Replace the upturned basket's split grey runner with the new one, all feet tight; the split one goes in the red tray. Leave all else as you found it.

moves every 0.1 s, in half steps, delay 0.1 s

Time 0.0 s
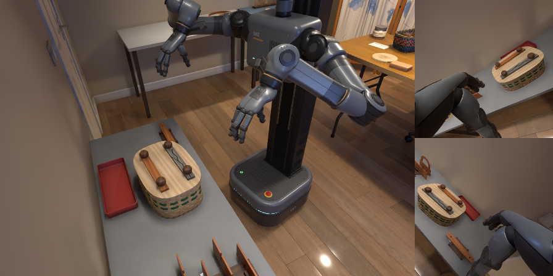C538 R464610507500600500420500441096t517487622i529606624m506607625r482607621e465596603 L526623418500600501581499559096t517513622i529394623m506393625r482393621e622622436

hold
R500496500 L500496500
R500486500e500486500 L500486500e500486500
R500474500e500472500 L500474500e500472500
R502462500e500462500 L500462500e500462500
R502452502e500456498 L502452502e498456498
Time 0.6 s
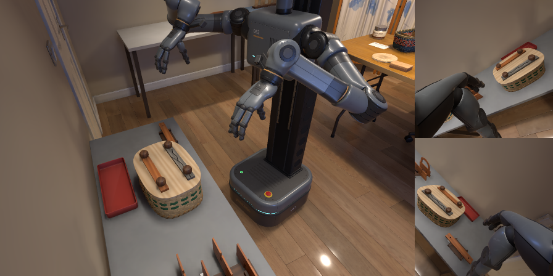C538 R464605507500600500420500441096t517487622i529606624m506607625r482607621e465591603 L525618418501600501581499559096t517513622i529394623m506393625r482393621e622617435

R500448500e500454498 L502448502e496454498
R500452500e500456498 L500452500e498456498
R500460500e500460500 L498460500e500460500
R500462500e500462500 L500462500e500460500
R500460500e500460500 L500460500e500462500
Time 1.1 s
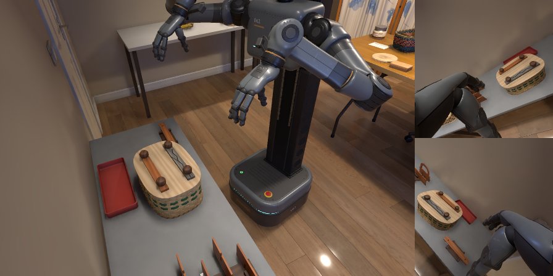C538 R464592507500600500420500441096t517487622i529606624m506607625r482607621e465579603 L525605418500600501581499559096t517513622i529394623m506393625r482393621e621606435

R500460500e500460500 L500460500e500460500
R500462500e500462502 L500462500e502460502
R500458500e500458500 L500458500e502458500
R500458500e500458500 L500458500e500460500
R500460502e500460500 L502460500e500460500
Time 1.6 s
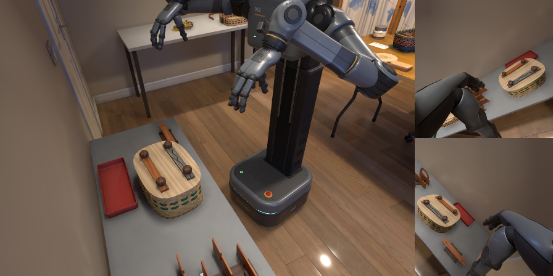C538 R463581507500600500420500441096t517487622i529606624m506607625r482607621e465568603 L525594418500600501581499559096t517513622i529394623m506393625r482393621e621594435

R502462502e500462502 L500462500e500462500
R502464500e500464500 L500464502e500464500
R500464500e500464500 L500464502e500464502
R500472500e500464504 L500470500e504464504
R500484500e500476504 L500482500e506476504
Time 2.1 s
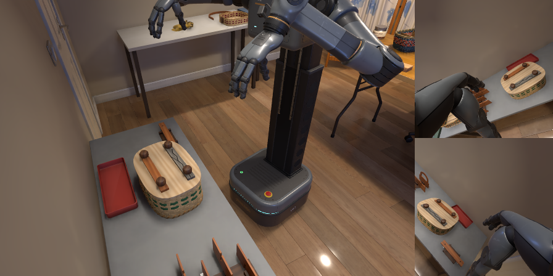C538 R464571507500600500420500440096t517487622i529606623m506607625r482607621e465558603 L526584418500600501581499559096t517513622i529394623m506393625r482393621e622584435

hold
L500500500
hold
hold
hold
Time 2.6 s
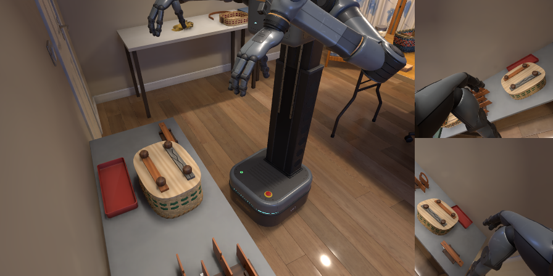C538 R463571507500600500420500441096t517487622i529606624m506607625r482607621e465557603 L525584418501600501581499559096t517513622i529394623m506393625r482393621e622583436

B500500502
B500500508
B500500518
B500500530
L504500498 B500500540
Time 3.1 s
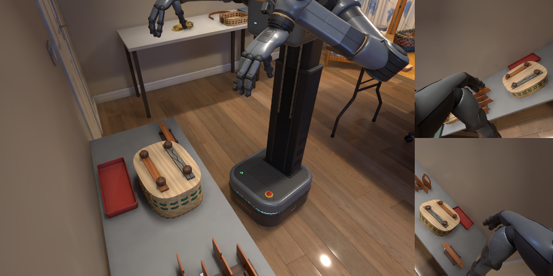C538 R466571502500600500422500437096t517487622i529606623m506607625r482607621e463557597 L532584416501600500578499562096t517513622i529394623m506393625r482393621e628583437

R504498496 B500500548
L504500498 B500500555
B500500562
L502498500 B500500569
B500500574
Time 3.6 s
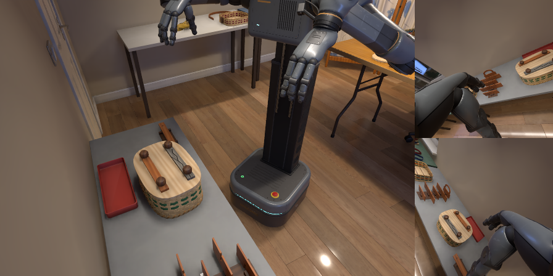C538 R480571477500600500438500422096t517487622i529606624m506607625r482607621e457557570 L563584407500600501563499578096t517513622i529394623m506393625r482393621e652583449

B500500578
R504498498 B500500580
L502500502 B500500583
B500500582
B500500581
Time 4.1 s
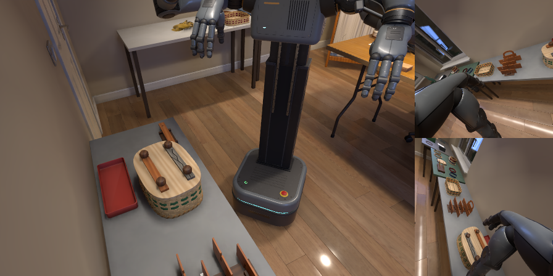C538 R509571449500600500463500407096t517487622i529606623m506607625r482607621e459557531 L609584407500600501537499593096t517513622i529394623m506393625r482393621e681583474

B500500578
R498500502 B500500574
B500500569
B500500562
L498500500 B500500556
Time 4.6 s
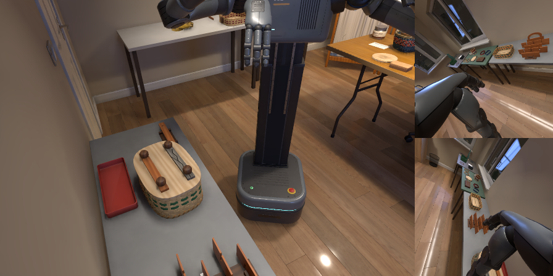C538 R540571433500600500489500401096t517487622i529606623m506607625r482607621e470557498 L648584419500600501511499599096t517513622i529394623m506393625r482393621e700583502

R498500502 B500500548
L498498500 B500500539
L496498500 B500500529
R496500500 B500500519
B500500509
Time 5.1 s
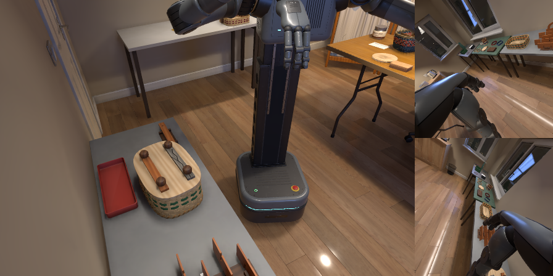C538 R557571428500600500503500400096t517487622i529606623m506607625r482607621e479557483 L666584428500600501498499600096t517513622i529394623m506393625r482393621e706583518

R496500500 L496498498 B503500502
B511500499
B522500499
L502504492 B533500499
B542500499
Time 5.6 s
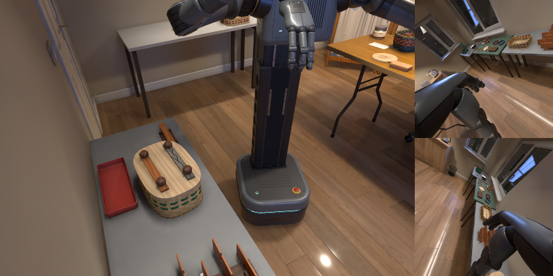C538 R557570421500600499503499400096t517487622i529606624m506607625r482607621e479557475 L666583421500600500498500600096t517513622i529394623m506393625r482393621e707583509

B549500499
B555500499
B560500499
B564500499
B566500499
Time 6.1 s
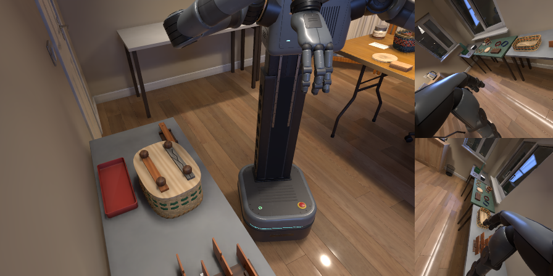C538 R558571386500600500503500400096t517487622i529606623m506607625r482607621e480557445 L667583386500600501498499600096t517513622i529394623m506393625r482393621e707583479

B566500499
R500500498 B564500499
B560500499
B555500499
B548500499
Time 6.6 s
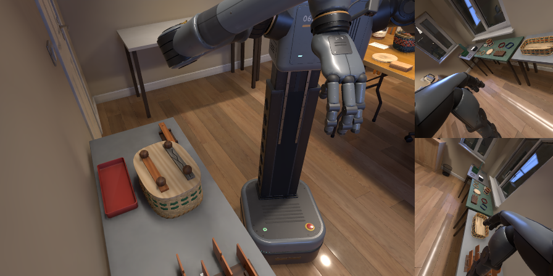C538 R558571353500600500503500400096t517487622i529606623m506607625r482607621e481557412 L667584352500600501498499600096t517513622i529394623m506393625r482393621e708583445

B540500500
B531500500
B522500500
B511500500
B503500497
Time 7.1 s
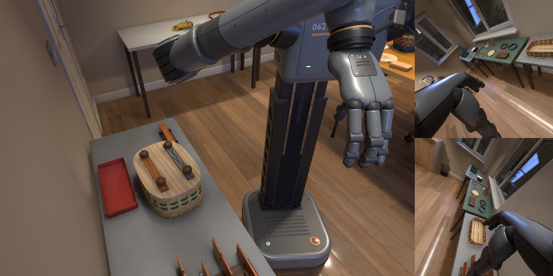C538 R558571340500600500503500400096t517487622i529606623m506607625r482607621e481557397 L667584339500600501498499600096t517513622i529394623m506393625r482393621e708583429

B499500489
B499500478
L496500500 B500500466
R494502496 B500500456
B500500446
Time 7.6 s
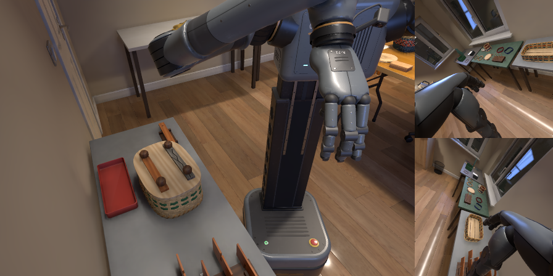C538 R544571345500600500491500400096t517487622i529606623m506607625r482607621e475557407 L652584332500600501509499600096t517513622i529394623m506393625r482393621e704583419

L496498498 B500500439
B500500433
B500500427
B500500422
R498502500 B500500420
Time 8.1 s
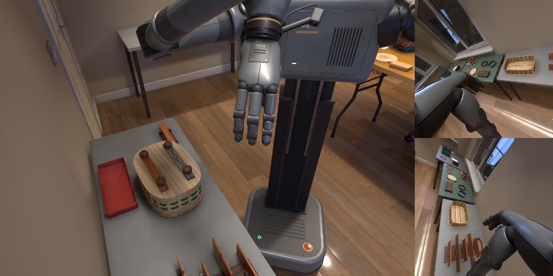C538 R516571359500600500468500405096t517487622i529606623m506607625r482607621e462557438 L618584321500600501533499595096t517513622i529394623m506393625r482393621e687583391

B500500420
B500500419
R500498502 B500500421
B500500426
B500500432
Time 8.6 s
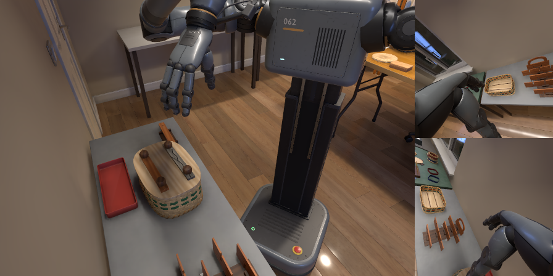C538 R485571388500600500440500420096t517487622i529606623m506607625r482607621e459557476 L569584319500600501561499580096t517513622i529394623m506393625r482393621e660583365

B500500439
B500500446
B500500456
L504500500 B500500465
R504500498 B500500476
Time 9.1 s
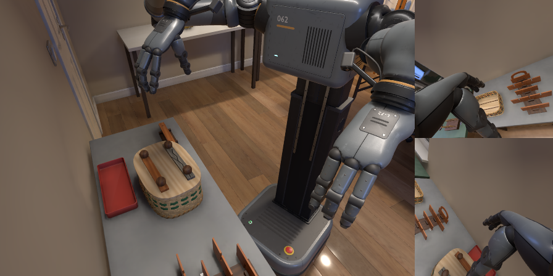C538 R472571407500600500427500432096t517487622i529606623m506607625r482607621e462557501 L544584325501600501573499568096t517513622i529394623m506393625r482393621e639583354

B500500486
R504498496 L504500498
hold
hold
hold
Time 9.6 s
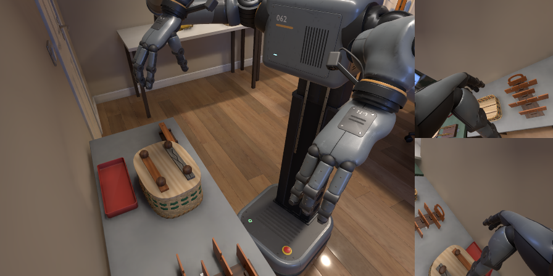C538 R472571408500600500426500433096t517487622i529606623m506607625r482607621e463557503 L542584325500600501575499567096t517513622i529394623m506393625r482393621e636583353

hold
hold
Rr500499500
Rr502482501
Rr504452490
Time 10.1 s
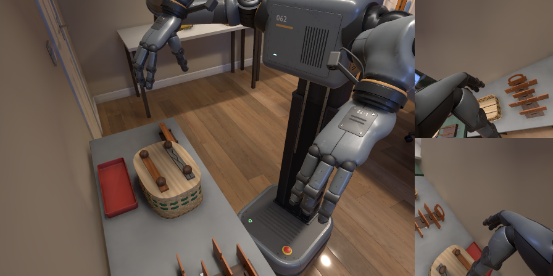C538 R472571408500600500426500433096t517487622i529606623m506607625r483594622e463557503 L542584325500600501574499567096t517513622i529394623m506393625r482393621e637583353

Rr505439462
Rr503457451
Rr501483463
Rr500497481
Rr500500492
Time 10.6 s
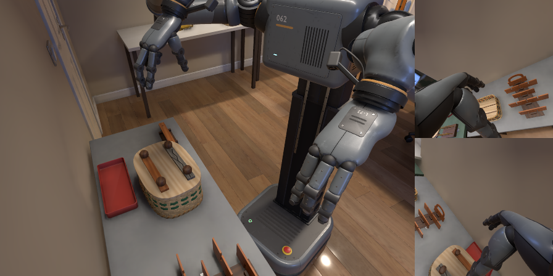C538 R472571408500600500426500433096t517487622i529606623m506607625r487540571e463557503 L542584325500600501574499567096t517513622i529394623m506393625r482393621e637583353

Rr500500495
R502500498r500500498
R506504494496500496500
R513510485492502490500
R521514479485502483500e502510502
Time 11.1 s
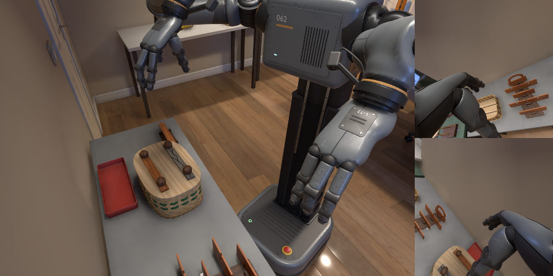C538 R473572406503600497426500433096t517487622i529606623m506607625r487540567e463558503 L542584325500600501574499567096t517513622i529394623m506393625r482393621e637583353

R527516471481504477500e502512502
R534520464477506471500e502522502
R544520460472508463500e504530498
R552518456470510455500e504534502
R558514451468512447500e506538500
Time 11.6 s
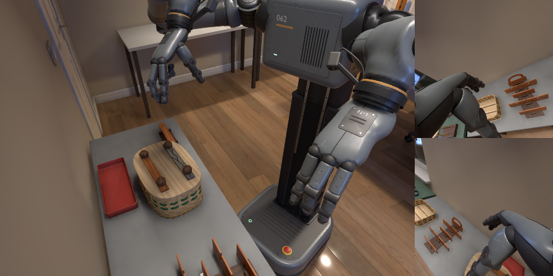C538 R485576396532591474423509437096t517487622i529606623m506607625r487540567e463564503 L542584325500600501574499567096t517513622i529394623m506393625r482393621e637583353

R562508451465514437500e508542504
R564498453465518428500e510546508
R560488455466522419500e512548507
R556478459466526409500e516552509
R544468464467528399500e519556513
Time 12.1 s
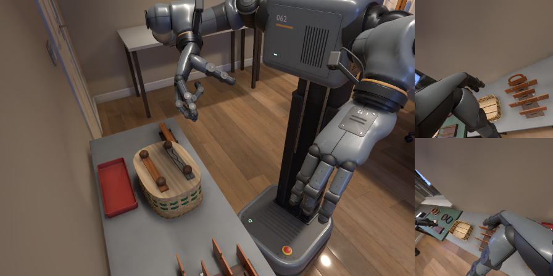C538 R503573382572540443431544443096t517487622i529606623m506607625r487540567e466576504 L542584325500600501574499567096t517513622i529394623m506393625r482393621e637583353

R529460469469530389500e523560515
R507456476473530383500e527560515
R487450485472528375500e533564515
R474446491472526371500e534562508
R466442496468520367500e536562496
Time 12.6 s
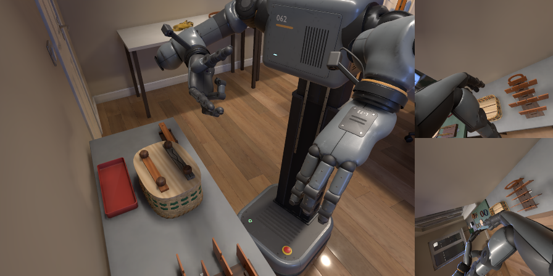C538 R502556376545449427490578439096t517487622i529606623m506607625r487540567e473592507 L542584325500600501574499567096t517513622i529394623m506393625r482393621e637583353

R462436498464514367500e539564480
R460436500460508368500
R458442504456504368500e548562452
R454462508456502368500e548554448
R454484510458498370500e552552444
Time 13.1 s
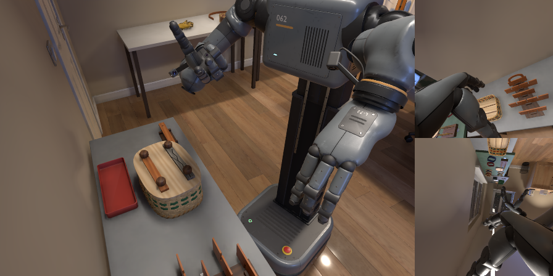C538 R485541377443432453557508418096t517487622i529606623m506607625r487540567e485608498 L542584325500600501574499567096t517513622i529394623m506393625r482393621e637583353

R454510510460498372500e558548443
R458540508462500374500e560542449
R462568506466502375500e558536457
R466600506470506377500e555530470
R470630511477512381500e549526486
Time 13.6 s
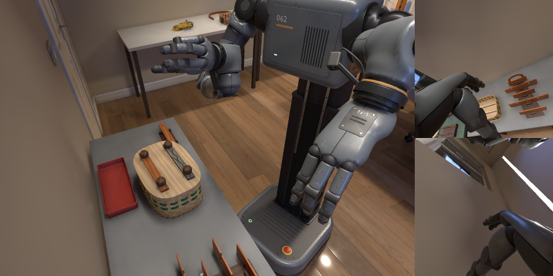C538 R474558379407508464523436426096t517487622i529606623m506607625r487540567e500619486 L542584325500600501574499567096t517513622i529394623m506393625r482393621e637583353

R475652521483518387500e544524500
R479662533487528390500e540522510
R484662545490536400500e537518514
R490652554494542412500e533516519
R497638562499546422500e531514517
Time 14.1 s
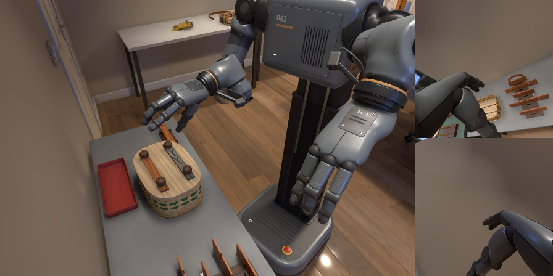C538 R470603389445581479441445441096t517487622i529606623m506607625r487540567e510624490 L542584325500600501574499567096t517513622i529394623m506393625r482393621e637583353

R505618566501546434500e529512515
R509602564504546446500e525510515
R511586560506542454500e521508511
R512570555506538462500e518506509
R514556547507532470500e516504507
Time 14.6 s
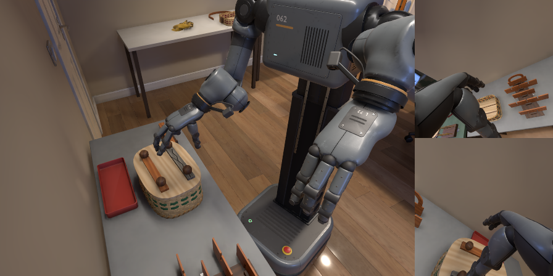C538 R473630406487599495405486473096t517487622i529606623m506607625r487540567e517627495 L542584325500600501574499567096t517513622i529394623m506393625r482393621e636583353

R514542535507524478500e512502505
R511530528505518484500e508502504
R507518518504512490500e504502502
hold
R500502502
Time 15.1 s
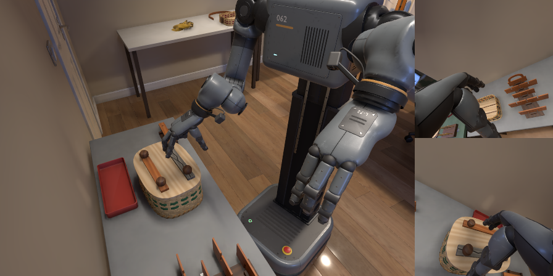C538 R476637413500600500401500487096t517487622i529606623m506607625r487540567e519628496 L542584325500600501574499567096t517513622i529394623m506393625r482393621e636583353

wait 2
Rt500501500
R500504500t500503501i500499500m500498500
R500508500500502500500t500513503i500493502m500493501r500500498
R500510500500504500500t500504501i500496501m500495500r500501500
R498512500500504500500t500509502i499493502m500496501r500500499
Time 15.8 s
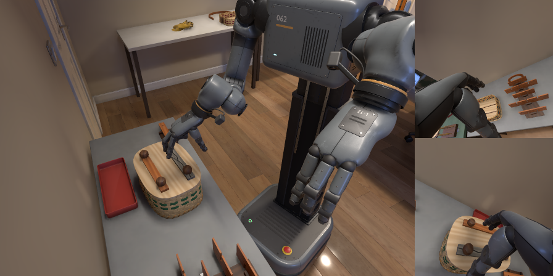C538 R476639413500600500401500488089t517496624i529601625m506602625r487540566e520628496 L542584325500600501574499567096t517513622i529394623m506393625r482393621e636583353

R498512500500504500500t500518502i499488501m500492500r500500498
R500510500500506500500t500502500i500496500m500496500r500500501
R500510498500508500500m500497499
R500512498500508500500t500498499i500502499m500498499r500500501
R500510498500508500500t500496499i500501500m500499500r500500501
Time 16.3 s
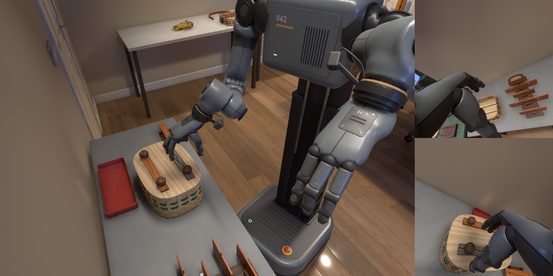C538 R476642413500600500400500493079t517500625i528595625m506596625r487540567e521628495 L542584325500600501574499567096t517513622i529394623m506393625r482393621e636583353

R500510500500508500500t500501499i500497500m500495500
R500510500500510500500i500497500m500496500
R500512500500510500500t500503500m500495500
R498510500500508500500t500504500i500497500m500496500
R498510500500508500500t500504500i500497500m500495500
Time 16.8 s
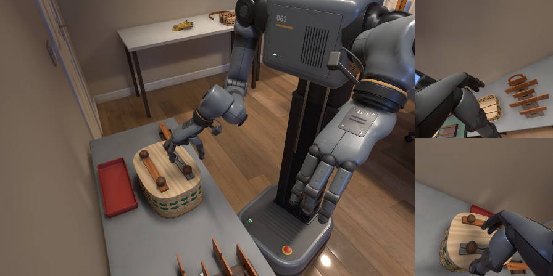C538 R476645413500600500400500502072t517502624i528591625m506590625r487540567e522628494 L542584325500600501574499567096t517513622i529394623m506393625r482393621e636583353

R500510500500510500500t500504500m500496500
R500512500500510500500t500504500i500497500m500495500
R500512500500508500500t500504500i500497500
R500510498500506500500t500504500i500495500m500495500
R500510498500506500500t500504500i500497500
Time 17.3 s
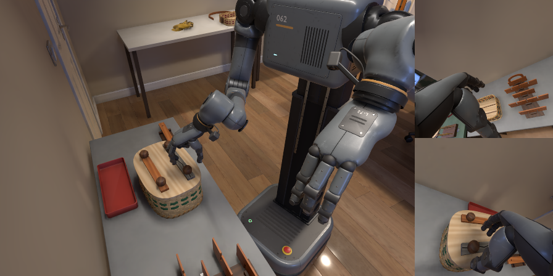C538 R476648412500600500400500510061t517508624i527587625m506584625r487540567e524628492 L542584325500600501574499567096t517513622i529394623m506393625r482393621e636583353

R498512500t500504500i500497500m500496500
R498512500500504500500t500504500i500496500m500497500
R500512500t500504500
R500508500i500496500
Rt500503500i500499500m500498500r500500499
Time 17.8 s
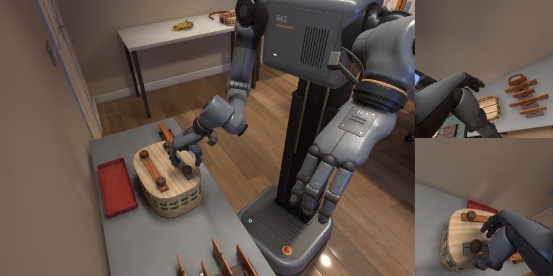C538 R476651412500600500401500513049t517514624i527581625m506579625r487540567e525628492 L542584325500600501574499567096t517513622i529394623m506393625r482393621e636583353

Rt500513498i500494499m500493498r500500497
Rt500502500i500498500m500499500r500500499
R500500500t500498500i500498500r500500501
R500506500
R500514500t499500500i500497500m500498500
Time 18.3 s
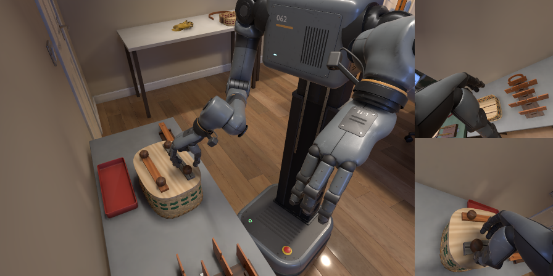C538 R475651412500600500401500513043t517518624i526578625m506577625r487540566e525628492 L542584325500600501574499567096t517513622i529394623m506393625r482393621e636583353

R500520500t500507499r500500499
R498522500t500502500m500498500r500499500
R500520502t500502500i500498500m500499500r500499500
R500514500t501513498i499492499m500493499r500500499
R500506500t500501500i500497500m500498500r500501500
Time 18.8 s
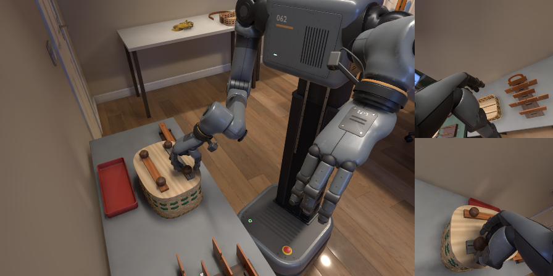C538 R475656412500600500401500513033t517523623i526572625m506573624r487540566e525629493 L542584325500600501574499567096t517513622i529394623m506393625r482393621e636583353

R500502500t500507499i500495499m500496499r500501500
Rt499496501i500501500m500499501r500500501
Rm500496501
Rm500496501
Rt500498500m500494500
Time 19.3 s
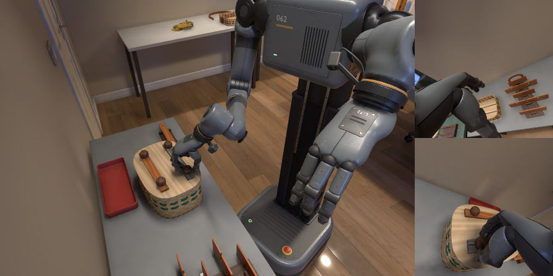C538 R475657412500600500401500513030t516523624i526571624m506568625r487540567e525629493 L542584325500600501574499567096t517513622i529394623m506393625r482393621e636583353

Rt501508498i500497499m500496498r500500499
Rt502524493i499489497m500490495r500500497
Rt504536486i499482495m500484492
Rt503528490i499487497m500486494r500500497
Rt503525492m500487495r500500497
Rr500500497
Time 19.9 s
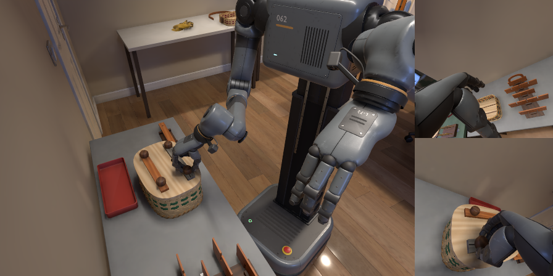C538 R475657412500600500401500513022t517528623i525568624m506566624r487540563e525629493 L542584325500600501574499567096t517513622i529394623m506393625r482393621e636583353

Rr500500497
R500500500500496500500r500500497
R500500500500492500500e489498513
R500500502500484500500r500501498e475496525
R500500502500474500500
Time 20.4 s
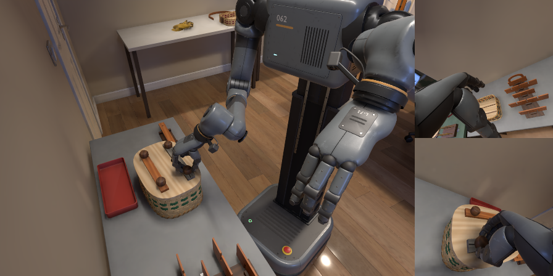C538 R475657412500600500400500509022t517528623i525568624m506566624r487540559e523628496 L542584325500600501574499567096t517513622i529394623m506393625r482393621e637583353

R500502502500468500500
R500502502500466500500r500501499
R500502502500468500500t503526490i499486496m500486494
R498502500500474500500t503530488i499484495m500484493r500501499
Rt504533486i499482495m500482492r500501499
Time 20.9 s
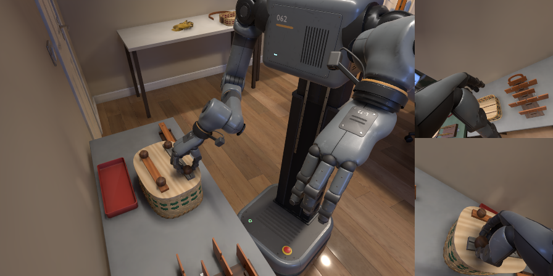C538 R475657412500600500402500479022t517529623i525568624m506566624r487542557e519627504 L542584325500600501574499567096t517513622i529394623m506393625r482393621e637583353

R500502500500496500500t504535484i499481494
hold
hold
R498502502500486500500
R498502502500466498500e476490535
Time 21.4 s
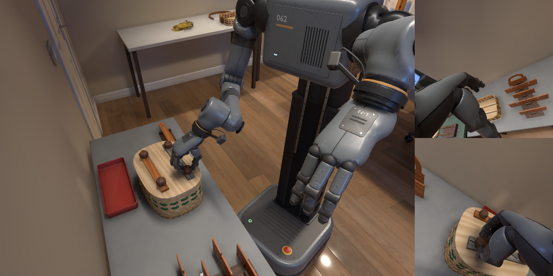C538 R475657412500600500404500473021t516529623i525568624m506566624r486543556e518627506 L542584325500600501574499567096t517513622i529394623m506393625r482393621e637583353

R498504502500442498500
R496504502500422500500t505534485i499482494
R496504504500406500500
R496504504502398498500t505533485
R494504502502394498500e402420548
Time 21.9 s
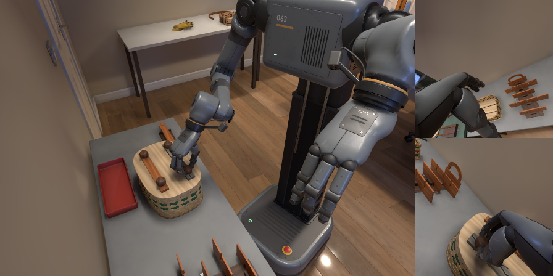C538 R475657413499600500439500421021t517529623i525568624m506566624r486543556e503617522 L543584326500600501574499567096t517513622i529394623m506393625r482393621e636583353

R494504502500394498500
R494504502500394498500
R492504502500394498500e413420478
R492502502500396498500e434444455
R494502502502396498500t504534485i498481494e451466434
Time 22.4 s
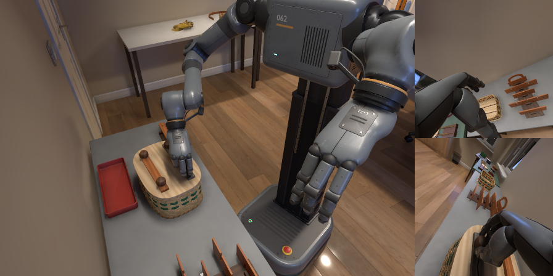C538 R475657413500600500541500409021t517529622i525568624m506566624r486543556e480596520 L543584325500600501574499567096t517513622i529394623m506393625r482393621e637583353

R494502500502396500500
R496502498500394500500
R496502498500400498500
R496500498502410498500t503531487i499483495m500484493
R498500498502432500500t502524491i499486496m500488495
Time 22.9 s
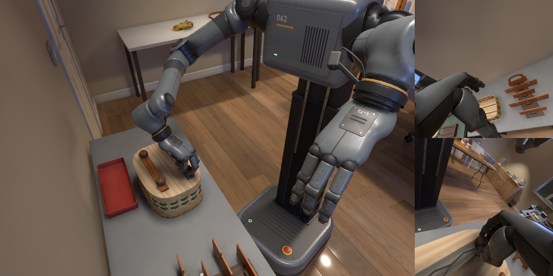C538 R474657412500600499595499470021t517529622i525568624m506566624r486543556e473593498 L542584325500600501574499567096t517513622i529394623m506393625r482393621e637583353

R498500500502454502500t501517495i499490498m500491497
R498500500502476502500t501513497i499492498m500493498
R498500500500492500500t501510497i500494498m500494498
R498502500500498500500t501508498i500495499m500495498
Ri500494499m500494498
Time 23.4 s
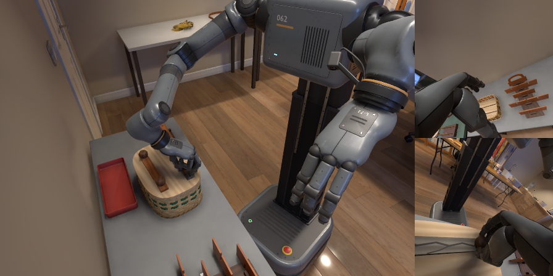C538 R474657412500600499600500499023t517528623i526569624m506567625r486543556e473592492 L542584325500600501574499567096t517513622i529394623m506393625r482393621e637583353

R498500500500502500500t500507498i500495499m500495498
R498502500500516500500t500503500i500498500m500498500
R498502502500532500500t500499500i500501500m500501500
R500502502500556502500t500499500i500502500m500502500
R500502502500578502500t501500500i500500499m500499500
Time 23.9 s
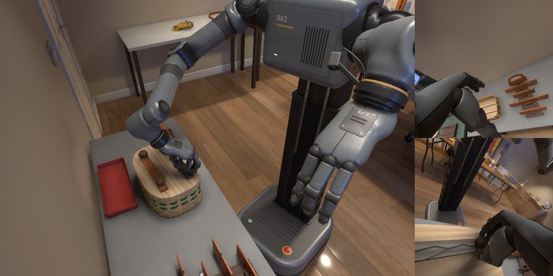C538 R474657412500600500598500482026t516527623i526570624m506568625r486543556e473593498 L542584325500600501574499567096t517513622i529394623m506393625r482393621e637583353

R500500502500594500500t501500500i500500499m500500499
R502500504498604500500t500497500i500503500m500502500e518502595
R502500504498604502500t500492500i501508501m500509500r500499504
R502500502498604500500t500495500i500505501m500506500r500499505
R504500500498604500500t500492500i501507500m500508499r500499505e553538560
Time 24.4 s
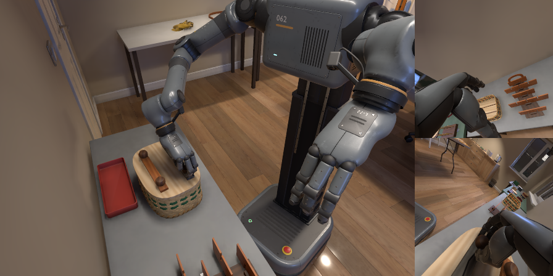C538 R474657413500600501538501407039t517521623i526577625m506575625r487542560e479595520 L542584326500600501575499567096t517513622i529394623m506393625r482393621e636583353

R506498498498604502500i500503500m500504500r500499505
R508498496498606502500i500501500m500502500r500499505
R506498496498606502500i500498500r500499504
R504500498500606502500
R502500498500608502500i500499500
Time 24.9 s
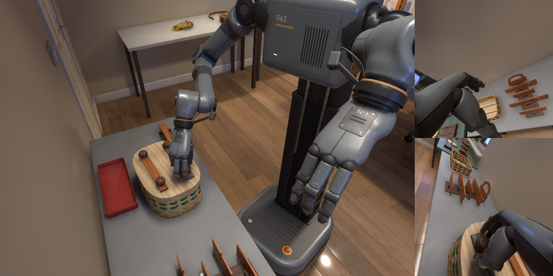C538 R475657413501600500454501411047t517516623i526579625m506579625r487540566e500615522 L542584326500600501574499567096t517513622i529394623m506393625r482393621e637583353

R502500498500608504500
R504500496502606504500t500502500i500498500m500497500
R504500496502598502500t500505500i500495500m500495500
R504498498500590502500t500507500i499493500m500493500e542522410
R502498498502568502500t500511500i499489500m500489500
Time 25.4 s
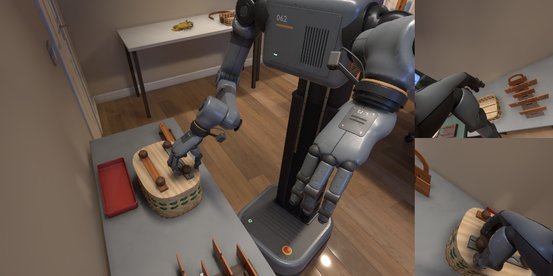C538 R475657412500600499400500494038t517520623i526574625m506574625r487540566e518627501 L542584325500600501574499567096t517513622i529394623m506393625r482393621e637583353

R502498498502546502500t500510500i499489500m500489500
R502498500502524500500t500499501i500500499m500500499
Rt501506499i500498499m500497498r500500499
R502500500t503521493i499491497m500491495r500500497
Rt503526490i499487496m500487495
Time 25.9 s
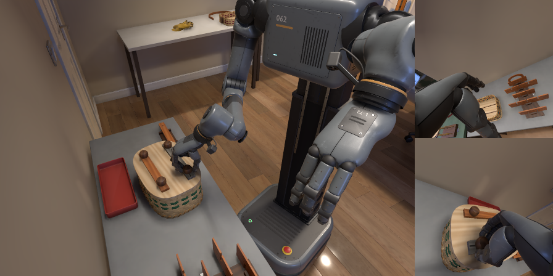C538 R475657412500600500401500516023t517528623i525568624m506568624r487540565e521628494 L542584325500600501574499567096t517513622i529394623m506393625r482393621e637583353

R500500500500496500500t502521493m500489496r500500497
R500498500500484500500t502524492i499485496m500486496r500500497
R500498500500466500500r500500497
R500500502500442500500r500500497
R500500504500420500500t503525491r500500497e460482584
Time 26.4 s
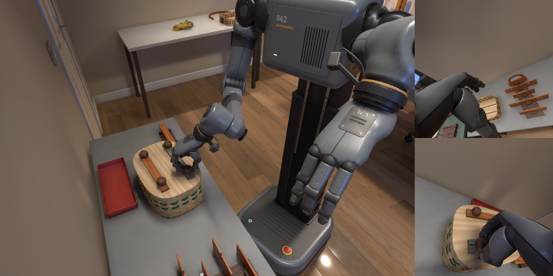C538 R475657412500600500400500498022t517528623i525566624m506566624r487540561e518627501 L542584325500600501574499567096t517513622i529394623m506393625r482393621e636583353

R500502504500404498500t503527490i499485496m500486495
R498502504500394498500t504531488i499483495m500484494r500501498
R498502504500392498500t504534485i499481493m500483492e424442583
R498502504500392498500t505536484m500482492r500501499
R496502504500392498500t504535484r500501499
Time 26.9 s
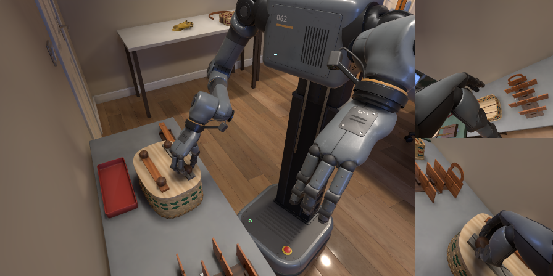C538 R476657412499600501442500419021t517528623i525566624m506566624r487541558e499614523 L542584326500600501574499567096t517513622i529394623m506393625r482393621e637583353

R494502504500392498500t504535485m500483493r500501499
R494502504500392498500t504533486i499482494r500501499
R492502504502396498500e421420470
R490502502502398498500t504531487i499483494m500484493e442450449
R492502500502398498500e457472432
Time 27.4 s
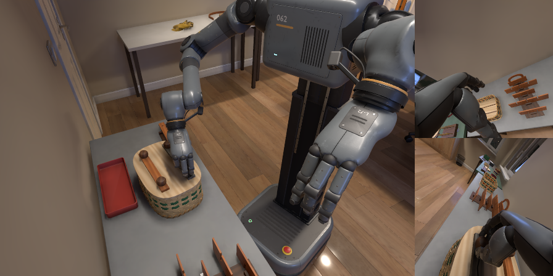C538 R475657413499600500545501411021t517528623i525566624m506566624r486543556e477594519 L543584325500600501574499567096t517513622i529394623m506393625r482393621e637583353

R494500498500396498500t503530488i499483495m500485494e468488417
R494500498502394498500
R496500498502398498500
R496500496502408498500t502523492i499487496m500489495
R496500496502428500500t500508498i500496499m500496499
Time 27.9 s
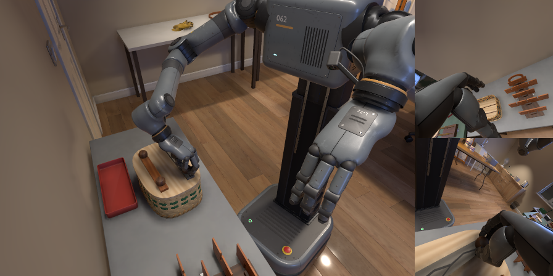C538 R474657413500600499597500474022t517528623i525567625m506566624r486543556e472591497 L542584325500600500574499567096t517513622i529394623m506393625r482393621e636583353

R498500498502454500500t500499500i500501500m500501500
R500500500500490500500t500499500i500501500
R500500500500524500500
R500500502500558500500t500500499m500501500
R500502504500582500500t500497500i500503500m500503500
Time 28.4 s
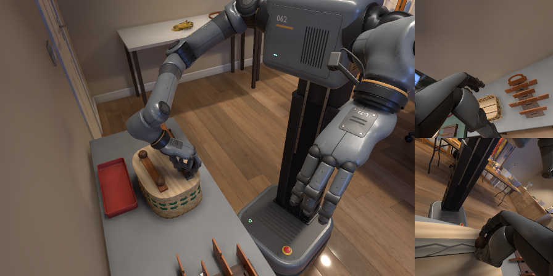C538 R474657412500600500599500487026t517525623i526569625m506568624r486543556e472592497 L542584325500600501574499567096t517513622i529394623m506393625r482393621e636583353

R500502504500598502500t500493500i501507500m500507500r500499504e510500592
R500500502500604502500t500495501i501505500r500499505
R502498502500604500500t500494500i501506500m500506500r500499505
R504500502498600500500t500497500i500502500m500502500r500499505
R504502500498600500500t500496500i500503500m500503500r500499505e543530562
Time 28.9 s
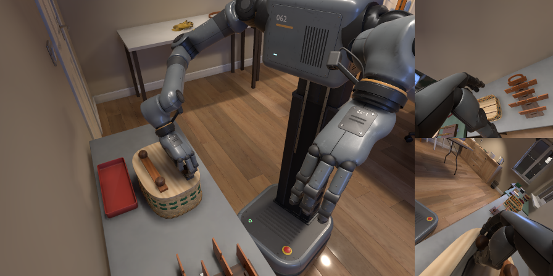C538 R474657413500600501550501414041t517518623i526576625m506576624r487541562e477592519 L542584326500600501575499567096t517513622i529394623m506393625r482393621e637583353

R506502500498600500500r500499504
R506500498498604502500m500502500
R504500498498606502500
R502500498500608502500
R502500500500610504500
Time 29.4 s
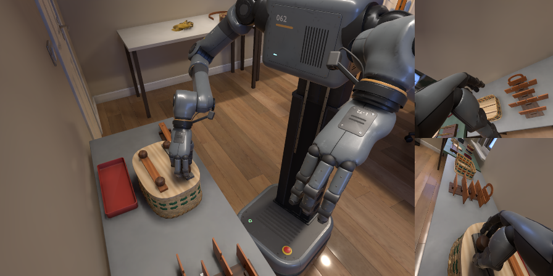C538 R475657413501600500459501409046t517515623i526578625m506578624r487540566e496612524 L542584326500600501574499567096t517513622i529394623m506393625r482393621e636583353

R502500498500610504500
R504500498500608502500t500503500i500498500m500498500
R502500498502604502500t500505500i500495500m500495500
R502498498502596502500t500507500i499493500m500493500e548530404
R502498498502574502500t500511500i499489500m500489500
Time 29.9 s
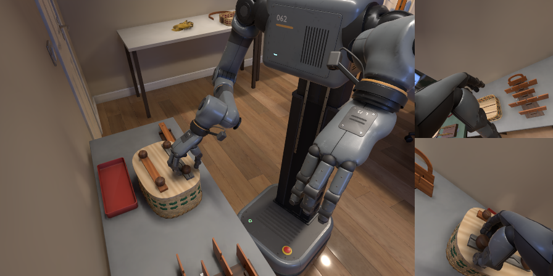C538 R475657413501600499400501492037t517520623i526574625m506574624r487540566e515626503 L542584325500600501574499567096t517513622i529394623m506393625r482393621e637583353

R502500500502550502500t500511500i499490500m500489500
R502500502502526500500t500504499i500497499m500499499
R502500500502510500500t502515495i500493497m500495497r500500498
R502500500t504529488i499486495m500488494r500500497
Rt504532486i499484494m500485493
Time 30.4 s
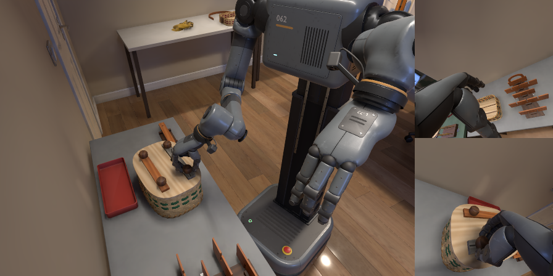C538 R475657413500600500401500516023t517528623i525568624m506568624r487540565e519627495 L542584325500600501574499567096t517513622i529394623m506393625r482393621e637583353

Rt504534485i498479493m500481492r500500497
Ri498478493r500500497
R498496502
Rt505534485r500500497
hold
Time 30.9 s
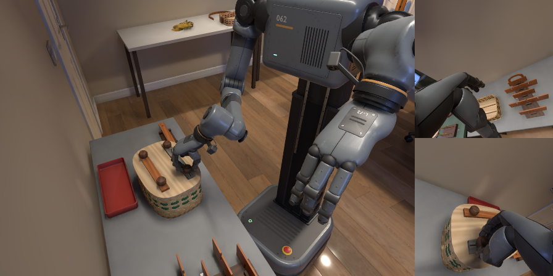C538 R475657413500600500401500516021t517529623i525567624m506567624r487540560e519627495 L542584325500600501574499567096t517513622i529394623m506393625r482393621e636583353

hold
R500498500500484500500i498480493r500501498
R500498502500464500500
R500498502500438500500e467488566
R500498504500416500500t504534485m500483493r500501499
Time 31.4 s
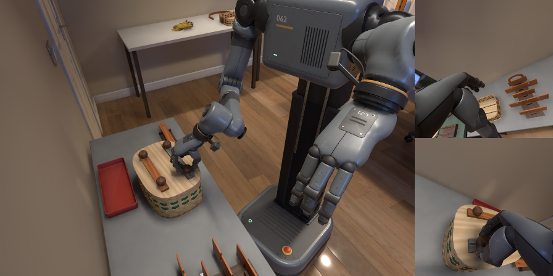C538 R475657413500600500400500490021t517529623i525567624m506566624r487541557e515626503 L542584325500600501574499567096t517513622i529394623m506393625r482393621e636583353

R500498504500400500500
R500498504498392500500e434448593
R498498502498390498500
R496498502500390498500
R496498502500390498500t504533486i498481494m500484493r500501500
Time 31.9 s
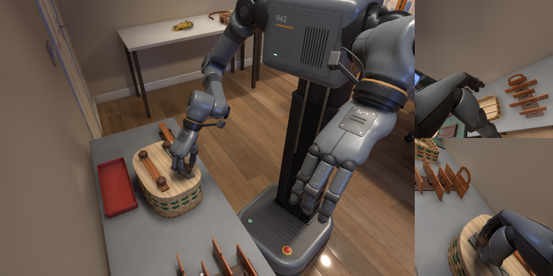C538 R475657413500600501462501407021t517529623i525567624m506566624r487542557e497612524 L542584326500600501574499567096t517513622i529394623m506393625r482393621e636583353

R496498502498392498500
R494498500498396498500
R494498500500398498500
R494498500500402498500t504532487e446450448
R494498498500404498500t504531487i499482494
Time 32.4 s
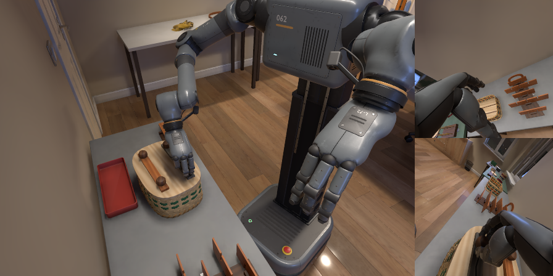C538 R475657413499600500545501411021t517529623i525567625m506566624r486543557e476591519 L542584325500600501574499567096t517513622i529394623m506393625r482393621e637583353

R496498496500400498500m500485494
R498498496500394498500t503531487
R500496496500394498500
R500496496502404498500t502525491i499485496m500488496
R500496496502424500500t501510498i500494499m500495499
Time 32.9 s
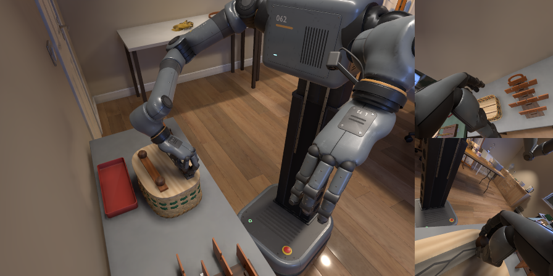C538 R474657413500600500599500489022t517529623i525567625m506567624r486543557e471590496 L542584325500600501574499567096t517513622i529394623m506393625r482393621e636583353

R500496496502450500500t500499500i500501500m500500499
R502496500500486500500t500499500m500501500
R502498502500522500500t500501499i500499499m500499499
R500500504500556500500i500499500m500500499
R500500504500582500500t500499500i500503500m500503500
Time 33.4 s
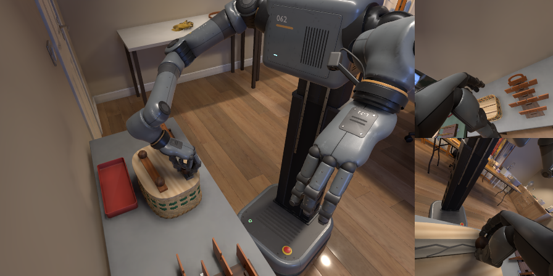C538 R474657412500600500597500476026t517526623i526569625m506569624r486543557e471590496 L542584325500600501574499567096t517513622i529394623m506393625r482393621e637583353

R502500504500598500500t500493500i501507500m500507500r500499503e508498594
R502500504500606500500t500495500m500505500r500499505
R502500502498604500500t500493500i501506500m500507500r500498506
R502500502498600500500t500497500i500501500m500502500r500498506
R502500500498598500500t500495500i500503500m500503500
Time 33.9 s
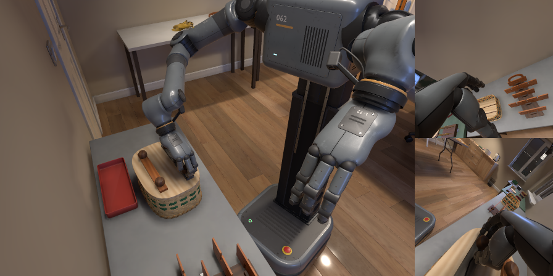C538 R474657413500600501538501407042t517518623i526576625m506577624r487540564e475590519 L542584325500600501575499567096t517513622i529394623m506393625r482393621e637583353

R504500500498600500500r500500503e550546552
R506500500498602502500
R506500500500606502500r500500501
R504500498500610502500t500500501
R502500498500612502500t500500501
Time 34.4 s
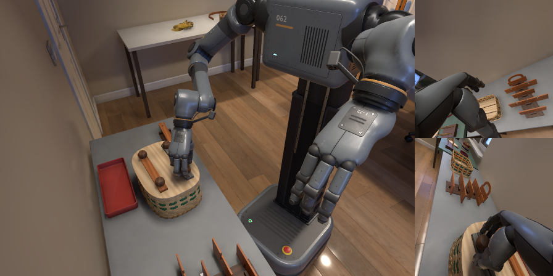C538 R475657413501600501454501411046t517515623i526578625m506578624r487540566e493608525 L542584326500600501574499567096t517513622i529394623m506393625r482393621e636583353

R502500498500612504500
R502500500500610504500t500502500i500498500m500499500
R504500500500606502500t500505500i500495500m500496500
R504500498502600502500t500507500i499494500m500494500
R502498498502578502500t500511500i499490500m500490500e534520418
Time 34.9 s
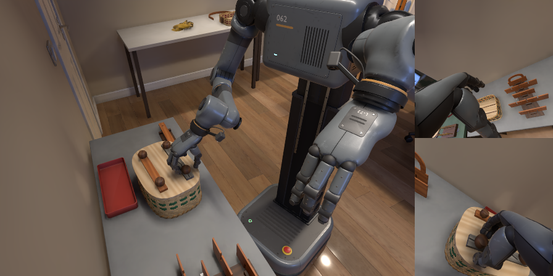C538 R475656413501600499400501497036t517521624i526573625m506573624r487540566e513625504 L542584325500600501574499567096t517513622i529394623m506393625r482393621e636583353

R502500498502554502500t500511500i499489500m500489500
R502500500502530502500t500505498i500497499m500500499
R502500502t502514495i500494498m500497498r500500497
Rt504528488i499487495m500490494
Rt504532486i499483494m500486494r500500497
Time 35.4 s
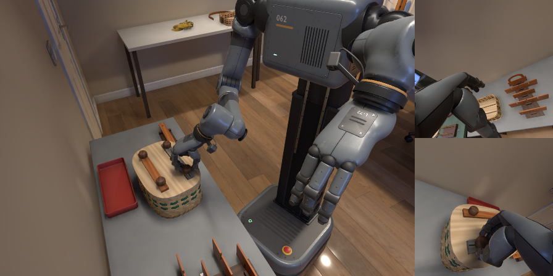C538 R475657413500600500401500516023t517529622i526569624m506568623r487540564e516626496 L542584325500600501574499567096t517513622i529394623m506393625r482393621e637583353

Rt504533486i498480494m500484494r500500497
R500498500500498500500t504528490i498481495m500486496r500500497
R500498502500486500500t503522493i499485496m500489497r500500497
R500498502500468498500t503523492r500500497
R500500502500446498500
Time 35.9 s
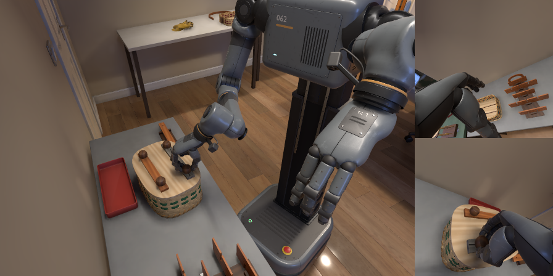C538 R475657413500600500400500504022t517529623i526569624m506567623r487540560e514626500 L542584325500600501574499567096t517513622i529394623m506393625r482393621e637583353

R500500502500426500500r500501498e459478576
R500500502500410500500
R498500504500400498500t503525491i499484496m500489496r500501498
R498500502500398498500t504529489i499482495m500487495r500501499
R496502502500398498500t504533486i498480494m500485494r500501499e425426565
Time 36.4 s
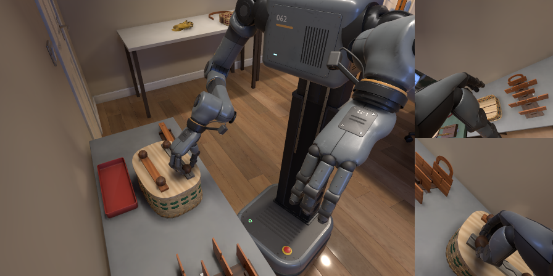C538 R475656413499600501429500429022t517529623i525568625m506567623r487542557e501616520 L542584325500600501574499567096t517513622i529394623m506393625r482393621e637583353

R496502502500398498500t505534485i498480493m500484493r500501499
R496502502500398498500
R496500500500400498500
R494500500500404498500
R494500500500408498500e440434461
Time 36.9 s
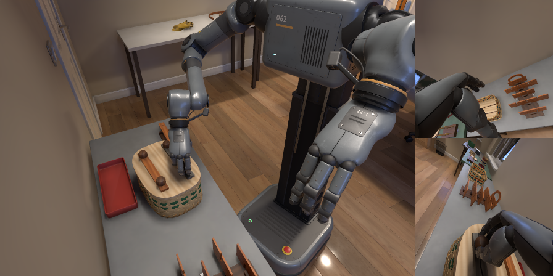C538 R475657413499600500515500401021t517529623i525568624m506566623r486543556e479592524 L542584326500600501574499567096t517513622i529394623m506393625r482393621e637583353

R494500498502414498500
R494500498502412498500
R496500496500408498500
R498500496500404498500
R500500494502400498500
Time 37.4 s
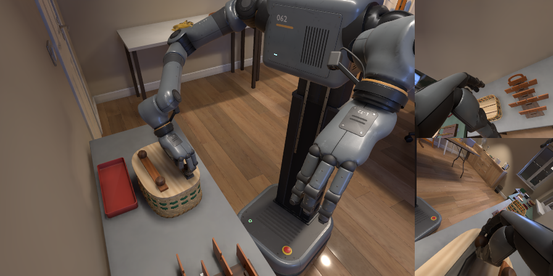C538 R474657413499600499584500445021t518529623i525568624m506566623r486543556e471588507 L542584326500600500574499567096t517513622i529394623m506393625r482393621e637583353

R500500494502404498500
R500498494502414500500t503531487i499482494m500486494
R500498494502434500500t502524491i499486496m500490496
R500498496502458500500t501516495i499490497m500493497
R500498500502492500500t500506498i500497499m500497499
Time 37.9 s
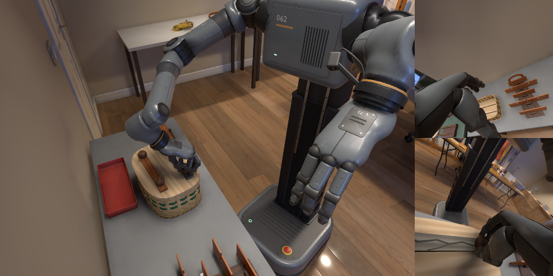C538 R474657412500600500600500510022t518529623i526569624m506566623r486543556e471587488 L542584325500600501574499567096t517513622i529394623m506393625r482393621e637583353

R502500502500524500500t500499500i500501500m500500499
R502500504500554500500t500499500m500501500
R500500504500574500500i500501500
R500500504500590500500t501500500i500501500m500501500e502498586
R500500504500600500500t501498500i500504500m500503500
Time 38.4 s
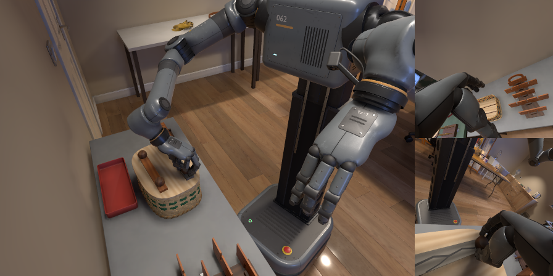C538 R474657412500600500587500451027t517526623i526571625m506569623r486543556e471588502 L542584325500600501574499567096t517513622i529394623m506393625r482393621e637583353

R502500504500600500500t500491500i501507500m500509500r500498505
R502500504498594502500t500494500i500503500m500507501r500499505
R502500502498588502500t499492500i501506500m500508501r500499505
R504500502498586500500i500503500m500503501r500499506
R504500500498588500500i500502500m500501500
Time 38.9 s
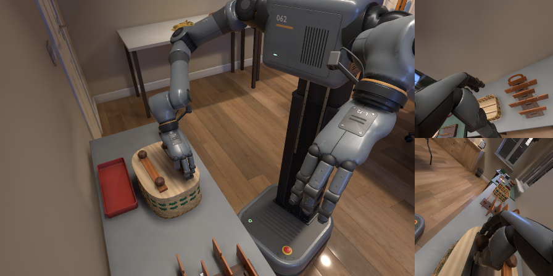C538 R474657413500600501521501402046t517516623i526579625m506579625r487540564e475588522 L542584325500600501574499567096t517513622i529394623m506393625r482393621e636583353

R504500500498590500500t500498501r500500504e560568533
R506500498498596502500r500500502
R504502500500602502500
R502500500500604502500
R500500498500604504500
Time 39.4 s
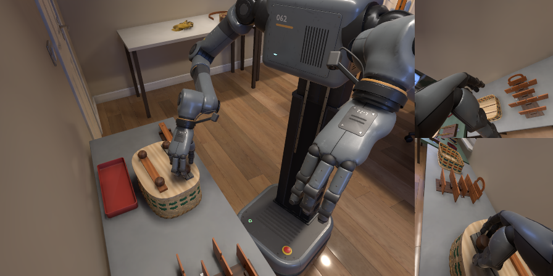C538 R475656413501600500443501418047t517515624i526578625m506579624r487540567e494610524 L542584326500600501574499567096t517513622i529394623m506393625r482393621e637583353

R500500498500604504500e567572431
R502500498500606502500t500503500i500498500m500498500
R502500498500598502500t500505500i500495500m500495500
R502500498502588502500t500507499i499493500m500494500e544532412
R502500500502568502500t500511499i499489500m500490500
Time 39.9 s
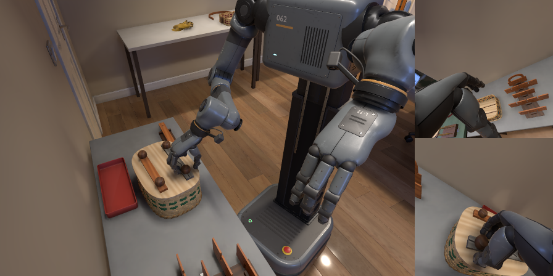C538 R475657413501600499400500494038t517519624i526574625m506574624r487540567e510624504 L542584325500600501574499567096t517513622i529394623m506393625r482393621e636583353

R502498500502546502500t500511500i499489500m500489500
R502500500502524500500t501506499i500498499m500498499r500500499
Rt502516495i500493497m500496497r500500497
Rt504529488i499487495m500490494
Rt503521493i499489497m500492497r500500497
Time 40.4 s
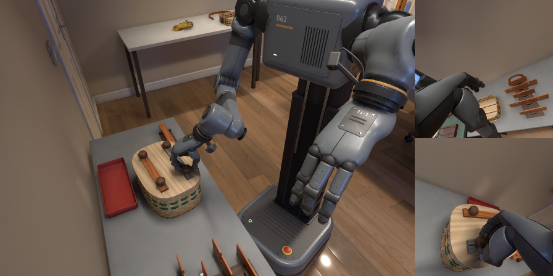C538 R475657413500600500401500515022t517529622i526570624m506567623r487540564e513626497 L542584325500600501574499567096t517513622i529394623m506393625r482393621e637583353

Rt503523492i499484496m500489497r500500497
R498498500500488500500r500500497
R498498502500470500500r500500497
R500498502500446500500r500500497e471484557
R500500502500424500500t503526491i499484496m500489496
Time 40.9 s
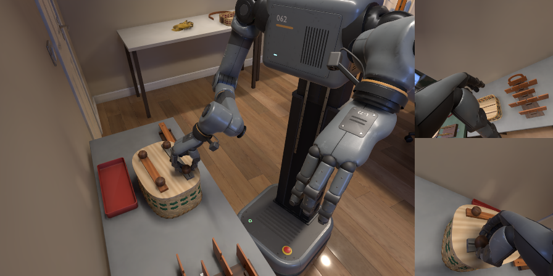C538 R475657413500600500401500486022t517529623i526569624m506566623r487540559e510624503 L542584325500600501574499567096t517513622i529394623m506393625r482393621e637583353

R498500502500408500500t504529489i499482495m500487495r500501498
R498500504500400498500t505533486i498480494m500485494e442450589
R498500502500396498500t505534485i498479493r500501499
R498500502500394498500r500501499
R498500502500396498500r500501499
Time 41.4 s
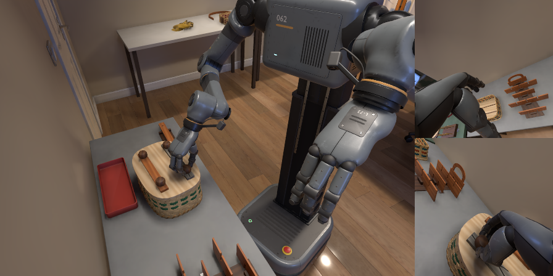C538 R474657413499600501445500417021t517529623i526569625m506566623r487542557e494610523 L542584325500600501575499567096t517513622i529394623m506393625r482393621e636583353

R496500500500400498500
R496500500500400498500
R496500500500404498500
R494500500500410498500
R494500498500416498500
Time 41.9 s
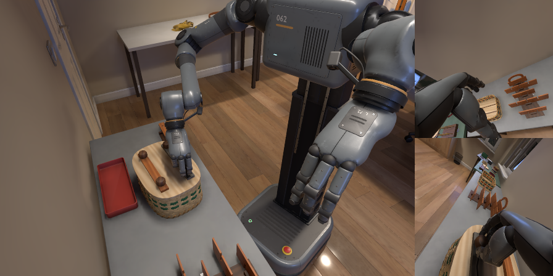C538 R474657413499600500539500408021t517529623i526569625m506566623r487542557e475587521 L542584325500600501574499567096t517513622i529394623m506393625r482393621e637583353

R496500498502416498500
R498500496502412498500
R500500496500402498500
R500498496500398498500
R502498496502402498500
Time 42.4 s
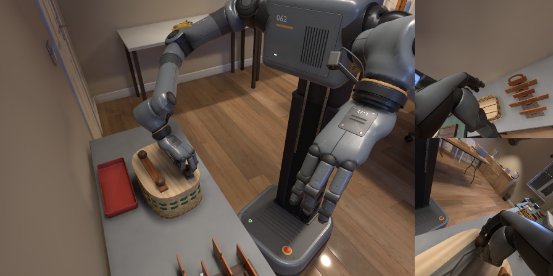C538 R474657412500600499595500469021t517529623i526569625m506566623r487542557e470586502 L542584325500600501574499567096t517513622i529394623m506393625r482393621e636583353

R502498496502410500500t504532486i498480494m500486494r500501499
R502498496502430500500t503525490i499484495m500490496
R502498498502454500500t502517495i499489497m500493498
R500498500502488500500t501507498i500496499m500497499
R500498500500520500500t501500500i500501500m500501500r500499501
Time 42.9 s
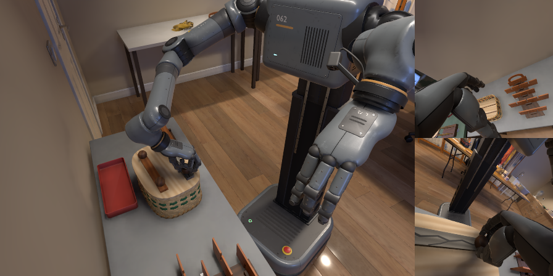C538 R474657412500600500599500511023t517528623i526569625m506566624r486543556e470586487 L542584325500600501574499567096t517513622i529394623m506393625r482393621e637583353

R500500502500552500500t500499500i500501500
R500500504500576500500e497500570
R500500506500592500500i500501500m500501500
R500500506500600502500t501499500i500503500m500503500
R500500504498600502500t501490500i501508500m500510500r500499503
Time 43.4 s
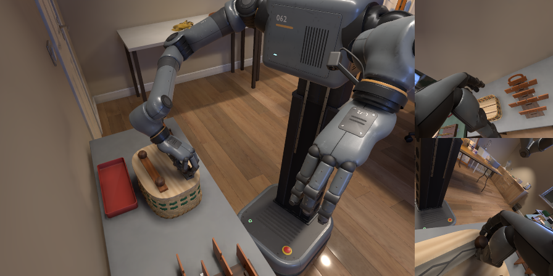C538 R474657412499600501578501437029t517526623i526573625m506570624r487542557e470586506 L542584325500600501574499567096t517513622i529394623m506393625r482393621e637583353

R502500504498594500500t501493500i500502500m500506500r500499505
R502500502498588500500t500492501i501505500m500508501r500498506
R504502502498584500500t500495501m500503501r500499505
R506502500498586500500i500502500r500500504
R506500500498588500500r500500503
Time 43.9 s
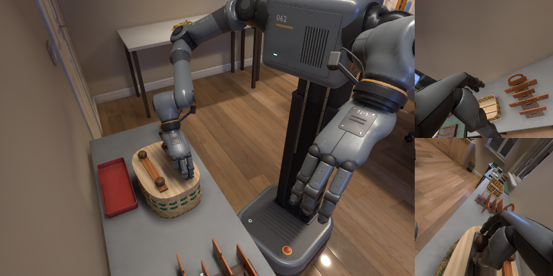C538 R474657413500600501516501401046t517515624i526579625m506578625r487540564e476588523 L542584325500600501574499567096t517513622i529394623m506393625r482393621e637583353

R506500500498594502500
R504500500500600502500
R502500500500604502500
R502500500500606502500
R502500498500606504500
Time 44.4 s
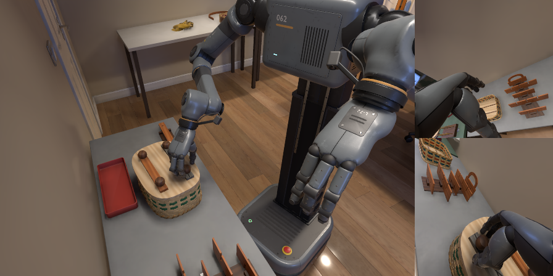C538 R475656413501600500431501427047t517515624i526578625m506578625r487540566e494611522 L542584326500600501574499567096t517513622i529394623m506393625r482393621e637583353

R502500498500604504500t500503500i500498500m500498500
R502500498500600502500t500506500i500495500m500495500e554552411
R502500500502592502500t500507500i499493500m500493500
R502500500502572502500t500511500i499489500m500489500
R502500500502550502500t500503499i500498499m500498499
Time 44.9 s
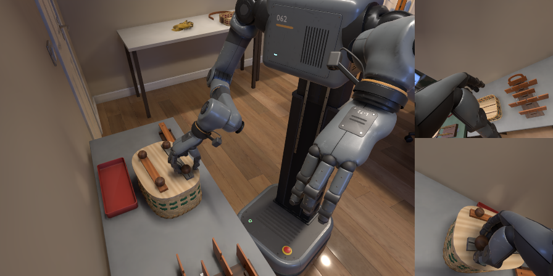C538 R475657413500600499400500508028t517524624i526570625m506569625r487540566e509624501 L542584325500600501574499567096t517513622i529394623m506393625r482393621e637583353

R502500500502528500500t501513497i500494499m500495498r500500499
Rt502524491i499488496m500490495r500500497
Rt503531488i499484495m500486494
Rt503524491i499486496m500489496r500500497
Rt503525491i499484496m500487496r500500497
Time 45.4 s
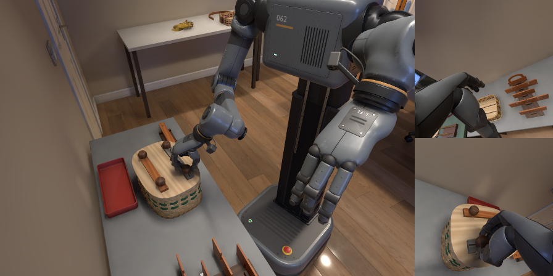C538 R475657413500600500401500516022t517529622i526569624m506567623r487540563e511625497 L542584325500600501574499567096t517513622i529394623m506393625r482393621e637583353

R500498500500496502500
R500498500500484500500r500500497
R500498502500464500500
R498500502500438500500t503526490r500501497e463480566
R498500504500418500500t503528489i499484495m500487495
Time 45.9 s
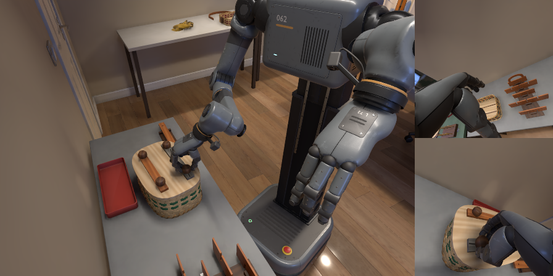C538 R475657413500600501402500481022t517529623i525568625m506566624r487541558e506623505 L542584325500600501574499567096t517513622i529394623m506393625r482393621e637583353

R498500504500404498500t504531487i499482494m500485494
R498500504500396498500t505535484i498480493m500483493r500501499e440438589
R498500504500392498500
R498500502500392498500r500501499
R496500500500396498500r500501499
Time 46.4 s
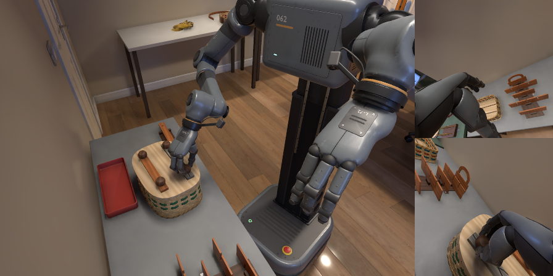C538 R475657413499600501451501413021t517529623i525568624m506566624r487542557e490606524 L542584326500600501574499567096t517513622i529394623m506393625r482393621e637583353

R496500500498398498500
R494500500498404498500
R494500500500410498500
R494500498502416498500
R494500498502420498500
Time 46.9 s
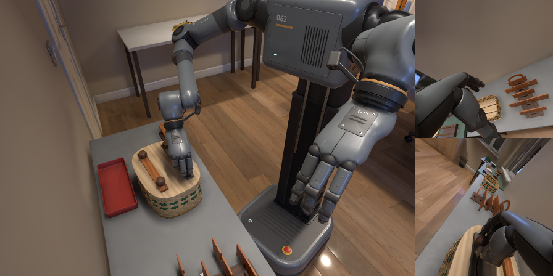C538 R474657413499600500536501407021t517529623i525568624m506566624r486543556e472584520 L543584325500600501574499567096t517513622i529394623m506393625r482393621e637583353

R496500498500416498500
R498500496500410498500
R498498496500400498500
R498498494502396498500
R500498494502398500500t504534485
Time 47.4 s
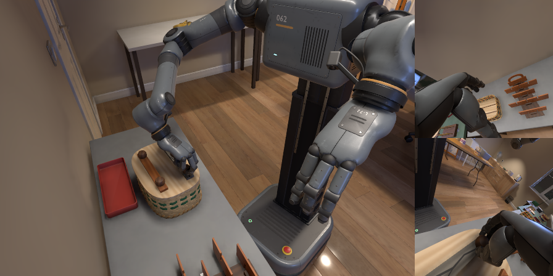C538 R473657412500600500597500475021t517530623i525568624m506566624r486543556e469584500 L542584325500600500574499567096t517513622i529394623m506393625r482393621e637583353

R502498494502408500500t503531487i499482494m500485494
R502498496502430498500t502524491i499486496m500489496
R502498498502454498500t501516495i499491497m500493497
R502498500500490500500t501506499i500497499m500497499
R502498502500524502500t500499500i500501500m500501500
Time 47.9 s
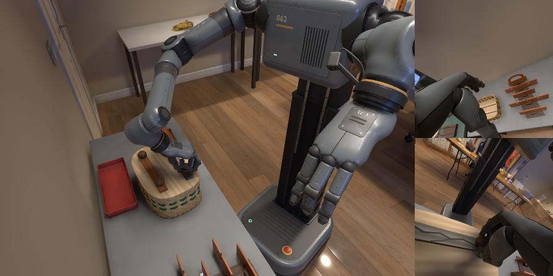C538 R474657411500600500599500517023t517528623i526569624m506567624r486543556e470585486 L542584325500600501574499567096t517513622i529394623m506393625r482393621e637583353

R500500504500558500500i500501500m500501500e494498552
R500500504500582500500
R500500504500598500500t501500500i500501500m500501500
R500500504500604500500t501497500i500503500m500503500
R500500504498600500500t501490500i501508500m500509500r500498504
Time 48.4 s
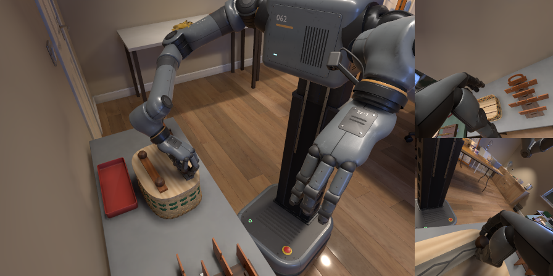C538 R474657412499600501584501446028t517526623i526571624m506570624r486543556e469584505 L542584325500600501574499567096t517513622i529394623m506393625r482393621e637583353

R500500504498594500500t500495500i500504500m500506500r500499505e510484580
R502500504498588500500t499492500i501507500m500507500r500499505
R504500502498582500500i500503500m500503500r500499506
R506500500498582500500i500501500r500499505
R506500500498584500500e546558540
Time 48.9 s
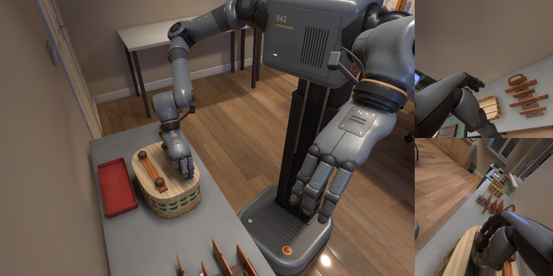C538 R474657413500600501519501402047t517516623i526579625m506579624r487540565e473584522 L542584325500600501574499567096t517513622i529394623m506393625r482393621e636583353

R506500500498590500500r500500502
R502502500500598502500
R502502498500604502500
R502500498500608504500
R500500500500610504500
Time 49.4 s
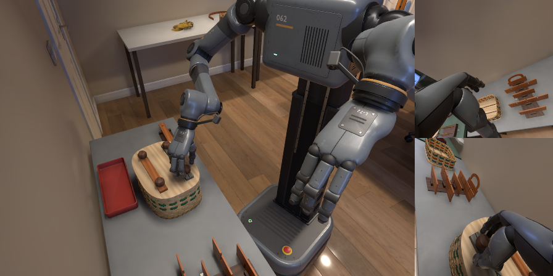C538 R475656413501600500435501424047t517515623i526578625m506579624r487540567e491608522 L542584326500600501574499567096t517513622i529394623m506393625r482393621e637583353

R500500500500610502500t500501500i500499500m500499500e563574423
R502500500500604502500t500505500i500495500m500493500
R502500498502596502500t500506500i499494500m500489500
R502500498502574502500t500511500i499490500m500488500
R502500498502552502500t500510500i499489500m500493500e522514445
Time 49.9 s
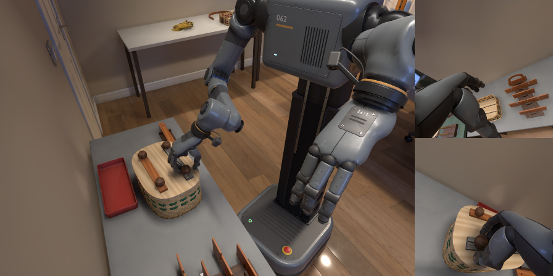C538 R474656412500600499400500507029t517524623i526571625m506567624r487540567e506623502 L542584325500600501574499567096t517513622i529394623m506393625r482393621e637583353

R502500502502530502500t500509500i500501500m500495500
Rt501503499i500498499m500497499
Rt502517495i499489497m500491496r500500498
R500500500t503525491i499483495m500487494r500500497
Rt502522492i499485496m500490496
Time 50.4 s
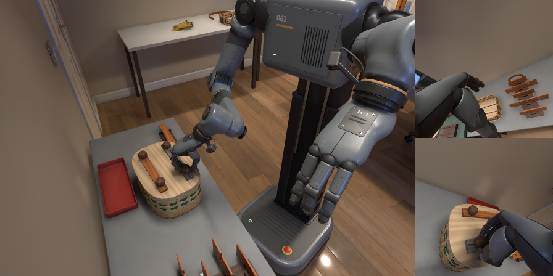C538 R475657413500600500401500516021t517528623i525568624m506563623r487540564e507623498 L542584325500600501574499567096t517513622i529394623m506393625r482393621e637583353

Rt503525491i499483495m500488496r500500497
Rr500500497
R500500498r500500497
Rr500500497
hold
Rt503524492r500501497
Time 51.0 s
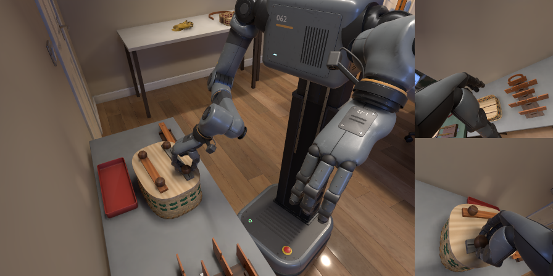C538 R475657413500600500401500516020t517528623i525568624m506563624r487540560e507623498 L542584326500600501574499567096t517513622i529394623m506393625r482393621e636583353

Rt503525491
R502500500500494500500t503523492i499484496m500490496
R500500500500478500500r500501499
R500500500500458500500
R498500502500432498500t502522493i499485496r500501499
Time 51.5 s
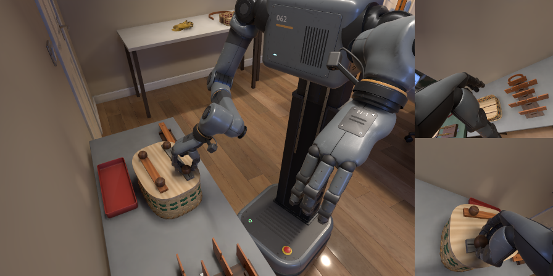C538 R475657412500600500400500505021t517528623i525568625m506563624r487542557e505622502 L542584325500600501574499567096t517513622i529394623m506393625r482393621e636583353

R498502502500412498500t502521493m500491496e450460586
R496502502500398500500t503523492i499484495m500490496
R496502502500392498500t503526490i499483494m500488495
R496502500500390498500t503529489i498481494m500487495e435416567
R498502500500392498500
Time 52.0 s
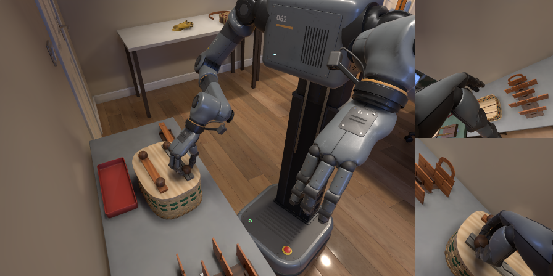C538 R474657412500600501433500426020t517528623i525568625m506562624r486543556e490607522 L542584325500600501574499567096t517513622i529394623m506393625r482393621e637583353

R498502500500396498500t504529488m500487494
R496502500500404498500t504529489
R496502500500408498500t504528490i499482495m500488495
R496502500500414498500t503526490
R494502498500420500500t503525491i499483495m500489495
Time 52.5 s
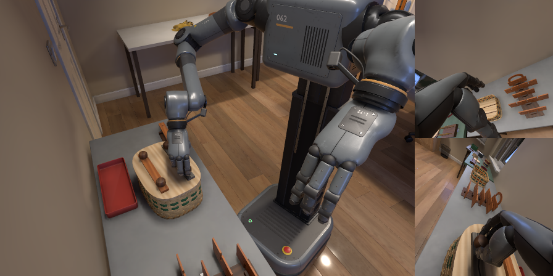C538 R474657412500600500518500402020t517529623i525568625m506562624r486543556e472583520 L542584325500600501574499567096t517513622i529394623m506393625r482393621e637583353

R496502498502422500500t503524492m500490496
R498500498502418498500t503523492i499484495
R500500498502408498500t502522492
R500500496502398498500m500491496
R502500496502394498500t502523492m500490496
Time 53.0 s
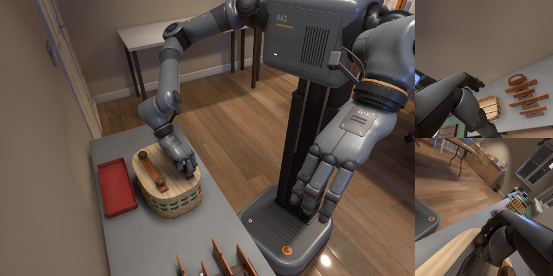C538 R474657411499600500582500443020t517528623i525568625m506562624r486543556e468582502 L542584325500600501574499567096t517513622i529394623m506393625r482393621e637583353

R502500496500398500500t503525491i499483494m500489495
R502500496500408500500t502516495i499489497m500493497
R502498498502430500500t500504499i500497499m500498499
R500498498502460500500t500499500i500501500m500501500
R500500500502496500500t500499500i500502500m500502500
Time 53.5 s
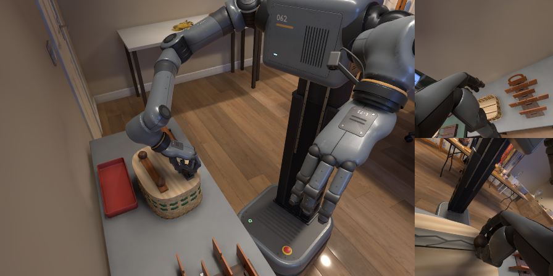C538 R475657411500600499598500518022t517527623i526569625m506563624r486543556e469583484 L542584325500600501574499567096t517513622i529394623m506393625r482393621e637583353

R500500502502528500500m500501500
R498500504500556502500t500499500m500501500e492498550
R498500504500576502500t500496500i500504500m500505500r500500501
R498500506500592500500t500493500i500505500m500509500r500499505
R498500506500600500500t500495500i500503500m500507500r500498506
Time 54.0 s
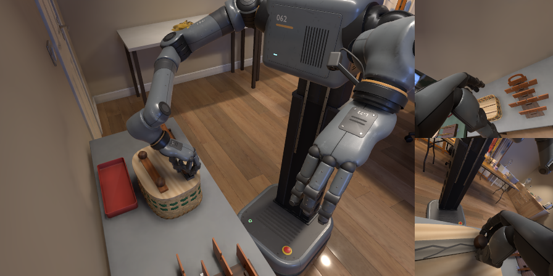C538 R474657411499600501594501466032t517522623i526574625m506569624r487542558e468583498 L542584325500600501574499567096t517513622i529394623m506393625r482393621e637583353

R498500504498596500500t500495501i500504500m500507501r500498506e504486588
R500500504498590500500r500499505
R502500504498582500500t500496500i500503500m500505500
R502500502498574500500t500497500r500500503
R504500502498574500500
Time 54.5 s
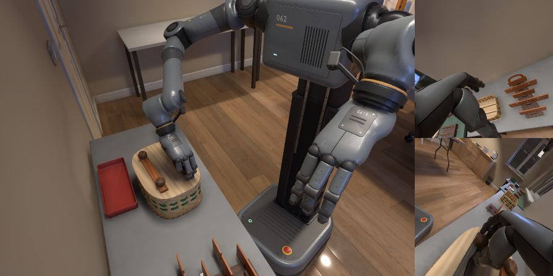C538 R474657412500600501547501412044t517517624i526578625m506577625r487540565e470580517 L542584325500600501574499567096t517513622i529394623m506393625r482393621e636583353

R506500502498576500500
R506500500498582502500
R504500500500588502500
R502500500498594502500
R502500498498598502500
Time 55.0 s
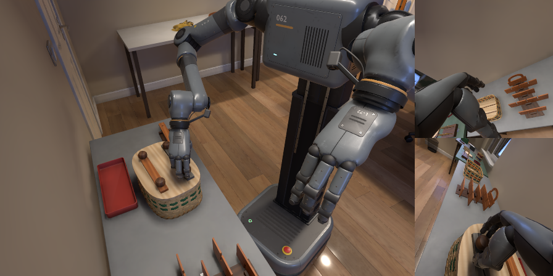C538 R475657412501600501474501404046t517515624i526578625m506578624r487540567e482596524 L542584326500600501574499567096t517513622i529394623m506393625r482393621e637583353

R502500498500600502500
R500500498500602502500
R500500500500604502500
R500500498502602502500t500505500i500496500m500496500e552562414
R502500498502594502500t500506500i500495500m500495500
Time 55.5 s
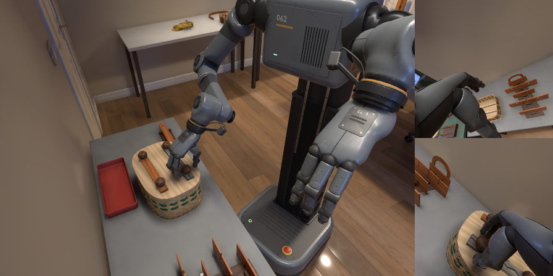C538 R475657412501600499404501473045t517516624i526577625m506577624r487540567e498617510 L542584325500600501574499567096t517513622i529394623m506393625r482393621e637583353

R502498498502580502500t500509500i499492500m500492500
R502498500502560502500t500511500i499489500m500489500
R502500500502540502500t500505499i500497499m500498499
Rt502518495i499491497m500492497r500500497
R502500502502506500500t504530488i499484495m500486494
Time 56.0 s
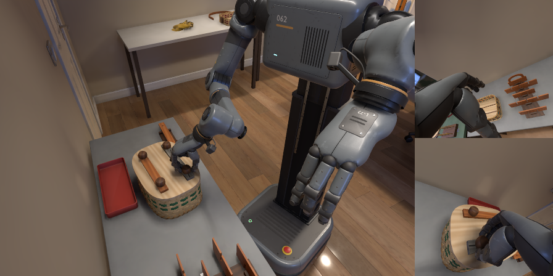C538 R475657412500600500402500520024t517528623i526569624m506568624r487540566e506623496 L542584325500600501574499567096t517513622i529394623m506393625r482393621e637583353

R500498502t505535485i498480494m500482493r500500497
Rr500500497
Rt505535484i498480493m500483493r500500497
Rt504531487i499482494m500485494r500500497
R500498500500496500500t503524491i499486496m500488496r500500497
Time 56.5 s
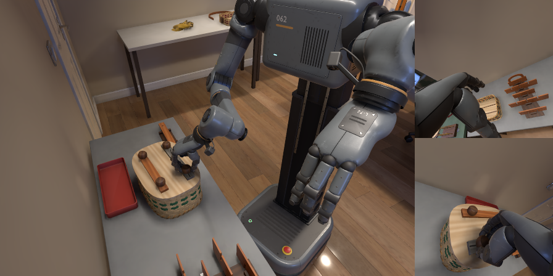C538 R475657412500600500402500521021t517529623i525567624m506566623r487540561e506623496 L542584325500600501574499567096t517513622i529394623m506393625r482393621e637583353

R500498502500484500500
R500498502500470500500r500501497e477488533
R500498502500446500500
R500498502500424498500
R500500504500410498500t502527490i499485496m500487495r500501499
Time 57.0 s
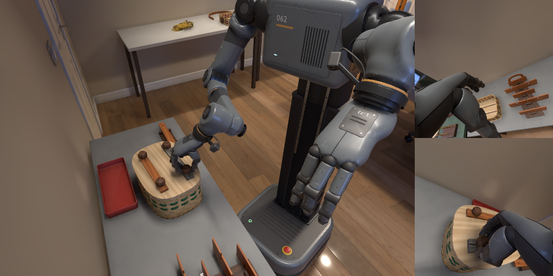C538 R475657412499600500400500491021t517529623i525567624m506566624r487541557e500619506 L542584325500600501574499567096t517513622i529394623m506393625r482393621e637583353

R500500504500400498500t503530488i499483495m500486494e446442589
R500498504500396498500t504534485i498481494m500484493r500501499
R498500504500398498500t504535484i498480493m500483493
R498500502500398498500e436410545
R498498502500400498500
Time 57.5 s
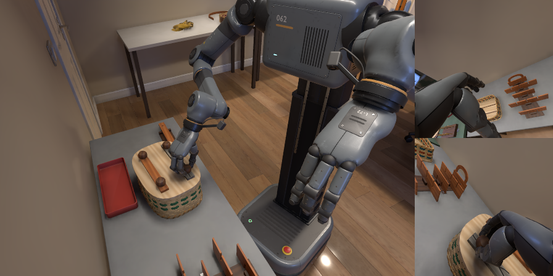C538 R475657412499600501447500415021t517529623i525567624m506566624r486542556e484600524 L542584326500600501574499567096t517513622i529394623m506393625r482393621e636583353

R498500502500406498500
R496498500500414498500
R494498500500418498500t504534485i499482494m500484493
R494498500502422498500
R494498498502430498500t503533486m500485494
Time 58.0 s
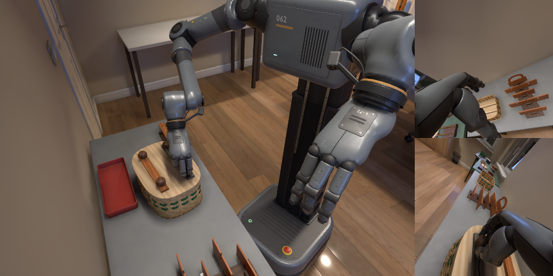C538 R475657413499600500534500406021t517529623i525567624m506566624r486543556e470578518 L542584325500600501574499567096t517513622i529394623m506393625r482393621e636583353

R496498498502430498500
R498498498500422500500t504532487i499483495
R500498496500412500500
R500498496502404498500
R500498496502400498500t504530488m500485494
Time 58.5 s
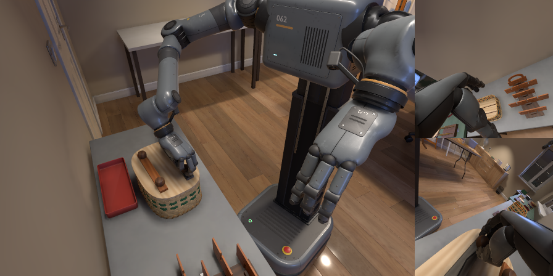C538 R474657412499600499584501447021t516529623i525567624m506566624r486543556e467580502 L542584326500600500574499567096t517513622i529394623m506393625r482393621e636583353

R502498496502404498500
R502498496502414500500t504529489i499484495m500486494
R502498496502434500500
R502498496502456500500
R502492498502478500500
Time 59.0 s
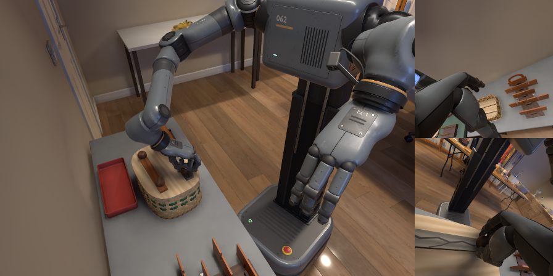C538 R474657412500600500598500521021t516529623i525567624m506566624r486543556e469582484 L542584325500600501574499567096t517513622i529394623m506393625r482393621e636583353

R502484500500492500500t503522493i499488497m500490496
R502480502t503520494i499489497e494486502
R500482502t503521493
R500488500
hold
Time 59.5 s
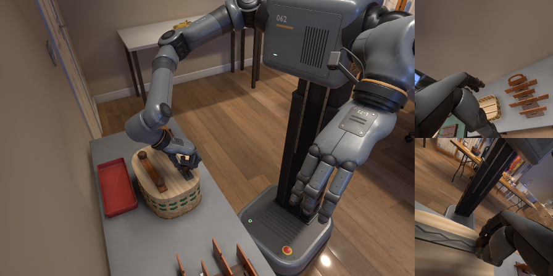C538 R474653412500600500597500524022t516528623i525567624m506566624r486543556e468579484 L542584325500600501574499567096t517513622i529394623m506393625r482393621e637583353

Rt503524492i499487496m500489496
Rt503525491i499486496
hold
Rm500488495
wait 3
R492498502500504500500
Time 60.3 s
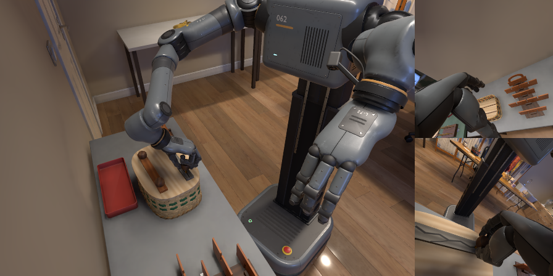C538 R474652412500600500597500524021t516529623i525567624m506566624r486543556e468579484 L542584325500600501574499567096t517513622i529394623m506393625r482393621e637583353

R484496503500510500500
R476498501500522500500
R472500501500536500500
R470500503500548500500
R468500503500558500500
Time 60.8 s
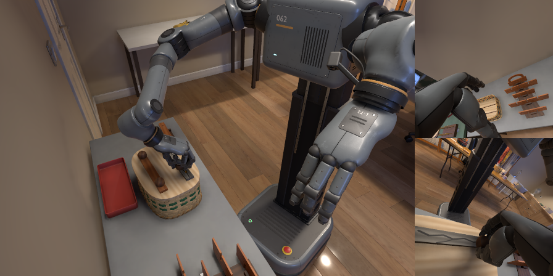C538 R468652412500600500600500498021t516529623i525567624m506566624r486543556e467579489 L542584325500600501574499567096t517513622i529394623m506393625r482393621e637583353

R470502501500562500500e496494548
R472504501500564500500e496492548
R476512501498558500500t504529489i499484495m500487495
R480520503498550500500t505532487i499482494m500485494
R488524503500536500500t505535484i498481493m500483492
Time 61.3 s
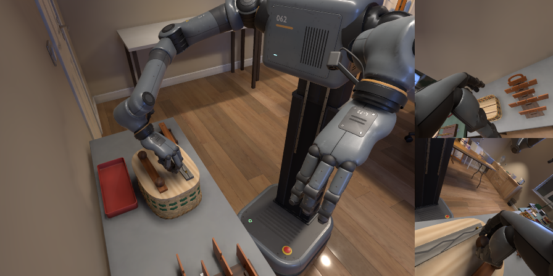C538 R461655412500600500584500446021t517529623i525567624m506566624r486543556e467579501 L542584325500600501574499567096t517513622i529394623m506393625r482393621e636583353

R496526500500522502500t505533486i499482494m500485493
R500526500500510502500t503525491i499486496m500488496r500501500
R500520500t503520494i499489497m500491497
R500512500498500500500t502515496i499492498m500494498
Rt501509498i500495499m500496499
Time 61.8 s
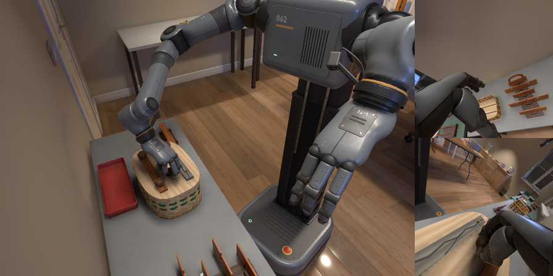C538 R460660412500600500578500438022t517528623i525567625m506566624r486543556e468581502 L542584325500600501574499567096t517513622i529394623m506393625r482393621e636583353

Rt500504499i500498499m500498499
Rt500501500i500501500m500501500
Rt500500499i500501500m500501500
R500498500i500501500m500501500
Rt500499500i500501500m500501500
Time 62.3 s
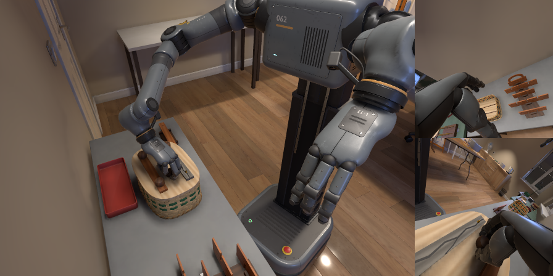C538 R460660412500600500578500438026t516526623i526569625m506568624r486543556e468581502 L542584325500600501574499567096t517513622i529394623m506393625r482393621e636583353

Rt500497500i500503500m500503500
Rt500497500i500504500m500504500
Ri500502500m500502500r500499501
Rt500498500i500499500r500498504
Ri500499500r500499505
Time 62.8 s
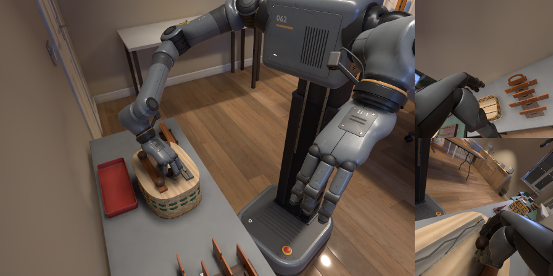C538 R460660412500600500578500438032t516523623i526571625m506572624r487542559e468581502 L542584325500600501574499567096t517513622i529394623m506393625r482393621e636583353

Rt500499501r500499505
Rr500499505
Rr500499505
Rr500499504e508520502
R502500500e520546507
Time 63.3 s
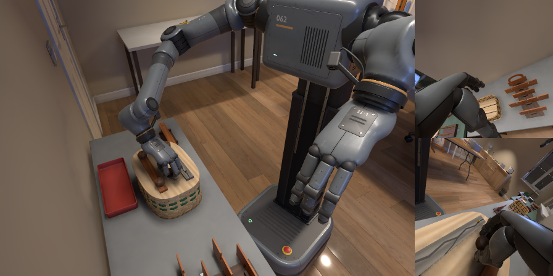C538 R460660412500600500578500438033t516522624i526571625m506571624r487540566e468583502 L542584325500600501574499567096t517513622i529394623m506393625r482393621e636583353

Re528560507
Re530558501
Re534558496
Re538560490
R502500500502500500500e539558486
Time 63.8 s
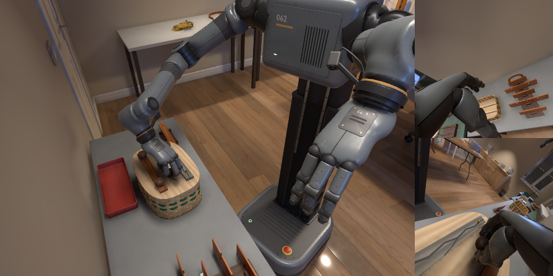C538 R460660412500600499578500438033t516522624i526571625m506571624r487540566e477598503 L542584325500600501574499567096t517513622i529394623m506393625r482393621e637583353

Re541556480
Re541550478
R500502500
hold
hold
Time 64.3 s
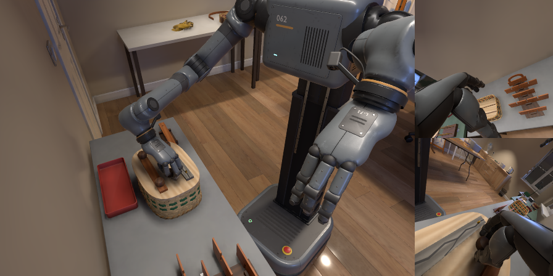C538 R460660412500600500578500438033t516522624i526571625m506571624r487540566e485608499 L542584325500600501574499567096t517513622i529394623m506393625r482393621e636583353

R500480500
R500462500t501499500i500501500m500501500
R500454504500508500500
R500458510500520500500i500502500
R497468518500536500500t500499500i500501500m500501500
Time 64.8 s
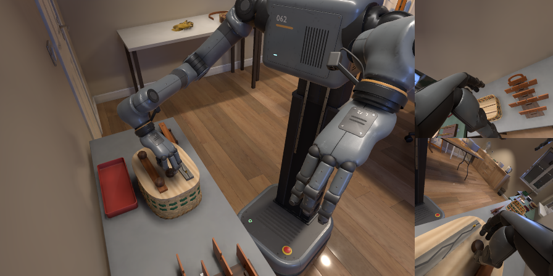C538 R460651413499600500572501430035t517521624i526573625m506572624r487540566e484607503 L542584325500600501574499567096t517513622i529394623m506393625r482393621e636583353

R495478524500550500500t500499500i500501500m500501500e528518553
R495486526498562500500e541524558
R495490526498570500500t500499500i500501500m500501500e547524560
R497494526500572500500e550524554
R497498524500572500500t500499500i500501500m500501500e554526544
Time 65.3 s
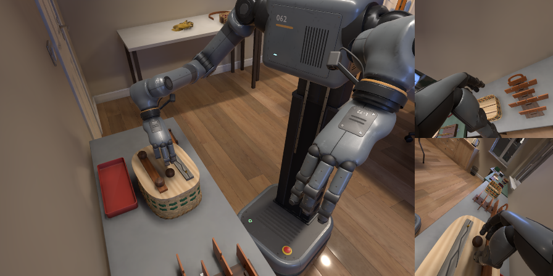C538 R459647421500600500518500402037t517520624i526574625m506574624r487540566e494613518 L542584325500600501574499567096t517513622i529394623m506393625r482393621e636583353

R497500520500570500500t500499500e555526532
R499502520500570500500t500499500m500501500e559528521
R499502520500570500500t500499500e560530509
R497500518500572500500t500499500i500501500m500501500e562530497
R499500518502572502500e559530485
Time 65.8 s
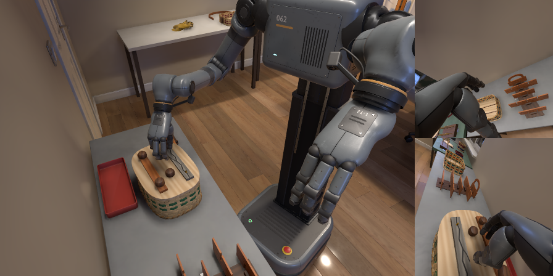C538 R457647426500600499460499408039t517519624i526575625m506575624r487540566e510620523 L542584325500600501574499567096t517513622i529394623m506393625r482393621e636583353

R499502518502572502500t500499500
R499502518502572500500
R499502518502570500500t500499500i500501500m500501500
R497502518502570500500
R497502518502570500500t500499500
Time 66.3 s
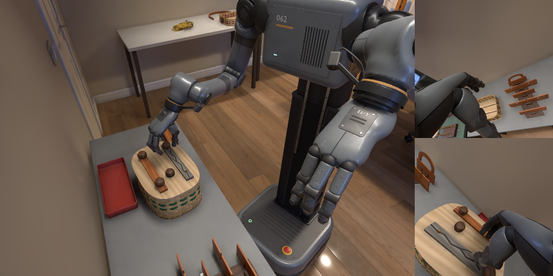C538 R456647432500600499409500459041t517518624i526576625m506576625r487540566e524627515 L542584325500600501574499567096t517513622i529394623m506393625r482393621e636583353

R499502518502572502500t500499500
R499502518502572502500t500499500i500501500m500501500e502506464
R497502520502572500500t500499500e487502469
R495502524502572500500t500498500i500501500m500501500e479500469
R495502526502570500500t500499500e486500461
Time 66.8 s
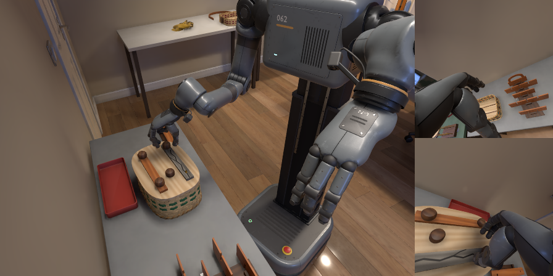C538 R455648437499600500402500519043t517517624i526577625m506577625r487540566e526629505 L542584325500600501574499567096t517513622i529394623m506393625r482393621e637583353

R495502528502568500500t500498500i500501500m500501500e496502454
R495502528500558500500t500499500
R495506526500546500500i500501500m500501500
R497512522502528498500
R499516516502514498500
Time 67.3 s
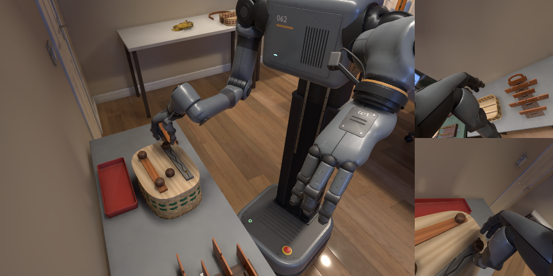C538 R454649444500600500422500563046t516516624i526578625m506578625r487540566e526629496 L542584325500600501574499567096t517513622i529394623m506393625r482393621e637583353

R498512508
hold
hold
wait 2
R498508502m500499500
R498516502t500503500i500497500m500497500
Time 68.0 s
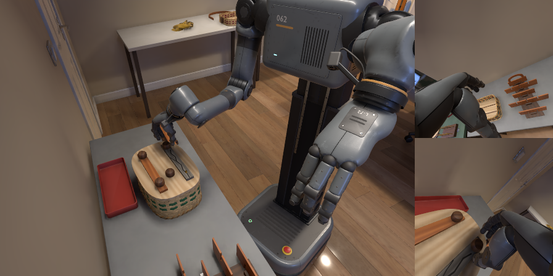C538 R454651445500600501423500563046t516516624i526578625m506578625r487540566e527629496 L542584325500600501574499567096t517513622i529394623m506393625r482393621e636583353

R498522504t501505500i500498500m500498500
R500522502t501516497i499493499m500493498r500500498
R500518502t500504500i500496500m500496500r500500501
R500514500t500508498i500495499m500495499r500500499
R500508500t501518495i499489498m500490498r500500498
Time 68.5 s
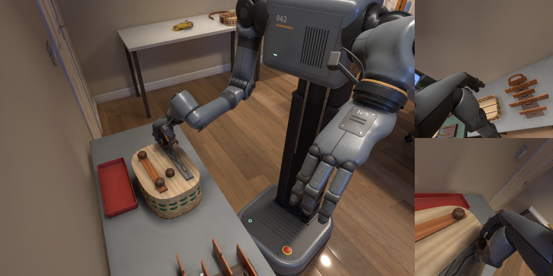C538 R454656446500600501423500563030t517525623i526572624m506572624r487540566e528629498 L542584325500600501574499567096t517513622i529394623m506393625r482393621e636583353

Rt500501500i500499500m500499500r500500501
Rt500493502i500502501m500502501
Rt501508498i500496499m500496499r500500501
Rt503525492i499487497m500487496r500500497
R500502500t504537484i498481494m500482493
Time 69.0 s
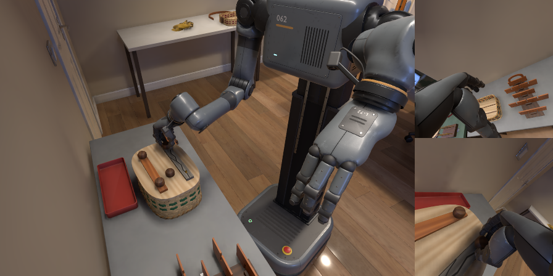C538 R454657446500600501423500563024t517528622i526570624m506569624r487540566e528629498 L542584325500600501574499567096t517513622i529394623m506393625r482393621e636583353

Rt504534485r500500497
Rt504535484i498481494m500482493r500500497
Rr500500497
R500500500498498500500r500500497
R500500500498494500500r500500497
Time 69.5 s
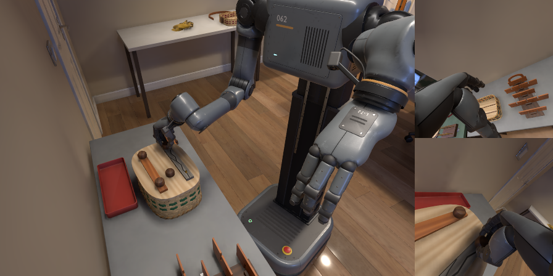C538 R454657445500600501423500563021t517530622i526569624m506568624r487540561e528629498 L542584325500600501574499567096t517513622i529394623m506393625r482393621e637583353

R500500502500488500500
R500502502500478500500t505534484r500501498
R500502502500472500500e492496542
R500502502500466500500
R500502502500466500500r500501499e490494546
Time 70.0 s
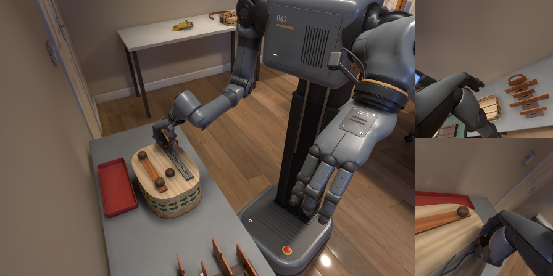C538 R454657446500600500413499549021t517530622i526569624m506568624r487541558e527629506 L543584325500600501574499567096t517513622i529394623m506393625r482393621e637583353

R500502502500472500500
R498502500500480498500
hold
R500502500
hold
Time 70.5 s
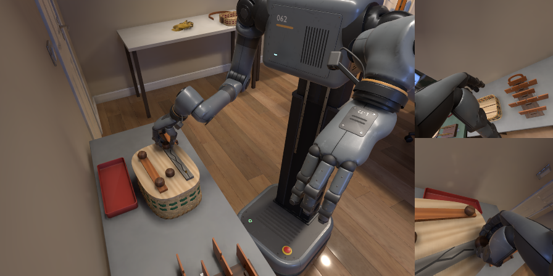C538 R454657446500600500405500531021t517530622i526569624m506568624r487542557e526628511 L542584325500600501574499567096t517513622i529394623m506393625r482393621e636583353

hold
R500504500500486500500
R500504502500468500500
R500504502498446500500
R498504502500426498500e486472585
R498504504500410498500
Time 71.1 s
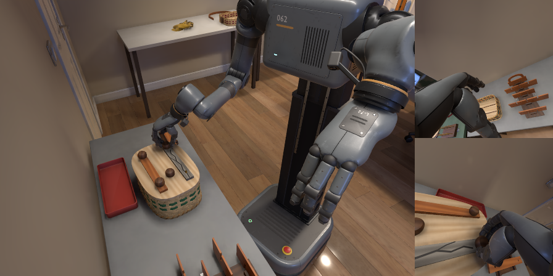C538 R454657446499600500400499502021t517530622i526569624m506568624r487542557e525625523 L543584325500600501574499567096t517513622i529394623m506393625r482393621e636583353

R498504504500402498500
R498504504500400498500e448430592
R498504502498398498500
R496504502498396498500
R496504502500398498500
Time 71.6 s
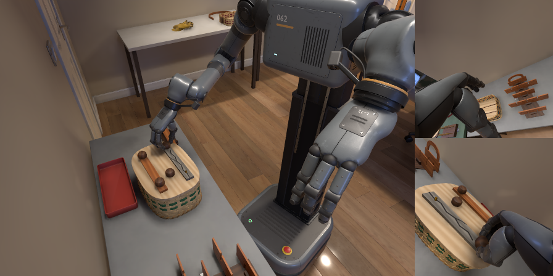C538 R454656446499600500438500422021t517530622i525568624m506568624r487542557e509605546 L542584326500600501574499567096t517513622i529394623m506393625r482393621e637583353

R496504502500400498500e401398514
R494504502500402498500
R494504500500408498500e432458467
R496502500500408498500
R496502498500404498500
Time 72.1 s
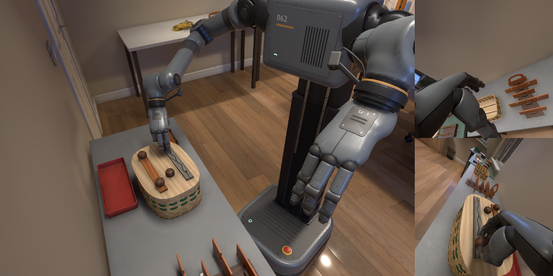C538 R453657446499600500522500403021t517530622i526569624m506567624r487542557e488588542 L543584325500600501574499567096t517513622i529394623m506393625r482393621e637583353

R496502496500400498500
R498502496500406498500
R498502496502416500500t505532486i499483495m500483493r500501499
R500502496502436500500t504526490i499486496m500486495
R500502498502458500500t503518494i499490498m500490497
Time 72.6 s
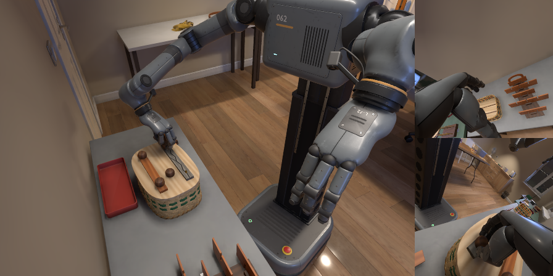C538 R453657446500600500589500455021t518530622i526569624m506567624r486543556e478591524 L542584325500600501574499567096t517513622i529394623m506393625r482393621e637583353

R500502498500492500500t500507498i500496499m500497499r500500501
R500502500500524500500t499500500i500500499m500501500r500499501
R502502500500556500500t499499500i500501500
R502502500500580500500
R500502502500596500500i500501500m500501500
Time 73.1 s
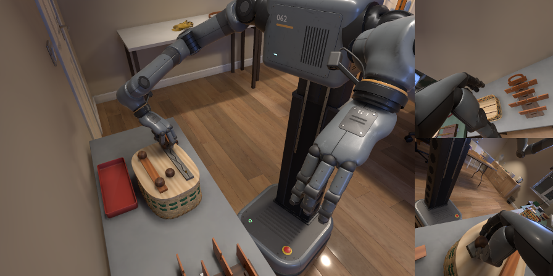C538 R453657446500600500578500437026t517527623i526571624m506569624r487542557e481590531 L542584325500600501574499567096t517513622i529394623m506393625r482393621e637583353

R500500502500602502500t500498499i500503500m500504500
R502500502500600502500t500490500i501509500m500509500r500499504
R502500500500596502500t500493500i501506500m500504500r500499505
R502500498498594502500t500491501i501507500m500506500r500499505e554520542
R504500496498596502500i500503501m500503501r500499505
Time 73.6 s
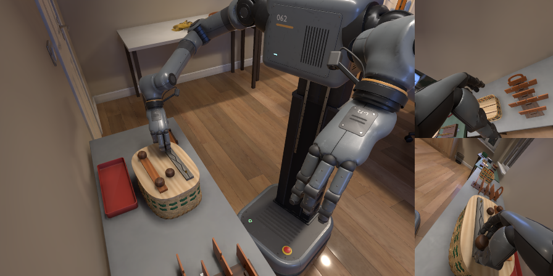C538 R453657446500600501498501400041t517520623i526578624m506575624r487541561e493589547 L542584326500600501574499567096t517513622i529394623m506393625r482393621e637583353

R504500496498600502500i500500501r500499504e594596498
R502498498498606502500i500498500r500500503
R502498500500608502500
R502498498502608502500
R500500496502608504500r500500501
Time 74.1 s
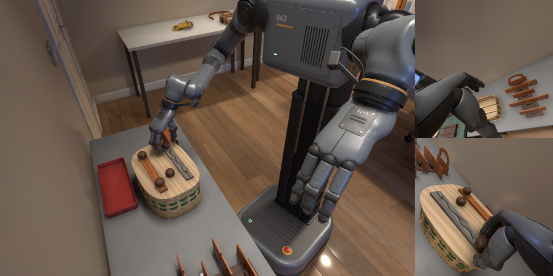C538 R454657446501600500413501451047t516515623i526578624m506579625r487540566e517615538 L543584326500600501574499567096t517513622i529394623m506393625r482393621e637583353

R498500496502606504500t500502500i500498500m500497499e539568396
R500500496502602502500t500505500i500495500m500494499
R502498496502592502500t500507500i499493500m500493500
R502498496502570502500t500511500i499490500m500489500
R502498498502548502500t500511500i499489500m500490500
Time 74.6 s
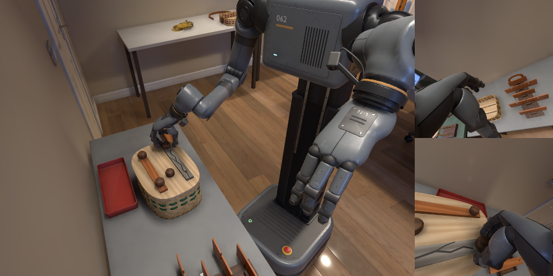C538 R454657446500600499404500529035t516520623i526573625m506572624r487540567e525628512 L542584325500600501574499567096t517513622i529394623m506393625r482393621e636583353

R500498500502526500500i500495500m500498500e497504472
Rt501503499m500497499
R500500500500502500500t503518494i499492497m500490496r500500498
Rt504528490i499486496m500485494r500500497
Ri499487496r500500497
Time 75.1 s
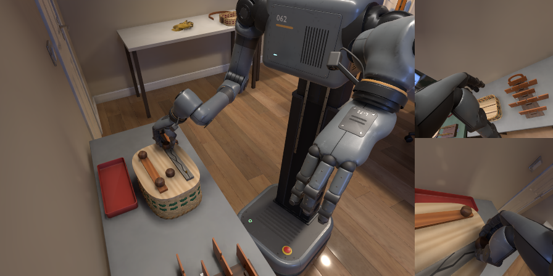C538 R454657446500600500410500545023t516527623i525567624m506566624r487540566e524628509 L542584325500600501574499567096t517513622i529394623m506393625r482393621e637583353

Rt503527491i499485496m500486495r500500497
Rr500500497
Rt504527490r500500497
hold
Rt503525491i499488496m500488495r500500497
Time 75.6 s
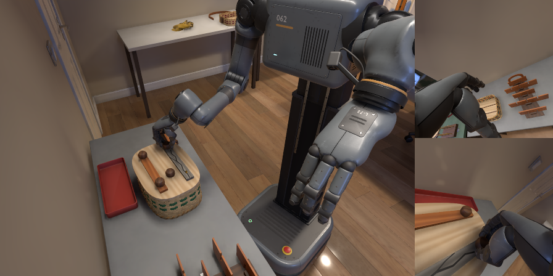C538 R453657446500600500411500545022t516527623i525566625m506566625r487540561e524628509 L542584325500600501574499567096t517513622i529394623m506393625r482393621e636583353

Rt503524492
Rt503523493r500501497
Rt503522493i499489497m500489496
R500498500500492500500r500501499
R500498500500478500500r500501499
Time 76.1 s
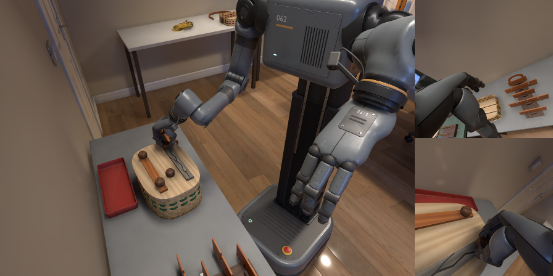C538 R453657446500600500410500543022t516527623i525566625m506566625r487541557e524628509 L542584325500600501574499567096t517513622i529394623m506393625r482393621e636583353

R500500500500456500500t503521494r500501499
R500500502500430498500r500501499
R500500502500410498500t503523493e482464601
R500500504500398498500
R500500504498394498500t502526491i499487496m500488495
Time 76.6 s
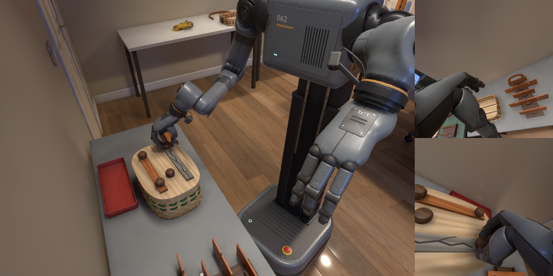C538 R453657445500600501403500477022t517527623i525566625m506566625r486543556e520621530 L542584325500600501574499567096t517513622i529394623m506393625r482393621e637583353

R500502502498390498500t503528489i499485495m500486494e444420599
R500500502498392500500t503530489
R500500502498396500500i499484495m500485494
R498500502500400498500t503530488
R498500502500404498500t503530489i499485495
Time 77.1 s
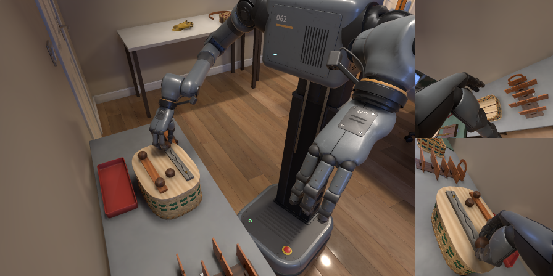C538 R454657446499600500466500406022t516527623i525566625m506566625r486543556e500595548 L542584326500600501574499567096t517513622i529394623m506393625r482393621e637583353

R496500504500406498500t503528489m500486494e419422484
R496500504500412498500t503527490i499486495
R496500502500412498500
R498500500500404498500i499486496
R498498500500398498500t503528489
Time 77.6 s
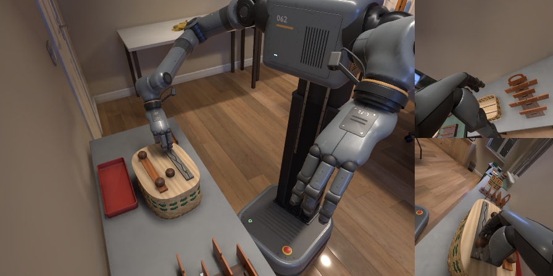C538 R454657446499600500548500412022t516527623i525566624m506566624r486543556e484586539 L542584325500600501574499567096t517513622i529394623m506393625r482393621e637583353

R498498498502398498500i499485495
R500498498502410498500t502519494i499490497m500490496
R500498498502432498500t500504499i500497499m500497499
R500498500502460498500t500499500i500501500m500501500
R500498500500496500500t500499500i500502500m500502500
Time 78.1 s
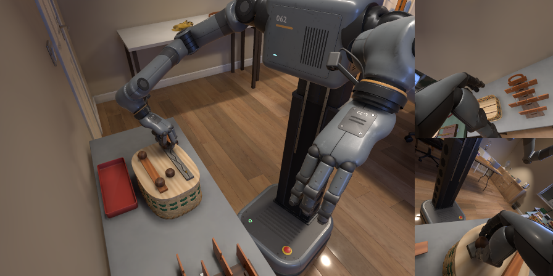C538 R453657446500600500593500464026t517525623i525568625m506567625r486543556e476589522 L542584325500600501574499567096t517513622i529394623m506393625r482393621e636583353

R500500500500532500500i500501500m500501500
R500500502500564500500t499500500i500501500m500501500
R500500502500586500500t500496500i500504500m500504500r500500501
R500500502500598502500t500493500i501507500m500506500r500499505
R500500502500602502500t501496500i500505500m500504500
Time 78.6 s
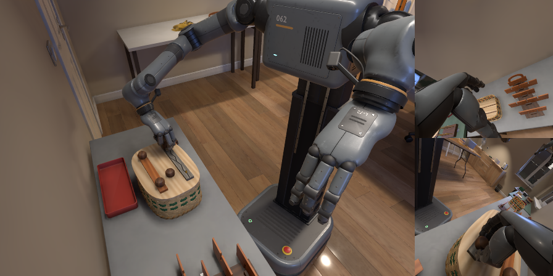C538 R453657446500600500556500417034t516521623i526572625m506571625r487542558e483587536 L542584325500600501574499567096t517513622i529394623m506393625r482393621e636583353

R500500502500596500500t501495500i500505500m500505500r500499505
R500500502500590500500t500497500i500502500r500499505
R502500500498588502500t500496500i500503500m500505500r500499505
R504500498498590502500e565554525
R504500498498596502500
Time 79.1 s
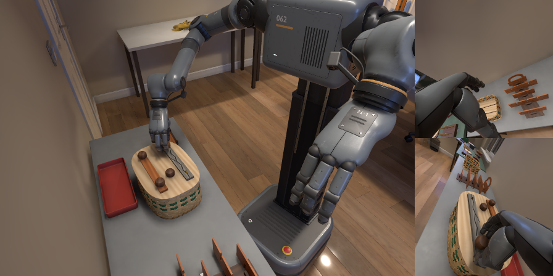C538 R454657446501600500466501406046t517516623i526578625m506578625r487540566e495589549 L542584325500600501574499567096t517513622i529394623m506393625r482393621e636583353

R502500498500602502500r500500501
R502500498500608502500
R500500498502612502500
R500500498502610502500
R502500496502610504500t500503500i500497500m500497500
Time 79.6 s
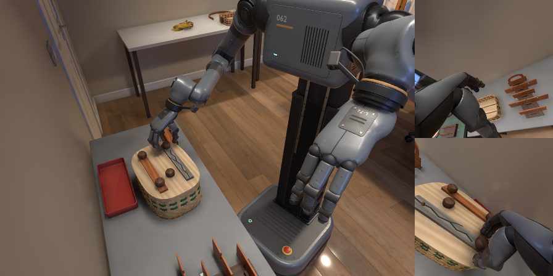C538 R453657446501600499405501468047t517515623i526578625m506579625r487540567e517617535 L542584325500600501574499567096t517513622i529394623m506393625r482393621e637583353

R502500496502604502500t500505500i500495500m500495500
R502498496502594502500t500507500i499493500m500492500e513542393
R502498498504572502500t500511500i499489500m500489500
R502500498504548500500t500510500i499490500m500489500
R500500500502524500500t500505500i500498500m500494500
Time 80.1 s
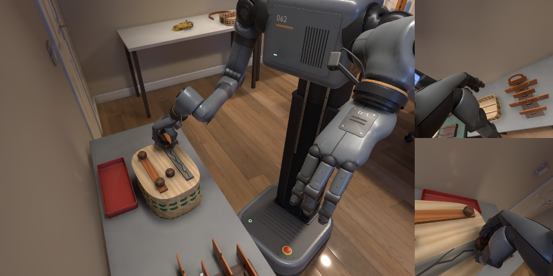C538 R453657445500600500410500543025t516526624i525567625m506567626r487540567e522627512 L542584325500600501574499567096t517513622i529394623m506393625r482393621e637583353

R502500500500508500500t501504499i500496499m500496498
Rt503520494i499489497m500490495r500500498
Rt505534487i498481494m500483492r500500497
Rt505537483i498479492m500481491
Rt505538483i498478492m500480491r500500497
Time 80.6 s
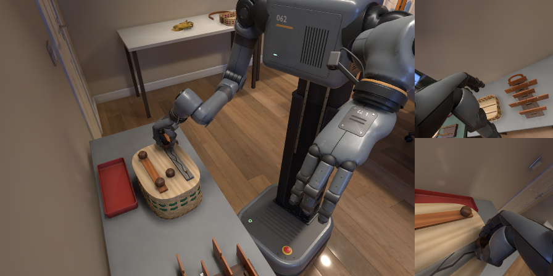C538 R454657446500600500410500544021t516528623i525566625m506566624r487540564e522627511 L542584325500600501574499567096t517513622i529394623m506393625r482393621e637583353

R500500500500492500500r500500497
R500500500500478500500t505536484r500500497
R500500502500458500500t505533486i498481493m500482492r500500497
R500500502500436498500t505530488i499482494m500484493e487476575
R500500502500416498500t504527490i499484495m500485494r500501497
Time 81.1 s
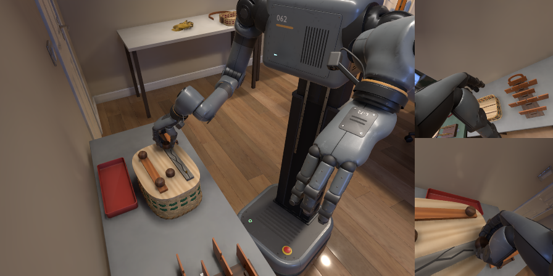C538 R454657446500600500400500508022t516528623i525566625m506566624r487541559e521625520 L542584325500600501574499567096t517513622i529394623m506393625r482393621e637583353

R500500502500402500500t504526491i499485495m500486495
R500502502500396500500t503525491m500487495r500501498
R498502502500396498500t503524492i499486496r500501499e448420592
R498502502500398498500t502523492m500488495r500501499
R498502502498398498500t503524492
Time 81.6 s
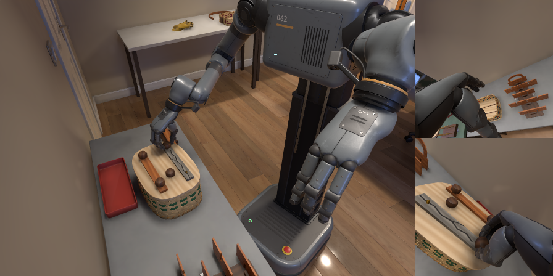C538 R454657446500600501429500430022t517527623i525566625m506565624r487542557e509606544 L542584326500600501574499567096t517513622i529394623m506393625r482393621e637583353

R498502502498402498500
R498502502500408498500t503526491i499485495m500487495
R496500502500414498500t503527491
R496500502500420498500t503528490i499484495m500486495e441446475
R496500502500422500500
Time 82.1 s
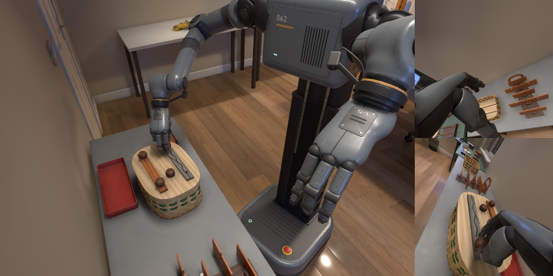C538 R454657446500600500512500401022t517527623i525566625m506565625r486543556e488582546 L542584325500600501574499567096t517513622i529394623m506393625r482393621e637583353

R498500500500420498500
R498500500500414498500
R498500500500404498500t502527491
R498500498500402498500
R498500498502408498500
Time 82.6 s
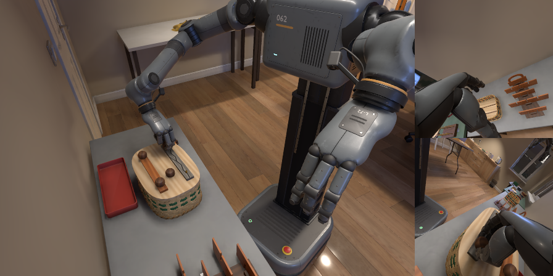C538 R454657446500600499581499442022t517527623i525566625m506565625r486543556e479586531 L542584325500600501574499567096t517513622i529394623m506393625r482393621e637583353

R498500498502422500500t501514496i499492498m500493497
R498500498500444500500t500501500i500501500m500500501
Rt500499500m500501500
R500500500502506500500t500499500i500501500m500502500
R500500500502540500500m500501500
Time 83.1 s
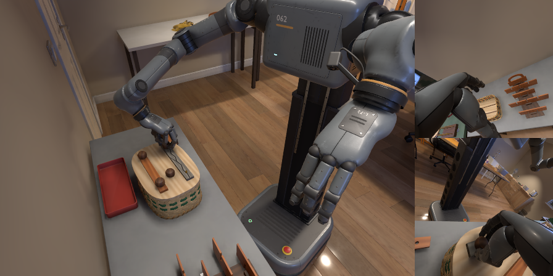C538 R453657446500600500595500468026t517524624i525568625m506567625r486543556e475588521 L542584325500600501574499567096t517513622i529394623m506393625r482393621e637583353

R500500502500566500500i500501500m500501500
R500500502500584502500t500495500i501506500m500506500r500499502
R498500502500596502500t500494500i501507500m500507500r500499505e533474577
R500498502498596500500t500496500i500505500r500499505
R500500502498590500500t500496500i500504500m500505500r500499505
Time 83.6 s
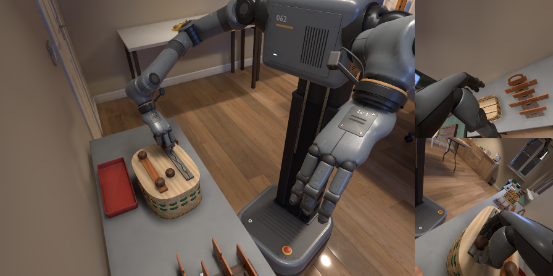C538 R453657446500600501546500411038t517519623i526575625m506574625r487541561e483583539 L542584326500600501574499567096t517513622i529394623m506393625r482393621e637583353

R500500500500582502500t500497500m500504499r500499505
R500500500498578502500t500496500i500503500m500504499r500499504
R502500500498580500500e544520534
R506500498498582500500m500501500r500500501
R504500498500588502500r500500501
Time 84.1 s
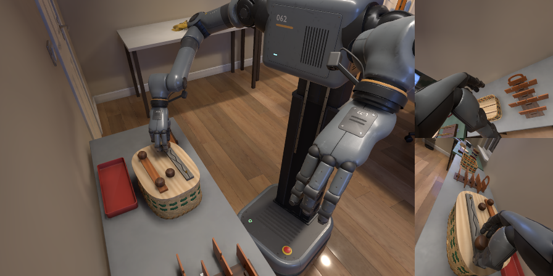C538 R454657446501600500465500406046t517515623i526578625m506578624r487540566e493586549 L542584325500600501574499567096t517513622i529394623m506393625r482393621e637583353

R502500498500596504500
R500500498500602504500
R500500498500604502500
R502500498502604502500
R502500498502606502500
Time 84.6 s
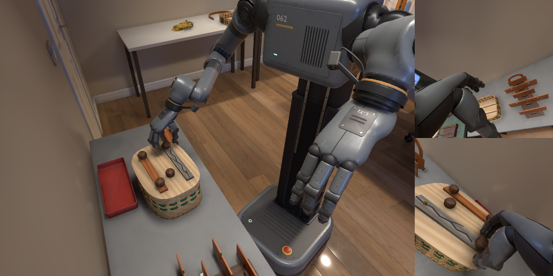C538 R454657446501600499407500464046t517515623i526578625m506578624r487540567e514614538 L542584325500600501574499567096t517513622i529394623m506393625r482393621e637583353

R500500498502602502500t500505500i499495500m500495500
R502500496502592502500
R502500496502576500500t500510500i499490500m500491500e506532412
R502500498502556500500t500511500i499489500m500488500
R500500500502534500500t500510500i499494500m500493500
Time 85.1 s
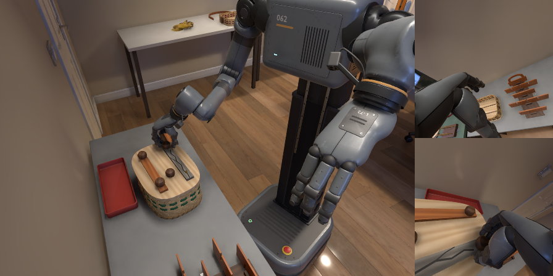C538 R454657445500600499408500539028t517525624i525569625m506569625r487540567e519626515 L542584325500600501574499567096t517513622i529394623m506393625r482393621e637583353

R502500500502514500500t500503500i500499499m500501500
Rt501506498i500494498m500496498
Rt503521493i499486496m500488495r500500498
Rt504533487i498479494m500482493r500500497
Rt504527490i499484495m500486495r500500497
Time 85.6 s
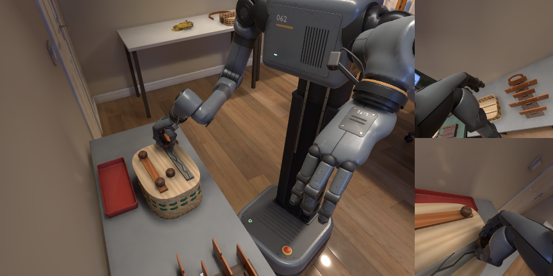C538 R454657446500600500410500544022t516527623i525566625m506566624r487540565e519626512 L542584325500600501574499567096t517513622i529394623m506393625r482393621e637583353

R500498500500488500500t504527490i499484495r500500497
R500498500500472500500r500500497
R500500502500448500500r500500497
R500500502500426500500e488468587
R500500502500408498500t504528490r500500497
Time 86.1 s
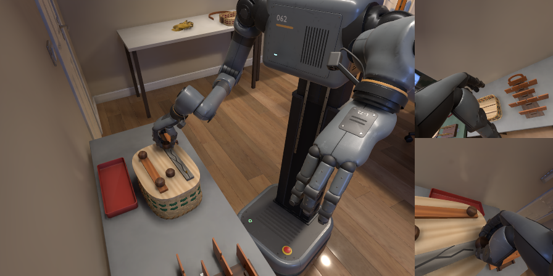C538 R454657445499600500400499510022t517527623i525566625m506566624r487540560e518622524 L542584325500600501574499567096t517513622i529394623m506393625r482393621e637583353

R500500502500396498500t504530488i499483494m500486494
R500500504498392498500t503529489r500501498e458422600
R500500504498392498500t503528490i499484495m500487495
R500500502500396500500t503527490r500501499
R500500502500400500500m500488495r500501499
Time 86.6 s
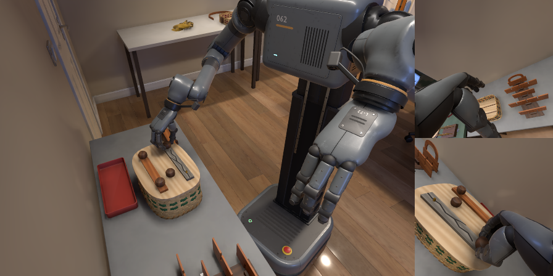C538 R454657446499600501444500417022t517527623i525566625m506566624r487541558e505601547 L542584325500600501574499567096t517513622i529394623m506393625r482393621e636583353

R498500502498408498500t502526490i499485495r500501499
R496500502498414498500t502526491r500501499
R494500502500420498500
R494500504502426498500t503527490
R494500502500426498500
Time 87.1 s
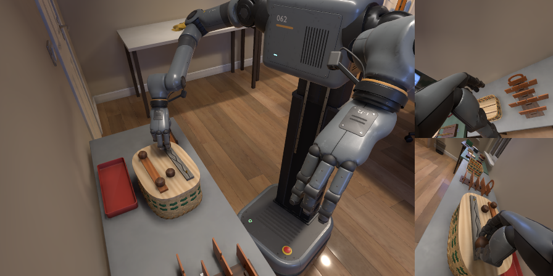C538 R454657446500600501516501401022t517527623i525566625m506566624r486542556e485577545 L543584325500600501574499567096t517513622i529394623m506393625r482393621e637583353

R498500500500420498500
R498498500500410498500
R498498498500400498500t503528490i499484495m500487495
R498498498500398498500
R500498496500402498500t502526491i499485496m500488496
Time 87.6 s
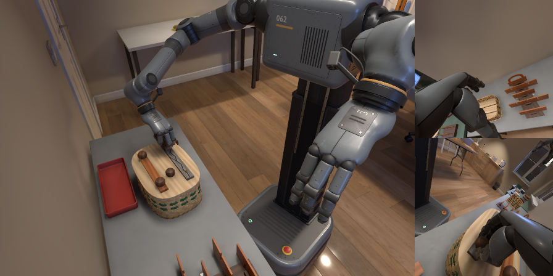C538 R453657446500600499580500441022t517527623i525566625m506566624r486542556e477584529 L542584326500600500574499567096t517513622i529394623m506393625r482393621e636583353

R500498496502422500500t501512497i499493498m500495498
R500498498502444500500t500501500i500500499m500500499
R500498500502480500500t500499500i500501500m500501500
R500500500500516500500
R502500500500550500500
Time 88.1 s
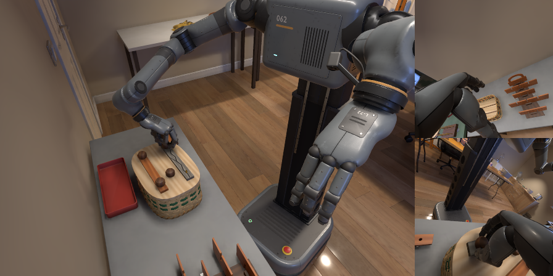C538 R453657446500600500596500472026t517525623i525568625m506567624r486542556e474587521 L542584325500600501574499567096t517513622i529394623m506393625r482393621e636583353

R500500502500576500500t500499500i500501500m500501500
R500500502500592500500t500494500i501506500m500507500r500499502
R500500502500602502500t500499500i500502500m500503500r500499505e534468581
R500500502500600502500t500495500i501505500m500506500r500499505
R500500502498590502500t500499500i500500499m500501500r500499506
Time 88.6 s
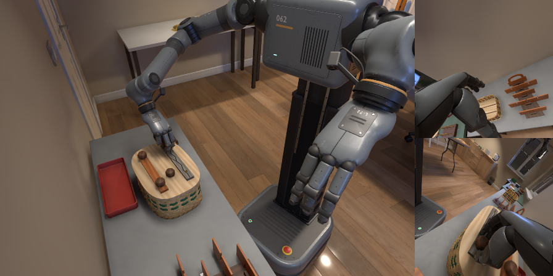C538 R453657446500600501537501407036t517521623i526573625m506573625r487541561e481581539 L542584326500600501574499567096t517513622i529394623m506393625r482393621e636583353

R500500500498580500500t500494500i501506499m500506500r500499505
R502500500498574500500r500499504
R502500500498574502500
R504500498498576502500r500500501e553552528
R506500498498582500500
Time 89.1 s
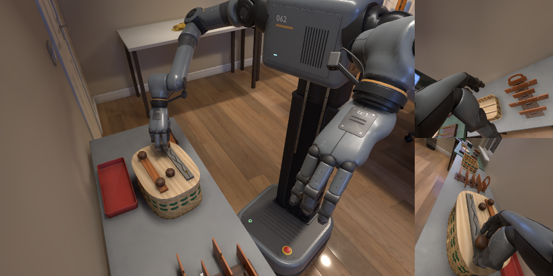C538 R454657446501600500467500405046t517516623i526578624m506578625r487540566e490581549 L542584325500600501574499567096t517513622i529394623m506393625r482393621e637583353

R502500500500590502500
R500500500500600504500
R500500498500608502500
R500500498502610502500
R500500498502608502500t500501500
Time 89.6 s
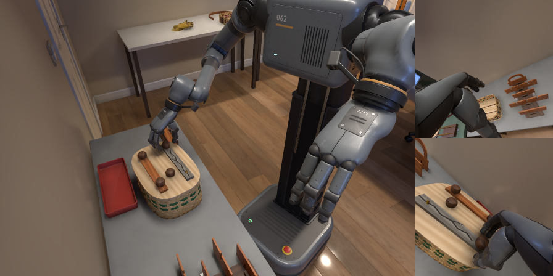C538 R454657446501600499408500462046t517516623i526578624m506578625r487540566e511611540 L542584326500600501574499567096t517513622i529394623m506393625r482393621e637583353

R502500496502604502500t500505500i500496500m500495500e527572399
R502500496502598502500t500506500i500495500
R502500498502580502500t500510500i499491500m500490500
R502500498502558500500t500511500i499489500m500489500
R502498500502534500500t500500499i500501501m500499500
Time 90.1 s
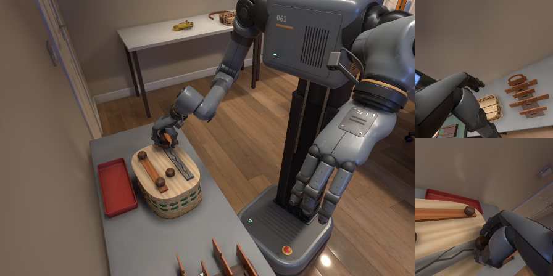C538 R454657446500600499409500542026t516526624i526569625m506568625r487540566e517625516 L542584325500600501574499567096t517513622i529394623m506393625r482393621e637583353

Rt501508498i500498499m500497498r500500499
Rt503523492i499491497m500491495r500500497
R500500500502500500500t505538484i498479494m500481492
Rt503529490i499484496m500485495r500500497
Rt503524492i499486497m500487496r500500497
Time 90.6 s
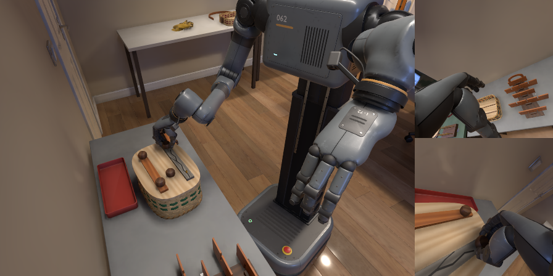C538 R454657446500600500410500544022t516529623i525569624m506567624r487540563e517625514 L542584325500600501574499567096t517513622i529394623m506393625r482393621e637583353

R500500500500492500500r500500497
R500500500500478500500r500500497
R500500500500456500500r500500497e490482554
R500502502500434498500
R498502504500416498500t503527490i499486496m500487495r500501498
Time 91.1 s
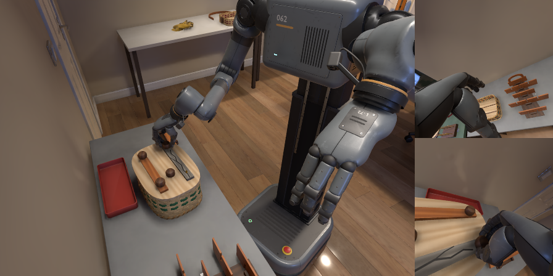C538 R454657446500600501401500515023t517528623i525569625m506567624r487540558e515622524 L542584325500600501574499567096t517513622i529394623m506393625r482393621e637583353

R498502504498404498500t504530488i499484495m500485494e476440601
R498502504498400498500t504534485i499482494m500484493r500501499
R498502504500398500500t505535484i498481493m500483492r500501499
R498502502500400500500r500501499e441398567
R498502502500402498500r500501499
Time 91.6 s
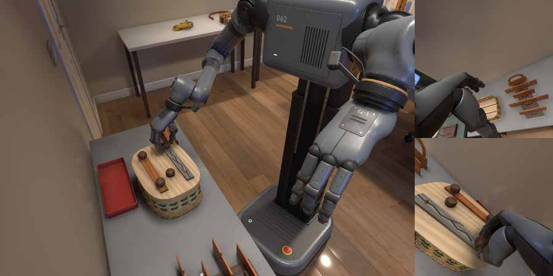C538 R454656446499600501428500430022t517529623i525569624m506566624r487542557e504601547 L542584326500600501574499567096t517513622i529394623m506393625r482393621e637583353

R496502502498412498500
R496500502498424498500
R496500502500428498500
R494502502502430498500e441432473
R494500502500432500500
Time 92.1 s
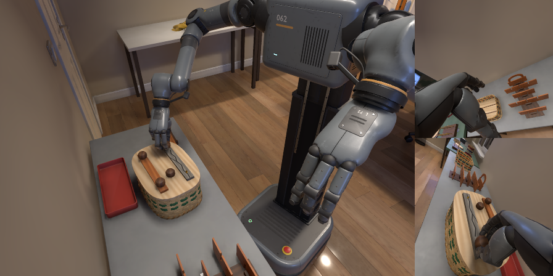C538 R453657446500600500500500400022t517529623i526569624m506566624r486543556e485575546 L542584325500600501574499567096t517513622i529394623m506393625r482393621e637583353

R496500500500436500500
R498500500500432498500
R500500498500424498500
R500500496502412498500
R500500496502404498500
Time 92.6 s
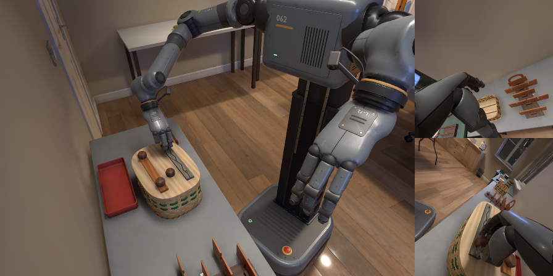C538 R453657446500600500565500424022t517529623i526569624m506566624r486543556e479580536 L542584326500600500574499567096t517513622i529394623m506393625r482393621e636583353

R500500496502402498500
R500500496500408498500
R500500496500426500500t502528489i499484496m500487495
R500500496502448500500t501521493i499488497m500491497
R502500498502480500500t501510498i500494499m500495499
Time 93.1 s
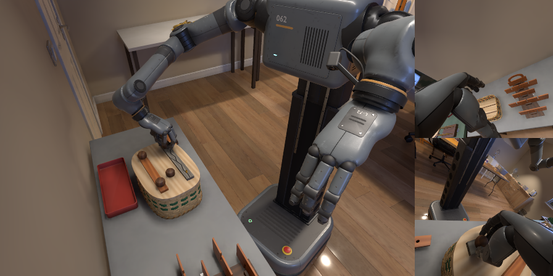C538 R452657445500600499598500478022t517529623i526569624m506567624r486543556e473586518 L542584325500600501574499567096t517513622i529394623m506393625r482393621e636583353

R500500500502512500500t500501500i500499500m500499500
R500500502500542500500t500500499i500501500m500500499
R500502502500566500500t500502499i500500499m500499499e516484555
R502502504500584500500t501501500i500500499m500500499
R502500504500596502500t501500500i500502500m500502500
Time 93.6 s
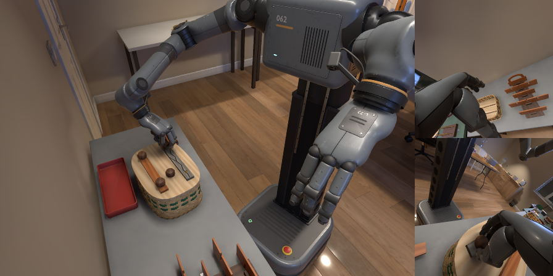C538 R453657446500600500574500433026t517526623i526571624m506568624r486543556e476583528 L542584325500600501574499567096t517513622i529394623m506393625r482393621e637583353

R500498504500596502500t501491500i501508500m500509500r500499503
R500498502500590500500t501493501i501506501m500507501r500499505
R502500500498580500500t500492501i501507501m500508501r500499505
R502500500498570502500t500494500r500499506
R502500502498566502500i500501500r500499505
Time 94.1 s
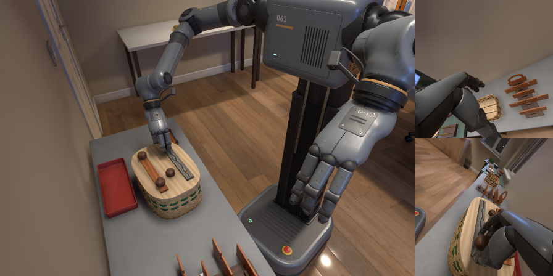C538 R453657446500600501514501401045t517517624i527579625m506578625r487541562e483574543 L542584325500600501574499567096t517513622i529394623m506393625r482393621e636583353

R502500500498568500500i500499500r500499504
R506502498498570500500
R506500498500570502500r500500501
R504500500500576502500r500500501e571602511
R500500500500586502500
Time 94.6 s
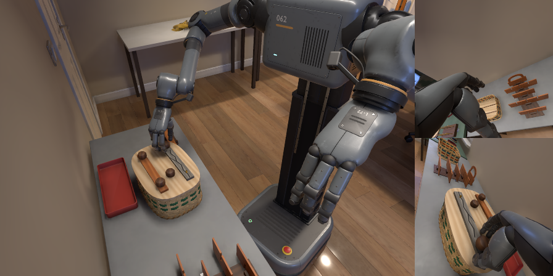C538 R454657446501600500444500417047t517515623i526579625m506579625r487540566e494587550 L542584325500600501574499567096t517513622i529394623m506393625r482393621e636583353

R500502500500594502500
R500502498500600502500
R500500498502604502500
R500500498502604502500i500499500m500499500e534584408
R502500498502598502500t500505501i499494500m500495500
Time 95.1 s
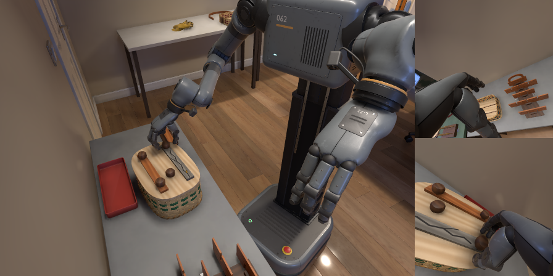C538 R453657446500600499400500496046t517515623i526578625m506578625r487540567e510615535 L542584325500600501574499567096t517513622i529394623m506393625r482393621e636583353

R502500496502588500500m500494500
R502500496502572500500t499510500i499490500m500490500
R502500498502552500500t499512500m500489500e501522440
R502500500502530500500i499493500m500495500
Rt500504500i500498500m500500499
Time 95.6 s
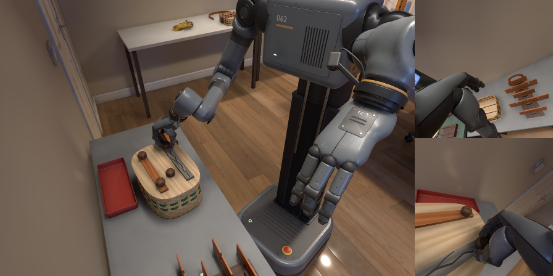C538 R453656446499600499410500544025t516526624i525568625m506567625r487540567e513624517 L542584325500600501574499567096t517513622i529394623m506393625r482393621e637583353

R502500500502502500500t502508498i499493498m500495498r500500499
Rt503522492i499486495m500487495r500500497
Rt503524491i499484495m500486495
R500500500i499486496m500488496r500500497
R500498500500496500500t503527490i499484495m500486495r500500497
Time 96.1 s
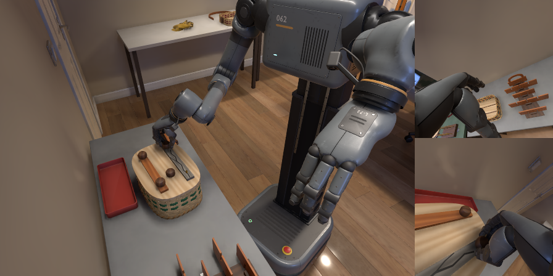C538 R453657446500600500410500544022t516527623i525567625m506566624r487540564e513624516 L542584325500600501574499567096t517513622i529394623m506393625r482393621e636583353

R500498500500484500500t503528490i499483495r500500497
R500500500500466500500r500500497
R500500502500440498500t503527491i499484495m500487495r500500497
R500500502500418498500t504525492i499486496
R500500502500406500500m500488496r500501498e478436601
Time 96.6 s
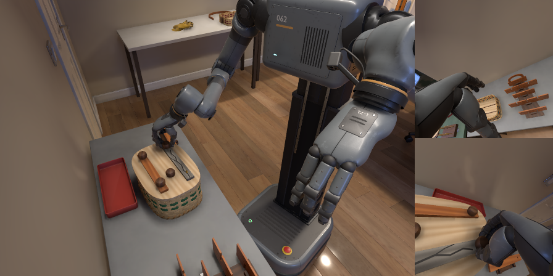C538 R453657446500600501400500503022t516527623i525566625m506565624r487540559e511618529 L542584325500600501574499567096t517513622i529394623m506393625r482393621e636583353

R500500504498398500500t504526491i499485495m500487495
R500502502498394498500t503528490i499484495r500501499
R500502502500394498500r500501499
R498500502500402498500t503527490i499485495r500501499
R498500502500410498500t503526491r500501499
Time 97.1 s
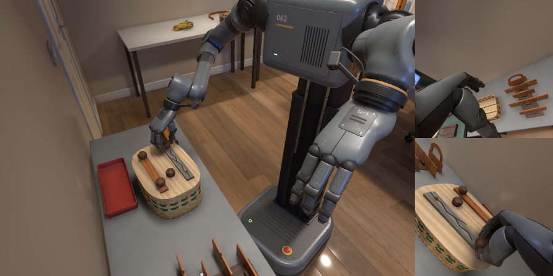C538 R454657446500600501439500421022t516527623i525566625m506565624r487542557e499594548 L542584326500600501574499567096t517513622i529394623m506393625r482393621e637583353

R498500502498422498500
R496500502498430498500
R496500502500434500500
R494500502500436500500
R496500502500438498500
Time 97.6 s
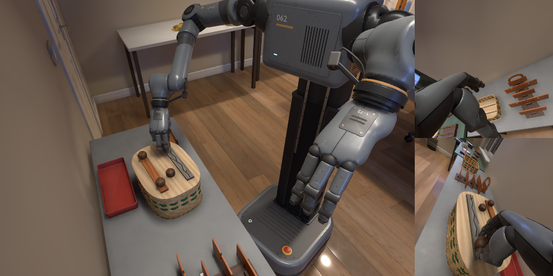C538 R454657446499600500501500400022t516527623i525566625m506565624r486542557e483572545 L543584325500600501574499567096t517513622i529394623m506393625r482393621e637583353

R496500500500436498500
R498500498500428498500
R500498498500416498500
R500500498502404498500
R500500498502398500500
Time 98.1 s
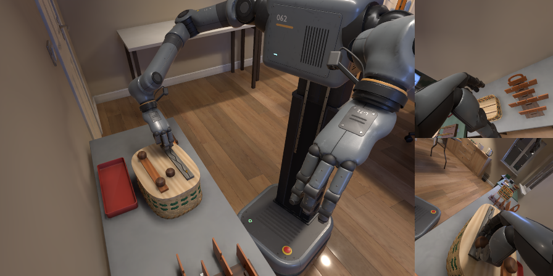C538 R453657446500600500567500425022t516527623i525566625m506565624r486542557e477579533 L542584326500600500574499567096t517513622i529394623m506393625r482393621e637583353

R500498496500400500500
R500498496502410498500t502518495i499490497m500492497
R500498496502432498500t501505499i500497499m500497499
R502498498502458500500t500499500i500501500m500501500
R502500500502494500500t500499500i500501500
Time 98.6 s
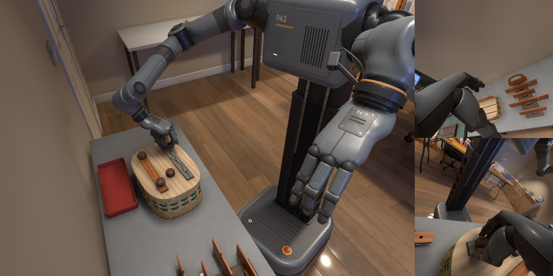C538 R453657445500600500599500487026t517525624i525568625m506566625r486542557e472584517 L542584325500600501574499567096t517513622i529394623m506393625r482393621e637583353

R500500500502528500500
R500500502500560500500t499500500i500501500m500501500e512486550
R500500504500582502500t499498500i500503500m500504500
R500500504500596500500t500494500i501507500m500507500r500499504
R500500502498602500500t501498500i500503500m500504500r500499505
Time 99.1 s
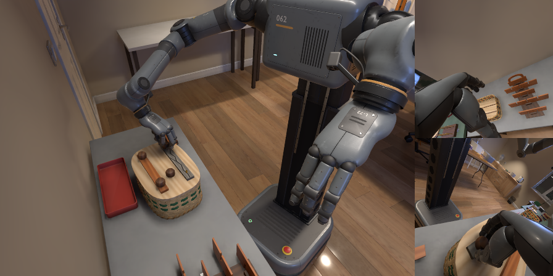C538 R453657446500600501576500435032t516522624i526571625m506570625r487542557e475580530 L542584325500600501574499567096t517513622i529394623m506393625r482393621e637583353

R500500502498598502500t501495500i501505500m500506500r500499505
R500498502500590502500t500499500i500501500m500503500r500499505
R500498502498576500500t500495500i500505500m500506500r500499505
R500500500498566500500m500504500
R502502500498564500500
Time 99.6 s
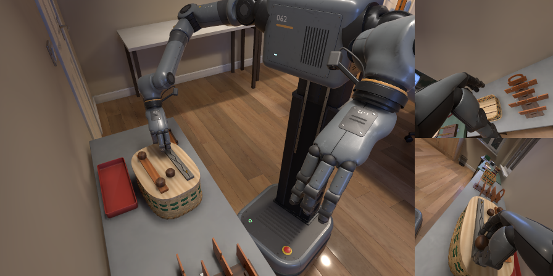C538 R453657446500600501502501400045t517516624i526578625m506578625r487540566e482571543 L542584325500600501574499567096t517513622i529394623m506393625r482393621e636583353

R504500500498564502500r500500501
R506500500500564502500
R504500498500568500500
R500502500500576502500
R500502500500586502500
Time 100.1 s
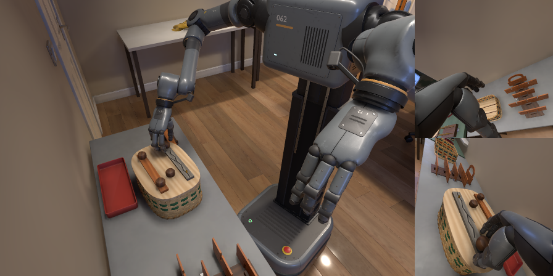C538 R454657446501600500448501415047t517515624i526578625m506579625r487540567e493585549 L542584325500600501574499567096t517513622i529394623m506393625r482393621e637583353

R500500500500598502500
R500500498500604502500
R500500498502606502500
R502500498502606502500t500504500i500496500m500496500
R502500496502600502500t500506500i499495500m500495500e520572399
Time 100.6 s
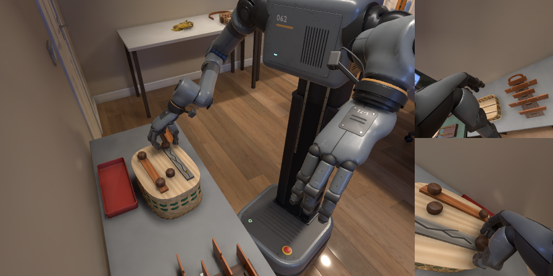C538 R453657446500600499400500502043t517517624i526576625m506577625r487540567e508614534 L542584325500600501574499567096t517513622i529394623m506393625r482393621e636583353

R502500496502588502500t500508500i499492500m500492500
R502500498504566500500t500512500i499489500m500489500
R502500498502542500500t500504499i500497499m500498499
R502500500502520500500t501515496i499492498m500493498r500500498
Rt503527490i499486495m500488494r500500497
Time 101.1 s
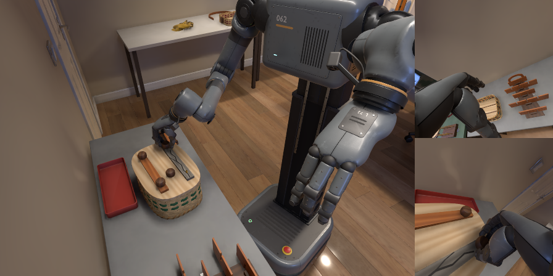C538 R453657445500600500410500544025t517527623i526569625m506569624r487540566e511622517 L542584325500600501574499567096t517513622i529394623m506393625r482393621e637583353

Rt504530488i499483495m500485494
R500498500t504531488i498481494m500484494r500500497
R500498500500496500500r500500497
R500498500500484500500r500500497
R500498500500464500500r500500497
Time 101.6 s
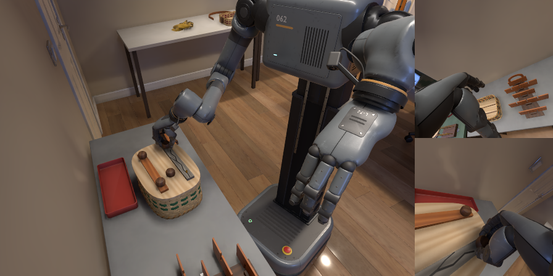C538 R453657445500600500408500540022t516529623i525567624m506567624r487540561e511622519 L542584325500600501574499567096t517513622i529394623m506393625r482393621e636583353

R500498502500438500500e485464571
R500500504500418498500r500501497
R500500504500402498500t505532486
R500500504500394500500t505536484i498480494m500483493e468412598
R500500504498392500500i498480493r500501499
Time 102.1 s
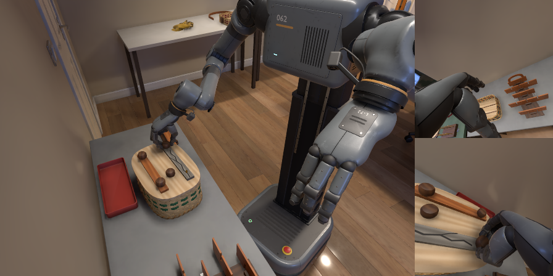C538 R454657446500600501411500455021t517529623i525568625m506566624r487541558e505607541 L542584326500600501575499567096t517513622i529394623m506393625r482393621e637583353

R500500502498392498500i498479493
R498500502500402498500t504534485r500501499
R498500500500414498500
R498500500498424498500
R498500502498434500500t504533486i498481494m500484493
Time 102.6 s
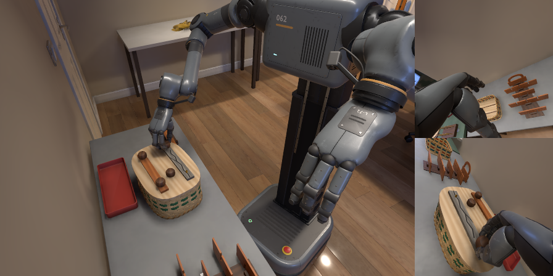C538 R454657446500600500467500406021t517529623i525567624m506566624r486543556e489578548 L542584326500600501574499567096t517513622i529394623m506393625r482393621e637583353

R496498502500436500500
R494498502502438500500
R496500502500440500500
R498498500500438498500t504532487m500485494
R500498498502428498500
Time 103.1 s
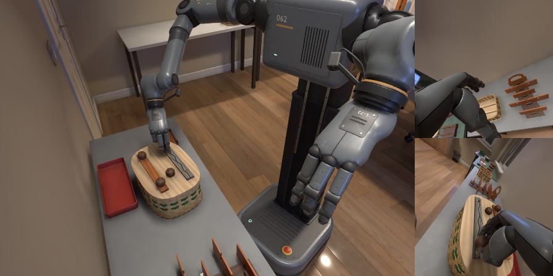C538 R453657446500600500530500405021t517529623i525567625m506566624r486543556e479569541 L542584325500600501574499567096t517513622i529394623m506393625r482393621e637583353

R500498498500416498500
R500498498500402498500t504531487i499482494
R500498496500396498500
R500498496502398500500t504530488
R502498496502408500500t502522493i499487497m500490496
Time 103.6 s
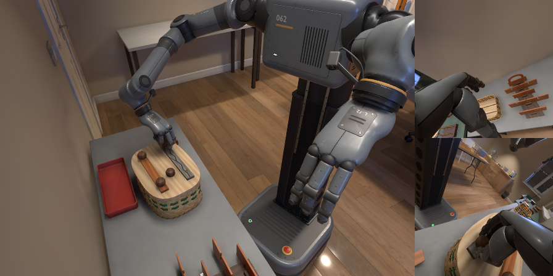C538 R453657446500600499593500464022t517529623i525568625m506566624r486543556e473580524 L542584325500600501574499567096t517513622i529394623m506393625r482393621e636583353

R502498496502430500500t500507498i500496499m500497499
R502498498502456500500t499500500i500501500m500501500
R500498500502492500500t500499500i500501500m500501500
R500500502500526500500
R500500504500554500500m500501500e510486544
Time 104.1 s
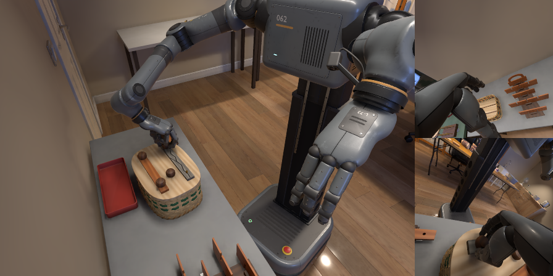C538 R453657445500600500598500481026t517526623i526570625m506568625r486543556e471582518 L542584325500600501574499567096t517513622i529394623m506393625r482393621e637583353

R500500504500576500500t500497500i500503500m500503500
R500500504500592502500t500493500i501506500m500507500r500499504
R500500504500598502500t500495500i500504500m500504500r500499505
R500500502500598500500t500494501i500505500m500505500r500499505
R502500502498590500500i500501500m500502500r500499505e523452557
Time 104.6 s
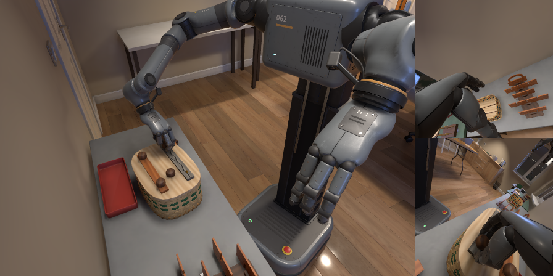C538 R453657446500600501546501411040t517519624i526576625m506575625r487541562e477575536 L542584326500600501575499567096t517513622i529394623m506393625r482393621e637583353

R502500502498576502500t500495500i500503500m500504500r500499505
R500500502498566502500
R502500500498558500500
R502500500498554500500r500500501
R504500500500558500500
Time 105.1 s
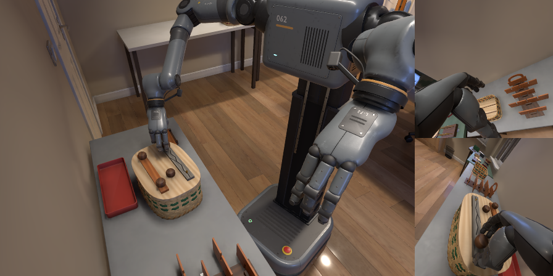C538 R453657446500600501490501401046t517515623i526578625m506578625r487540566e481567544 L542584325500600501574499567096t517513622i529394623m506393625r482393621e636583353

R506500498500562500500
R506502498498562500500e549574528
R502502500498566502500
R500500500500578502500
R498500500500590502500
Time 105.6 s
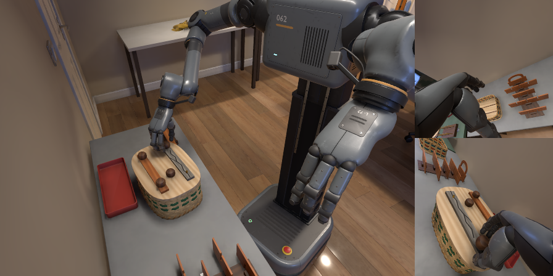C538 R454656446500600500438500422046t517515623i526578625m506578625r487540567e494586549 L542584326500600501574499567096t517513622i529394623m506393625r482393621e637583353

R500500500500598502500e552610462
R502500498502602502500
R502500496502602500500
R502500496502600500500t500504500i500496500m500496500
R502500496502592500500t500505500i499494500m500495500e516566405
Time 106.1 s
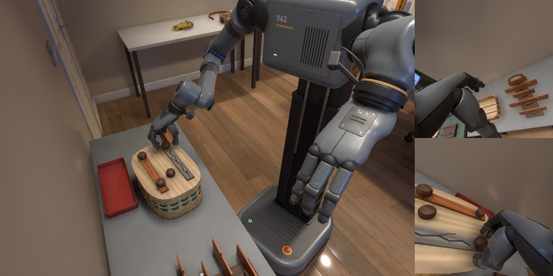C538 R453656446500600499400500503045t517516623i526577625m506578625r487540567e505613533 L542584325500600501574499567096t517513622i529394623m506393625r482393621e636583353

R502500496502580500500t500508500i499492500m500492500
R502500498502560500500t500511500i499489500m500489500
R502502500502538500500t500510500i499493500m500493500
R502500500502518500500t500503500m500494500
Rt501506498i499493498m500497498
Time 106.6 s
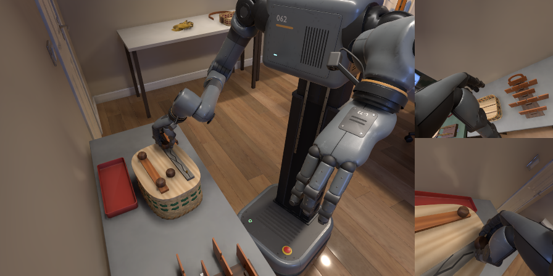C538 R453656446500600500413500549025t516525624i525568626m506566625r487540567e508621517 L542584325500600501574499567096t517513622i529394623m506393625r482393621e637583353

Rt503522493i499485495m500490495r500500497
Rt504533487i498480493m500485493
Rt503527491i499484495m500489496r500500497
Rt504527491i499483495m500489496r500500497
R500498500500492500500r500500497
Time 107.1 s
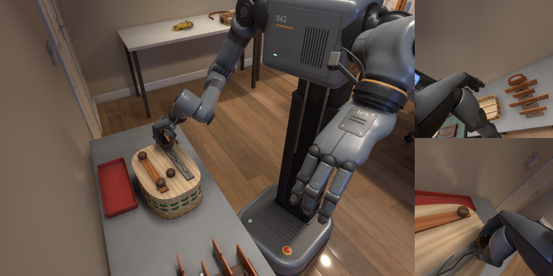C538 R453656446500600500413500549022t516527623i525566625m506564624r487540563e508621517 L542584325500600501574499567096t517513622i529394623m506393625r482393621e637583353

R500500500500478500500t504526491r500500497
R498500500500456500500t503525492i499484495m500490496r500500497e486474551
R498500502500434500500t503523492
R498500502500416500500t503522493i499485496m500491497r500501498
R500500502500404500500t503525492i499484495m500490496r500501498
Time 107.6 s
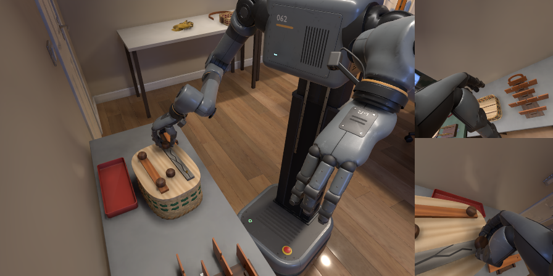C538 R453656445500600500400500504022t516527623i525566625m506564624r487541559e505613532 L542584325500600501574499567096t517513622i529394623m506393625r482393621e637583353

R500500502500398498500t504527491i499483495m500489496e472412589
R498502502500396498500t504529489i498482493m500488495r500501499
R498502502498398498500t504528490i499482494
R500500500498404498500t504527490r500501499
R498500500500416500500e438392511
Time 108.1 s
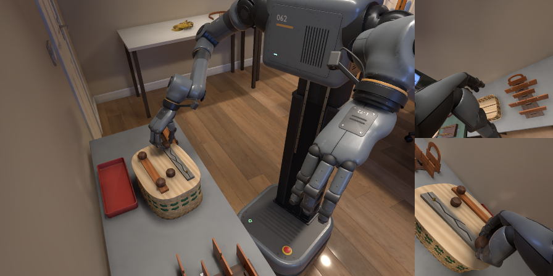C538 R453656445500600500438500422022t517527623i525566625m506564624r486542557e494588549 L542584326500600501574499567096t517513622i529394623m506393625r482393621e637583353

R498500500500430500500
R498500500498436498500
R496500500500438498500
R496500502500442500500
R496500502500448500500
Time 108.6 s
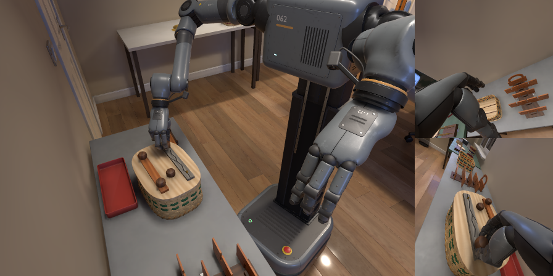C538 R453656445500600500494500400022t517527623i525566625m506564624r486543556e480566543 L542584325500600501574499567096t517513622i529394623m506393625r482393621e637583353

R498500500500448500500
R500500500500444498500
R500500498502434498500
R500500498502420498500t503528490m500489496
R502500498500408498500
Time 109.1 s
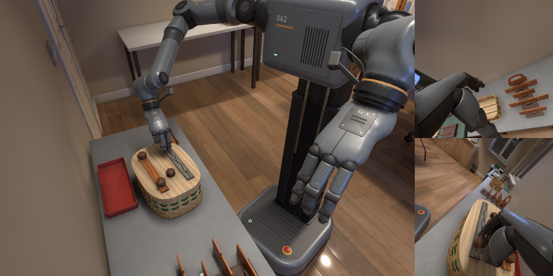C538 R453657445500600500549500413022t517527623i525566625m506564624r486543556e476570535 L542584325500600501574499567096t517513622i529394623m506393625r482393621e637583353

R502498498500400498500
R502500498502402498500
R502500498502408500500t503526491m500490496
R502500498502424500500
R502498498502446500500
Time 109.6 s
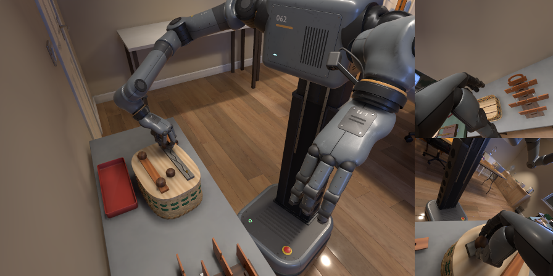C538 R453656445500600499598499478022t517527623i525566625m506564624r486543556e470580518 L542584325500600501574499567096t517513622i529394623m506393625r482393621e636583353

R502494500502468500500
R502488500
R500482500t503522493i499485495m500492497
R500480500t503517495i499487496m500494498
R500486502
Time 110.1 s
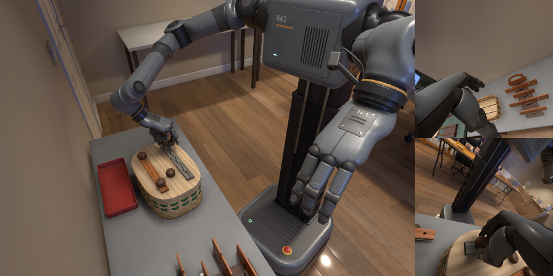C538 R453653445500600500600500492022t516527623i525566625m506564624r486543556e469579516 L542584325500600501574499567096t517513622i529394623m506393625r482393621e637583353

Rt503518495
R500498500t502520494
Rt503522494i499486496m500492498
Rt503523493m500492497
R498498496i499485496
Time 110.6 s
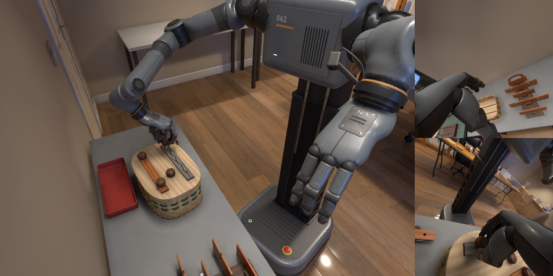C538 R453652445500600500600500492022t516527623i525566625m506564624r486543556e469579516 L542584325500600501574499567096t517513622i529394623m506393625r482393621e637583353

R493498488500504500500
R489498478500512500500
R487498473500522500500t503521493i499486495m500493497
R485498471500530500500
R487500475500532502500t503520494e498496498
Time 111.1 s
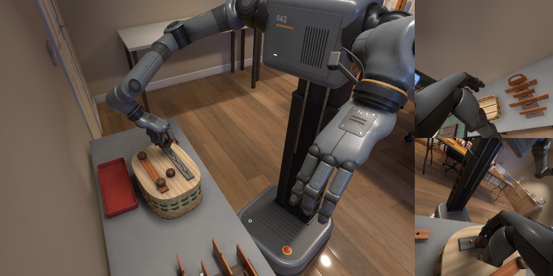C538 R450652439501600500597499477022t516526623i525566625m506564624r486543556e469580513 L542584325500600501574499567096t517513622i529394623m506393625r482393621e637583353

R487500477500534502500
R487500479500534500500t503523493i499486496m500492497
R489508478500534500500i499485496
R491516480498532500500
R493524486498528500500
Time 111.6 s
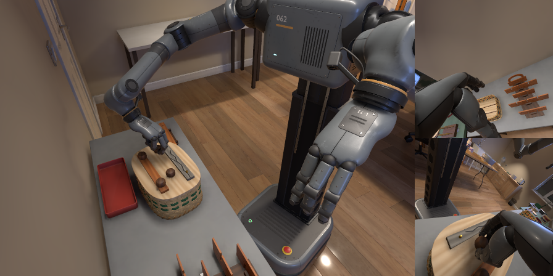C538 R447653433501600500586500448022t516526623i525566625m506564624r486543556e469581514 L542584325500600501574499567096t517513622i529394623m506393625r482393621e637583353

R496532492500520502500
R498532498500512502500
R500524500t503521494i499486496m500493498
R500514500t501510498i499493498m500497499
Rt500499500i500499500m500499500
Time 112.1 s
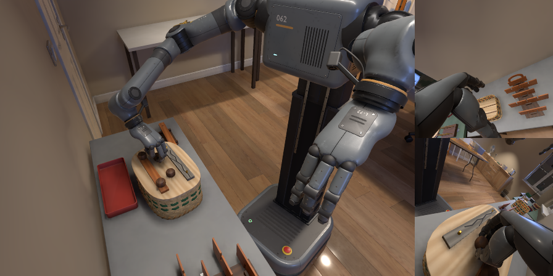C538 R447660432500600500580500440023t516526623i525566625m506564624r486543556e471584513 L542584325500600501574499567096t517513622i529394623m506393625r482393621e637583353

Ri500501500m500501500
Rt500499500i500502500m500502500
Ri500502500m500502500
hold
Rt500497500i500503500m500503500
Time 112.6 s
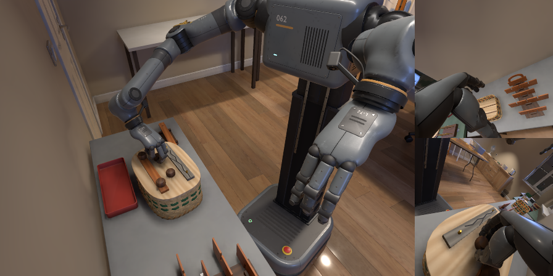C538 R447660432500600500580500440030t516522623i526570625m506568624r486543556e471584513 L542584325500600501574499567096t517513622i529394623m506393625r482393621e637583353

hold
R502498500t500498500i500503500m500503500r500499502
Rt501500500i500502499m500502500r500499505
Ri500500499m500502500r500498507
Rr500498506
Rt500501500r500499505
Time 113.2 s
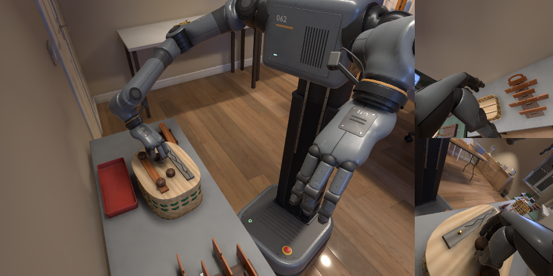C538 R447660432500600500580500440033t517522623i526572624m506571624r487540563e471584514 L542584325500600501574499567096t517513622i529394623m506393625r482393621e637583353

hold
Rr500500502
R500488500
R500470500t500499500i500501500m500501500
R502462500500508500500
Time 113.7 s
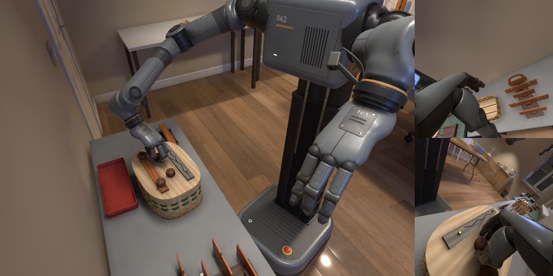C538 R447656432500600500580500439033t517522623i526572624m506572624r487540566e470582514 L542584325500600501574499567096t517513622i529394623m506393625r482393621e637583353

R508466498500522498500m500501500
R514474497500538500500t500499500m500501500e506474544
R520482495500554500500t500499500i500501500m500501500e510468556
R522490497500566500500m500501500
R522494497500570500500t500499500
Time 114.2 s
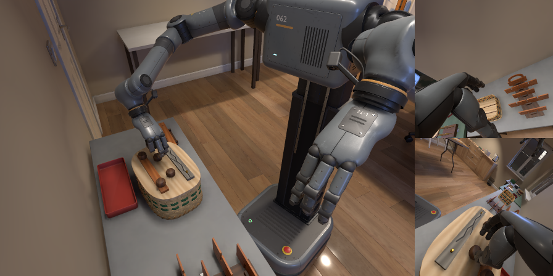C538 R451651431500600501550501413035t517521623i526573625m506573625r487540566e472576526 L542584325500600501574499567096t517513622i529394623m506393625r482393621e637583353

R520494497498572502500t500499500m500501500
R520496495498572500500
R522500495498572500500t500499500i500501500e526510537
R522502495500570500500e534540535
R522502495500570500500t500499500i500501500m500501500e537560524
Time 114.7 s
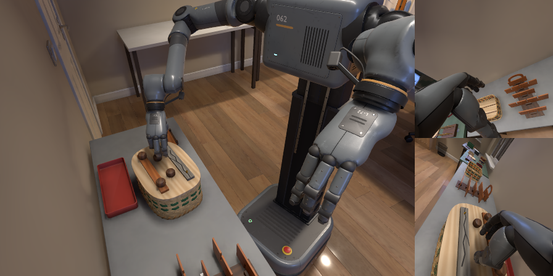C538 R456650430500600501487501401037t517520623i526574625m506574625r487540566e478575537 L542584325500600501574499567096t517513622i529394623m506393625r482393621e636583353

R522502493498572500500
R522504493498574502500t500498500i500501500m500501500
R522506495500574502500
R522506495500568502500i500501500m500501500
R520512495500556502500
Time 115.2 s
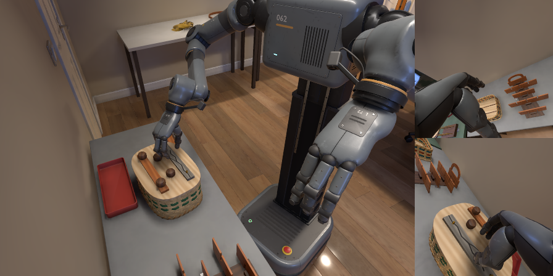C538 R462651429500600499429499430040t517518623i526575625m506575625r487540566e489596537 L542584325500600501574499567096t517513622i529394623m506393625r482393621e637583353

R514520497502540500500e519546473
R508526500502522500500
R502522500502510500500
hold
R500504500
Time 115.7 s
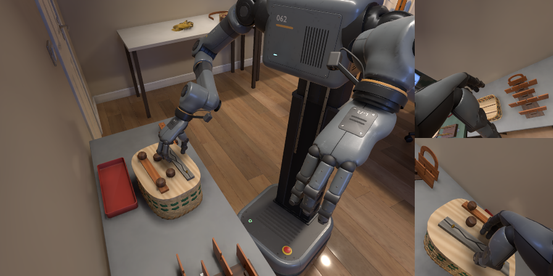C538 R464655428500600500416500446041t517518623i526575625m506576625r487540566e493604533 L542584325500600501574499567096t517513622i529394623m506393625r482393621e637583353

hold
hold
hold
R500506500t500501500m500499500
R500514500t500503500i500497500m500497500
R500520502i500499500m500498500
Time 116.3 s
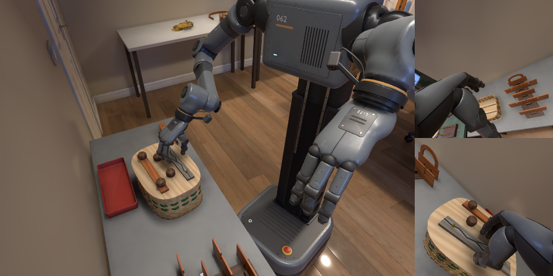C538 R464657428500600500416500446039t517519623i526575625m506575625r487540566e493604532 L542584325500600501574499567096t517513622i529394623m506393625r482393621e637583353

R500520502500502500500t501509499i500496500m500496499r500501498
R500516500t500503500i500496500m500496500r500500501
R500512500t500499500i500499500m500499500r500500501
R500506500t500506499i500496499m500496499r500500499
R500506502500500500500t501516496i499492498m500492497r500500497
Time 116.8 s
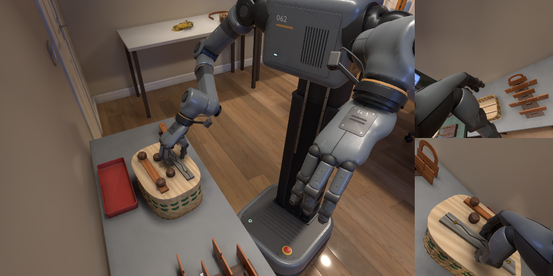C538 R464660428500600500416500446030t517524623i526571624m506570624r487540566e494605532 L542584325500600501574499567096t517513622i529394623m506393625r482393621e637583353

Rt502522494i499489498m500489497
Rr500500497
R500506500t502518495i499491498m500490497r500500497
Rt502519495i499490498m500490497r500500497
Rt502520494r500500497
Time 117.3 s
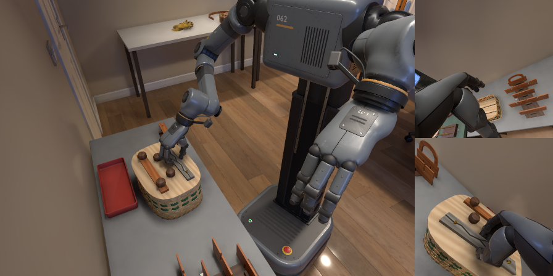C538 R464660428500600499416499446023t517528622i525568624m506568624r487540561e494605532 L543584326500600501574499567096t517513622i529394623m506393625r482393621e637583353

R500506502
Rr500501497
hold
R500498502
R500490502r500501499
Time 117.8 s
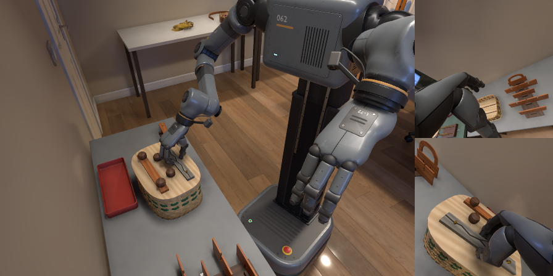C538 R464660428500600500416500446022t517529623i525568624m506568624r487541557e494605532 L542584325500600501574499567096t517513622i529394623m506393625r482393621e637583353

R500480500
R500472498
R500472500
R500476500
R500486500
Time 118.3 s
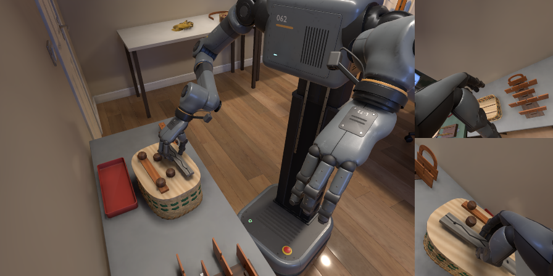C538 R464654428500600500416500446022t517529623i525568624m506568624r487542557e493604533 L542584325500600501574499567096t517513622i529394623m506393625r482393621e637583353

hold
hold
hold
R496486500
R488472499e486486501
R468472497e480482497
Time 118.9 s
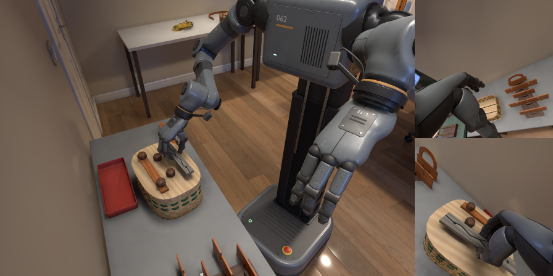C538 R463651428500600500416500446022t517529623i525568624m506568624r487542557e491602533 L542584325500600501574499567096t517513622i529394623m506393625r482393621e637583353

R446484496500502500500e480484491
R420492496500504500500
R404498494500504500500
R394498493500506500500
R391498491500508500500
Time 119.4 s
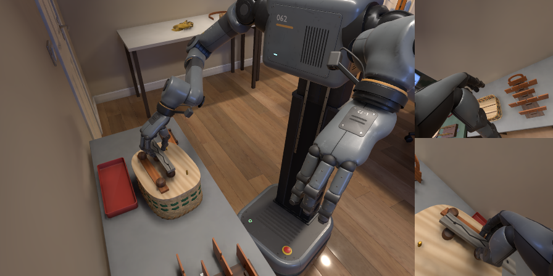C538 R444649427500600500414500448022t517529623i525568624m506568624r487542557e485599527 L542584325500600501574499567096t517513622i529394623m506393625r482393621e637583353

R391498491500508500500
R394500493500508502500
R396500495498508502500
R400500494498508502500e474488453
R414506494500506502500e476488453
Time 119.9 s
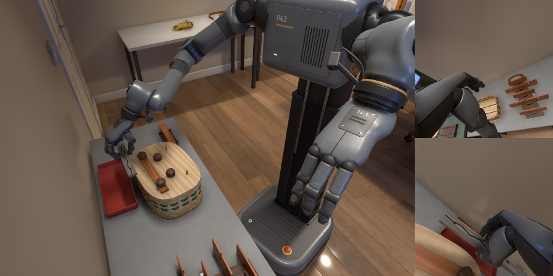C538 R412649424500600500410500456022t517529623i525568624m506568624r487542557e478597515 L542584325500600501574499567096t517513622i529394623m506393625r482393621e637583353

R430518495500504502500
R452538498500504502500
R474556499
R490566500
R498564500
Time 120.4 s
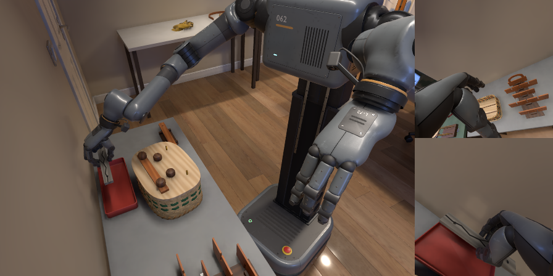C538 R401658423500600500409500458022t517529623i525568624m506568624r487542557e477598505 L542584325500600501574499567096t517513622i529394623m506393625r482393621e637583353

R502554500
R502540500
R500520502
Rt503519494m500489496r500501500
R500500502500502500500
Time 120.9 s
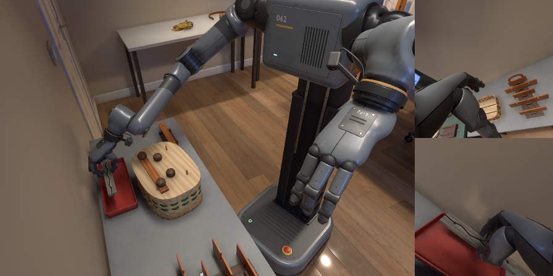C538 R401669423500600500409500458022t517529623i525568624m506568624r487542557e479601502 L542584325500600501574499567096t517513622i529394623m506393625r482393621e637583353

hold
hold
R504516500
R506536502500498500500
R506550502
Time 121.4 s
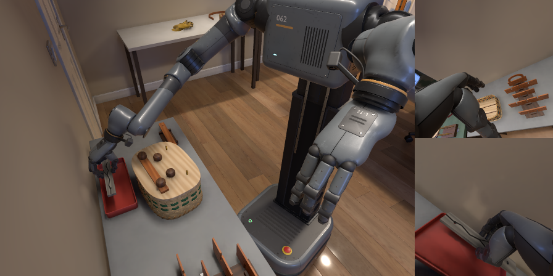C538 R401671423500600500409500459022t517528623i525568624m506567624r486543557e480603501 L542584325500600501574499567096t517513622i529394623m506393625r482393621e637583353

R504552502
R504552502
R502548500
R502538500
R502526500
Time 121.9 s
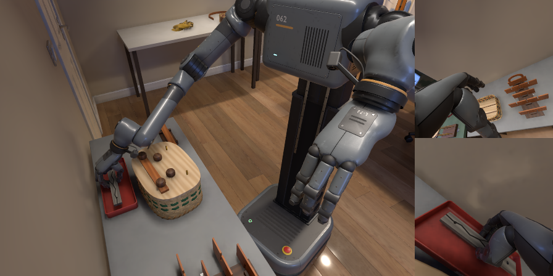C538 R402685423500600500409500458022t517528623i525568624m506567624r486543557e483606495 L542584325500600501574499567096t517513622i529394623m506393625r482393621e637583353

R500512500
Rt501515496i499493498m500493497
Rt500505499i500497499m500497499
Rt500499500i500501500m500501500
R500498500t500499500i500501500m500501500
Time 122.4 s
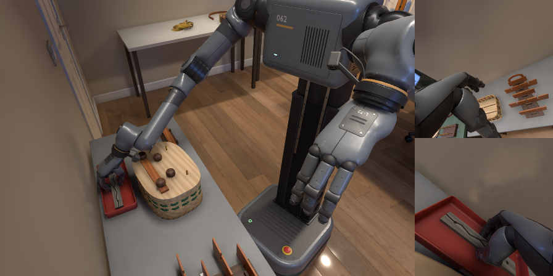C538 R402687423500600500409500458024t517527623i525568624m506568624r486543557e483606494 L542584325500600501574499567096t517513622i529394623m506393625r482393621e637583353

hold
R500496500i500501500m500501500
R500494500t500497500i500504500m500504500
Rt500496500
Ri500502500m500502500r500499501
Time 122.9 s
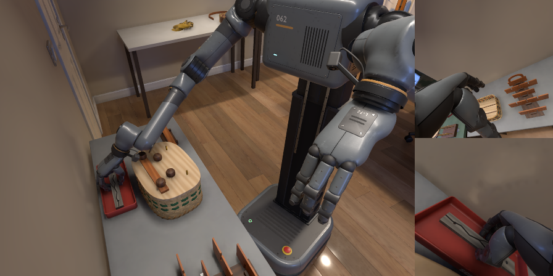C538 R402686423500600500409500458031t517524623i526572624m506572624r486543557e483606494 L542584325500600501574499567096t517513622i529394623m506393625r482393621e637583353

hold
hold
R500482500r500500502
R500462500e487486527
R500440500t500499500r500499504
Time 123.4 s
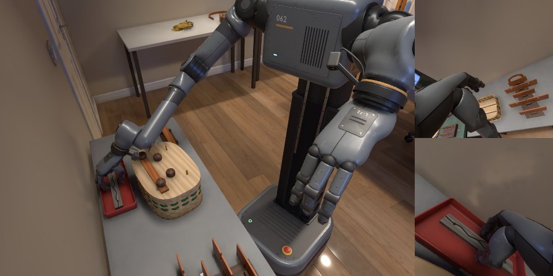C538 R402682423500600500409500458034t517522623i526573624m506572624r487542559e482605497 L542584325500600501574499567096t517513622i529394623m506393625r482393621e637583353

R500424500t500498500i500501500m500501500r500499505
R500408500r500499505
R500402502r500499504
R504410506
R509422512m500501500r500500502
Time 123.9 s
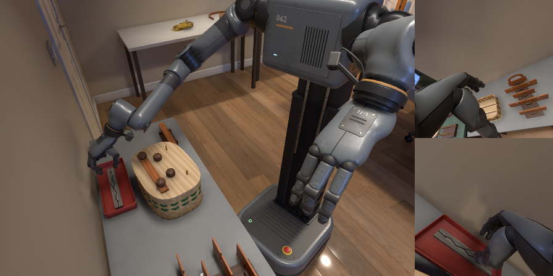C538 R403657424499600500409499458036t517520623i526573624m506573624r487540566e478599507 L542584325500600501574499567096t517513622i529394623m506393625r482393621e637583353

R517444527
R526464547t500499500i500501500e503480562
R537482566e514480579
R546494580m500501500
R552500586
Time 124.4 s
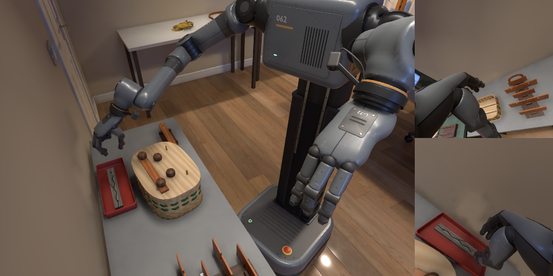C538 R410650438499600500409499458038t517520623i526574624m506574624r487541567e480594526 L542584325500600501574499567096t517513622i529394623m506393625r482393621e636583353

R554500590t500499500i500501500
R554500590
R552500592m500501500
R552502592
R552502590t500499500e549438572
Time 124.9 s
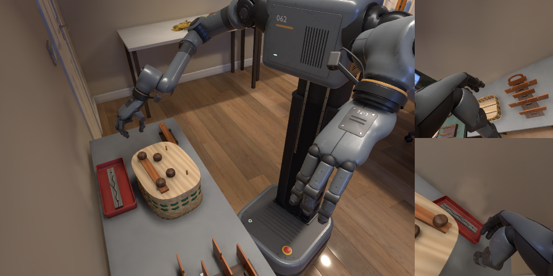C538 R425650463499600500409499458040t517519623i526575624m506575624r487541567e493583550 L542584325500600501574499567096t517513622i529394623m506393625r482393621e636583353

R554500590t500499501
R554500590t500498501i500501500
R554502588
R552504586
R546510578
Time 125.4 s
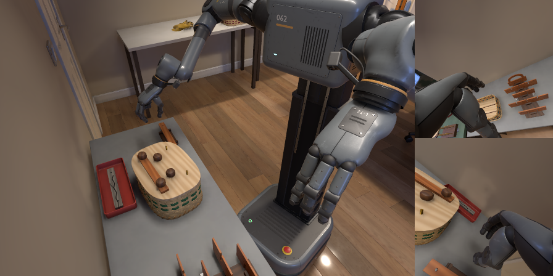C538 R439650486499600500409499458042t517517624i526576624m506576624r487541567e510569566 L542584325500600501574499567096t517513622i529394623m506393625r482393621e637583353

R537520566m500501500
R526540547
R517560529
R507576514
R502582506
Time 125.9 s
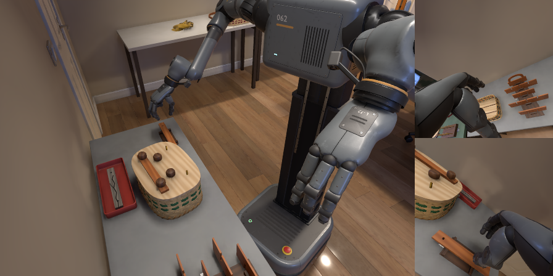C538 R445664497500600500409500458043t517517624i526576624m506577624r487541567e521575569 L542584325500600501574499567096t517513622i529394623m506393625r482393621e637583353

R502576500e501556482
R502564500
R500548500
R500536500
R502518500
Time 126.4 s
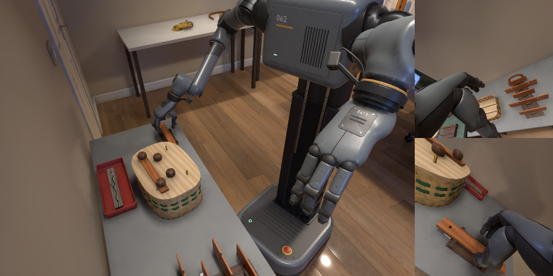C538 R445678497500600500409500458043t517517624i526576624m506577624r487541567e522587564 L542584325500600501574499567096t517513622i529394623m506393625r482393621e637583353

R500506500
R500500500
hold
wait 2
R500506498
R500514496t500504500i500498500m500498500
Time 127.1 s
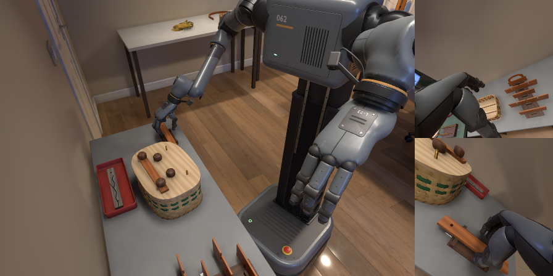C538 R445679497500600500409500458043t517517624i526576624m506577624r487541567e522588564 L542584325500600501574499567096t517513622i529394623m506393625r482393621e637583353

R502520496500502498500t500504499i500499500m500499500
R502522498t501510498i500496499m500496499r500500498
R500518498500500500500t500504500i500496500m500496500r500499500
R500512500i500496500m500496500r500500501
R500506500t500500501i500500501m500499500r500500501
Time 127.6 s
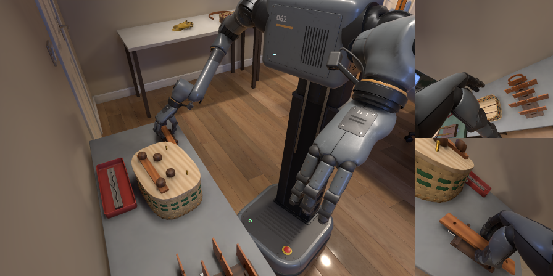C538 R445684497500600500409500459031t517524623i526572624m506572624r487540566e522592562 L542584325500600501574499567096t517513622i529394623m506393625r482393621e637583353

Rt501511498i500495500m500495499r500501498
Rt500502500i500499500m500499500r500500499
Rt500508498i500495499m500496499r500500498
Rt501514496i499492498m500492498r500500497
R500502500t502521493i499489497m500490497
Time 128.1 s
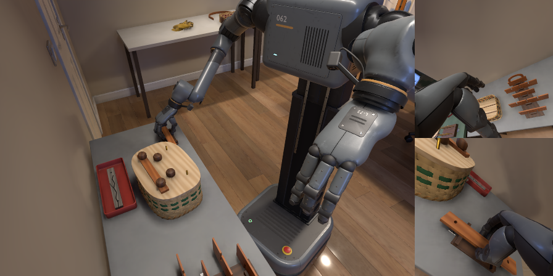C538 R445684497500600500409500459024t517529623i526569624m506569624r487541564e522592562 L542584325500600501574499567096t517513622i529394623m506393625r482393621e637583353

Rr500500497
Rt502520494i499489498m500490497r500500497
hold
Rr500500497
R500498502
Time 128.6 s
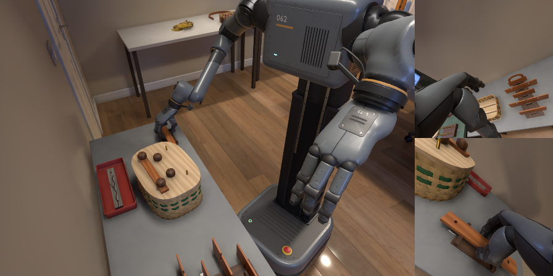C538 R445684496500600500409500459022t517529623i525568625m506568624r487541560e523592562 L542584325500600501574499567096t517513622i529394623m506393625r482393621e637583353

R500490502
R500480500i499489497r500501498
R500472498
R500470500
R500480500r500501499
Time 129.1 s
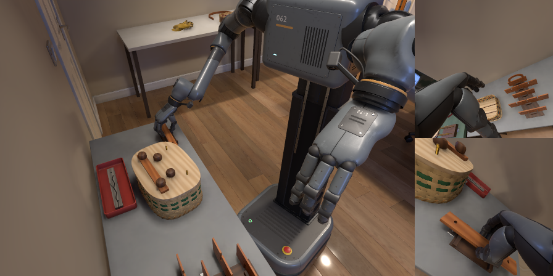C538 R445680496500600500409500459022t517529623i525568625m506568624r487542557e522588564 L542584325500600501574499567096t517513622i529394623m506393625r482393621e637583353

hold
hold
hold
R500482500
R500462500
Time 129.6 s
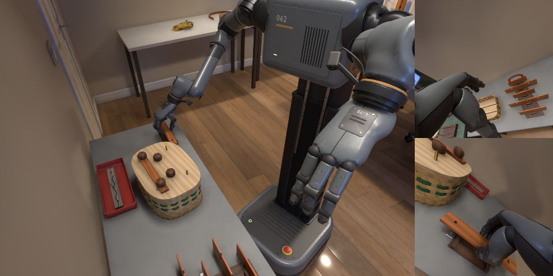C538 R445677497500600500409500459022t517529623i525568625m506568624r486542556e522587565 L542584325500600501574499567096t517513622i529394623m506393625r482393621e637583353

R500440500
R500426500
R500418500e491430520
R500418498e493428518
R502426490e490440510
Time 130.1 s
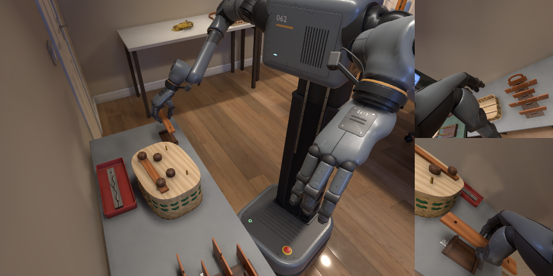C538 R445655496500600500409500459022t517529623i525568625m506568624r486542556e520571569 L542584325500600501574499567096t517513622i529394623m506393625r482393621e637583353

R505442480500498500500e492462504
R508462462e484486497
R513480443500496500500e471504489
R519492423e461524482
R522498409500494502500e451532474
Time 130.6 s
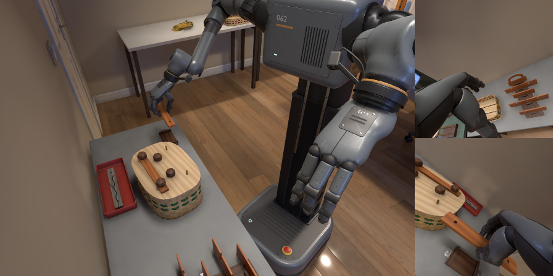C538 R449648482500600500410500456022t517529623i525568625m506568624r486542556e514568568 L542584326500600501574499567096t517513622i529394623m506393625r482393621e637583353

R524498403500492502500
R524500401500492500500
R524500401498492500500
R526500401498492500500
R526498401498492500500
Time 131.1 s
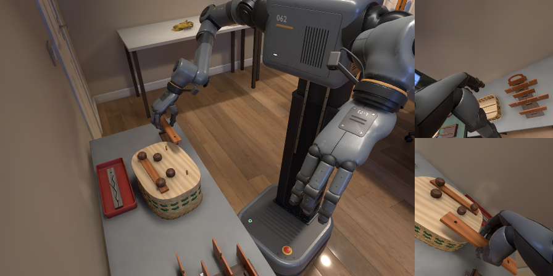C538 R455648458499600500413499450022t517529623i525568625m506568624r486542556e500582556 L542584325500600501574499567096t517513622i529394623m506393625r482393621e637583353

R526498401498494502500
R524500407500494500500
R520500415500496500500
R517498427498498500500
R515500441498498500500e484530451
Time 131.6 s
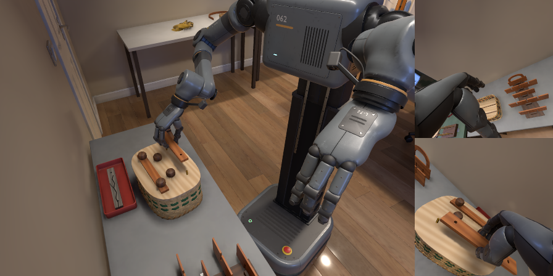C538 R461648434499600499415498447022t517529623i525568625m506568624r486542556e493599538 L542584325500600501574499567096t517513622i529394623m506393625r482393621e637583353

R512502459
R509504472
R503504486
hold
hold
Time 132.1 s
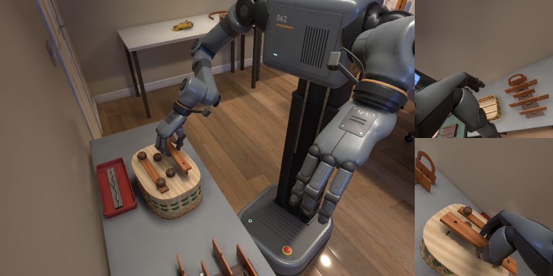C538 R463649427498600499416498446022t517529623i525568625m506568624r486542556e491603532 L542584325500600501574499567096t517513622i529394623m506393625r482393621e637583353

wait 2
R504508502t503520494m500490496
R506516504
R506520506
R506522506
R504518504
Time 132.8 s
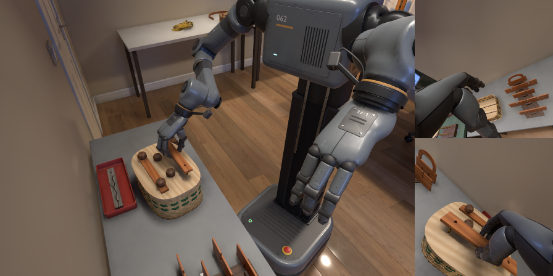C538 R464653428499600499416498446022t517529623i525568625m506568624r486542556e493604533 L542584325500600501574499567096t517513622i529394623m506393625r482393621e637583353

R500512500500498502500
R500508500
R500506500
hold
hold
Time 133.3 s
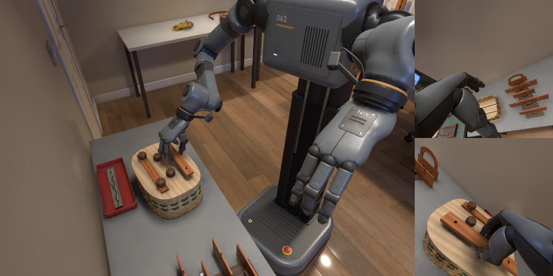C538 R464655428498600499416498446022t517529623i525568625m506568624r486542556e494604533 L542584325500600501574499567096t517513622i529394623m506393625r482393621e637583353

hold
R500500502498500498500
R500502502498498496500
R500504502
R500504500
R500504500
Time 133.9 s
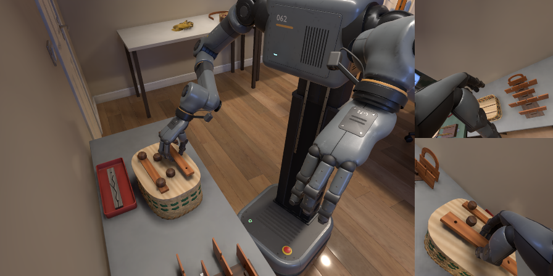C538 R464656429500600498417499445022t517529623i525568625m506568624r486542556e494604534 L542584325500600501574499567096t517513622i529394623m506393625r482393621e637583353

R500506500
R500506500
R500506500
hold
hold
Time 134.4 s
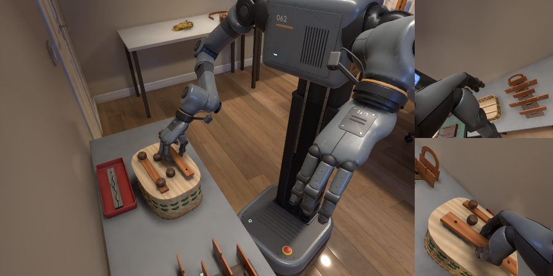C538 R464658429500600498417499445022t517529623i525568625m506568624r486542556e494604534 L542584325500600501574499567096t517513622i529394623m506393625r482393621e637583353

hold
R502506500
R502512500
R500514500
R500512500
R500506500
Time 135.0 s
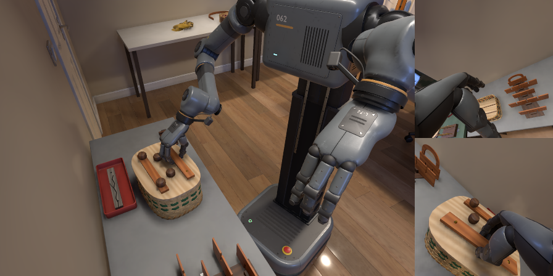C538 R464660429500600498417499445022t517529623i525568625m506568624r486542556e495605533 L542584325500600501574499567096t517513622i529394623m506393625r482393621e637583353

R500502500t502515496i499492498m500493498
Rt501505499i500497499m500497499
Rt500499500i500501500m500501500
R500500500t500499500i500501500m500501500
hold
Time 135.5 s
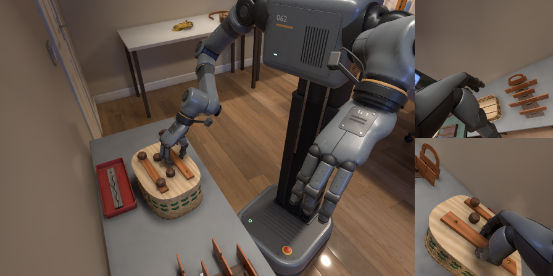C538 R464660428500600498417499445025t517528623i526570625m506570624r486542556e495605533 L542584325500600501574499567096t517513622i529394623m506393625r482393621e637583353

R502496502t500499500
Rt500496500i500504500m500503500
R500496500t500496500m500504500
Rt500497500
Rt500497500i500501500m500501500r500499504
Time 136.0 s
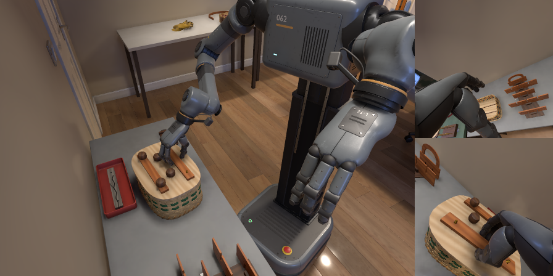C538 R465660429500600498417499445033t517524623i526574625m506573624r486542556e495605534 L542584325500600501574499567096t517513622i529394623m506393625r482393621e637583353

Ri500499500m500499500r500498506
R500496500t500497500i500499500m500499500r500498508
R500482500
R500466498500498500500i500501500m500501501r500500504
R498464496500488500500e478476505
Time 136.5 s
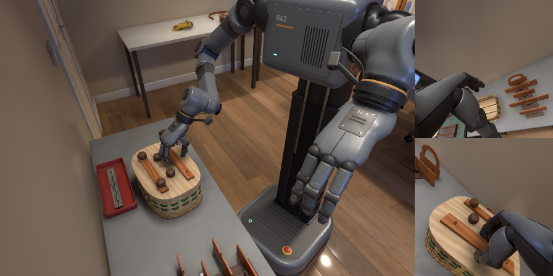C538 R465656428499600498417498444036t517521623i526573625m506573624r487540565e494604534 L542584325500600501574499567096t517513622i529394623m506393625r482393621e637583353

R496470492500474500500t500499500m500501500
R495478486502458500500r500500501
R493482482502444500500t500498501m500501500
R493488480500434498500m500501500
R493492480500428498500t500499500i500501500
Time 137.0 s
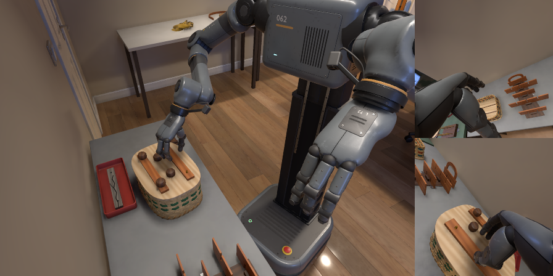C538 R464650425500600499442499419039t517519624i526574625m506574625r487540567e485592536 L542584325500600501574499567096t517513622i529394623m506393625r482393621e636583353

R493496480500428500500
R495498482500428500500m500501500
R493498482500428498500
R493498482500428498500t500499500i500501500
R493500480500428500500
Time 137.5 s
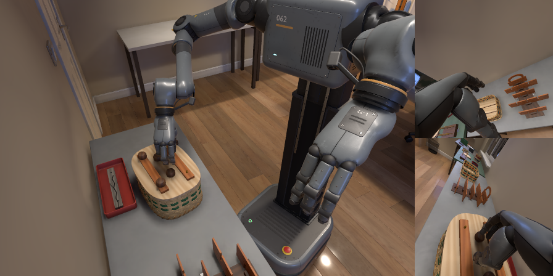C538 R462650420500600500505500400040t517518623i526575625m506576625r487540567e473577528 L542584325500600501574499567096t517513622i529394623m506393625r482393621e637583353

R495500480500428500500m500501500
R497500478502428498500
R497502476502430498500t500499500i500501500
R497504476500438500500
R495508478500450500500
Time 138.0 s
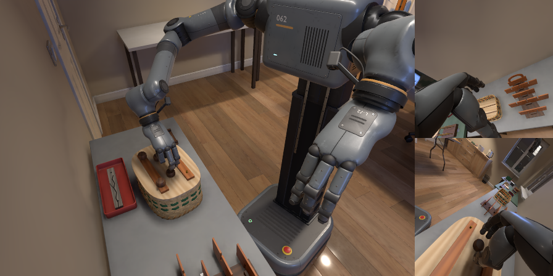C538 R461650414500600500565500424042t517518623i526576625m506576625r487540567e468580510 L542584325500600501574499567096t517513622i529394623m506393625r482393621e637583353

R497514486500468500500
R500520492500482500500
R500514498
hold
hold
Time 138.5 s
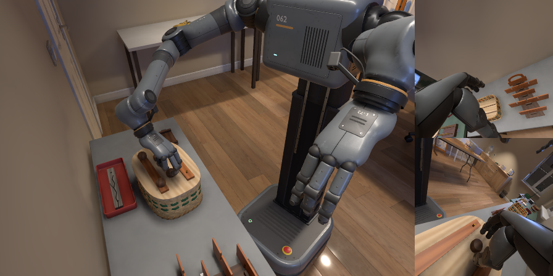C538 R460654412500600500580500440043t517517623i526577625m506576625r487540567e468583503 L542584325500600501574499567096t517513622i529394623m506393625r482393621e637583353

hold
R500508502i500499500
R500518502t500503500i500497500m500497500
R500522500t500505500
R500522500t501516497i499492498m500493498r500500497
R502520502t500503500i500496500m500496500r500500501
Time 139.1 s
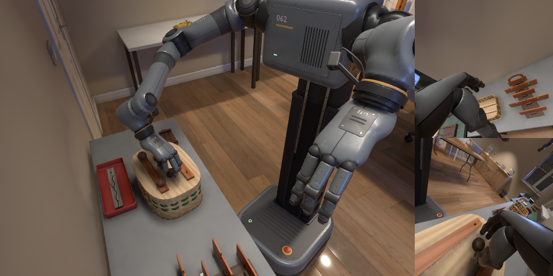C538 R460657412500600500579500439036t517521623i526574625m506574625r487540567e469584502 L542584325500600501574499567096t517513622i529394623m506393625r482393621e636583353

R502516502t500506499i500496499m500496499r500499500
Rt501514497i499491499m500492498r500500498
Rt502520494i499489497m500490496
Rt502521493i499488497m500489496r500500497
R500500500t503528489i499484495m500486495r500500497
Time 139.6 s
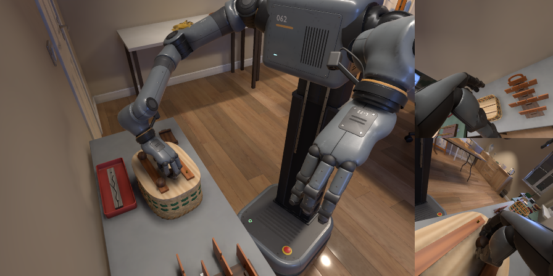C538 R460660412500600500579500439023t517529622i525568624m506568623r487540564e469585502 L542584325500600501574499567096t517513622i529394623m506393625r482393621e636583353

Rt504530488i499484495m500485495
Rt504532487i498481495m500483494r500500497
Rt504533486i498480494m500482493r500500497
Rt505534485m500482493
Rt505535484m500482493r500501498
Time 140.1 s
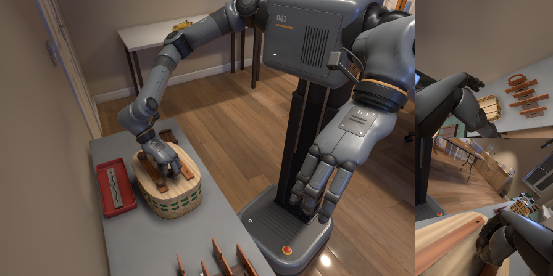C538 R461660412500600500579500439021t516529623i525567624m506567624r487540559e469585502 L542584325500600501574499567096t517513622i529394623m506393625r482393621e637583353

hold
Rr500501499
R500502500
R500504500r500501499
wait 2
R500486500
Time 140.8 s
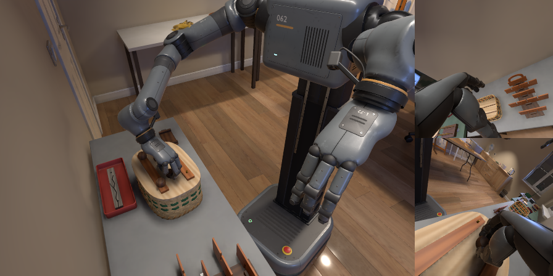C538 R460660412500600500579500439021t516529622i525567624m506567624r487542557e469585502 L542584325500600501574499567096t517513622i529394623m506393625r482393621e637583353

R500470500500498500500
R500462500500492500500
R504462500500484500500
R508466500500472500500t506534485r500501499
R512474497500458500500e493486468
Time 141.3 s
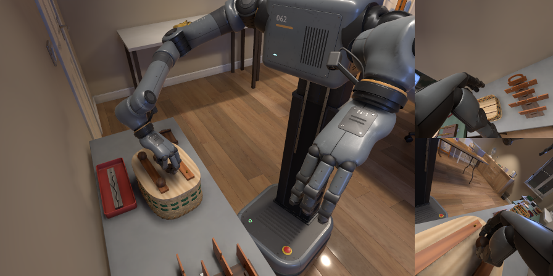C538 R461652412500600500584500446021t516529622i525567624m506567624r487542557e468582501 L542584325500600501574499567096t517513622i529394623m506393625r482393621e636583353

R518484497500444500500e494490454
R522488497500436500500e498494448
R524492499502434500500
R522496499502436500500
R524498499500436500500
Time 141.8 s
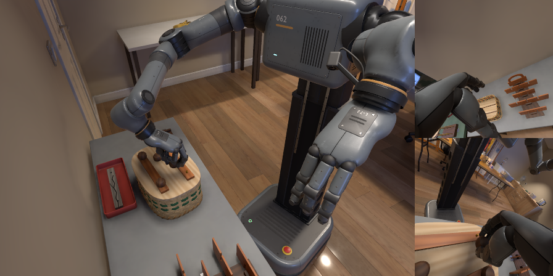C538 R466648412500600500600500498021t517529623i525567624m506567624r486543556e468581488 L542584325500600501574499567096t517513622i529394623m506393625r482393621e637583353

R526500499500436500500
R524500499502446500500t504533486m500483493
R524500499502456500500
R522502499500470500500
R518504499500484500500
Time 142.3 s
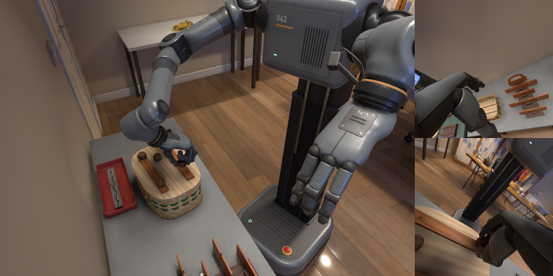C538 R473648411500600500588500547021t517529623i525567624m506567624r486543556e469581480 L542584325500600501574499567096t517513622i529394623m506393625r482393621e637583353

R510504500
hold
hold
R500500500500500500500
hold
R500506502
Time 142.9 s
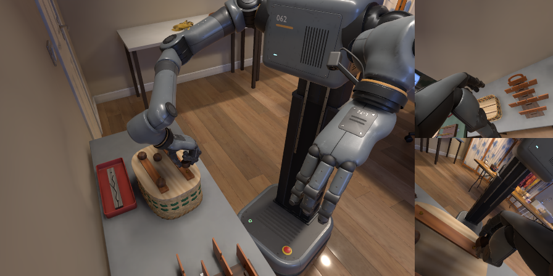C538 R474649411500600500586500551021t517529623i525567624m506567624r486543556e470582479 L542584325500600501574499567096t517513622i529394623m506393625r482393621e637583353

R500514502
R500522502
R500524502e502502498
R500520502
R500512502
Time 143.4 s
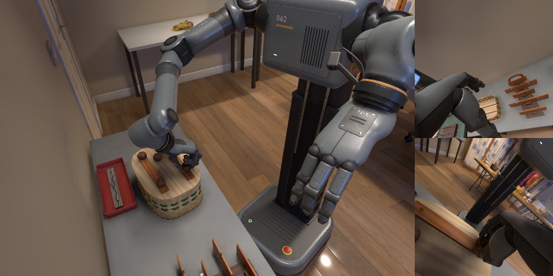C538 R474654412500600500586500551021t517529623i525567624m506567624r486543556e470583478 L542584325500600501574499567096t517513622i529394623m506393625r482393621e637583353

R500508500
R500506500
R500506500
R500506500
R500506500
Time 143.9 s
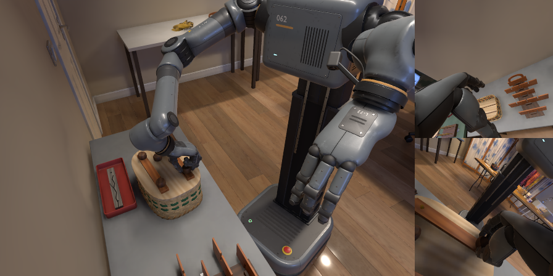C538 R474656412500600500586500551021t517529623i525567624m506567624r486543556e471584478 L542584325500600501574499567096t517513622i529394623m506393625r482393621e637583353

R500506502
hold
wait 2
R500504502500516500500
R500504502500534500500
R500504502500558500500
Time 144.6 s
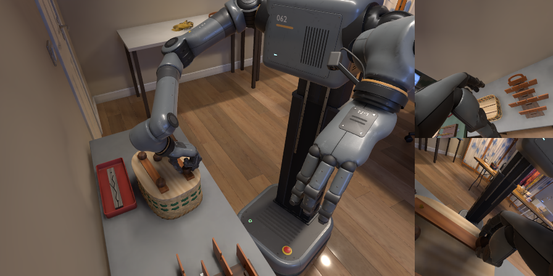C538 R474656412500600500590500544021t517529623i525567624m506567624r486543556e471584480 L542584325500600501574499567096t517513622i529394623m506393625r482393621e637583353

R502504504500580502500
R502504504500594502500e494506586
R502504504498602500500
R500504504498608500500
R500504504500606500500e506490598
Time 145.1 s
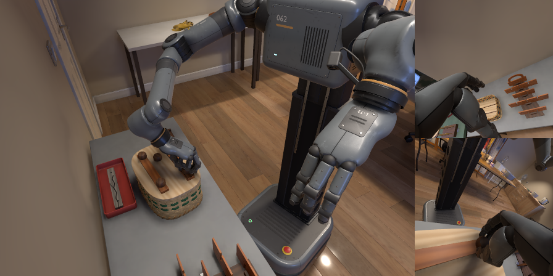C538 R475656412499600500590501457021t516529623i525567624m506567624r486543556e470586503 L542584325500600501574499567096t517513622i529394623m506393625r482393621e637583353

R500504504500598500500
R500506502500592500500
R500506502498586500500
R500506502498580500500
R502506502500582500500
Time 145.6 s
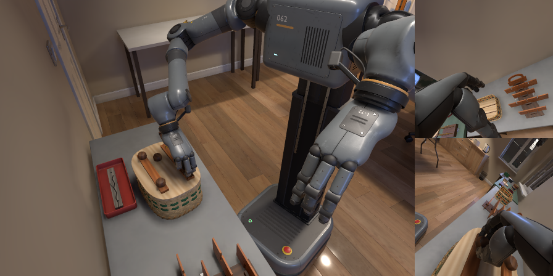C538 R475656412500600500536500407021t516529623i525567624m506567624r486543556e473585520 L543584326500600501574499567096t517513622i529394623m506393625r482393621e637583353

R502506502500588500500e554568536
R502506502500594500500
R502506502500598502500t506533486i499482494
R502506500500604502500
R502506500500608502500
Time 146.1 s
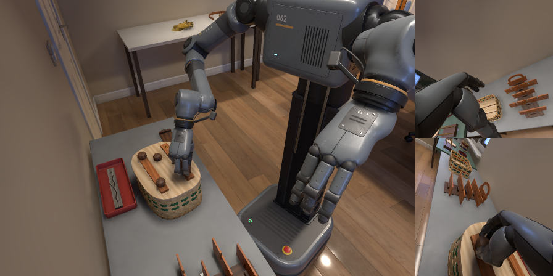C538 R475656412500600500454500411021t516529623i525567624m506567624r486543556e490606523 L542584325500600501574499567096t517513622i529394623m506393625r482393621e637583353

R502506500500608502500e567580435
R502504500500608500500
R500504500502602500500
R500504500502592500500t505527490i499485495m500486495
R502504500502572502500t502511497i500494498m500495498e533522428
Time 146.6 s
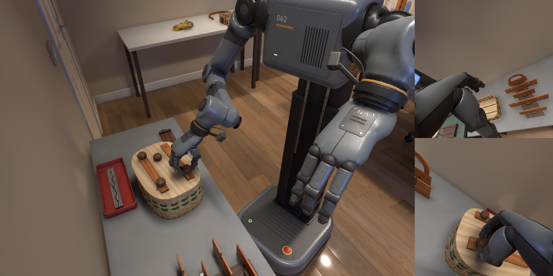C538 R475656411500600499400500494021t517529623i525567624m506567624r486543556e506623503 L542584325500600501574499567096t517513622i529394623m506393625r482393621e636583353

R502504502502548502500t499500500i500501500m500501500
R502504502500512500500t499499500i500501500m500501500
R500504502500478498500
R500502504500446500500t500499500i500501500m500501500
R500500504500422500500t500497500i500502500m500502500
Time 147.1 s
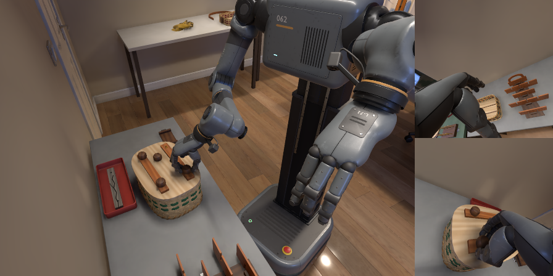C538 R475657411500600500400500501026t517527623i526570625m506569624r486543556e506623503 L542584325500600501574499567096t517513622i529394623m506393625r482393621e636583353

R500500504500406498500t500492500i501506500m500506500r500498504e446456589
R498500502500398498500t500495500i500504500m500504500r500498506
R498500502500394498500t500493500i500505500m500506500r500498506
R498498502500394498500t500497500i500501500m500502500r500499506e431414563
R496496502498396498500t500495501i500503500m500503500
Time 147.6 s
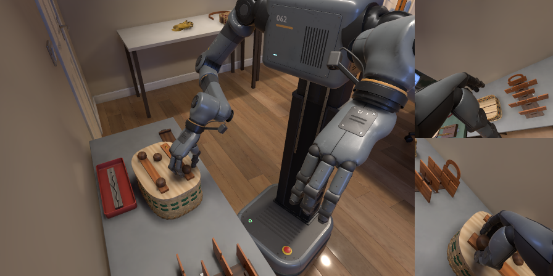C538 R475657412500600501438501422040t517519623i526576625m506576624r487541562e490607523 L542584325500600501574499567096t517513622i529394623m506393625r482393621e637583353

R494496502498400498500r500500503
R494498500498404498500r500500502
R494498498498408498500m500501500
R494496498500416498500
R494496498500420498500e464460452
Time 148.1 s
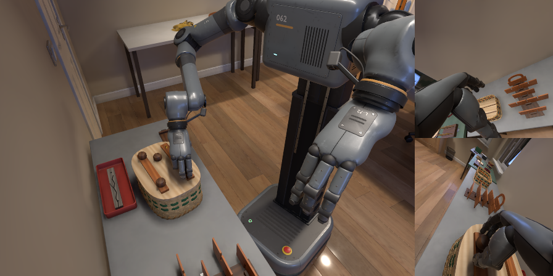C538 R475657413499600500522500403046t517515624i526578625m506578624r487540566e473583520 L542584325500600501574499567096t517513622i529394623m506393625r482393621e637583353

R498496498500418498500
R502496496500412498500
R500496494500404498500
R500496494502396498500
R502496494502392498500
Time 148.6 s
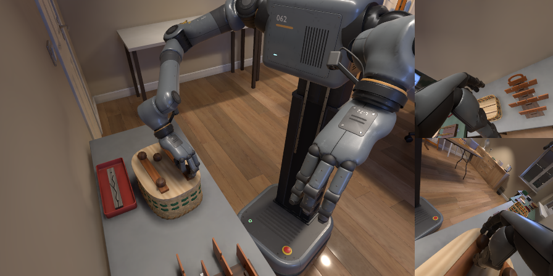C538 R474657412499600499591500458047t517515624i526578625m506579624r487540567e469584502 L542584326500600500574499567096t517513622i529394623m506393625r482393621e636583353

R502496496502392498500t500502500i500498500m500499500
R502496498502398500500t500506500i500495500m500495500
R502496498502406500500t500507500i499494500m500494500e508490416
R502498498502426500500t500511500i499490500m500490500
R500498498502448502500t500506499i499494500m500494500
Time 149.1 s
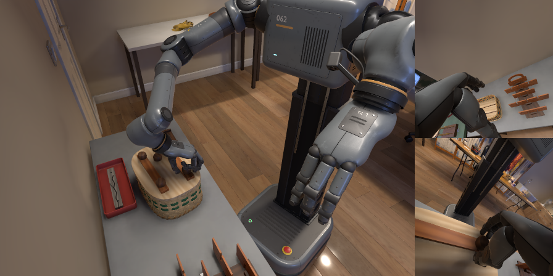C538 R475657411501600499590500543032t517523624i526571625m506572624r487540567e470583479 L542584325500600501574499567096t517513622i529394623m506393625r482393621e637583353

R500498500502472502500t501513497i500494499m500494499r500500499
Rt503525492i499488497m500490496r500500497
R500498500500498500500t503530488i499484495m500487494
Rt502523492i499486496m500489496r500500497
R502498500500502500500t503525491i499483495m500487495r500500497
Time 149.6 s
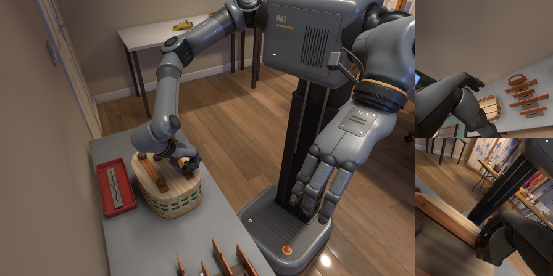C538 R474657411500600500584500554022t517530623i526569625m506567624r487540564e471583477 L542584325500600501574499567096t517513622i529394623m506393625r482393621e636583353

R502498500500514500500r500500497
R500498500500528500500r500500497
R498498502500552500500
R498498502500576500500r500501497e489500559
R500500506500592500500t505529489i499482495m500486495
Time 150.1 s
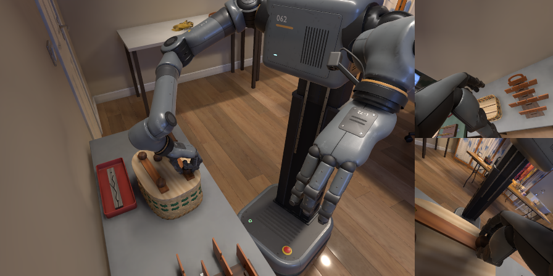C538 R474657411500600500596500528022t516529623i525568625m506567624r487540560e469584484 L542584325500600501574499567096t517513622i529394623m506393625r482393621e637583353

R500500506500602500500t506533486i498480493m500484493
R500500506498606500500t507536484i498479493m500482493r500501499
R498500506498606500500
R498500506498600500500r500501499e506484592
R500500504500594500500t507535484r500501499
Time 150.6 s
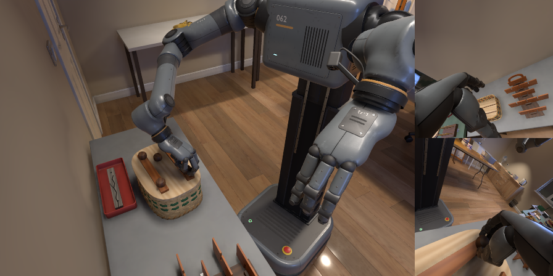C538 R474657412499600500574501432021t515529623i525568625m506567624r487542557e469583509 L542584325500600501574499567096t517513622i529394623m506393625r482393621e637583353

R502502504500586500500t507534485i498480493m500483493
R502502504498578500500t507533486m500484493
R504502504498578500500t506532486i498481493
R506502502500582500500t506531488i498481494
R506502502500588500500m500485494e556578534
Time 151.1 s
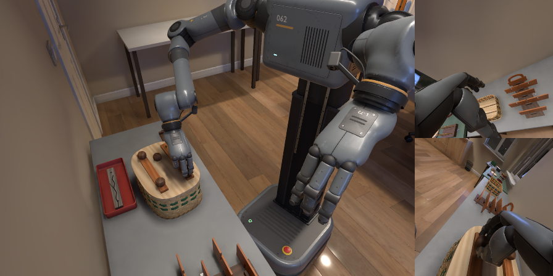C538 R475657413500600501506501400021t515529623i525568624m506567624r486543556e475586523 L542584325500600501574499567096t517513622i529394623m506393625r482393621e636583353

R506502500498592502500
R506502500498600502500t507530488i498482494
R506502500500604502500
R504502500500608502500e566588449
R504502498500608502500
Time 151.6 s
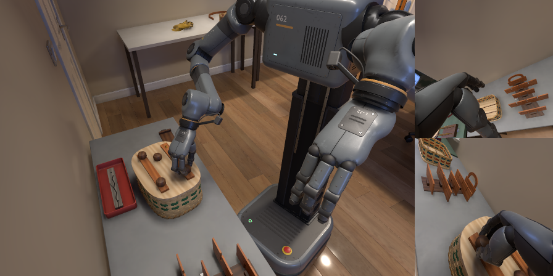C538 R475657413501600500431501427022t516529623i525568625m506567624r486543556e492610520 L542584326500600501574499567096t517513622i529394623m506393625r482393621e636583353

R504500498500602502500
R504500498500596502500t505528489i499483495m500487495
R504500498502576502500t502513496i499492498m500494498e539532424
R502500498502552502500t500499500i500501500m500499500
R502500498502518502500t500499500m500501500
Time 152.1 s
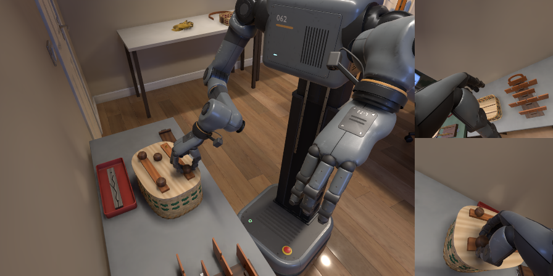C538 R475657412501600500400501501023t516529623i525569625m506567624r486543556e505622501 L542584325500600501574499567096t517513622i529394623m506393625r482393621e637583353

R502500500500484500500
R500500502500452500500t501500500i500501500
R498500504500426500500t500499500i500501500m500501500
R498500502500408500500t500492500i501506500m500507500r500499503e446450585
R498500502500396498500t500495500i500502500m500503500r500499505
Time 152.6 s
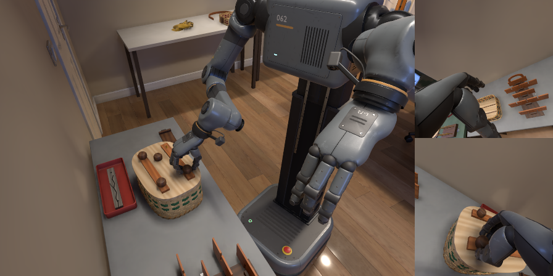C538 R475657412500600500406500466028t517526623i526571625m506569625r486543556e497616514 L542584325500600501574499567096t517513622i529394623m506393625r482393621e637583353

R496500502500392498500t500493500i501505500m500506500r500498506
R496500502500392498500t500498500i500501500m500501500r500498506
R498498500498396498500t500495500i500505500m500505500r500499505e429402531
R496496498498400498500i500503500
R494498500500406498500r500500502
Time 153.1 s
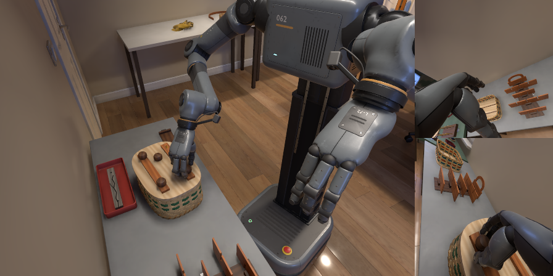C538 R475657413499600501476501403043t517518623i526577625m506577625r487540565e479593525 L542584326500600501574499567096t517513622i529394623m506393625r482393621e637583353

R494498500500412498500
R494496498500418498500
R496496498500422498500
R498498498500420498500e482494447
R500498496500414498500
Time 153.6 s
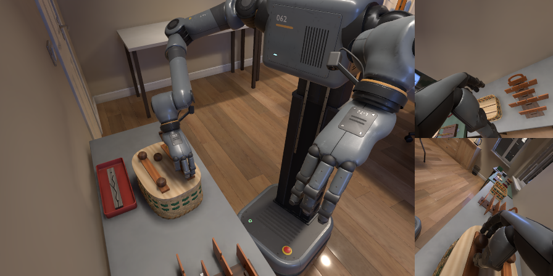C538 R474657413499600500558501419046t517516623i526579625m506578625r487540566e469579514 L542584325500600501574499567096t517513622i529394623m506393625r482393621e637583353

R502496496502404498500
R502496496502396498500
R502498496502392498500
R502498496502392498500t500501500i500499500m500499500
R504498496502394500500t500506500i499495500m500495500e508496400
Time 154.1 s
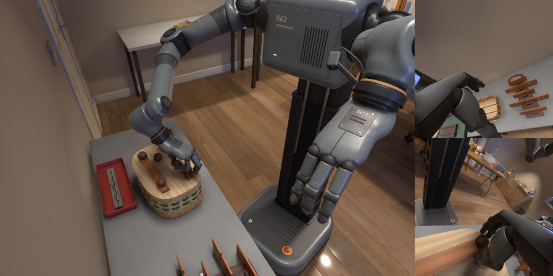C538 R474657412500600499599500489046t517516623i526579625m506578625r487540566e468583491 L542584325500600501574499567096t517513622i529394623m506393625r482393621e636583353

R504496498502402500500i499494500m500494500
R502496498502420500500t500510500i499490500m500490500
R500498500502442500500t500510500i499489500m500489500
R500500500502468502500t501504499i500497499m500498499
R498500500502486502500t502514496i499493497m500495497r500500498
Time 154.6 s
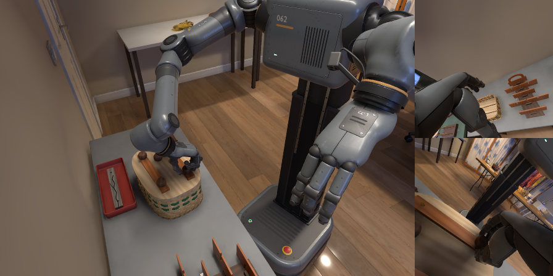C538 R475656411500600499581500559026t517526623i525569625m506567625r487540566e471581476 L543584325500600501574499567096t517513622i529394623m506393625r482393621e637583353

R498500500t503528489i499486495m500489494r500500497
Rt504534485i499482494m500485493
Rt504532486i499481494r500500497
Rt504534485i498478493m500483493r500500497
Rr500500497
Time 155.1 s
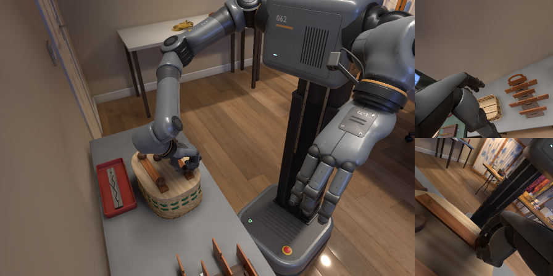C538 R474657411500600500580500560022t516529622i526569624m506567623r487540563e471582475 L542584325500600501574499567096t517513622i529394623m506393625r482393621e637583353

R502496500r500500497
Rt504527490i499482495m500486495
R502496500t504523492i499484496m500489496r500501497
hold
Rt504524492
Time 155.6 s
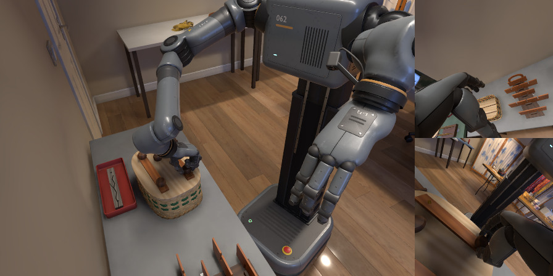C538 R475656411500600500580500560022t516528623i525568625m506566624r487541558e471581475 L542584325500600501574499567096t517513622i529394623m506393625r482393621e636583353

R500498500500504500500r500501499
R500498500500518500500
R500498502500538500500
R500498504498562500500e488500549
R498498504498584500500t504526490m500489496r500501499
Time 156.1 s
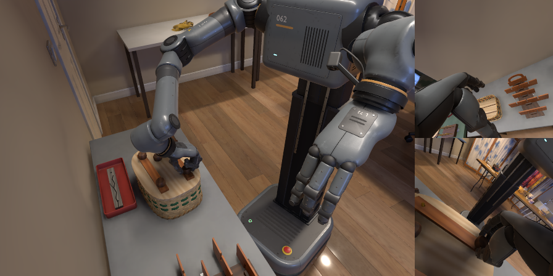C538 R475656411500600500593500537022t516528623i525568625m506566624r487542557e469582481 L542584325500600501574499567096t517513622i529394623m506393625r482393621e637583353

R498498504500598500500t504529489i499483495m500488496
R498498504500606500500t505532487i499481494m500486495e492498596
R500498504498610500500t506535484i498479493m500484493
R500500504498608500500t506536484e500484600
R500500504498600500500
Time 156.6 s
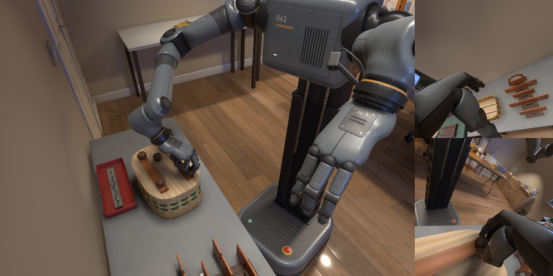C538 R474656412500600500588500453022t515528623i525568625m506566624r486543556e468581505 L542584325500600501574499567096t517513622i529394623m506393625r482393621e636583353

R500500504500592502500t507535485
R502500504500582502500t507534485i498480493
R502500504498574500500t507533486m500485494
R504500502498576500500t506532487i498481494m500486494e534542551
R506502502500582500500
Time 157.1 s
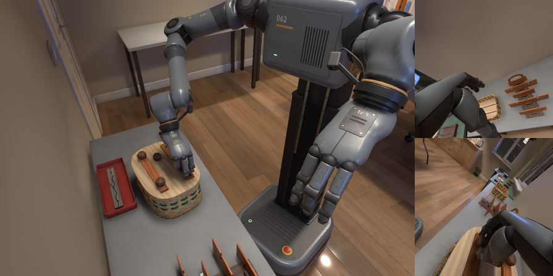C538 R474656413500600501528501404022t516528623i525568625m506566624r486543556e472582521 L542584325500600501574499567096t517513622i529394623m506393625r482393621e637583353

R506502502500588502500t506531487i499482494
R506502500500594502500
R506502500500600502500m500487495
R504502500500606502500
R504500498500610502500
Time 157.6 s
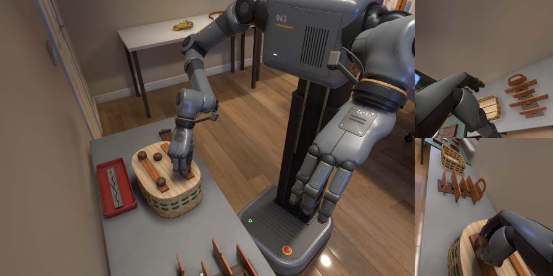C538 R475656413501600500446501416022t516528623i525568625m506566624r486543556e488605523 L542584326500600501574499567096t517513622i529394623m506393625r482393621e636583353

R504500498500610502500
R504500498502604502500
R504500498502592502500t504524492i499486496m500490496
R504500498502572502500t501508498i500495499m500496499e535530428
R502500500502546502500t500499500i500501500m500501500
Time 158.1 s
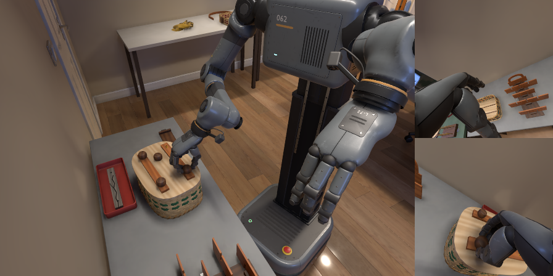C538 R475656412501600499400501498023t516528623i525568625m506566624r486543556e503621503 L542584325500600501574499567096t517513622i529394623m506393625r482393621e637583353

R502500500502508502500t500499500i500501500m500501500
R502500502502474500500
R500500502500440500500
R498502502500416498500t500497500i500503500m500503500
R500500502500402498500t501492500i501506500m500507500r500498504e444442585
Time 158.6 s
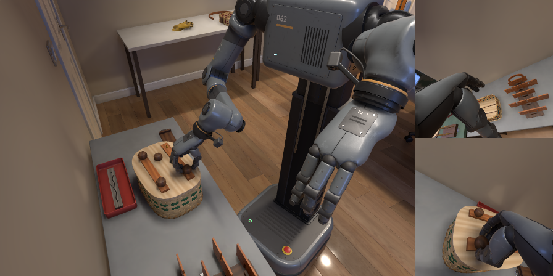C538 R475656412500600500403500475027t516526623i526571625m506568624r486543556e498617511 L542584325500600501574499567096t517513622i529394623m506393625r482393621e637583353

R498500502500396498500t501494500i500503499m500505500r500499505
R498500500500390498500t500493500i500505499m500506500r500499505
R498498500498390498500t500497500i500502500m500503500r500499506
R496498500498398498500t500496500i500503500m500504500r500499505e429398521
R496498500498404498500r500499504
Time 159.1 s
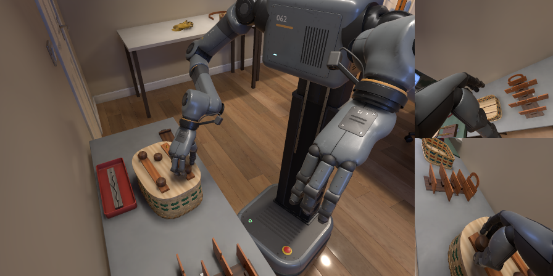C538 R475657413500600501475501403043t517517623i526577624m506577624r487541564e481595525 L542584326500600501574499567096t517513622i529394623m506393625r482393621e637583353

R494498500500410498500i500501500
R494498500500414500500r500500501
R496498498500420498500e464452454
R496498498500424498500
R500498496500420498500
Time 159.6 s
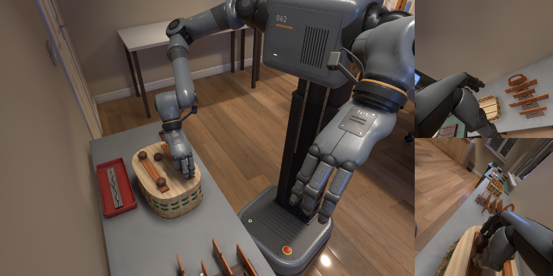C538 R474657413499600500544501410046t517515623i526578624m506578624r487540566e469578516 L542584325500600501574499567096t517513622i529394623m506393625r482393621e637583353

R500496496500412498500
R502496496502402498500
R502498496502394498500
R502498496502390498500
R502498496502390500500t500502500i500498500m500498500
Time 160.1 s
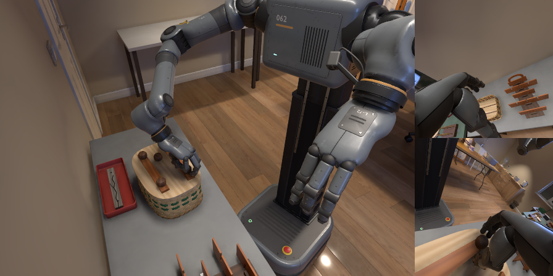C538 R474657412500600499597500477046t517515623i526578624m506578624r487540566e468582494 L542584325500600501574499567096t517513622i529394623m506393625r482393621e637583353

R502498498502396500500t500505500i500495500m500495500e508494404
R502498498502404500500t500507500i499494500m500493500
R502498498502426502500t500511500i499490500m500490500
R502498500502448502500t500510500i499489500m500490500
R500498500502472502500t500508500i500501500m500495500
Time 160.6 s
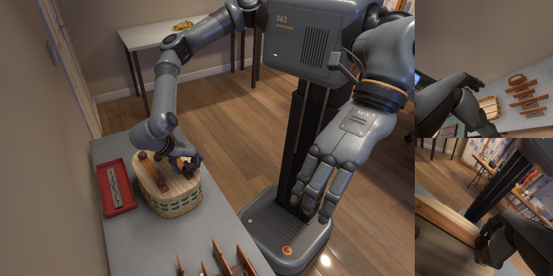C538 R475656411500600499583500556028t517524623i526570625m506569624r487540566e470581476 L542584325500600501574499567096t517513622i529394623m506393625r482393621e636583353

Rt501504499i500497499m500498499
Rt502519494i499490497m500492496r500500497
Rt503524491i499485495m500488494
R500500502i499486496m500489495r500500497
Rt503524491i499483495m500486495r500500497
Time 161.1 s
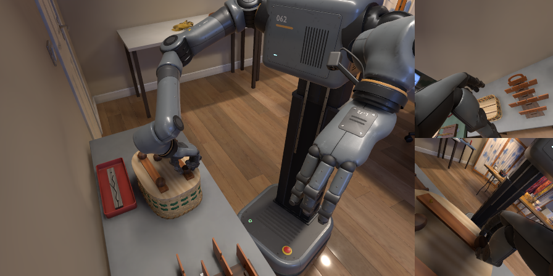C538 R475657411500600500579500562022t517528623i526569624m506566624r487540563e471581475 L542584325500600501574499567096t517513622i529394623m506393625r482393621e636583353

Rr500500497
R500500502i499484496m500487496r500500497
hold
Rt503525491r500501497
hold
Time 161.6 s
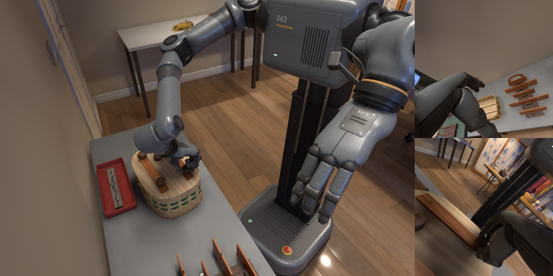C538 R475656412500600500579500562022t517528623i525568624m506565624r487541559e471581475 L542584325500600501574499567096t517513622i529394623m506393625r482393621e636583353

Rr500501498
R498500502500506500500m500488495r500501499
R498500502500522500500t503529489i499482495m500486494r500501499
R498502502500544500500t503527490i499484495m500487494r500501499
R498502502500570500500t505531488i499482494m500485493e490500548
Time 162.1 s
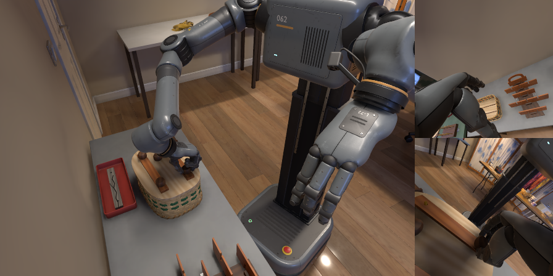C538 R475656412500600500588500548022t515528623i525568625m506565624r486542557e470582478 L542584325500600501574499567096t517513622i529394623m506393625r482393621e636583353

R498502502498590500500t506534486i498480494m500484493
R498502502498602500500t506535484i498480493m500483492
R498502502500608500500t506535485e492498598
R498502504500610500500t506534486m500484493
R498502504498608500500t507533486i498481494
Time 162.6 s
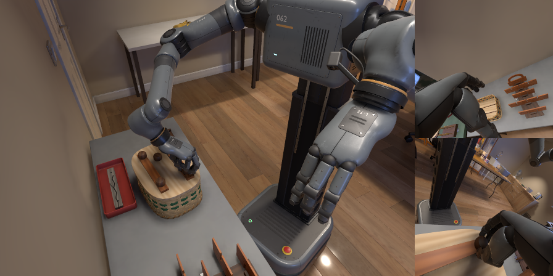C538 R474656412500600501591500458021t515528623i525567624m506565624r486543556e467581501 L542584325500600501575499567096t517513622i529394623m506393625r482393621e636583353

R496504504498600502500t507532487i499482494m500485493
R498504504500590502500t506531488m500485494
R498504504500580500500t506530488m500486494
R500504502498574500500i499483494e520512549
R502504502498576500500e536546550
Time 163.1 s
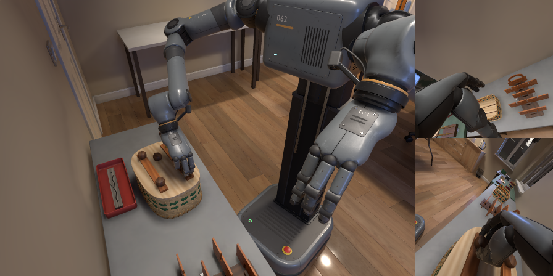C538 R474656412500600501525501403021t517528623i525568624m506564624r486543556e470580519 L542584325500600501574499567096t517513622i529394623m506393625r482393621e637583353

R504504504500584500500
R506504502500588500500
R506506502500594502500
R506504500500602502500t505532487i498482494m500486494
R506504500500608502500
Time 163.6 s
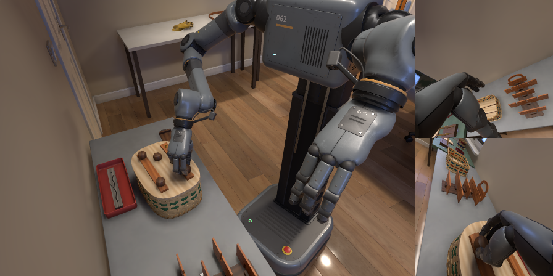C538 R474656413500600500442500419021t516528623i525568624m506565624r486543556e485601524 L542584326500600501575499567096t517513622i529394623m506393625r482393621e636583353

R504504500500610502500
R504504498500608500500e561576423
R504504498500602500500
R504504498500588502500t503520493i499489497m500491496
R504504498502566502500t501504500i500498500m500498500
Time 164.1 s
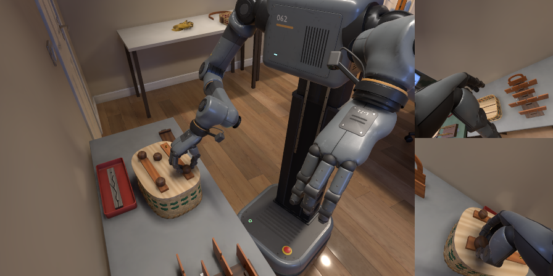C538 R475656413500600499400500495022t516528623i525568624m506565624r486543556e501620506 L542584325500600501574499567096t517513622i529394623m506393625r482393621e637583353

R504502498502536500500t500499500i500501500m500501500
R502502500502498500500t500499500i500501500m500501500
R502504500500462500500m500499500e476484535
R500502500500432498500t501500500m500500499
R500500500500412498500t501494500i500505500m500505500r500500501
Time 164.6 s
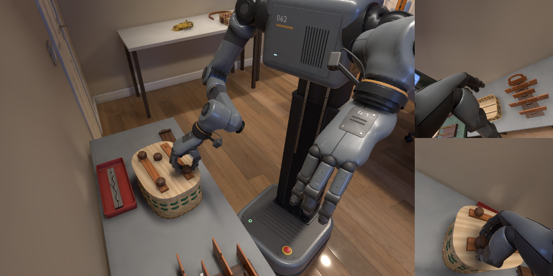C538 R475657413500600500403500478026t516526623i526570625m506567625r486543556e499619509 L542584325500600501574499567096t517513622i529394623m506393625r482393621e637583353

R500500500500398498500t501492500i501507500m500508500r500499505e446438585
R500500502500392498500t500494500i501505500r500498506
R498498502498390498500t500495500i500504500m500505500r500498506e433408559
R498498500498394498500t500496501i500504500m500504500r500499505
R496498498498400498500i500502500m500504500
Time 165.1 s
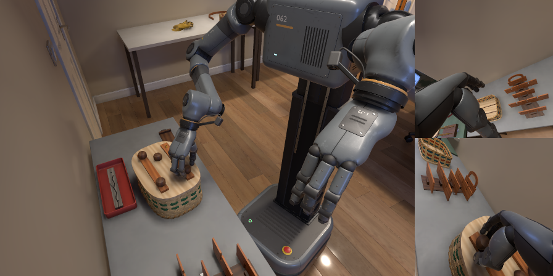C538 R475657413500600501464501407044t517517623i526578625m506576625r487540564e483598525 L542584326500600501574499567096t517513622i529394623m506393625r482393621e637583353

R496498498500406498500m500502500r500500502
R494496500500412498500r500500501
R494496500500418498500r500500501
R496496498498424498500
R498498496500424498500
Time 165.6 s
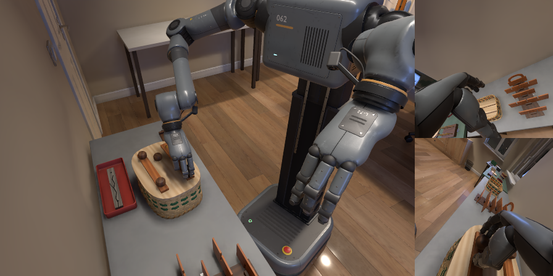C538 R474657413499600500547500412047t517515624i526579625m506578625r487540566e469578517 L542584325500600501574499567096t517513622i529394623m506393625r482393621e637583353

R500498496500418498500
R502496496500408498500
R502496496500400498500
R502498496502392500500
R504498494502388500500
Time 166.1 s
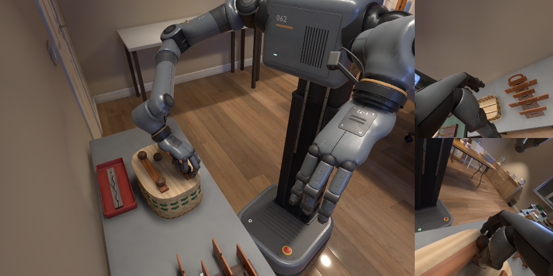C538 R474657413499600499596500472047t517515624i526579625m506578625r487540566e467581498 L542584325500600500574499567096t517513622i529394623m506393625r482393621e637583353

R504496494502390500500t500504500i500496500m500496500
R502496496502396500500t500505500i500495500m500495500e510494405
R502498498502408500500t500509500i499492500m500492500
R502498500502430500500t500512500i499489500m500489500
R502498500502456500500t501506499i500497500m500497500
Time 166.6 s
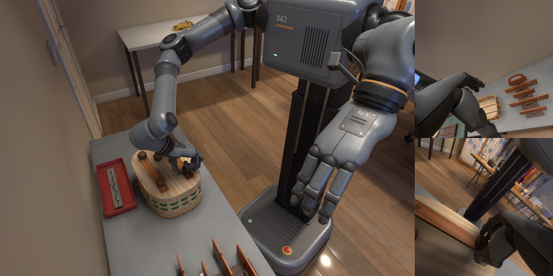C538 R475657412501600499581500558026t517526624i526569625m506568625r487540566e470581477 L542584325500600501574499567096t517513622i529394623m506393625r482393621e637583353

R500498500502480502500t502518495i499491498m500492497r500500498
Rt503530488i499484495m500487494r500500497
R500500500t504536483i498480493m500483492
R500498500500500500500t504534484r500500497
Rt505535484i498478493m500481492r500500497
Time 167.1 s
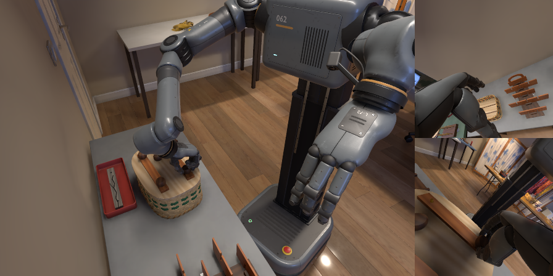C538 R474657412500600500578500563021t516530622i525569624m506567623r487540563e471581475 L542584325500600501574499567096t517513622i529394623m506393625r482393621e636583353

R500498500500504500500
R500498500500516500500r500500497
R500498500500534500500
R500500502498558500500t505535485i498479493m500482493r500501497
R500500502498578500500e487500561
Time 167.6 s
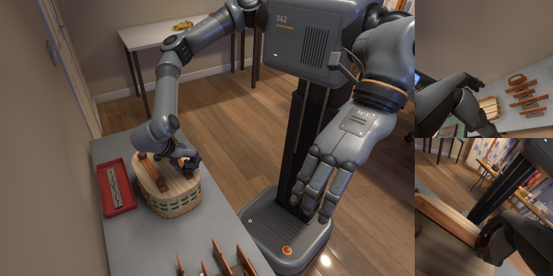C538 R474657412500600500591500541021t516529623i525568625m506566624r487541559e470582480 L542584325500600501574499567096t517513622i529394623m506393625r482393621e636583353

R500500504500592500500t505533486i498480493m500483493r500501498
R498500504500598500500t505532487i498481494m500484494r500501499
R498502504500602500500t505531487i499482494r500501499
R500502504500602502500t505530488m500485494e498486596
R500502506498598502500
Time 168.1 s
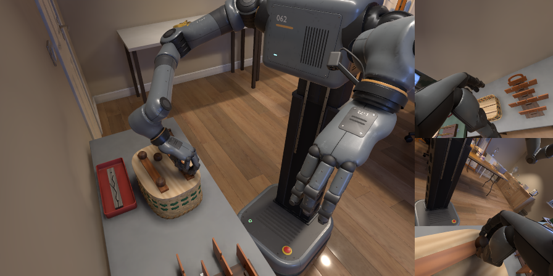C538 R474657412500600501589501454022t516529623i525568624m506566624r486542557e467581502 L542584325500600501574499567096t517513622i529394623m506393625r482393621e637583353

R500502506498592500500
R500502504500582500500
R500502504500572502500
R500502504500570502500
R502502502498572500500
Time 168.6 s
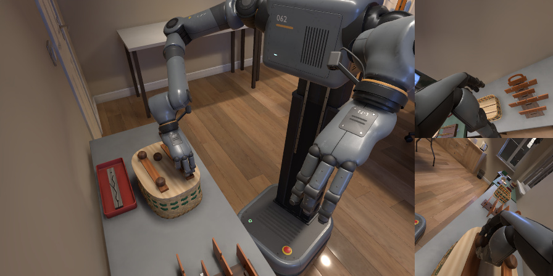C538 R474657413500600501534501406022t516529623i525568624m506566624r486542557e470578518 L542584325500600501574499567096t517513622i529394623m506393625r482393621e637583353

R506502502498576500500
R506504502500580502500
R506504500500586502500
R506504500500594502500
R506504500500598502500
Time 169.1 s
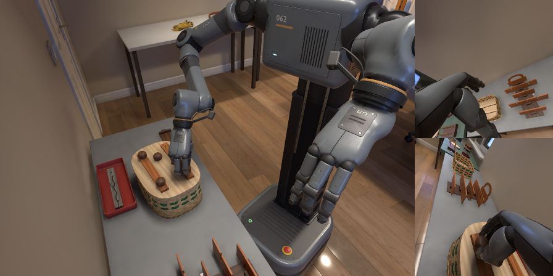C538 R475657413500600500458500409022t516529623i525568624m506566624r486542557e482596525 L542584326500600501575499567096t517513622i529394623m506393625r482393621e636583353

R506504498500600502500
R506502498500602500500
R506502498500600500500e555572423
R504502496502592502500
R504502496502580502500t503521493i499488497m500490496
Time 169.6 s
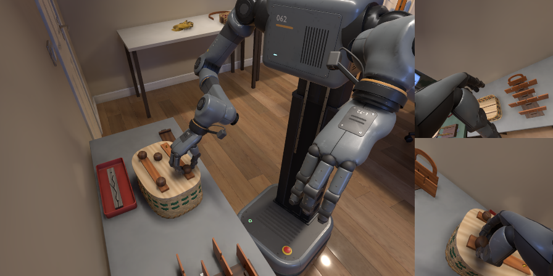C538 R475657413500600499403500477022t516529623i525568624m506566624r486542557e497617510 L542584325500600501574499567096t517513622i529394623m506393625r482393621e636583353

R504502498502560500500t501505499i500497499m500498499
R504502498502534500500t500499500i500501500m500501500
R502502500502502500500t500499500i500501500m500501500
R502502500502470500500e479486527
R502502502502442500500t500499500i500501500m500501500
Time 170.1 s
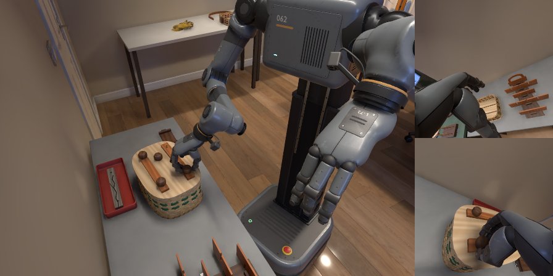C538 R475657412500600500400500496026t516527623i526570625m506569624r486542557e500620504 L542584325500600501574499567096t517513622i529394623m506393625r482393621e637583353

R500500502500422500500t500495500i500504500m500504500
R498500502500408498500t501491500i501506500m500506500r500499505e452444580
R498500504500402498500t501494500i500504500
R498498504500398500500t501495500i500504500m500504500r500499505e443418565
R496498502500400498500t500497500i500503500m500503500r500499505
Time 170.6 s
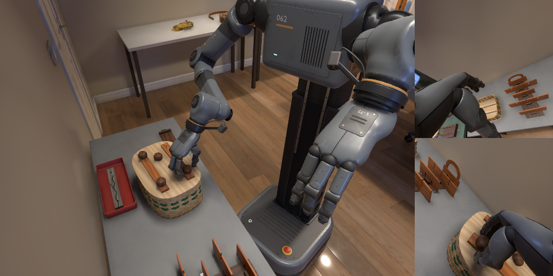C538 R476657413500600501437500423040t517519623i526576625m506575624r487541561e487604522 L542584325500600501574499567096t517513622i529394623m506393625r482393621e637583353

R496498500500404498500t500496500m500503500r500499505
R496498500498408498500
R494498500498412498500
R494498498500418498500
R494498498500424498500
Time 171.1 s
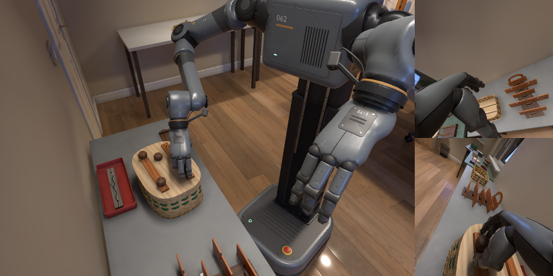C538 R475657413500600500515500401046t517515623i526578625m506578624r487540566e472581521 L542584325500600501574499567096t517513622i529394623m506393625r482393621e637583353

R496498498500428500500
R498498498500430500500
R500498498502426498500
R502496498502418498500
R502496496502408498500
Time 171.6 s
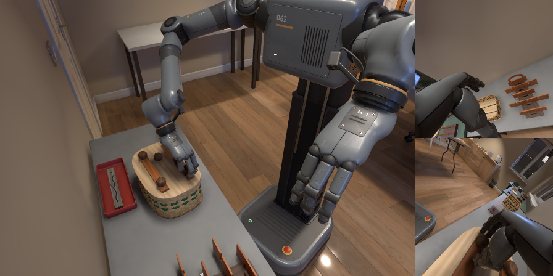C538 R474657413499600500575501434046t517515623i526578625m506578624r487540566e467577508 L542584326500600500574499567096t517513622i529394623m506393625r482393621e637583353

R502498496502400498500
R502498496502398498500
R502498496502398500500
R502498498502400500500t500505500i500496500m500496500e508498408
R502498498502406500500t500506500i500495500m500495500
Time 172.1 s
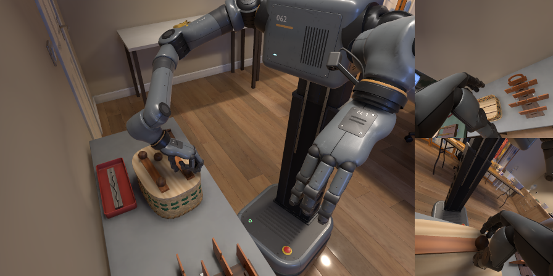C538 R474657412500600499596500529042t517517623i526576625m506576624r487540566e468580485 L542584325500600501574499567096t517513622i529394623m506393625r482393621e637583353

R500498498502418502500t500509500i499492500m500492500
R500500500502440502500t500511500i499489500m500489500
R500500500502462500500t500504500i500495500m500496500
R500498500502482500500t501508498i500496498m500497498r500500499
R500498500502494502500t502521493i499490496m500492496r500500497
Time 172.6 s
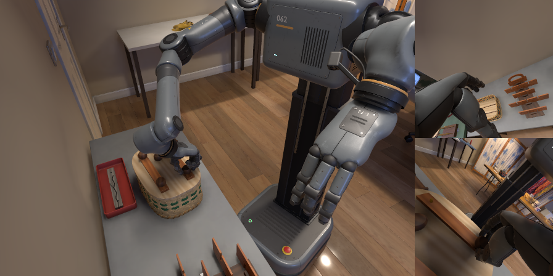C538 R475657412501600500577500563026t517526623i526569625m506568624r487540566e470580475 L543584325500600501574499567096t517513622i529394623m506393625r482393621e636583353

R500500500t504534486i499482494m500485493
Rm500484493r500500497
Rt504534486i498479494m500482493r500500497
Rt504534485r500500497
Rm500482493r500500497
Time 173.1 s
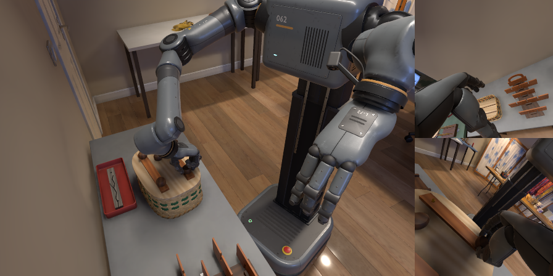C538 R475657412500600500577500564021t516529623i525567624m506567624r487540561e470580474 L542584325500600501574499567096t517513622i529394623m506393625r482393621e636583353

R500498498r500500497
hold
Rt505534485r500501498
hold
hold
R500498500498510500500t505533486i498481494m500483493r500501499
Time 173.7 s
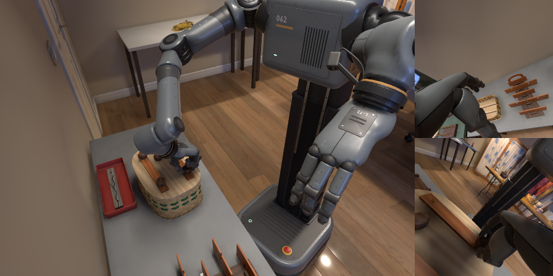C538 R475657412500600500577500564021t516529623i525567624m506567624r487541557e470580474 L542584325500600501574499567096t517513622i529394623m506393625r482393621e636583353

R500500500498526500500
R500500502500548500500e491498530
R500500502500570500500
R500500504500586500500t505532487i499482494m500484494r500501500
R500500504500596500500t505531487m500485494e488498585
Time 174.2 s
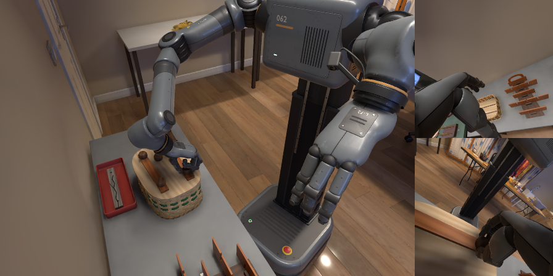C538 R475657412500600500598500518022t516529623i525567624m506567624r486542557e468580485 L542584325500600501574499567096t517513622i529394623m506393625r482393621e637583353

R500500504498600500500i499483494
R500502504498604500500
R500502504500600500500
R500502504500596502500e504478582
R500502504500586502500
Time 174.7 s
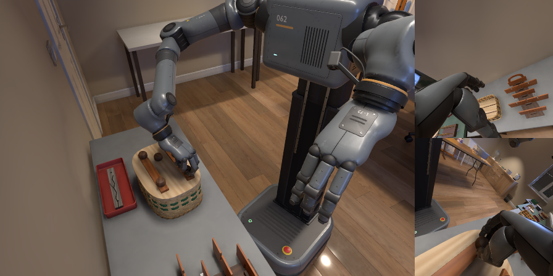C538 R475657412500600501573501432022t515529623i525567624m506567624r486543557e467577508 L542584325500600501574499567096t517513622i529394623m506393625r482393621e637583353

R498502504498574502500
R500502502498568502500t506532486m500484493
R500502502500566500500
R504502502500570500500
R504502500500576502500
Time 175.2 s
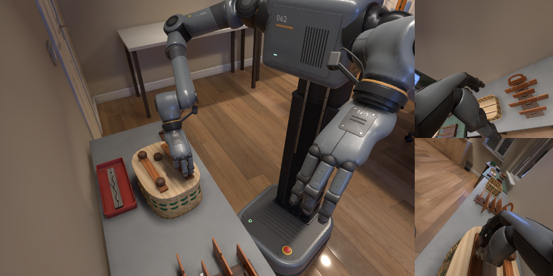C538 R475657413500600501509501400021t516529623i525567624m506567624r486543557e470578520 L542584325500600501574499567096t517513622i529394623m506393625r482393621e637583353

R506504500500582502500
R504502500500588502500t507533486i498482494
R504502500500594502500
R504504498500600502500
R504502498500604502500
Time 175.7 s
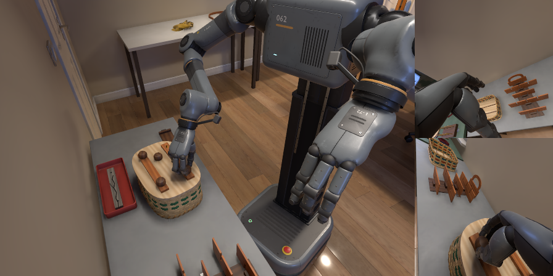C538 R475657412501600500430500428021t517529623i525567624m506566624r486543557e484601522 L542584326500600501574499567096t517513622i529394623m506393625r482393621e636583353

R502502498502604502500e553582432
R502502498502598502500
R502502496502590502500t505530488i499483495m500486494
R502502498502572502500t502514496i499492498m500493498
R502502498502550502500t500499500i500501500m500500501e524520449
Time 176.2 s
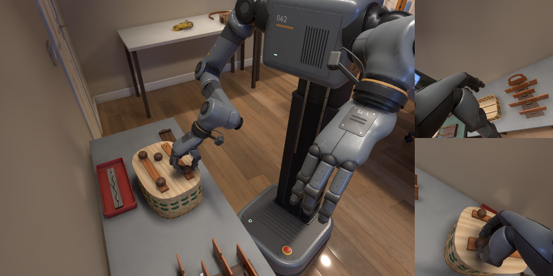C538 R475657412500600499400500495022t517528623i525567624m506567624r486543557e497618504 L542584325500600501574499567096t517513622i529394623m506393625r482393621e636583353

R502502500502518500500m500501500
R502502502502484500500t500501500m500500499
R502502502502452500500t501501500m500500499
R500502502502428500500t500499500i500501500m500501500
R500502502500410498500t500492500i501506500m500506500r500499503e451446578
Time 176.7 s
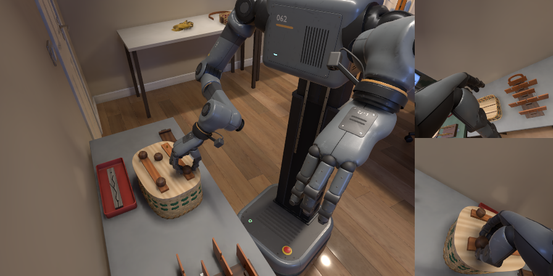C538 R475657412500600500404500473027t517526623i526570625m506569624r486543557e494614509 L542584325500600501574499567096t517513622i529394623m506393625r482393621e637583353

R500500502500400498500t500495500i500504500m500504500r500499505
R498498502500396500500t500492500i501507500m500507500r500498506
R496498502500396498500t500498500i500501500m500502500r500498506e444408551
R496498502500400498500t500495500i500504500m500505500
R496498500498406498500i500502500r500500503
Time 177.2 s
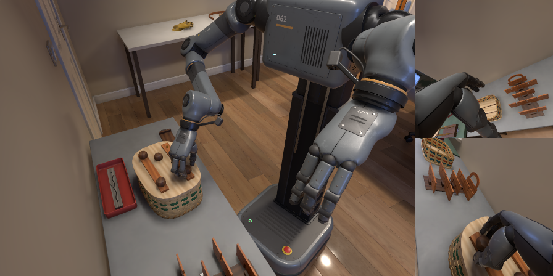C538 R475657413500600501465501406041t517518623i526576625m506576624r487540565e479593524 L542584325500600501574499567096t517513622i529394623m506393625r482393621e637583353

R496498500498414498500
R494496500500420498500r500500501
R494498498500426498500
R494498498500432500500
R496498498500432500500
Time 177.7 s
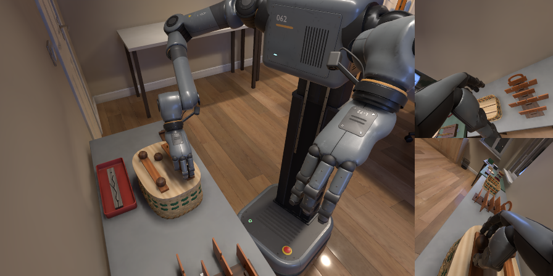C538 R475657413499600500536500407047t517515623i526578625m506579624r487540566e468574516 L542584325500600501574499567096t517513622i529394623m506393625r482393621e637583353

R500498498502430498500
R502496496502422498500
R502498496502410498500
R502498496502402498500
R502498496502396498500
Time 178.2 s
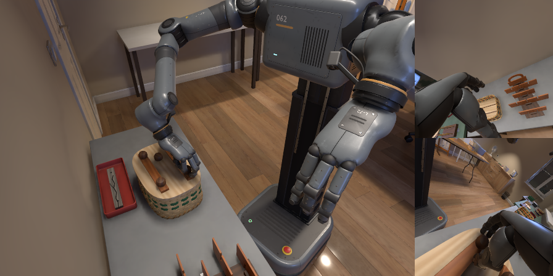C538 R474657412500600499591500458047t517515623i526578625m506579624r487540566e466577500 L542584325500600500574499567096t517513622i529394623m506393625r482393621e637583353

R502498498502394500500
R502498498502392500500e510502401
R502498498502396500500t500505500i500495500m500495500
R502496498502406502500m500490500
R502498498502422502500t500510500i499491500m500489500
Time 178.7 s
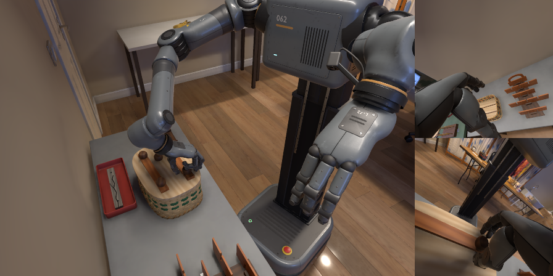C538 R475657412500600499584500555037t517519623i526574625m506572624r487540566e469578478 L542584325500600501574499567096t517513622i529394623m506393625r482393621e637583353

R500498498502444502500t500510500i499489500m500489500
R500498500502466502500t500510500i500495500m500496500
R498498500502484502500t500502500i500500499m500501500
Rt501511497i499492498m500494498r500500499
Rt503525491i499484495m500486494r500500497
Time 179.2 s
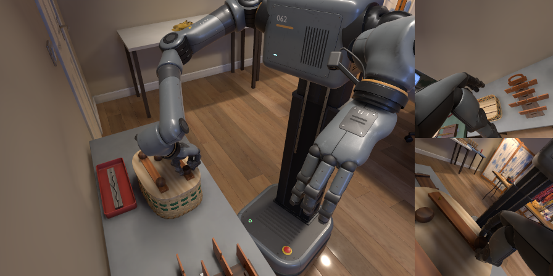C538 R475657411500600500569500572025t517527623i526569625m506567624r487540566e471578472 L542584325500600501574499567096t517513622i529394623m506393625r482393621e637583353

R500500502t503531488i498480495m500483493
Ri499482494r500500497
Rt504532487i498481494m500483493r500500497
R500500502r500500497
Rm500484493r500500497
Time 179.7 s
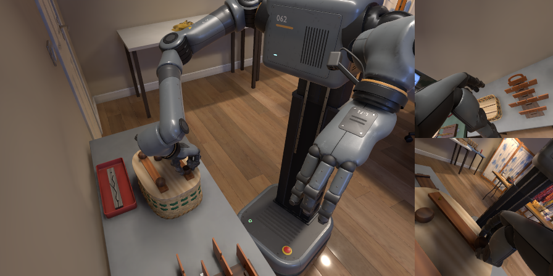C538 R475657411500600500570500572022t516527623i525567625m506565624r487540561e470578472 L542584325500600501574499567096t517513622i529394623m506393625r482393621e636583353

Rt504530488i499482494r500500497
Rt504528489i499483495m500486494
Rt504527490i499484495r500501498
R500500502500502500500t504526491i499485496m500487495
R498500502500514500500r500501499e496494506
R498500502500530500500r500501499
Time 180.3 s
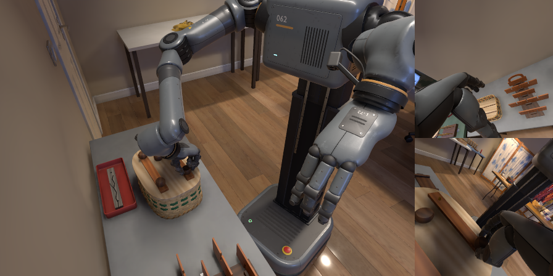C538 R475657412500600500571500570022t516527623i525567625m506565624r487541558e470578473 L542584325500600501574499567096t517513622i529394623m506393625r482393621e636583353

R498502502500554500500t504527490i499484495m500486494r500501499
R500502502498574500500t504528490r500501499
R498502502498588500500e485500567
R498502502498598500500t504527491m500487495
R498502502500602500500
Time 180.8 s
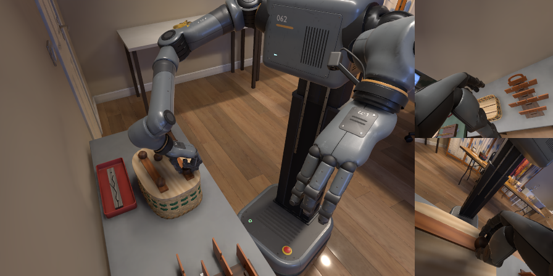C538 R475657412500600500599500516022t516527623i525566625m506565624r486543556e467578487 L542584325500600501574499567096t517513622i529394623m506393625r482393621e637583353

R498502502500602500500e492488592
R498502504498600500500t505526491i499486496
R498502504498598500500
R498504504500588500500
R498504502500576502500
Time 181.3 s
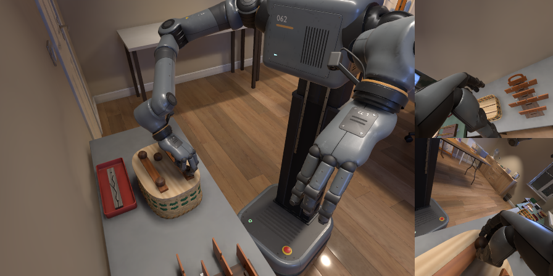C538 R475657412500600500573500431022t516527623i525567625m506565624r486543556e466574509 L542584325500600501574499567096t517513622i529394623m506393625r482393621e636583353

R498504502498568502500
R500504504498562500500
R500504504500562500500
R502504502500568500500
R502504502500574502500
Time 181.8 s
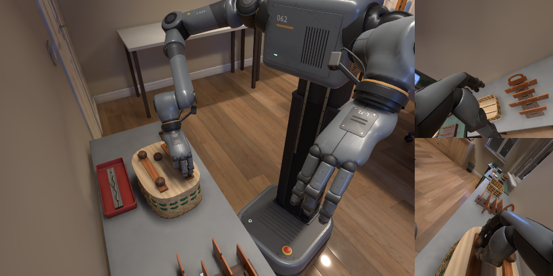C538 R475657412500600501513501401022t516527623i525567625m506565624r486543556e470576519 L542584325500600501574499567096t517513622i529394623m506393625r482393621e637583353

R504504502500578502500
R504504502500586502500
R502504500498592502500
R502504500498592502500
R502504500500584500500
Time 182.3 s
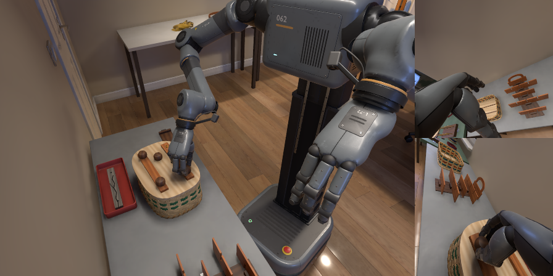C538 R475657412500600500445500416022t516527623i525567625m506565624r486543556e482598522 L542584326500600501575499567096t517513622i529394623m506393625r482393621e636583353

R502502500500566500500
R502502500500546502500t506526491e519534471
R502502500502524502500
R502502500502510500500
hold
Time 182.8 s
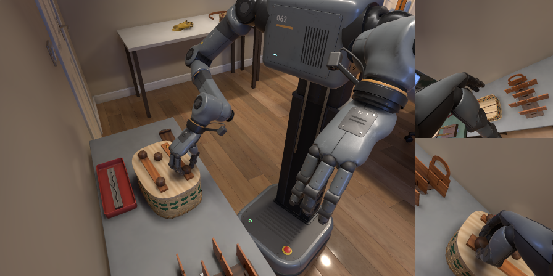C538 R475657412500600500414500448022t516527623i525566625m506565624r486543556e486606516 L542584325500600501574499567096t517513622i529394623m506393625r482393621e636583353

hold
R502502500500510500500
R502502500500520500500
R502502500500526500500
R502502500502530500500
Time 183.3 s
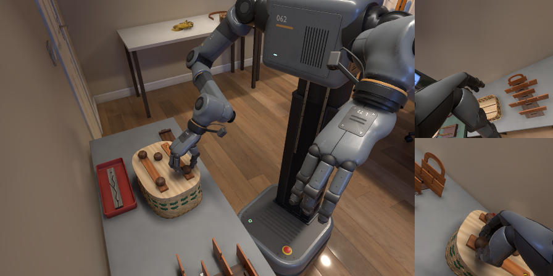C538 R475657412500600500410500456022t516527623i525566625m506565624r486543556e488609514 L542584325500600501574499567096t517513622i529394623m506393625r482393621e636583353

R502502500502528500500
R502502500500522500500
R502502500500512500500
hold
hold
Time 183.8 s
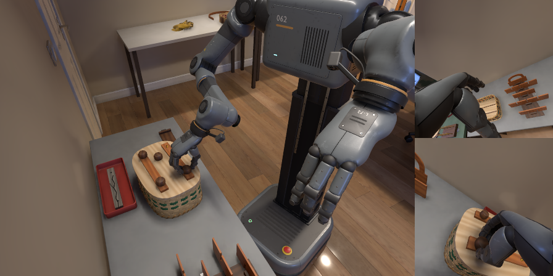C538 R475657412500600500404500473022t515527623i525566625m506565624r486543556e490612510 L542584325500600501574499567096t517513622i529394623m506393625r482393621e636583353

R502502500500512500500
R502502500500522500500t508526491
R502502500500528500500
R502502500502530500500e513512469
R502502500502528500500
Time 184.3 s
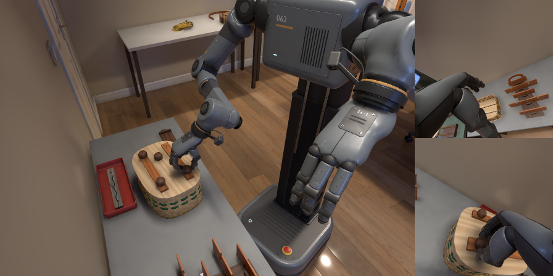C538 R475657412500600499401500488022t515527623i525566625m506565624r486543556e493615505 L542584325500600501574499567096t517513622i529394623m506393625r482393621e637583353

R502502500500522500500
R502502500500514500500
hold
hold
R500502500500504500500t507519494i499490497m500490496
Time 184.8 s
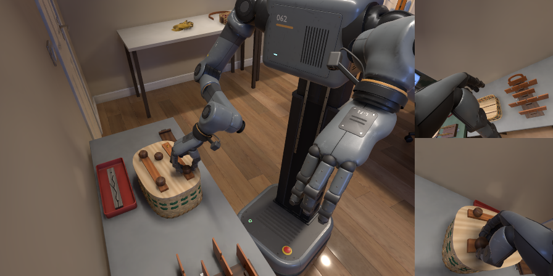C538 R475657412500600500400500501022t515527623i525566625m506565625r486543556e495616503 L542584325500600501574499567096t517513622i529394623m506393625r482393621e637583353

Rt502507499i500497499m500496499
R500502502500488498500t500499500i500501500m500501500
R502502502500470498500
R502502502500444500500i500501500m500501500e468468551
R500502502500422500500t500500499
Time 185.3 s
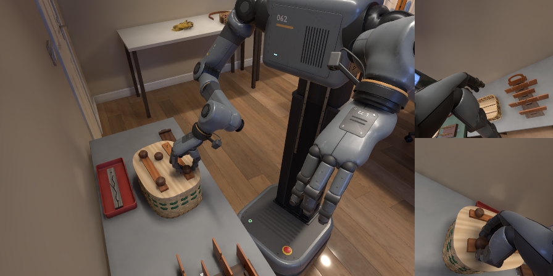C538 R475657412500600500402500479026t515525623i525568625m506567625r486543556e491613508 L542584325500600501574499567096t517513622i529394623m506393625r482393621e637583353

R498500502500406498500t500497500i500503500m500503500
R500500502500396498500t500497500i500503500m500504500r500499502
R498498502500394500500t501492501i501509500m500509500r500499505e448410556
R498496502498396498500t501498501i500503500m500503500r500499505
R496496502498404498500t501494500i501506500m500506500r500499505
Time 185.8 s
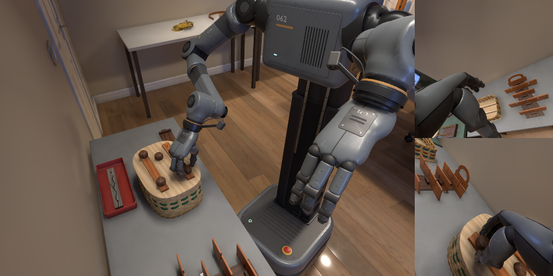C538 R475658413500600501458501409039t516519624i526575625m506574625r487542561e478592524 L542584326500600501574499567096t517513622i529394623m506393625r482393621e637583353

R496496500498412498500r500499505
R496496498500420498500r500499505
R494496498500426498500
R494496498500432500500
R494496500500438500500
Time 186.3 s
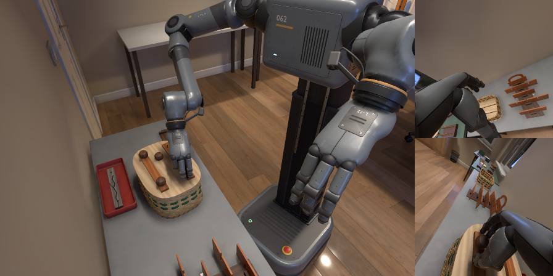C538 R474658413500600501524501403047t517515623i526578625m506578625r487540567e467572517 L542584325500600501574499567096t517513622i529394623m506393625r482393621e637583353

R498498498500440498500
R500498498500438498500
R502498498500426498500
R502498498500414500500
R502498496502404500500
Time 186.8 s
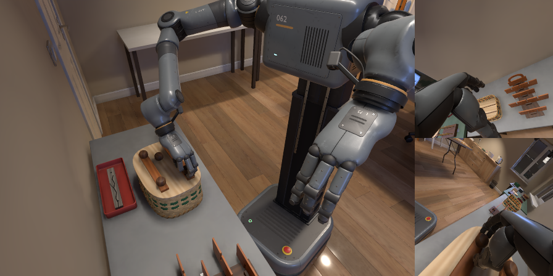C538 R474657413500600499581500442047t517515623i526578625m506578625r487540567e465573504 L542584326500600500574499567096t517513622i529394623m506393625r482393621e637583353

R500498496502398500500
R500498496502394500500e506512402
R500500498502392500500
R500498498502392500500
R502498498502394502500t500503501i500498500m500498500e518500419
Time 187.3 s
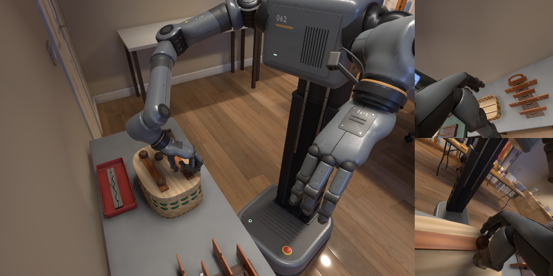C538 R474657413501600499597500525047t517515623i526578625m506578625r487540567e468577481 L542584325500600501574499567096t517513622i529394623m506393625r482393621e637583353

R500498498502400502500t500506501i499495500m500494500
R500500500502406502500t500507500i499493500m500493500e514488447
R500500500502428502500t500511500i499489500m500489500
R500500500500450502500t500503499i500498499m500498499
R500500500500472502500t501514496i499493498m500493497r500500498
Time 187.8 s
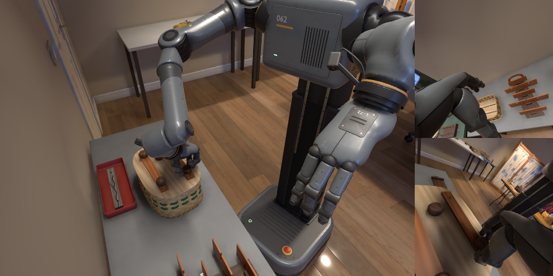C538 R475657412501600500546500589027t517525624i525569625m506569625r487540567e471575469 L542584325500600501574499567096t517513622i529394623m506393625r482393621e636583353

Rt503525492i499489497m500488495r500500497
Rt503524492
Rt502522493r500500497
Rt502523492i499489497m500488495r500500497
R500500502500508500500t502525491i499486496m500485495r500500497
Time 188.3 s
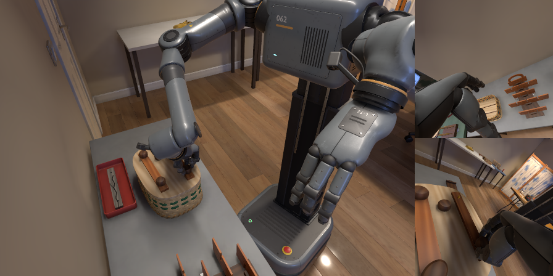C538 R474657412500600500542500591022t517529623i525567624m506568624r487540563e471575468 L542584325500600501574499567096t517513622i529394623m506393625r482393621e636583353

R500500502500518500500r500500497
R500500502500526500500
R500500500500530500500t505528490m500484494r500501497
R500502500500528500500t507532487i499485495m500482492
R500502500498522500500t509535485i499484495m500480492
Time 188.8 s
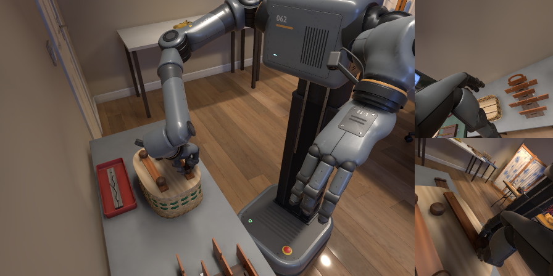C538 R474657412500600500559500581022t513528623i525565624m506568624r487541558e470576470 L542584325500600501574499567096t517513622i529394623m506393625r482393621e636583353

R500500502498514500500t510537484i499483494m500479491r500501499
R500500502500506500500
Rt512536485i499485495m500480492r500501499
Rt512534485i499486495m500481492
Rt512533486i499487495
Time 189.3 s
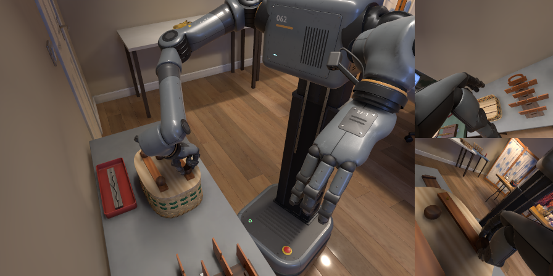C538 R474657412500600500565500576021t512528623i525564624m506568624r486542557e470576471 L542584325500600501574499567096t517513622i529394623m506393625r482393621e636583353

Rt512532487i499487496m500482493
hold
hold
Rt511531488
Rt510528490i499488496m500484494
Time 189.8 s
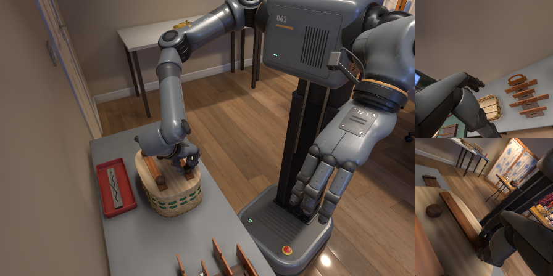C538 R474657412500600500565500576022t514528623i525565624m506568624r486543556e470576471 L542584325500600501574499567096t517513622i529394623m506393625r482393621e636583353

R500502500500496500500t504513497i499494499m500493498
R500502500500490500500t499500500i500501500m500501500
R500502500500490500500t499499500
Rt500499500i500502500m500502500
hold
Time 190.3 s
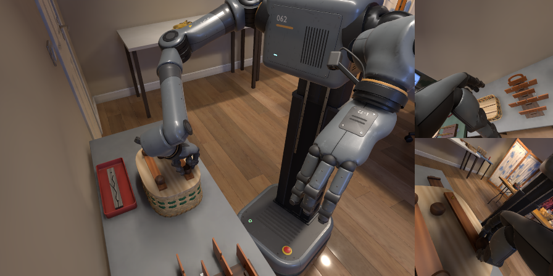C538 R474657413500600500560500580026t513526623i525567624m506569625r486543556e470576471 L542584325500600501574499567096t517513622i529394623m506393625r482393621e636583353

R500500500t500499500i500501500m500501500
Rt500497500i500503500m500503500
R500498502t500497499
Rt501497500m500501500r500499502
R500498500t502498500m500499500r500499505
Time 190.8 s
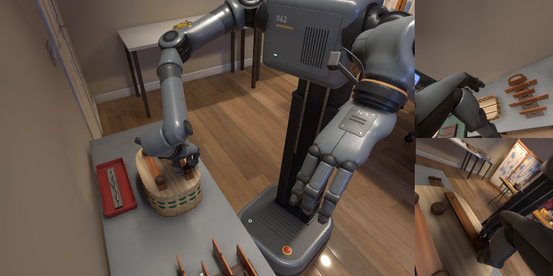C538 R474657413500600500560500580032t514523623i526570624m506573625r487542557e470576471 L542584325500600501574499567096t517513622i529394623m506393625r482393621e636583353

R500488500t502499501r500499505
R500474500t502499500i500501500r500499506
R492468506500506500500r500499505
R483472517500514500500t501499500i500502500m500501500r500499504
R473480525500530500500e486484535
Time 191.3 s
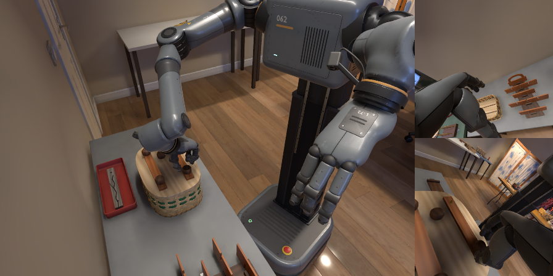C538 R472651414500600500564500577034t516521623i526572624m506572625r487540565e468573474 L542584325500600501574499567096t517513622i529394623m506393625r482393621e636583353

R469490529500544500500i500502500m500502500r500500501e486488545
R467496529500556500500e486490549
R469500527500564500500t500499500i500501500
R469500527500568500500m500501500
R471500525498568500500i500501500m500501500
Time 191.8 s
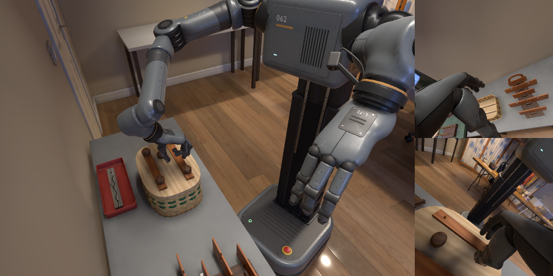C538 R463650422500600500596500528037t516520623i526574624m506574625r487540566e465571488 L542584325500600501574499567096t517513622i529394623m506393625r482393621e637583353

R473500525498568500500t500499500
R473500525500566500500t500498500i500501500m500501500e497484562
R473500525500566500500i500501500
R471500525498566500500i500501500m500501500
R469500529498564500500i500501500m500501500
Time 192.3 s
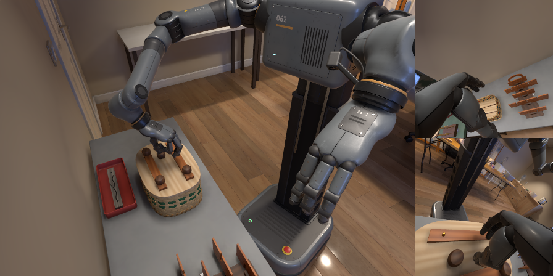C538 R457650428499600500596501472040t516518623i526575624m506575625r487540566e464568505 L542584325500600501574499567096t517513622i529394623m506393625r482393621e636583353

R467500531500562500500t500499500i500501500m500501500
R469504529500550500500i500501500m500501500
R473508525498536500500
R481516519498522500500
R490522508
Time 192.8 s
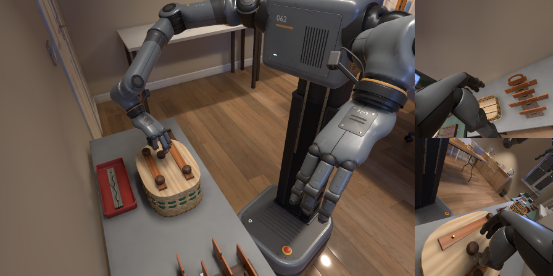C538 R449653435500600500576500435042t516517623i526576624m506576625r487540566e466566517 L542584325500600501574499567096t517513622i529394623m506393625r482393621e636583353

R496518504500502500500
hold
hold
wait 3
R500500498
hold
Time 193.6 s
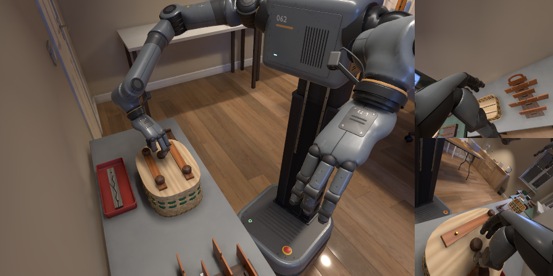C538 R449654435500600500576500435042t516517623i526576624m506576625r487540566e467567517 L542584325500600501574499567096t517513622i529394623m506393625r482393621e636583353

hold
hold
hold
Re508526510
Re515546515
Re517552513
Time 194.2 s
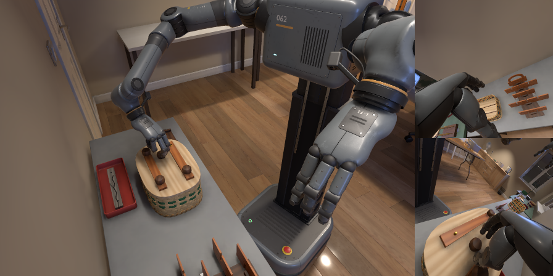C538 R449654435500600500576500435042t516517623i526576624m506576625r487540566e468572518 L542584325500600501574499567096t517513622i529394623m506393625r482393621e637583353

R500500500e519552511
Re520554507
Re522556503
Re524558499
R502500500e526560495
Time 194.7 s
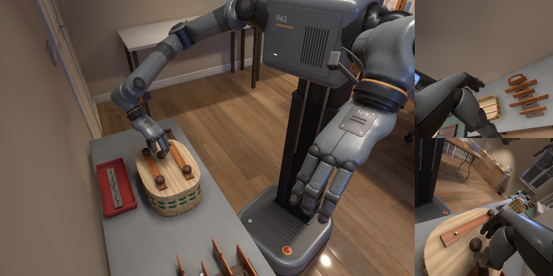C538 R448654435500600499576500435042t516517623i526576624m506576625r487540566e474586520 L542584325500600501574499567096t517513622i529394623m506393625r482393621e637583353

Re530560491
R500500500502500500500e524546489
R500502500
hold
hold
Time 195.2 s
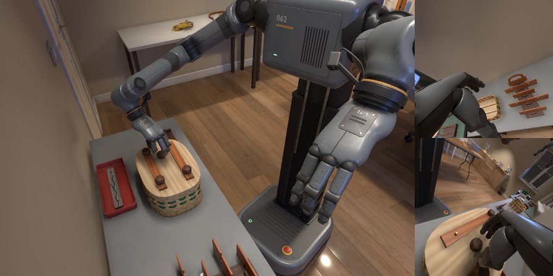C538 R448654435500600500576500435042t516517623i526576624m506576625r487540566e478595519 L542584325500600501574499567096t517513622i529394623m506393625r482393621e636583353

hold
R502506502498502500500
R504514502498506500500t501503500i500498500m500497500
R504520504500506500500t501505500m500497499
R502520504500504500500t501515498i499493499m500493498r500500498
R502518502500504500500t500503500i500496500m500496500r500500501
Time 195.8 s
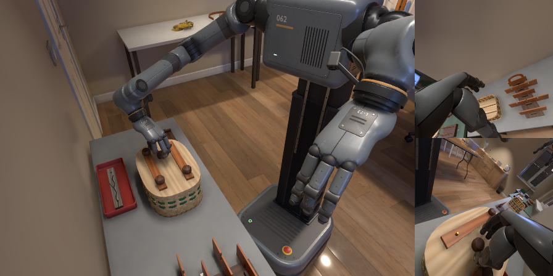C538 R449658436500600500574500432033t517524623i526573624m506573624r487540566e480597520 L542584325500600501574499567096t517513622i529394623m506393625r482393621e636583353

R502514500t500502500i500498500m500498500r500500501
Rt501513497i499493499m500493498r500500499
R500502500t502524492i499488497m500488496r500500497
Rt503526490i499486496m500487495
Rt504533485i499481494m500483493r500500497
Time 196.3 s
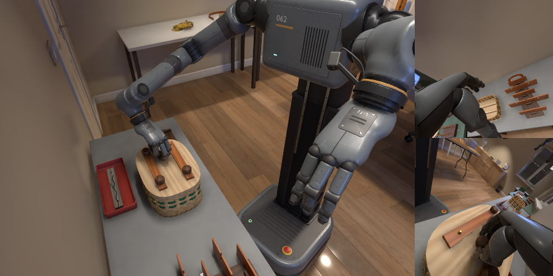C538 R449660436500600500573500431022t517530622i526569624m506568623r487540564e480597520 L542584325500600501574499567096t517513622i529394623m506393625r482393621e637583353

R500500500t504532486r500500497
Rt504533486i498480494m500481493r500500497
Rr500500497
Rt505533485
Rt505534485r500501497
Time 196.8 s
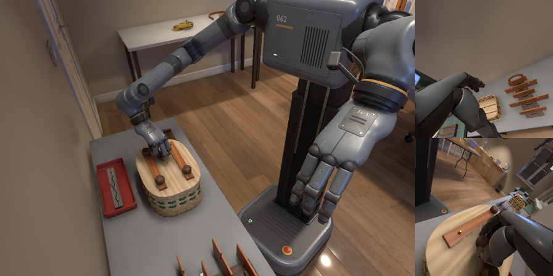C538 R449660435500600500573500431021t516530622i525568624m506568624r487540560e480597520 L542584325500600501574499567096t517513622i529394623m506393625r482393621e637583353

R500498500
R500482500
R500464502500498500500r500501499
R502454504500490500500
R504454506500482500500
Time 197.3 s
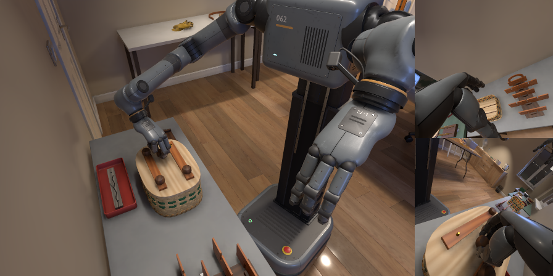C538 R449654436500600500575500434021t516530622i525568624m506568624r487542557e479595521 L542584325500600501574499567096t517513622i529394623m506393625r482393621e636583353

R507464512500472500500
R509478518500466500500
R513488519500464498500
R513494519500462498500
R513498519500462500500
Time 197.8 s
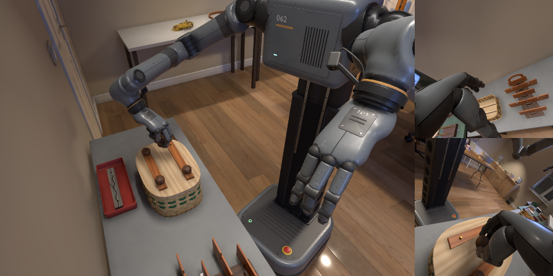C538 R452648440500600499590500456021t516530622i525568624m506568624r487542557e477592520 L542584325500600501574499567096t517513622i529394623m506393625r482393621e636583353

R515500521500462500500
R515500523502462500500
R515500525502466500500
R515502523500476500500
R513504519500488498500
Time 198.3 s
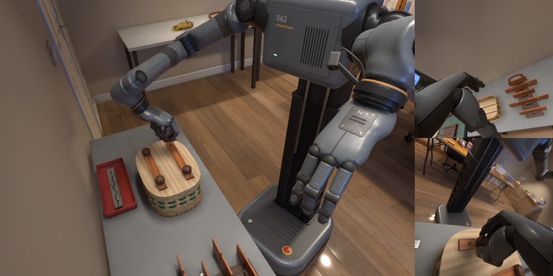C538 R456648446500600499599500490021t516530622i525568624m506568624r487542557e476591520 L542584325500600501574499567096t517513622i529394623m506393625r482393621e637583353

R509504512500494498500
hold
R500500500502500500500
hold
hold
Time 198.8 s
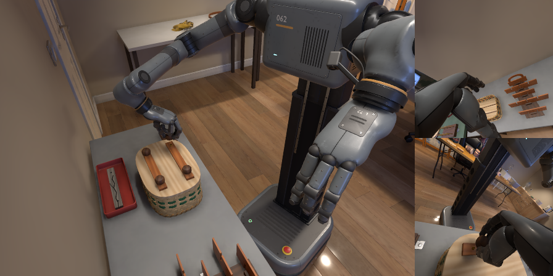C538 R457648448501600500600499492021t516530622i525568624m506568624r487542557e476591520 L542584325500600501574499567096t517513622i529394623m506393625r482393621e637583353

R500506500
R500512500
R498518500
R498520500
R500518500
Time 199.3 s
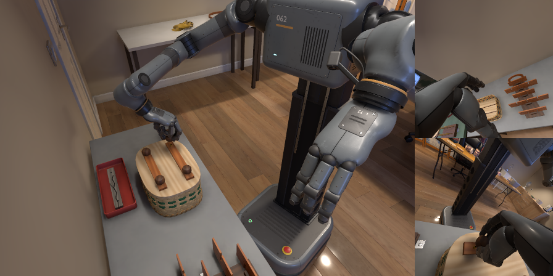C538 R457651448501600500600499492021t516530622i525568624m506568624r487542557e477592520 L542584325500600501574499567096t517513622i529394623m506393625r482393621e637583353

R500516502t506534485r500501499
R500512502498500502500
R500508500
R500504500
R500504500
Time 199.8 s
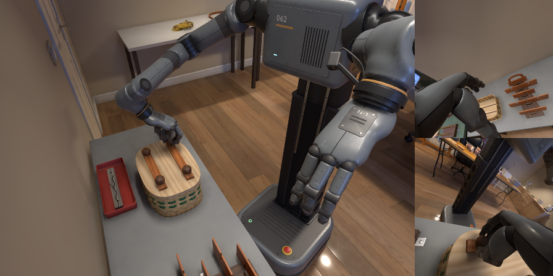C538 R456655448500600499600500492021t517530622i525568624m506567624r486543556e477593520 L542584325500600501574499567096t517513622i529394623m506393625r482393621e637583353

R500506500
R500506500
R500506500
R500506500
R500504500
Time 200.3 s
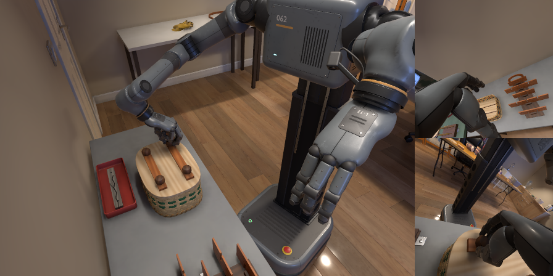C538 R456656448500600499600500492021t517530622i525568624m506567624r486543556e478594519 L542584325500600501574499567096t517513622i529394623m506393625r482393621e637583353

hold
hold
R500502500500516500500
R500502500500536500500
R502502502500560500500
R502502502500580500500
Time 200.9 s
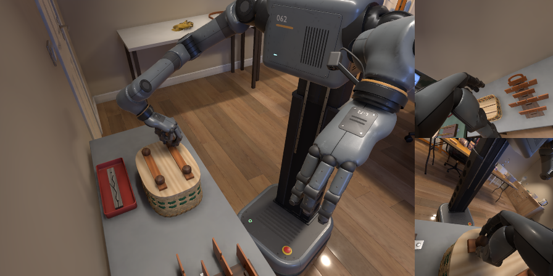C538 R456656448500600499597500475021t518530622i525568624m506567624r486543556e480594524 L542584325500600501574499567096t517513622i529394623m506393625r482393621e637583353

R502502502500596500500
R502504502500606500500e550490584
R502504502500610502500
R502504502500608502500
R502504502500606500500e567506557
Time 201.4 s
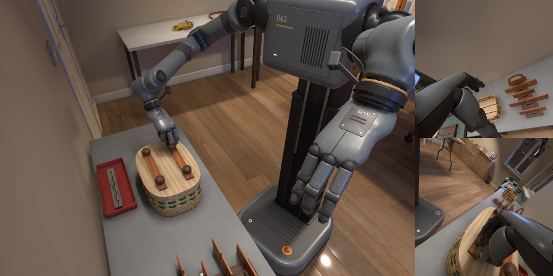C538 R457656449499600500529501404021t518530622i525568624m506567624r486543556e493592545 L543584325500600501574499567096t517513622i529394623m506393625r482393621e636583353

R502504502500604500500e580534538
R502504500498604500500
R504504500498604502500e603590485
R504504498500604502500
R504504498502608500500
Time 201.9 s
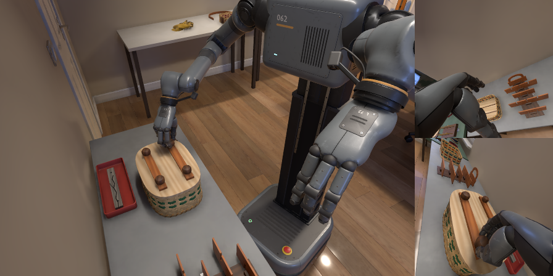C538 R457656449500600500439500421021t518530622i525568624m506567624r486543556e517609546 L542584326500600501574499567096t517513622i529394623m506393625r482393621e637583353

R502504498502610500500
R502504496500610502500
R502502496500604502500
R502502496502594500500t504533485i499482494m500483493
R500502496502574500500t503526490i499486496m500487495
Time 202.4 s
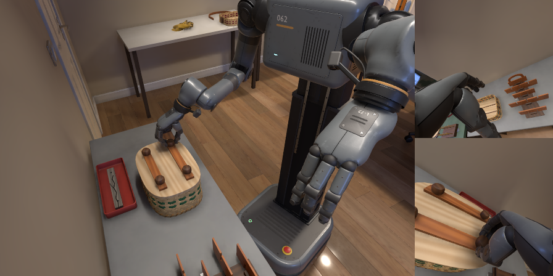C538 R458656448500600500400500497021t518530622i525568624m506567624r486543556e533627519 L543584325500600501574499567096t517513622i529394623m506393625r482393621e636583353

R500502498502552500500t502520493i499489497m500490496e494510450
R500502500500518500500t501509498i500496499m500496499
R500502500500482500500t501500500i500501500m500499500
R500502502500448500500t501499500m500501500e489484565
R500502502500422500500
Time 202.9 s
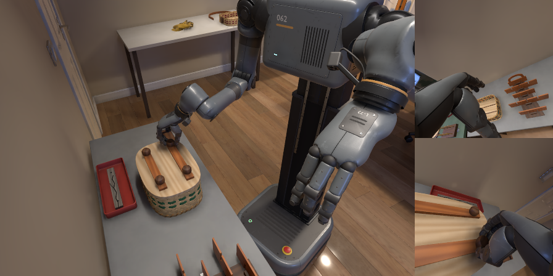C538 R458656448500600500401500515025t517528623i526570624m506568624r486543556e531627520 L542584325500600501574499567096t517513622i529394623m506393625r482393621e637583353

R500502502500406498500i500501500
R498500504498398498500t499498500i500502500m500502500e457440604
R498498504498394500500t499490500i501508500m500508500r500499503
R498496502498392500500t499493500i500503500m500504500r500499505
R496498502498394498500t500491500i501506500m500507500r500499505
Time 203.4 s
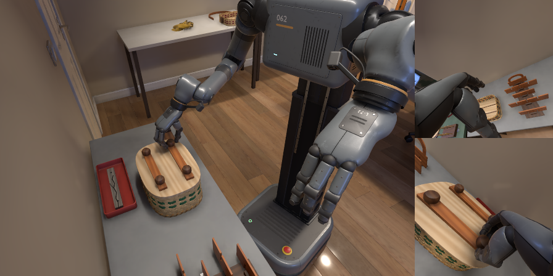C538 R458657449499600501427500432036t517522623i526575624m506574624r487542558e517610545 L542584325500600501574499567096t517513622i529394623m506393625r482393621e637583353

R494496500498398498500m500504500r500499505
R494496500498402498500i500502500r500499505e395398515
R494496500500400498500r500499504
R496496498500398498500r500499503e424460461
R496494498498394498500
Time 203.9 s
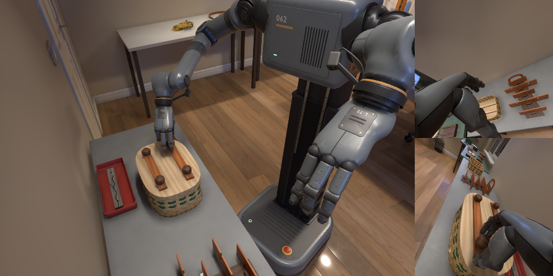C538 R457657449499600501513502401046t517515623i526578624m506579624r487541565e492588546 L542584325500600501574499567096t517513622i529394623m506393625r482393621e637583353

R498494496498392498500
R500496496498392498500
R500498496500394498500t500505500i500496500m500495500
R500496496500400498500m500490500
R500496496502418498500t499509500i499491500m500489500
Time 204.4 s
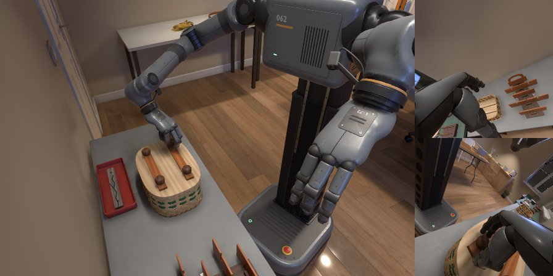C538 R457657448500600499593500463039t517519623i526575624m506574624r487540566e479591527 L542584325500600501574499567096t517513622i529394623m506393625r482393621e637583353

R500498496502440498500t499510500i499489500m500489500
R500498498500464500500t500509500i499490500m500496500
Rt501500500i500501500m500500499
Rt502514496i500495498m500495497r500500498
R500500500502500500500t503528489i499487495m500487494r500500497
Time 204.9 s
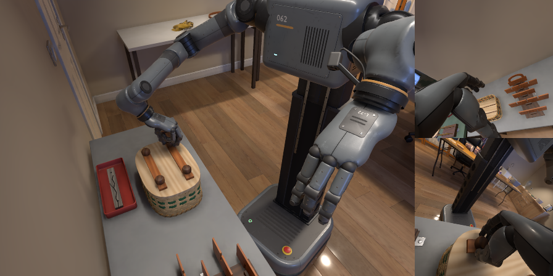C538 R457656448500600499600500492025t517526623i525569625m506567624r487540566e476591520 L542584325500600501574499567096t517513622i529394623m506393625r482393621e637583353

Rt503531488i499485495m500485494
Rt502522493i499489497m500489496r500500497
Rt502523492i499486496m500486495r500500497
Rr500500497
R502498500t502524492m500487496r500500497
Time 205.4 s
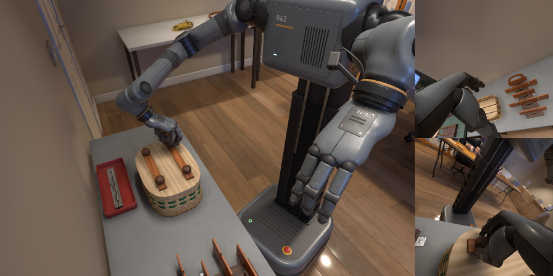C538 R457656448500600500600500492022t517528623i525567624m506565623r487540561e476591519 L542584325500600501574499567096t517513622i529394623m506393625r482393621e637583353

hold
Rr500501497
hold
hold
R500498500500514500500m500487495r500501499
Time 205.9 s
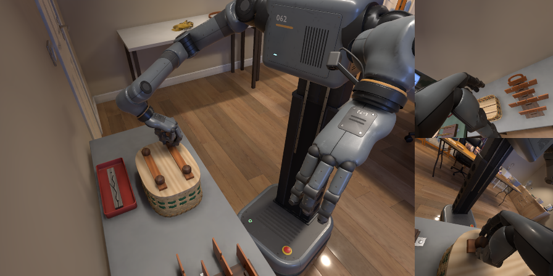C538 R457656448500600500600500492022t517527623i525567624m506565624r487541557e476591519 L542584325500600501574499567096t517513622i529394623m506393625r482393621e637583353

R500498500500534500500
R500500500500560500500
R500500502500582502500
R500500502500598502500
R500500502500604502500t504529489i499486496m500485494r500501500
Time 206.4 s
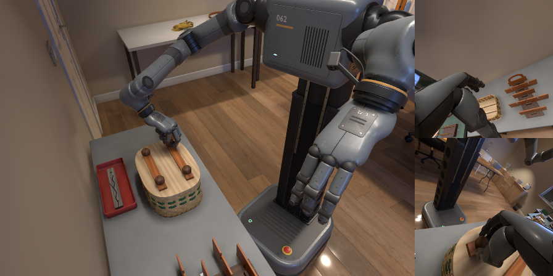C538 R457656448500600500583500444022t516527623i525567624m506565624r487542557e482591533 L542584325500600501574499567096t517513622i529394623m506393625r482393621e637583353

R500500502498606500500t504532487i499484495m500483493
R500500502498604500500t505536484i499482494m500481491
R500502502500600502500
R502502502500596502500
R502502500500594502500e575556525
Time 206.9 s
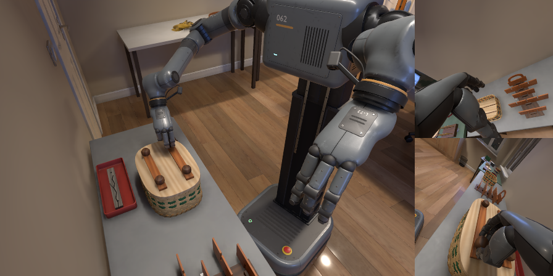C538 R457656448500600500493500400021t516528623i525567624m506565624r486543557e496588550 L542584325500600501574499567096t517513622i529394623m506393625r482393621e637583353

R504502500500594502500t505534485m500482492
R502502500500600502500
R502502500500606502500t505533487i499483495
R502502498502608502500
R502502498502608500500t505532487i499484495m500483493
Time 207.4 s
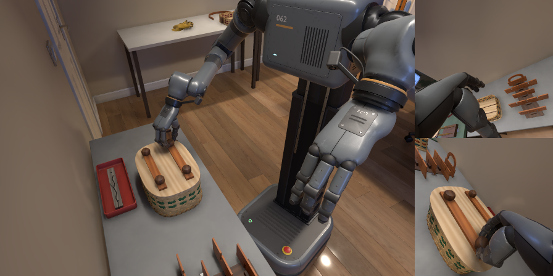C538 R457656448500600499421500438021t516528623i525567624m506565624r486543557e520614541 L542584325500600501574499567096t517513622i529394623m506393625r482393621e636583353

R502502498502604500500
R502502498502596502500t504526491i499487496m500486495
R502500498502576502500t501512497i500494499m500494498
R504500498502552500500t500499500i500501500m500500499
R504502498502516500500t500499500m500501500e495504480
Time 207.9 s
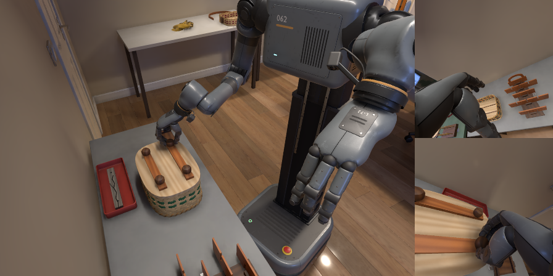C538 R457656448499600499401499517023t516527623i525567625m506566624r486543557e529627518 L542584325500600501574499567096t517513622i529394623m506393625r482393621e636583353

R502502498502480500500m500499500
R502500500502448498500i500500499m500499500
R502500502500422498500t500498500i500502500m500502500
R500500502500404498500t500493500i501507500m500507499r500499503e468448600
R500500502500396500500t501496500i500505500m500505499r500499505
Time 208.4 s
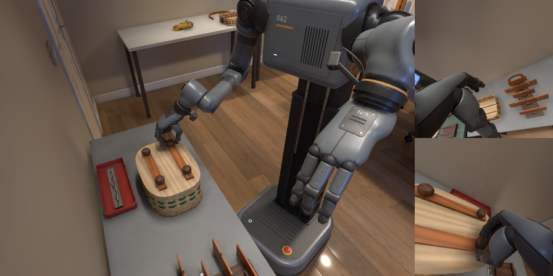C538 R457657448500600501405500468031t516523623i526571624m506570624r486543557e524620534 L542584325500600501574499567096t517513622i529394623m506393625r482393621e636583353

R498500502498394500500t501493500i501507500m500508500r500498506
R498500502498392498500t501498500i500502500m500503500r500499506
R498498502498396498500t500495501i500503501m500505501
R496498502500402498500i500502500r500500503
R494496500500404498500
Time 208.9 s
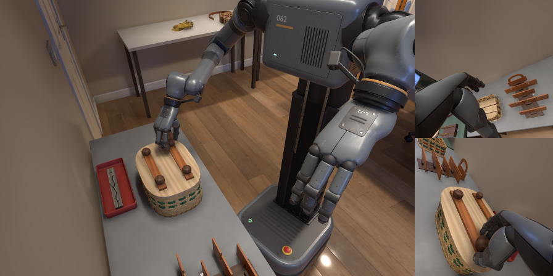C538 R458657449499600501464500407044t517516624i526577625m506577625r487541565e501593551 L542584326500600501574499567096t517513622i529394623m506393625r482393621e636583353

R494498500500406498500e417428476
R494496500498402498500
R498496498498400498500
R498496498500396498500
R500498496500392498500t500502500m500499500
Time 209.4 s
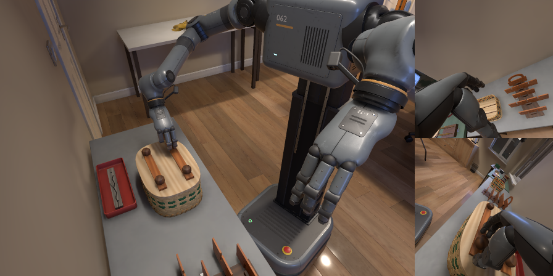C538 R457657449499600500551500414047t516515624i526578624m506579625r487541566e484586539 L542584325500600501574499567096t517513622i529394623m506393625r482393621e637583353

R500498496500394498500t500506500i500496501m500495500
R500498496502402498500t500507500i500495501m500494500
R500498496502420498500t500511500i499490500m500490500
R500498498502442498500t500511500i499488500m500489500
R500498500502466500500t501511497i499493498m500494498r500500499
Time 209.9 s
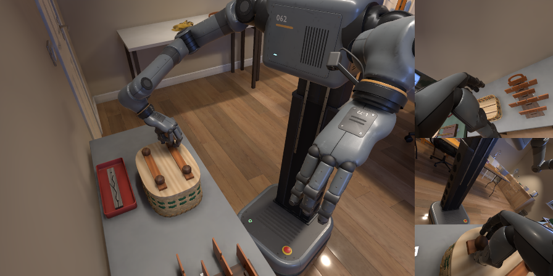C538 R457656448500600499598499482030t516524624i526571625m506570625r487541566e476590521 L542584325500600501574499567096t517513622i529394623m506393625r482393621e637583353

Rt503522492i499488496m500490495r500500497
R500498500500496500500t504535484i499482493m500486492
Rt504536484i498480494m500485493r500500497
Ri498479493m500484493r500500497
R502498500500502500500t504528489i499482495m500487495
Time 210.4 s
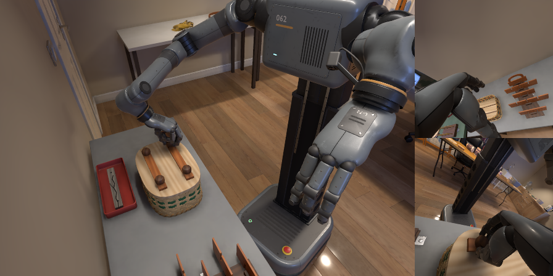C538 R457657448500600499600500493021t516529623i525569624m506566623r487541563e475590519 L542584325500600501574499567096t517513622i529394623m506393625r482393621e637583353

R500498500500514500500t503525491i499484496m500488496r500500497
R500498502500528500500
R500498502500550502500t503525491m500488496r500501497
R500498502500570502500
R500498504500586500500
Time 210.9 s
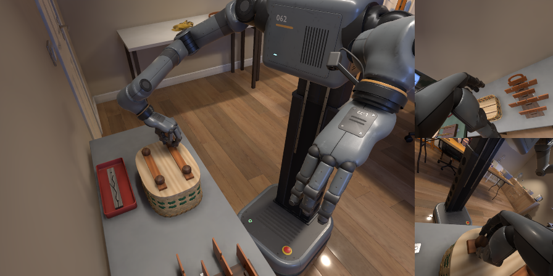C538 R456656448500600500594500465022t516529623i525568625m506566624r487541558e479589527 L542584325500600501574499567096t517513622i529394623m506393625r482393621e637583353

R500500504500596500500t504528489i499484495m500487495r500501498
R502500504500600502500t505530488i499482494m500486494
R502500504500596502500t505531487m500485494
R502500504498590500500
R500500502498584502500
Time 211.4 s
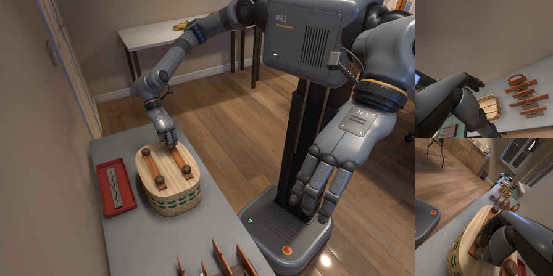C538 R457657449500600500533500406022t515529623i525568625m506566624r486543556e489584546 L542584325500600501574499567096t517513622i529394623m506393625r482393621e637583353

R502500502500582502500
R504500500500584500500
R506500498500586500500e581584510
R506500498500590502500
R504500500500596502500
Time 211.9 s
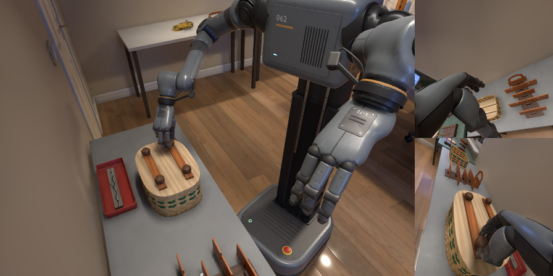C538 R457656449501600500457500410022t515529623i525568625m506566624r486543556e506598551 L542584326500600501575499567096t517513622i529394623m506393625r482393621e636583353

R502500498502600502500
R502500498502602502500
R504500496502602502500
R504500496502594502500t506530488m500486495
R504500496502584502500t505525491i499486496m500489496e522548411
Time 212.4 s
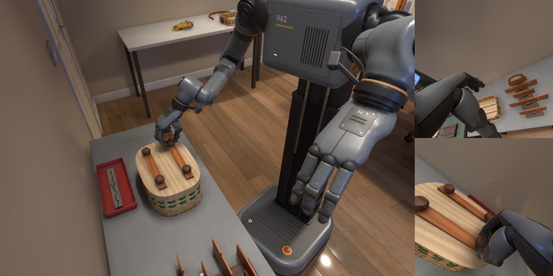C538 R457656449500600500402500480022t515529623i525568625m506566624r486543556e525622531 L542584325500600501574499567096t517513622i529394623m506393625r482393621e636583353

R502500496502564500500t502510498i500495499m500496499
R502500496502542500500t499500500i500501500m500500499
R502500498502510500500t500499500i500501500m500501500
R502500500502480500500t500501500i500499500m500499500
R502500502500452498500t501500500i500499500m500499500
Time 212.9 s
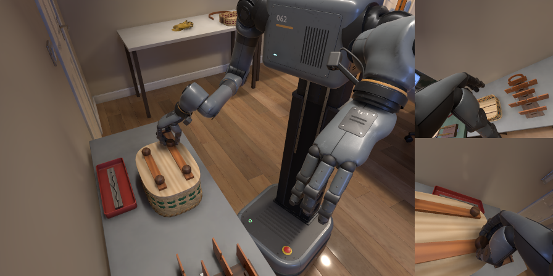C538 R457656448499600500401499513026t515526623i526570625m506568624r486543556e526625523 L542584325500600501574499567096t517513622i529394623m506393625r482393621e637583353

R500500502500430498500t500498500i500502500m500502500e481462577
R500500502500414500500t500492499i501507499m500507499r500499503
R500500502500404500500t501496500i500504500m500504500r500499505
R498500502500400498500t501493500i501506500m500507500r500499505
R496498502498400498500t501497500i500502500m500503500r500499506e423402574
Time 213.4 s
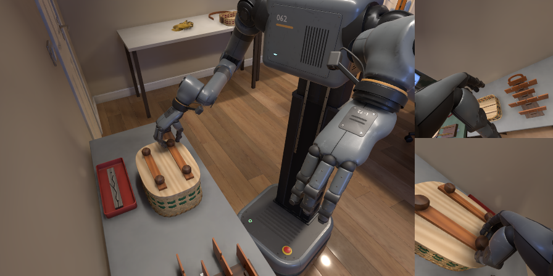C538 R458656449499600501416500446037t516521623i526575625m506573624r487542560e517610544 L542584325500600501574499567096t517513622i529394623m506393625r482393621e637583353

R496498500498402498500t500495500i500504500m500505500r500499505
R498500500498406498500i500502500r500499504
R496498500498410498500i500501500
R494498502500414500500r500500501e415410486
R494496502500418500500r500500501
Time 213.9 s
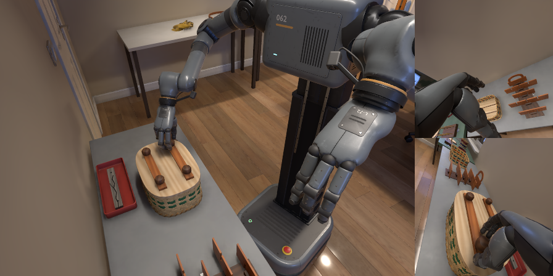C538 R457657449499600500496500400046t516515623i526578625m506578624r487540566e492582550 L542584325500600501574499567096t517513622i529394623m506393625r482393621e637583353

R498496500500420498500
R498496498500414498500
R500498498500408498500
R500498496500402496500
R500498496502400496500t501502500i500498500m500498500
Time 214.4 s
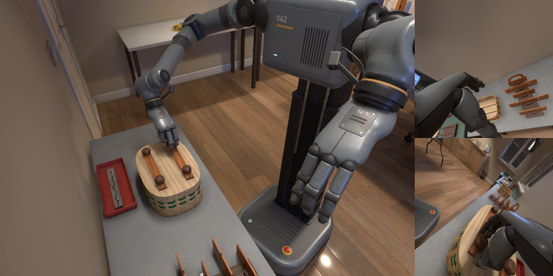C538 R457656449499600499563500422046t516515623i526578625m506578624r487540567e481584537 L542584326500600500574499567096t517513622i529394623m506393625r482393621e636583353

R500498496502404498500t501505500i500495500m500496500
R502498496502414500500t500507500i499493500m500494500
R502498498502434500500t500511500i499489500m500490500
R500500500502456500500t500510500i499489500m500489500
R500500500502476500500t500508500i500498500m500496500
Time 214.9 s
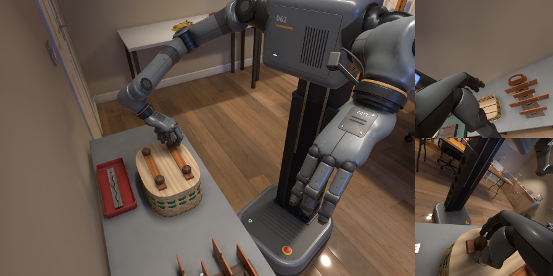C538 R457656448500600499599500486029t517524623i526570625m506570624r487540567e475588521 L542584325500600501574499567096t517513622i529394623m506393625r482393621e637583353

Rt500497500i500501499m500496500
Rt501511497i499491498m500495498r500500499
Rt503526491i499483495m500488495r500500497
R500500500500502500500t503528490i499483495m500488495
R500500500500514500500i499483495m500488495r500500497
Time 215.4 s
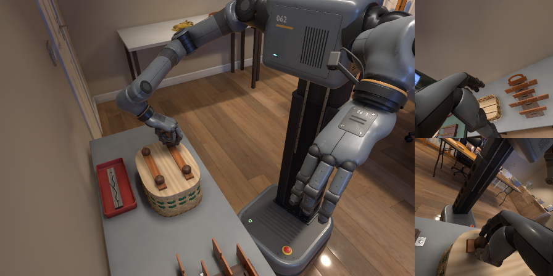C538 R457656448500600500600500492022t517527623i525567625m506565624r487540565e475588520 L542584325500600501574499567096t517513622i529394623m506393625r482393621e636583353

R500500500500530500500r500500497
R500500500500554500500r500500497
R500500502500576500500r500500497
R498500502498592500500
R498500502498600502500t504527490r500501497
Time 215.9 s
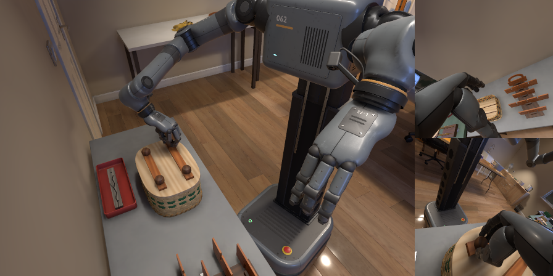C538 R457656448500600500580500440022t516528623i525567625m506565624r487540560e480587532 L542584325500600501574499567096t517513622i529394623m506393625r482393621e636583353

R498500502500598502500t504530488i498482494m500487494e537466574
R500502502500594502500t505533487i498480494m500485494r500501498
R500502502500586502500t505533486i498480493r500501499
R500502502500578500500r500501499
R500502502498576500500t505531488i498481494m500486494r500501499e540508534
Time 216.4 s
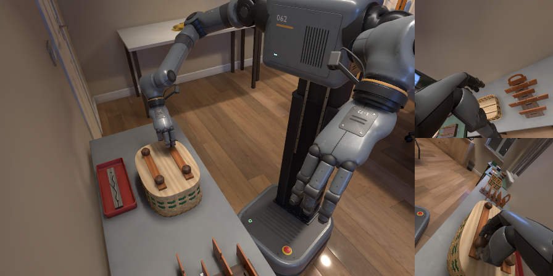C538 R457656448500600501515501401021t516528623i525567625m506565624r487542557e488579548 L543584325500600501574499567096t517513622i529394623m506393625r482393621e637583353

R502502502500578502500t505530488r500501499
R504502500500582502500t505529489i499482495m500487495e577586517
R504504500500584502500t505528490i499483495
R504504500500592502500t505527490m500488495
R504504500502600500500t504526491i499484495
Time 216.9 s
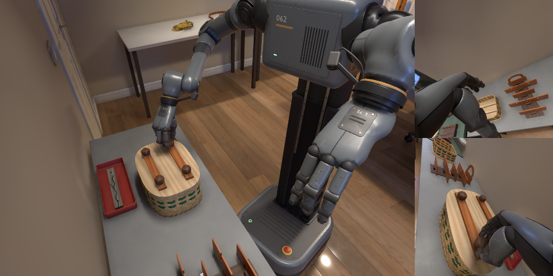C538 R457656448500600499444499417022t516528623i525567625m506565624r486543556e508600550 L542584326500600501574499567096t517513622i529394623m506393625r482393621e636583353

R504504500502606500500t504525491m500489495
R502504500502606500500t504524492
R502504498502600500500i499485496
R502502498504588500500t503520494i499488497m500492497e522554405
R504502498504570500500t501508498i500495499m500497499
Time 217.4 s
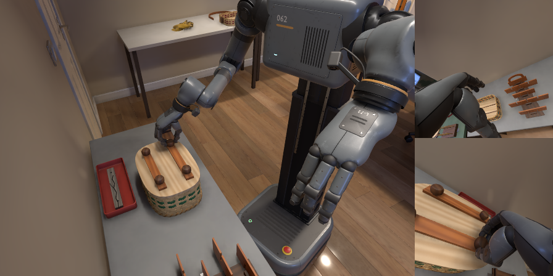C538 R457656449500600499400500497022t516527623i525567625m506565624r486543556e523622528 L543584325500600501574499567096t517513622i529394623m506393625r482393621e637583353

R504502498502546500500t499500500i500501500m500501500
R502502498502512500500t500499500i500501500m500501500
R502502500502478500500
R502502500502446498500t501499500i500501500m500501500e485474561
R500502502500424498500t500498500i500502500m500502500
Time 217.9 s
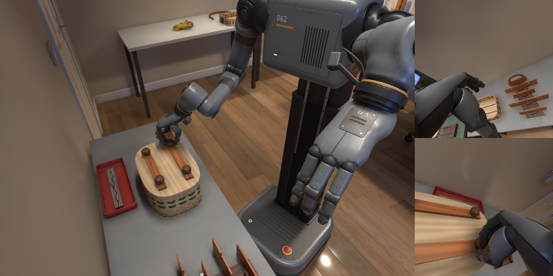C538 R457656448499600500401499511026t516525623i526569625m506567624r486543556e522622527 L542584325500600501574499567096t517513622i529394623m506393625r482393621e637583353

R500502502500408498500t500493500i501506500m500507500r500499503
R500500500500398500500t500497500i500502499m500504500r500499505e458424594
R500498500498394500500t501494500i500505499m500507500r500499505
R500498502498396498500t501499500i500501500m500501500r500499505
R498498502498402498500t500495500i500505500m500505500r500499505
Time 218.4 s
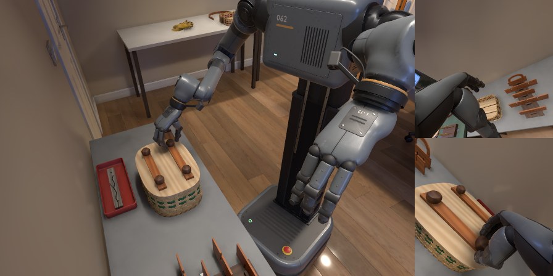C538 R458657449500600501437500423039t517519623i526575625m506575625r487541562e509601549 L542584325500600501574499567096t517513622i529394623m506393625r482393621e637583353

R496498500498412498500t500496500r500499504
R496498500500416498500
R494498502500418500500r500500501
R494498502500422500500r500500501e443450469
R496498500500424498500
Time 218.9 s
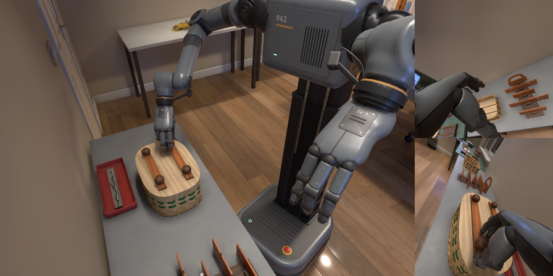C538 R457657449499600501510501400046t517515623i526578625m506579625r487540566e487576548 L542584325500600501574499567096t517513622i529394623m506393625r482393621e637583353

R500496498500418498500
R500496496500410498500
R500498496500402496500
R500500496500396496500t500502500i500498500m500498500
R502500496502398498500t500505500i500495500m500495500
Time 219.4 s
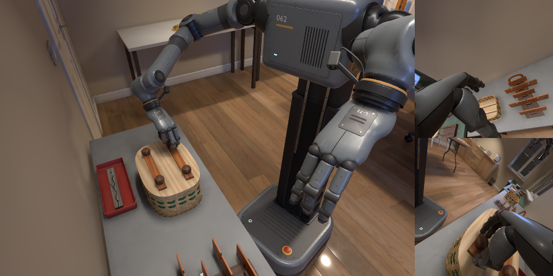C538 R457656449499600499575500434047t517515623i526578625m506579625r487540567e479584533 L542584326500600500574499567096t517513622i529394623m506393625r482393621e637583353

R502498496502408500500t500507500i499493500m500493500
R500498498502430500500t500511500i499489500m500489500
R500498498502452500500t500510500i499489500m500489500
R502498500502474500500t500508500i500495500m500495500
Rt500503499i500496499m500498499
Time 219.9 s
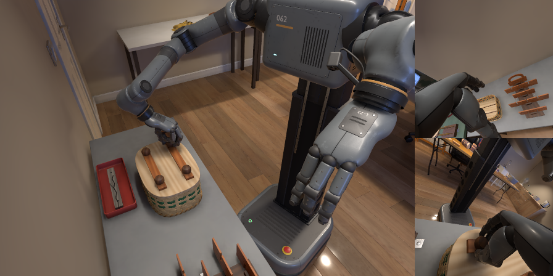C538 R457656448500600499600500493025t517525624i525568625m506566625r487540567e474587520 L542584325500600501574499567096t517513622i529394623m506393625r482393621e637583353

R500500500500498500500t502518494i499490496m500493496r500500498
Rt503528490i499485495m500488494r500500497
hold
R500498500500502500500i499484496m500488496r500500497
R500498500500514500500r500500497
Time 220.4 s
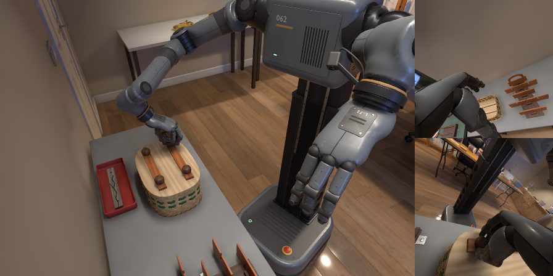C538 R457657448500600500600500495022t517527623i525567624m506565624r487540564e474587519 L542584325500600501574499567096t517513622i529394623m506393625r482393621e637583353

R500498500500532500500r500500497
R500500500500556500500
R500500500500578500500t503525492i499486496m500489496r500500497e521484561
R500500502500596500500t503524492m500490496
R500500502500604502500t504526491i499486495m500489495r500501497
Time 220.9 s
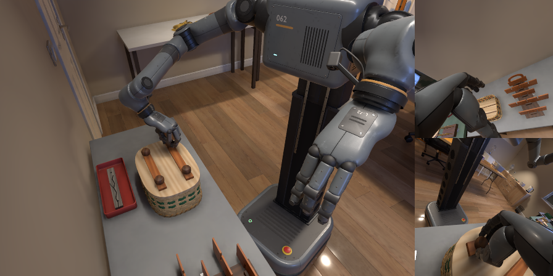C538 R457656448500600500586500449022t516527623i525566625m506565624r487541559e478584532 L542584325500600501574499567096t517513622i529394623m506393625r482393621e636583353

R498500502500600502500t504528490i499485495m500488495
R498502504500594502500t505530489i499484495m500487495r500501499
R498502504498584502500r500501499
R500502502498574502500r500501499
R502502502500572502500t505529489
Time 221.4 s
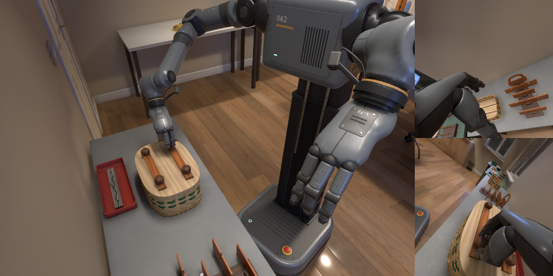C538 R456656448500600500510500400022t516527623i525566625m506565624r486542557e487576547 L542584325500600501574499567096t517513622i529394623m506393625r482393621e636583353

R504502500500576500500e549540530
R504502500500578500500t505528490m500488495
R504502500500580502500
R502502500500588502500t505527490i499485495
R502504500502600502500t505526491
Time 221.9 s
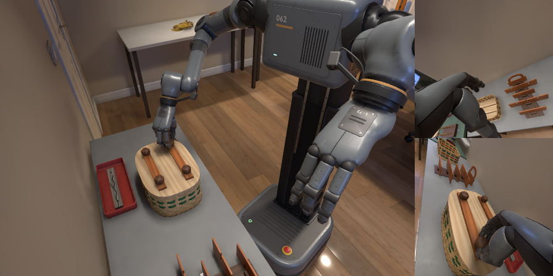C538 R457656448500600500448500415022t516527623i525566625m506565624r486542556e504596551 L542584326500600501574499567096t517513622i529394623m506393625r482393621e636583353

R502504500502606502500m500489495
R502502500502608500500
R502502500502604500500m500489496
R502502500502594502500t503521493i499488496m500491496
R502502500502572502500t501508498i500495499m500497499e514542421
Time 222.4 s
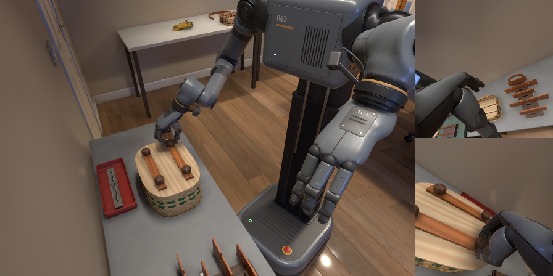C538 R457656448500600499400500493022t516527623i525566625m506565624r486542556e520621530 L542584325500600501574499567096t517513622i529394623m506393625r482393621e636583353

R502502500502548500500t500499500i500501500m500501500
R502502500502512498500t500499500i500501500m500501500
R502502500502478498500
R502502500502444500500t500499500i500501500m500501500
R502500502500418500500t500497500i500502500m500502500e476448587
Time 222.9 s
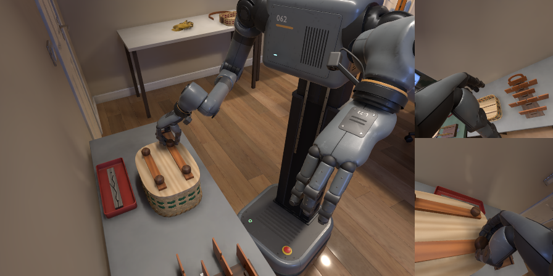C538 R457657448500600500400500509026t516525623i525569625m506567624r486542556e520621529 L542584325500600501574499567096t517513622i529394623m506393625r482393621e637583353

R500500502500402498500t500493500i501507500m500507500r500499504
R500500502500394498500t501498500i500504500m500504500r500499505
R500498500498392500500t501495500i501506500m500507500r500498506e435392579
R498498500498394500500t500498500i500501500m500502500r500499505
R498498502498404498500t500495500i500504500m500505500r500499505
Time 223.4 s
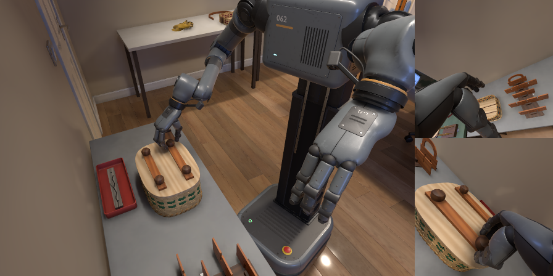C538 R458657448499600501442500419040t517519623i526576625m506575625r487540563e504596551 L542584326500600501574499567096t517513622i529394623m506393625r482393621e637583353

R496498502498416498500
R496498502500422498500r500500502e419396484
R494498502500426498500
R494496500500426498500
R496496500500428500500
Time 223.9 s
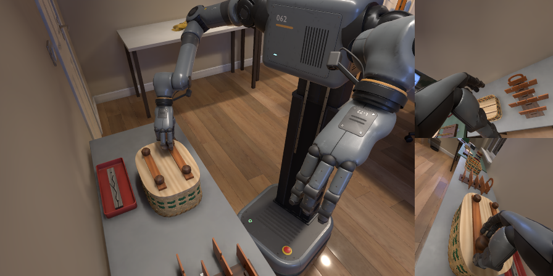C538 R457657449499600500504500400046t517515623i526579625m506578625r487540566e485573547 L542584325500600501574499567096t517513622i529394623m506393625r482393621e637583353

R500496498500420498500
R500498496500408498500
R500498494500398498500
R500498496502392498500t500502500i500498500m500498500
R500498496502394498500t500506500i499495500m500495500
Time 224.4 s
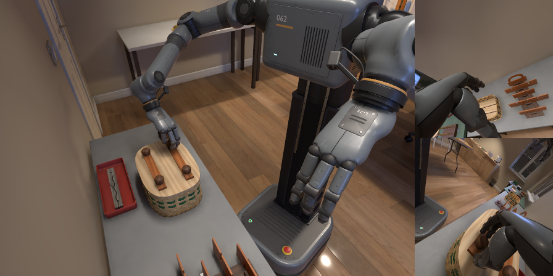C538 R457657449499600499583500444046t517516623i526578625m506578625r487540566e477582532 L542584326500600500574499567096t517513622i529394623m506393625r482393621e637583353

R500498496502402498500t500507500i499493500m500494500
R502498498502422498500t500511500i499489500m500490500
R502498500502444500500t500510500m500489500
R500498500502470500500t500505501i499493500m500495500
R500498500502490500500t500501499i500496499
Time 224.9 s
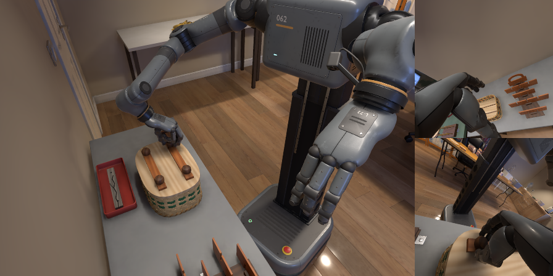C538 R457656448501600499600500502026t517525624i525568626m506567625r487540566e473586518 L542584325500600501574499567096t517513622i529394623m506393625r482393621e637583353

R500500500t502517494i499488496m500492496r500500498
Rt504532487i499482493m500485493r500500497
Rt505538483i498479492m500483492
Rr500500497
Rt504533487i498480494m500485494r500500497
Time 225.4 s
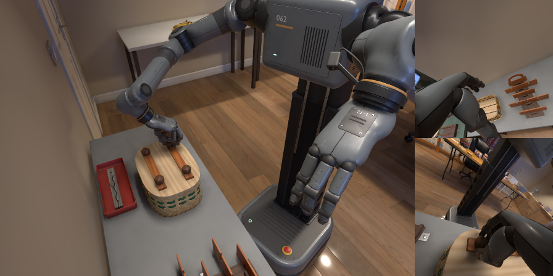C538 R457657448500600500600500503022t516528623i525567625m506565624r487540564e473586517 L542584325500600501574499567096t517513622i529394623m506393625r482393621e637583353

R500498502t504526491i499483495m500488496
Rt504525491r500500497
R498498502t504523492i499485495m500490496
Rt504522493i499486496m500491496r500501497
Rt503520494
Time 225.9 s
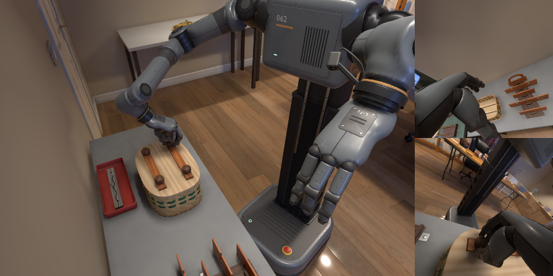C538 R457657448501600500600499503022t516527623i525567625m506565624r487540559e473586517 L542584325500600501574499567096t517513622i529394623m506393625r482393621e637583353

R500498500
R500498500500506500500r500501499
R500498500500520500500t503522493
R500498500500542502500t504524492m500490496r500501499
R502498500500566502500t504525492i499485495
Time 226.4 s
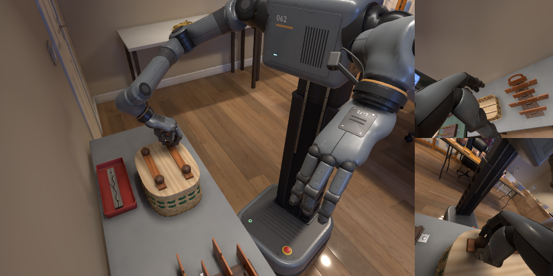C538 R456657448500600500600500492023t516527623i525567625m506565624r487542557e474585521 L542584325500600501574499567096t517513622i529394623m506393625r482393621e637583353

R502498502498584500500i499484495e521480567
R500500502498596500500t504527491i499483495m500489496
R500500504500600500500t505531488i498482494m500487494
R500500504500600502500t505534486i498480493m500486494
R500500502500592502500t506535486i498479493m500485494
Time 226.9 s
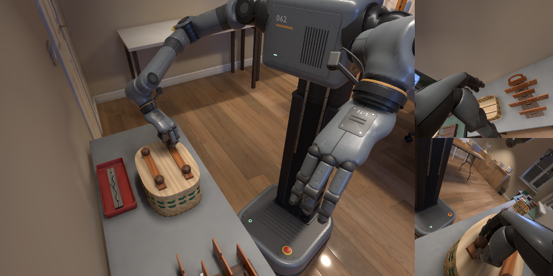C538 R456657448500600500562500421022t516527623i525567625m506565624r486542556e481578539 L542584325500600501574499567096t517513622i529394623m506393625r482393621e636583353

R500500502498580502500
R500500502498570502500t506534486i498480493m500486494
R502500502500566500500t505531488i498481494m500487495
R504500500500564500500t505529489i499482494m500488495
R506500498500564500500t505527490i499483494m500489495
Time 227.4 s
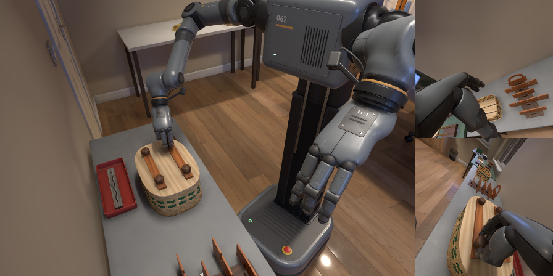C538 R456657449500600501496501400022t516527623i525567625m506564624r486542556e487573549 L542584325500600501574499567096t517513622i529394623m506393625r482393621e636583353

R506502498500566502500t505526491i499484495e563584523
R502502500500570502500m500490496
R502502500500580502500t504526491
R502502500500592502500
R502502500502602502500
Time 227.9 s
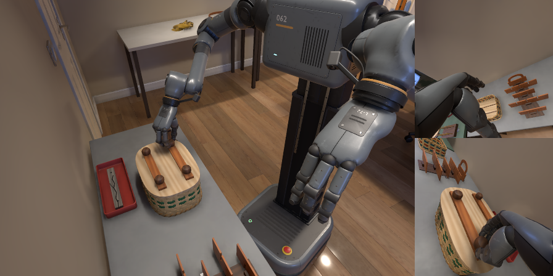C538 R457656449500600500435500424022t516527623i525567625m506564624r486542556e506599550 L542584326500600501574499567096t517513622i529394623m506393625r482393621e637583353

R502502498502606502500e559606425
R502502498502602502500
R502502498502594500500
R502500496502580500500t502515496i499491498m500495498
R502500496502558500500t500501500i500499500m500499500e507534434
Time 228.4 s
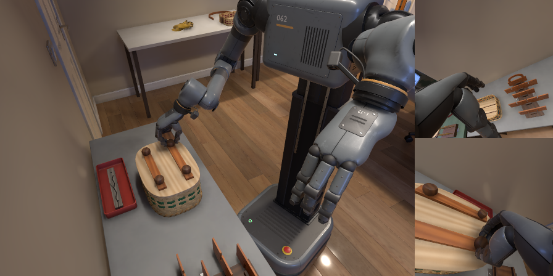C538 R457656449500600499400500505022t516527623i525567625m506564624r486542556e518621529 L542584325500600501574499567096t517513622i529394623m506393625r482393621e637583353

R502500498502528500500t500499500i500501500m500501500
R502500500502494500500t501499500i500502500m500501500
R502502500502462500500t501501500i500501500
R500502502500434500500t501500500
R500502502500414498500t500495500i500505500m500505500r500500501
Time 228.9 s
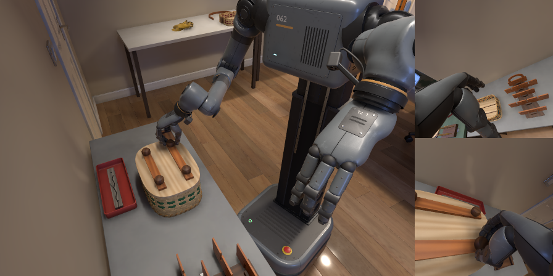C538 R457657448500600501400500505027t516525623i526569625m506567625r486542556e516618533 L542584325500600501574499567096t517513622i529394623m506393625r482393621e637583353

R500500502500402498500t500493500i501507500m500507500r500499505e464420592
R498500502500396500500t500496500i500504499m500505500r500498506
R498500502498394500500t500496500i500503499m500505500r500498506
R498498502498402498500i500502500m500504500r500499505
R498496502500416498500t500496500i500504500m500505500
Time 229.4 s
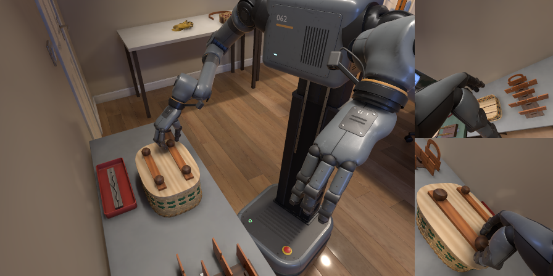C538 R457657449499600501436500423040t516518623i526575624m506574625r487540563e502593552 L542584326500600501574499567096t517513622i529394623m506393625r482393621e637583353

R498498500500424498500r500500502
R496498500500430498500r500500501
R494498502498434500500r500500501
R494498502500434500500
R494498502500434498500
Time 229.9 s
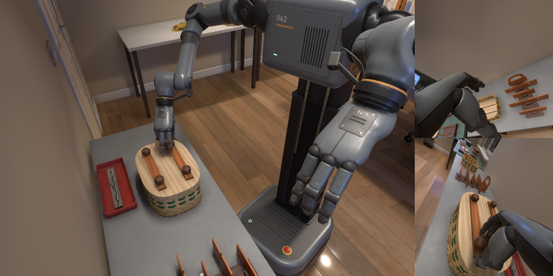C538 R457657449499600500498500400047t516515623i526579625m506578625r487540566e484569547 L542584325500600501574499567096t517513622i529394623m506393625r482393621e637583353

R498498500500432498500
R500498498500424498500
R500498496500412498500
R500498496500402498500
R502500496502396498500
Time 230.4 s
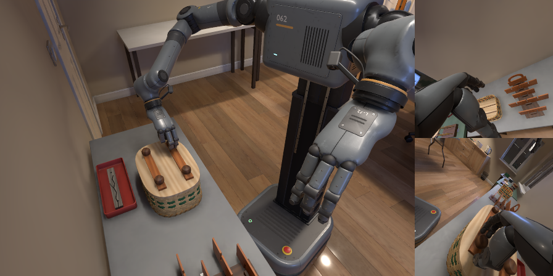C538 R456657449499600499564500423047t516515623i526579625m506578625r487540566e478578535 L542584326500600500574499567096t517513622i529394623m506393625r482393621e637583353

R502500496502396498500t501505500i500495500m500495500
R500498496502402500500
R500498498502418500500t500509500i499491500m500491500
R500498500502440500500t500511500i499488500m500488500
R500498500502464500500t500510500m500495500
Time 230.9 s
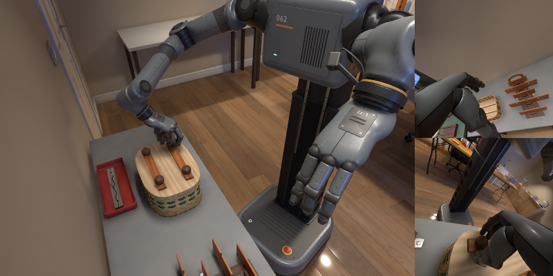C538 R457657448500600499600500498032t517522624i526571625m506571625r487540566e472584518 L542584325500600501574499567096t517513622i529394623m506393625r482393621e637583353

R500500500502484500500t500503500i500501500
Rt500505499i500496499m500497499
R500500500t502520494i499488497m500489496r500500498
Rt504533487i498481494m500482493r500500497
Rt503527490i499485495m500486494
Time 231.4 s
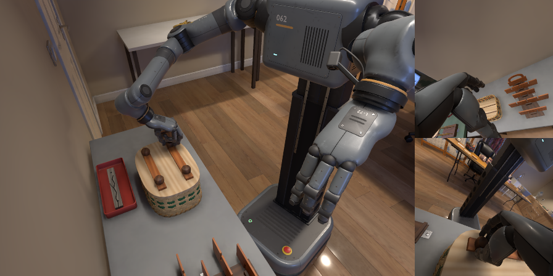C538 R457657448501600500600499509023t517527624i525567625m506566625r487540565e472584516 L542584325500600501574499567096t517513622i529394623m506393625r482393621e637583353

Rt503527490i499484495m500485494r500500497
R500500500r500500497
Rt503526491i499485496m500486495r500500497
Rt503524492i499486496m500487495r500500497
Rt503523492i499487496m500488495
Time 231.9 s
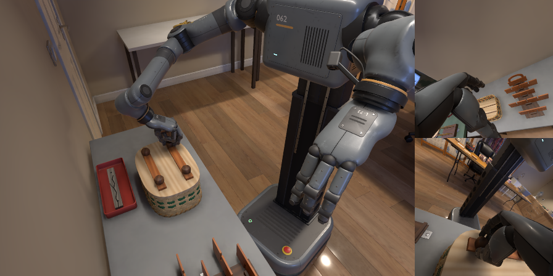C538 R457657448501600500600499509022t516527623i525567625m506565625r487540560e472585516 L542584325500600501574499567096t517513622i529394623m506393625r482393621e637583353

Rt502521493m500489496r500501497
Rt502520494i499488497
R500502500500514502500i499489497
R500502500500532502500t502520494m500490496r500501499
R500502502500558500500t502521494i499488497m500489496
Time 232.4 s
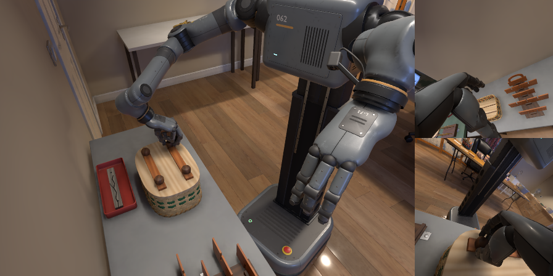C538 R457657448500600500600500498022t516527623i525567625m506565625r487541557e472584518 L542584325500600501574499567096t517513622i529394623m506393625r482393621e637583353

R500502502500582500500t503524492i499487496m500488495r500501499e517482561
R500502502500598500500t503527490i499485495m500486494
R500502502498606500500t504529489r500501500
R500502502498606502500t504530489i499484495m500485494
R498502502500602502500t504531488
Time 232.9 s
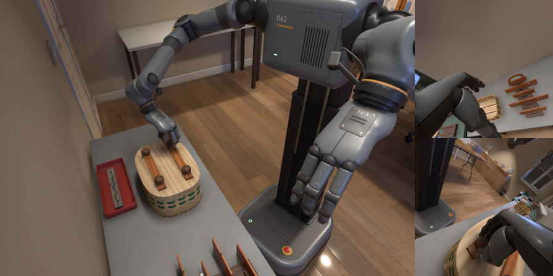C538 R457657448500600500562500422022t516527623i525566625m506565624r486543557e479577537 L542584325500600501574499567096t517513622i529394623m506393625r482393621e637583353

R498502502500590500500
R498502502500576500500t504529489
R500504502500566502500
R502504502498562502500t504527490i499485495m500486494
R504504500498562500500
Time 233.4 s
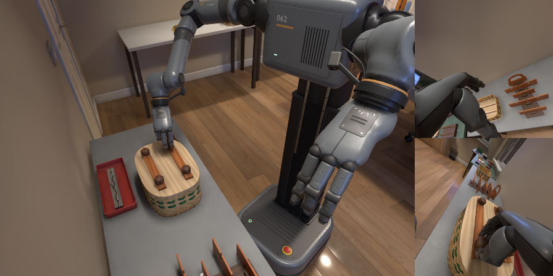C538 R457657448499600500497500400022t516527623i525566625m506565624r486543557e485570547 L543584325500600501574499567096t517513622i529394623m506393625r482393621e637583353

R504504500500564500500
R504504500500566500500
R504504500500570500500
R504504500500584500500
R504504500502598502500
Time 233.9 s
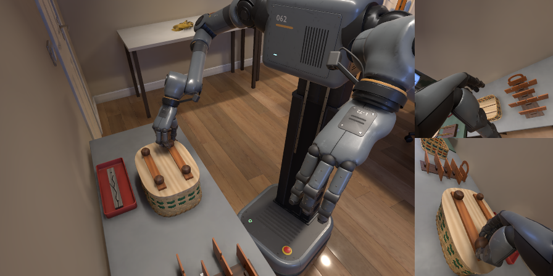C538 R457657448500600500430500429022t516527623i525566624m506565624r486543557e500592551 L542584326500600501574499567096t517513622i529394623m506393625r482393621e636583353

R502504500502606502500
R502504498502610500500
R502504498502606500500e538590406
R502504498502596500500t503523493i499488497m500489496
R502504498502574500500t501509498i500495499m500496499
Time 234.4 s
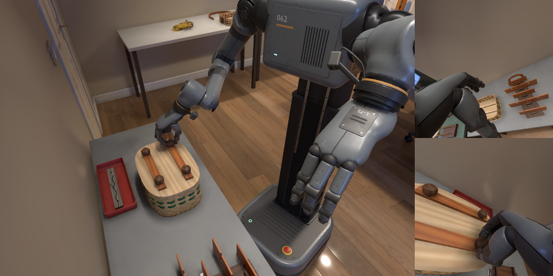C538 R457657448500600500401500514022t516527623i525566625m506565624r486543557e514618531 L542584325500600501574499567096t517513622i529394623m506393625r482393621e637583353

R502502498502548500500t500499500i500501500m500501500
R504502500502514500500i500501500
R502504500502480500500
R502504502502448498500t501500500e485468559
R502502502500424498500t500498500i500502500m500502500
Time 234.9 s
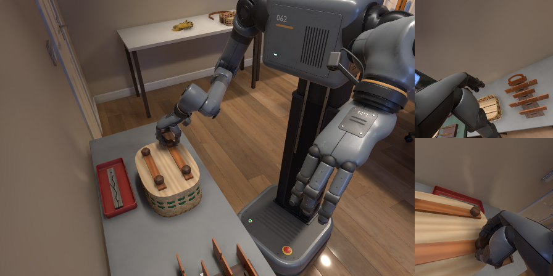C538 R457657448500600501400500502026t516525623i525568625m506567625r486543557e514619530 L542584325500600501574499567096t517513622i529394623m506393625r482393621e637583353

R500500502500408498500t500493500i501507500m500507500r500499503
R500500502498398500500t500496500i500504500m500504500r500499505e464412590
R500498502498396500500t501494500i501507500m500507500r500498506
R498498504498396498500t501499500i500501500m500502500r500498506
R496498502498408498500t500495500i500504500m500505500
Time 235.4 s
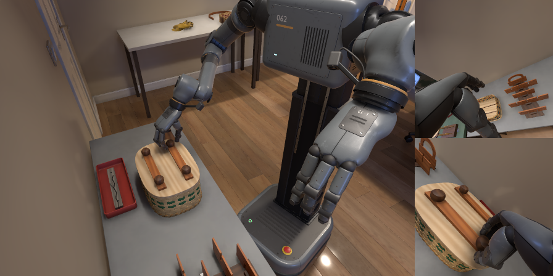C538 R458657448500600501433500426040t517519623i526576625m506575625r487541563e503595551 L542584325500600501574499567096t517513622i529394623m506393625r482393621e637583353

R496498500498422500500r500500503
R496498500500432500500t500497500r500500502
R496498502500438498500
R494498502500440498500
R492498502500440500500
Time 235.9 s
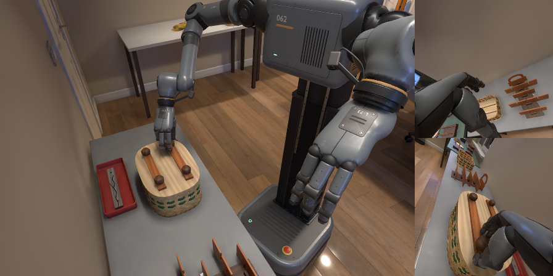C538 R457657448500600500491500400046t517515623i526578625m506578625r487540567e485569548 L542584325500600501574499567096t517513622i529394623m506393625r482393621e637583353

R494498500500440500500
R498496498500438498500
R500498498500430498500
R500498498500418498500
R500498496502406498500
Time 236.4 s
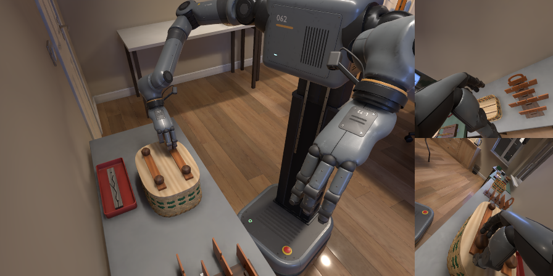C538 R456657449499600499559500419046t517515623i526578625m506578625r487540567e479572539 L542584326500600500574499567096t517513622i529394623m506393625r482393621e637583353

R500498496502398498500
R500500496502396498500
R500500496502394500500t500503500i500497500m500497500
R500498498502400500500t500506500i499495500m500495500
R502498498502410500500t500508500i499493500m500493500
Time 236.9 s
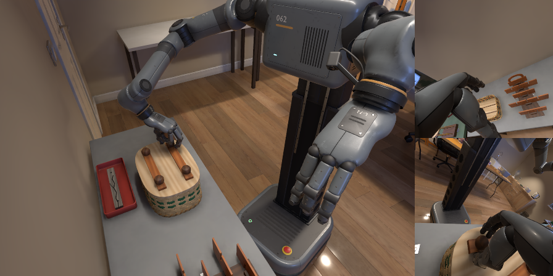C538 R456657448500600499600499491041t517518623i526575625m506576625r487540567e472582520 L542584325500600501574499567096t517513622i529394623m506393625r482393621e637583353

R500498498502430500500t500511500i499489500m500489500
R500500498502452502500t500503500i500498500m500497500
R500500500502474502500t501513497i499492498m500494497r500500498
Rt503525492i499486496m500489495r500500497
Rt504536484i498480493m500483492
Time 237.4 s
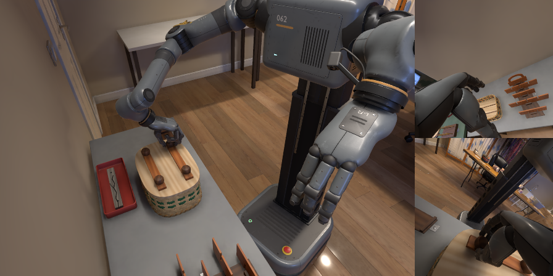C538 R457657448500600499595500530023t517528623i525568625m506566623r487540565e470584512 L542584325500600501574499567096t517513622i529394623m506393625r482393621e637583353

Rm500485494r500500497
R500498500500502500500t505536484i498478493m500483493r500500497
R500498500500514500500r500500497
R500498500500528500500r500500497e501492516
R500500502500550500500
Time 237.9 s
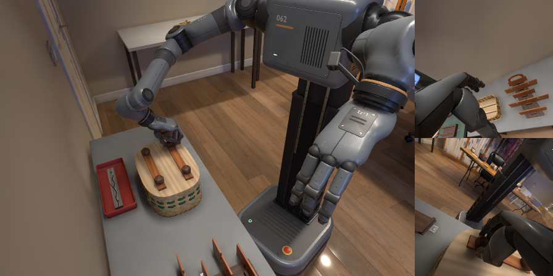C538 R456657448500600500599500515021t516529623i525568625m506566623r487540560e470583514 L542584325500600501574499567096t517513622i529394623m506393625r482393621e636583353

R500500502500572502500t506534485i498479493m500483493r500501497
R500500502500588502500
R500500502500596500500t505532486i498480493m500484494
R500500504498600500500t505532487m500485495r500501499e525468577
R498500504498600502500t505531487i498481494
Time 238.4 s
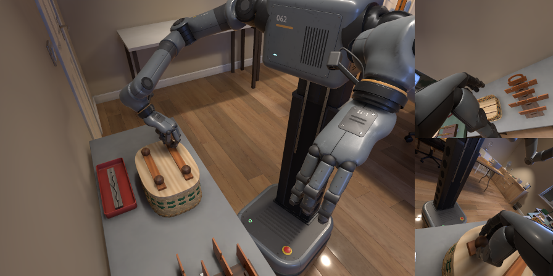C538 R457657448500600500582500443022t516529623i525568625m506566624r487541557e475579531 L542584325500600501574499567096t517513622i529394623m506393625r482393621e636583353

R500500504500596502500m500486494r500501499
R500502504500592500500t504530488i499482494r500501499
R500502502500578500500t504529488
R500502502500564502500t504529489m500487495
R500502502500558502500
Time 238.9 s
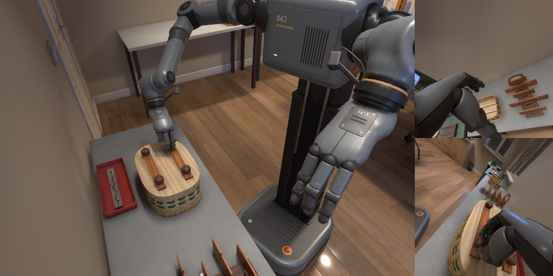C538 R456657448500600500513500401022t517528623i525568625m506565624r486543556e481568544 L542584325500600501574499567096t517513622i529394623m506393625r482393621e636583353

R500502502500554502500
R502502502500554500500
R504502500498558500500
R504502500500558500500
R504502500500558500500
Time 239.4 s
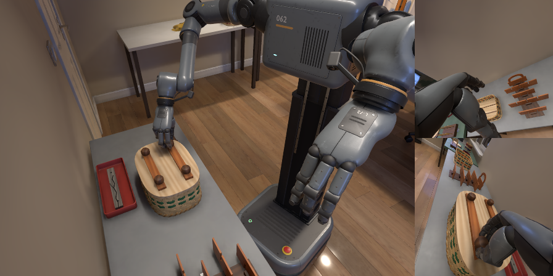C538 R457657448500600500467500405022t516528623i525567625m506565624r486543556e489574550 L542584326500600501574499567096t517513622i529394623m506393625r482393621e636583353

R504502500500568500500
R502502500500580502500
R502502500502584502500
R502502500502582500500t505530488
R502502500500566500500
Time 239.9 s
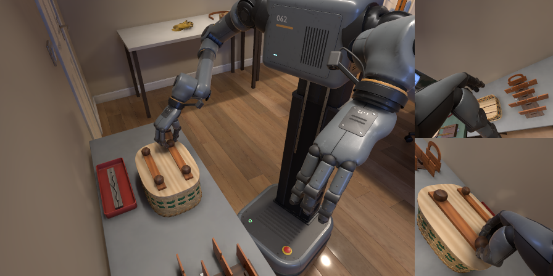C538 R457657448500600500414500448022t516528623i525567625m506565624r486543556e505600548 L542584325500600501574499567096t517513622i529394623m506393625r482393621e636583353

R500502498500546500500
R500502500502526500500
hold
hold
hold
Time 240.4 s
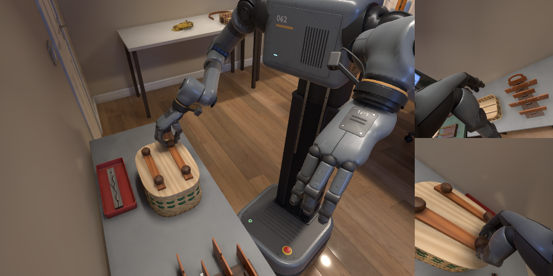C538 R457657448500600500405500468022t516528623i525567625m506565624r486543556e508607543 L542584325500600501574499567096t517513622i529394623m506393625r482393621e636583353

Rt506531487m500486494
hold
R500504500
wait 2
R500504500500510500500
R500504500500520500500
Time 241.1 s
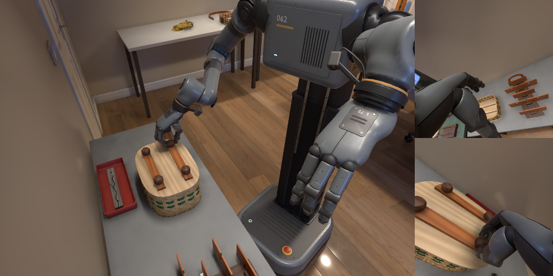C538 R457657448499600500404500470022t517528623i525567625m506565624r486543556e508608543 L542584325500600501574499567096t517513622i529394623m506393625r482393621e636583353

R500504500500528500500t506532487i498482494
R500504500500530500500
R500504500500528500500
R500504500500522500500
hold
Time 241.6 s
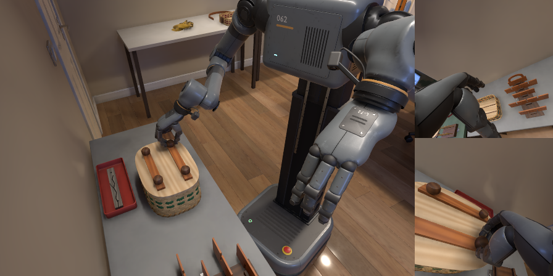C538 R457657448499600500400499493022t516528623i525567625m506565624r486543556e511614536 L542584325500600501574499567096t517513622i529394623m506393625r482393621e636583353

R500504502502506498500
hold
R500504500500502500500
hold
hold
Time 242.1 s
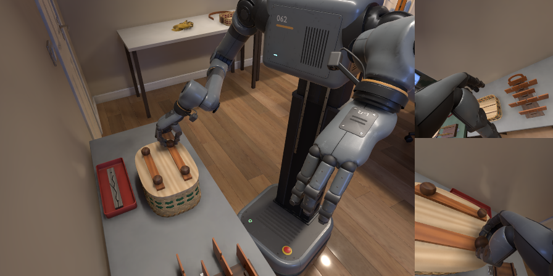C538 R457657448499600500400499495022t516528623i525567625m506565624r486543556e511614536 L543584325500600501574499567096t517513622i529394623m506393625r482393621e636583353

R500504502500492498500t505525491i499486496m500489495
R500504502500486498500t501509498i500495499m500496499e493484516
R500502502500490500500t500499500i500501500m500501500
Rt499499500i500501500
Rt499499500i500501500m500502500
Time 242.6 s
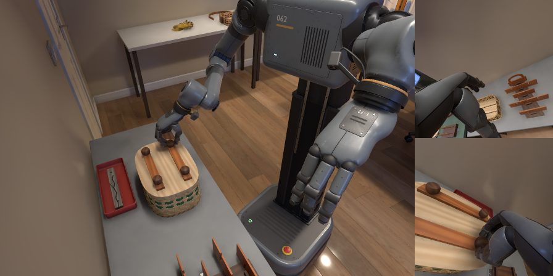C538 R457657448499600500401500489025t517526623i526569625m506566624r486543556e510612538 L542584325500600501574499567096t517513622i529394623m506393625r482393621e637583353

Rm500501500
Rt500497500i500503500m500503500
Rm500503500
Rm500502500r500500501
R500496500t500497500i500501500m500502501r500499505
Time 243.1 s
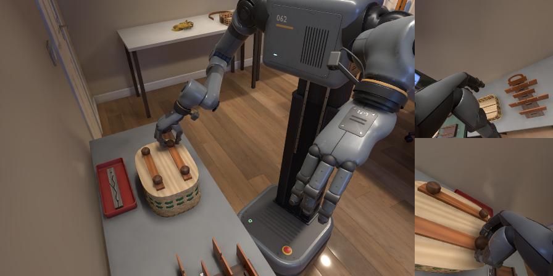C538 R457657449500600500401500489032t517523623i526572625m506570624r486543556e510612538 L542584325500600501574499567096t517513622i529394623m506393625r482393621e636583353

R500480500500494500500m500502501
R500464500500484500500t500497501i500502500m500504501r500499505
R498452502500470500500t500497500m500504500r500499505
R498446508500454498500i500502500r500499505
R495444518500440498500t500496500i500504500m500504500
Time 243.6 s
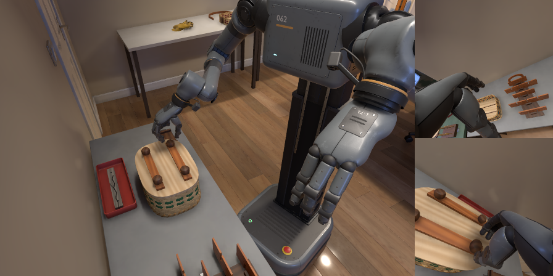C538 R457648449500600500405500467039t516519623i526575625m506575625r487541565e507606544 L542584325500600501574499567096t517513622i529394623m506393625r482393621e637583353

R491448528500432500500t500498500i500502500m500502500
R490456540500436500500t500495500i500504500m500504500e491392570
R490464546500446500500t500498500i500502500m500502500
R488470549498462500500t500495500i500505500m500505500
R488472551498478500500t500498500i500502500m500502500
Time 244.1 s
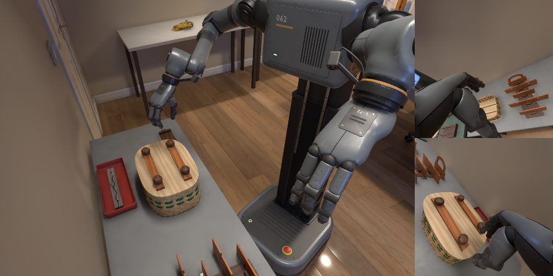C538 R454637460499600500435500424049t516514623i527579625m506580625r487541566e506580561 L542584325500600501574499567096t517513622i529394623m506393625r482393621e637583353

R486472555t500494500i501505500m500505500
R486472555t500498500i500502500m500502500
R488478547502500498500t501495500i500505500m500505500
R491484532m500503500
R495492516
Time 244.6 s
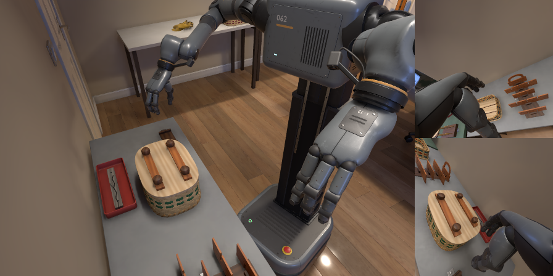C538 R451630472500600500438500422061t517508624i527585625m506585625r487541566e513571567 L542584326500600501574499567096t517513622i529394623m506393625r482393621e637583353

Rt500499500
R500500500
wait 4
R500498500
hold
hold
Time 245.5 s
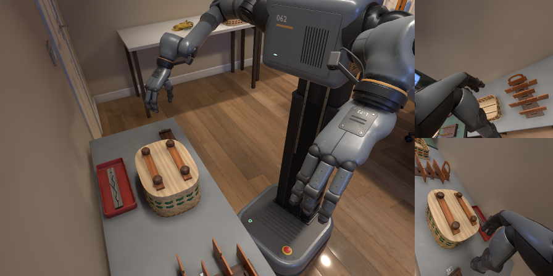C538 R451630473500600500438500422062t517507624i527586625m506586625r487541566e514571567 L542584325500600501574499567096t517513622i529394623m506393625r482393621e637583353

R502500500
hold
hold
hold
hold
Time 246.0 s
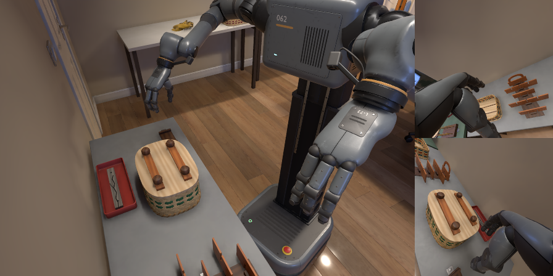C538 R451630473500600500438500422062t517507624i527586625m506586625r487541566e514571567 L542584325500600501574499567096t517513622i529394623m506393625r482393621e637583353

hold
hold
hold
hold
hold
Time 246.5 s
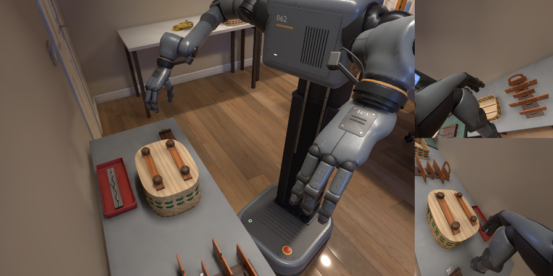C538 R451630473500600500438500422062t517507624i527586625m506586625r487541566e514571567 L542584325500600501574499567096t517513622i529394623m506393625r482393621e637583353

done
